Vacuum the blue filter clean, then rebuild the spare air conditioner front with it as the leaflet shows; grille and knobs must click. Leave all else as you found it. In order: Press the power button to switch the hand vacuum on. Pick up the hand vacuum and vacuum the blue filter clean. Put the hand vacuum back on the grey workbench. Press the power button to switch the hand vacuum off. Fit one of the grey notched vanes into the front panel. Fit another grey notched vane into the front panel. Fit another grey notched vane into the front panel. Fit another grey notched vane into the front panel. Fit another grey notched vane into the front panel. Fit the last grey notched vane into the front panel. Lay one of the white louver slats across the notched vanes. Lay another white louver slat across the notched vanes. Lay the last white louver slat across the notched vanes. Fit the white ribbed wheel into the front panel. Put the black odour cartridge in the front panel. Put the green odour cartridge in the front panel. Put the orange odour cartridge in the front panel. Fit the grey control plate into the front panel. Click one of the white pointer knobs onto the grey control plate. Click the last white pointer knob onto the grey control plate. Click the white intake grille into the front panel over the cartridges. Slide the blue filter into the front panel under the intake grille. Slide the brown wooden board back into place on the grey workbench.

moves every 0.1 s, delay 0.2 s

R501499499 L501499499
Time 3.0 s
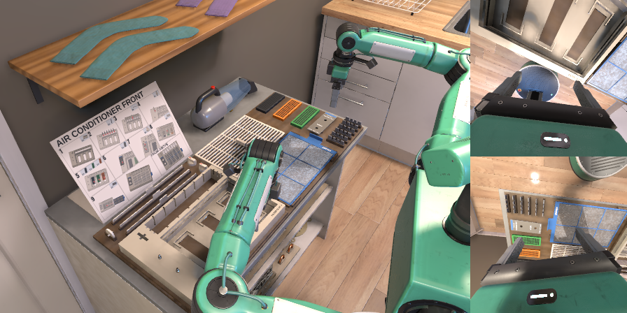C542 R585690541501600500465500406110e675652522 L517715432500600500536500593110e493669342

hold
R501500498
R502503498499501501500
R502506498498502501500e501509503
R502509497498503501500e501514505
R501511496497503501500e501518506
R501514495496504501500e501520506
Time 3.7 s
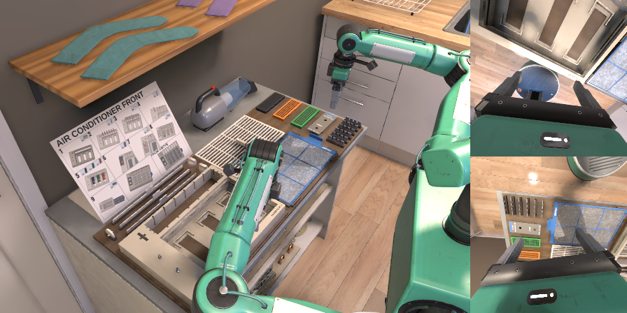C542 R586692541500600498463498407110e675654522 L518715432500600500536500593110e493669342

R499516493496504502500e500523507
R497517491496503502500e498526508
R494519489495503501500e496528509
R491520487495503501500e491529510
R487519484495502501500e488531511
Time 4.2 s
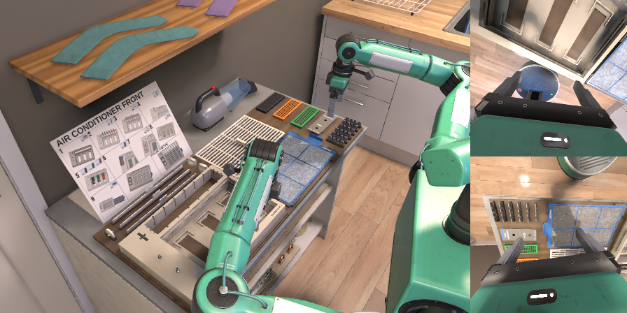C542 R585701538497600491457490410110e676665525 L518715432500600500536500593110e493669342

R484518481495501501500e485530511
R480516479495501501500e480528512
R478514476496500500500e476527512
R476511473497499500500e472524511
R474509472498498500500e470520510 Le501500501
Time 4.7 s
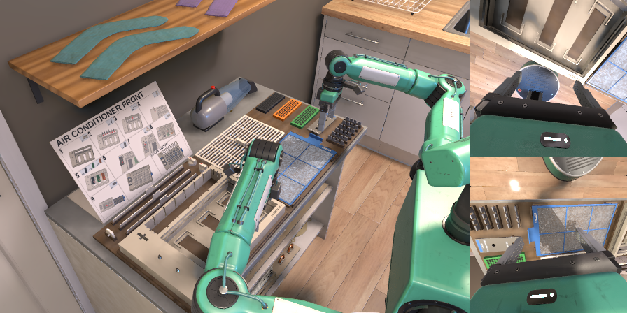C542 R576712529495598481454481413110e670680530 L518715432500600500536500593110e493669342

R474506471500498500500e467516510
R474502470501497500500e465510509 Le500500500
R475501470502497499500e464506508
R476497471503497499500e464501507
R479496472504497499500e465497505
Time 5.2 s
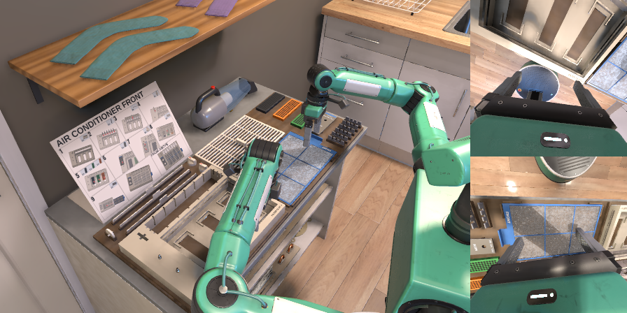C542 R563716514496598480458480412110e654689536 L517715432500600500536500593110e493669342

R481494473505497499500e468494503 Le500501500
R484493475505497500500e469491503
R486493478505497500500e473489501 Le500501500
R488493481506498500500e476488500
R490492483506499500500e477488499
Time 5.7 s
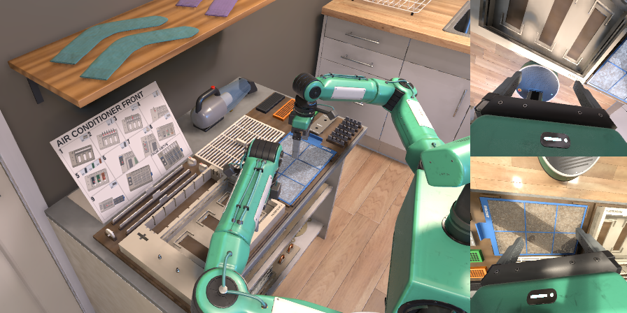C542 R552714501499599488462489408110e636687538 L517715432500600500536500593110e493669342

R492493485505499499500e480488499
R494494488504499499500e485488499
R496495491504499500500e489491499
R498496493503499500500e492493499
R499497495502500500500
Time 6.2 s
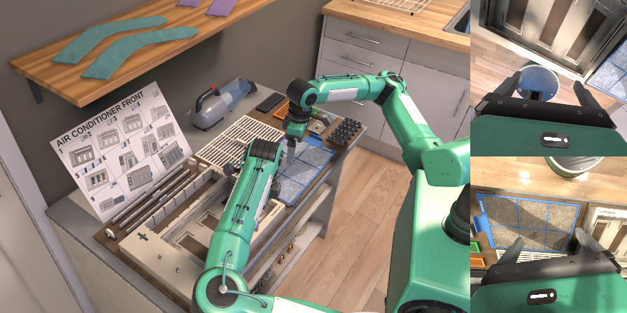C542 R547711493500600498464498407110e625680537 L517715432500600500536500593110e493668342

hold
R500498498
hold
hold
hold
hold
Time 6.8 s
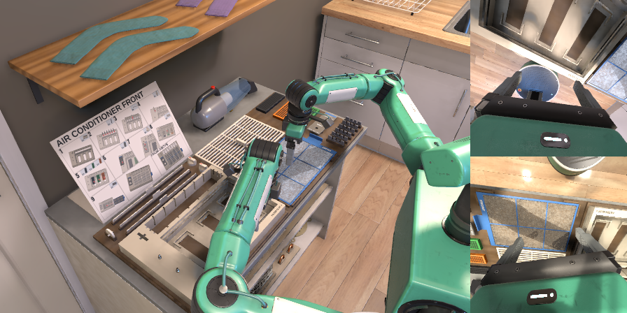C542 R546710492500600500465500406110e623678537 L518715432500600500536500593110e493669342

hold
R501498498
R502498497
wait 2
R500499499
B501500500
B507498496
B519496490
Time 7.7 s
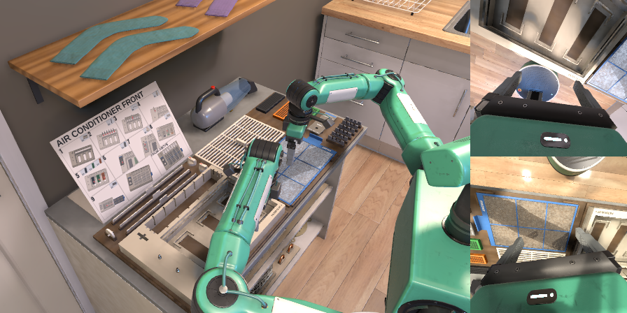C542 R546710492500600500465500406110e623678537 L518715432500600500536500593110e493669342

B532493484
B542490480
L498501500 B548488477
B549488476
B546489477
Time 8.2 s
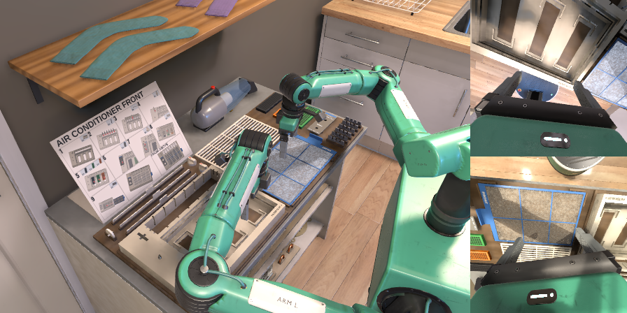C542 R541710502500600500461500408110e619678544 L509715443500600500540500592110e481669355

B538491481
B527493486
B514496493
hold
hold
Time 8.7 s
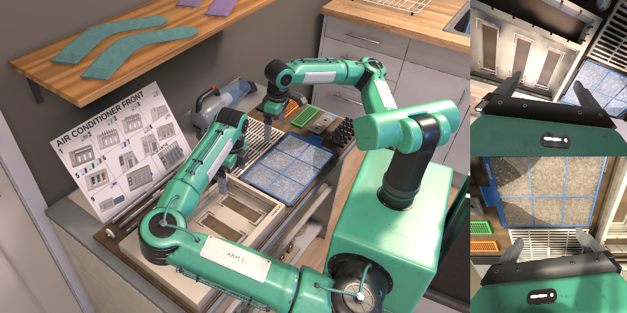C542 R532710522501600500454500411110e614678557 L496715465500600499547501588110e462669379

hold
hold
hold
hold
hold
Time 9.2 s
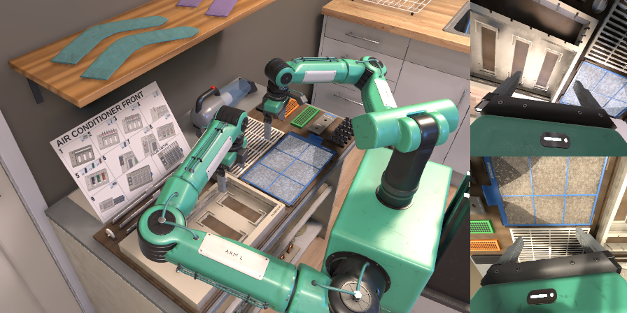C542 R532710522500600500453500411110e614678558 L496715466500600500547500588110e461669380

hold
hold
hold
R500496499 L500496499
R501490499e499491500 L501490499e500492501
R501482498e499482500 L501482498e500483501
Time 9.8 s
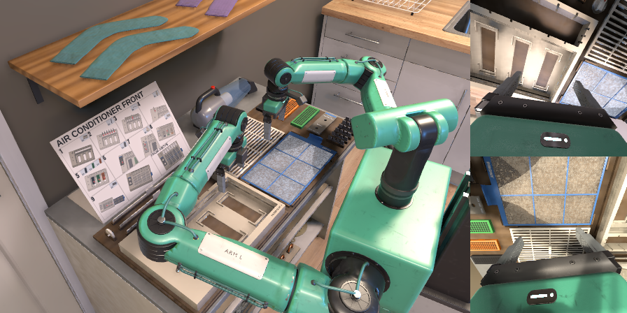C542 R532710522500600500454500411110e614678558 L496715466500600500547500588110e461669380

R501475498e498477500 L501476498e500478501
R500471498e497477500 L500472498e501476501
R500474499e497479500 L500474499e501478501
R500479499e499481500 L500479499e500481501
R500480499e499480500 L501480499e500482501
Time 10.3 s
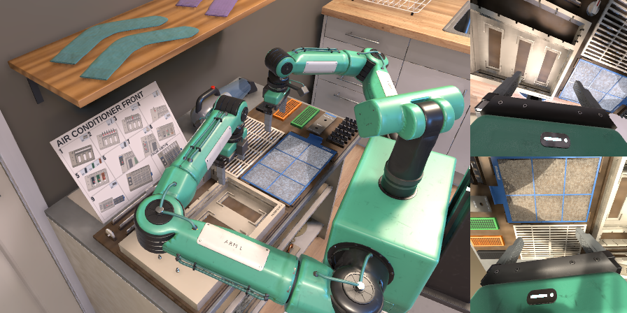C542 R532700522500600500454500411110e614669558 L496705466500600500547500588110e461659380

R501479499e499481500 L501479499e500482501
R501479498e499481500 L501479498e500482501
R501481498e499481500 L500481498e500482501
R500484498e499482500 L500485498e499483501
R500491499e500488500 L500491499e499491501
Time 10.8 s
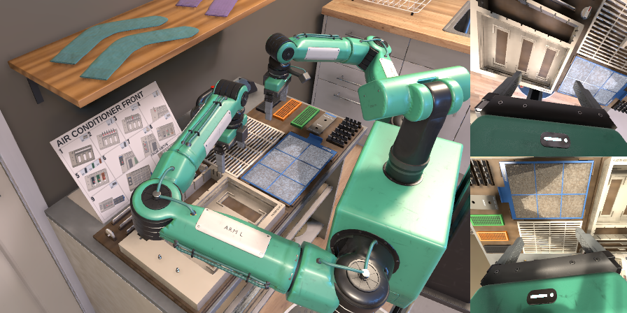C542 R532689522500600500454500411110e614658558 L496694466500600500547500588110e461649380

Le500497501
L501500499
hold
hold
R496507504500496500460 L491501491
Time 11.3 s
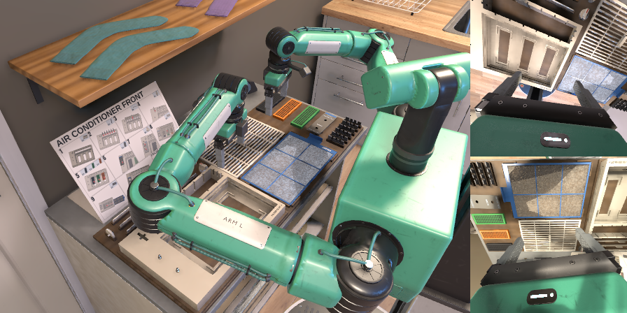C542 R532685522500600500453500411110e614653558 L496690466500600500547500588110e461644380

R490516511500492500460 L479504484
R484523518501489500460 L467507476
R480525523501486500460 L460509471
R479523526501484500460 L457510468
R478518527500483500460 L457510467e492508461
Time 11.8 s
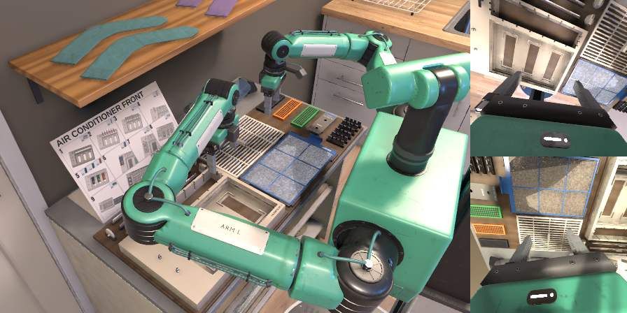C542 R528691527500600500463500407067e613655558 L488692461500600500547500588110e458646373

R477510527500483500473 L457510467e494508461
R477504528501482500500 L456510467e496508463
R476501528501482500500 L456511467
R476499528501482500500 L456510467
R476498528501482501500e479498498 L456510468
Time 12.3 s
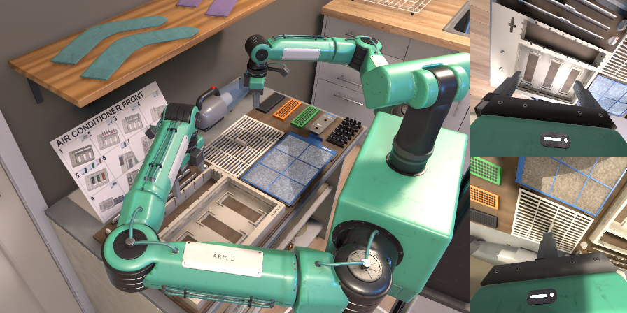C542 R516700542501600500493500400000e605658558 L465698444500600500547500588110e455651351

R477498528501483501500e479496497 L456510468
R477499528501483500500 L456510467
R477499528501482500500 L457511467
R476497528500482500500 L456509468e503505479
R477499528500483500500 L456510467e503505482
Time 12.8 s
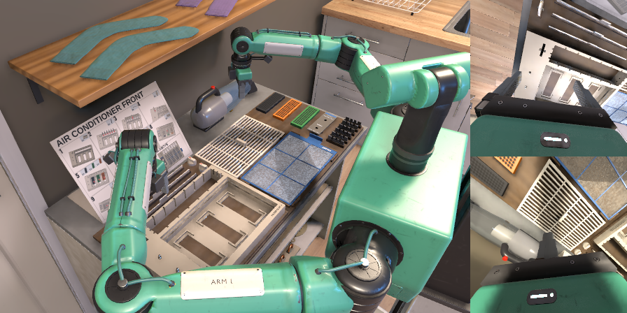C542 R503701558501600500526500403000e594658557 L441704427500600500547500588110e455656334

R477499528501483501500 L457510468e503504485
R477498528501482501500 L457510468
R476498529501482500500 L457510468
R476499528501483500500 L457511468
R477499527501484501500 L458510469
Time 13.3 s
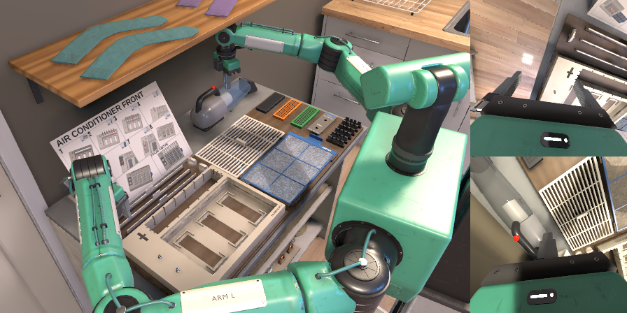C542 R490700574501600500556499417000e580657553 L417710410500600500547500588110e456658325

R480498525501485501500 L462508471
R485498519501488500500 L471507478e498502504
R490498512501491500500 L480505485e498500505
R496498506 L491501492
hold
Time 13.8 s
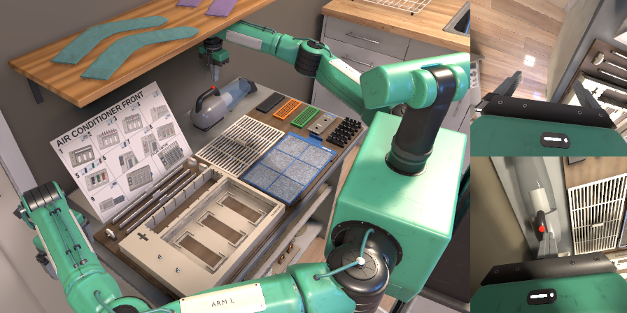C542 R479701588501600500577499436000e560655544 L396715395500600500547500588110e457661323

hold
L501498500
hold
hold
hold
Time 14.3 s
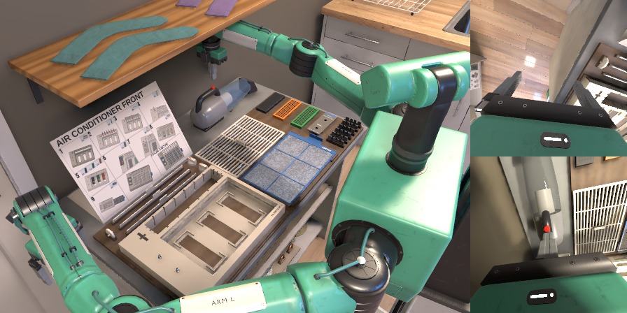C542 R477700590501600500580500439000e557654542 L393716393500600500547501588110e457661323

L502498500
hold
hold
hold
R499509497
R496518495
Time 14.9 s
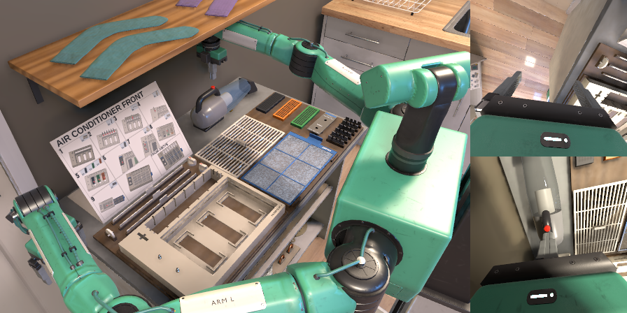C542 R477700589501600501580500439000e557654542 L393716393500600499547501588110e457661323

R496519496
R499513497
R501511498
R502509498
R501505498
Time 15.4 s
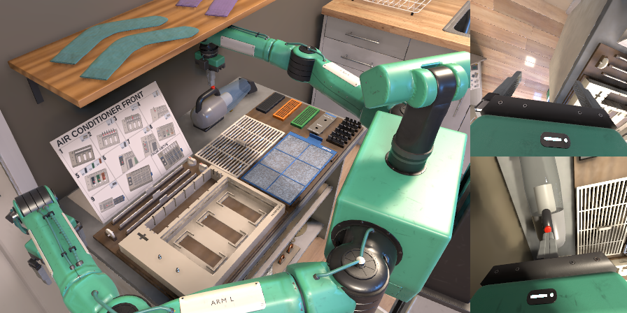C542 R475708588501600501579500439000e556658541 L393716393500600499547501588110e457661323

R501500499
R501493499
R502488499
R502490499
hold
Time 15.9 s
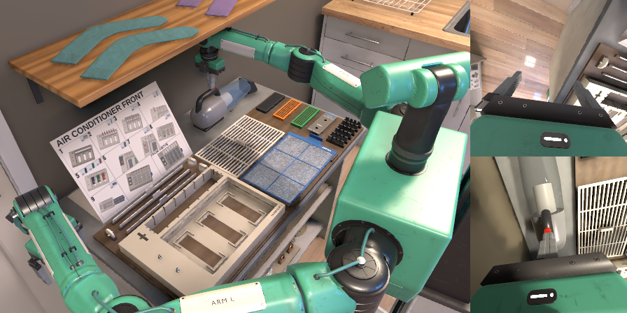C542 R475710588501600501579500439000e555659541 L393716393500600499547501588110e457661323

hold
hold
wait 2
R503499499
hold
hold
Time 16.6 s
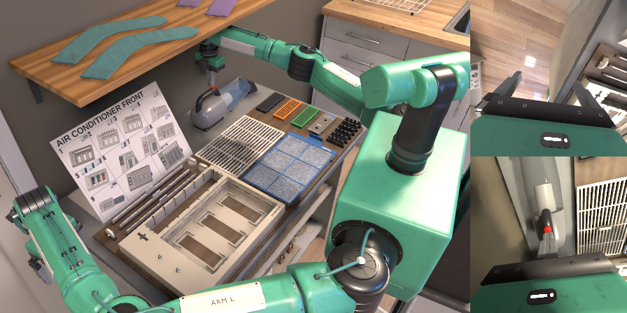C542 R475707588501600501580500439000e555658541 L393716393500600499547501588110e457661323

hold
R501502498
R501504498
R501507499
R502508499
hold
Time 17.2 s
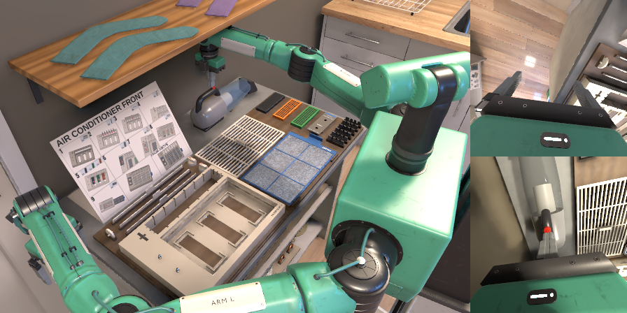C542 R475709588501600501579500439000e556659541 L393716393500600499547501588110e457661323

R502500499
R502493499
R502488499
R502490499
R502495499
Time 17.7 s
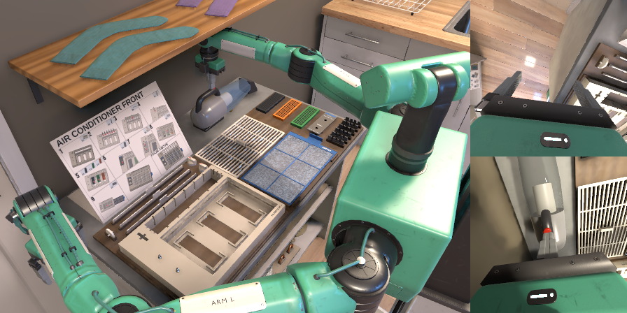C542 R475710588501600501579500439000e556660541 L393716393500600499547501588110e457661323

hold
hold
R501499498500501500540
R501499498500501500540
R502499499500500500540
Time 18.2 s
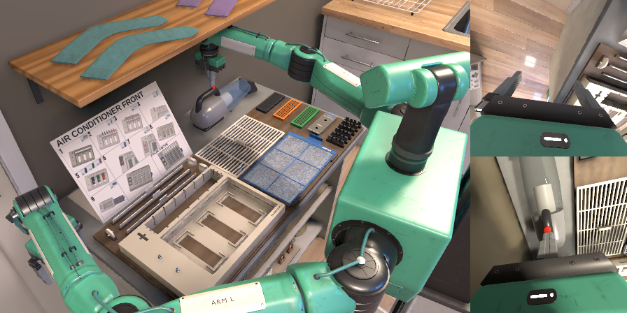C542 R475707588501600501579500439000e556658541 L393716393500600499547501588110e457661323

hold
R502499499
hold
R502500499
R504507501
R506516504
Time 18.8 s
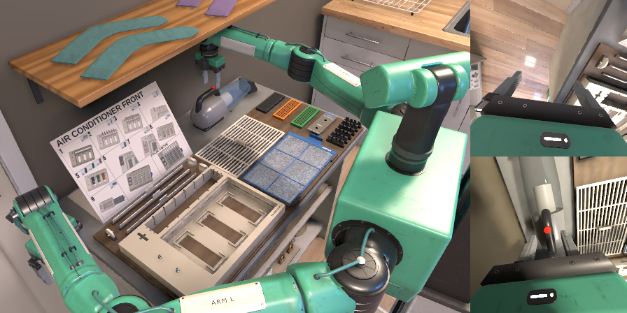C542 R475707588501600500579500439051e555658541 L393716393500600499547501588110e457661323

R506521505
R505522503
R503520501e494506497
R502516500
R502507499500500501500
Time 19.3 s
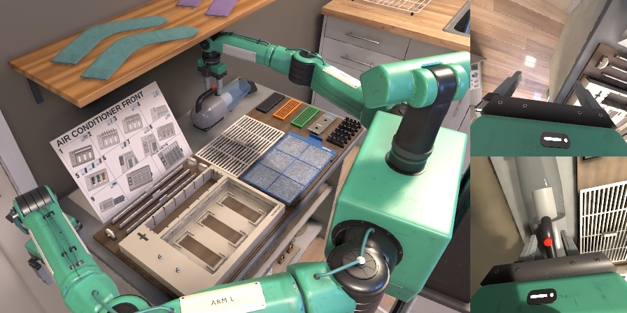C542 R477717590501600500579499439051e556663542 L393716393500600499547501588110e457661323

hold
R502499499
R501499498500500500460
R501499498500500500460
R501499499500500500460
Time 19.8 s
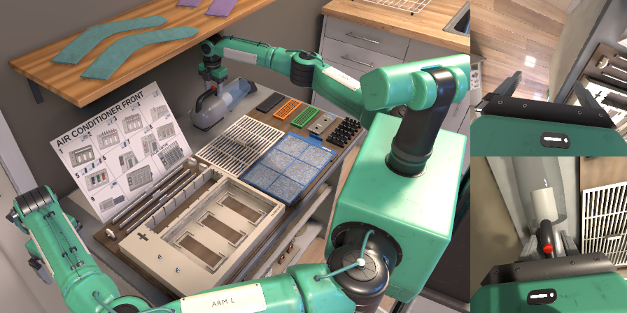C542 R477720591500600500579500439051e557664542 L393716393500600499547501588110e457661323

R502499499
R502499498500500500460
R502499499500500500473
hold
hold
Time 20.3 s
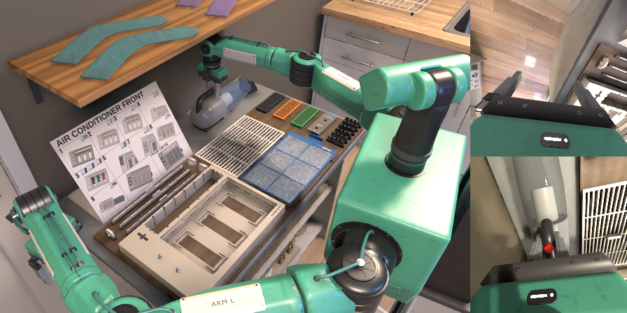C542 R477720590500600500579500439025e557664542 L393716393500600499547501588110e457661323

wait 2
R502487499
R502475499
R502464498
R504458496501501499500 L502498498501500500500
R510463492502504499500
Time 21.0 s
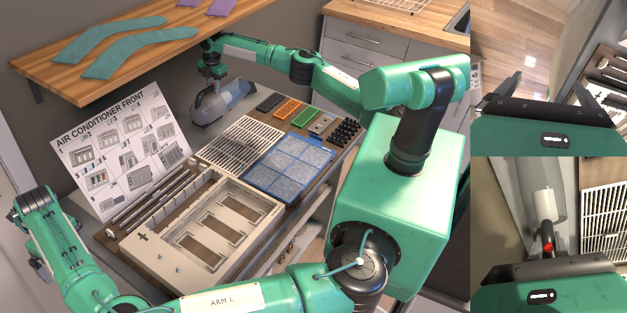C542 R477716591500600499579499439025e557662542 L393716393500600499547501588110e457661323

R515473487502508499500
R526484482502513498500
R532488476502516498500
R536490473502518498500
R536490472501518498500e537500513
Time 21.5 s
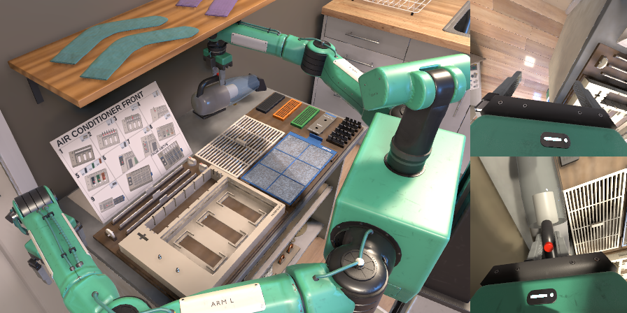C542 R485703585502600501568499427024e567657548 L393716393500600500547500588110e457661323

R535491473501518499500e534499511
R533491474501518499500e531499508
R530492475501518499500e526499505
R524491477501518499500e521500504 Le499502505
R518490480502518500500e514499502
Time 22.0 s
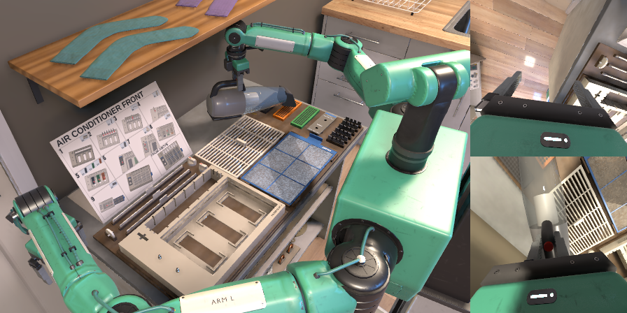C542 R503700571504600501539500408025e590657556 L393716393500600500547500588110e457660323

R513490482502518501500e511498501 Le498497503
R510493485501518501500e506501501
R505491486501517502500e503498500
R505492486501517502500e502498500
R505491486501518502500e502499500
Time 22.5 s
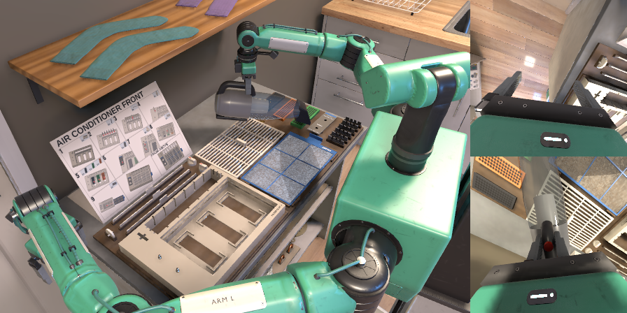C542 R510698562502600502504502400025e601657558 L393715393500600500547500588110e457660323

R505490487501518502500e501497500
R506492487501518501500e501498500
R505491487501518501500
R505492486501517502500
R505492486501517502500
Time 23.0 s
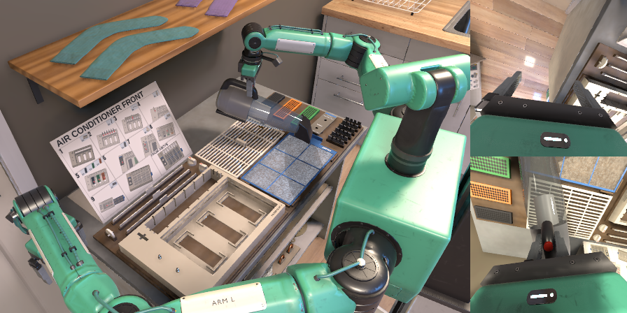C542 R513696556498600503469502405025e605657558 L393716393500600500547500588110e457661323

R506491487501518502500
R506491488501518502500
R506492488501517502500
R505491488502517501500
R504491490502517501500
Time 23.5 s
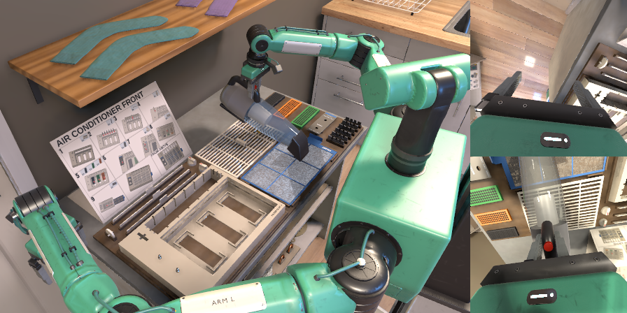C542 R515694549495600506438502422025e608657558 L393716393500600500547500588110e457661323

R503490493503517502500
R503490495504517502500e497496500
R502490497504517501500e495495500
R501490499504517500500e490493499
R501490500505517500500e489494499
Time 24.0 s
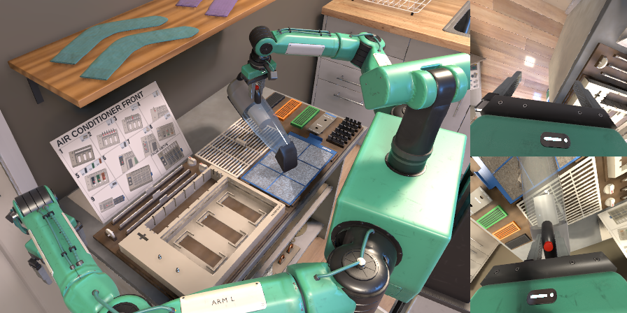C542 R517691546494599514415503447025e608656558 L393716393500600500547500588110e457661323

R501489500505517501500e490495499
R502489499505517501500e492496500
R503490499505517500500e488496499
R502490499505516500500e489495499
R501491500505516501500
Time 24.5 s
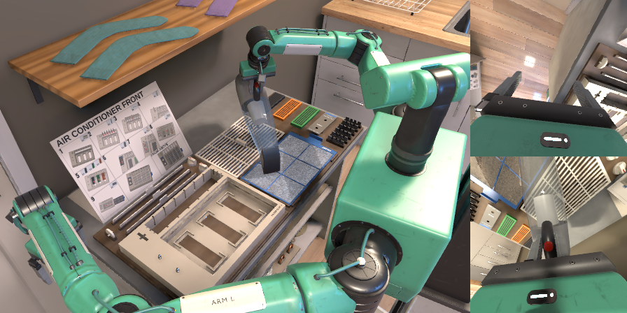C542 R517688547499597525402505479025e605653558 L393716393500600500547500588110e457660323

R501496499505513501500
R502503499504508500500
R502510499503505500500
R502515499
R501517499
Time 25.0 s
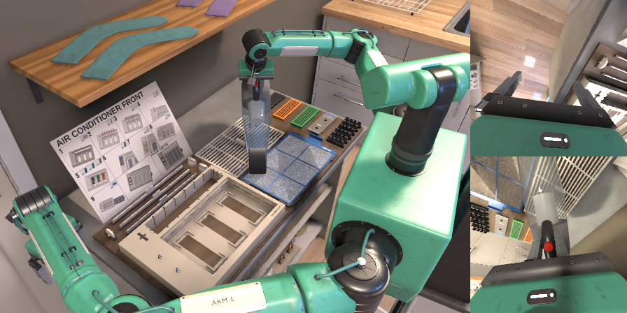C542 R517688547505595531400504502025e601652557 L393716393500600500547500588110e457660323

R501515499
R501508498
R501500498
hold
hold
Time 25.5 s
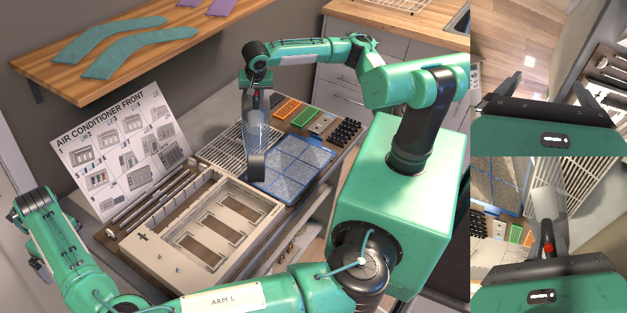C542 R517697547505595531400504504025e602656558 L393716393500600500547500588110e457660323

R508496508
R517497520
R527496533e529499501
R533497540502501500500e535499500
R536496543
R536496544
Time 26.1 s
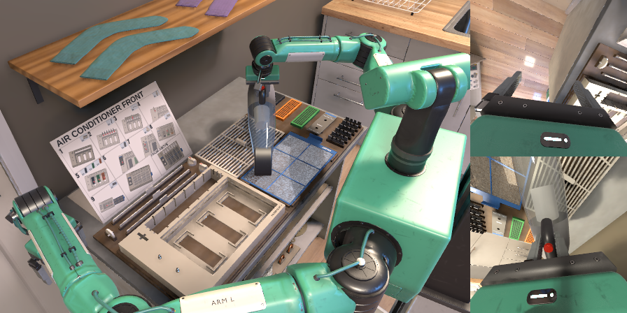C542 R525697558505595531400505503025e610656558 L393716393500600500547500588110e457661323

R535496544502500500500
R535496544
R535496543502501500500
R535496543
R535496543502501499500
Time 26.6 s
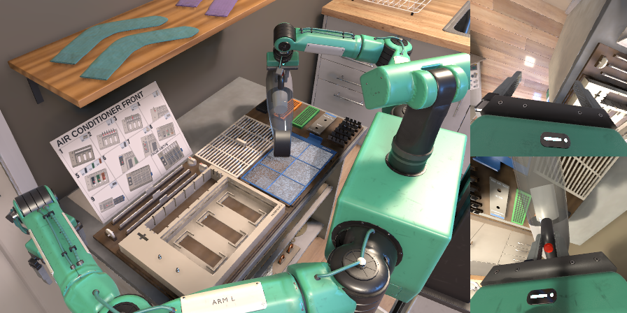C542 R544698582505595532400504503025e631658556 L393716393500600500547500588110e457661323

R534496540503500500500
R531496526503500502500
R528495509502501505500
R518495492502500506500
R506495479502500505500
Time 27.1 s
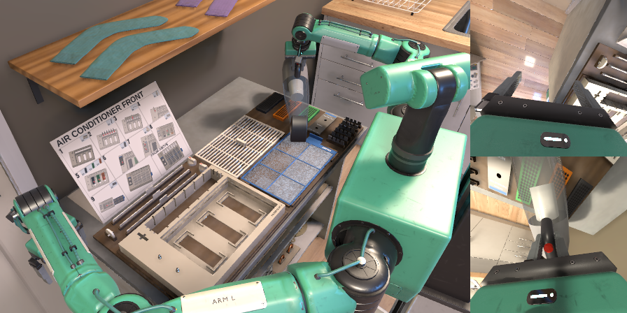C542 R561698602503594533400502504025e644660553 L393716393500600500547500588110e457661324

R488496467502500503500
R473497458
R465497453
R464496452e472495510
R466496453e468493510
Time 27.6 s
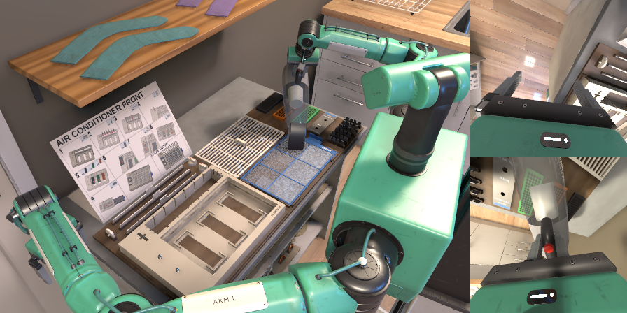C542 R557698587498594535400496505025e650661551 L393716393500600500547500588110e457661324

R466496453e465494510
R466496453501499500500e460495510
R465495453
R466496453502500501500
R468497454
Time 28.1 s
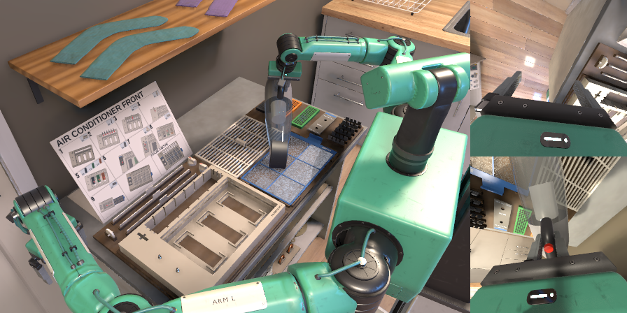C542 R539698563498593535400496504025e633658556 L393716393500600500547500588110e457661324

R477496459501499500500
R489496464501499498500e470494501
R507497469501500496500
R520496474501500495500
R526497482501499496500
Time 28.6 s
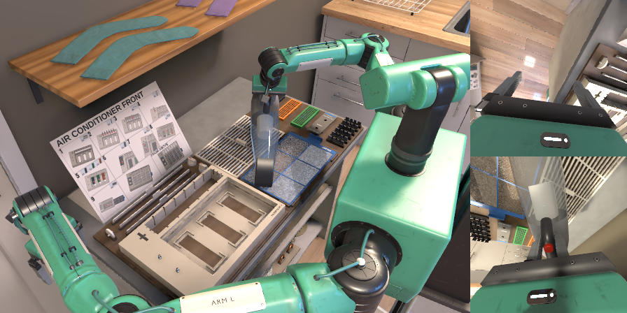C542 R527698542500593537400498505025e612656558 L393716393500600500547500588110e457661323

R527497494500499497500
R530497515500500498500
R533497534501500499500
R536497544
R536497545
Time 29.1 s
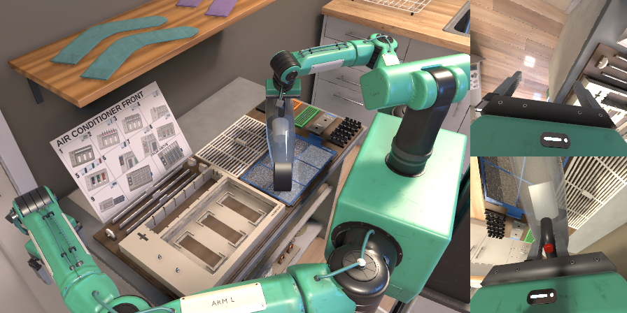C542 R541698540505593537400504503025e619657558 L393716393500600500547500588110e457661323

R536496544502501499500
R535496543
R535496544
R535496544502501500500
R535496544
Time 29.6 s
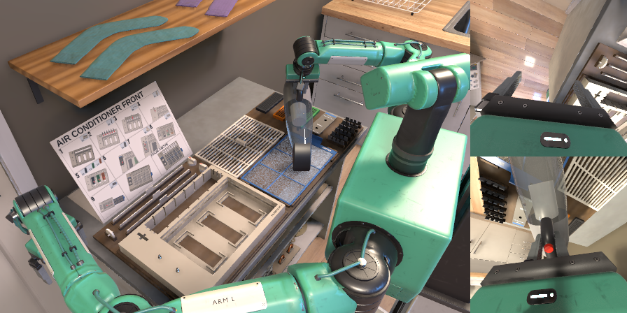C542 R559699565505593537400504503025e646660552 L393716393500600500547500588110e457661324

R535496542
R534496537502500500500
R531496528503500502500
R528496511503501505500e525507484 Le498501503
R522496492502501506500
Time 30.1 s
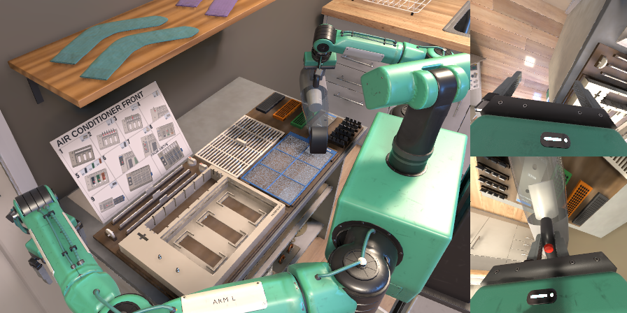C542 R577699587504593538400503504025e662662545 L393716393500600500547500588110e457661324

R502496475502500505500
R482496463
R468497457
R464497455
R464497453501499501500
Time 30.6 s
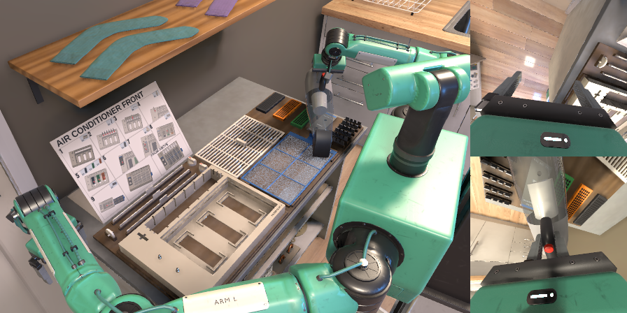C542 R579699578499592539400496505025e671663539 L393716393500600500547500588110e457661324

R465496453
R466496453e459493521
R466497454501500500500e454492520
R467497455e451493519
R470497460e453492516
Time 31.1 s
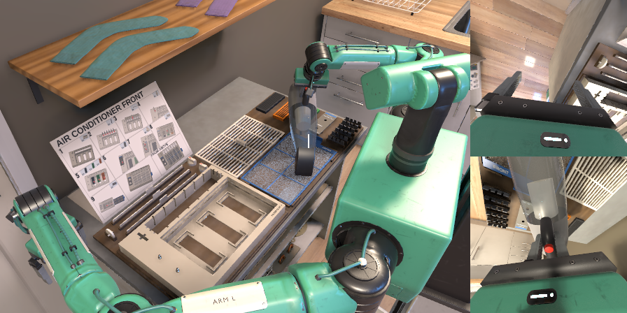C542 R561699555498592540400496505025e654661549 L393715393500600500547500588110e457660324

R476497467501499501500
R483497475
R491497485
hold
hold
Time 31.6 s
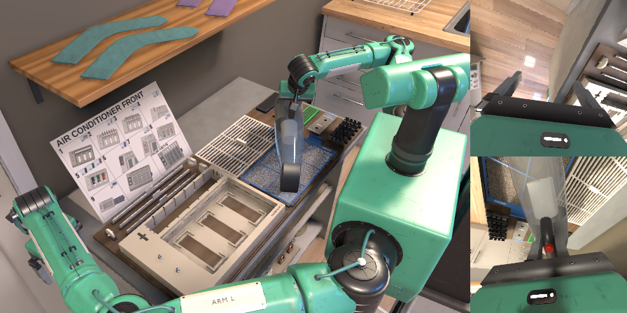C542 R547700538498592540400496504025e632658556 L393716393500600500547500588110e457660324

hold
hold
R500496499502500501500
R499496499
hold
R500496499501501501500
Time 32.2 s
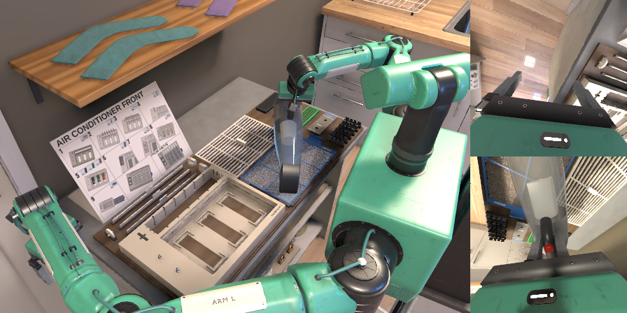C542 R547700537498591540400496504025e631657556 L393716393500600500547500588110e457660324

hold
hold
R494497489
R487497481
R484498480
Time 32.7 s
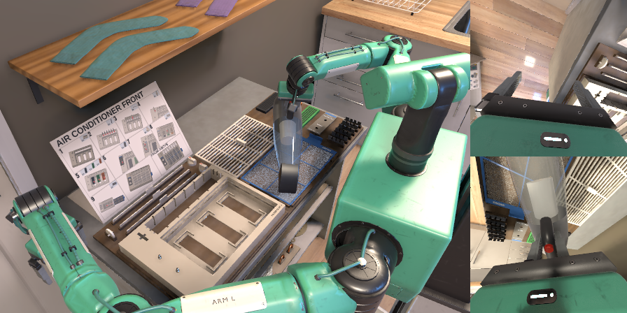C542 R547700538498591541400495505025e630657556 L393716393500600500547500588110e457660324

R486498486
R492498498
R497498508
R501498509
hold
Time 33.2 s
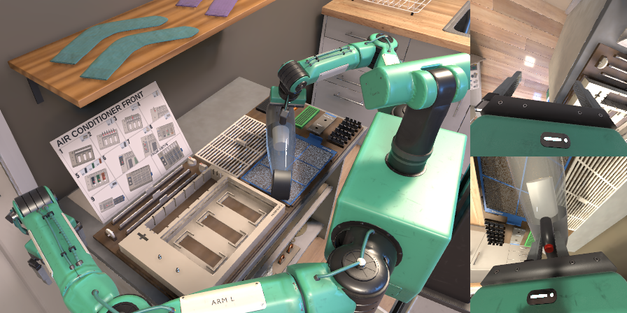C542 R540701531498591541400496504025e619657558 L393716393500600500547500588110e457660324

hold
R500496498502500500500
hold
R501494498
R501484498
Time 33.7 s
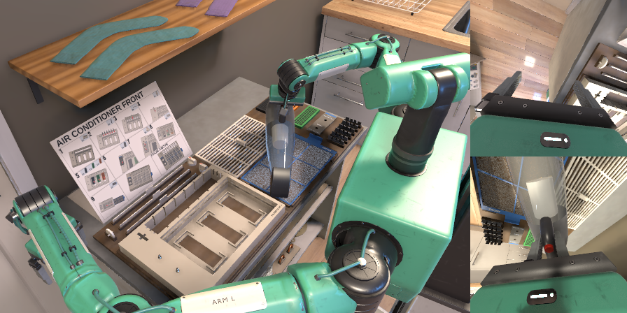C542 R540701534498591541400496505025e620657558 L393716393500600500547500588110e457660324

R500473499501499501500
R496470500498496500500
R492474502496492498500
R487484505494488498500
R483493507492486497500
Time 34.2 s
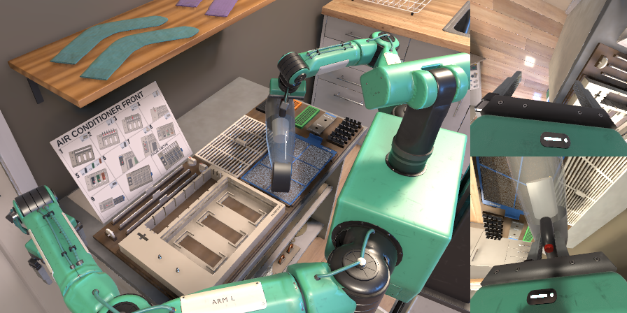C542 R539693534497591541400496502025e619655558 L393716393500600500547500588110e457660324

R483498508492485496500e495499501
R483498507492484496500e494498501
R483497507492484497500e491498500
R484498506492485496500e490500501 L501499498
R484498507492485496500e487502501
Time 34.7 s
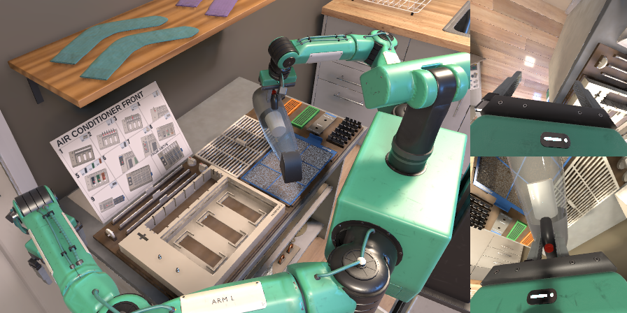C542 R530691539494596528403502474025e618654558 L393716393500600500547500588110e457660324

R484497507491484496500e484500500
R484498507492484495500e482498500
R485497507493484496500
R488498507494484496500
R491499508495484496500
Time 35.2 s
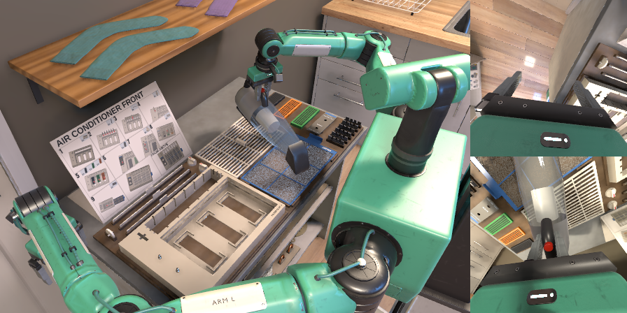C542 R521692543495599512416503446025e612654558 L393716393500600500547500588110e457661323

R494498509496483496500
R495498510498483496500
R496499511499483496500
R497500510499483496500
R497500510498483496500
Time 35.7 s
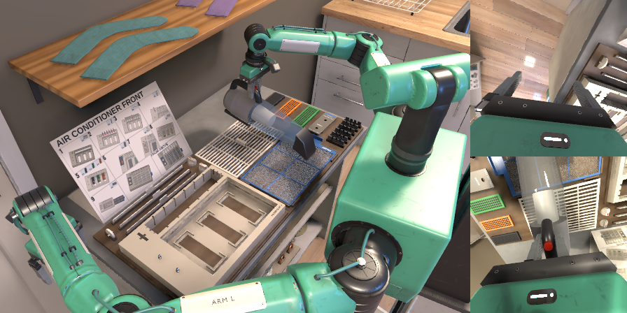C542 R515694549500600503439503421025e606655558 L393716393500600500547500588110e457660323

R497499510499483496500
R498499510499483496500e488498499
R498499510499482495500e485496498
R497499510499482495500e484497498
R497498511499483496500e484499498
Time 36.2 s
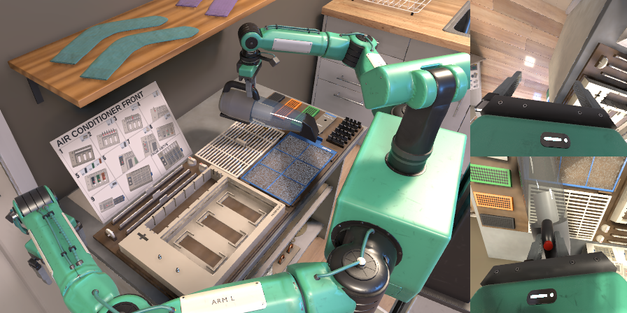C542 R513696555505600503469504405025e602655558 L393716393500600500547500588110e457660323

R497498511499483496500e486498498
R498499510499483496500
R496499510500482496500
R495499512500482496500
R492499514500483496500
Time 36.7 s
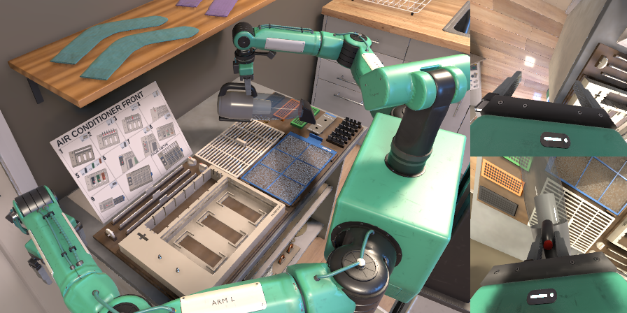C542 R511698562510599503504503400025e597655557 L393716393500600500547500588110e457661323

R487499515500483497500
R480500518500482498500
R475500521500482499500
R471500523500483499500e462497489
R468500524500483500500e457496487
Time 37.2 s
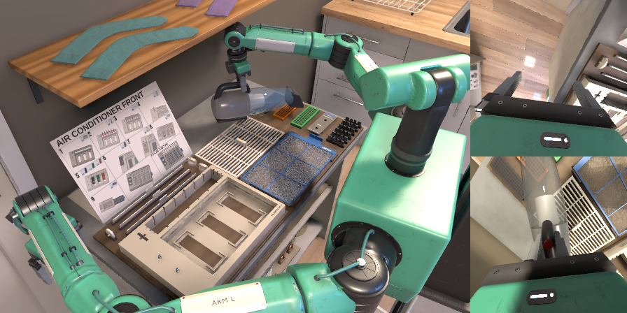C542 R504700571513599506539501408025e589655555 L393716393500600500547500588110e457661323

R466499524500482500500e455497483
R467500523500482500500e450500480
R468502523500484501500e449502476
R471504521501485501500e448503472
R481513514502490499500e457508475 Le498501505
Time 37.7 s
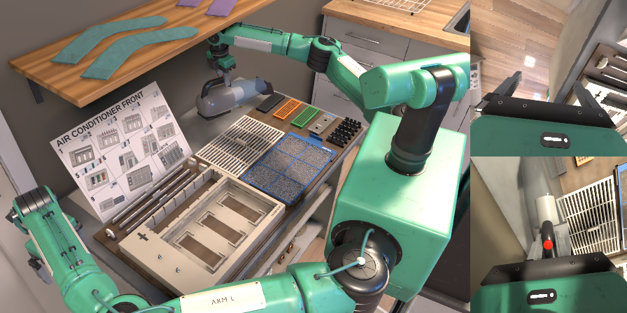C542 R487703584509599508568500427025e569655549 L393716393500600500547500588110e457660323

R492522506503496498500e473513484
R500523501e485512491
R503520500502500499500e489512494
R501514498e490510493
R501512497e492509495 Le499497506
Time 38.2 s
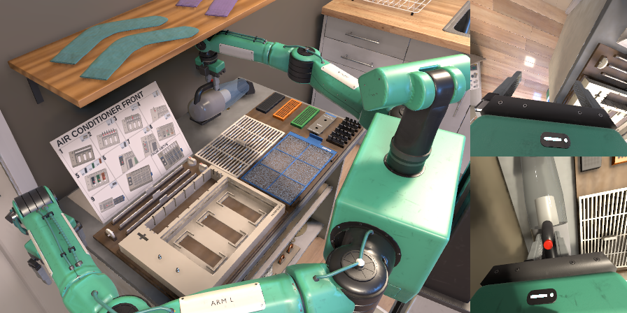C542 R477714592508599511579500439025e555660541 L393716393500600500547500588110e457661323

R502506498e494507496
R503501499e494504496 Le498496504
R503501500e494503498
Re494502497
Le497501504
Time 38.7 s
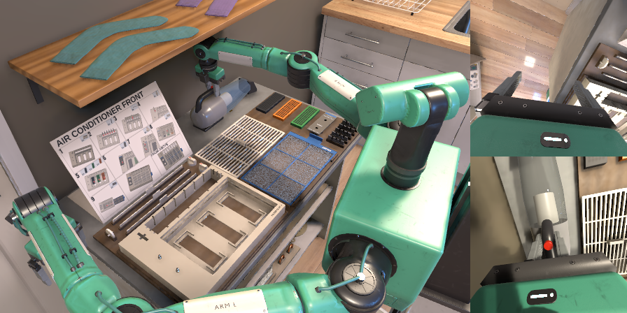C542 R477719591509599512579500439025e554663540 L393716392500600500547500588110e457661323

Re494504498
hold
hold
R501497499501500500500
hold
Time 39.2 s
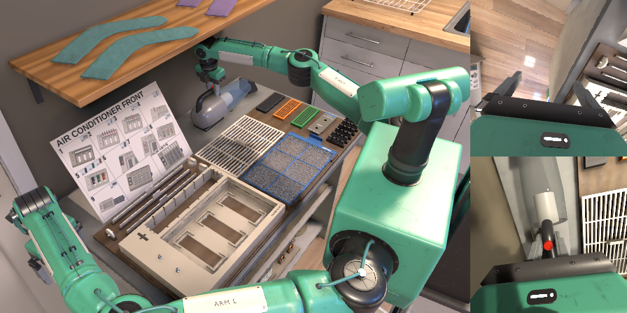C542 R477720591508599511579500439025e555661540 L393716392500600500547500588110e457660324

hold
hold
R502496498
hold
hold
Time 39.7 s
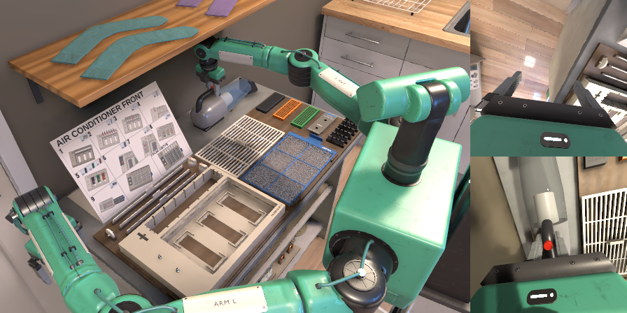C542 R477720591509599511579500439025e555661540 L393716393500600500547500588110e457660324

hold
R501496499501500500523
R501498499500500500500
hold
R502501498
hold
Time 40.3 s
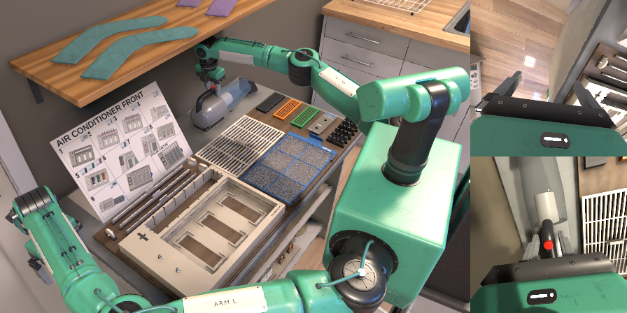C542 R477719591508599512579501439048e555661540 L393716393500600500547500588110e457660323

R502496500499500500500
R502488500498500501500
R501479499496500502500
R501473498494500504500
R500474497494500505500
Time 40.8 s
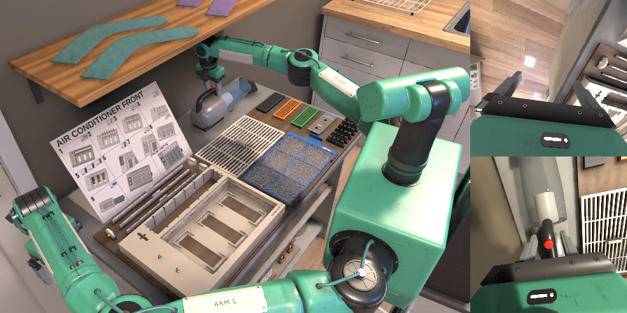C542 R477717591508599510579500439048e554660540 L393716393500600500547500588110e457660324

R502481498494500505500
R502489499496500503500
hold
R501498498
R502499498500500500460
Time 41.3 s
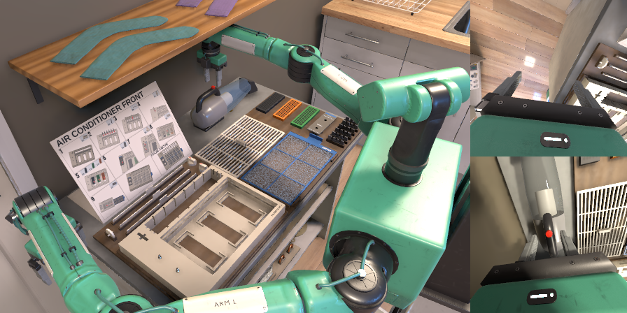C542 R477707591501600500579499439048e554657539 L393716392500600500547500588110e457660323

R502499498500500500460
R502499499500500500460
hold
hold
R502499498500500501460
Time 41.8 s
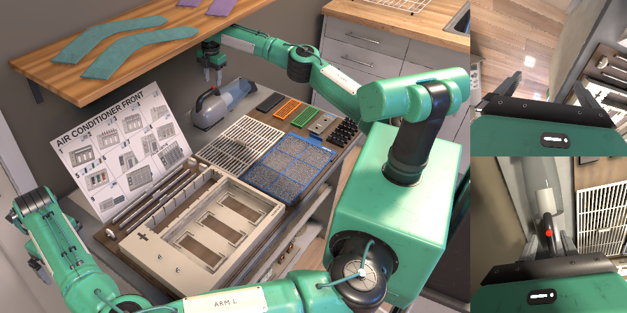C542 R477707591501600500579499439048e554657539 L393716393500600500547500588110e457660324

R502499498500500501480
hold
hold
hold
hold
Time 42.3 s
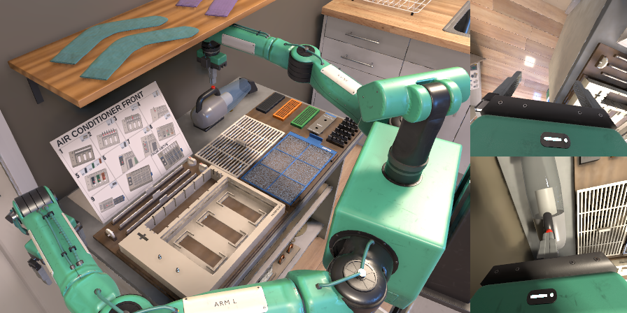C542 R477707591500600500579500439000e555657539 L393716393500600500547500588110e457660324

hold
R504499499
R504500498
hold
hold
Re493498496 Le499496504
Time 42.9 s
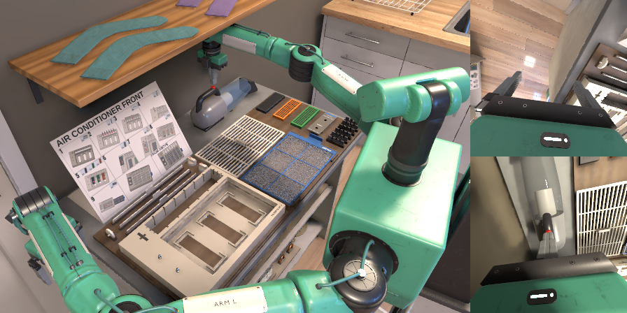C542 R477707591500600500579500439000e556657540 L393716393500600500547500588110e457660324

R502502499
R502506499
R502509499
R501507499
R502504498
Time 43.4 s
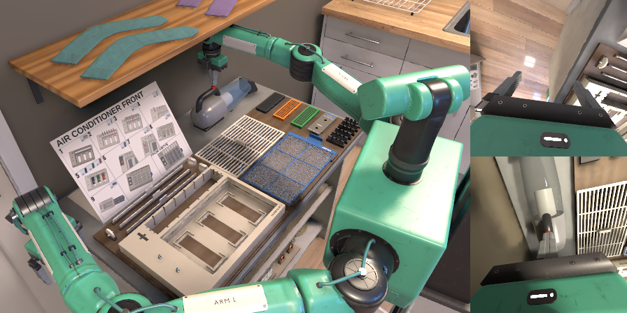C542 R477709591500600500579500439000e556657541 L393716392500600500547500588110e457659324

R502500498
R502491499
R502484499
R502481498
R502484498
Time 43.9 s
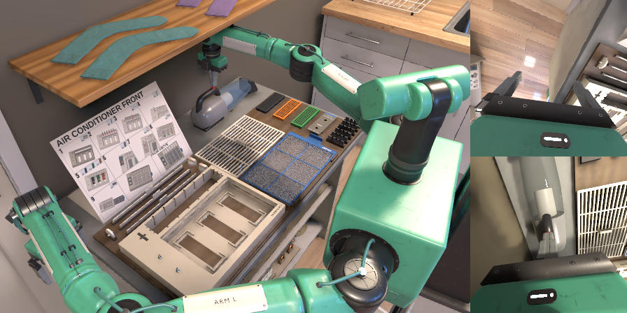C542 R477708591500600500579500439000e556657541 L393716393500600500547500588110e457659324

R502490499
hold
hold
hold
R502506498e495501498 Le499496504
R502513498e495504499
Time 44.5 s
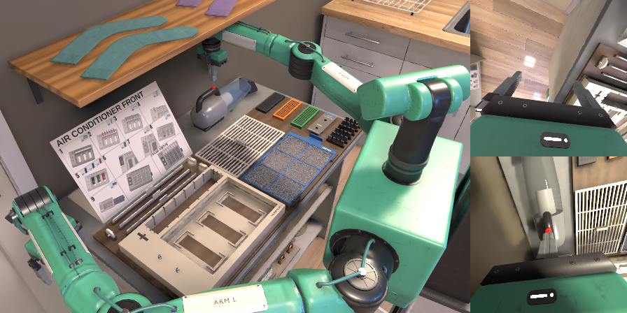C542 R477703591500600500579500439000e555655540 L393716392500600500547500588110e457659324

R502514499e495507498
R502511499e494509498
R501507499e494507497
R502507499e494506497
R502504499e494505497
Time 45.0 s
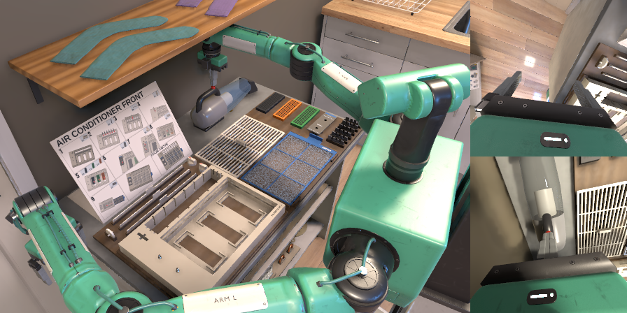C542 R477709591500600500579500439000e556656541 L393716393500600500547500588110e457658324

R502500498
R502491498
R502484499
R501480499
R501483498
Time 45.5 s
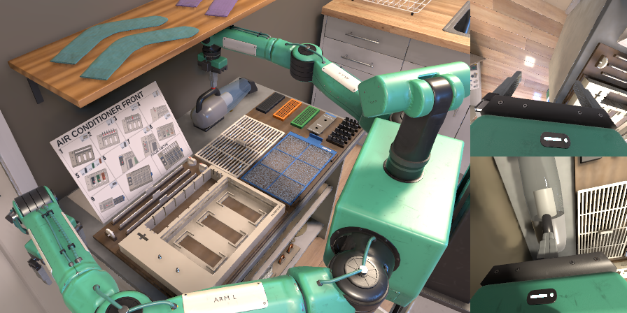C542 R477710591500600500579500439000e556657541 L393716393500600500547500588110e457658324

R502490498501500499500
R502496499
R502499499500500500500
hold
R504499498500499500517e499498500 Le499496504
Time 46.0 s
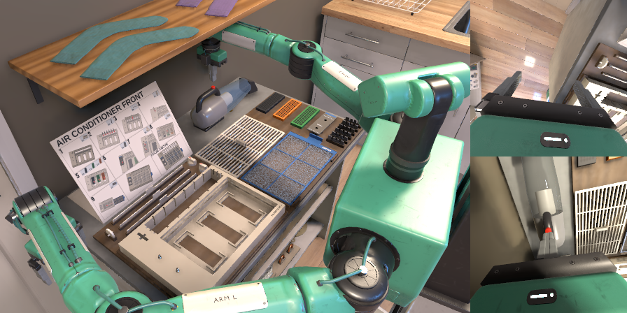C542 R477703591501600500579499439000e555654540 L393716392500600500547500588110e457658324

R511501495500496500500e515496509
R522504491500493501500
R535508487500488500500
R542507483500484500500
R546509481499483500500
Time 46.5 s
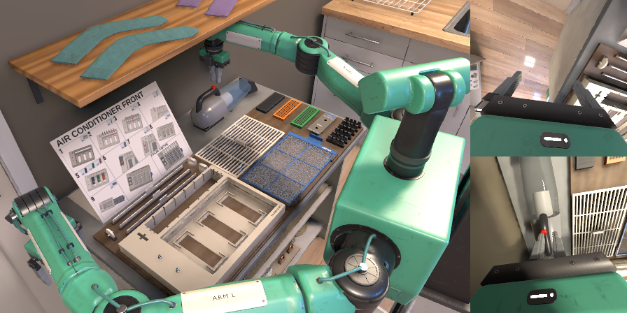C542 R481704589501600500583500444017e564652545 L393716392500600500547500588110e457656324

R548509480499482500500
R548510480499482500500e551504512
R548510480499482500500e549502508
R548510480499482499500
R548510480499482499500
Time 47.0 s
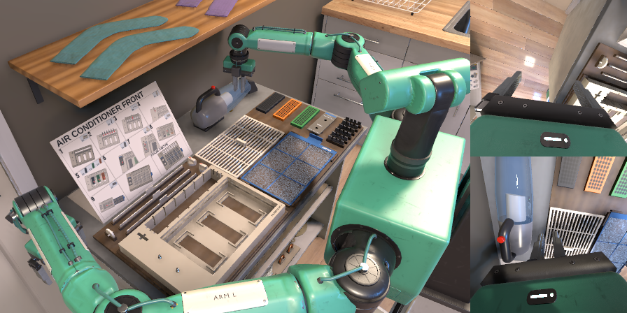C542 R505710579500600501596500472017e595654556 L393716393500600500547500588110e457656324

R547510481500482499500
R548510481500482500500
R548510480499482500500
R548510480499482499500
R547510480499482499500
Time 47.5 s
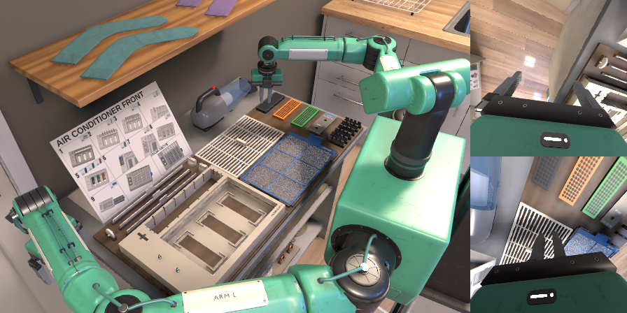C542 R530716569500600501600500504017e622659558 L393716393500600500547500588110e457657324

R547510481500482499500
R548510481500482500500
R548510480499482500500
R547510480499482499500
R547510480500482499500
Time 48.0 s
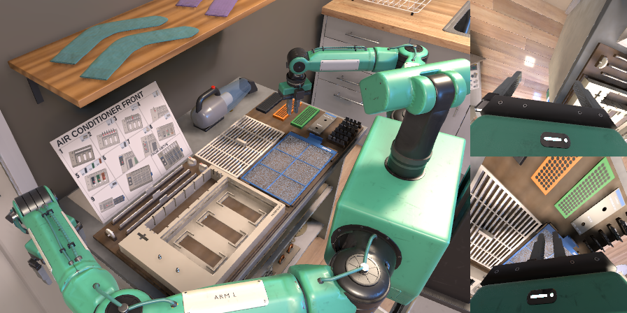C542 R555721559500600501593500537017e648664552 L393716393500600500547500588110e457657324

R546510481500482500500e542508474
R546510481500483500500e543509470
R545509481500484499500e538508470
R542508482500484499500e535506469
R532507486499488499500
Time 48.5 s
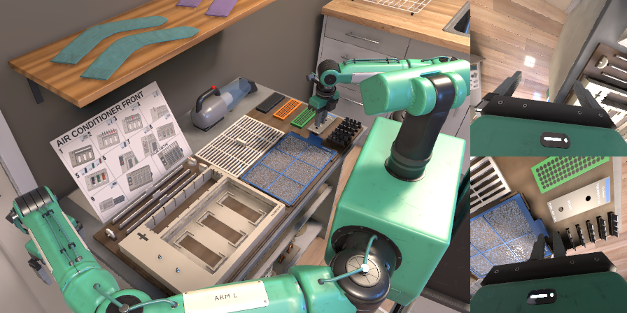C542 R580727549500600501575500566017e672668538 L393716393500600500547500588110e457657324

R521504491499492500500
R511502495500496500500
hold
hold
hold
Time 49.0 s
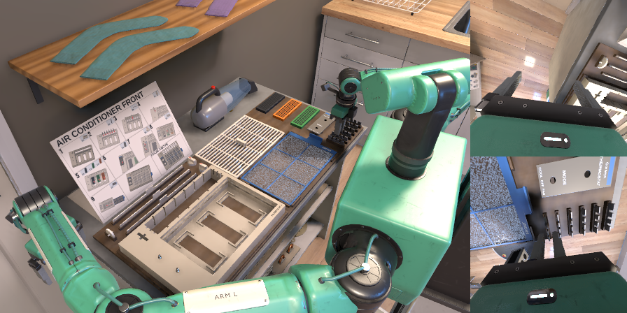C542 R595731543500600500561500579017e686670526 L393716393500600500547500588110e457656324

hold
hold
R500499500
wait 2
R500500499
hold
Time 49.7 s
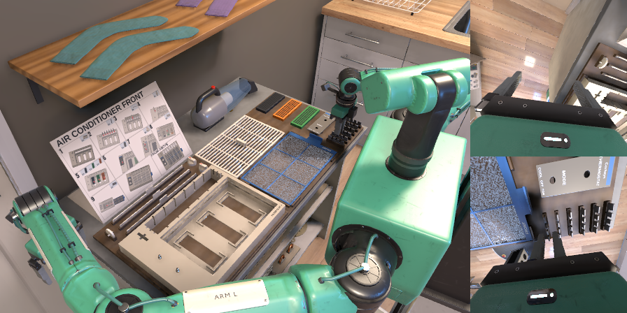C542 R595731543500600500561500579017e685670526 L393716393500600500547500588110e457656324

R500500499e497491503 Le500496501
R500506499
R499513498499500500500
R499518498
R499518498
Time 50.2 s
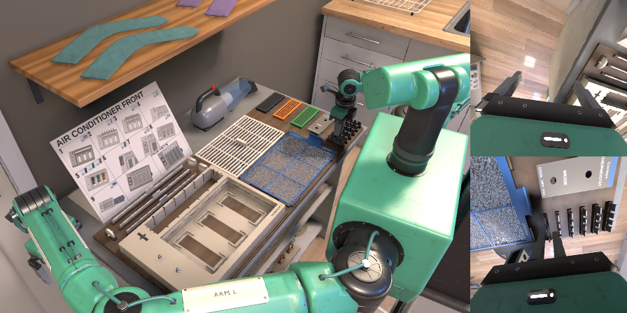C542 R594733543501600500561500579017e685667527 L393716392500600500547500588110e457655324

R500516498
R501512499
R501506500
R501502499
hold
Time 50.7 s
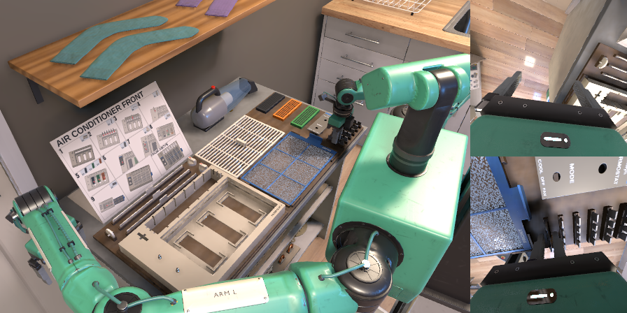C542 R594741542501600499561500579017e683666529 L393716393500600500547500588110e457655324

R500499499500500500483
hold
hold
hold
hold
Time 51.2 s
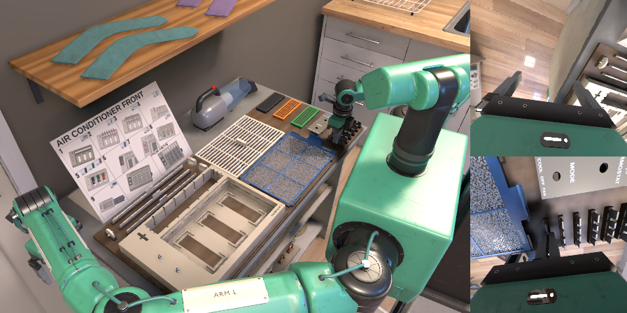C542 R594742542501600499561500579003e683665529 L393716393500600500547500588110e457655324

hold
R501487499e502503498
R500474498e504506496
R495467495
R488466491
R477473485
R468483478
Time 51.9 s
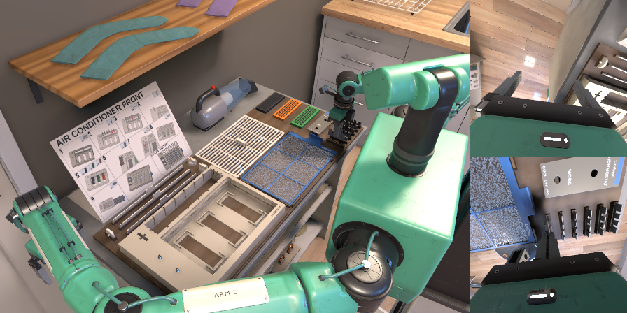C542 R592731541500600499561500579003e684667528 L393716393500600500547500588110e457655324

R461493472
R457498469
R455499468
R455499468
R455500468
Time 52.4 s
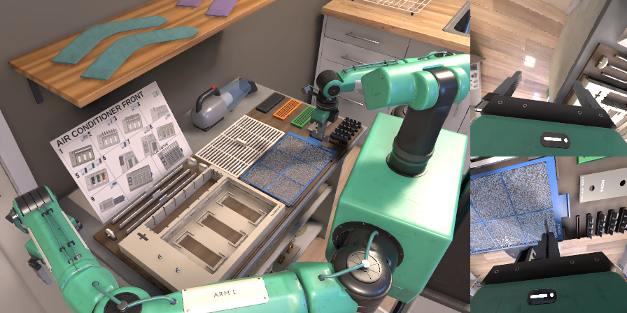C542 R573725528501600500561499579003e666664542 L393716393500600500547500588110e457655324

R455500469e434491523
R455500469e433489520
R455499468e430490514
R456499468e432493509
R455499468e431494503
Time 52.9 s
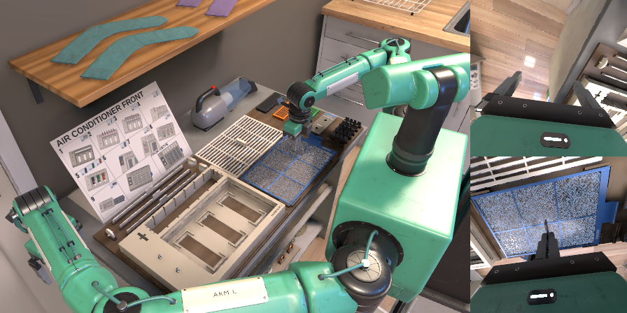C542 R548726512501600500561499579003e631659556 L393716393500600500547500588110e457655324

R455500468e432495498
R456500469e435497493
R456499469e438498489
R456499469e440499485
R455500469e443499482
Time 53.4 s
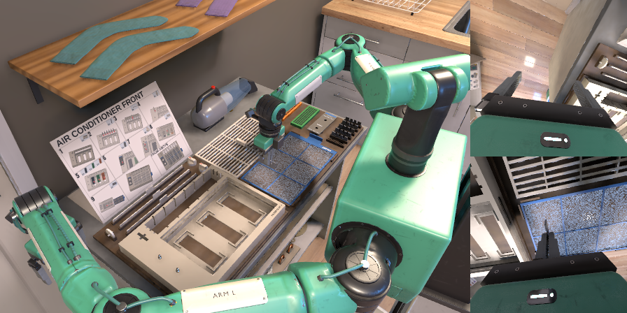C542 R524726495502600500561499579003e594656557 L393716392500600500547500588110e457655324

R455500469
R456499469
R456499469
R456500469e455501472
R455500469e456502469
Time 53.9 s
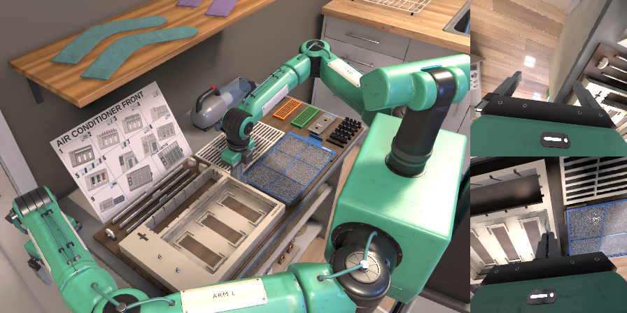C542 R499726479502600500561499579003e564656546 L393716392500600500547500588110e457655324

R455499470e459502467
R456499470
R457500470
R456499470
R456500471e467505458
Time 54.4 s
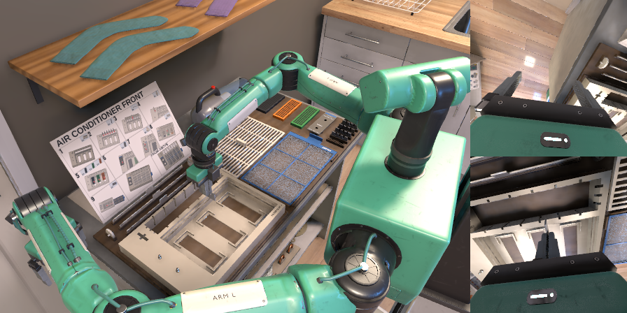C542 R474726462502600500561499579003e540657528 L393716392500600500547500588110e457656324

R456500471e469503455
R457499472500500502500
R461500474
R470499481
R480499488
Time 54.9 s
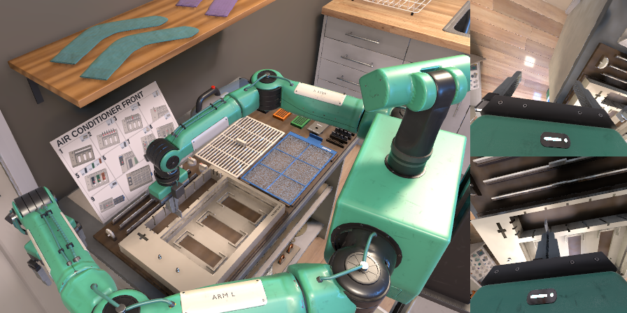C542 R450727446501600500561499579003e523659505 L393716392500600500547500588110e457655324

R490499495
hold
hold
hold
hold
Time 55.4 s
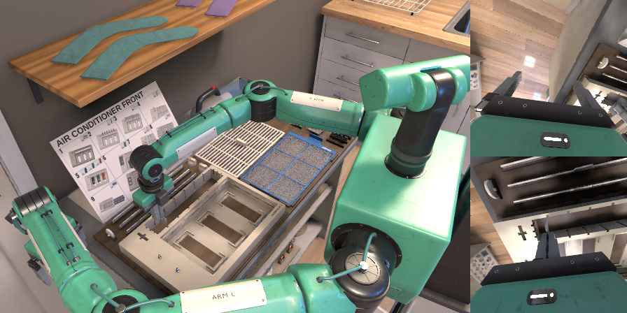C542 R442727440500600500561500579003e518661493 L393716392500600500547500588110e457655324

hold
R502499501
R502498502
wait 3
R501504502
R500509503499500499500
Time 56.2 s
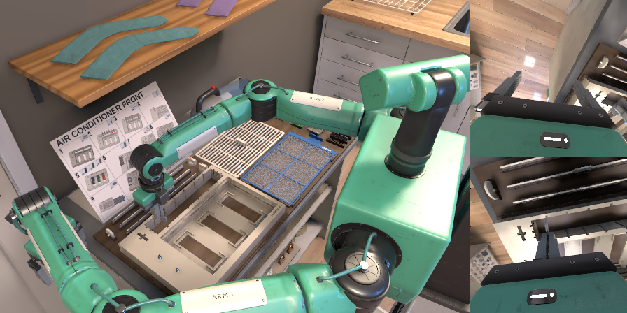C542 R443727441500600500561500579003e518661494 L393716392500600500547500588110e457655324

R500511503
R501510501
hold
hold
hold
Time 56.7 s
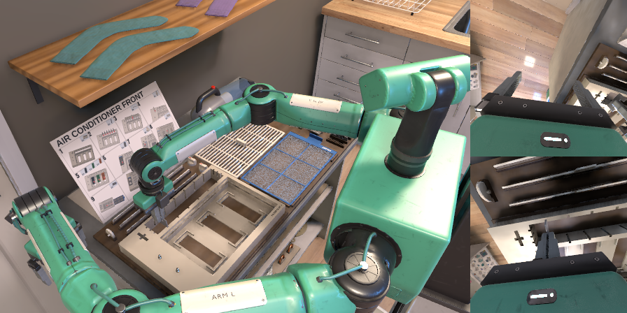C542 R442732442502600499561500579003e518664493 L393716392500600500547500588110e457655324

R501509501e500503497
R501518500500500501500
R501520500
R501516500501500501514
R501508501
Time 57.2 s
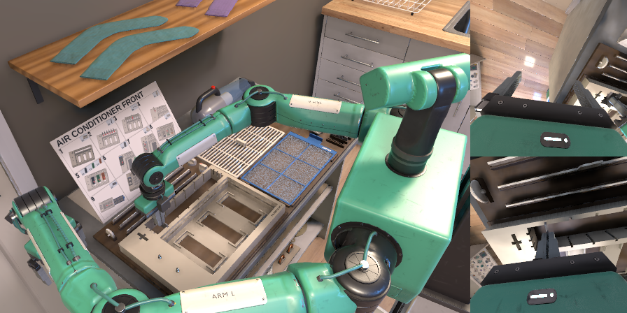C542 R442737442501600499561500579003e518666493 L393716392500600500547500588110e457655324

R502502500500500500500
hold
hold
hold
R501487501
R503475502
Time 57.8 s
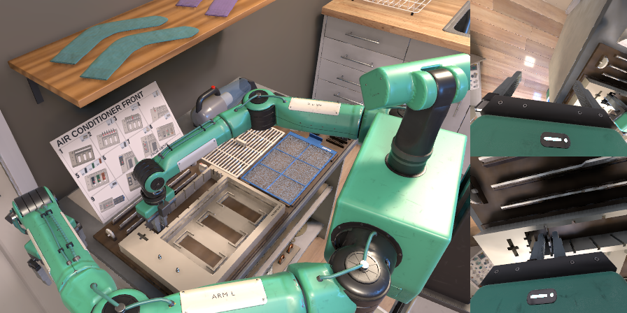C542 R442740442501600500561500579017e518668492 L393716392500600500547500588110e457655324

R511470507
R521473513e509484524
R533484522e517488536
R542495529e524492544
R547501532
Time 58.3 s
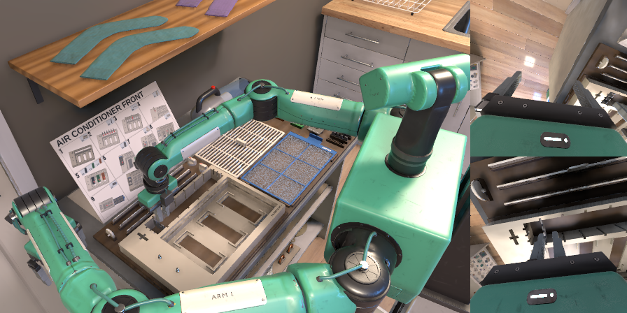C542 R446729444500600500561500579017e520662499 L393716392500600500547500588110e457655324

R547501532
R547501532
R548502532e534498539
R548502532e537496537
R548502532
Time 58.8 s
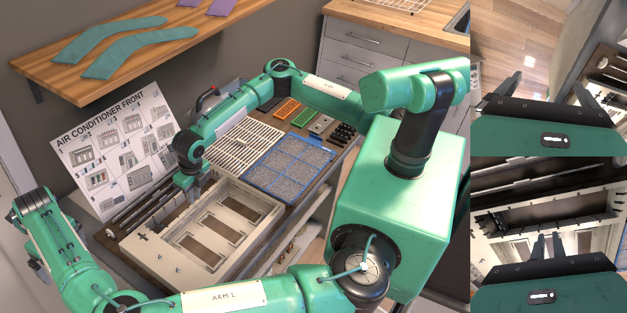C542 R469729461500600500561500579017e536659523 L393716392500600500547500588110e457656324

R548503532
R546500532
R548502532e544499527
R548502532
R547501531
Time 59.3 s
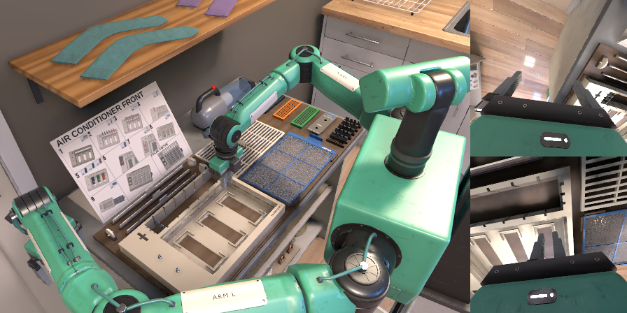C542 R494730477500600500561500579017e558658542 L393716392500600500547500588110e457656324

R547502531
R547501532
R547501532e557500513
R546502531e559501510
R546501531e562503506
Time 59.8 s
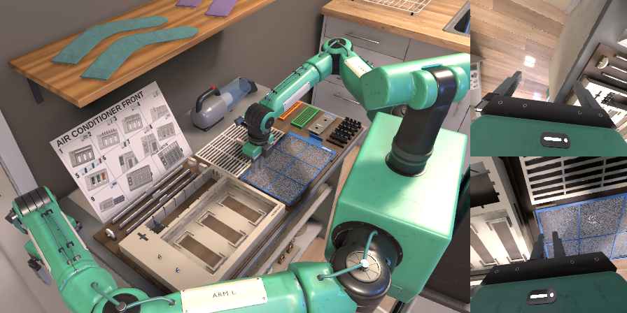C542 R519731494500600499561500579017e587659555 L393716392500600500547500588110e457655324

R547501532e565502502
R547501531
R547501531
R546502531
R546501531
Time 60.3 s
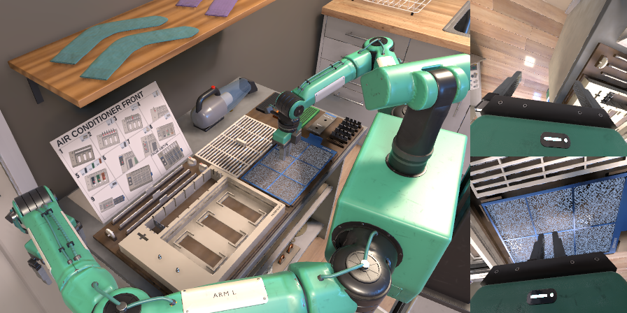C542 R544732511500600499561501579017e623660558 L393716393500600500547500588110e457655324

R547501531
R547501531
R546501531
R546501531e548506468
R546501531501500499500e545507467
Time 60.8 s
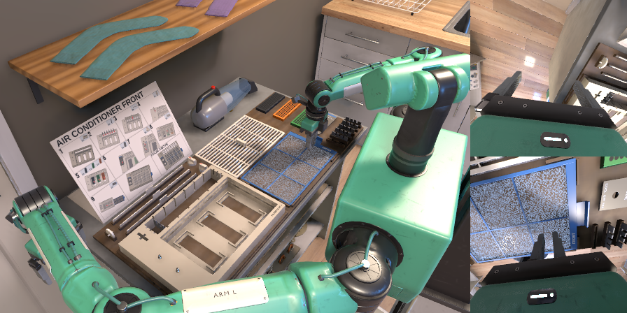C542 R569733528500600499561501579017e659663547 L393716393500600500547500588110e457655324

R545501529e540507467
R542501527
R533501521
R522500514
R511499507
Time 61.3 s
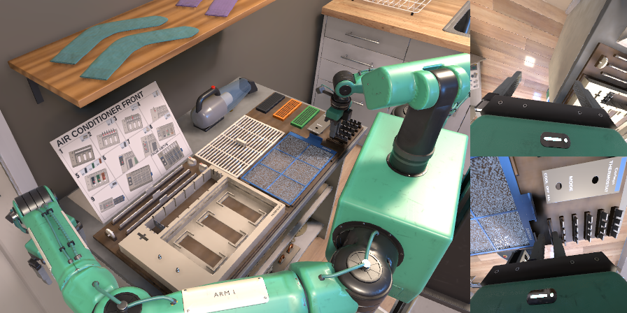C542 R593734545500600499561500579017e683666528 L393716393500600500547500588110e457655324

R503499502
hold
hold
hold
hold
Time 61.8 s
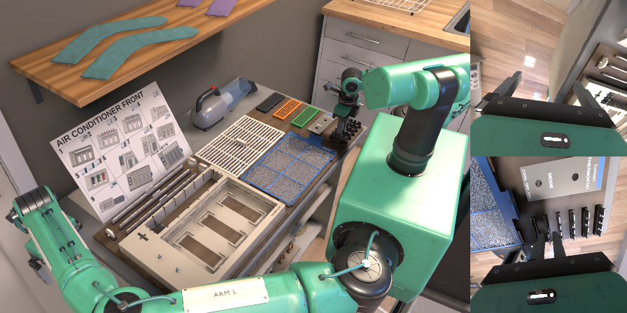C542 R599734549501600499561500579017e687666525 L393716393500600500547500588110e457655324

R500499498
hold
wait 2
R500507499
R500515499e497500504
R501517499e498502503
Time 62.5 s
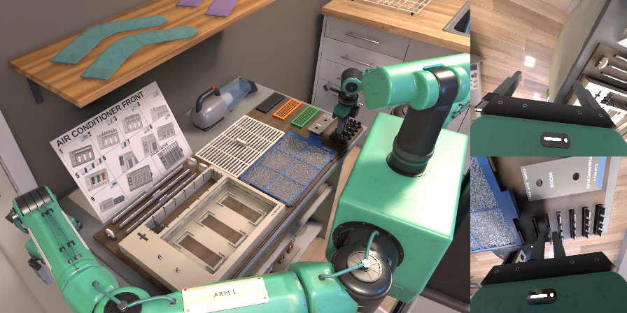C542 R599734548501600499561500579017e687666525 L393716393500600500547500588110e457655324

R501514499
R501507499
R501502499
hold
R501499499500500500483
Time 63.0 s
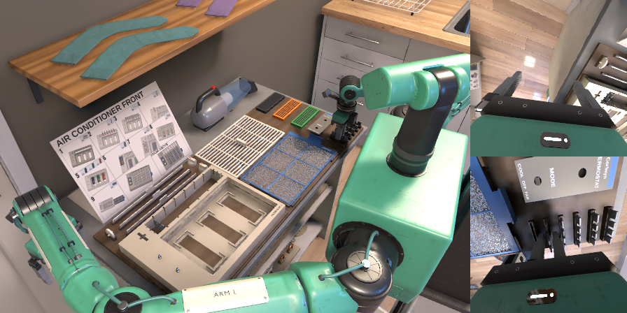C542 R598742548501600499561500579017e685666526 L393716393500600500547500588110e457655324

hold
hold
R500499499
hold
hold
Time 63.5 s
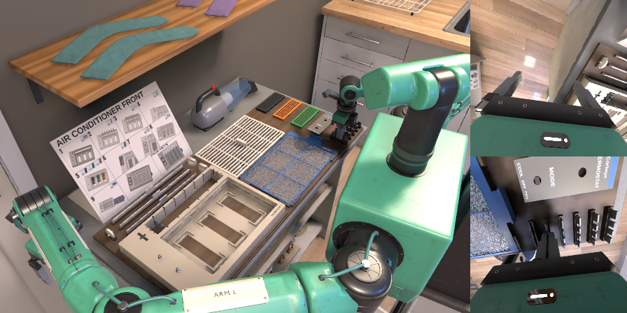C542 R599742548501600499561500579003e686666526 L393716393500600500547500588110e457655324

R500488499
R499475498
R495467495
R489466492e493503507
R479474486e485503516
R469483479e476498525
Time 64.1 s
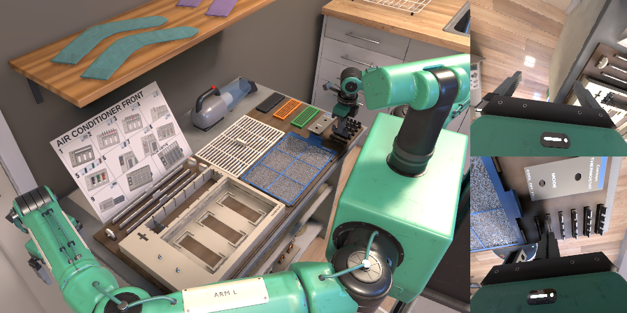C542 R597731547501600499561500579003e686666525 L393716393500600500547500588110e457655324

R461492474e467496532
R457498470
R456500469
R455500469
R455500470
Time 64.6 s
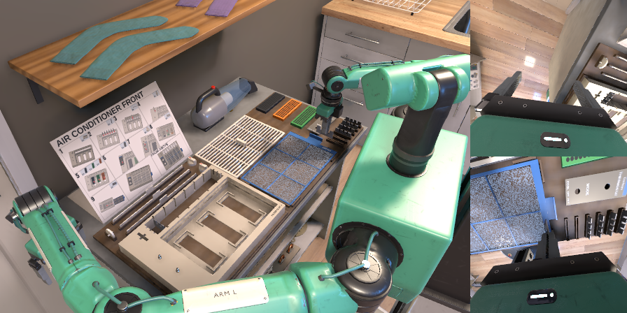C542 R578726535501600500561499579003e672665538 L393716393500600500547500588110e457655324

R455500469
R456501469
R456500469e435491519
R456500469e433490515
R455500470e432491510
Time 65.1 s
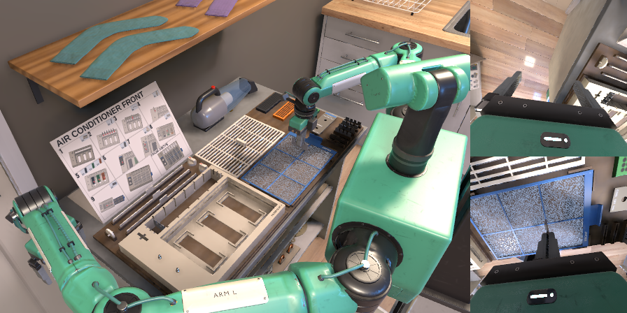C542 R554726519502600500561499579003e641662554 L393716393500600500547500588110e457655324

R456501470
R456500469
R456500469
R456500470
R456500471e443498489
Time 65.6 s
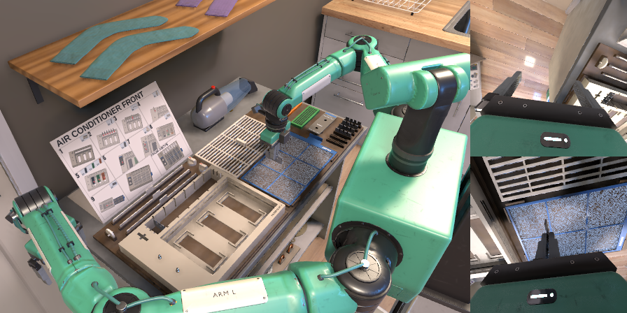C542 R529727503502600500561499579003e605658558 L393716393500600500547500588110e457655324

R456500470e444498485
R456500470e445499481
R456500470e447501478
R456500470e452502477
R457501470e454502474
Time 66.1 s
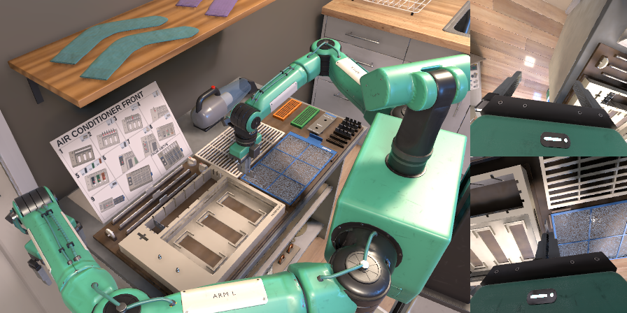C542 R505727487502600500561499579003e573657550 L393716392500600500547500588110e457655324

R456500470
R455498470
R457501471
R457501472
R456500471e464505463
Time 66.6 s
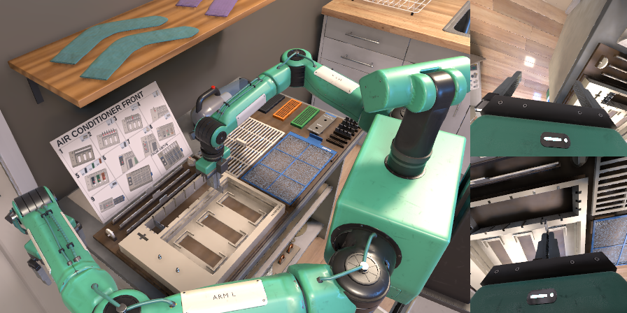C542 R480728471502600500561499579003e548658535 L393716392500600500547500588110e457656324

R457500471e466504461
R459501472e469505460
R462502475e473507461
R470500481e479506467
R480499488e487503477
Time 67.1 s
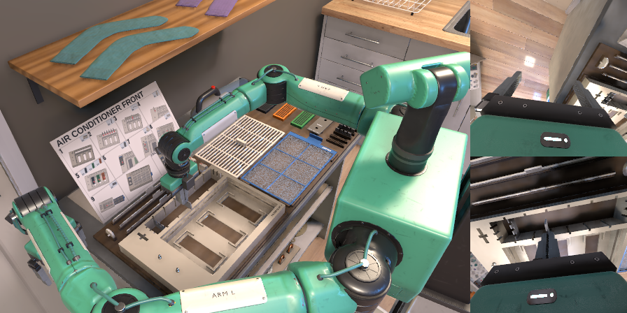C542 R457728455502600500561499579003e529661514 L393716392500600500547500588110e457655324

R491499495
hold
hold
hold
hold
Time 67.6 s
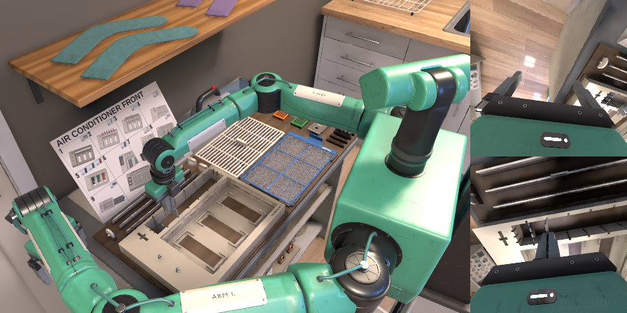C542 R449729450501600500561499579003e523662504 L393716392500600500547500588110e457655324

hold
R502499502
hold
hold
hold
R502501501
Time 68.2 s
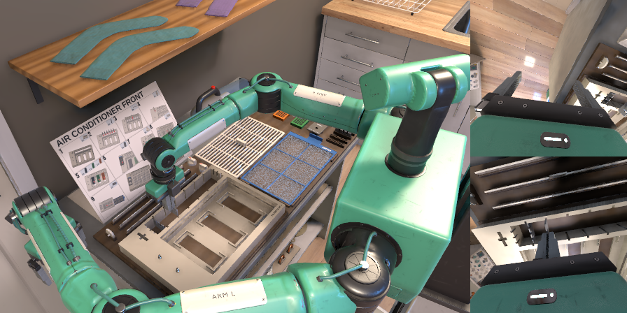C542 R449729451501600500561499579003e523662505 L393716392500600500547500588110e457655324

R502504501
R501505500
R501505500
hold
hold
hold
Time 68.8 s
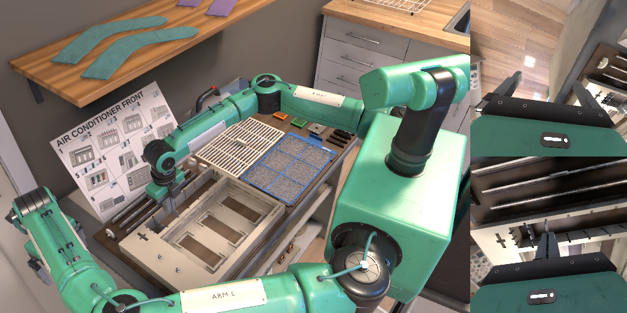C542 R449731451501600500561499579003e523663504 L393716392500600500547500588110e457655324

hold
R501509500
R501518500
R502520500
R502516500500500501514
R501509500
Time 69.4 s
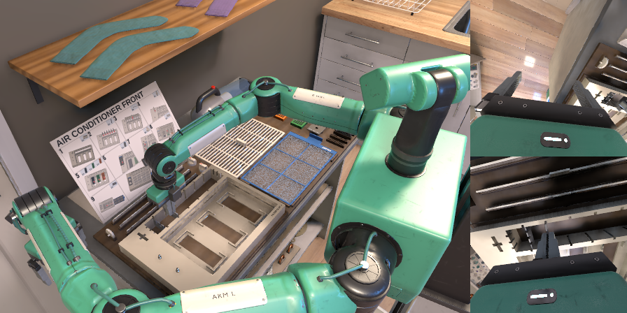C542 R449735451501600500561499579003e523666504 L393716392500600500547500588110e457655324

hold
hold
R502499501
hold
hold
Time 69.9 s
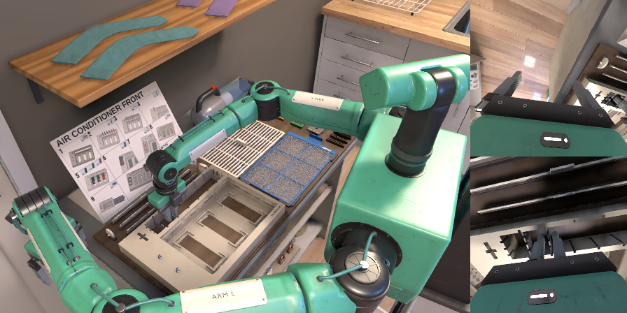C542 R449740451501600500561499579017e523668504 L393716392500600500547500588110e457655324

hold
R501487500e498493498
R503475501e500486501
R510470506e505484510
R520474513e511486520
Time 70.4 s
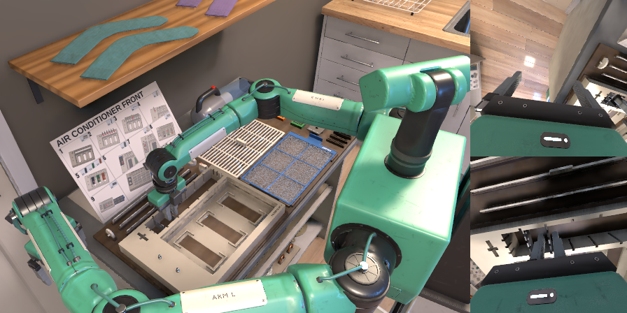C542 R449737451501600500561499579017e523667504 L393716392500600500547500588110e457656324

R532486522e519492531 Le499504504
R541494528e527495539
R547501531e531500541
R547501531e534499539 Le499499504
R546501531e535498536
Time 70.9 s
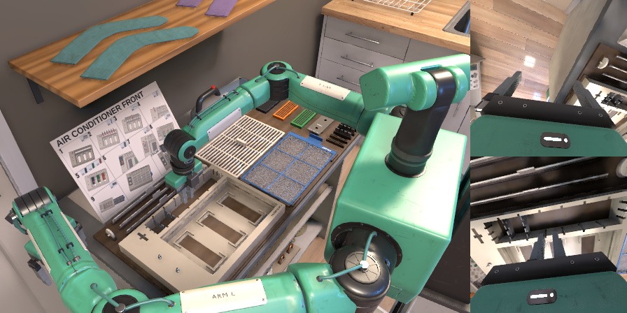C542 R464729461500600500561500579017e532660518 L393716392500600500547500588110e457655324

R547502530e537501534
R547501531e540500532
R547502531e543500531
R547502532e544501528
R546500531e546498526
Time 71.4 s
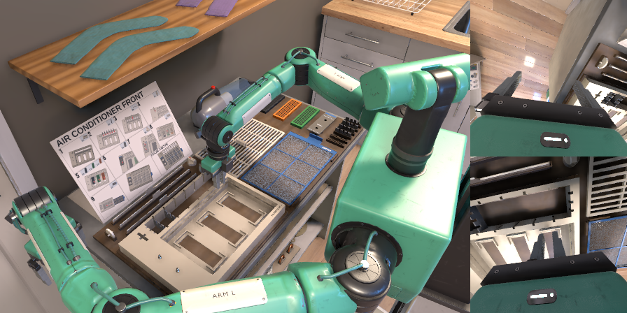C542 R489730477500600500561500579017e552659538 L393716392500600500547500588110e457655324

R547502531
R547502531
R546501531
R546501531
R546501531
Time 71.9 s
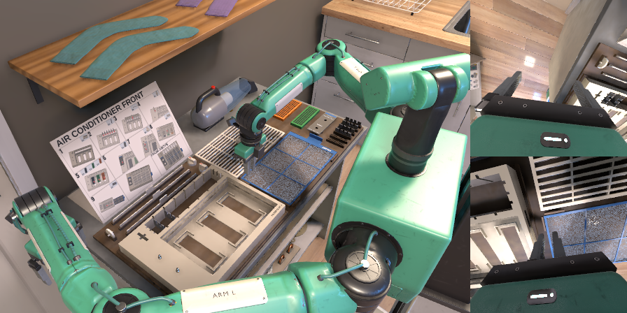C542 R513731494500600500561500579017e578659553 L393716392500600500547500588110e457655324

R546501531
R546502530e561500504
R546502530
R546501530
R546501530
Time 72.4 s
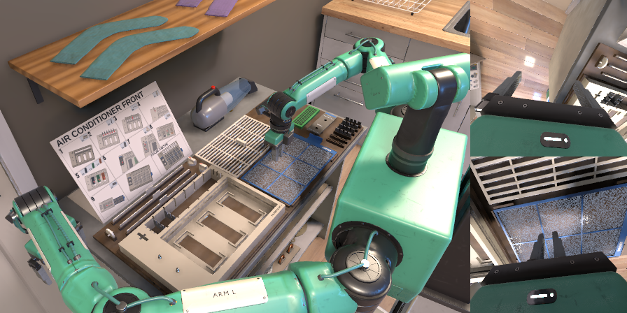C542 R538732510500600500561500579017e611660558 L393716393500600500547500588110e457655324

R546501530
R546501530
R546501530
R546501531
R546501531e551505470
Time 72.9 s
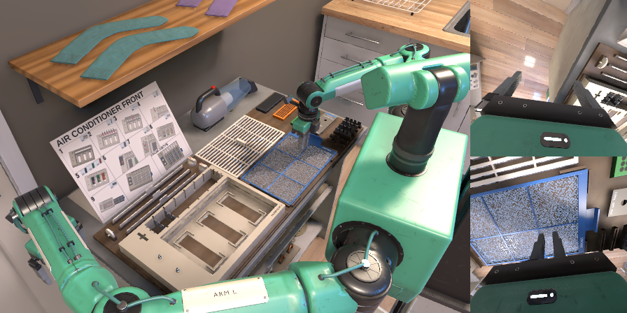C542 R562733527500600499561500579017e647662552 L393716393500600500547500588110e457655324

R545501530e546506470
R545501530e541506469
R546501530e536503469
R545501528e531504470
R541501526e525502474
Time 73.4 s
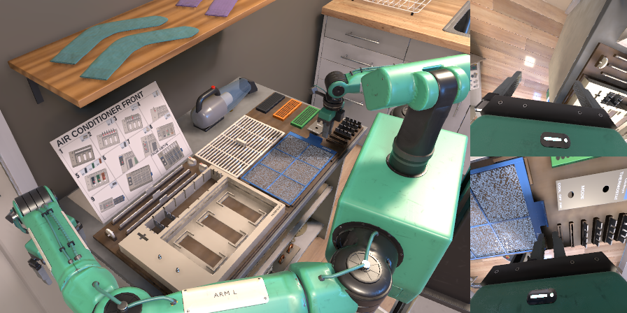C542 R586734543500600499561501579017e675665536 L393716393500600500547500588110e457655324

R532501520e517501481
R521500514e510499489
R510499507e503501496
R504499501
R501499499
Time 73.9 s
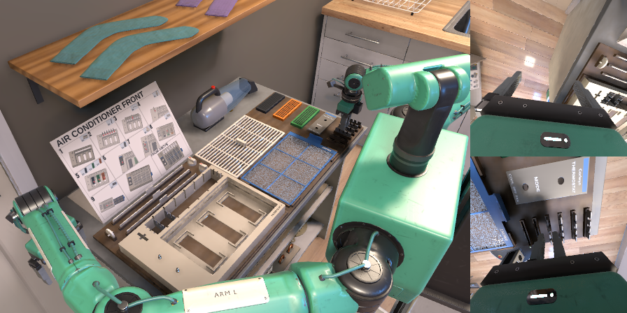C542 R603734555500600499561501579017e688666523 L393716393500600500547500588110e457655324

hold
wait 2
R499499498
R499499497
hold
hold
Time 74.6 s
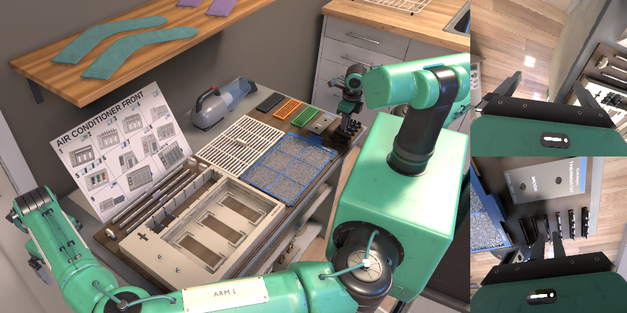C542 R603734555500600499561500579017e689666522 L393716393500600500547500588110e457655324

hold
R501507500
R501514500
R500516499
R500514498
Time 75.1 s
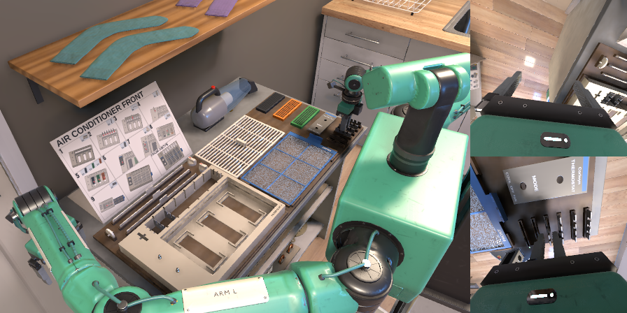C542 R603737554500600499561500579017e688666522 L393716393500600500547500588110e457655324

R500508499
hold
hold
R501499499500500500483
hold
hold
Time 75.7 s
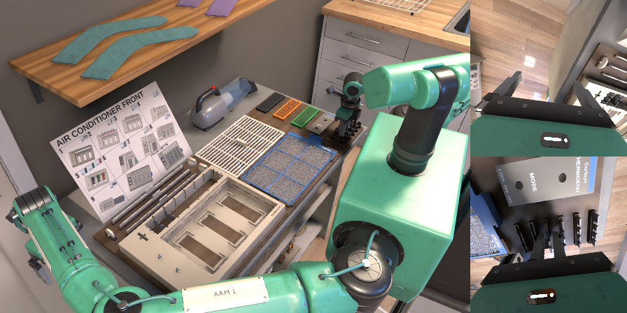C542 R603742554500600499561500579017e687665524 L393716393500600500547500588110e457655324

hold
hold
hold
R500487499e501503499
R499474498e501505498
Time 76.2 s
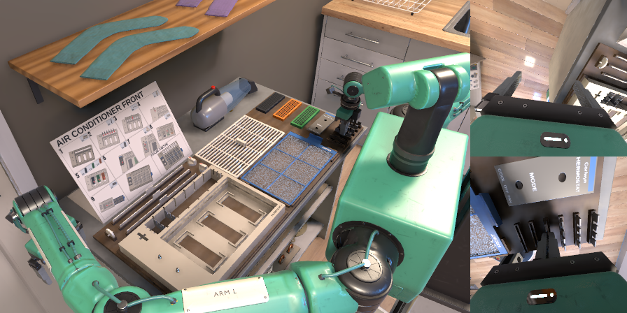C542 R603742554500600499561500579003e687665524 L393716393500600500547500588110e457655324

R494466495
R487466490
R476474484
R466484478
R459493473e469499531
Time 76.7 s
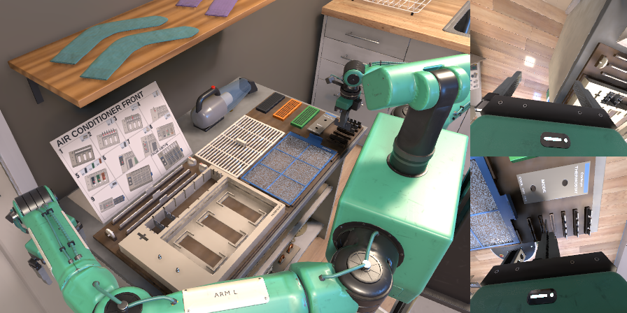C542 R599728552500600500561500579003e687666524 L393716393500600500547500588110e457655324

R455499470e461498535
R454500468e455495536
R454500468e450494535
R453500468
R453501468
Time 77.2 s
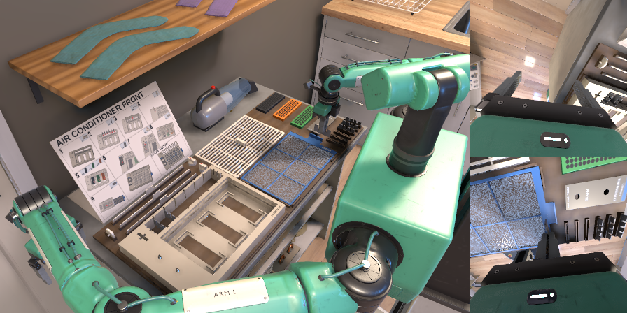C542 R576726537501600500561500579003e670664540 L393716393500600500547500588110e457655324

R453501468
R454500469e435494522
R454500469e433493517
R453500469e432494513
R453500468e430496508
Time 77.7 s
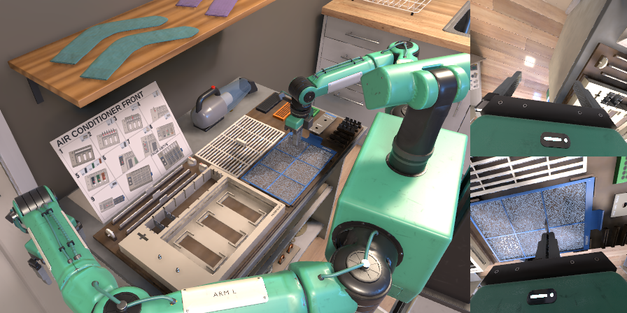C542 R550726520501600500561499579003e638661555 L393716393500600500547500588110e457655324

R453499468e432497503
R454500469e433498497
R455501469e436499493
R454500469e439499490
R454500469e439500485
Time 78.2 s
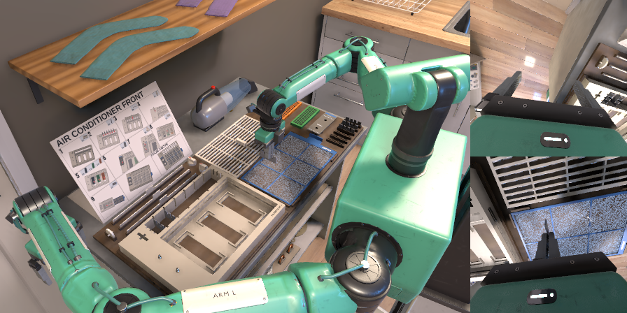C542 R525727504501600500561499579003e602659558 L393716392500600500547500588110e457655324

R454501469e442503482
R455501469e447503480
R455500469e448503476
R454499470e451501474
R454500470e453503471
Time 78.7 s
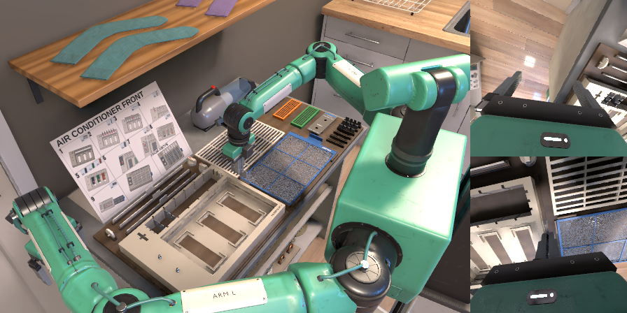C542 R499728487501600500561499579003e570659549 L393716392500600500547500588110e457655324

R454501470e454504468
R455501470e457506466
R455500470e459505463
R456502471e462507462
R458500474e467505463
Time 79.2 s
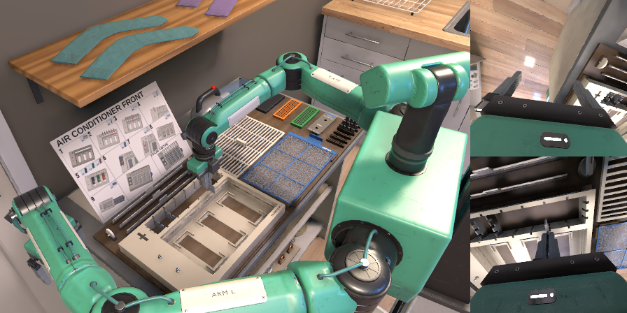C542 R474728471502600500561499579003e545660533 L393716392500600500547500588110e457654324

R469500480e475503470
R479500487
R490499495
hold
hold
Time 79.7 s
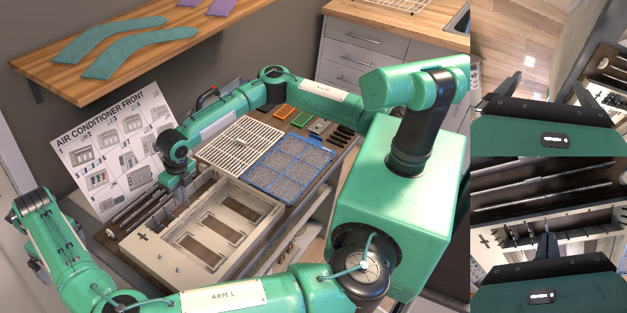C542 R456729459501600500561499579003e530662515 L393716392500600500547500588110e457655324

hold
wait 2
R502499501
R502499502
hold
hold
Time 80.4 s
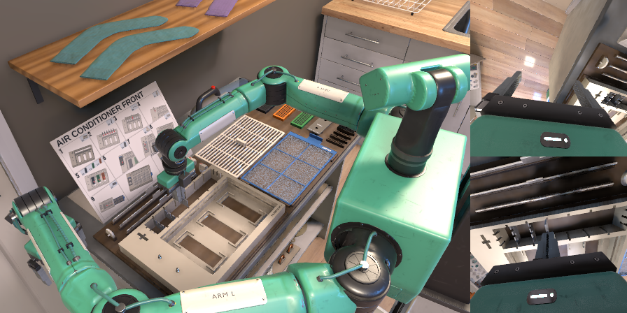C542 R456729459501600500561499579003e529662515 L393716392500600500547500588110e457655324

hold
R502500501
R502501501
R501505501
R501507500
R501505500
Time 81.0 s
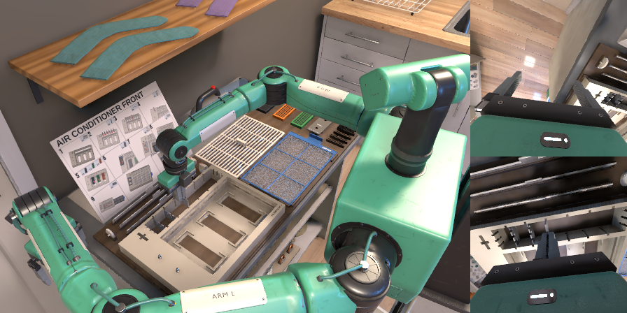C542 R456729460501600500561499579003e529662515 L393716392500600500547500588110e457655324

hold
hold
hold
R502508501
R502518501
R501520500
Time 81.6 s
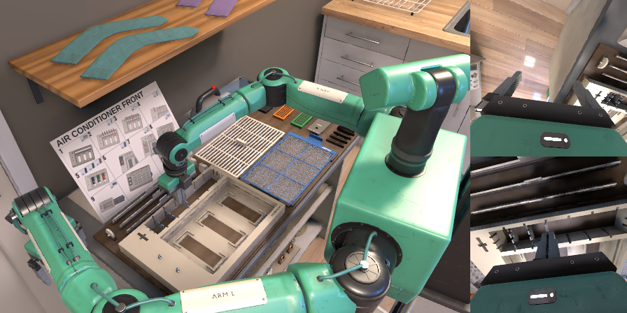C542 R456732460501600500561499579003e529663515 L393716392500600500547500588110e457655324

R501516500500500500514
R501508500
R502502500
hold
hold
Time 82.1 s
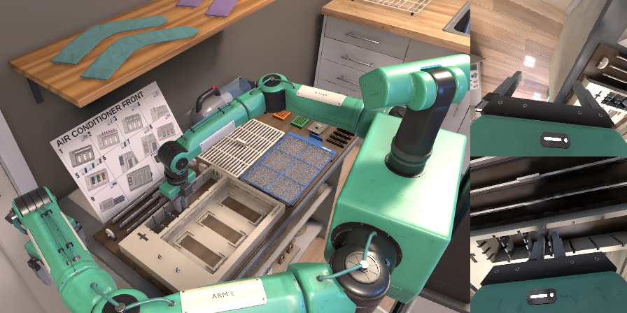C542 R456740460501600500561499579017e529668514 L393716392500600500547500588110e457655324

hold
R501487500e499492499
R502475501e500486501
R507470504500503500500e504485507 Le499502504
R514474509500508500500e509488513
R522484515500513500500e516492520
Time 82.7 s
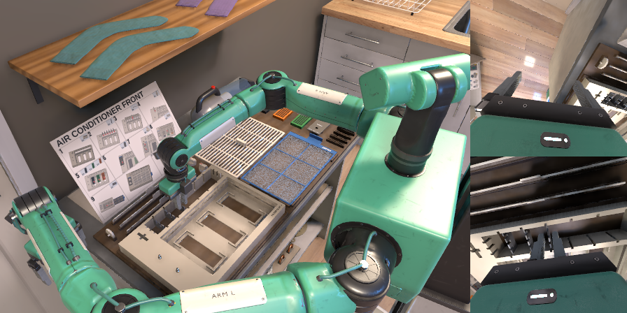C542 R456735460501600500561499579017e529665515 L393716392500600500547500588110e457655324

R529494519500516500500e520497525
R532500521500518500500e523499526 Le499501504
R532500521500518500500e525498526
R532500520500518499500e525499524
R532499520500518499500e525499523
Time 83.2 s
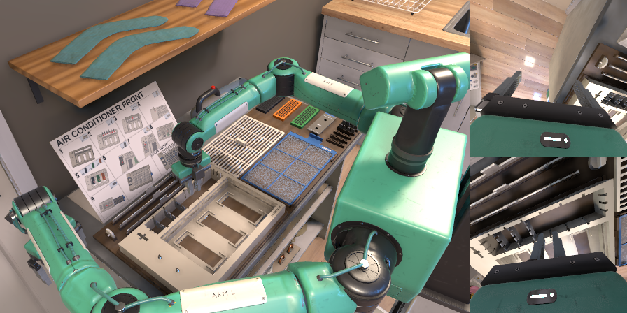C542 R468728468500600500578500562017e538660526 L393716392500600500547500588110e457655324

R532500521500519500500e527500522 Le499500504
R532500521500519500500e527501521
R533501521500518499500e528501519
R531499520500518500500
R532501520500518500500
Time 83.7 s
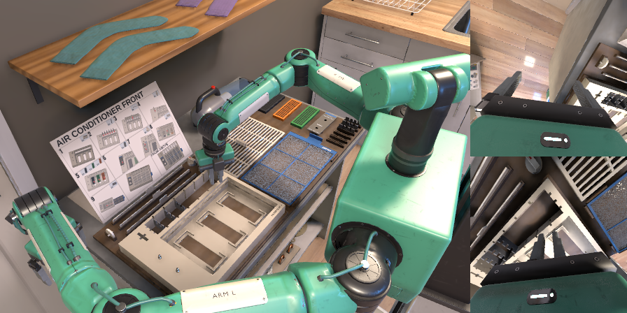C542 R485729479500600500595499532017e553660539 L393716392500600500547500588110e457655324

R532498521499518500500
R532500521500518499500
R532500520500518499500
R531500520500518500500e532499512
R531500520500518500500e533498511
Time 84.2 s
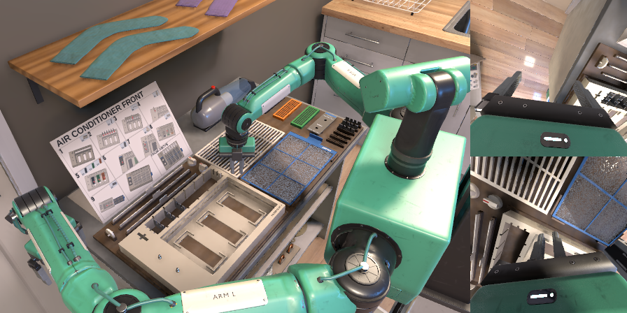C542 R502729490500600500600500498017e571660549 L393716392500600500547500588110e457656324

R532500521500518500500
R533501521500519499500
R532501520500518499500
R532500520500518500500
R531500520500518500500
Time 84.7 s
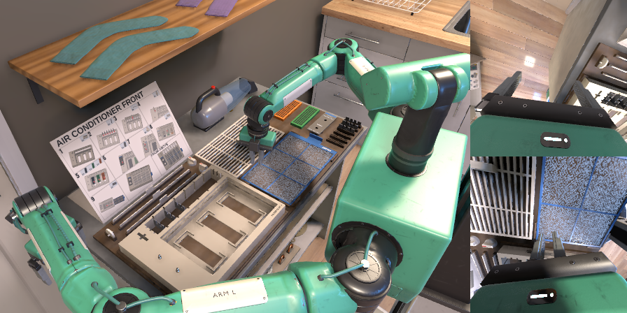C542 R518729501500600500593499464017e591660556 L393716392500600500547500588110e457655324

R531500520500518500500
R532500521500519499500
R532500520500518499500
R532500520501518500500
R531500520501518500500
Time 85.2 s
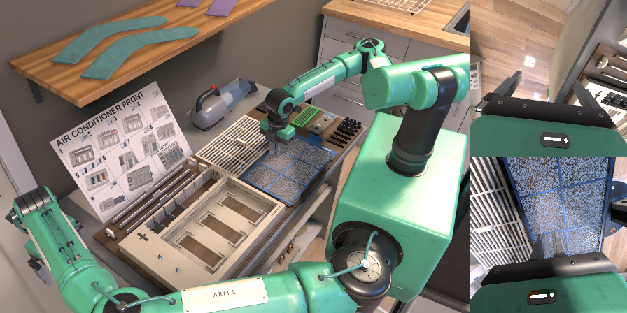C542 R535730512500600499576499435017e614661558 L393716392500600500547500588110e457655324

R531500520500518500500
R531500520500518500500
R531500521500518500500
R531500520500518499500
R532501520500519499500
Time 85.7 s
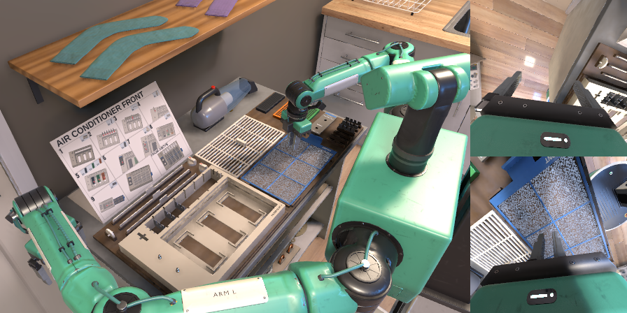C542 R552730523500600500550500413017e638662555 L393716393500600500547500588110e457655324

R532501520501519500500
R532500520501518500500
R531499520500518500500e533503481
R531500520500518500500e531505480
R531500520500518500500e528505479
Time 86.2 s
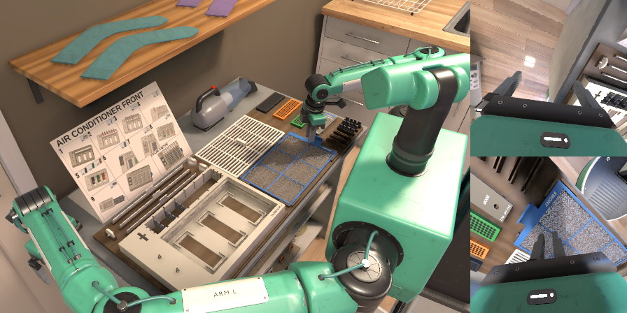C542 R568731534500600500517500401017e659663546 L393716393500600500547500588110e457655324

R531500520500518500500
R532500520501518500500
R532501520501519499500
R531500520500519500500
R531500520500518500500e519503481
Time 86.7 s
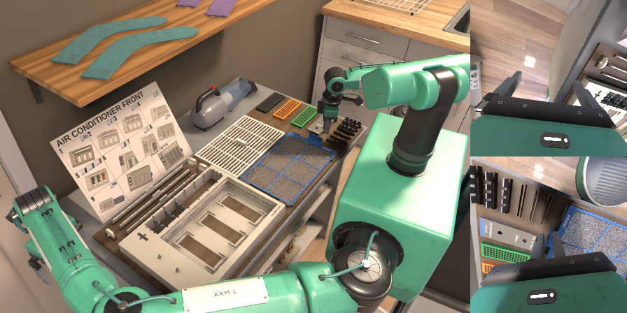C542 R585731545500600500483500401017e676664535 L393716393500600500547500588110e457655324

R531500520501518500500e517503482
R530500519501517500500e515503483
R529500517500516500500e514502484
R522499513500513500500e508500490
R515499509500509499500e503500496
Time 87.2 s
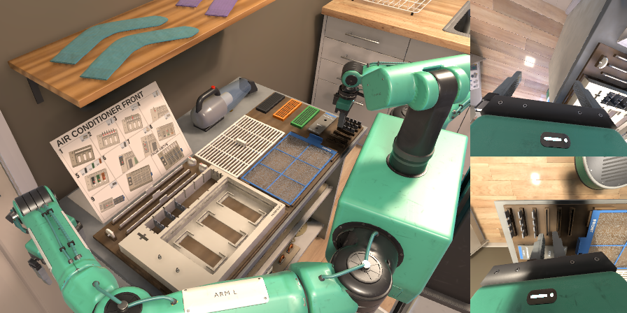C542 R601732557500600500451500413017e687665524 L393716393500600500547500588110e457655324

R507499505
hold
R501499499
R501499498
hold
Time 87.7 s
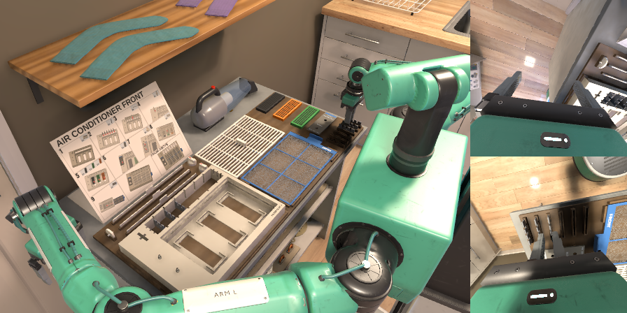C542 R608732561501600500439500421017e690666521 L393716393500600500547500588110e457655324

hold
R500499498
R500499497
hold
R500499499
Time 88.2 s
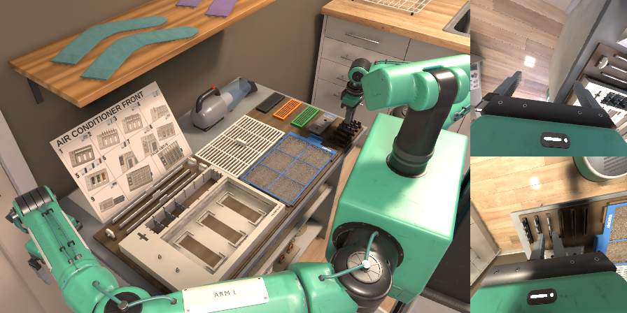C542 R608732561501600500439500420017e690666520 L393716393500600500547500588110e457655324

hold
hold
R500510498
R499520498500501501500
R498522499
R500519499e495501505
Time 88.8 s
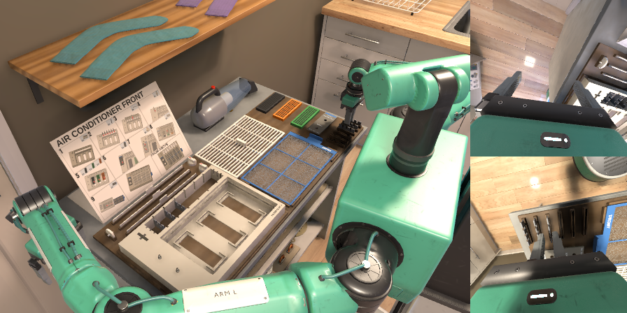C542 R608734560501600500439500420017e690665521 L393716393500600500547500588110e457655324

R501511499e497503503
R501503499501500500500
hold
R500498499500500500483
R500499499
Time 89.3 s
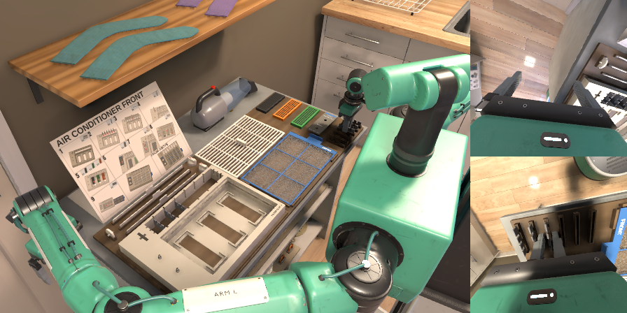C542 R608742560500600500439500421017e689666522 L393716393500600500547500588110e457655324

hold
hold
hold
hold
R500487499
R499475498
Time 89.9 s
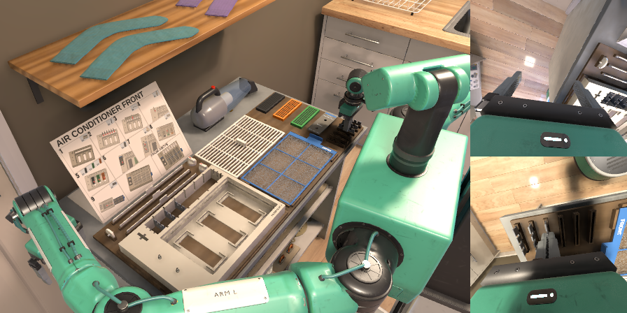C542 R607742560501600500439500421003e689665522 L393716393500600500547500588110e457655324

R495467495
R488466491e496502505
R478473485e489502513
R468483479e481501521
R460492473e476500527
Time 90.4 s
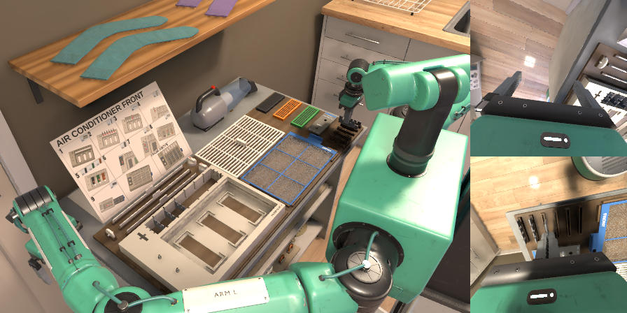C542 R605730559500600500439500421003e689666522 L393716393500600500547500588110e457655324

R456497471
R454500469
R454500469
R454500469
R454499469
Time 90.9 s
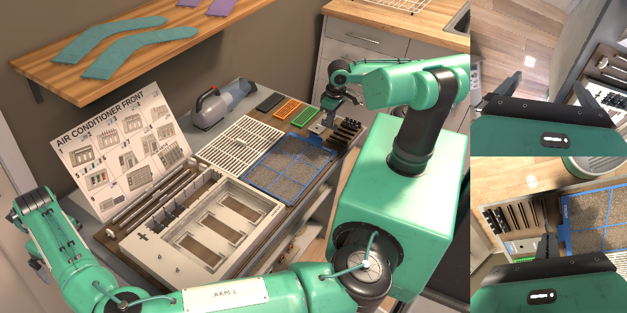C542 R583725545501600500439501421003e675665536 L393716393500600500547500588110e457655324

R454499469
R455500469
R455500469
R454499469e437494518 Le499501503
R454499469e435494515
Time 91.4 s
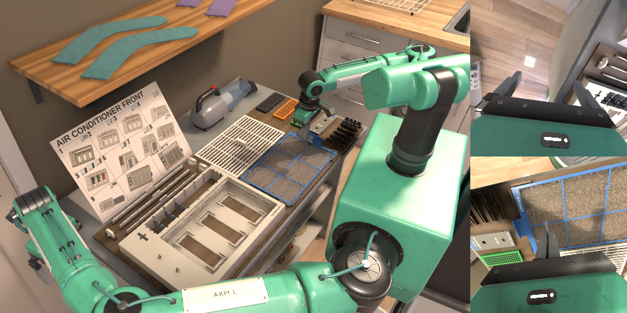C542 R559726529501600500439501421003e647662552 L393716393500600500547500588110e457655324

R454499470e436495510
R455500469e435496505
R455499470e435497500
R455500470e439498497
R454500469e438499492
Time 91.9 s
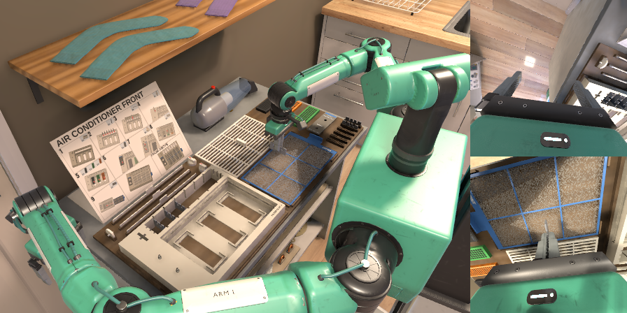C542 R534726513501600500439501421003e612660558 L393716393500600500547500588110e457655324

R454499470e440500488
R454499470e443500485
R455499470e446500482
R455499470e449501480
R455500470e451503477
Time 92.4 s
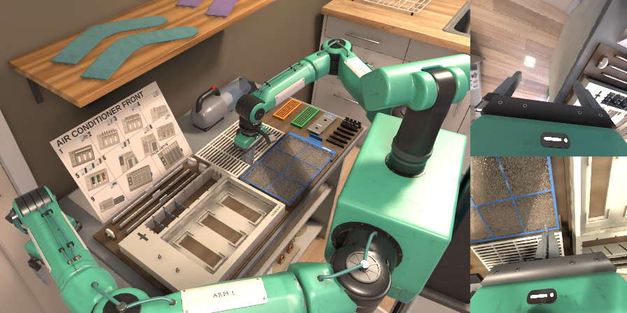C542 R508726497502600500439501421003e580659553 L393716392500600500547500588110e457655324

R455500470e451503473
R455500470e453503470
R455499470e457502469
R458500471e462505469
R460499474e466504469
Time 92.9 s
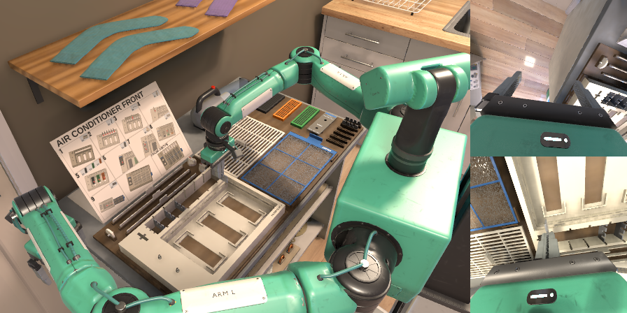C542 R483726481502600501439501421003e553659539 L393716392500600500547500588110e457655324

R470500481e473505474
R480499487e482503482 Le499497504
R491500494499500501500e491501490
R498500499e497503497
Re499503499
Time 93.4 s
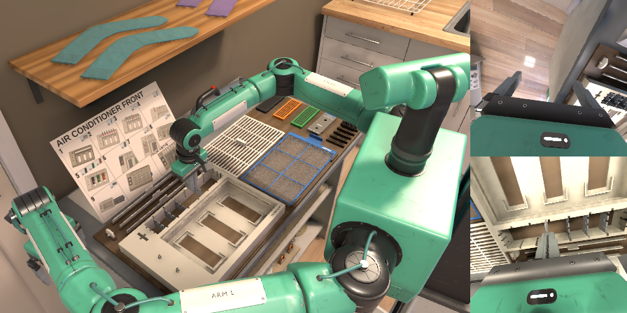C542 R465726468501600501439501421003e537660524 L393716392500600500547500588110e457654324

hold
hold
hold
R502499502
hold
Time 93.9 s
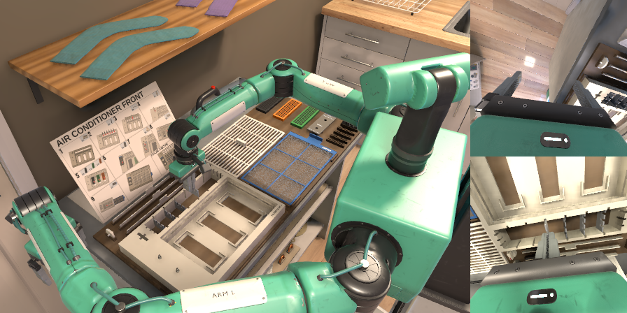C542 R464727468501600500439500421003e536661524 L393716392500600500547500588110e457655324

R502499502
hold
hold
hold
R501503501501500501500
R500508502
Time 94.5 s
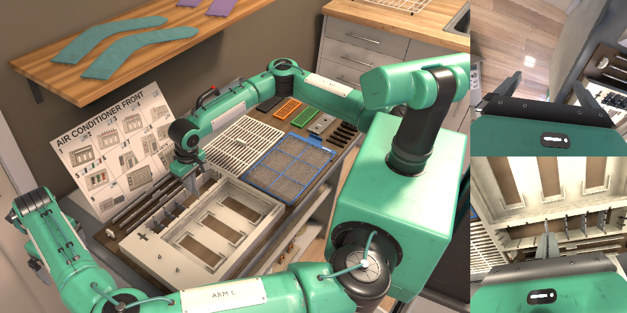C542 R464727469501600500439500421003e537661524 L393716392500600500547500588110e457655324

R500510501
R500509501
R501505500
hold
hold
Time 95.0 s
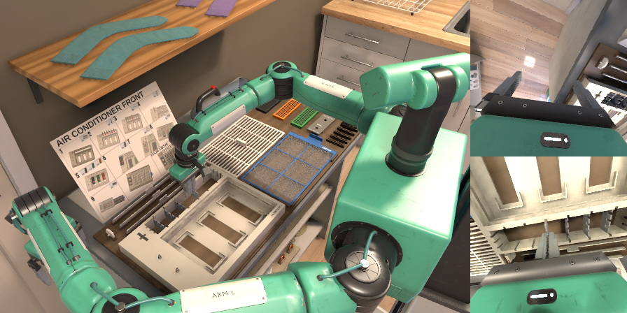C542 R463731469500600501439501421003e536663524 L393716392500600500547500588110e457655324

hold
R501509501
R501518501
R502520500
R502516500500500501514e497506497
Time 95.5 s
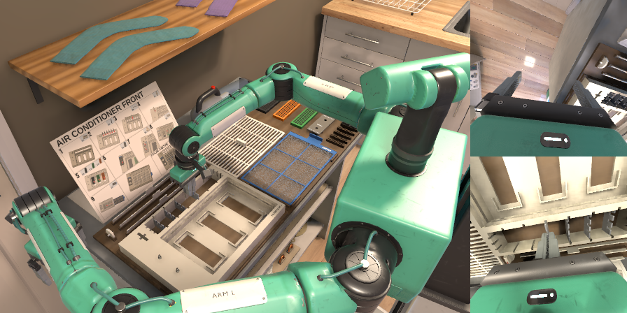C542 R463734469500600501439501421003e536664524 L393716392500600500547500588110e457655324

R501509500e497503497
hold
hold
hold
hold
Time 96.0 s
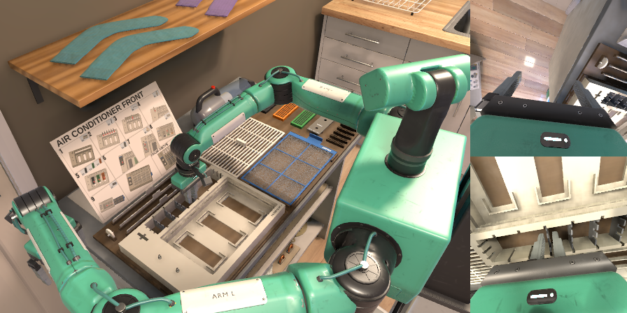C542 R463740469500600501439501421017e536667523 L393716392500600500547500588110e457655324

hold
R502487501
R503475502
R511470506
R522475513
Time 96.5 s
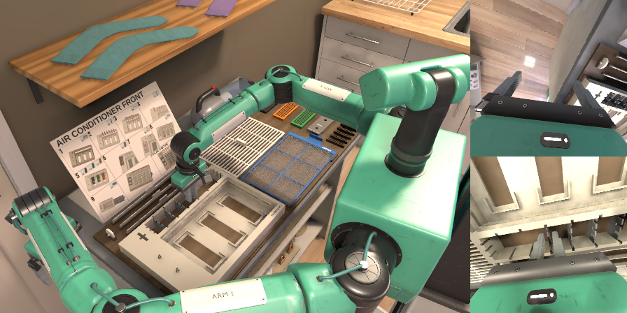C542 R463736469499600501439500421017e536666524 L393716392500600500547500588110e457655324

R534485523
R543496529500500499500e535494531
R547501531
R548502531
R548502531
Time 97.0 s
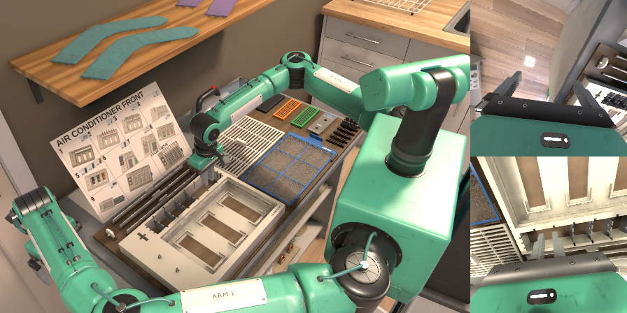C542 R479728479500600501439500421017e548661535 L393716392500600500547500588110e457655324

R548502531
R548502531e549499523
R548502531e552498521
R547501530e552500517
R547502530e554502514
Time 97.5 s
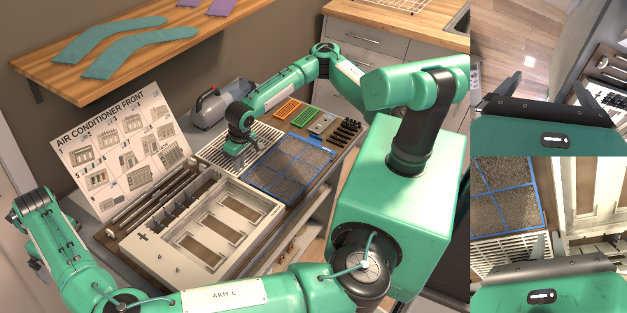C542 R504730496500600501439500421017e574661551 L393716392500600500547500588110e457655324

R547502531e557502511
R547502531e560501508
R548501530
R548501530
R547501531
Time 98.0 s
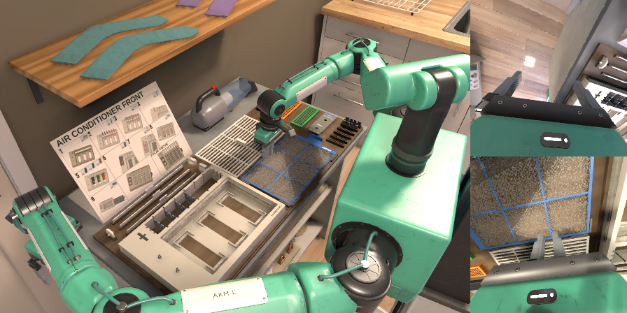C542 R529731512500600500439500421017e605661558 L393716392500600500547500588110e457655324

R547502531
R547502530
R547501530
R547501530
R547501530
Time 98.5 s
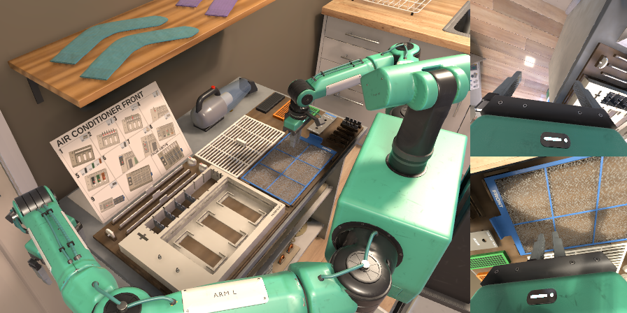C542 R555732529500600500439500421017e640663554 L393716393500600500547500588110e457655324

R547501530500500499500
R547502529e543502472
R546502530e541504471
R547501530e536505471
R547501530
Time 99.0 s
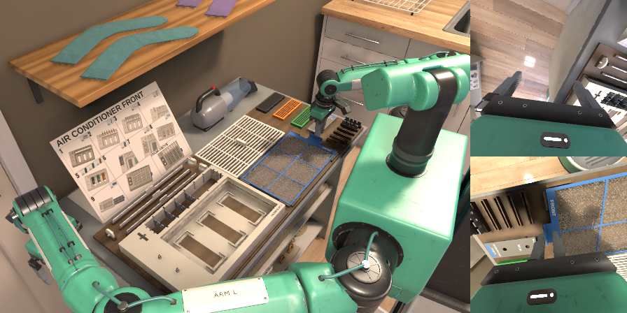C542 R580733545500600500439500421017e668663541 L393716393500600500547500588110e457655324

R547501529
R545501529
R542501527e517502480
R533500521
R523500513
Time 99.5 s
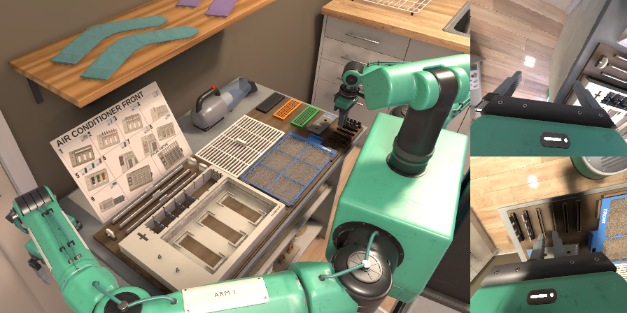C542 R604734561500600499439499421017e686664525 L393716393500600500547500588110e457655324

R512500506
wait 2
R500498499
R500500499
R500507498
R499514498501500499500
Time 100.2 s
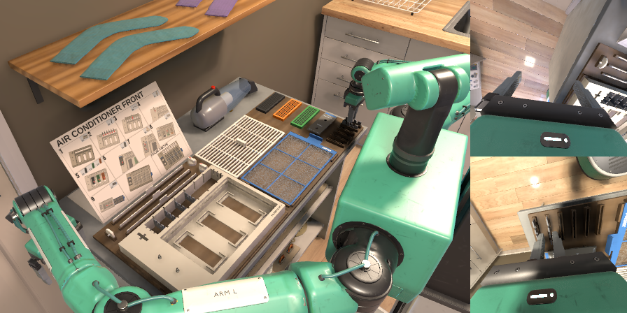C542 R612735567500600500439500421017e691664520 L393716393500600500547500588110e457655324

R500515498
R500513499
R501508499
R501502499
hold
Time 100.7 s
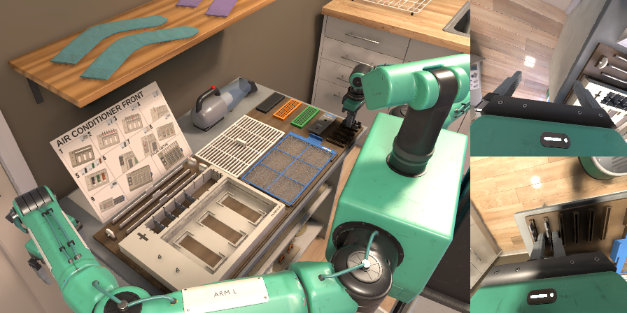C542 R612741566501600500439501421017e689664522 L393716393500600500547500588110e457655324

R500498499500500500483
R500499499
hold
hold
hold
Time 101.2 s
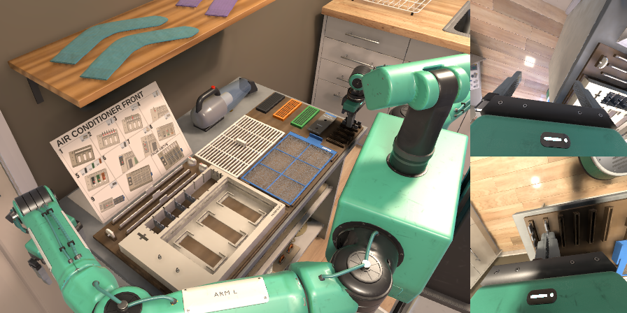C542 R612742566501600500439501421003e689664522 L393716393500600500547500588110e457655324

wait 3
R500500498
hold
hold
R500488498e502503498
R499476497e502505497
R494467494
R488465491
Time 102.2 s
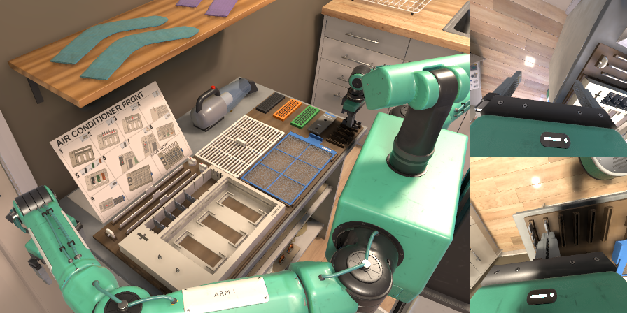C542 R612740566501600501439501421003e689664521 L393716393500600500547500588110e457655324

R479473486
R469483480
R461493475e479500524
R456498472e473503528
R454500470500500501500
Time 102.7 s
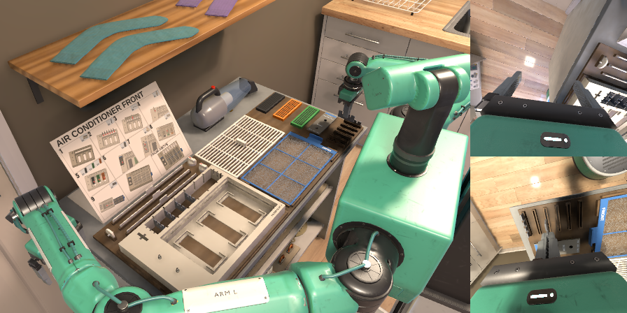C542 R603726560501600501439501421003e687664524 L393716393500600500547500588110e457655324

R455500470
R455501470
R454500471
R455500471
R455500470
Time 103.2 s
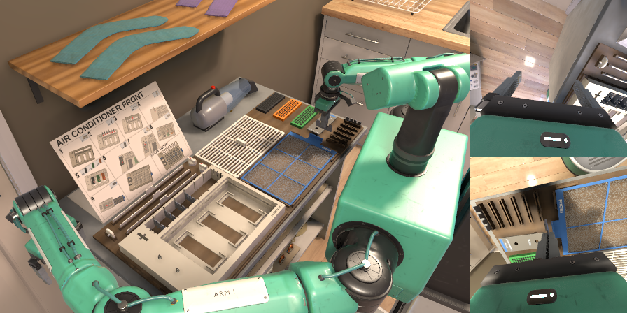C542 R579726545501600501439501421003e670663540 L393716393500600500547500588110e457655324

R455500470
R455500470
R455500470499500501500e441497518 Le500501502
R455500470
R455500471
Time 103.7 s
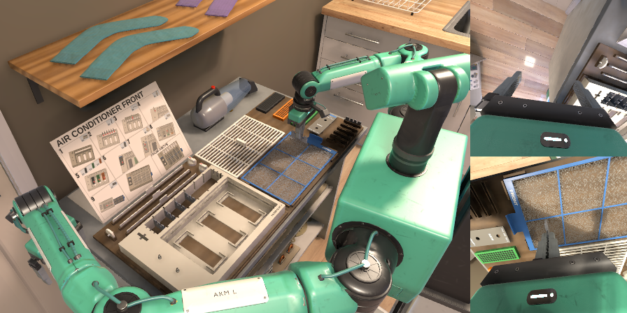C542 R554727530501600501439502421003e642662554 L393716393500600500547500588110e457655324

R455501471
R455501471
R455500471e439499498
R455500471e439498494
R456500471e441498490
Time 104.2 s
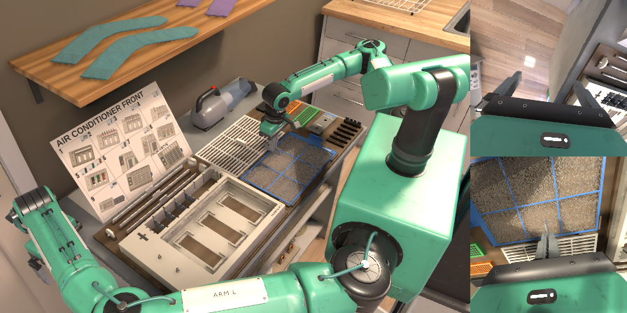C542 R529728515501600500439501421003e609662558 L393716393500600500547500588110e457655324

R456500470
R455500471
R455500471
R456500471
R455500471e451501476
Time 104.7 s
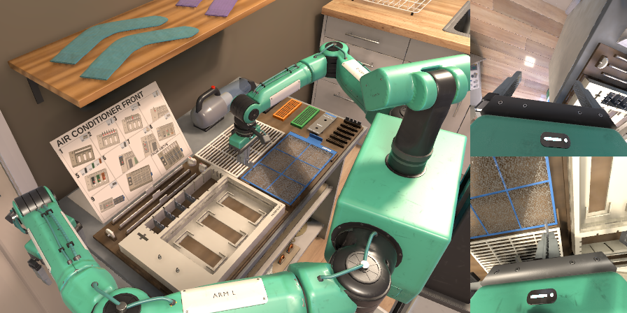C542 R504728499501600501439501421003e578661552 L393716392500600500547500588110e457655324

R456501472e453500473
R457500473
R461500475
R470500481
R480500487
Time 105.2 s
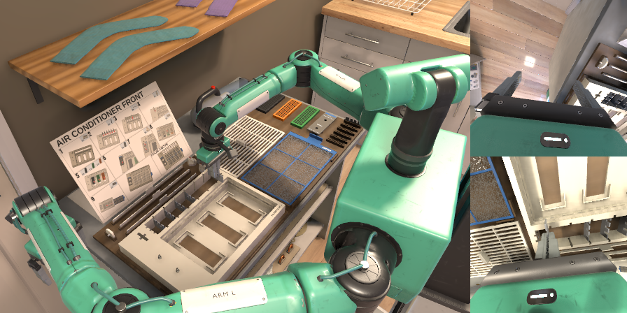C542 R480729484501600501439501421003e552662539 L393716392500600500547500588110e457655324

R491499494
hold
hold
hold
R501500501
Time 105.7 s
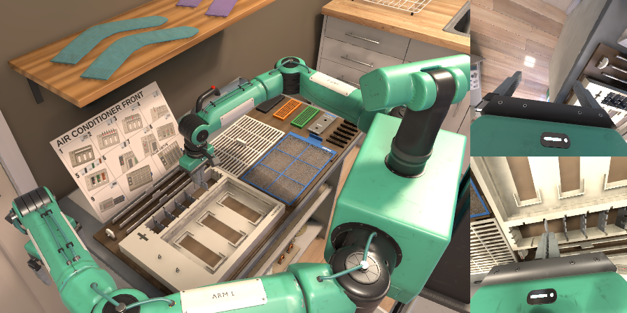C542 R470729477501600501439501421003e544663531 L393716392500600500547500588110e457655324

hold
R502499501
R502499503
R502502503
R502506502
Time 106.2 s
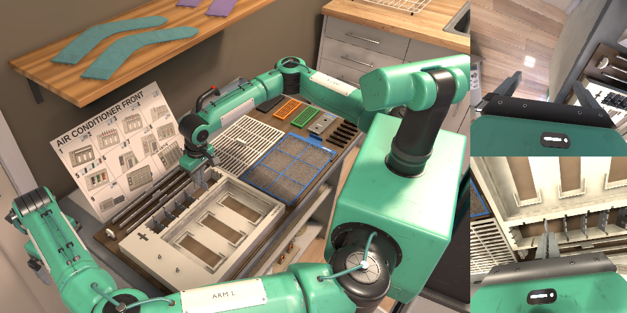C542 R470729477501600501439501421003e544663532 L393716392500600500547500588110e457655324

R502506501
hold
R501500500
hold
hold
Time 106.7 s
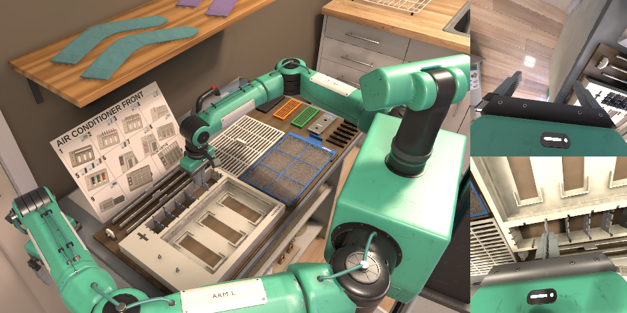C542 R470731478501600501439501421003e544665532 L393716392500600500547500588110e457655324

hold
hold
R502499501
hold
R502499501
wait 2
R502509501500500500500
R502518500e497508497
R502520500500500500500e497508497
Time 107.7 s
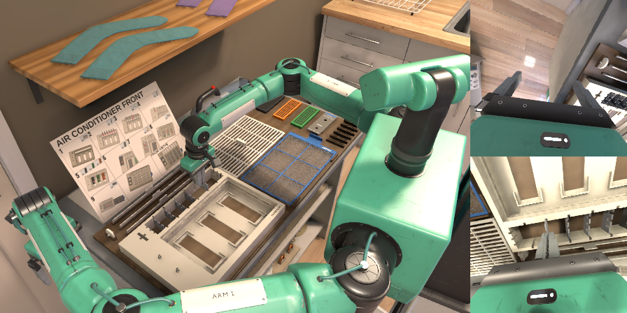C542 R470732478500600500439501421003e544665532 L393716392500600500547500588110e457655324

R501516500500500501514
R501509500
hold
hold
hold
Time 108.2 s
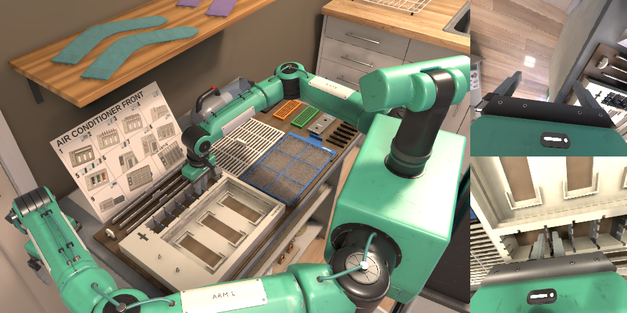C542 R470740478500600500439500421017e544668532 L393716392500600500547500588110e457655324

hold
R501487501
R503475502
R510471506
R520475512
R533485521
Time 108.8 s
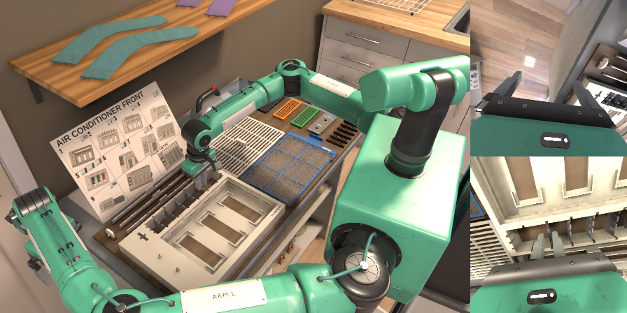C542 R471733479500600500439500421017e545666532 L393716392500600500547500588110e457655324

R542495527e537495527
R547502530e544497528
R547502530e544499525
R547502530
R547502530500500499500
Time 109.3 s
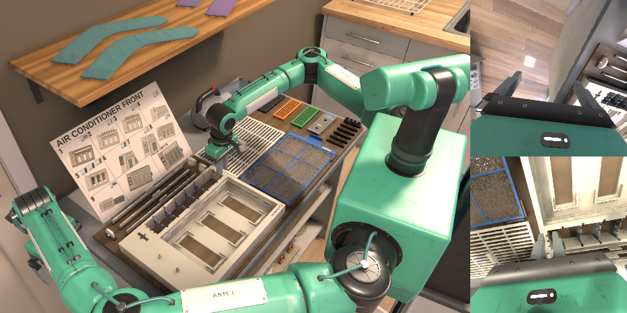C542 R490729491499600500439500421017e562662545 L393716392500600500547500588110e457655324

R547502530
R547502530
R547502529e554499512
R547502529e554498508
R547501530e556499505
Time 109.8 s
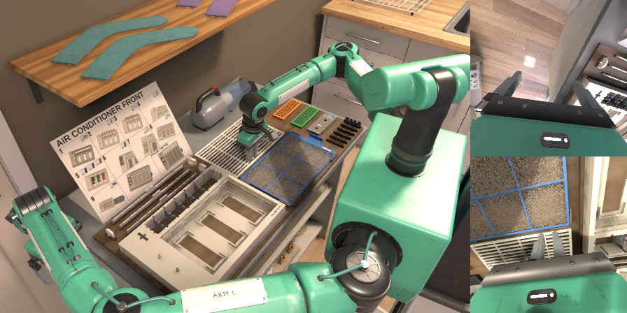C542 R515730508500600500439500421017e590663556 L393716392500600500547500588110e457655324

R547501530
R546501529
R546502529
R547502529
R547501529
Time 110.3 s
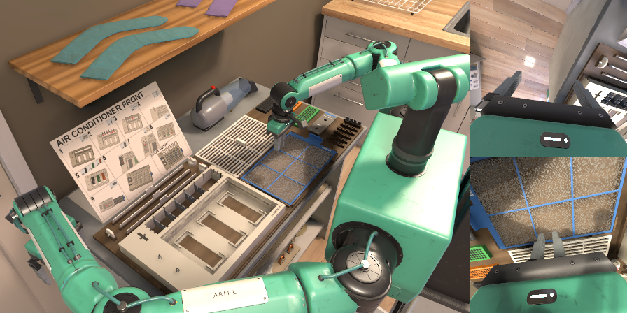C542 R540731523500600500439500421017e622663558 L393716393500600500547500588110e457655324

R546501529
R546502529
R546502529
R546501529
R546501530e541500475
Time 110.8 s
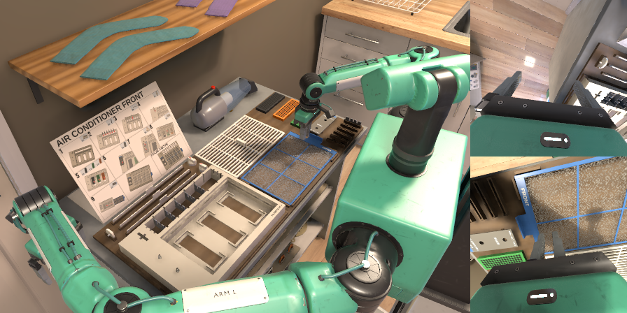C542 R565733539500600499439499421017e653663549 L393716393500600500547500588110e457655324

R546501529e537502474 Le499501503
R547501529e533503473
R546501529501500499500
R546502528
R546501528
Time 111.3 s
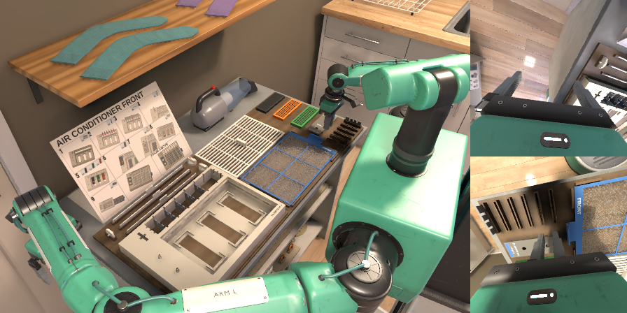C542 R590733556500600499439499421017e676663535 L393716393500600500547500588110e457655324

R545501528e518500479
R541501526e515501483
R532500520e510501488
R522500513e506499493
R511500506e501501498
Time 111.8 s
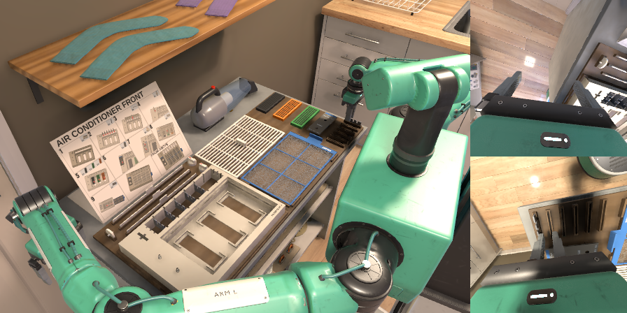C542 R613735570500600499439500421017e689663522 L393716393500600500547500588110e457655324

R504499501
hold
hold
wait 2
R499499498
hold
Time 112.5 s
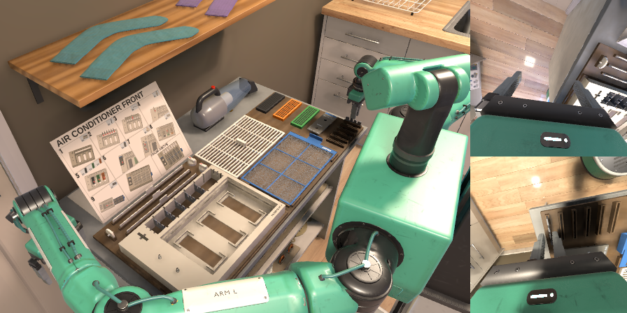C542 R617735573500600500439500421017e691663520 L393716393500600500547500588110e457655324

hold
hold
R501506498
R501514498
R501516498
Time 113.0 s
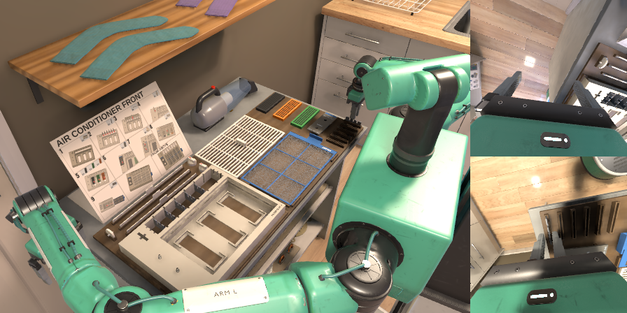C542 R616735573500600500439500421017e690663520 L393716393500600500547500588110e457655324

R500513499
R501507499
hold
hold
R500499498500501500483
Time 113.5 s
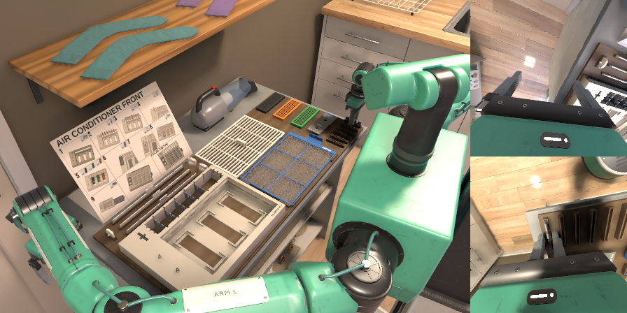C542 R617742572500600500439500421017e689662521 L393716393500600500547500588110e457655324

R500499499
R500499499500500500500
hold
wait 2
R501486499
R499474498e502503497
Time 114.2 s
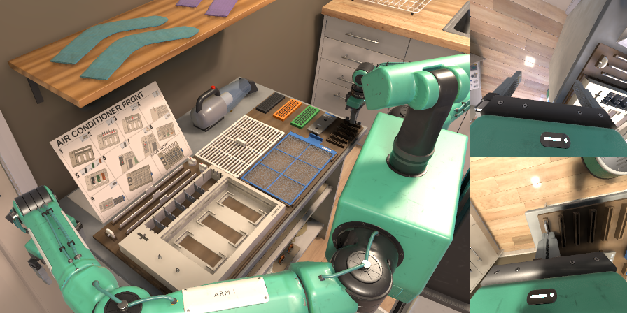C542 R617742572500600500439500421003e689662521 L393716393500600500547500588110e457655324

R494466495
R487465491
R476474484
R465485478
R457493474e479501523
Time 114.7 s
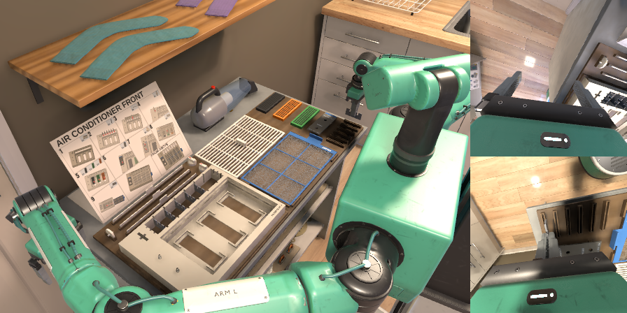C542 R614729570500600500439500421003e690663520 L393716393500600500547500588110e457655324

R454498471e476503526
R453500470e471502528
R452500469e468501530
R452500469
R452501469
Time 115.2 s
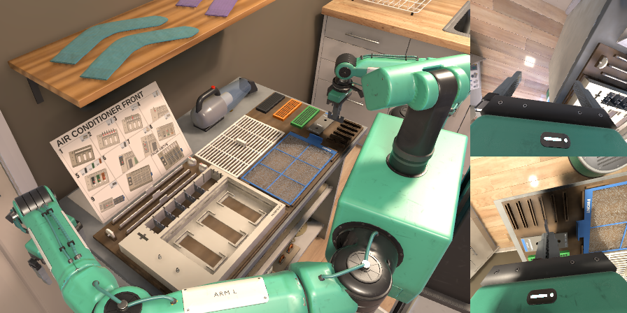C542 R591726557501600500439501421003e680663532 L393716393500600500547500588110e457655324

R452500470
R453500470
R453500469
R453500469
R452500469
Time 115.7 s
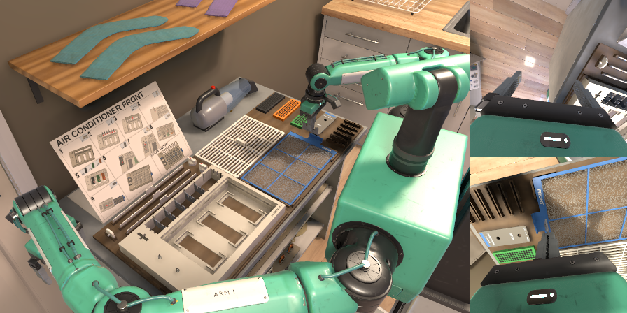C542 R565726541501600500439501421003e657663548 L393716393500600500547500588110e457655324

R452500470e439499517
R453500470e438498513
R453500470e438497509
R453500470
R452500469
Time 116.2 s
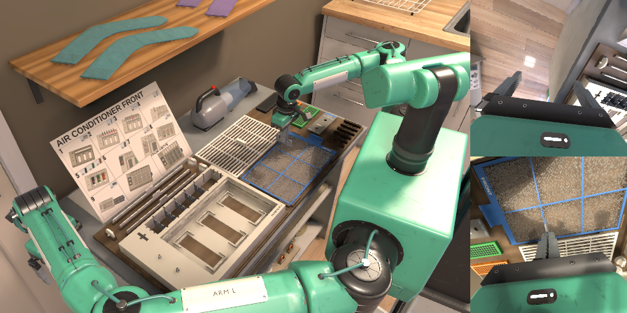C542 R539727525501600500439501421003e625662557 L393716393500600500547500588110e457654324

R453501469
R453500470
R454500470e442501488
R453500470e444501485
R453500470e446500482
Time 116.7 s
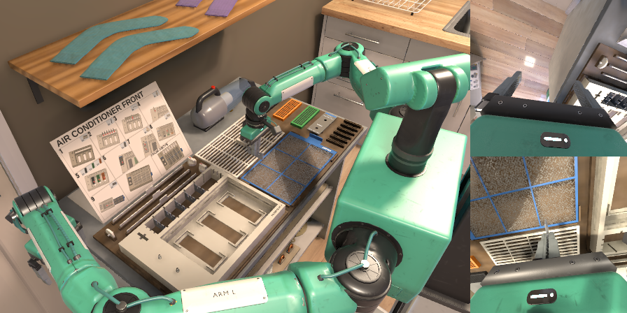C542 R514728509502600500439501421003e592663556 L393716393500600500547500588110e457655324

R454500471
R455500472500499501500
R458500473
R467500479
R478499486
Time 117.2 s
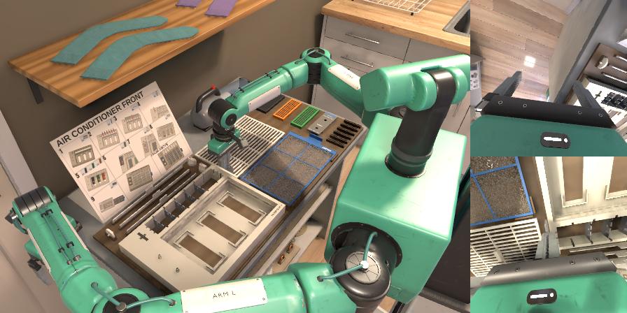C542 R488728494502600500439501421003e563664546 L393716392500600500547500588110e457655324

R491499494
hold
hold
R501499500
hold
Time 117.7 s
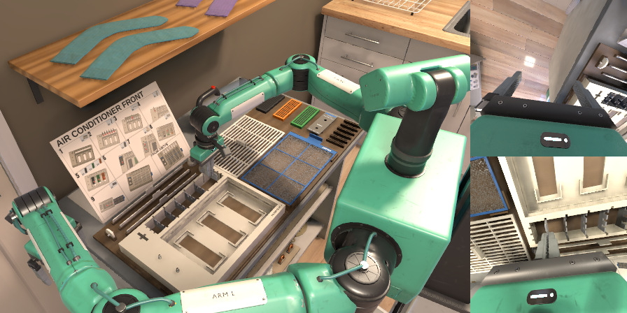C542 R477728487501600501439501421003e553665539 L393716392500600500547500588110e457655324

R501501501499500501500
R502502501
R502505501
R501507501
R501505500
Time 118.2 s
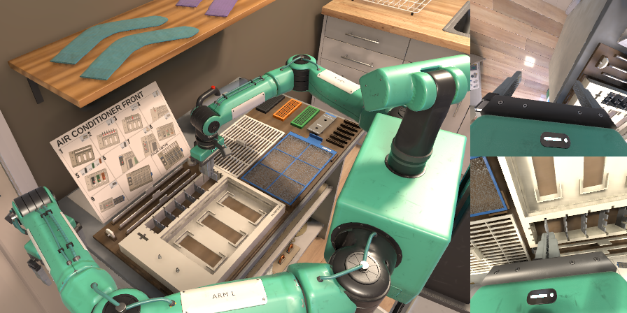C542 R477729487500600500439500421003e553665539 L393716392500600500547500588110e457655324

R501501500e497498498
hold
hold
hold
hold
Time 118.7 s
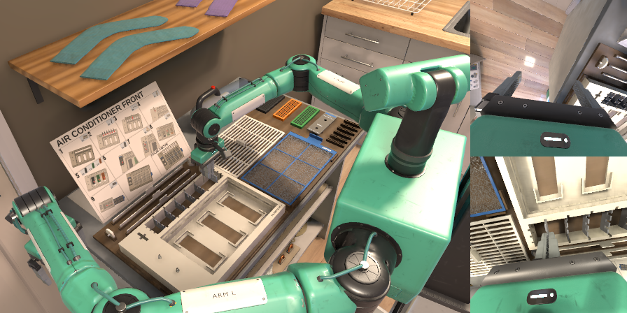C542 R477731487500600500439500421003e553666539 L393716392500600500547500588110e457655324

R502500501
hold
R502499501
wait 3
R501509500
R501518500501500501500
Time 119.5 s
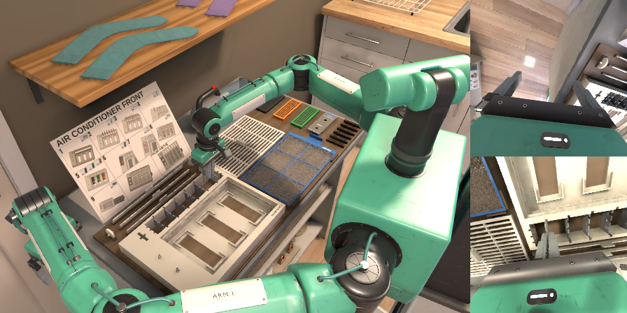C542 R478731487500600500439500421003e553666540 L393716392500600500547500588110e457655324

R501520500
R501516500500500500514
R502509500500500500500
hold
R501499500
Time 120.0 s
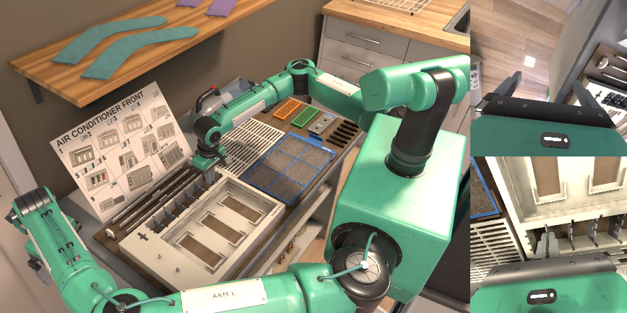C542 R478739487500600500439500421013e553670539 L393716392500600500547500588110e457655324

hold
hold
hold
hold
R501487500 L506499507500496500460
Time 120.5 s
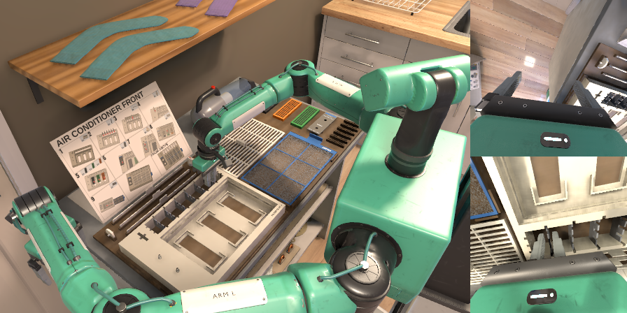C542 R478740487500600500439500421017e553670539 L393716392500600500547500588110e457655324

R502476501500500500540 L511499515500492500460
R506471509500497500540 L517498524500488500460
R511475520500493500532e514486510 L520498530500484500460
R517484533500488500500e523489515 L523498534500482500460
R522496544500485500500e532495519 L523498534500482500473
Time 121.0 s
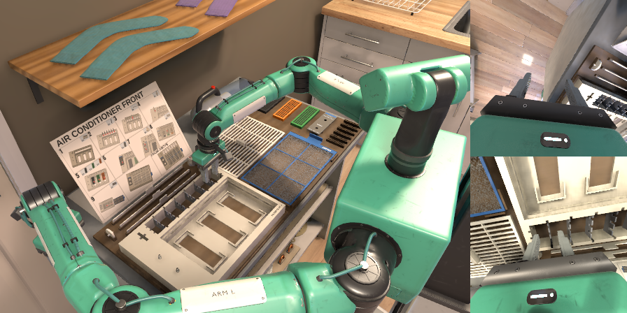C542 R478732489500600501441500419049e555667540 L397716398500600500537500593064e456655326

R525502549500483500500 L523499534500482500500e497500521
R525502550500482500500 L522498534500482500500e497495524
R525502548500482500500 L523498533500483500500e497497525
R524503548501482499500 L523499532500483500500e498500524
R524502548501482499500 L522499533500482500500
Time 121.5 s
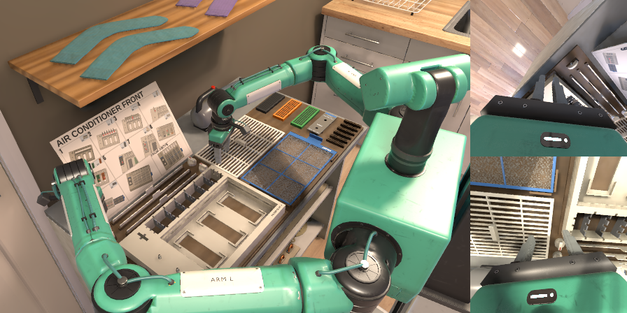C542 R489729511499600500465500406059e573663550 L408716416500600500504500600016e455653335

R524502548501483500500 L522499533500482500500
R524502549500483500500 L523499533500482500500
R524502548500482500500 L523499532500482500500
R524502547501482499500 L522499532501482500500e501498529
R524502547501482499500 L522499533501482500500e502498531
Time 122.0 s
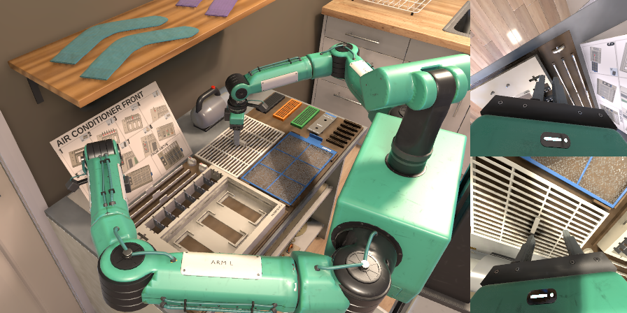C542 R502731538499600500498500400059e592664556 L420716434500600499471500596016e454653348

R524502548501482500500 L522499532500482500500e503500532
R524502548500482500500 L522499532500482500500e504501532
R524502548500482500500 L522498532501482500500e505500531
R524501547501482500500 L522500532501483500500e506501532
R524501547501482500500 L520505528500485500500e507503528
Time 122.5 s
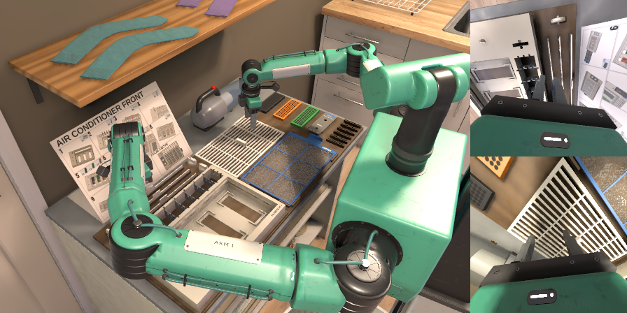C542 R514733564500600499531499405059e606664558 L431716453500600499441500581016e456652363

R524501547501483500500 L516512524500487500500
R523502547501483499500 L511523515500491500500
R523501547501482499500 L506531508501495500500
R523501545501483500500e496500501 L502530502501498500500
R521501541501484500500 L501522499
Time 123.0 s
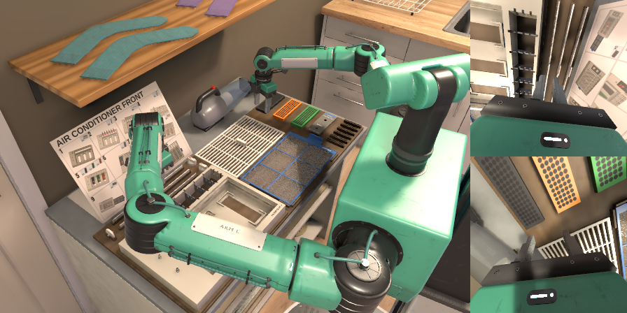C542 R527734590500600499560499420059e613665558 L440721467500600499422500563016e458654376

R516500532501487500500 L501511499
R512500521501492500500
R506499510501496500500
hold
hold
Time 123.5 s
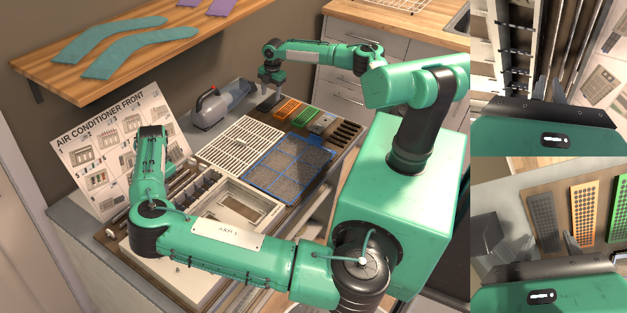C542 R537735610501600499578499438059e612666558 L441731468500600500421500561016e458660377

hold
hold
hold
R500498498 L501499498
R500497497
hold
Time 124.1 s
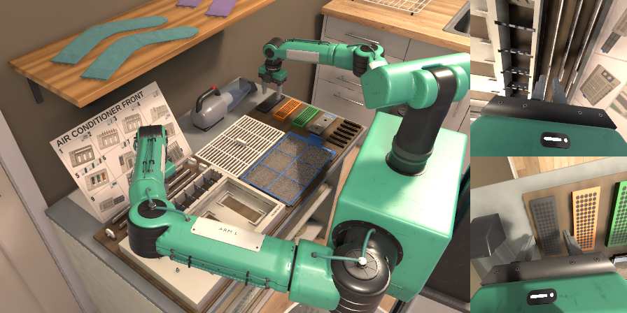C542 R537736611501600500579499439059e612666558 L441731468500600500421500562016e458660377

hold
R500499499
hold
L500504498
L499513497
L499519497
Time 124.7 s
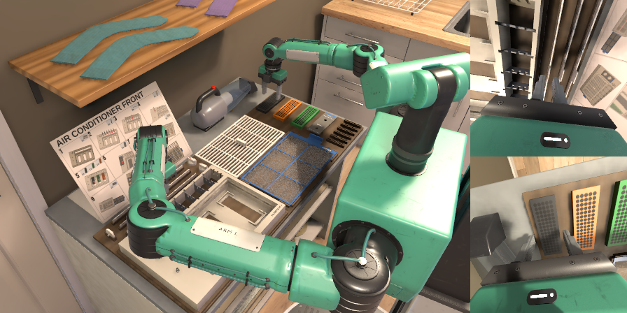C542 R537735611501600500579499439059e612666558 L441731468500600500421500562016e458660377

L499519498
L500514499e502506504
hold
L501500499
hold
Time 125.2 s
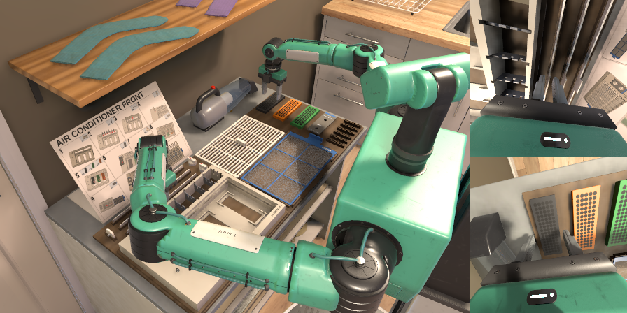C542 R537735611501600500579499439059e612666558 L441740467500600500421500561016e458664377

L500499499500500500484
hold
L501499499
hold
hold
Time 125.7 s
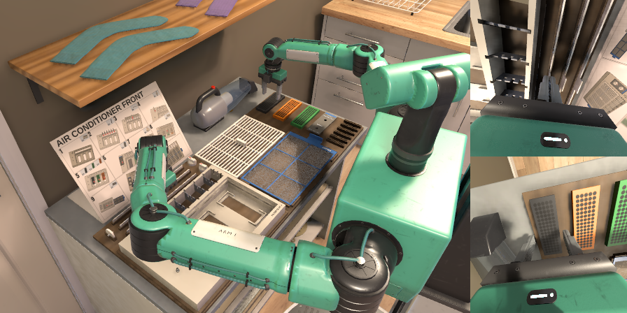C542 R537735611501600500579499439059e612666558 L441740468500600500421500561002e459664378

hold
L501489498
L501478498
L503467498
L508465496
L521475492e498485493
L534489488499500501500e498488490
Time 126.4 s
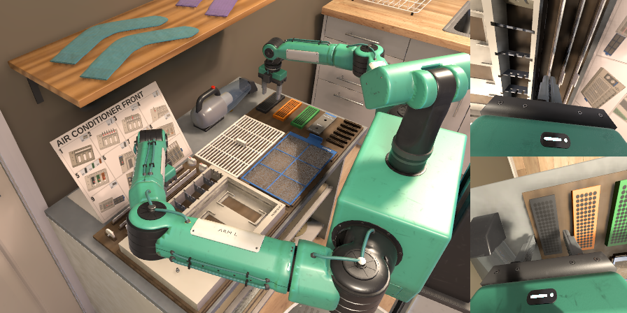C542 R537735611501600500579499439059e612666558 L441732467500600500421500562002e458660376

L540498487e498494491
L539501487499500500500e499496494
Re496499500 L530500489499500500500e499499496
L521501492e500499500
L511500495e500500501
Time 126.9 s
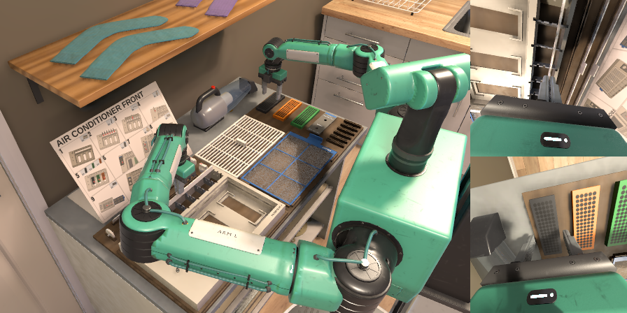C542 R537735611501600500579499439059e612666558 L458726462499600499421499561002e457654370

hold
hold
hold
L501501499
L501503499
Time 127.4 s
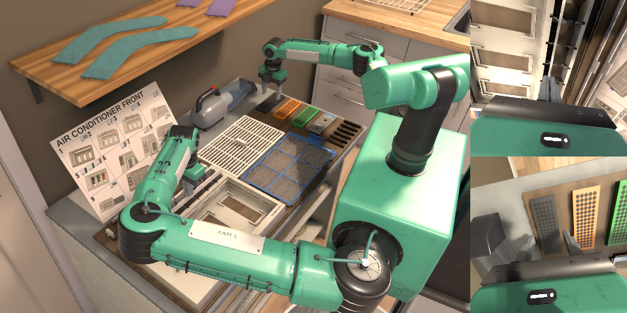C542 R537735611501600500579499439059e612665558 L463726460499600498421500561002e457653369

L500505498
L500506498
L501504499
hold
L501500500501500500500
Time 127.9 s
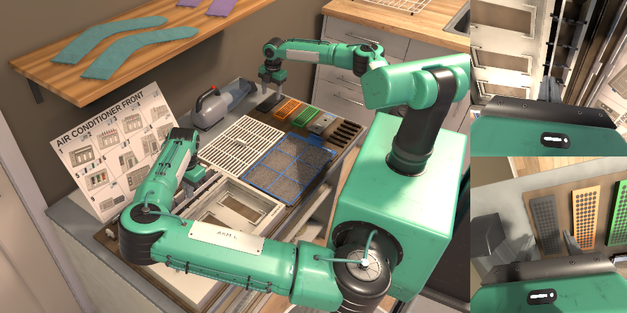C542 R537735611501600500579499439059e612665558 L463729460499600498421500562002e457655369

L501502499502500499500
L500502498
L500501498
hold
L501500499
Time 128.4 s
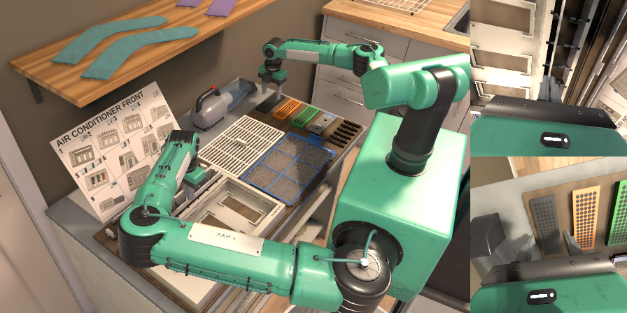C542 R537735611501600500579499439059e612665558 L463730461500600500421500562002e456656369

hold
hold
L500503498
L500508498
L500508499
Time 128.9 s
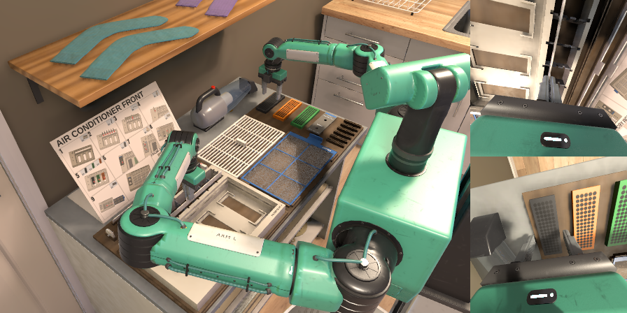C542 R537735611501600500579499439059e612665558 L463731461500600500421500562002e456656369

L500506499
hold
hold
hold
L501499499500500500510
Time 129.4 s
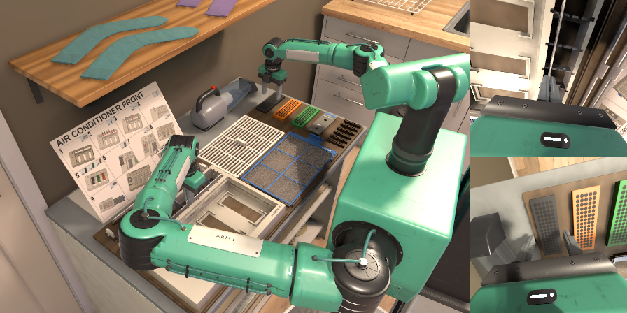C542 R537735611501600500579499439059e612665558 L463734460500600500421500562002e456658369

L501499499500500500508
hold
hold
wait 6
L500490499
L497482500500500500507
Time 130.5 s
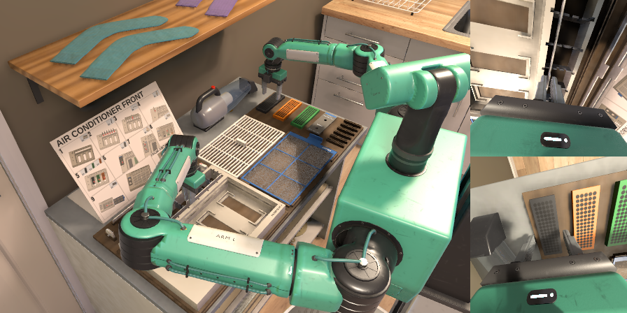C542 R537735611501600500579499439059e612665558 L463734460500600500421500562009e456658369

L485486505
L472496511
L462503515e505505519
L458506517
L460505516
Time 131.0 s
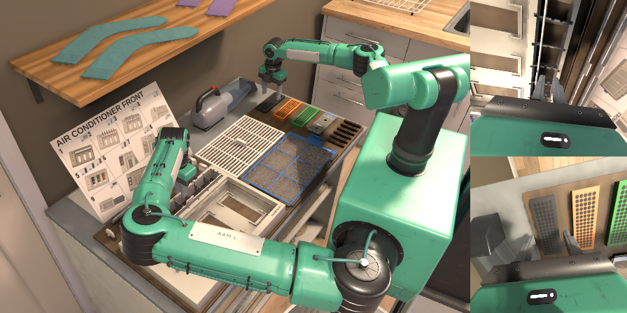C542 R537735610501600500579500439059e612665558 L455730464500600500421500562016e457657371

L464505514
L473504510
L482503506501499500500
L491501503
L497500500
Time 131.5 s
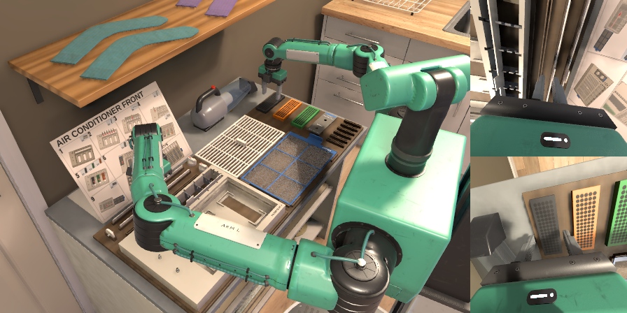C542 R537735611501600500579499439059e612666558 L436733472500600499421501561016e460662382

hold
hold
L500507499
L500514499500501501500e503505506
Re494498500 L500517499e503506506
L500513499e503507505
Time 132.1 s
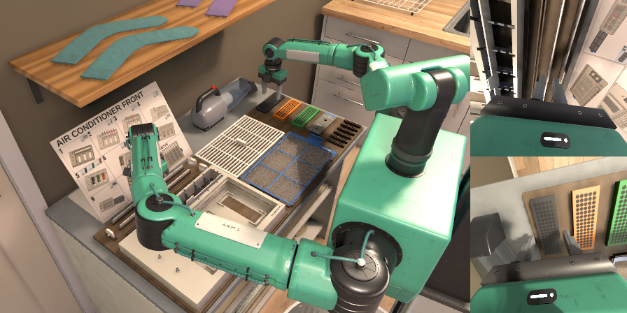C542 R537735611501600500579499439059e612666558 L434734473500600500421500561016e461663384

L501509498e502509503
hold
hold
L500498499500499500484
hold
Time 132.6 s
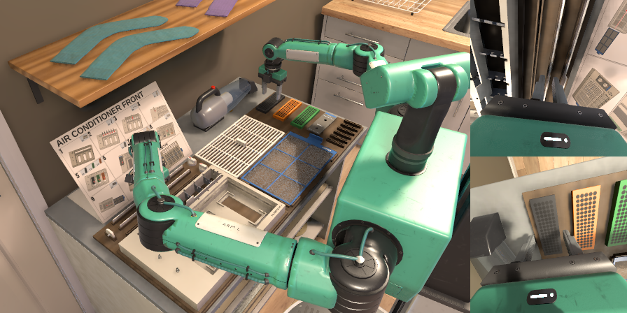C542 R537735611501600500579499439059e612665558 L434740473500600500421500562016e461666385

L501499499500500500500
hold
hold
hold
L500488498
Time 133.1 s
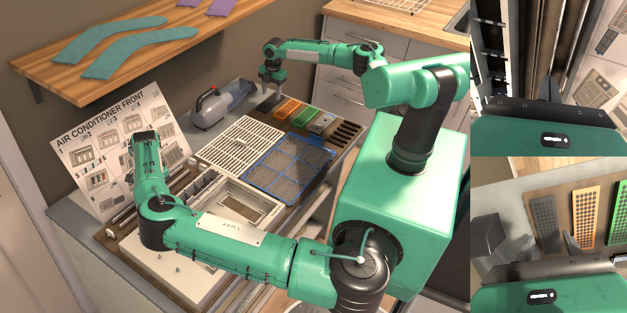C542 R537735611501600500579499439059e612665558 L434740473500600500421500561002e461666385

L501476498
L505466497
L512464495
L526476489e496482486
L539491484499500500500e495487483
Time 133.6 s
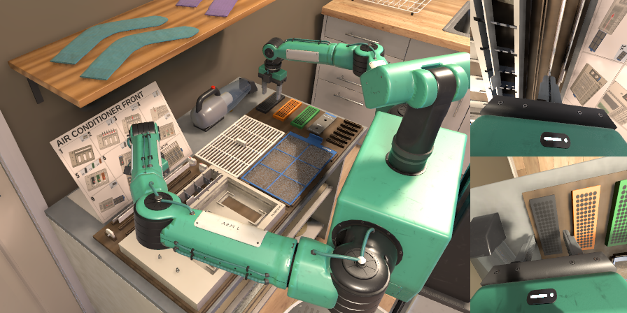C542 R537735611501600500579499439059e612665558 L435730472499600500421499561002e460661383

L545499481
L544500483499500500500
L534502486499500500500
L524501490499500500500
L512500494
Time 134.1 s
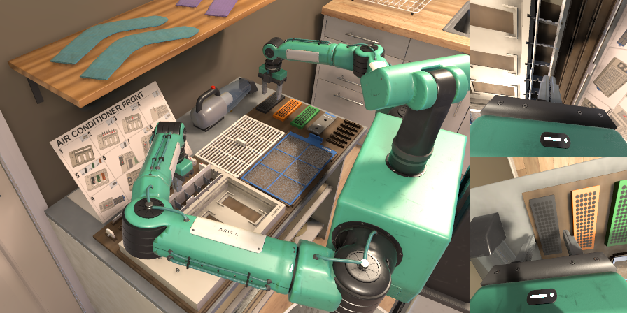C542 R537735610501600500579499439059e612666558 L456726465498600499421499561002e458655373

hold
hold
L501500499
L501501500
L501504499
L501506499
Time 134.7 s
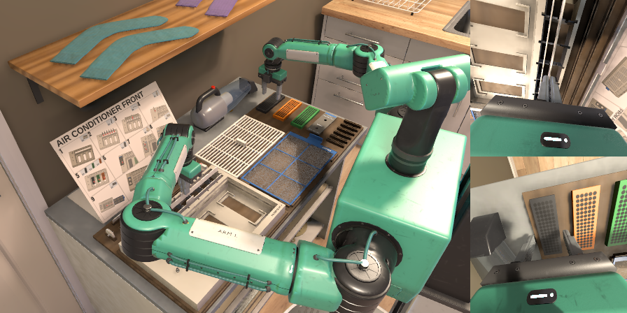C542 R537735611501600500579499439059e612666558 L460727463499600498421500561002e457655372

L501505499
L501502500
L500501500501500500500
L500502499502500499500
L500502498
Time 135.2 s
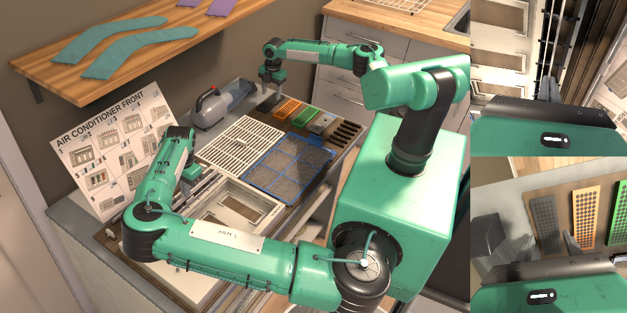C542 R537735611501600500579499439059e612666558 L460729463499600498421500561002e457656372

L500501497
hold
hold
hold
L501504499
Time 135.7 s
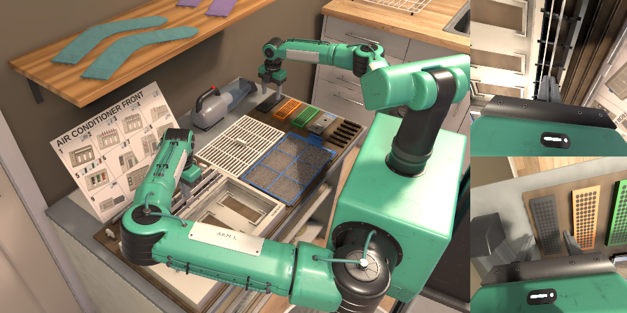C542 R537735611501600500579499439059e612666558 L460730463500600500421500561002e457657371

L501508499
L500508499
L500505499e501501504
L500503499
hold
hold
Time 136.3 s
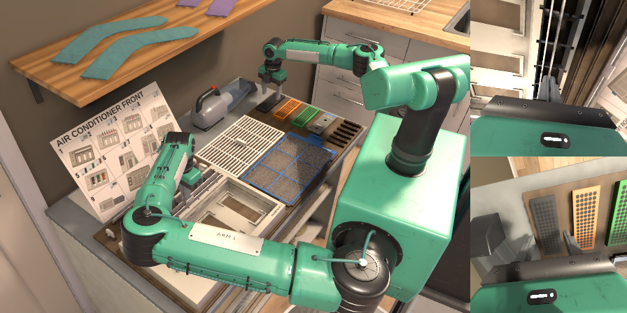C542 R537735611501600500579499439059e612666558 L460734463500600500421500561002e457658372

hold
L500499499500500500510
L499499500500500500508
hold
hold
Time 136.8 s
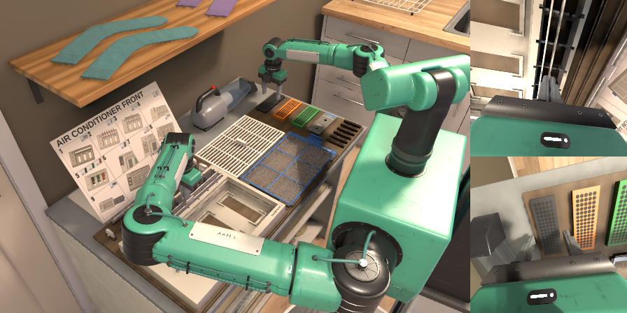C542 R537735611501600500579499439059e612666558 L460734463500600500421500561010e457658372

hold
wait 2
L500489499
L497481500501500500507
L483485506
L467497513
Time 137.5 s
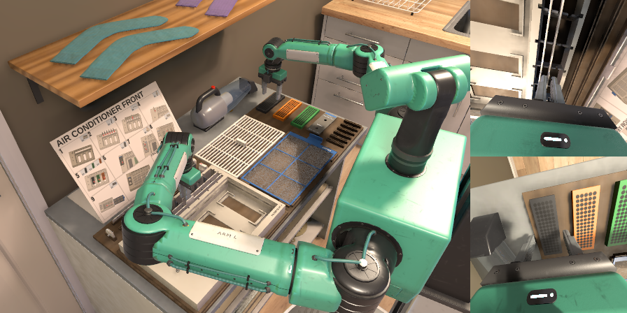C542 R537735611501600500579499439059e612666558 L460733464500600500421500561009e457658372

L458504519e507510527
L456506519e509510531
L457506518500500500500e512511532
L460507516e514513536
L469504513
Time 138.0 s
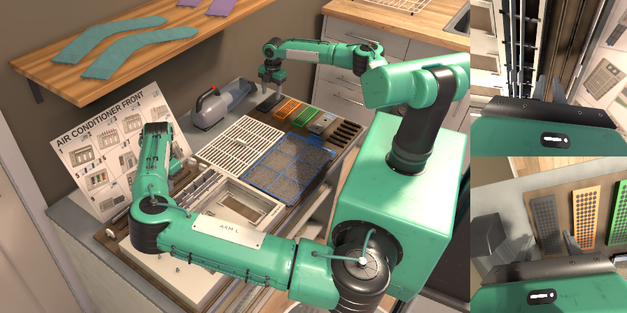C542 R537735611501600500579500439059e612665558 L442730471500600500421500561016e459659380

L480502508
L490500503
hold
hold
hold
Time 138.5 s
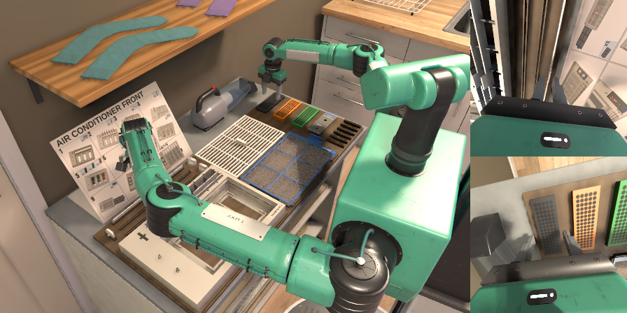C542 R537735611501600500579499439059e612666558 L428733478500600500421501561016e465664392

L500507499
L499515499
L500517499
L501514498
L501508498
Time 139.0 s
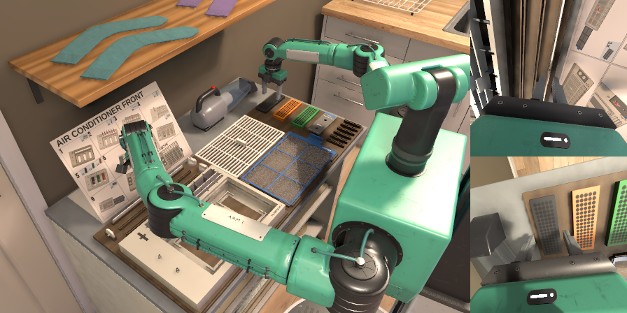C542 R537735611501600500579499439059e612666558 L427736478500600500421500561016e465666393

hold
hold
L501498498500500501484
hold
L500499498500500500500
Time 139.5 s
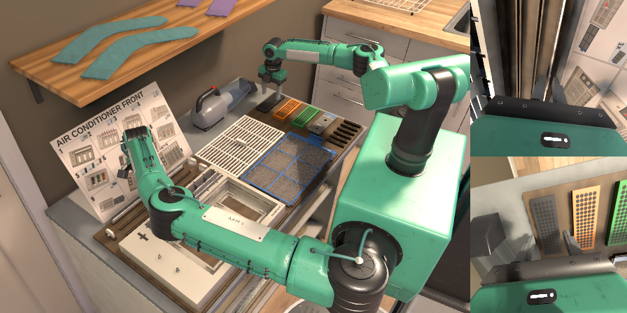C542 R537735611501600500579499439059e612666558 L427740478500600500421500561016e465668393

hold
L501499499
hold
hold
L501486498
L502473498
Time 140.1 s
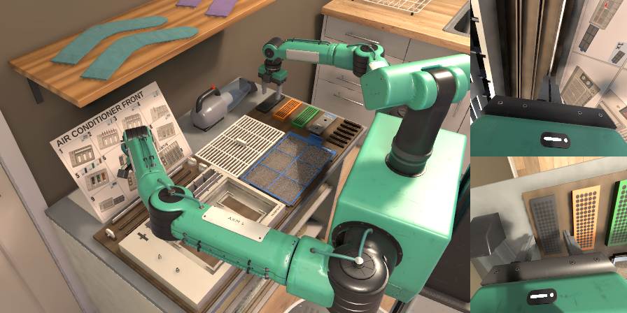C542 R537735611501600500579499439059e612666558 L427740478500600500421500561002e465668393

L507464496
L516465492e494479490
L530477486e490481479
Re496502500 L544493480499500500500e489488474
L550502477e490495474
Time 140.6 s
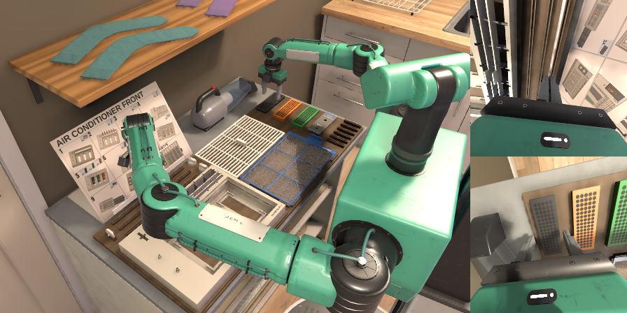C542 R537735611501600500579499439059e612665558 L432726476499600500421499561002e463660389

L547502479499500500500e493496478
L538500483499500500500e496496486
L527502488e498500494
Re496502500 L514500494e500498500
Le501499503
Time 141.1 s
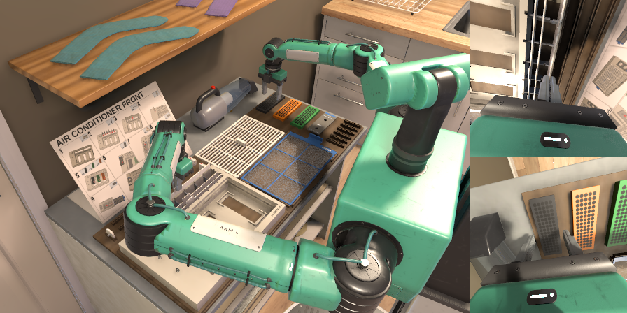C542 R537735610501600500579499439059e612665558 L455727466498600498421499561002e458655375

hold
hold
hold
L500501499
L500504499
L501506499
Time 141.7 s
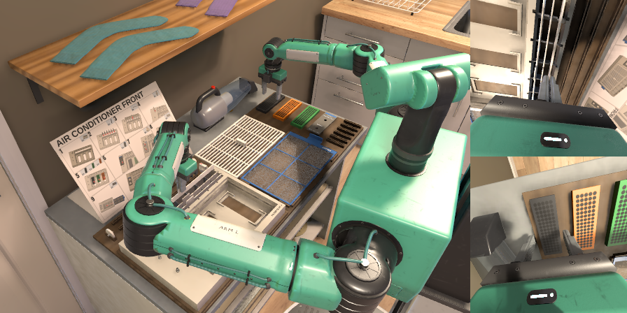C542 R537735611501600500579499439059e612665558 L457727465499600498421500561002e458654374

L501504499
L501502500
L501501499501500500500
L501502498502500499500
L500502498
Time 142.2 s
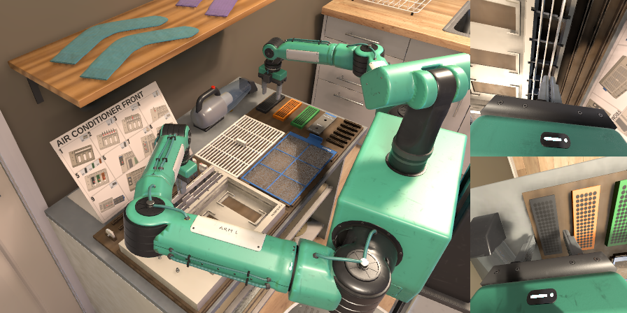C542 R537735611501600500579499439059e612665558 L457729466499600498421500561002e458656375

L500502498
hold
hold
hold
L500503499
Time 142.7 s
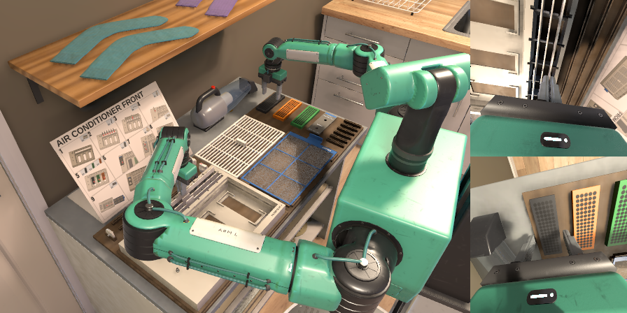C542 R537735611501600500579499439059e612665558 L457731466500600500421500561002e458657374

L500507499
L500508499
L500506499
hold
L501500498
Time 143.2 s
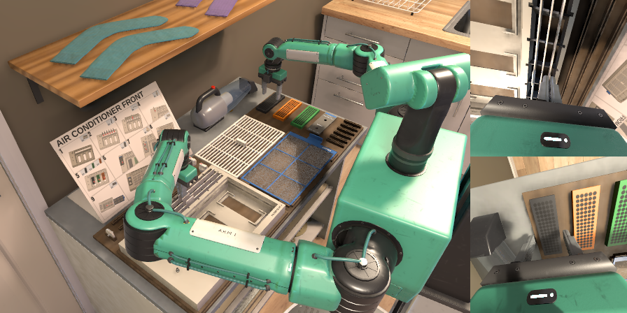C542 R537735611501600500579499439059e612665558 L457734466500600500421500561002e458658374

hold
hold
L500499500500500500510
L499499500500500500508
hold
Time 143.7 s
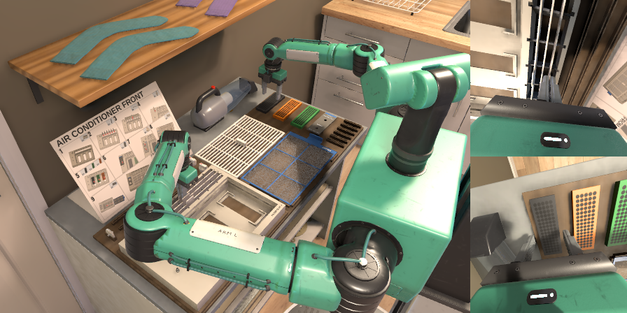C542 R537735611501600500579499439059e612665558 L457734466500600500421500561002e457659374

hold
hold
hold
hold
hold
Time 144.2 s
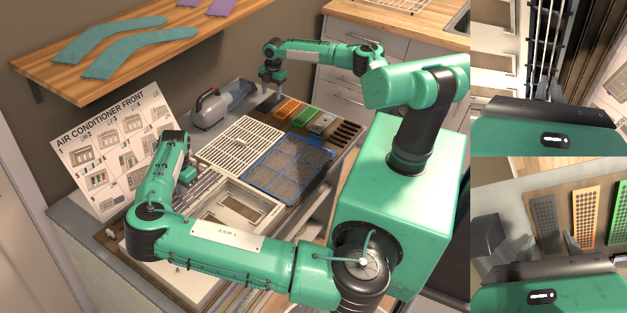C542 R537735611501600500579499439059e612665558 L457734466500600500421500561009e458659374

L500488499501500500511
L498479498501502500500
L491482493500508500500
L485493488500514500500
L481499486500517500500
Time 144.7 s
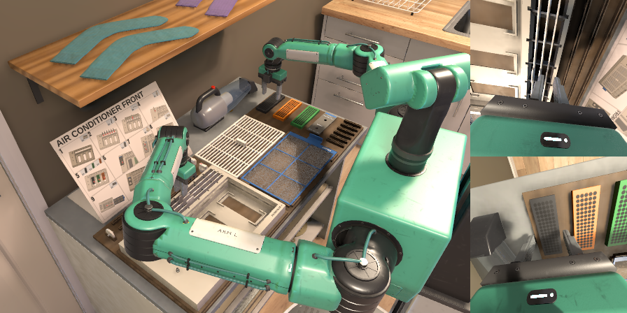C542 R537735611501600500579499439059e612665558 L456729466500600500423500563020e457657373

L479500486500518500500
L479500486500518500500e498502494
L480500486500518500500e498502494
L479500486500519500500e499502493
L479501486500519500500
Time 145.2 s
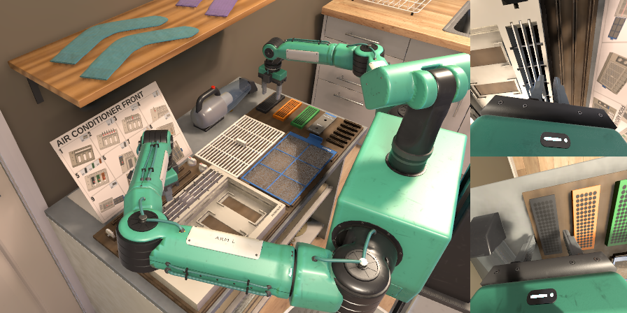C542 R537735611501600500579499439059e612665558 L445729459500600500447500585020e456657367

L480501486500518500500
L479499486500518500500
L480501485500518500500
L480501486500519500500
L480500486500519501500e499502496
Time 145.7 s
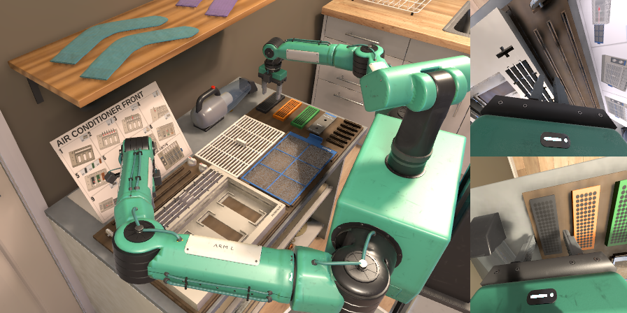C542 R537735611501600500579499439059e612666558 L433729452500600499479501598020e455659362

L479500486500518501500e499502497
L479501486501518500500e500501496
L480502485501518500500
L479500486500518500500
L479499486500519500500
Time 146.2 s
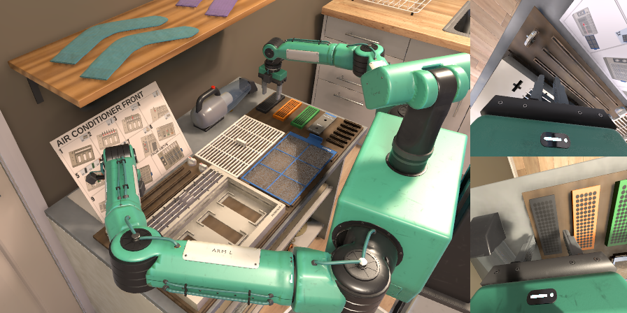C542 R537736610501600500579499439059e612665558 L422731445500600500514500599020e454659358

L480501486500519500500
L480501486500518501500
L481500487500517501500
L482500487500517500500
L486500490500513500500
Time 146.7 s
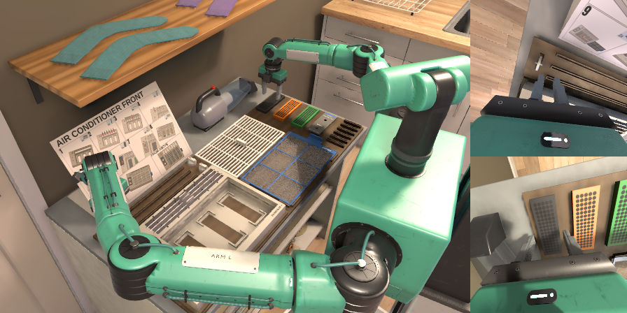C542 R537735611501600500579499439059e612666558 L411731438500600500546500589020e454662356

L491500492500509500500
L496500495
hold
hold
hold
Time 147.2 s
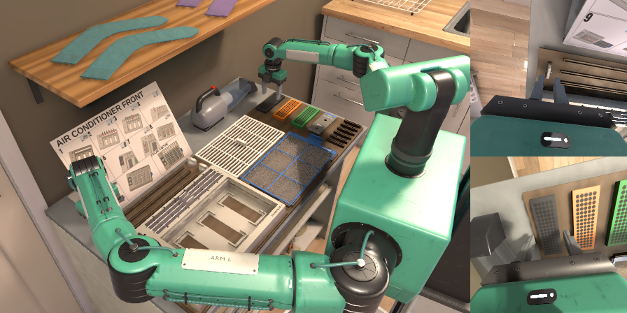C542 R537735611501600500579499439059e612666558 L405731434500600500561500579020e454663355

L500508499
L500516499
L500520499
L500516499500501501500
L501509499
L501502499
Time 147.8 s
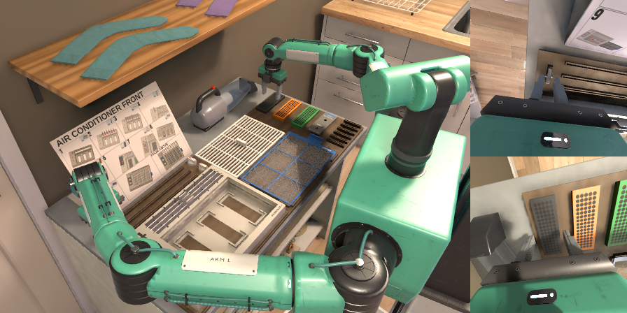C542 R537735611501600500579499439059e612666558 L405738434500600500561500579020e454666356

hold
L500499499500500500480
hold
hold
hold
hold
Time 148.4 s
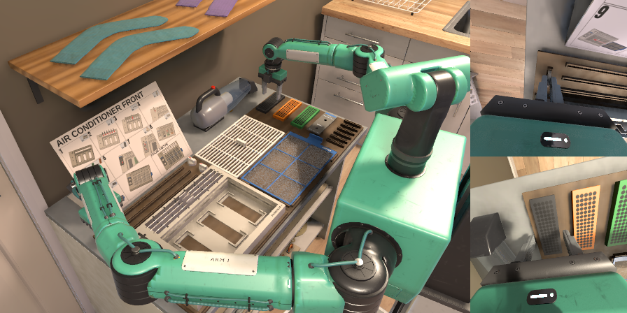C542 R537735611501600500579499439059e612666558 L405740435499600499562501579005e454667357

hold
L501487498
L502475498
L505465497e499483496
Re495499501 L512464495e499481492
L526476492e500486480
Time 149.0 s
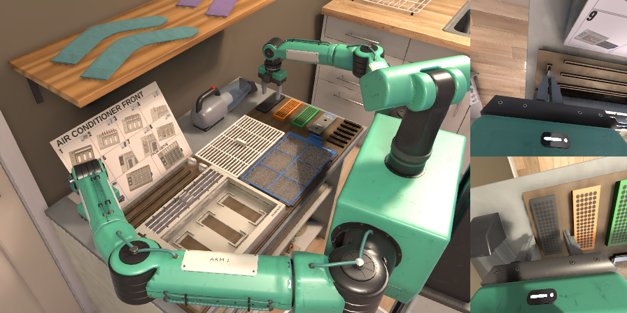C542 R537735611501600500579499439059e612666558 L405733434499600500562501579005e454665355

L540494487e499495474
Re495504500 L546502485e501497470
L545504486e501498476
L536503489
L525501492
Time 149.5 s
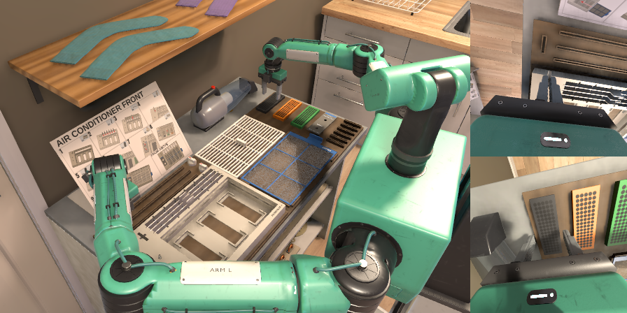C542 R537735610501600500579499439059e612666558 L423726429499600500562501579005e454658343

L513502495
hold
hold
hold
L501500499
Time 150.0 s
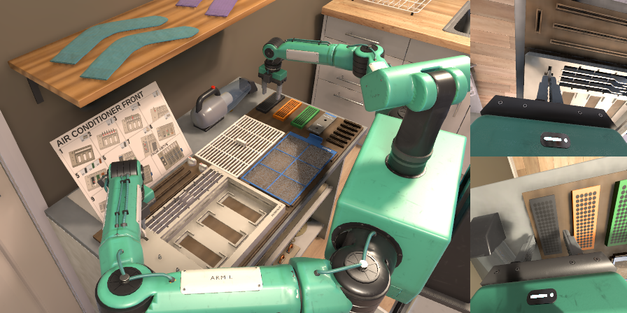C542 R537735611501600500579499439059e612666558 L432727427500600499562501579005e455658337

L502502498
L502506498
L501508499
L500505499
hold
hold
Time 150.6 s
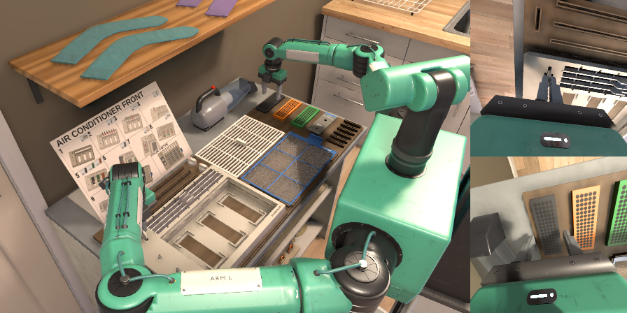C542 R537735610501600500579499439059e612666558 L432729427500600499562501579005e454659337

hold
L500504499
L500508499
L501510499
L501508499500499500513
L501505499
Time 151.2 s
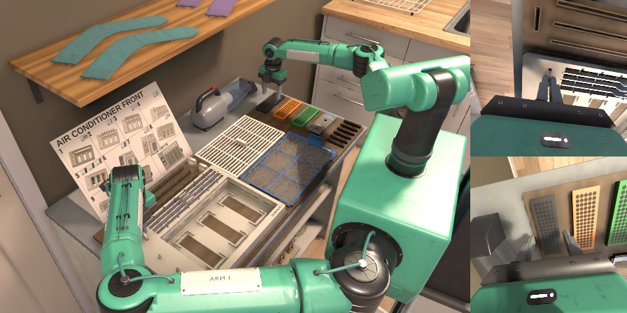C542 R537735611501600500579499439059e612666558 L432732427500600499562501579005e454661337

hold
hold
L500499498
hold
hold
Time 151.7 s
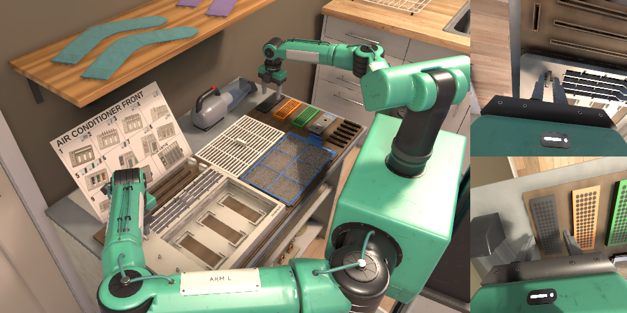C542 R537735611501600500579499439059e612666558 L432734427500600499561501579018e454662338

hold
R500508499
R500517499
R500521498
R500517498
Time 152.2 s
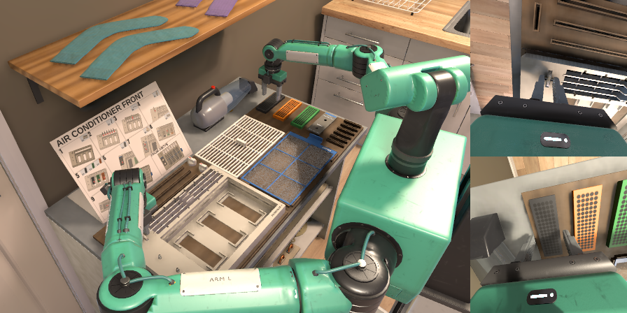C542 R537738611501600500579499439059e612666558 L432734427500600499561501579018e454662337

R500510498
hold
hold
R501498499500500500460
R501498499500500500460
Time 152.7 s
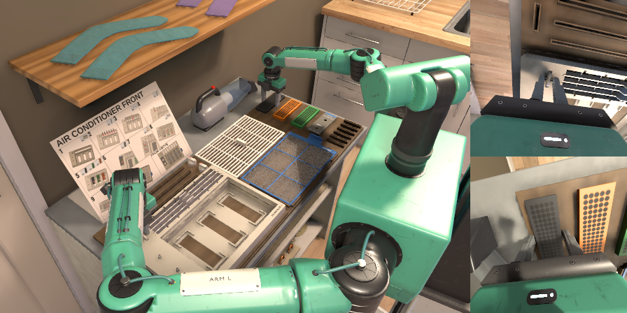C542 R537745610501600500579499439059e610669558 L432734427500600499561501579018e454662337

R500498499500500500460
R500498499500500500490
R501498499500500500490
R501498498500500500490
hold
hold
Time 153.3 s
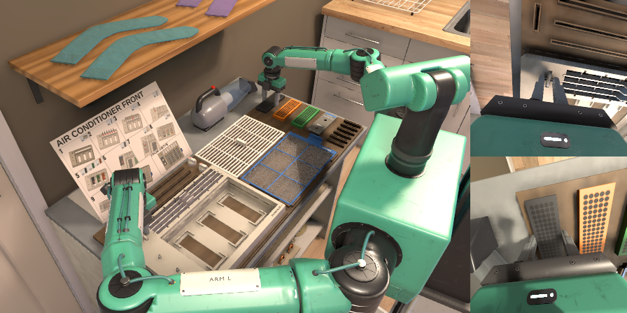C542 R537744611501600500579499439051e610669558 L432734427500600499561501579018e454662337

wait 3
R500487499 L500488499
R500475497 L499477498
R498468490500502500500 L494471493
R495468481500504500500 L487472485e502487490
R490477468500507500500 L475479476501500500500e502490487
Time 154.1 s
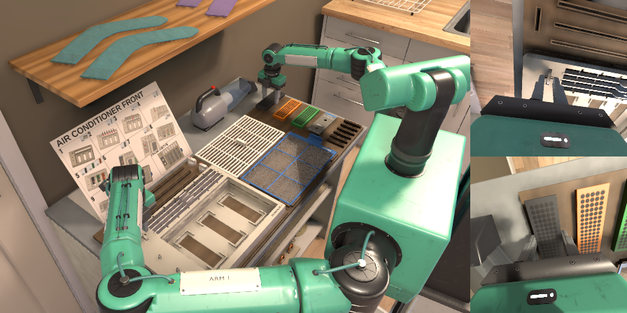C542 R536740610501600499579499439051e611668558 L432729427500600499561501579018e454660337

R486488457500510500500 L466488469e503496483
R483495450500512500500e501496500 L463493465e502500486
R482498448500512500500 L462493465e502500488
R483499447499512500500 L462493465e502499490
R483499447499512501500 L463493466
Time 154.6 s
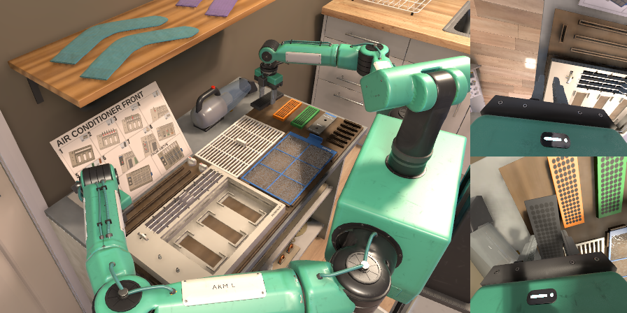C542 R531730593501600500569500428051e616664558 L418720414500600500561500579018e456656329

R483499447499513501500 L464493467
R482499447499513500500 L467494470
R482499447499512500500 L475496476
R482499447500512500500e478499500 L484497484
R483499447500512500500e475499499 L493497492
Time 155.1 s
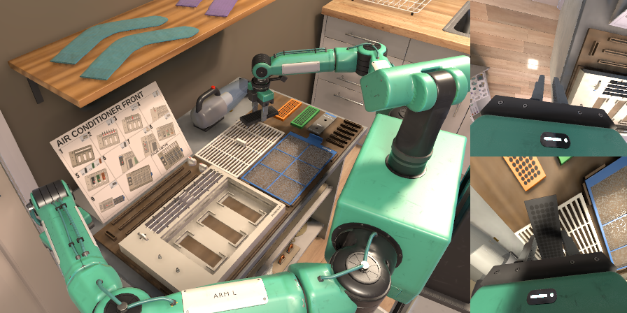C542 R521730565500600500550500414051e613664558 L398717397500600500561500579018e457656324

R483499447499512500500e474499499 L498498497
R484500447499512500500
R483499448499513500500
R483499447500513500500
R483499448500512500500
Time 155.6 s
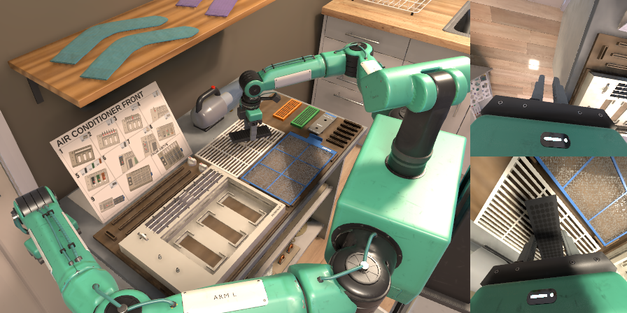C542 R512730537501600500530500405051e601664558 L393716392500600500561500579018e457657324

R483499448500512501500e461499491
R483499448499512501500
R483499448499512500500
R483499447499513500500
R484499447500513500500
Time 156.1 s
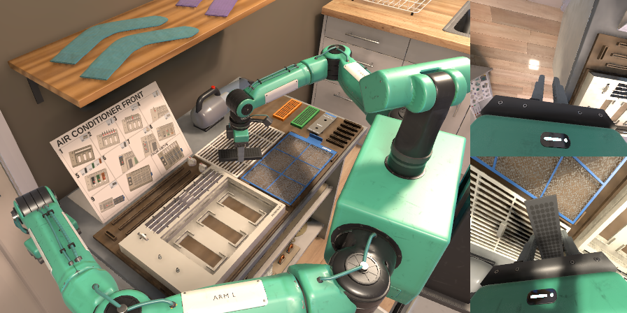C542 R502730509500600500507500400051e582665554 L393716393500600500561500579018e457656324

R484499448500512500500e457502479
R483500448499512501500e457501476
R483500448499512501500e458502474 Le499498504
R484499448500512500500e459505471
R484498449500513500500e460504468
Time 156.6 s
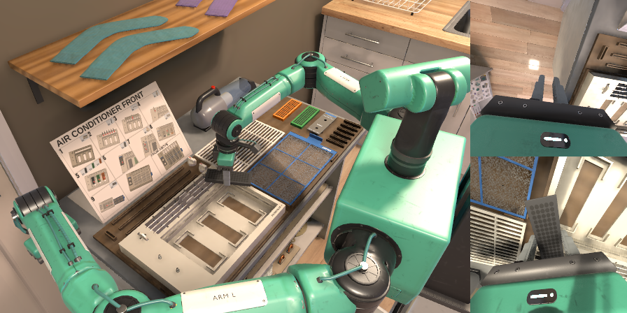C542 R492730481501600500483500401051e559666543 L393716392500600500561500579018e457657324

R484500448499513500500e461504465
R483499449499512501500e464502465
R484499448500512501500
R484499449500512501500
R484498449500512501500
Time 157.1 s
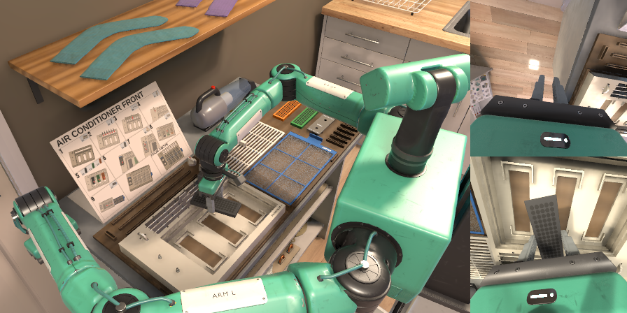C542 R483731453501600500461500408051e538667526 L393716392500600500561500579018e457655324

R485502451500512500500
R488509460499510500500e479507463
R491517472499507501500
R496520486
R500518495
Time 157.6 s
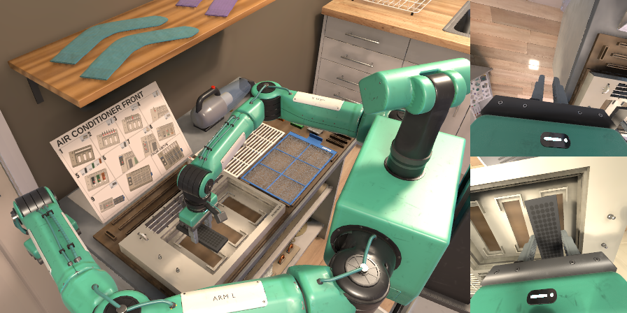C542 R474732426501600500442501419051e523670504 L393716392500600500561500579018e457656324

R501510500
R502503500500500500500
R501499500
hold
hold
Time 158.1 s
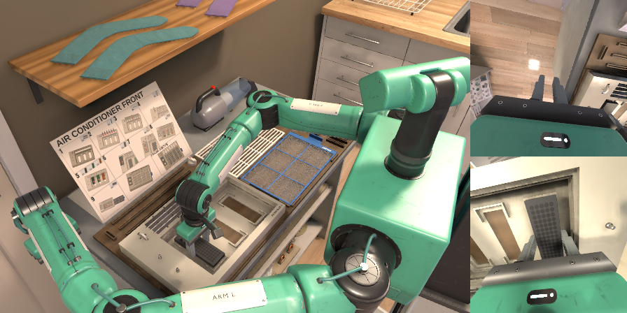C542 R472740423501600500439500421051e521674500 L393716392500600500561500579018e457656324

hold
R502499501 L502498501
R502499502 L502498502
R502499502
hold
hold
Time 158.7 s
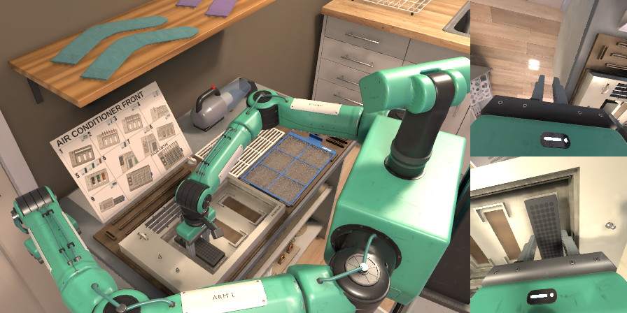C542 R473740423501600500439500421051e521674500 L393716393500600500561500579018e457656324

R501500501
R501502502500501500500
R502505502
R502507501
R501505500
hold
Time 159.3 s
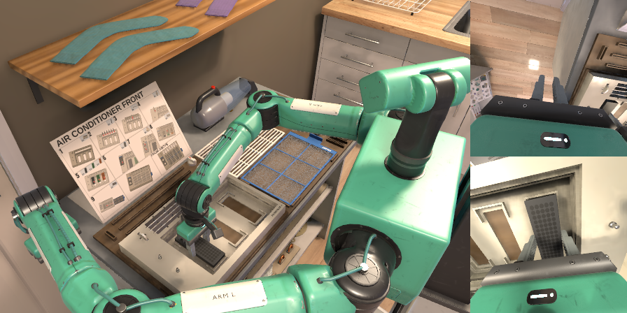C542 R473741423501600500439501421051e522675500 L393716393500600500561500579018e457656324

hold
hold
R502501500
R501502500500500500510
R501502500500500500508
hold
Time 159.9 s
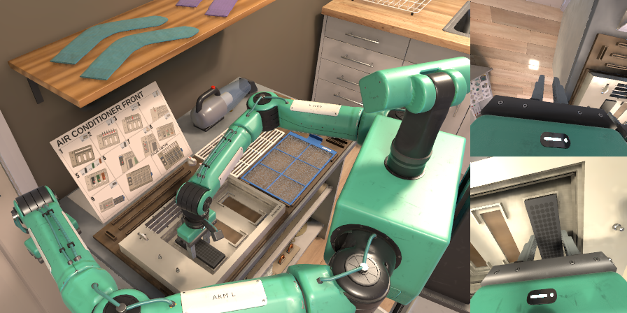C542 R473743423501600500439500421051e522676500 L393716393500600500561500579018e457656324

hold
hold
hold
hold
hold
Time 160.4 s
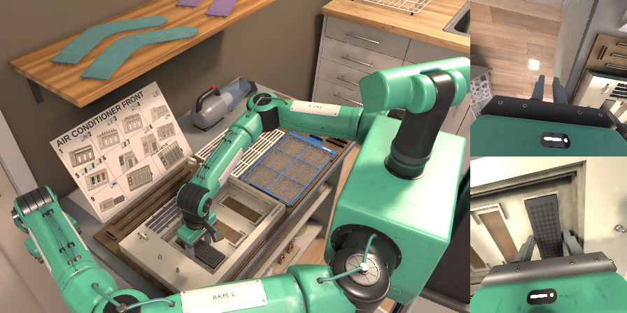C542 R473744423501600500439501421059e522676500 L393716393500600500561500579018e457656324

hold
R501486501e500491500 Le499497504
R502473501e500485502
R504464505500501501500e501481506
R508464512500503500500e504481512
R515473525500507500500
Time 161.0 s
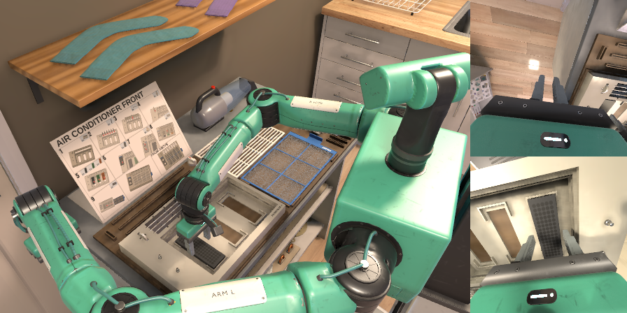C542 R473737423501600500439500421059e522672501 L393716393500600500561500579018e457654324

R524487537500510500500
R529497546500512500500
R530501548500513500500
R531503549500514499500e535499542
R531502548500514499500
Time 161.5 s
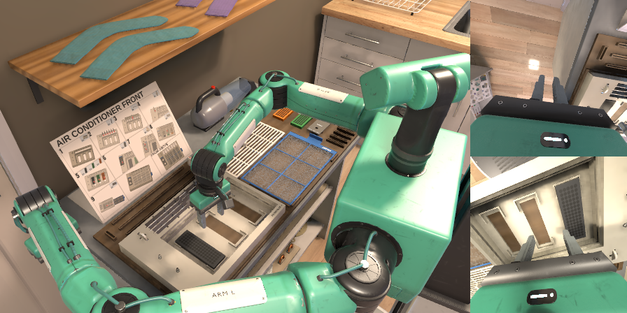C542 R483728441500600500427500432059e530667516 L393716393500600500561500579018e457654324

R530502549500514499500
R531502549500514500500
R531502549500514500500
R531502549500513499500e548498530
R530503549500513499500
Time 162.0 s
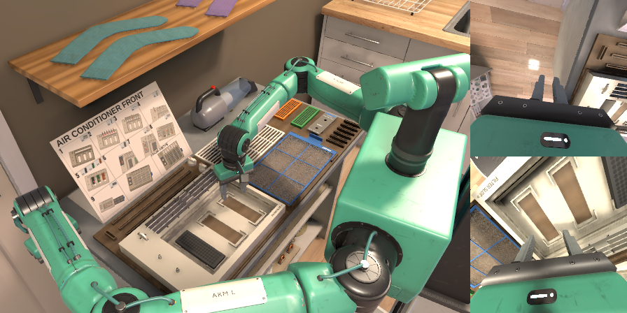C542 R499729467500600500412500453059e552667538 L393716393500600500561500579018e457655324

R530502548501513500500
R531502548501514500500
R530502549500514499500
R530503549500513499500e555497514
R530502548500513500500e555496510
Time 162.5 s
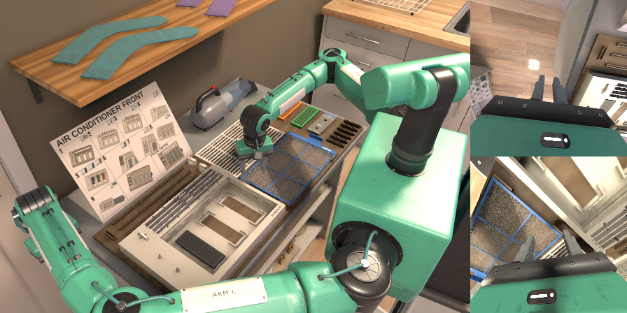C542 R515730493500600500403500477059e580667553 L393716393500600500561500579018e457655324

R530501548501514500500e552496506
R530502548501514500500
R530502548500513500500
R531502549500513500500
R530502548501513500500
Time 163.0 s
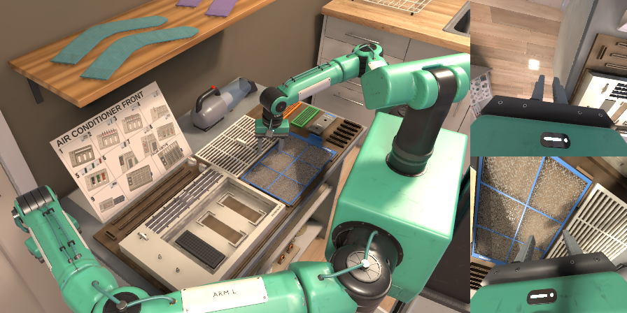C542 R531732519500600500400500502059e611665558 L393716393500600500561500579018e457655324

R530502548501514499500
R530502547500514499500
R530502548500513500500
R530502548501513500500
R530502548501514500500
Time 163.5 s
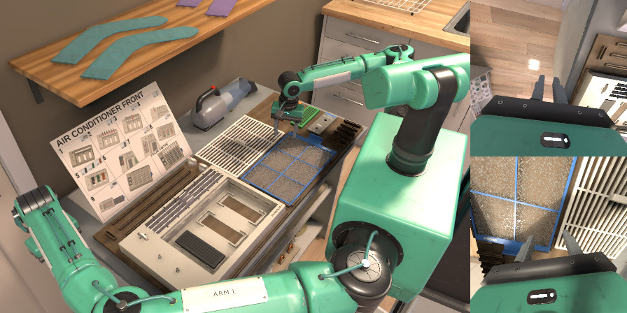C542 R547734545501600499404501527059e636665555 L393716393500600500561500579018e457655324

R530501548500514500500
R530501547500513500500
R529502545501512500500
R527502543501512499500
R521500533501510500500
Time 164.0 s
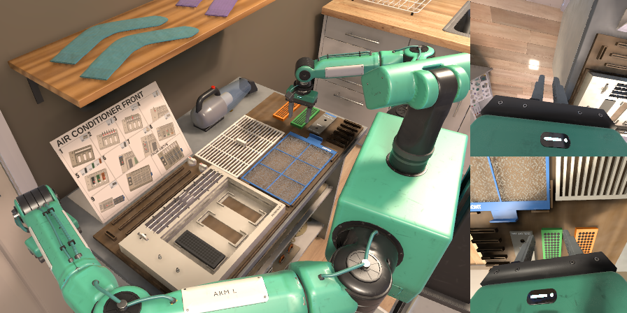C542 R563735571500600499413501550059e650663551 L393716393500600500561500579018e457655324

R514500522501507500500
R507499510
R502499502
hold
hold
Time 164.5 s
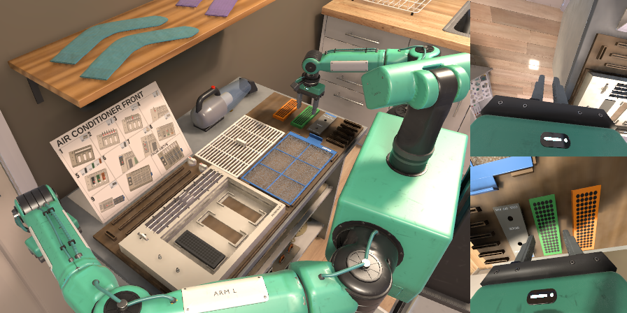C542 R571736585501600500421501561059e654663549 L393716393500600500561501579018e457655324

hold
hold
R500499498
R500499497
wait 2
R501508499
R501517500
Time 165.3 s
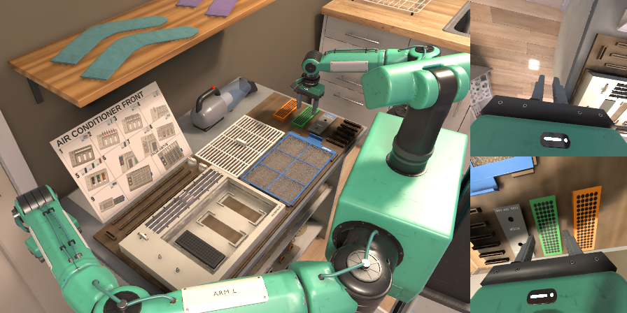C542 R571736584501600500421501561059e654663549 L393716393500600500561501579018e457655324

R501520500
R500516499
R500509499
hold
hold
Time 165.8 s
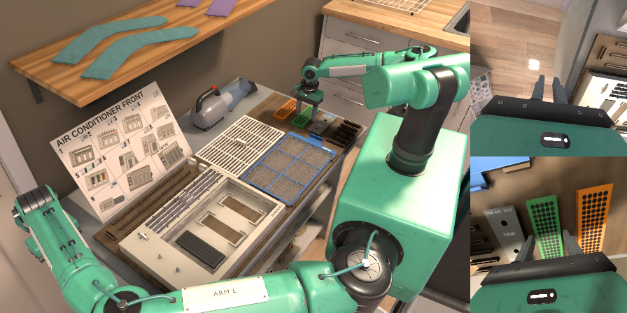C542 R571744584501600500421501561059e653663550 L393716393500600500561501579018e457655324

R501498499500500500460
R501499499500500500460
R500499499500500500460
R500499499500500500490
R500499499500500500490
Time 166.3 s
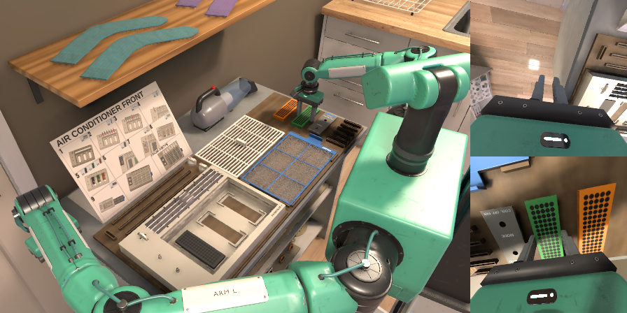C542 R571744584501600500421501561051e652663550 L393716393500600500561501579018e457655324

R501499499500500500490
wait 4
R500487499
R499475497
R496468491500498500500
R491469482500495500500
R483477471500491500500
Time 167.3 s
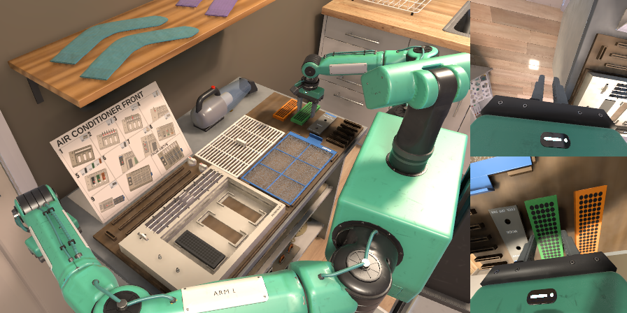C542 R571738584501600500420501561051e653663549 L393716393500600500561501579018e457655324

R478488461500488500500
R474496455500486500500
R473499452500485500500
R472499451500485500500
R473499451499485500500
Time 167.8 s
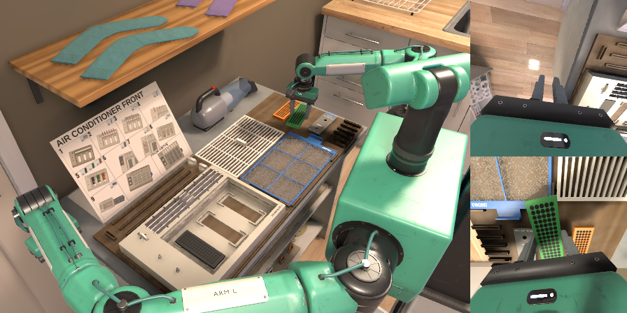C542 R560730565501600500410501543051e651663550 L393716393500600500561501579018e457655324

R473499451499485500500
R473499452500485500500e465505510
R472499452500485500500e462504510
R472499452499485500500e459504509
R473499451499485500500
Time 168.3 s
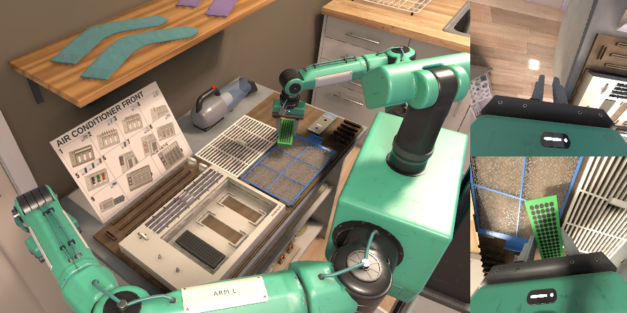C542 R545730540501600501401501516051e637666555 L393716393500600500561501579018e457655324

R473499451500484501500
R473499452500485501500
R473499452500485500500
R473499452500485500500e444504497
R473499452499485500500
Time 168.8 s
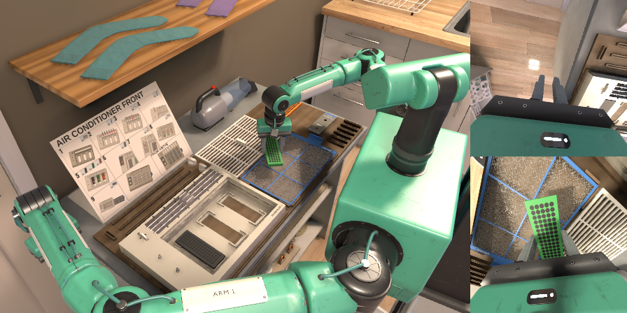C542 R530730514501600500401501488051e613669558 L393716393500600500561501579018e457655324

R473498452499485501500
R473499451500485500500
R473500452500485500500
R473500452500485500500e446504480
R474499452499485501500e448502476
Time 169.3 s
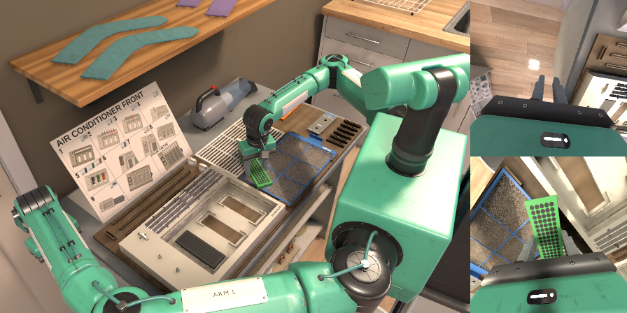C542 R515730488501600501408501460051e583672553 L393716393500600500561500579018e457655324

R474499452500485501500e449501473
R474499453500485501500
R473499453500485501500
R473499453499485500500
R474501454499485500500
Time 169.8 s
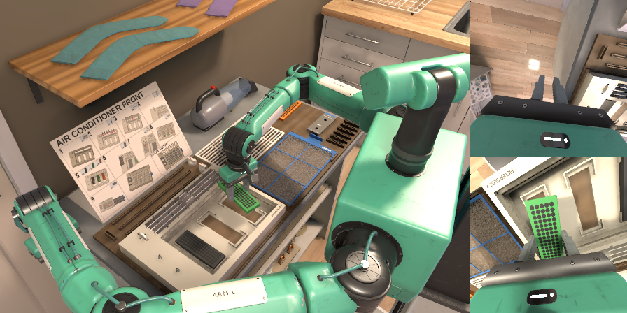C542 R500731463501600501423501436051e555674539 L393716393500600500561500579018e457655324

R480509463500488501500
R486517474500492501500e480506477
R493520486499496501500e490509486
R498518495499498501500
R501511500
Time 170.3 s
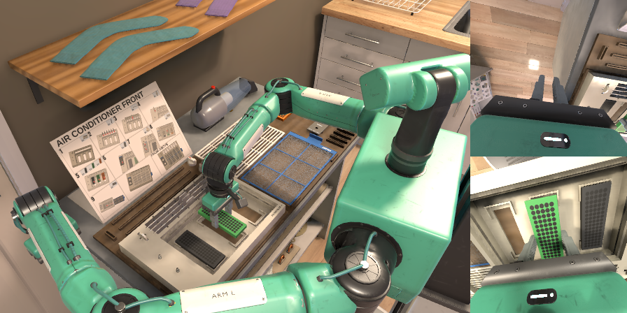C542 R488736443501600501438501421051e536676522 L393716393500600500561500579018e457655324

hold
hold
hold
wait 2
R502499502
hold
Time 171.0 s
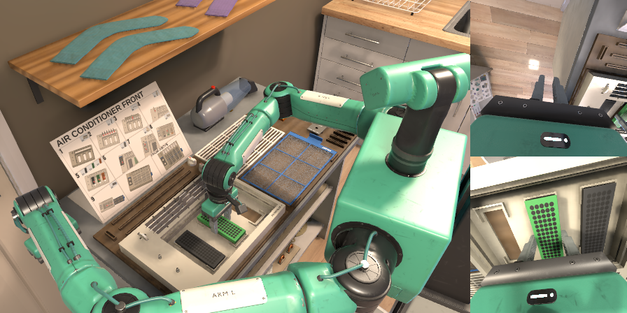C542 R488740443500600500439500421051e536679521 L393716393500600500561500579018e457655324

hold
hold
R502500500
R502502500
R502505501
R501507501
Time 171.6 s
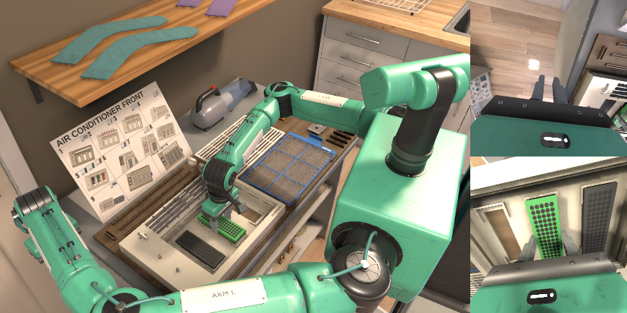C542 R488740443500600500439500421051e536679521 L393716393500600500561500579018e457655324

R501505500
hold
hold
hold
R501501501
R501503501500500500510
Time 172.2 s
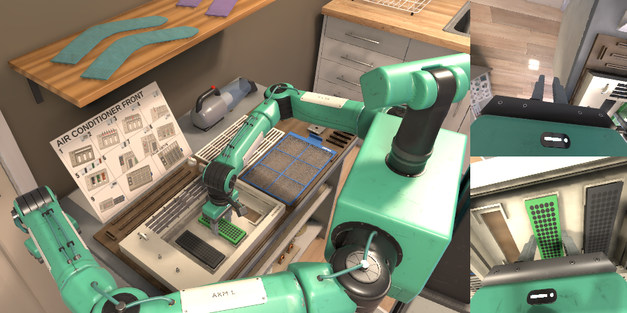C542 R488743443500600500439500421051e536681521 L393716393500600500561500579018e457655324

R501502500500500500508
hold
hold
hold
hold
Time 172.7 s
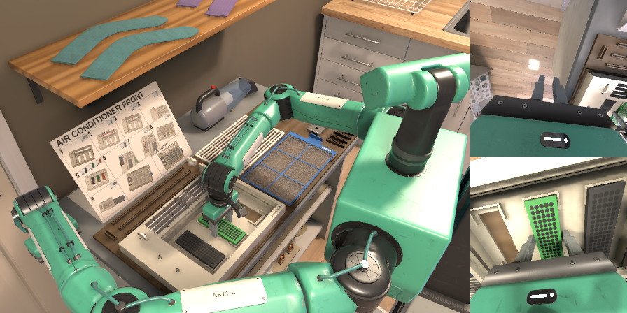C542 R488744443500600500439500421059e536681521 L393716393500600500561500579018e457655324

R502488501
R502475501
R503465504500499500500
R506463510500497500500
R510473524500493500500e514481519
R516487537500489500500
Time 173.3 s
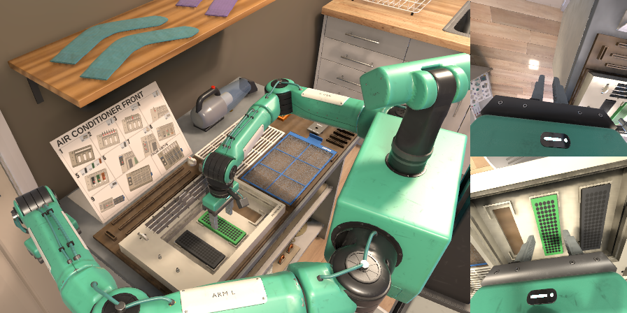C542 R489733444500600500440500420059e536677522 L393716393500600500561500579018e457655324

R520496546500487500500
R522500549500486500500
R522502550501486500500
R522503550501486500500
R523503550500485499500
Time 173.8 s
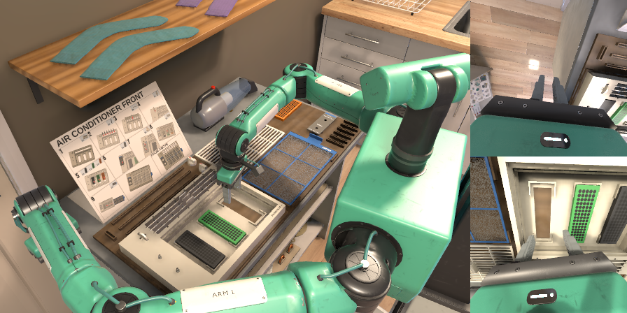C542 R498728466500600500459500409059e551672537 L393716393500600500561500579018e457655324

R523502550500485499500e548495525
R522502550500486500500e546494520
R522502550501486500500e546495517
R522503550501486500500e546497514
R522502550501485500500e545497511
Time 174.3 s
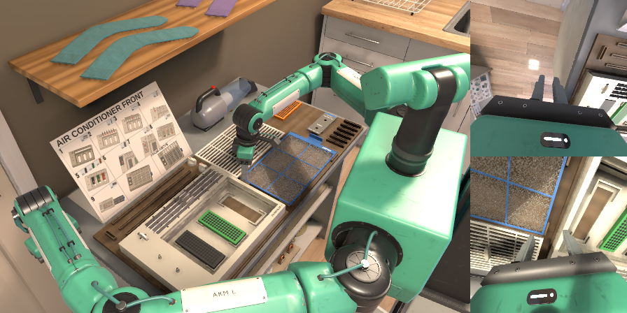C542 R509730493500600499485500401059e577670552 L393716393500600500561500579018e457655324

R522502550500485500500e543496508
R522502550500486500500
R522502550501486500500
R522502550501485500500
R521502550501485500500
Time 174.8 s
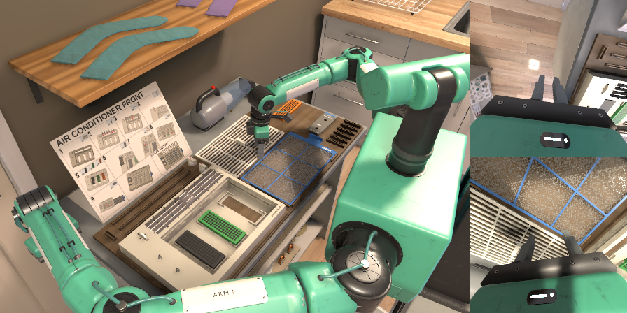C542 R521731520500600499512499401059e602668558 L393716393500600500561500579018e457655324

R522502549500485499500
R522502549500486499500
R522502549501486500500e525494498
R522502550501485500500
R522501550501485500500 L501499499
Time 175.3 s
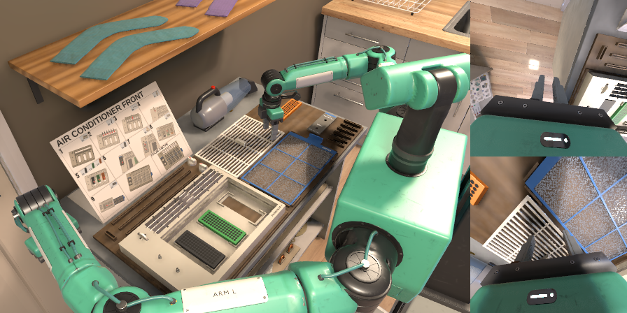C542 R532733547501600499538499408059e622667558 L393716393500600500561500579018e457655324

R522502549501486500500
R522502549501486500500
R522502549500485500500
R521502549500485500500
R521502547501486500500
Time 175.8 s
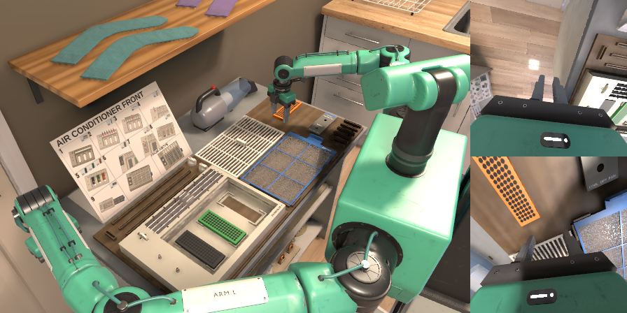C542 R544734574500600499562499421059e633666556 L393716393500600500561500579018e457655324

R519501543501487500500e500497500
R515500533501490500500
R510500522501493500500
R506501510
hold
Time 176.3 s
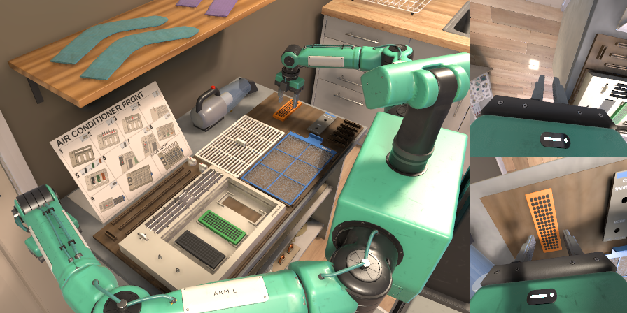C542 R553736596500600499578499437059e635665556 L393716393499600500561501579018e457655324

R500498499
hold
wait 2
R500498498
hold
R500498498
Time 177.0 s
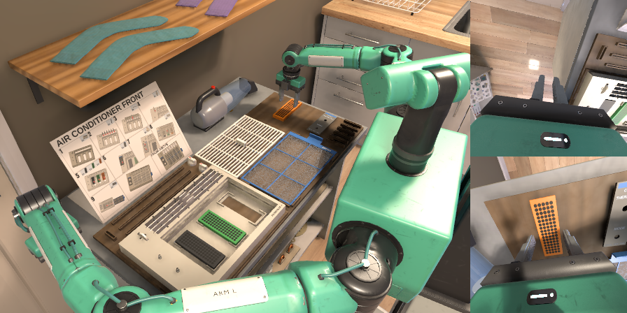C542 R554736598500600500579499439059e635665556 L393716393500600500561501579018e457655324

hold
hold
hold
R500508499
R500517499
R501520499
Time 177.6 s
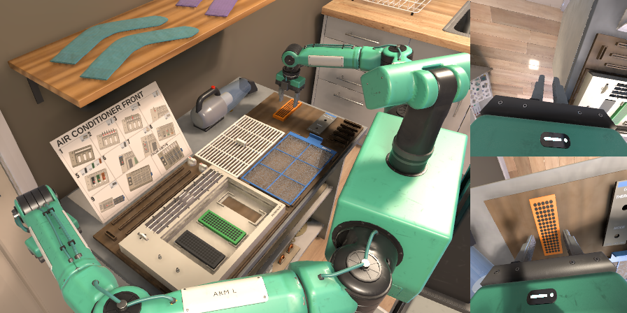C542 R554736597500600500579500439059e635665556 L393716393500600500561501579018e457655324

R501517499
R500509499
R500502498500499500500
hold
R500499499500500500460
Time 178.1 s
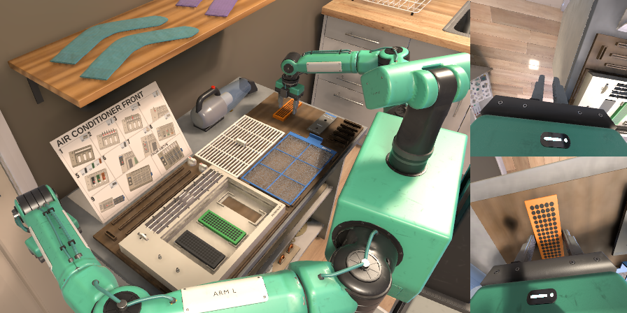C542 R554744598501600500579499439059e633667556 L393716393500600500561501579018e457655324

R501499499500500500460
R501499499500500500490
R501499499500500500490
R500499499500500500490
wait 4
R501487499
R500474497500501500500
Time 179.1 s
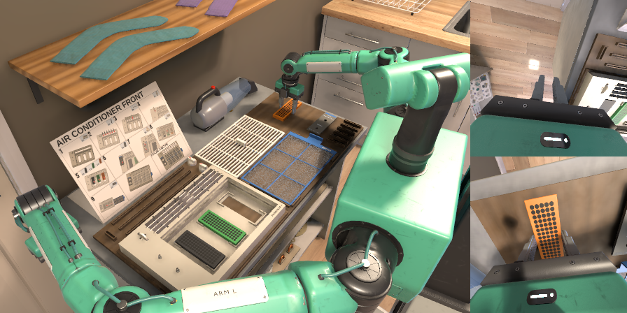C542 R554744597501600499579499439051e633667556 L393716393500600500561501579018e457655324

R497467490500503500500
R494468480500506500500
R489478467500511500500
R484489456500515500500
R481496450500516500500
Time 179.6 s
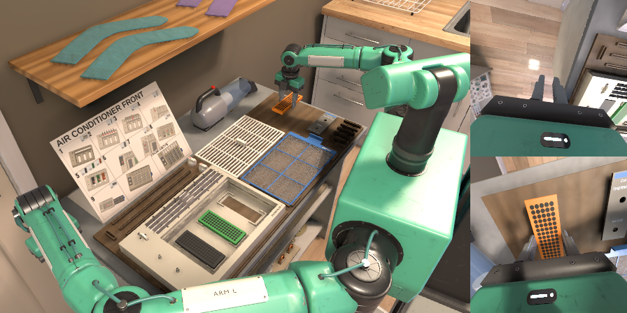C542 R552733593501600499577499436051e635665555 L393716393500600500561501579018e457655324

R481498447500517500500e491497503
R481499446499518500500
R481499446499518501500
R481500446499517501500
R481499447500517500500
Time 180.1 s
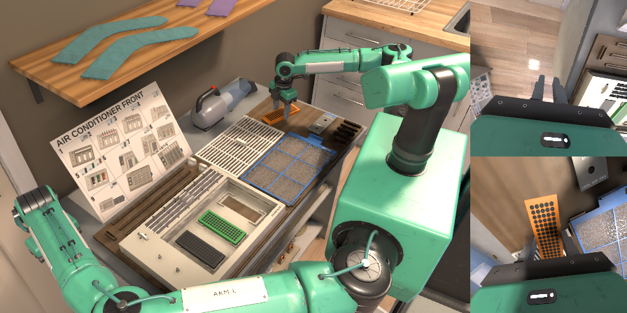C542 R542730568501600500554500416051e633664556 L393716393500600500561500579018e457655324

R481499447500518500500
R481499446499518500500
R481499446499518500500e465503503
R481499446500517500500e461502502
R481499446500517501500e458502500
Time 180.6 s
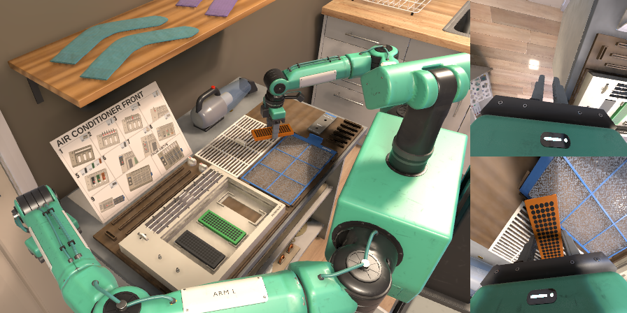C542 R532730539501600500523500403051e622666558 L393716393500600500561500579018e457655324

R481499446499518501500
R481499447499518500500
R482499447499518500500
R481499447500518500500e449505491
R481499446500518500500e447503488
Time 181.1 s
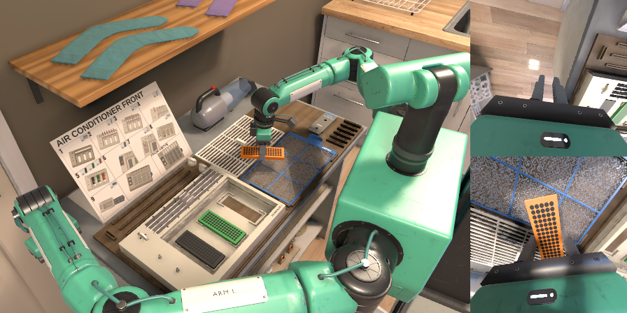C542 R521730511501600500491500400051e600668557 L393716393500600500561500579018e457654324

R481499447499517500500
R482499447499517501500
R482499447500518501500
R483501448500517500500
R485509458499514500500e461508477
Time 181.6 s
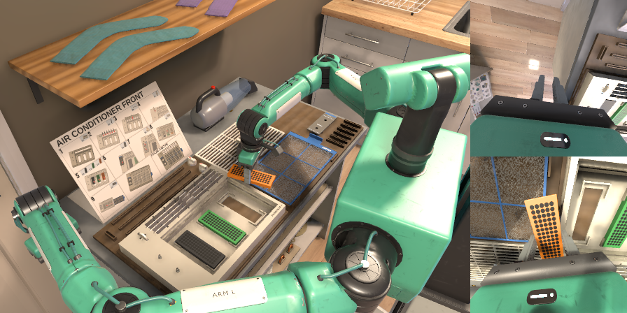C542 R511730482501600500459501409051e573671550 L393716393500600500561500579018e457655324

R489517470499511501500e474511482
R495520484500506501500
R499519494
R501512499
hold
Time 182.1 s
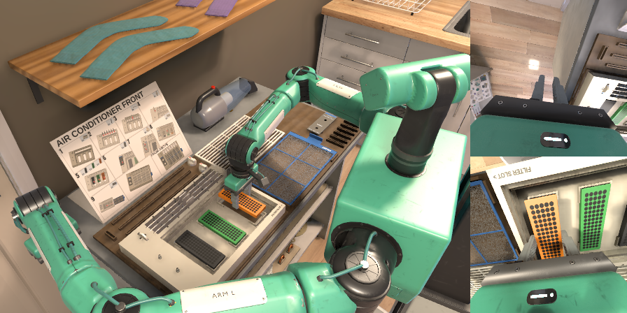C542 R503737463501600501439501421051e554677539 L393716393500600500561500579018e457655324

hold
hold
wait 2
R502499502
hold
hold
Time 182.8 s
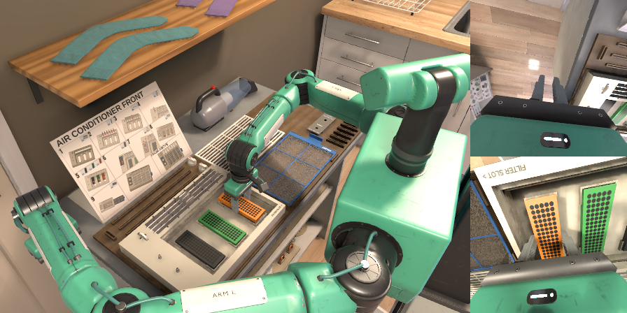C542 R503740462500600501439501420051e554678538 L393716393500600500561500579018e457655324

hold
R501500501
R501502500499501499500
R501505500
R501507500500500500500
R501505500
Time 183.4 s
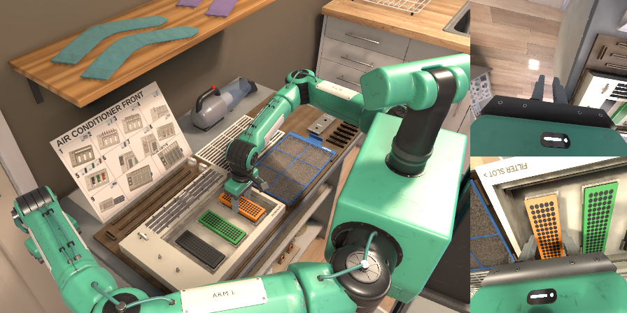C542 R504740463501600500439501421051e555679539 L393716393500600500561500579018e457655324

hold
hold
R501501500
R501503500500500500510
R501502501500500500508
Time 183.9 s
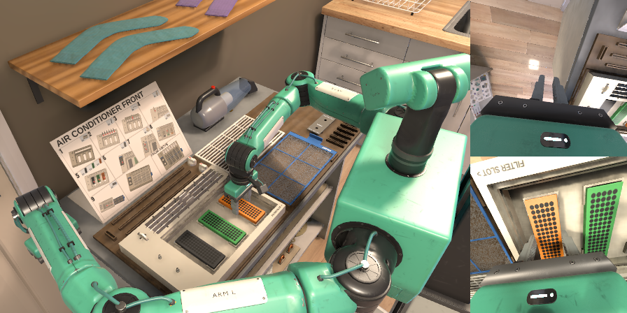C542 R503743463501600500439501421051e555680538 L393716393500600500561500579018e457655324

hold
R501500500
hold
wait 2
R502487500
R502473501500500500504
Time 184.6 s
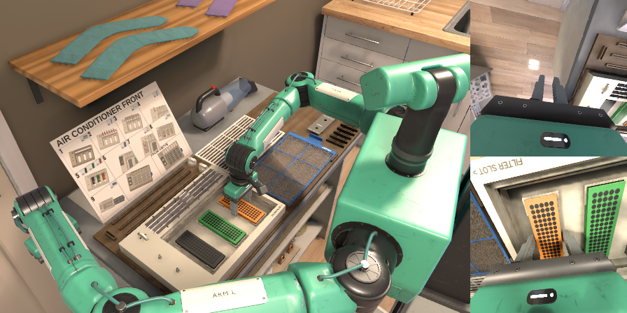C542 R503744463501600500439501421059e555681538 L393716393500600500561500579018e457655324

R504464504500498500500
R509463510500496500500
R518474523500491500500e524482518
R526488535500486500500e539489524
R532498542500484500500e549493526
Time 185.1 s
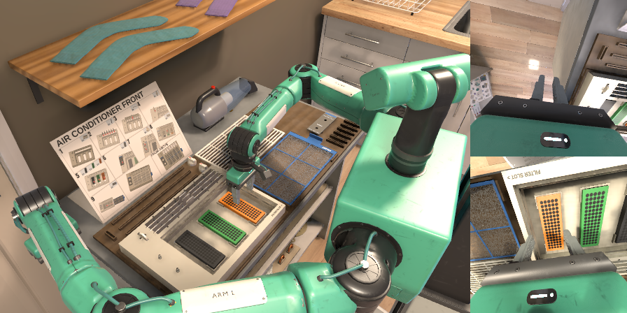C542 R506729466501600500443501418063e556674541 L393716393500600500561500579018e457655324

R535502544500483500500
R535502544500482500500
R534502544500482500500
R534503545500482500500
R535503545501482500500
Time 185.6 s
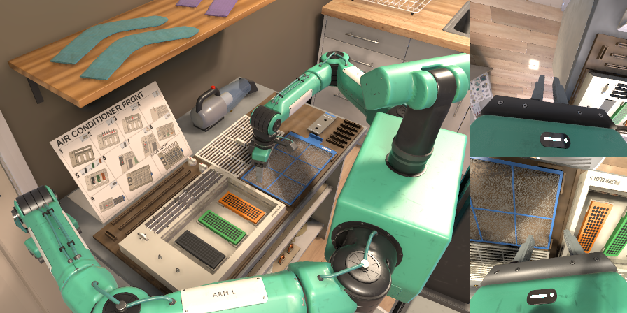C542 R523728488500600500471500404063e583670554 L393716393500600500561500579018e457655324

R535502545501482500500
R534502544500482499500
R534502544500482499500e556492496
R534502544501482500500e555489493
R535502545501482500500
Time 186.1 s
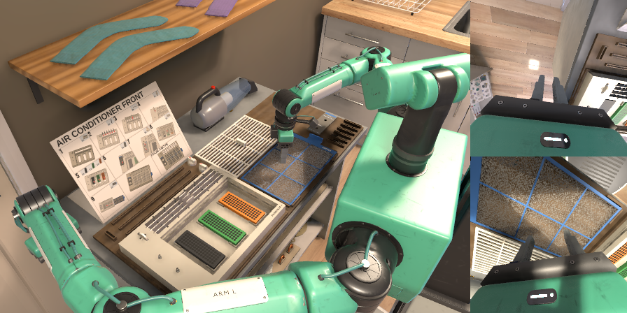C542 R541730512501600499504499400063e618668558 L393716393500600500561500579018e457655324

R535503544501482500500
R534503544500482500500
R534502544500482500500
R534502544501482500500
R534502544501482500500
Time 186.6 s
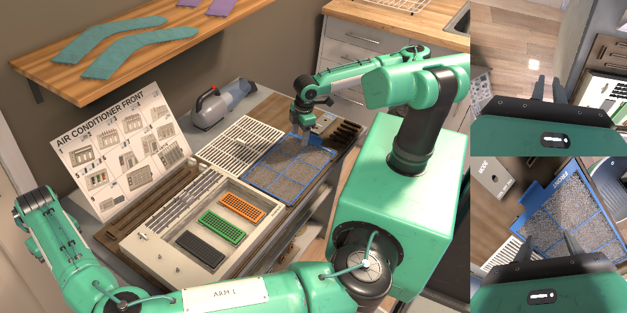C542 R559732537500600499537499407063e647663552 L393716393500600500561500579018e457655324

R535502544501482499500
R534502544501482499500
R532502542501483500500
R531502539500484500500e515499491
R525501530500487500500e510501493
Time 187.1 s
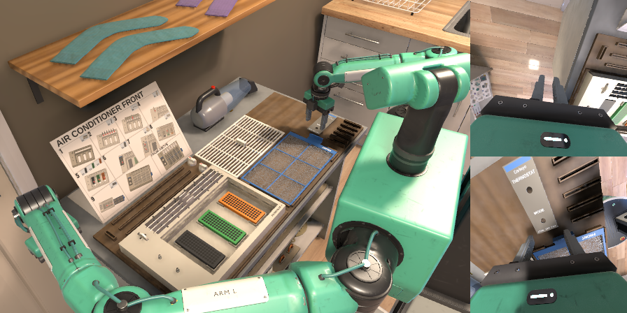C542 R577733561501600499565499424063e665660543 L393716393500600500561500579018e457655324

R517500521501491500500
R508499510
R502498503501499500500
hold
hold
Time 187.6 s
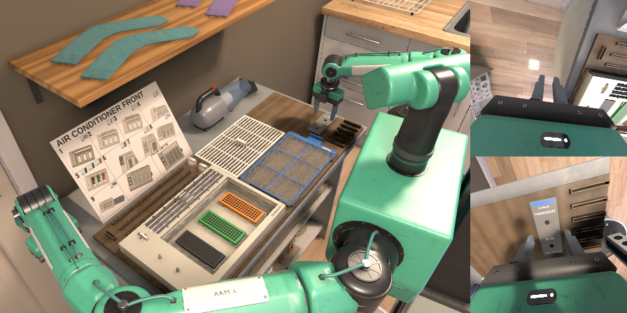C542 R587734573500600499577499436063e670660539 L393716393500600500561501579018e457655324

hold
hold
R500499498
R500499497
hold
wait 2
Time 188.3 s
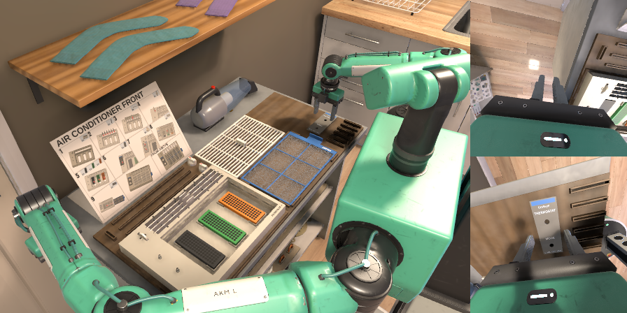C542 R587734572500600500577500436063e670660539 L393716393500600500561501579018e457655324

R500508499
R499517498
R499520498
R500518498
R501510499
R501503499500500500500
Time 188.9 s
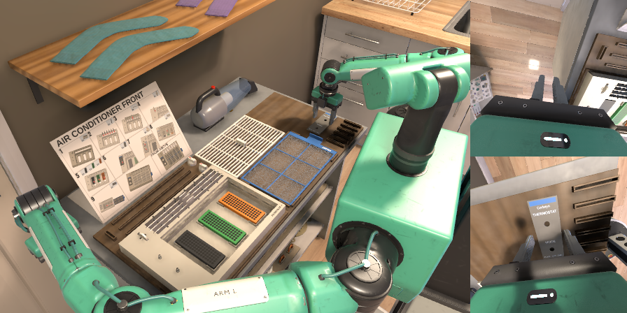C542 R586740572501600500577499436063e669660540 L393716393500600500561501579018e457655324

hold
R500499499500500500460
R500498499500500500460
R501498499500500500460
R501499499500500500490
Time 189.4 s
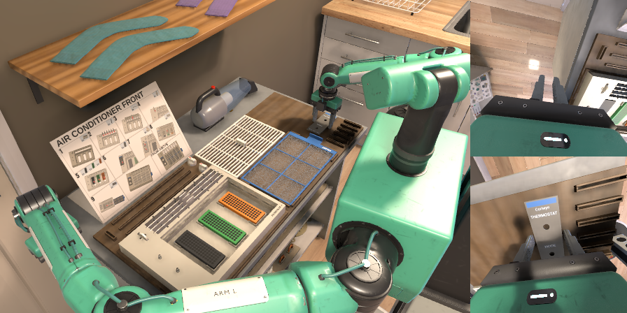C542 R586743572501600500577499436056e668660541 L393716393500600500561501579018e457655324

R501499499500500500490
R500499499500500500490
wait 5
R501486499
R500473498
R495466492500498500500
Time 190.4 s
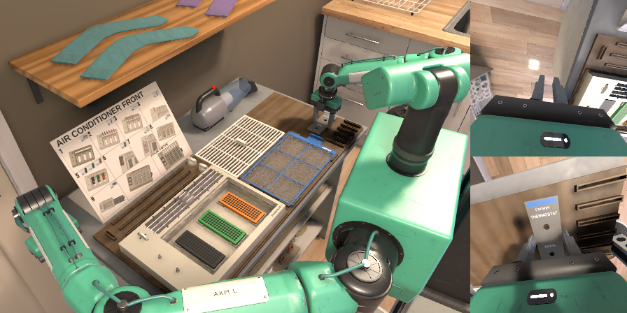C542 R586743572501600499577499436055e668660541 L393716393500600500561501579018e457655324

R489466485500496500500
R480474475500493500500
R473486466500491500500
R468494459500489500500
R466498457500488500500
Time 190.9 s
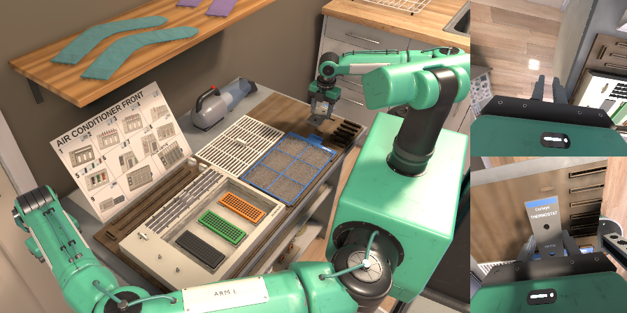C542 R580728564500600500582499443055e669659540 L393716393499600500561501579018e457655324

R465499455500488500500
R464499455499488500500
R465499455499488500500
R465500455500488501500e455506519
R465500455500488501500e451504517
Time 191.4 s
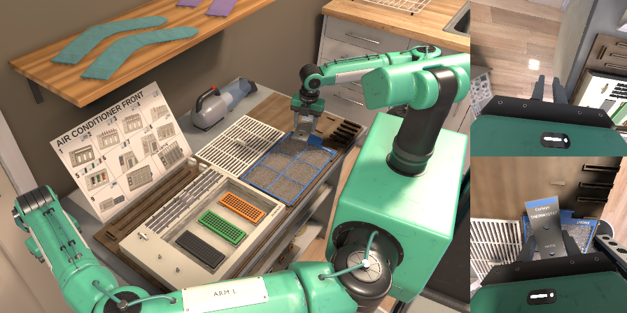C542 R561727542501600500592499462055e654662549 L393716393500600500561501579018e457655324

R465499455500488500500e447504516
R465500454499488500500
R465499455499488500500
R465499456499487500500
R465500455500487501500
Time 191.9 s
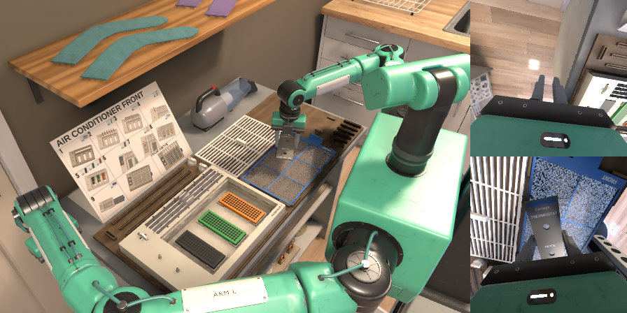C542 R542728518501600500599499483055e628665557 L393716393500600500561501579018e457655324

R465500455500488501500
R465499455500488500500e434503492
R465499455500488500500e437502489
R465499456499488501500e440503484
R465500456499488501500e441503480
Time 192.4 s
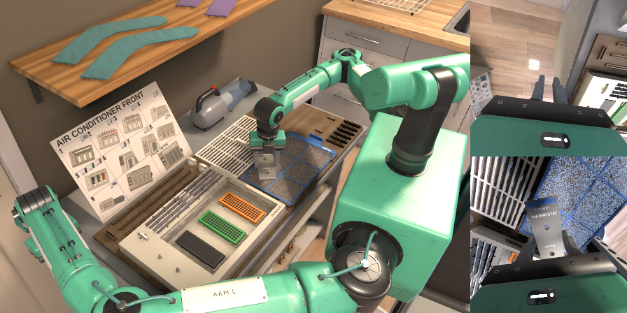C542 R522728494502600500600498507055e593669556 L393716393500600500561500579018e457655324

R466500456500488501500
R466499456500488501500
R465499455500488500500
R466500456500488500500
R466500456499488501500
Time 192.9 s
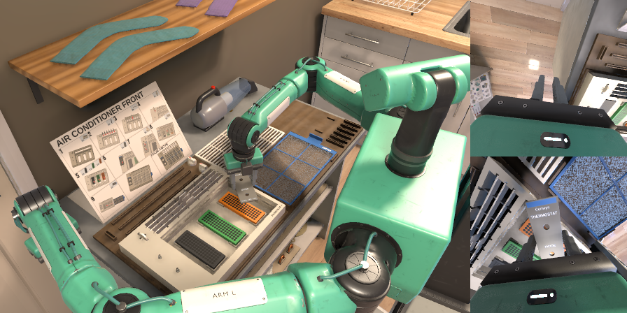C542 R503728470501600500596499529055e562670545 L393716393500600500561500579018e457655324

R466500456499488501500
R466500456500488501500e459499459
R466499457500488501500e462498457
R465499457500487501500e465499455
R466500457499487501500e469502455
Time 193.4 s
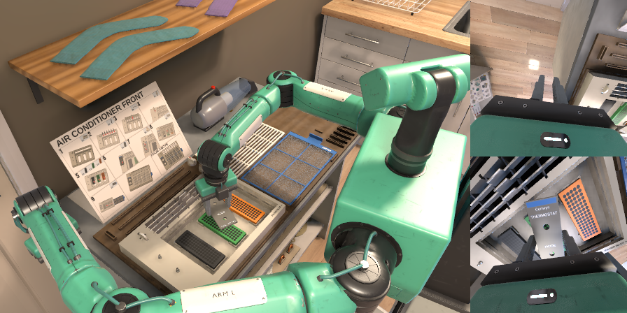C542 R484729446502600500587499550055e537671524 L393716393500600500561500579018e457655324

R466500458499488501500e471501452
R465499458500488501500
R465499458500488501500
R467500459500489501500
R469500462500490501500
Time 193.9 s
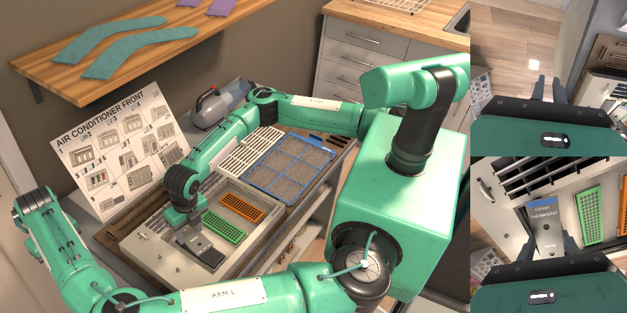C542 R465729423502600500573498569055e521670499 L393716393500600500561500579018e457654324

R476499471500491501500
R484499481500494501500
R492499492
R498499498499499501500
hold
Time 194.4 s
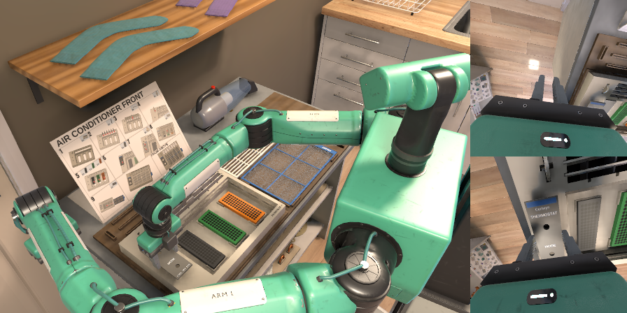C542 R451729406502600500561498579055e513671475 L393716393500600500561500579018e457654324

hold
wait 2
R502498502
hold
R502499502
hold
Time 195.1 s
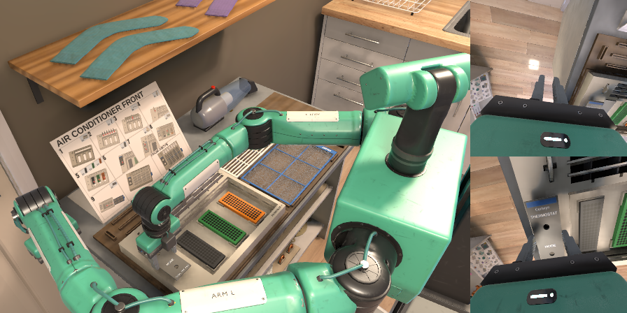C542 R451729406501600500561499579055e513671474 L393716393500600500561500579018e457654324

hold
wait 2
R502500501
R502504501
R501507501e500502498
R501505501
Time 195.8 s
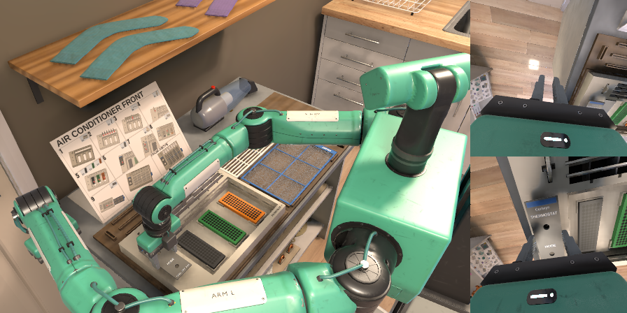C542 R451730407501600500561499579055e514671475 L393716393500600500561500579018e457654324

hold
hold
hold
R502503500
R501507500500500500510
R501506500500500500508
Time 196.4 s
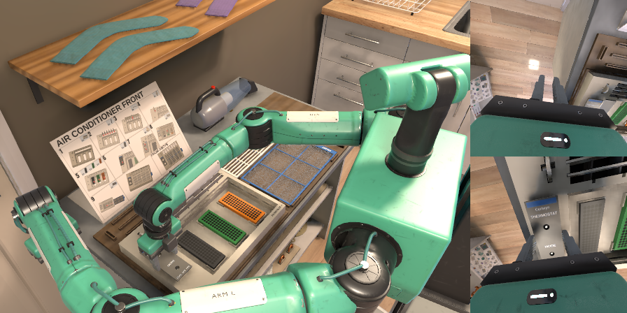C542 R451732407501600500561500579055e514671475 L393716393500600500561500579018e457655324

hold
hold
hold
hold
R502488501
R502478504500500500475
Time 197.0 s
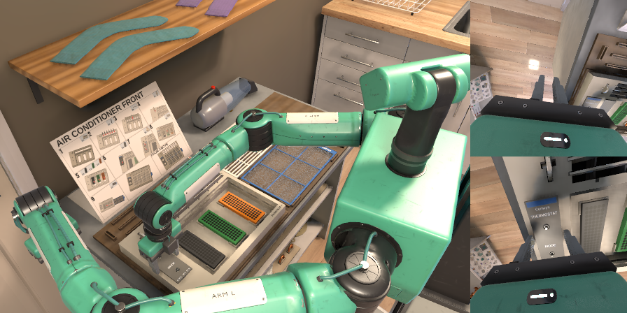C542 R451734407501600500561499579063e514673474 L393716393500600500561500579018e457655324

R504477516
R507484530
R509494543e509495537
R510500550
R511503553
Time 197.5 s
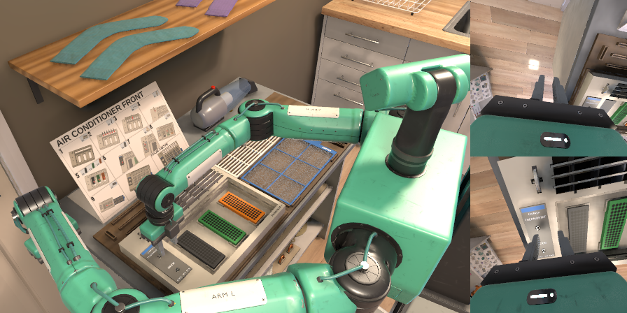C542 R453726415501600500561499579038e515669481 L393716393500600500561500579018e457655324

R512504553500500500500
R512504552
R511504553e521500538
R511504553
R511504553
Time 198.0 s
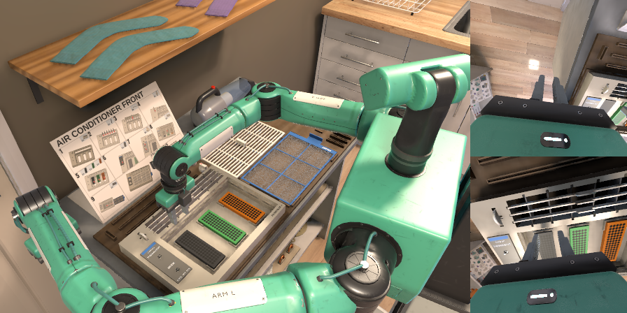C542 R458728443501600500561500579038e524670505 L393716393500600500561500579018e457655324

R511504553
R511504553
R511504553
R512504553e526499526
R512505553
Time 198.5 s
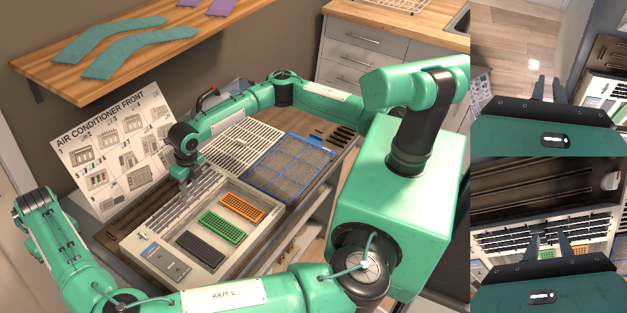C542 R464731472501600499561500579038e537671524 L393716393500600500561500579018e457655324

R511505553
R510504550
R509503547
R508502536
R506501524e508498506
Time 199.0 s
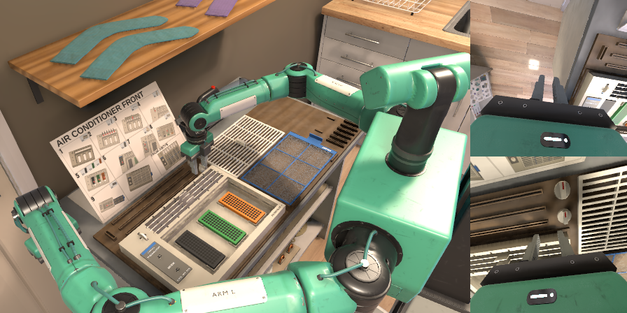C542 R469733500501600499561500579038e551671537 L393716393500600500561500579018e457654324

R504500512
hold
hold
hold
hold
R500505501500499500479
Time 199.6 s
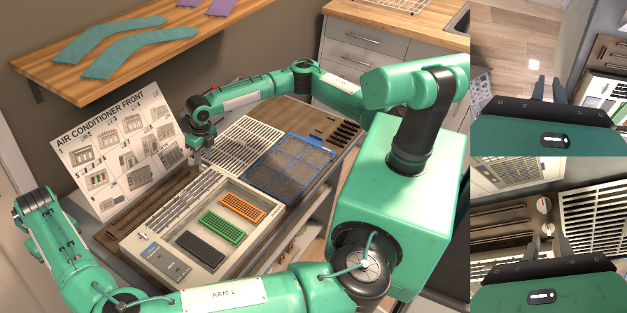C542 R471734509501600499561500579038e557671541 L393716393500600500561500579018e457655324

R499511502
R500514502
R500514501
R501513500
R501511500
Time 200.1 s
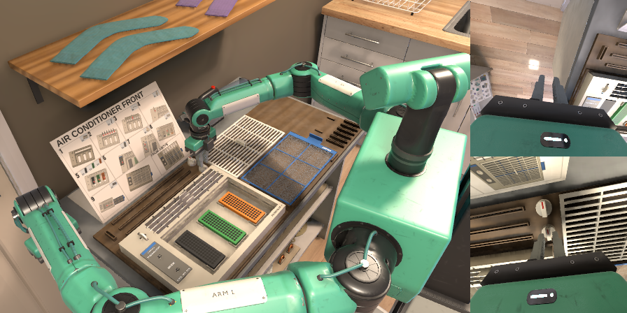C542 R470739509501600499560500580017e556673541 L393716393500600500561500579018e457655324

R501506500
hold
hold
R501501499500500501483
hold
R502501500500499500500
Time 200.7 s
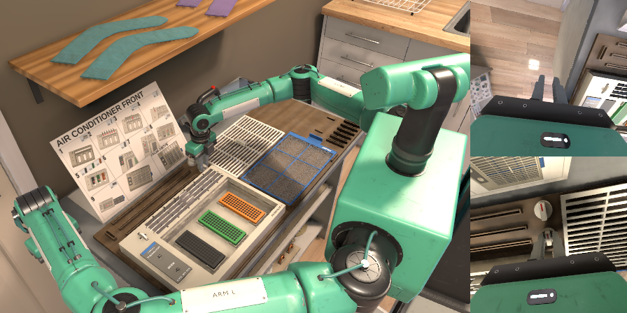C542 R470743510501600500560500580017e556675540 L393716393500600500561500579018e457655324

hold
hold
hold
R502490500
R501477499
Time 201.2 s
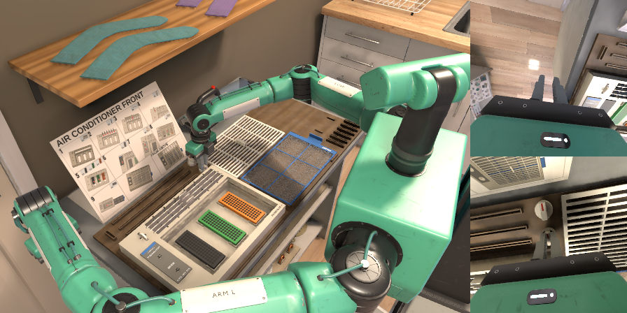C542 R470743509500600500560500580009e556675540 L393716393500600500561500579018e457655324

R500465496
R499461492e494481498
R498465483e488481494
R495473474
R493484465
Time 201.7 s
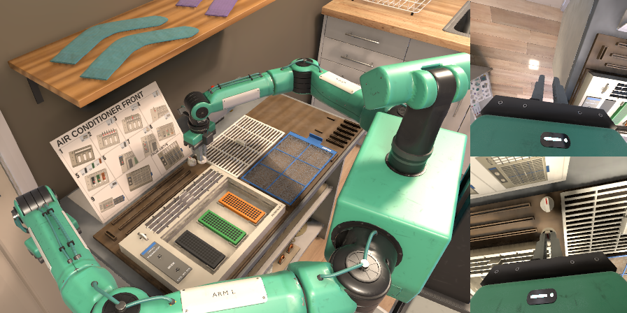C542 R469728507500600500560500580009e556669541 L393716393500600500561500579018e457655324

R490491457500501500500
R489497451
R489500449
R489502449e471501472
R489502449e470500469
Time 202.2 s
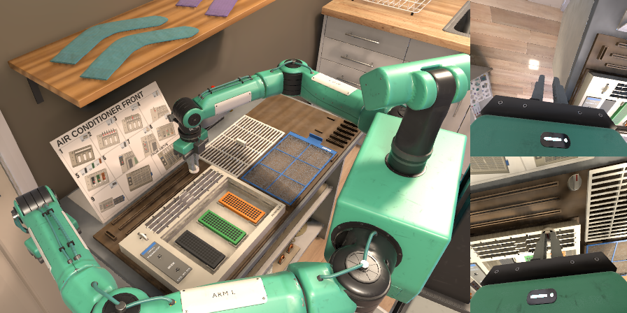C542 R464723485501600500560499580009e545666533 L393716393500600500561500579018e457655324

R489501448e471502467
R490501448e472504465
R490501449e474503464
R490502449e476502463
R489502449
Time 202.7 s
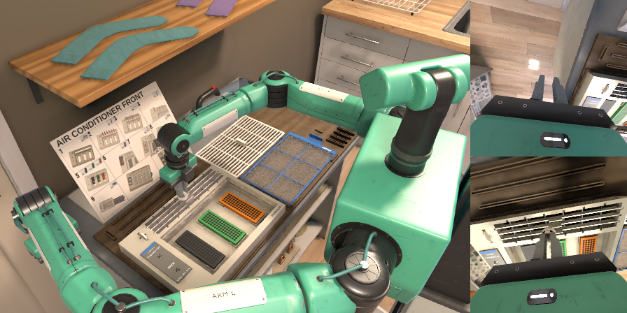C542 R458724457501600500560499580009e531666517 L393716393500600500561500579018e457655324

R489501449
R489501449
R490501449500501500500
R490501451e485501453
R491501455e487500454
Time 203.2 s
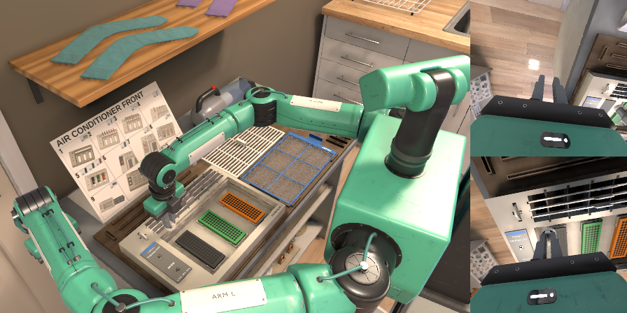C542 R451725429501600500560499580009e519668495 L393716393500600500561500579018e457655324

R493500465e493501465
R496500477e495503474
R499499489e499501488
R501499497
R501499501
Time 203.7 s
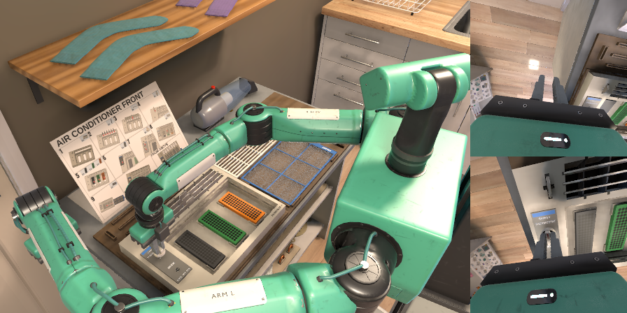C542 R447726410502600500561499579009e513668475 L393716393500600500561500579018e457654324

hold
hold
R502502500
R502505501
R501506501
R501505501
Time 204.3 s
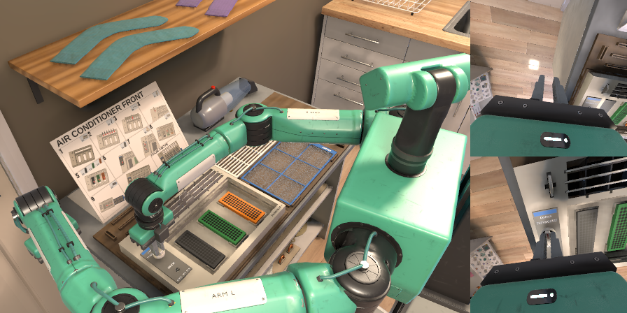C542 R446727410501600500561499579009e513668474 L393716393500600500561500579018e457655324

R501502500
hold
hold
hold
R502502501
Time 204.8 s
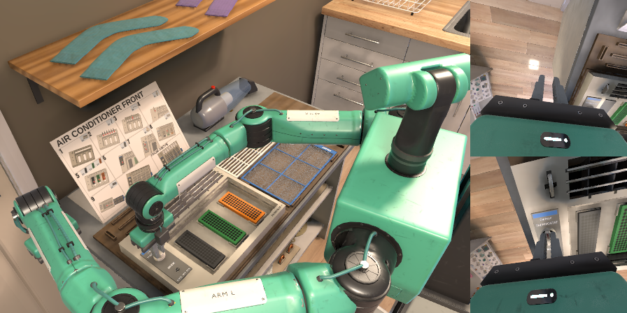C542 R446729410501600500561499579009e513669474 L393716393500600500561500579018e457655324

R502505501
R501506500
R501507500
R501508500
R501507500
R501502501
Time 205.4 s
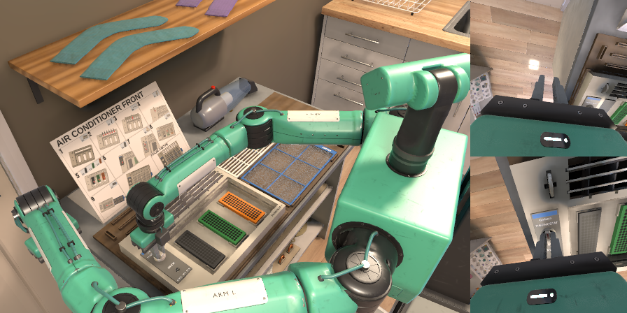C542 R446730410501600500561499579009e513670473 L393716393499600500561500579018e457654324

R501497501
R501496501
hold
R502496500
hold
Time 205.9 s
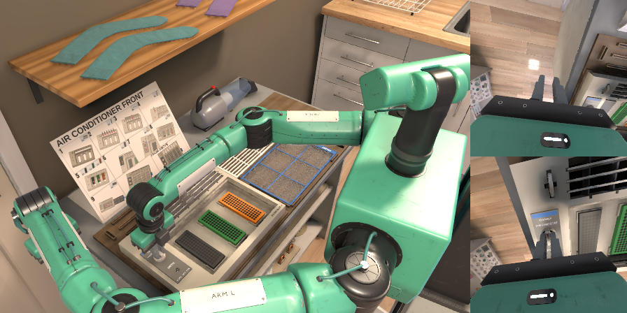C542 R446730410501600500561499579009e513670474 L393716393500600500561500579018e457655324

R502498500
hold
hold
hold
R502499500500500500500
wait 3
R502499501500500500511
hold
R501499501
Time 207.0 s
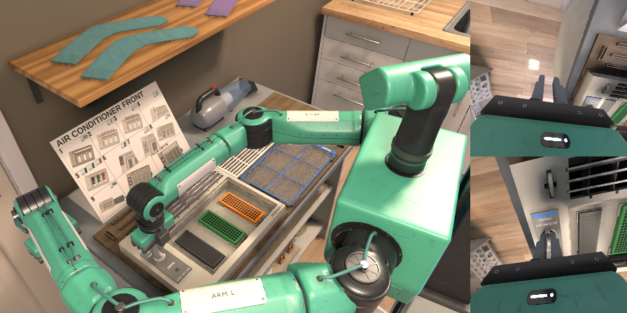C542 R446730410501600500561499579009e513670474 L393716393500600500561500579018e457654324

hold
hold
R502497500
R502487501
R502478506500500500518
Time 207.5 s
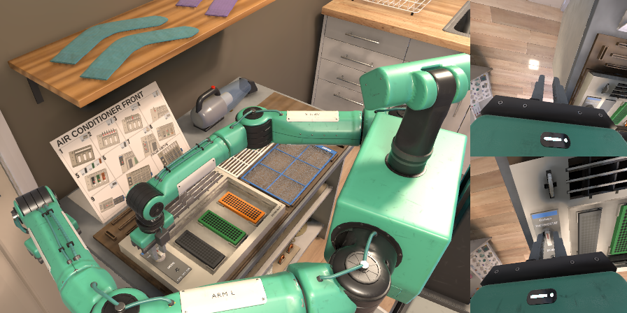C542 R446730410501600500561499579020e513670474 L393716393500600500561500579018e457655324

R504482522
R506492538
R507500549e512501541
R508503554e513500542
R508505554
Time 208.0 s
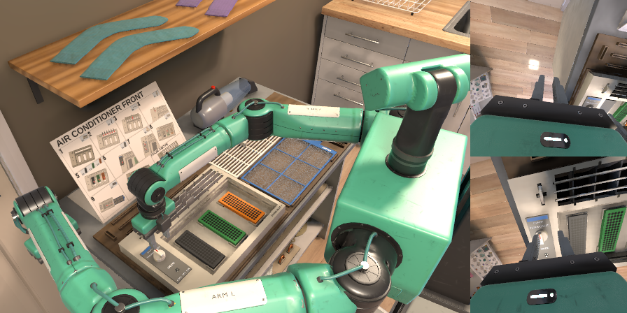C542 R447724419501600501561499579038e515668482 L393716393500600500561500579018e457655324

R508505554500499500500
R508505554
R508505555
R508505555e520503532
R508505555e520500530
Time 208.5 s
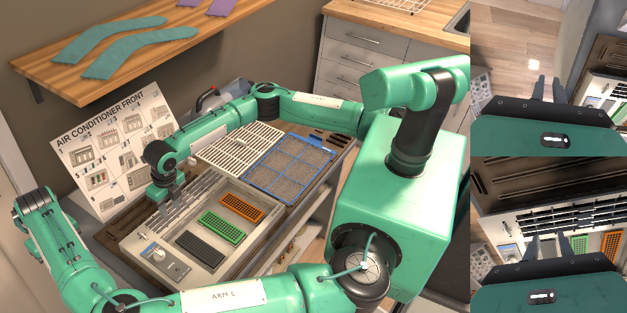C542 R451727448501600500560500580038e523669505 L393716393500600500561500579018e457655324

R508505554e521501528
R508505554e521503526
R507505554e520502523
R508505555
R508505554500499500500
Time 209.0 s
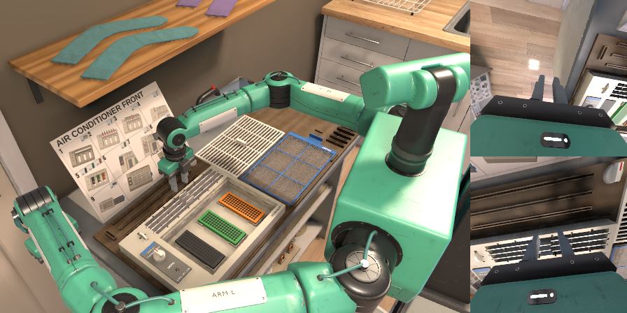C542 R455730477501600500560500580038e535670522 L393716393500600500561500579018e457654324

R508505553
R507505552
R507504548e514499512
R506503538e509498508
R504501526e505500504
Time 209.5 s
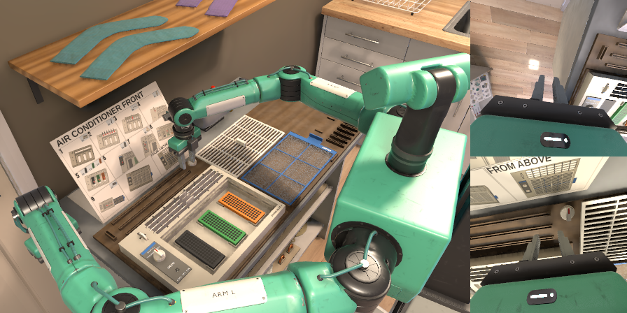C542 R458733506501600500560500580038e546671533 L393716393500600500561500579018e457655324

R503501512e500504500
Re497502498
R501499500
hold
hold
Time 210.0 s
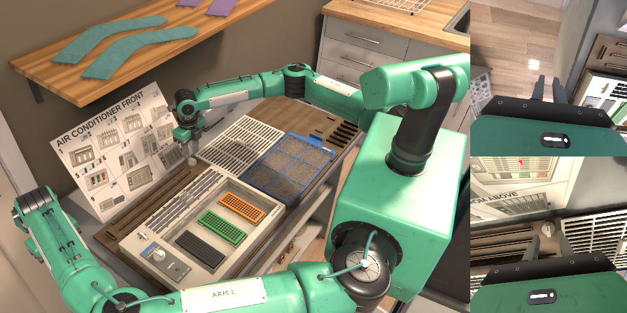C542 R460734518501600500560500580038e550671536 L393716393500600500561500579018e457655324

hold
hold
R501499499
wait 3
R502509500500500500479
R502518500
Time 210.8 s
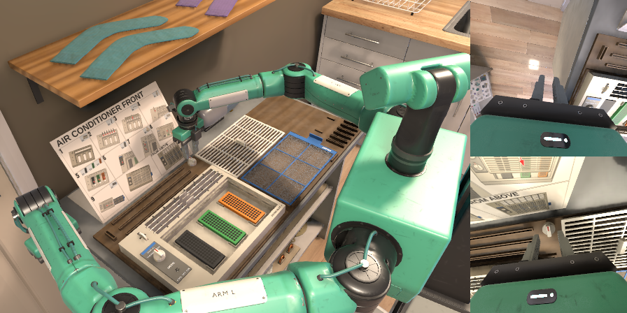C542 R459734517501600500560500580038e550671536 L393716393500600500561500579018e457655324

R501521500500501500500
R501517500
R502510500
hold
R501501500
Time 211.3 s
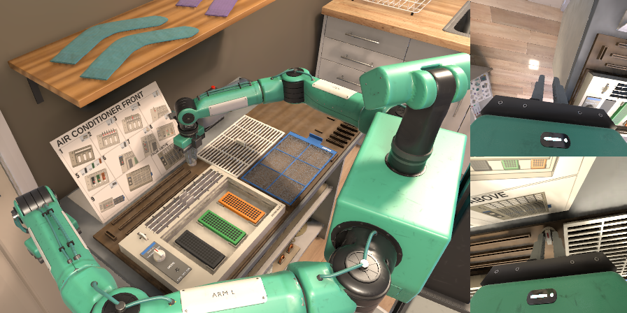C542 R460743517501600500560499580017e549675535 L393716393500600500561500579018e457655324

R501501500500500500483
hold
hold
hold
hold
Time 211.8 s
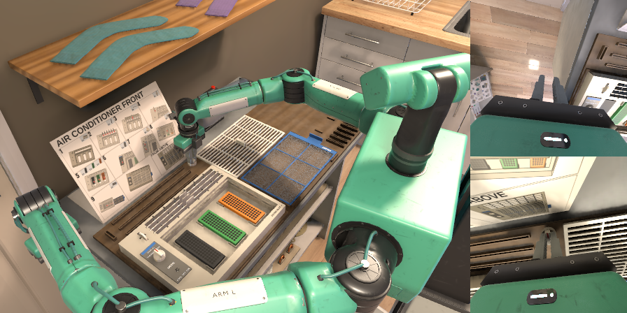C542 R459743517501600500560499580009e549675535 L393716393500600500561500579018e457655324

hold
R501489500
R501476499
R501464496
R502460490e498480500
R502465481
R501473472
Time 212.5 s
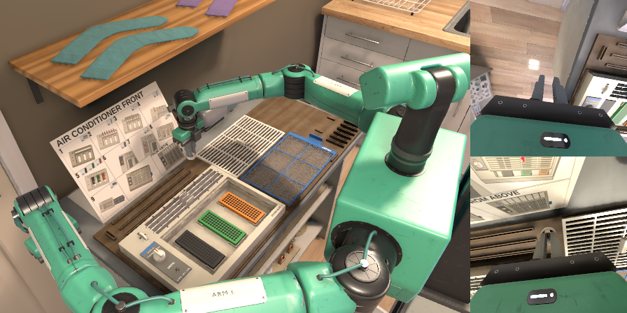C542 R459732516501600500560500580009e550672536 L393716393500600500561500579018e457655324

R501485461
R501493454
R502498448
R502500446e482501483
R501501444e480501480
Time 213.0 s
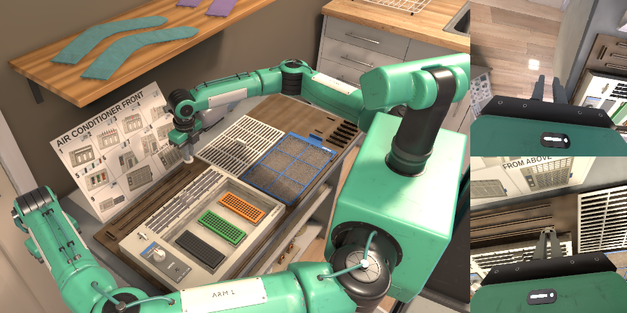C542 R460723497501600500560499580009e546666533 L393716393500600500561500579018e457655324

R501501445e479501478
R502501445
R502501445
R502501446
R501501446
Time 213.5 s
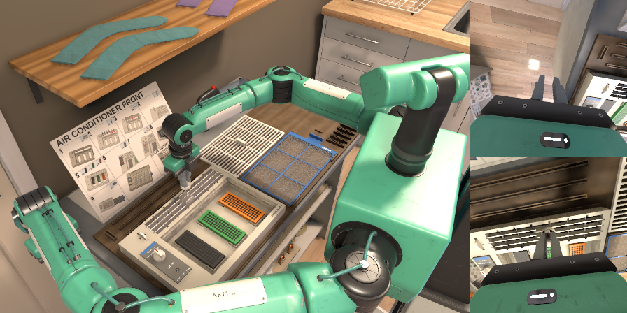C542 R460724467501600500560499580009e535666523 L393716393500600500561500579018e457655324

R502501445e478502467
R502501446e480501467
R502501446e481502465
R502501445e481503461
R502501445e483503460
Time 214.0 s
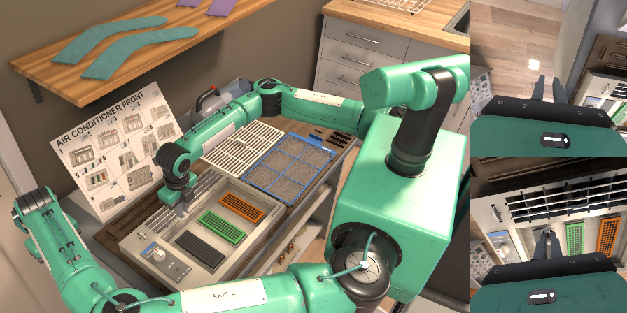C542 R460725438501600500560499580009e524667507 L393716393500600500561500579018e457655324

R502502446499501500500e484503458
R501501448
R502500452
R502500463
R502500475
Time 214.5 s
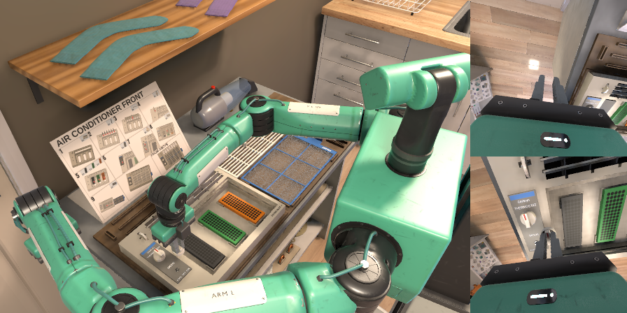C542 R460726409502600500561499579009e516668485 L393716393500600500561500579018e457654324

R501499488
R501499497
hold
hold
hold
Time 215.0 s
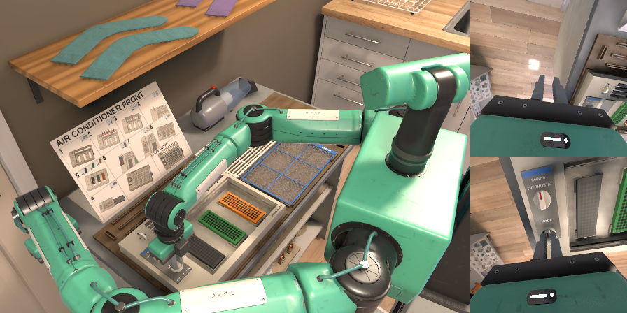C542 R460726400501600500561499579009e513669475 L393716393500600500561500579018e457654324

R501500500
R501502500
R501505500
R501507501
R502505501
hold
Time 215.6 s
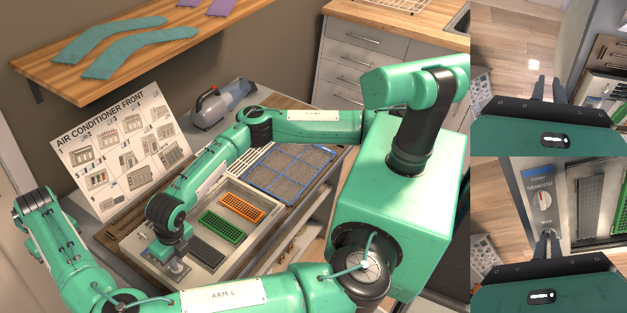C542 R460728400501600500561499579009e513670475 L393716393500600500561500579018e457654324

R501500500
hold
hold
R502502500
R502505500
R501506500
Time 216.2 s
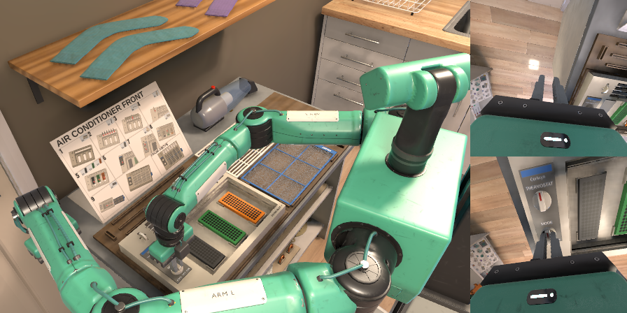C542 R460729400501600500561499579009e513671475 L393716393500600500561500579018e457654324

R501507500
hold
hold
R501502500
R501497500
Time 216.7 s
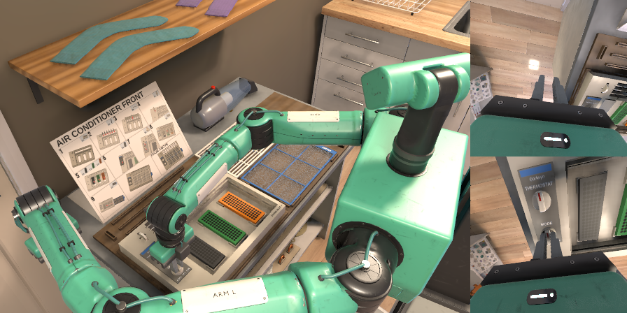C542 R460730400501600500561499579009e514672474 L393716393499600500561500579018e457654324

R502496500
hold
hold
R502498500500500500500
hold
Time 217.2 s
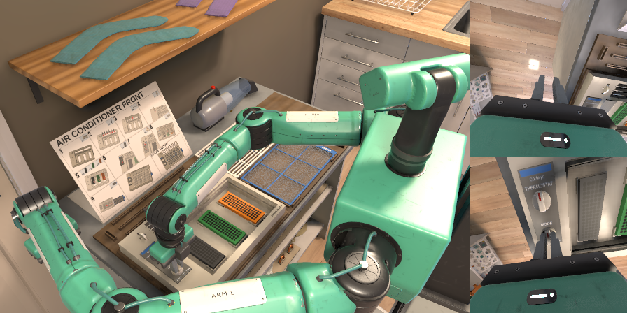C542 R460730400501600500561499579009e514672475 L393716393500600500561500579018e457655324

hold
hold
R501499500
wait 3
R501499500500500500511
hold
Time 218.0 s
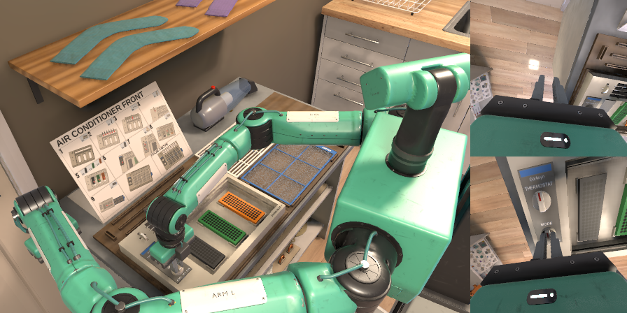C542 R460730400501600500561499579009e514672475 L393716393500600500561500579018e457654324

R502499501
hold
hold
hold
hold
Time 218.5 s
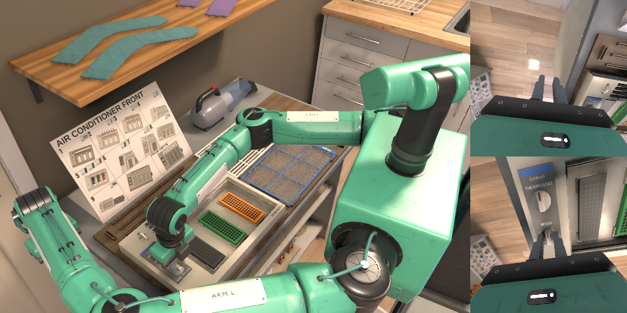C542 R460730400501600500561499579020e514672475 L393716393500600500561500579018e457654324

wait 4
R502487502
R503476506500500500503
R508480522
R513492539
R516499551e514501548
R517503554e518501550
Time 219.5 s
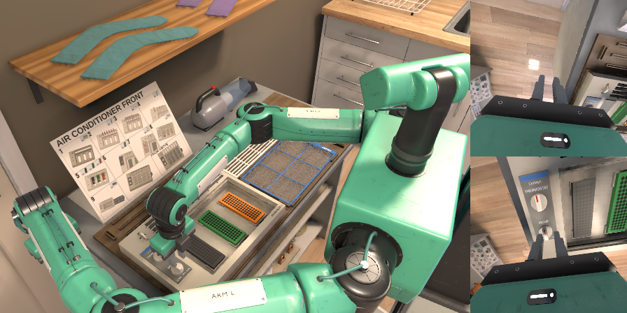C542 R461724403501600500561499579023e514669479 L393716393500600500561500579018e457654324

R518504554e521502549
R518504553e523504546
R518504554e526505545
R518504555e528504543
R518504555e530502541
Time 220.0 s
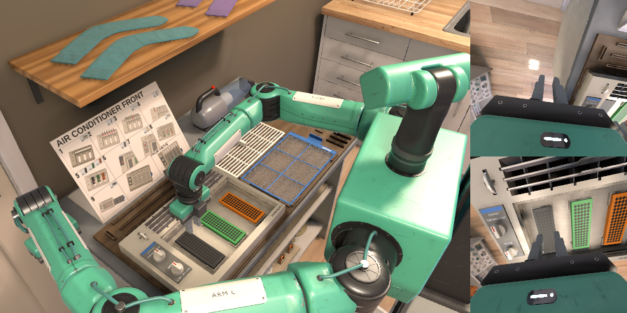C542 R470725432501600500561499579023e524669506 L393716393500600500561500579018e457654324

R518504554e532501539
R518504554e534501537
R518504554e535501534
R518504554500500500500e537502532
R518504555e537500529
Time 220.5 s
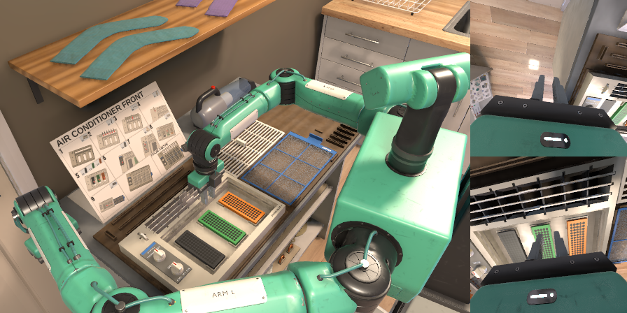C542 R479728461501600500561500579023e541670529 L393716393500600500561500579018e457654324

R518504554
R517504554
R518504554
R518504554
R518504555
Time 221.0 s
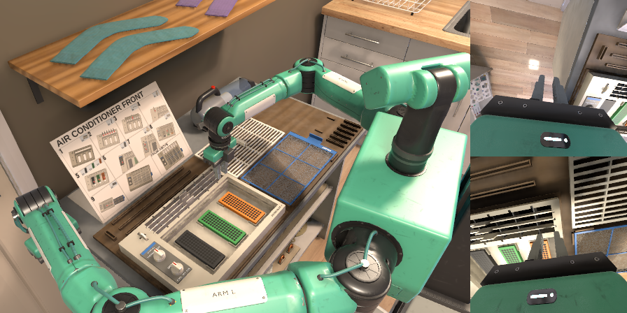C542 R488730490501600500561500579023e562670545 L393716393500600500561500579018e457654324

R517504554e535497514
R517504554e531496511
R517503554
R518504552
R516504548
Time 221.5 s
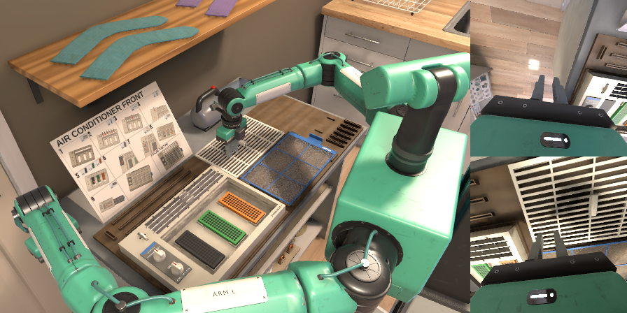C542 R497733519501600499561500579023e582670553 L393716393500600500561500579018e457654324

R513503537
R509501525
R504499513
hold
hold
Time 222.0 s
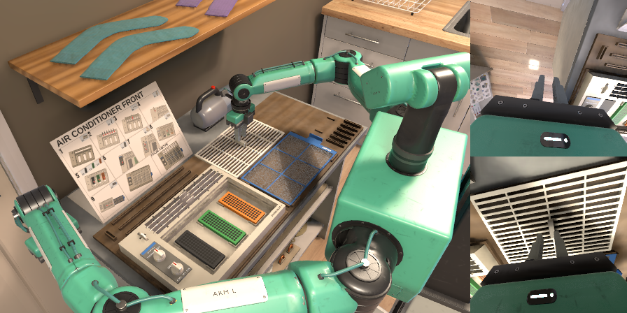C542 R504735542501600499561500579023e595670556 L393716393500600500561500579018e457654324

R501499499
hold
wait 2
R500499498
hold
hold
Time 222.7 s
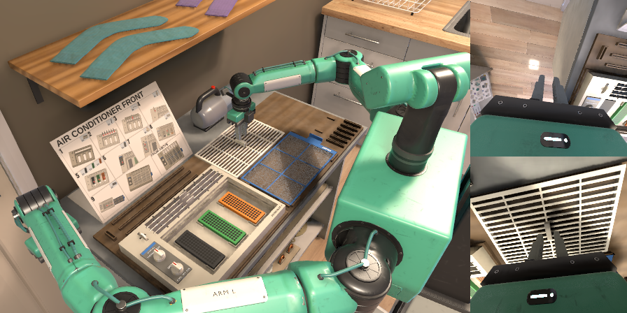C542 R504735543501600499561500579023e595670557 L393716393500600500561500579018e457654324

hold
R502508500
R502517500
R502520500e496504499
R501516500e496503499
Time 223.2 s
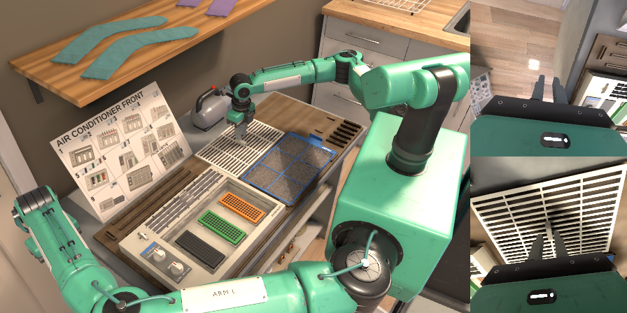C542 R504736542501600500561500579023e595670556 L393716393500600500561500579018e457654324

R501508500
hold
hold
R501499499500500500477
hold
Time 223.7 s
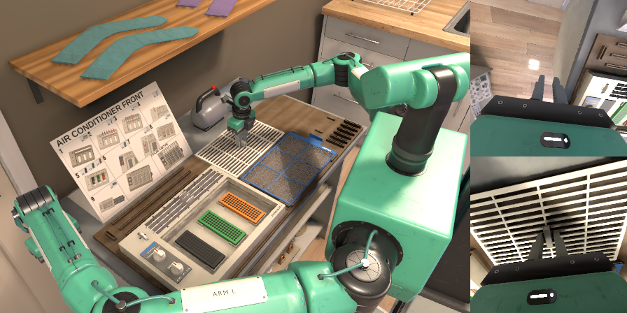C542 R505743543501600499561500579023e594672556 L393716393500600500561500579018e457654324

hold
hold
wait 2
R501488500
R501475500
R500462498
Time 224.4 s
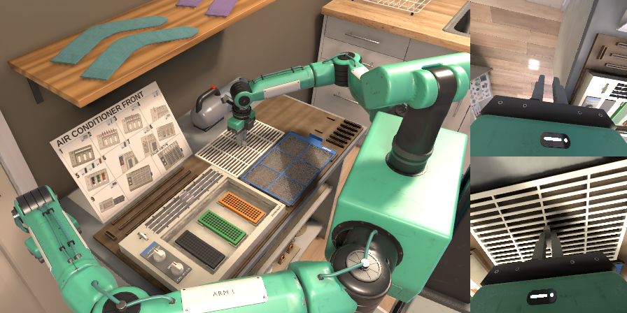C542 R505743542501600499561500579012e594672556 L393716393500600500561500579018e457654324

R500457493
R498462484
R497472474
R495485463500500499500e482493497
R493494454500500499500
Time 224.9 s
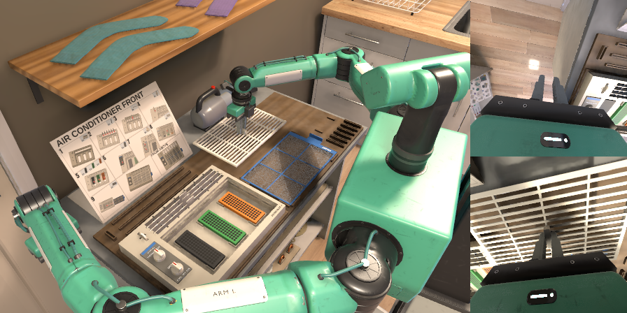C542 R504726540501600499561500579012e595667557 L393716393500600500561500579018e457654324

R492500448
R492501447
R493502447500500499500
R493502447e465501488
R492502447
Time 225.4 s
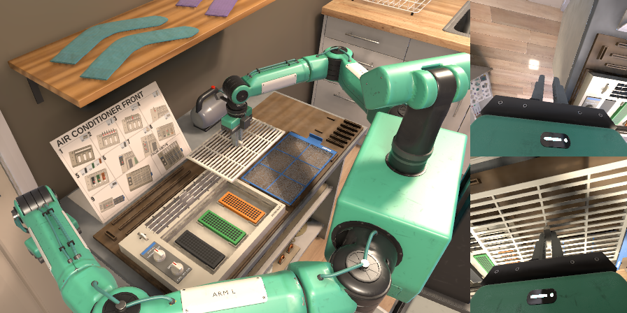C542 R500723516502600500561499579012e583666554 L393716393500600500561500579018e457655324

R492501447499499499500
R493501447
R493501447
R493501448500500500500e462501477
R493502447
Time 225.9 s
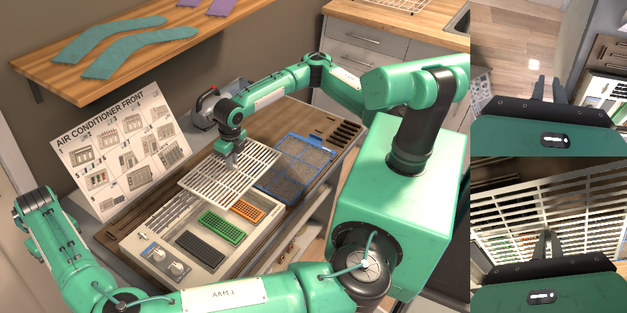C542 R496724487504600500561498579012e564668546 L393716393500600500561500579018e457655324

R493501448500500499500
R493502448
R493501450
R494501454499500500500
R496500464
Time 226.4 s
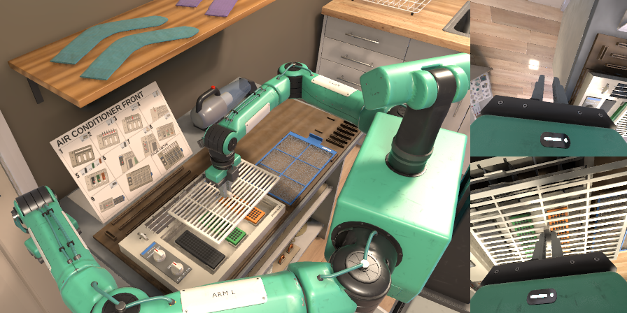C542 R491726459506600500561496579012e544669532 L393716393500600500561500579018e457655324

R498500476e486500484
R500499489
R501499498500500500500
hold
R501499500
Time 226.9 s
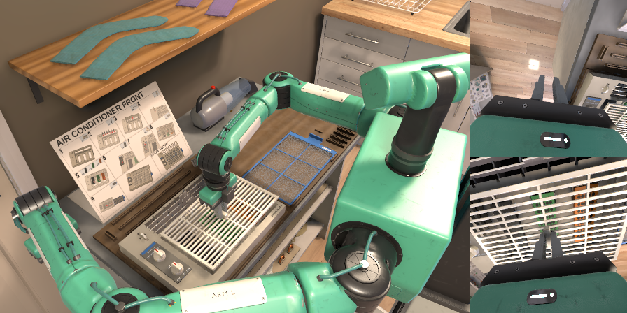C542 R489727442506600500561497579012e534670521 L393716393500600500561500579018e457654324

R501499500
R502503500
R502508501
R502508501
R501505501
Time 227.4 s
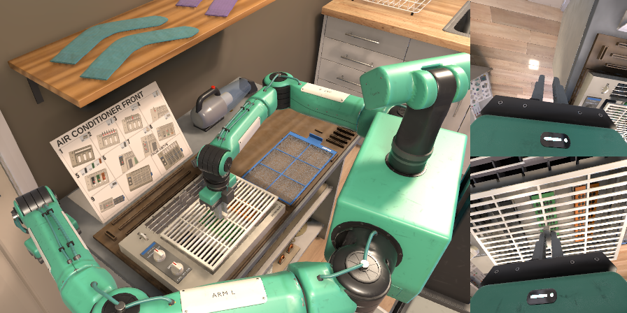C542 R489728442506600500561496579012e534671521 L393716393500600500561500579018e457654324

R500502500
R498501500
R499502500500500502500
R501503500500500503500
R502504500500500503500
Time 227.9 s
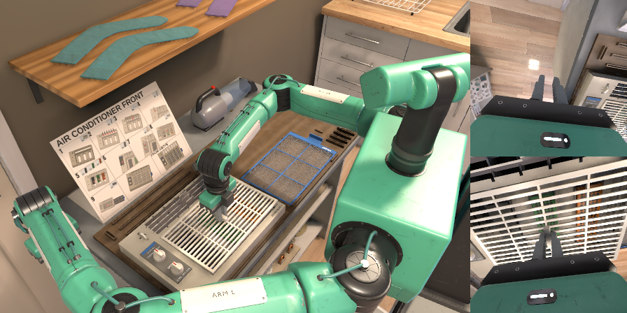C542 R488731442506600500561496579012e534672520 L393716393500600500561500579018e457654324

R502504500500500503500
R502502500
R502500500
hold
hold
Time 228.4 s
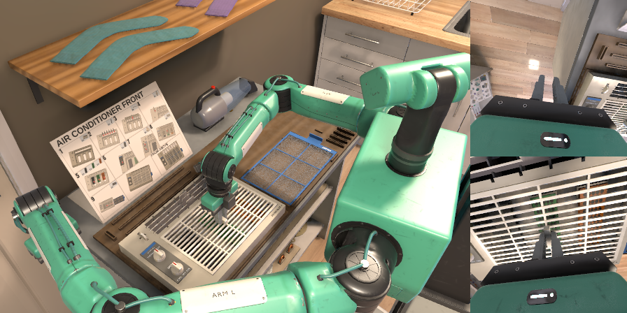C542 R488733442501600500561499579012e535674521 L393716393500600500561500579018e457654324

hold
hold
hold
R502499502
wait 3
R501502500
R501506500
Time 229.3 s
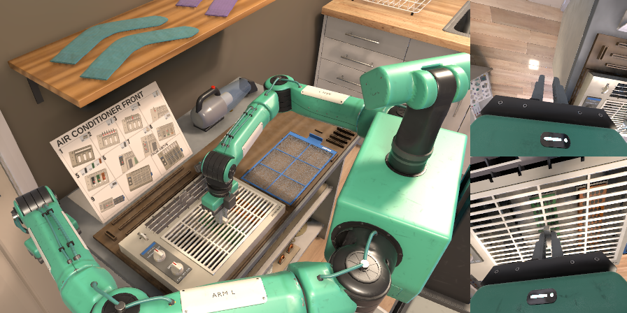C542 R488733443501600500561499579012e535674522 L393716393500600500561500579018e457654324

R502508500
R502511500
hold
hold
R502507501
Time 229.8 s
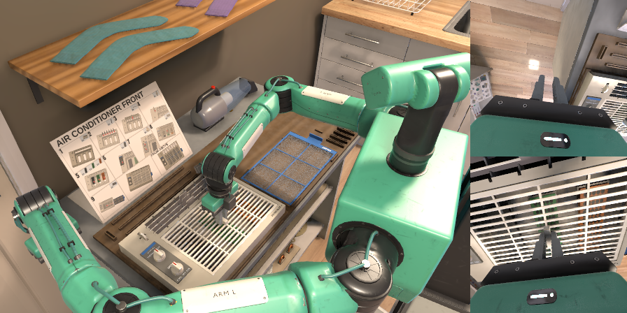C542 R488734443501600500561499579012e535674521 L393716393499600500561500579018e457654324

R502503501
R502500501
R502497501
R502496501
hold
hold
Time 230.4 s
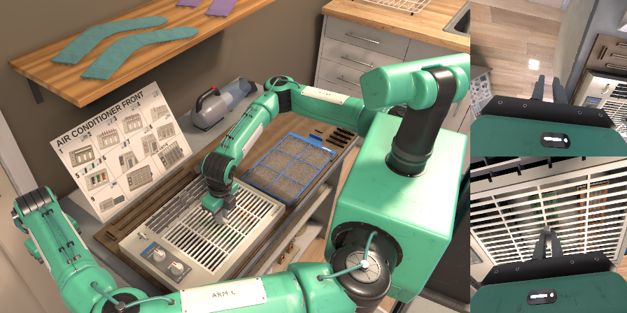C542 R488734443501600500561499579012e535674522 L393716393500600500561500579018e457655324

R502498500
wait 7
R501499500500500500511
hold
hold
hold
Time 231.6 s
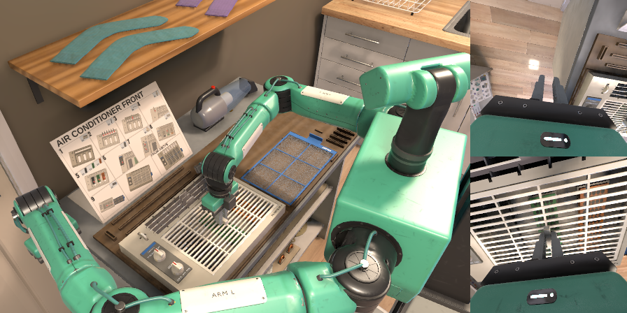C542 R488734443501600500561499579020e535674521 L393716393500600500561500579018e457654324

hold
hold
R502487501
R504476502500500500492
R512477512
R521485524
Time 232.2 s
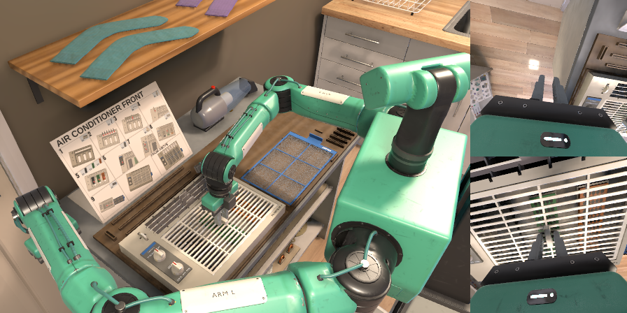C542 R488732443501600500561499579023e535673522 L393716393500600500561500579018e457654324

R529494534
R533500539
R535504541
R535504541500500500500e545499532
R534503540e547497530
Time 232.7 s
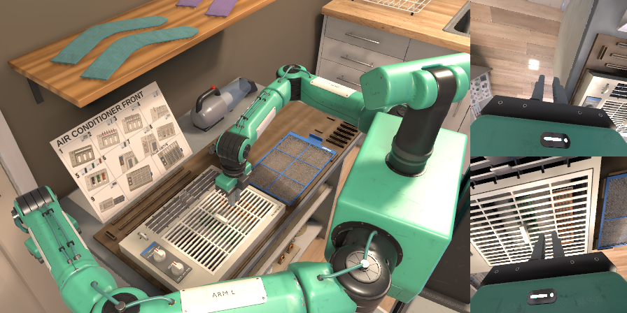C542 R500726456501600500561500579015e548670534 L393716393500600500561500579018e457654324

R534503541e550499527
R535503541e553498525
R535503541
R535503541
R534503541
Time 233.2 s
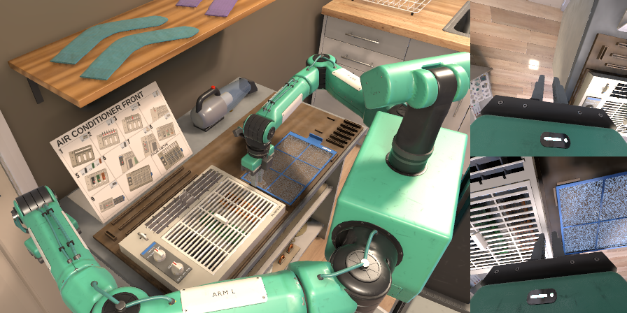C542 R518728478501600500561500579015e574670551 L393716393500600500561500579018e457654324

R535503540
R535504540
R534504540
R534503541
R535503541
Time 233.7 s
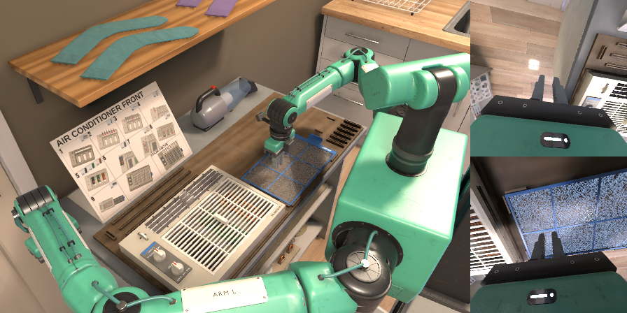C542 R536730500501600499561500579015e608668558 L393716393500600500561500579018e457655324

R535503540
R534503540
R534503540
R534503540
R534503540
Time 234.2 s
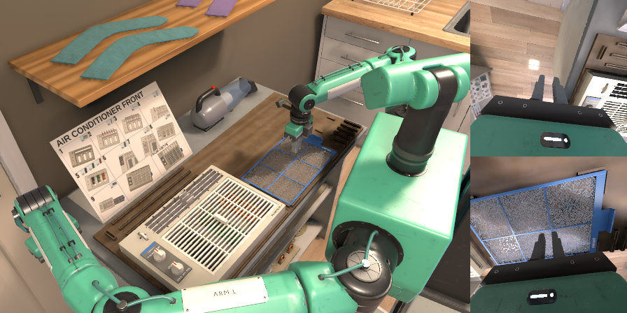C542 R555732522501600499561500579015e640665554 L393716393500600500561500579018e457655324

R533503539
R531503535
R523501527
R516500518501500500500
R508500509
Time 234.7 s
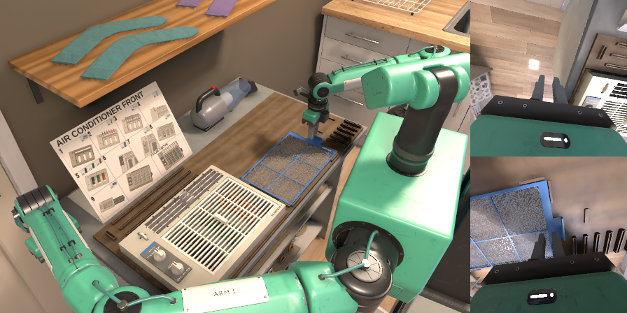C542 R572734543501600499561501579015e662660545 L393716393500600500561500579018e457655324

hold
hold
hold
hold
hold
R500499497
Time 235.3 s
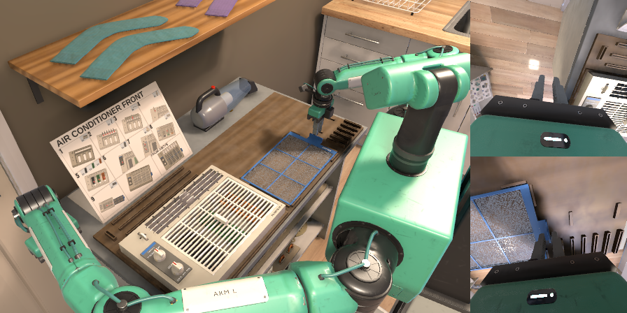C542 R576735548501600499561500579015e666659542 L393716393500600500561500579018e457655324

hold
hold
hold
R501507500
R502515500500500499500
R502518500
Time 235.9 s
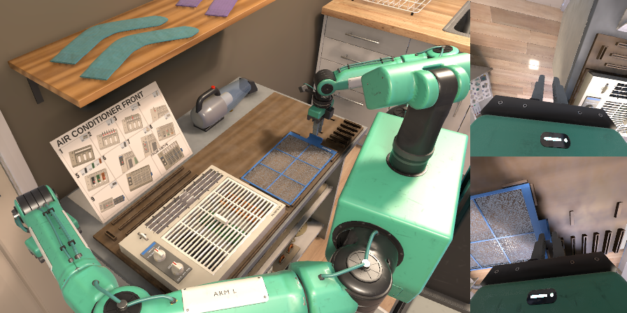C542 R576735548501600499561500579015e666659542 L393716393500600500561500579018e457655324

R501515499
R500508499
R500502499
hold
R501499499500500500486
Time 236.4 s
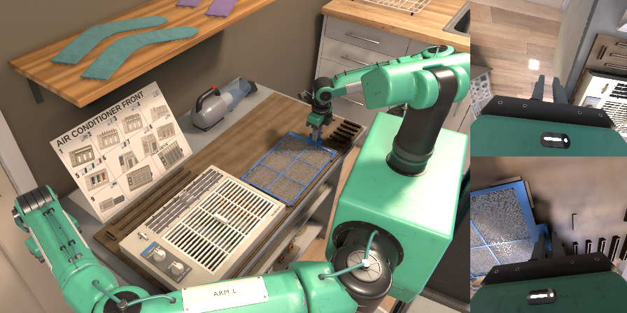C542 R576742548502600499561499579015e664660544 L393716393500600500561501579018e457655324

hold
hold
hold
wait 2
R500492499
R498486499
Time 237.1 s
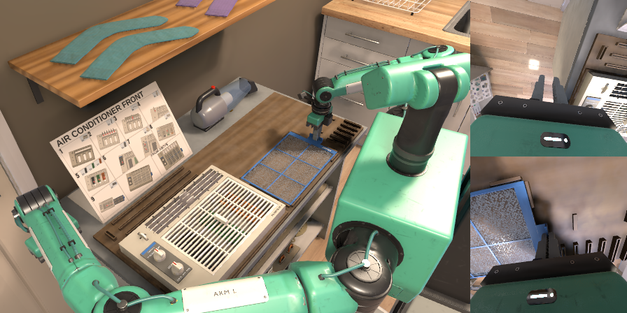C542 R576742548502600499561500579003e664660544 L393716393500600500561500579018e457655324

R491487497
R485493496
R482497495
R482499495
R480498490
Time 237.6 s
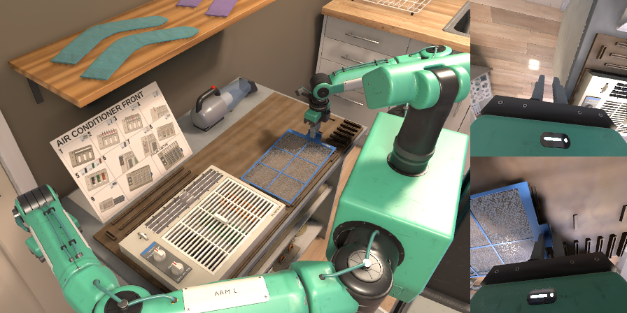C542 R574738548503600500561498579014e662660545 L394716393499600500561501579018e457655324

hold
hold
hold
hold
hold
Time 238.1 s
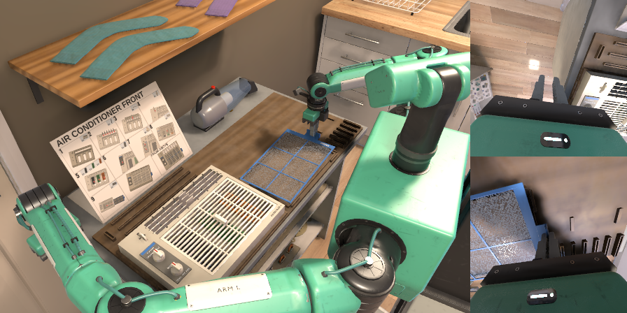C542 R573738549506600501560495579003e659661547 L394716394499600500561501579018e457655325

hold
R482495487499501504500
R478491486499501502500
R476491485499501502500
R477492485499501503500
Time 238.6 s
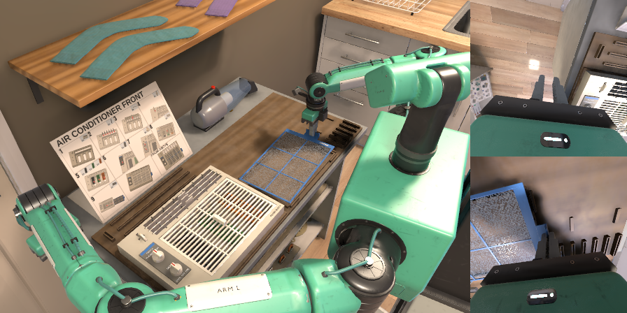C542 R572737549507600502560494580003e658662547 L394715394499600500561501579018e457655324

R479495484
R483497485
R487499487
R489499490498501503500
hold
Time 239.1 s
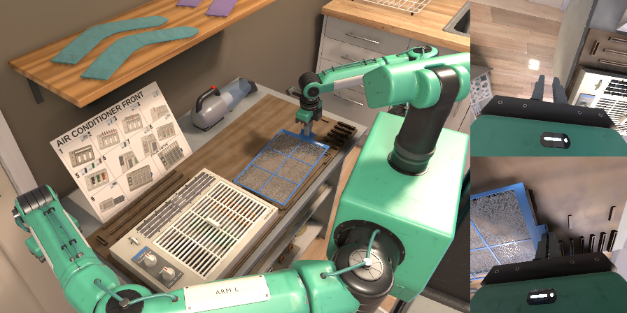C542 R567735546509600503560492580003e652663550 L394716393499600500561501579018e457655324

hold
hold
hold
R483499482
R475499472
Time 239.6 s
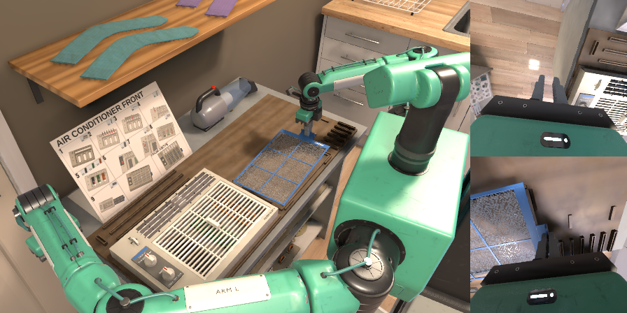C542 R567735546509600503560492580003e652663550 L394716393499600500561501579018e457655324

R465500460
R457500451
R499497501500499500500 B500500500
hold
hold
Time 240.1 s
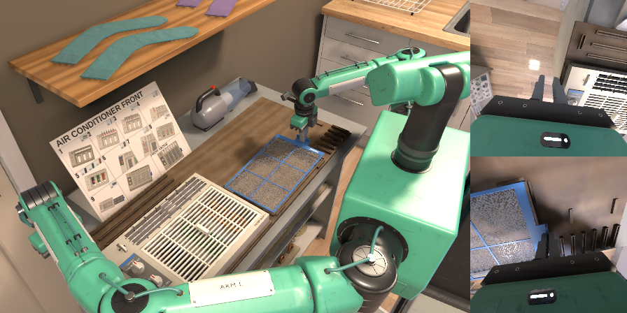C542 R560735536509600503561492579003e644666553 L394715394499600500561501579018e457655325

R506501501
hold
R499501500500500500500
R498501499500500502500
R498501498499500503500
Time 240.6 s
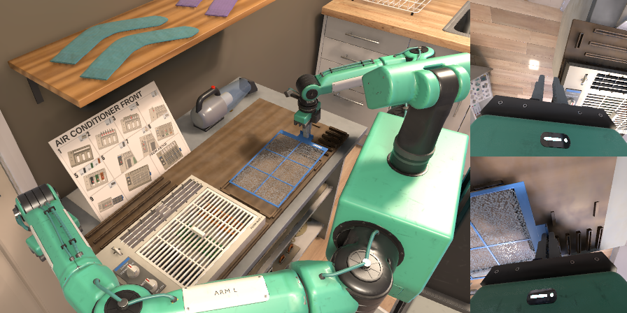C542 R566735543510599504561490579003e650664551 L394716394499600500561501579018e457655324

R499501499498500504500
R498501499498500505500
R498501499498500505500
R496501497498500504500
R490502493
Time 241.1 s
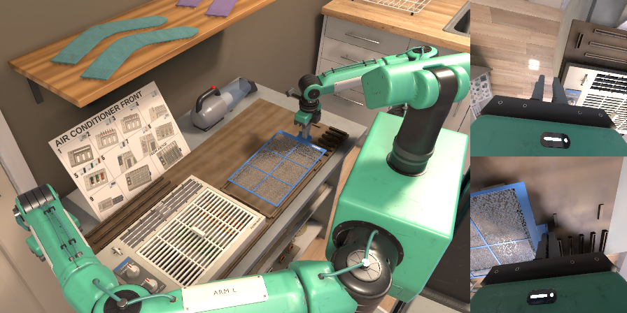C542 R565736543504600502561496579003e653663550 L394716394500600500561500579018e457655325

R486503490
R484503489
R484503489
R486502489
R491501492
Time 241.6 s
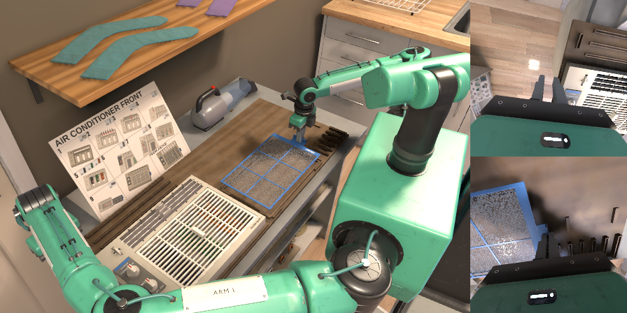C542 R558738539501600500561499579003e649665552 L393716394500600500561500579018e457655325

R496500496
hold
hold
R498499498
R495498496499499501500
R494498495
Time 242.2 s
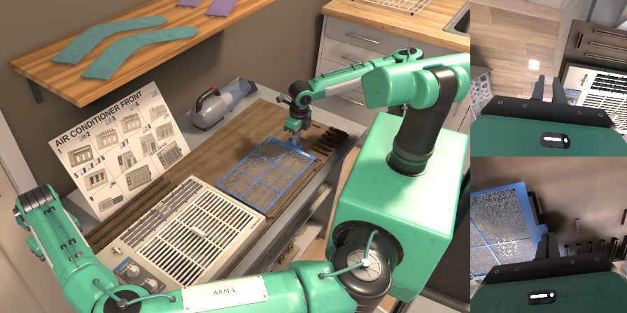C542 R555739537501600500561499579003e644667553 L393716394500600500561500579018e457655325

R495498495
hold
R500499498
hold
hold
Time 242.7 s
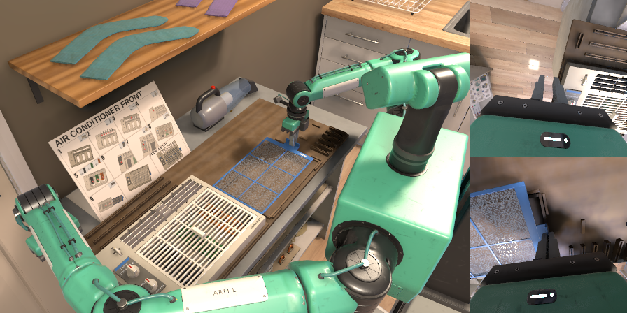C542 R552738535501600500561500580003e641667554 L393716394500600500561500579018e457655325

R498499495
R495499490
R494499489
R495498492
R498498496
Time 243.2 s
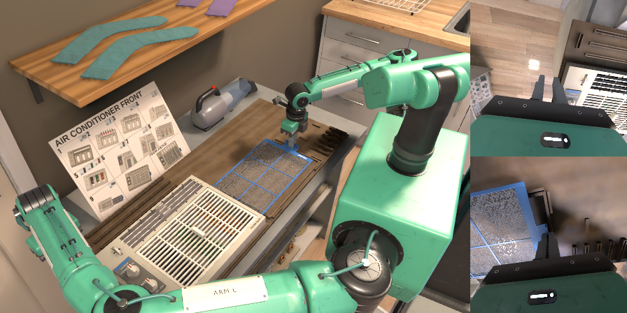C542 R551738533501600500561500580003e640668554 L393716394500600500561500579018e457655325

R500499498
hold
hold
R496499494
R491499488e484500504
R488499483e481502505
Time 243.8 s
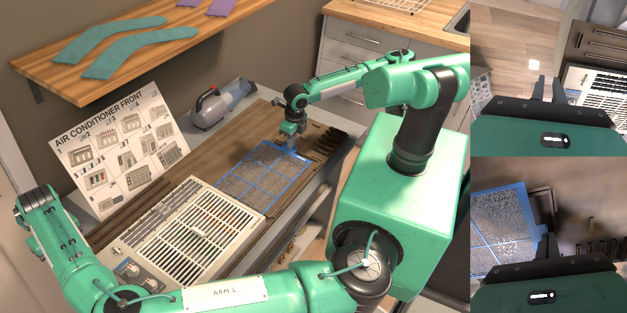C542 R550738531501600500561500580003e638669555 L393716394500600500561500579018e457655325

R487499481
R483499475
R479499470
R477499467
R476499466
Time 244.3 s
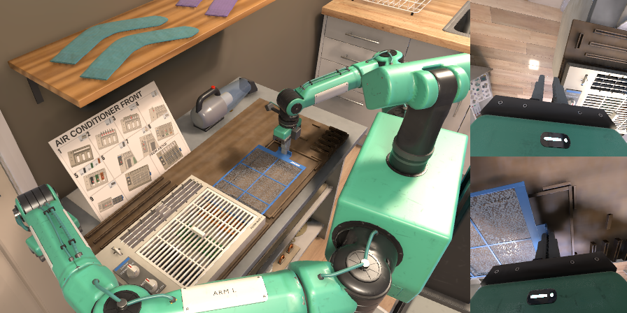C542 R543738522501600500561500579003e627671557 L393716394500600500561501579018e457655325

R476499467
R476499467
R476499467e456506496
R476499466
R476499467
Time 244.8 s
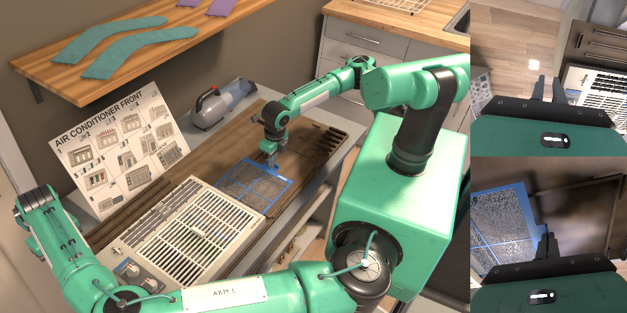C542 R530738505501600500561499580003e605676557 L393716394500600500561500579018e457655325

R476499467
R476499467
R476498467
R476498467
R477499468
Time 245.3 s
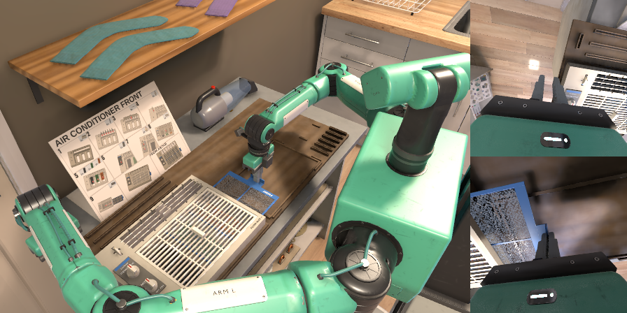C542 R516738487501600500561499579003e581680552 L393716394500600500561500579018e457655325

R479499471
R482499476e471500484
R488499483
R494499490499500500500
R497499493
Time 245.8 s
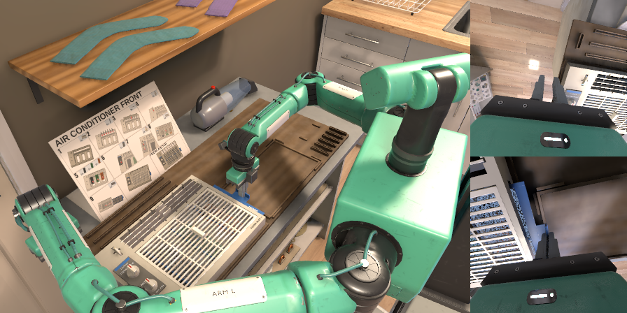C542 R504738471501600500561499580003e562682542 L393716394500600500561500579018e457655325

R497499495
R498499496
R500499498
hold
hold
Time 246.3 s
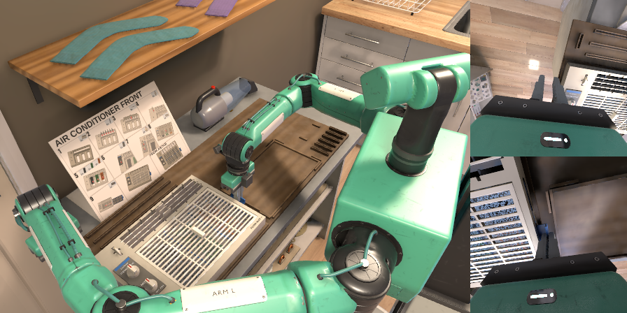C542 R501738468502600500561499580003e558683540 L393716394500600500561500579018e457655325

R501499500
hold
hold
hold
R501499500
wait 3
R501499499500500500510
R500499498500500500509
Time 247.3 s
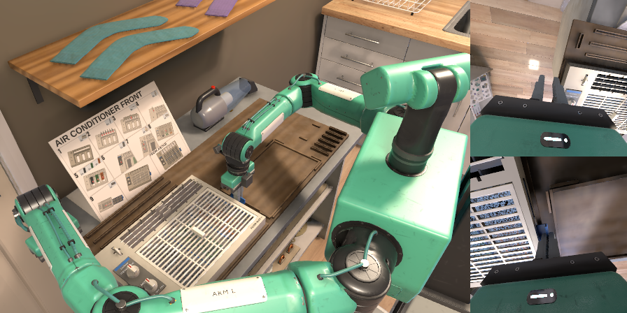C542 R501738468501600500561499580003e558683540 L393716394500600500561500579018e457655324

hold
hold
R502500500
hold
hold
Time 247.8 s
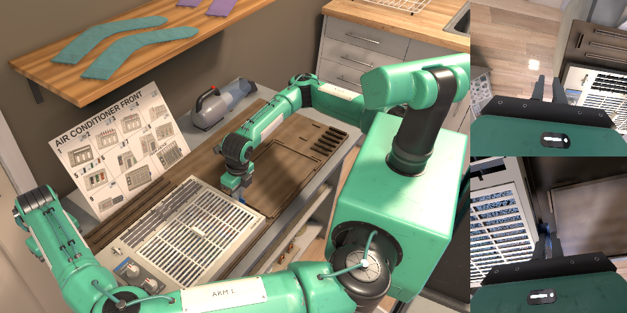C542 R501738467501600500561499580012e557683539 L393716394500600500561500579018e457655324

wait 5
R502499501
hold
R501499501
hold
hold
R501488500 L500501511500500500504
R502476501500499500508 L498504523
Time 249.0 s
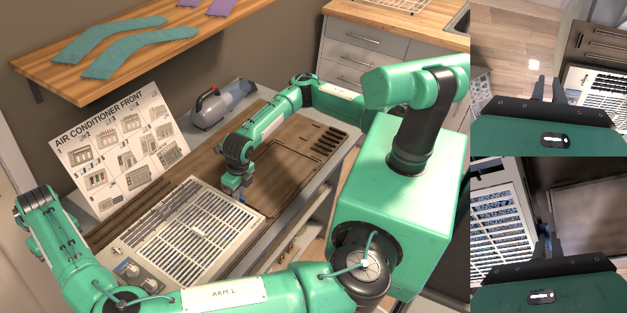C542 R501738468501600500561499580012e558683540 L393716394500600500561500579018e457655325

R504469504 L496507536
R509469508500500500500 L494509543
R523479520 L495512545
R536492531 L496516540
R542499537 L498519529
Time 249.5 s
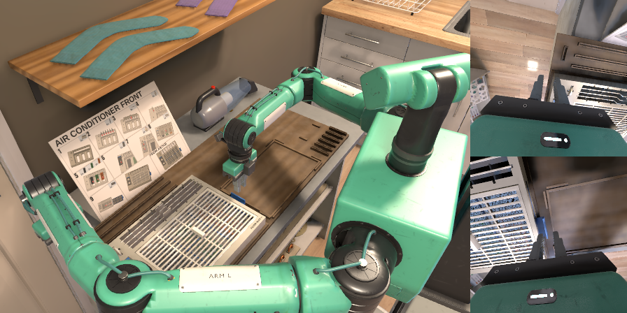C542 R504725470501600500560499580020e559677542 L390720410500600500562500579022e454657338

R543500537 L499522518e501511528
R542500536500500500500 L499525510
R542499536 L500527505
R542499537 L500526501500499500500
R542499537 L501520500
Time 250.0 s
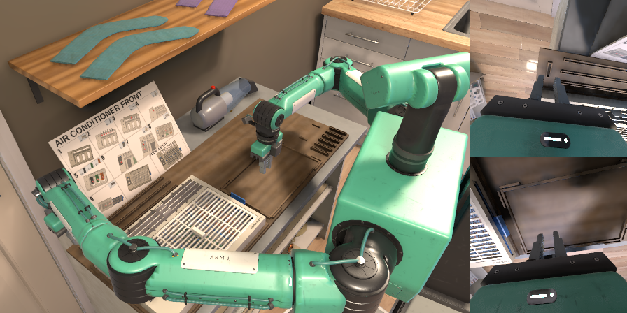C542 R525725490501600499560500580020e587675554 L389732422500600500562500579022e454663355

R542500537 L501511500
R542500536
R542499536
R541499536
R541499537
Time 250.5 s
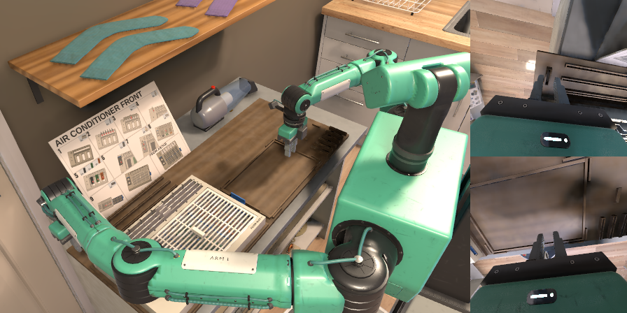C542 R548725510501600499560500580020e623670557 L389740422500600500561500579022e455668358

R542500537
R542500536
R540500535e548486476
R533505529e536492480
R525512521
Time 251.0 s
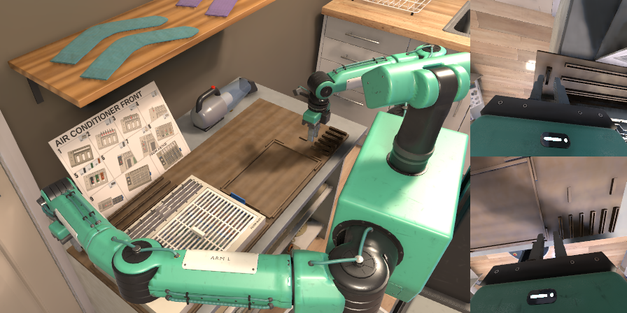C542 R570725530501600499560500580020e658661548 L389740422500600500561500579022e455668358

R516519513
R510524507
R504524502
R501521499
R500512499
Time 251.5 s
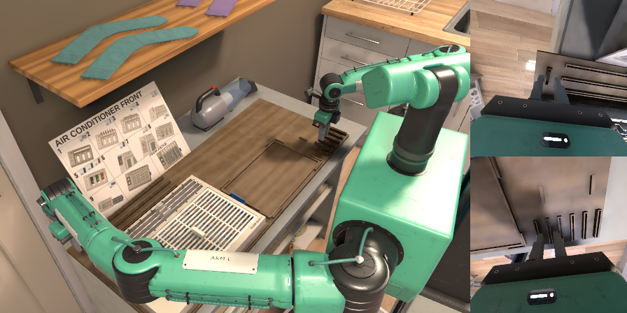C542 R580735539501600499560500580020e670658540 L389740422500600500561500579022e455668358

hold
hold
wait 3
R500498498 L500500497
R499498498
hold
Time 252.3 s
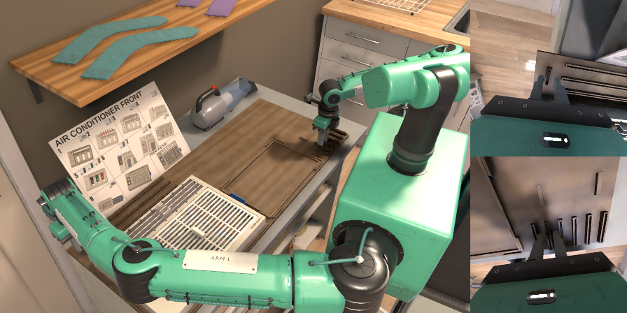C542 R580739539501600499560500580020e668658541 L389740422500600500561500579022e455668358

L501499498
hold
hold
R501503498 L501503499
R501509498 L501509500
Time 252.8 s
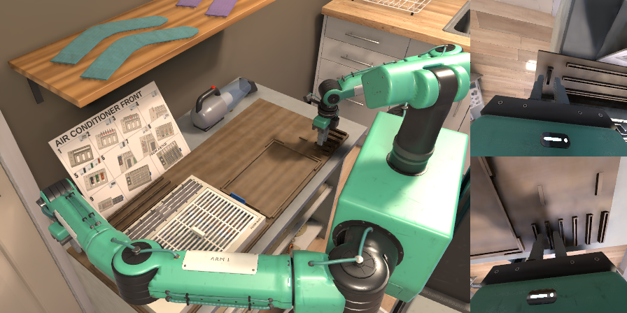C542 R580739539501600499560500580020e668658541 L389740422500600500561500579022e455668357

R501512499 L501512500
R501512499 L500511500
R500507499 L500507499
R500502499501501501500
hold
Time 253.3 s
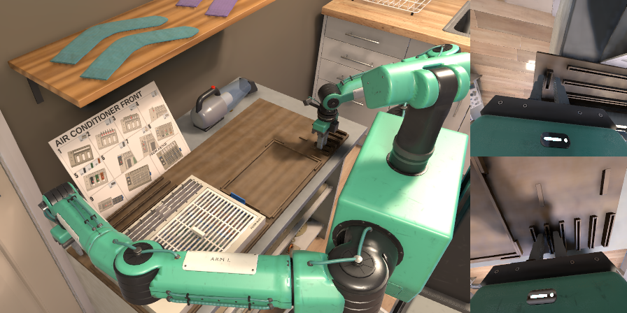C542 R580744539501600499560500580020e667658542 L389744422500600499561500579022e455671359

R501499498500500500480 L501499498500500501478
hold
hold
hold
hold
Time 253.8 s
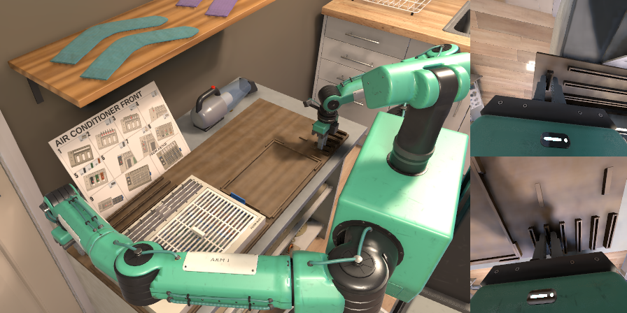C542 R580745539501600499561500579010e667658542 L389745422499600499561501579012e455671358

hold
R503499501 L503499501
R505499503 L506499503
R509499505 L510499506
R513499508 L514499508
R517499511 L518499511e500498502
R520499514 L522499514
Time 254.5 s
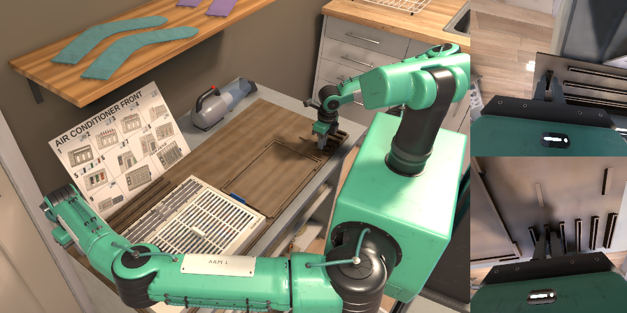C542 R580745539500600499560501580010e667658542 L389745422499600499561501579012e455671358

R520499514 L521499515501501499500
R519499514 L520499515
R519499514 L519499516
R520499514 L519499516
R520499514e512497491 L519499516
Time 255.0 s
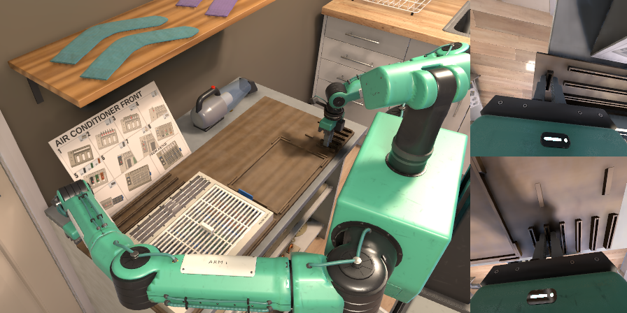C542 R587745543500600499560501580010e673655538 L395745427499600499561501579012e455670356

R519499514e510499492 L519499515
R518499513 L518499514
R517499512 L517499513
R515499511 L515499512
R514499510 L514499511
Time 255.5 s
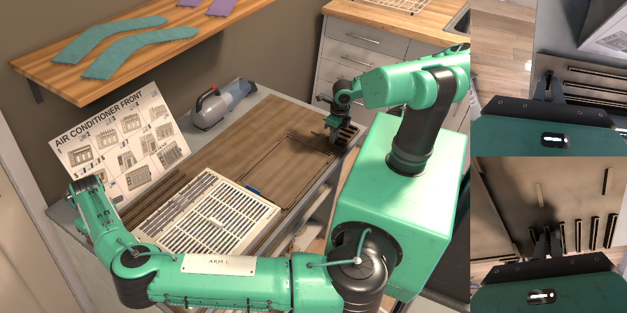C542 R593745547500600499561501580010e677653534 L401745431499600499561501579012e455669357

L511499510
R509499506
hold
L507499506
hold
R505499503 L506499504
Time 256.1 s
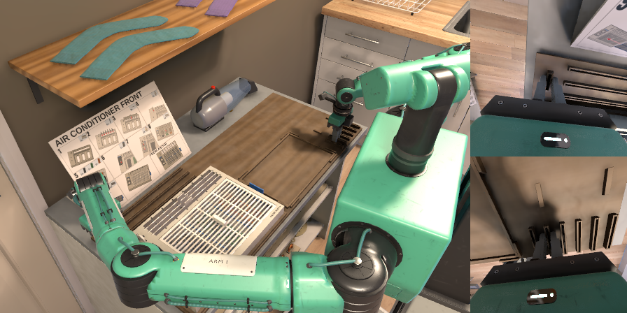C542 R595745549500600499561501580010e679652532 L404745433499600500561501579012e455670357

R504499502 L504499502
R502499500 L503499501
R501499499501500499510 L502499500500500499510
L501499500
R501499499500500500500
hold
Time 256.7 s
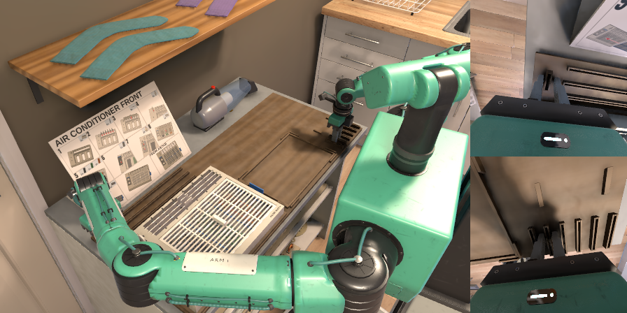C542 R596745549500600499561500579020e679652533 L404745434499600500561501579022e455670357

R500497499 L501498498
R500489499 L501489498e500491500
R500479499500500500540 L501479499500500500540
R501470499500500500540e508500493 L501469499501500500540
R501464499500500500540e508502492 L501464498500500500540
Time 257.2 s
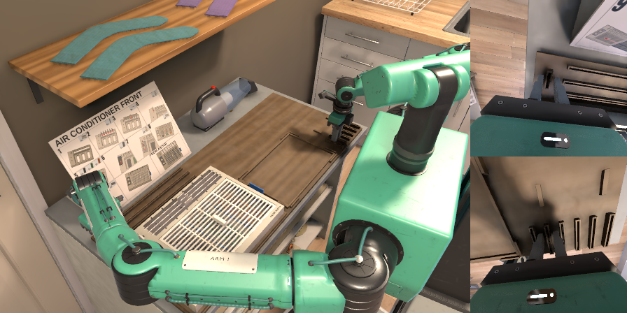C542 R595742549500600499561501579020e679652532 L404742433500600499561501579022e455669357

R498459501501501500525e505502495 L499458496500500500520
R494457504e501504500 L498458492
R488460509500500500500 L496465482
R483467512 L493477471
R483476511 L489487461
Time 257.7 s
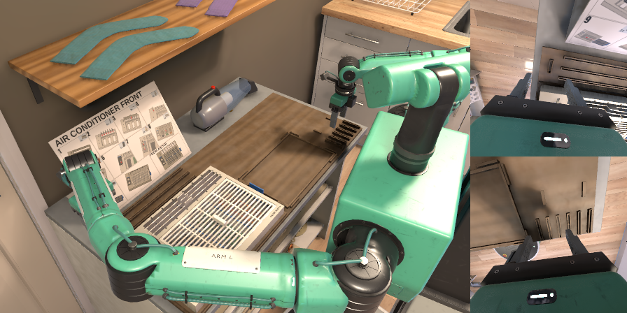C542 R594722551500600500561500579071e683652529 L403722431499600500561500579070e454659354

R487485508 L487494454e501497468
R494492504 L487496450e502497467
L488496451e504499467
L488496453e505499470
L489497457
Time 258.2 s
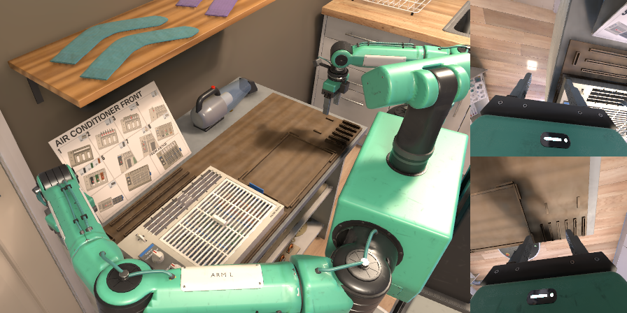C542 R587713555500600499561500579071e677655534 L397717409500600500561500579070e455655337

L491498467
L494499478
L498499489
L500499496
hold
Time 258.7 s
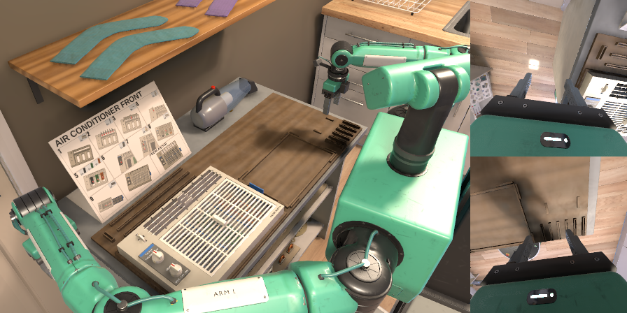C542 R587713555500600499561500579071e677655534 L392716391500600500561500579070e457655324

hold
L501499499
hold
hold
hold
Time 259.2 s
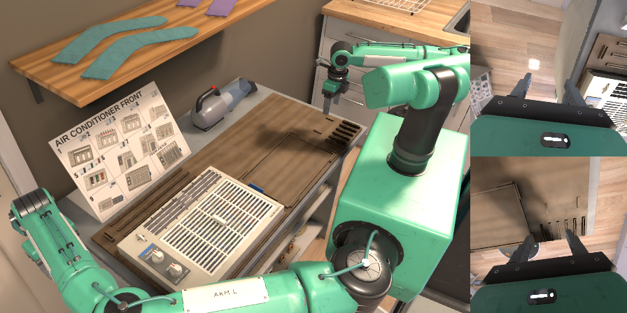C542 R587713555500600499561500579071e677655534 L392716391500600500561500579070e457655324

hold
hold
hold
hold
hold
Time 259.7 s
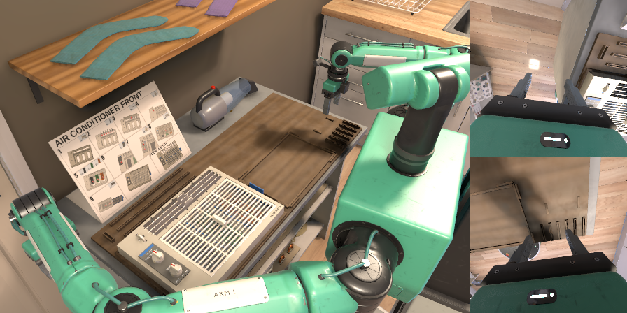C542 R587713555500600499561500579071e677655534 L392716391500600500561500579070e457655324

done
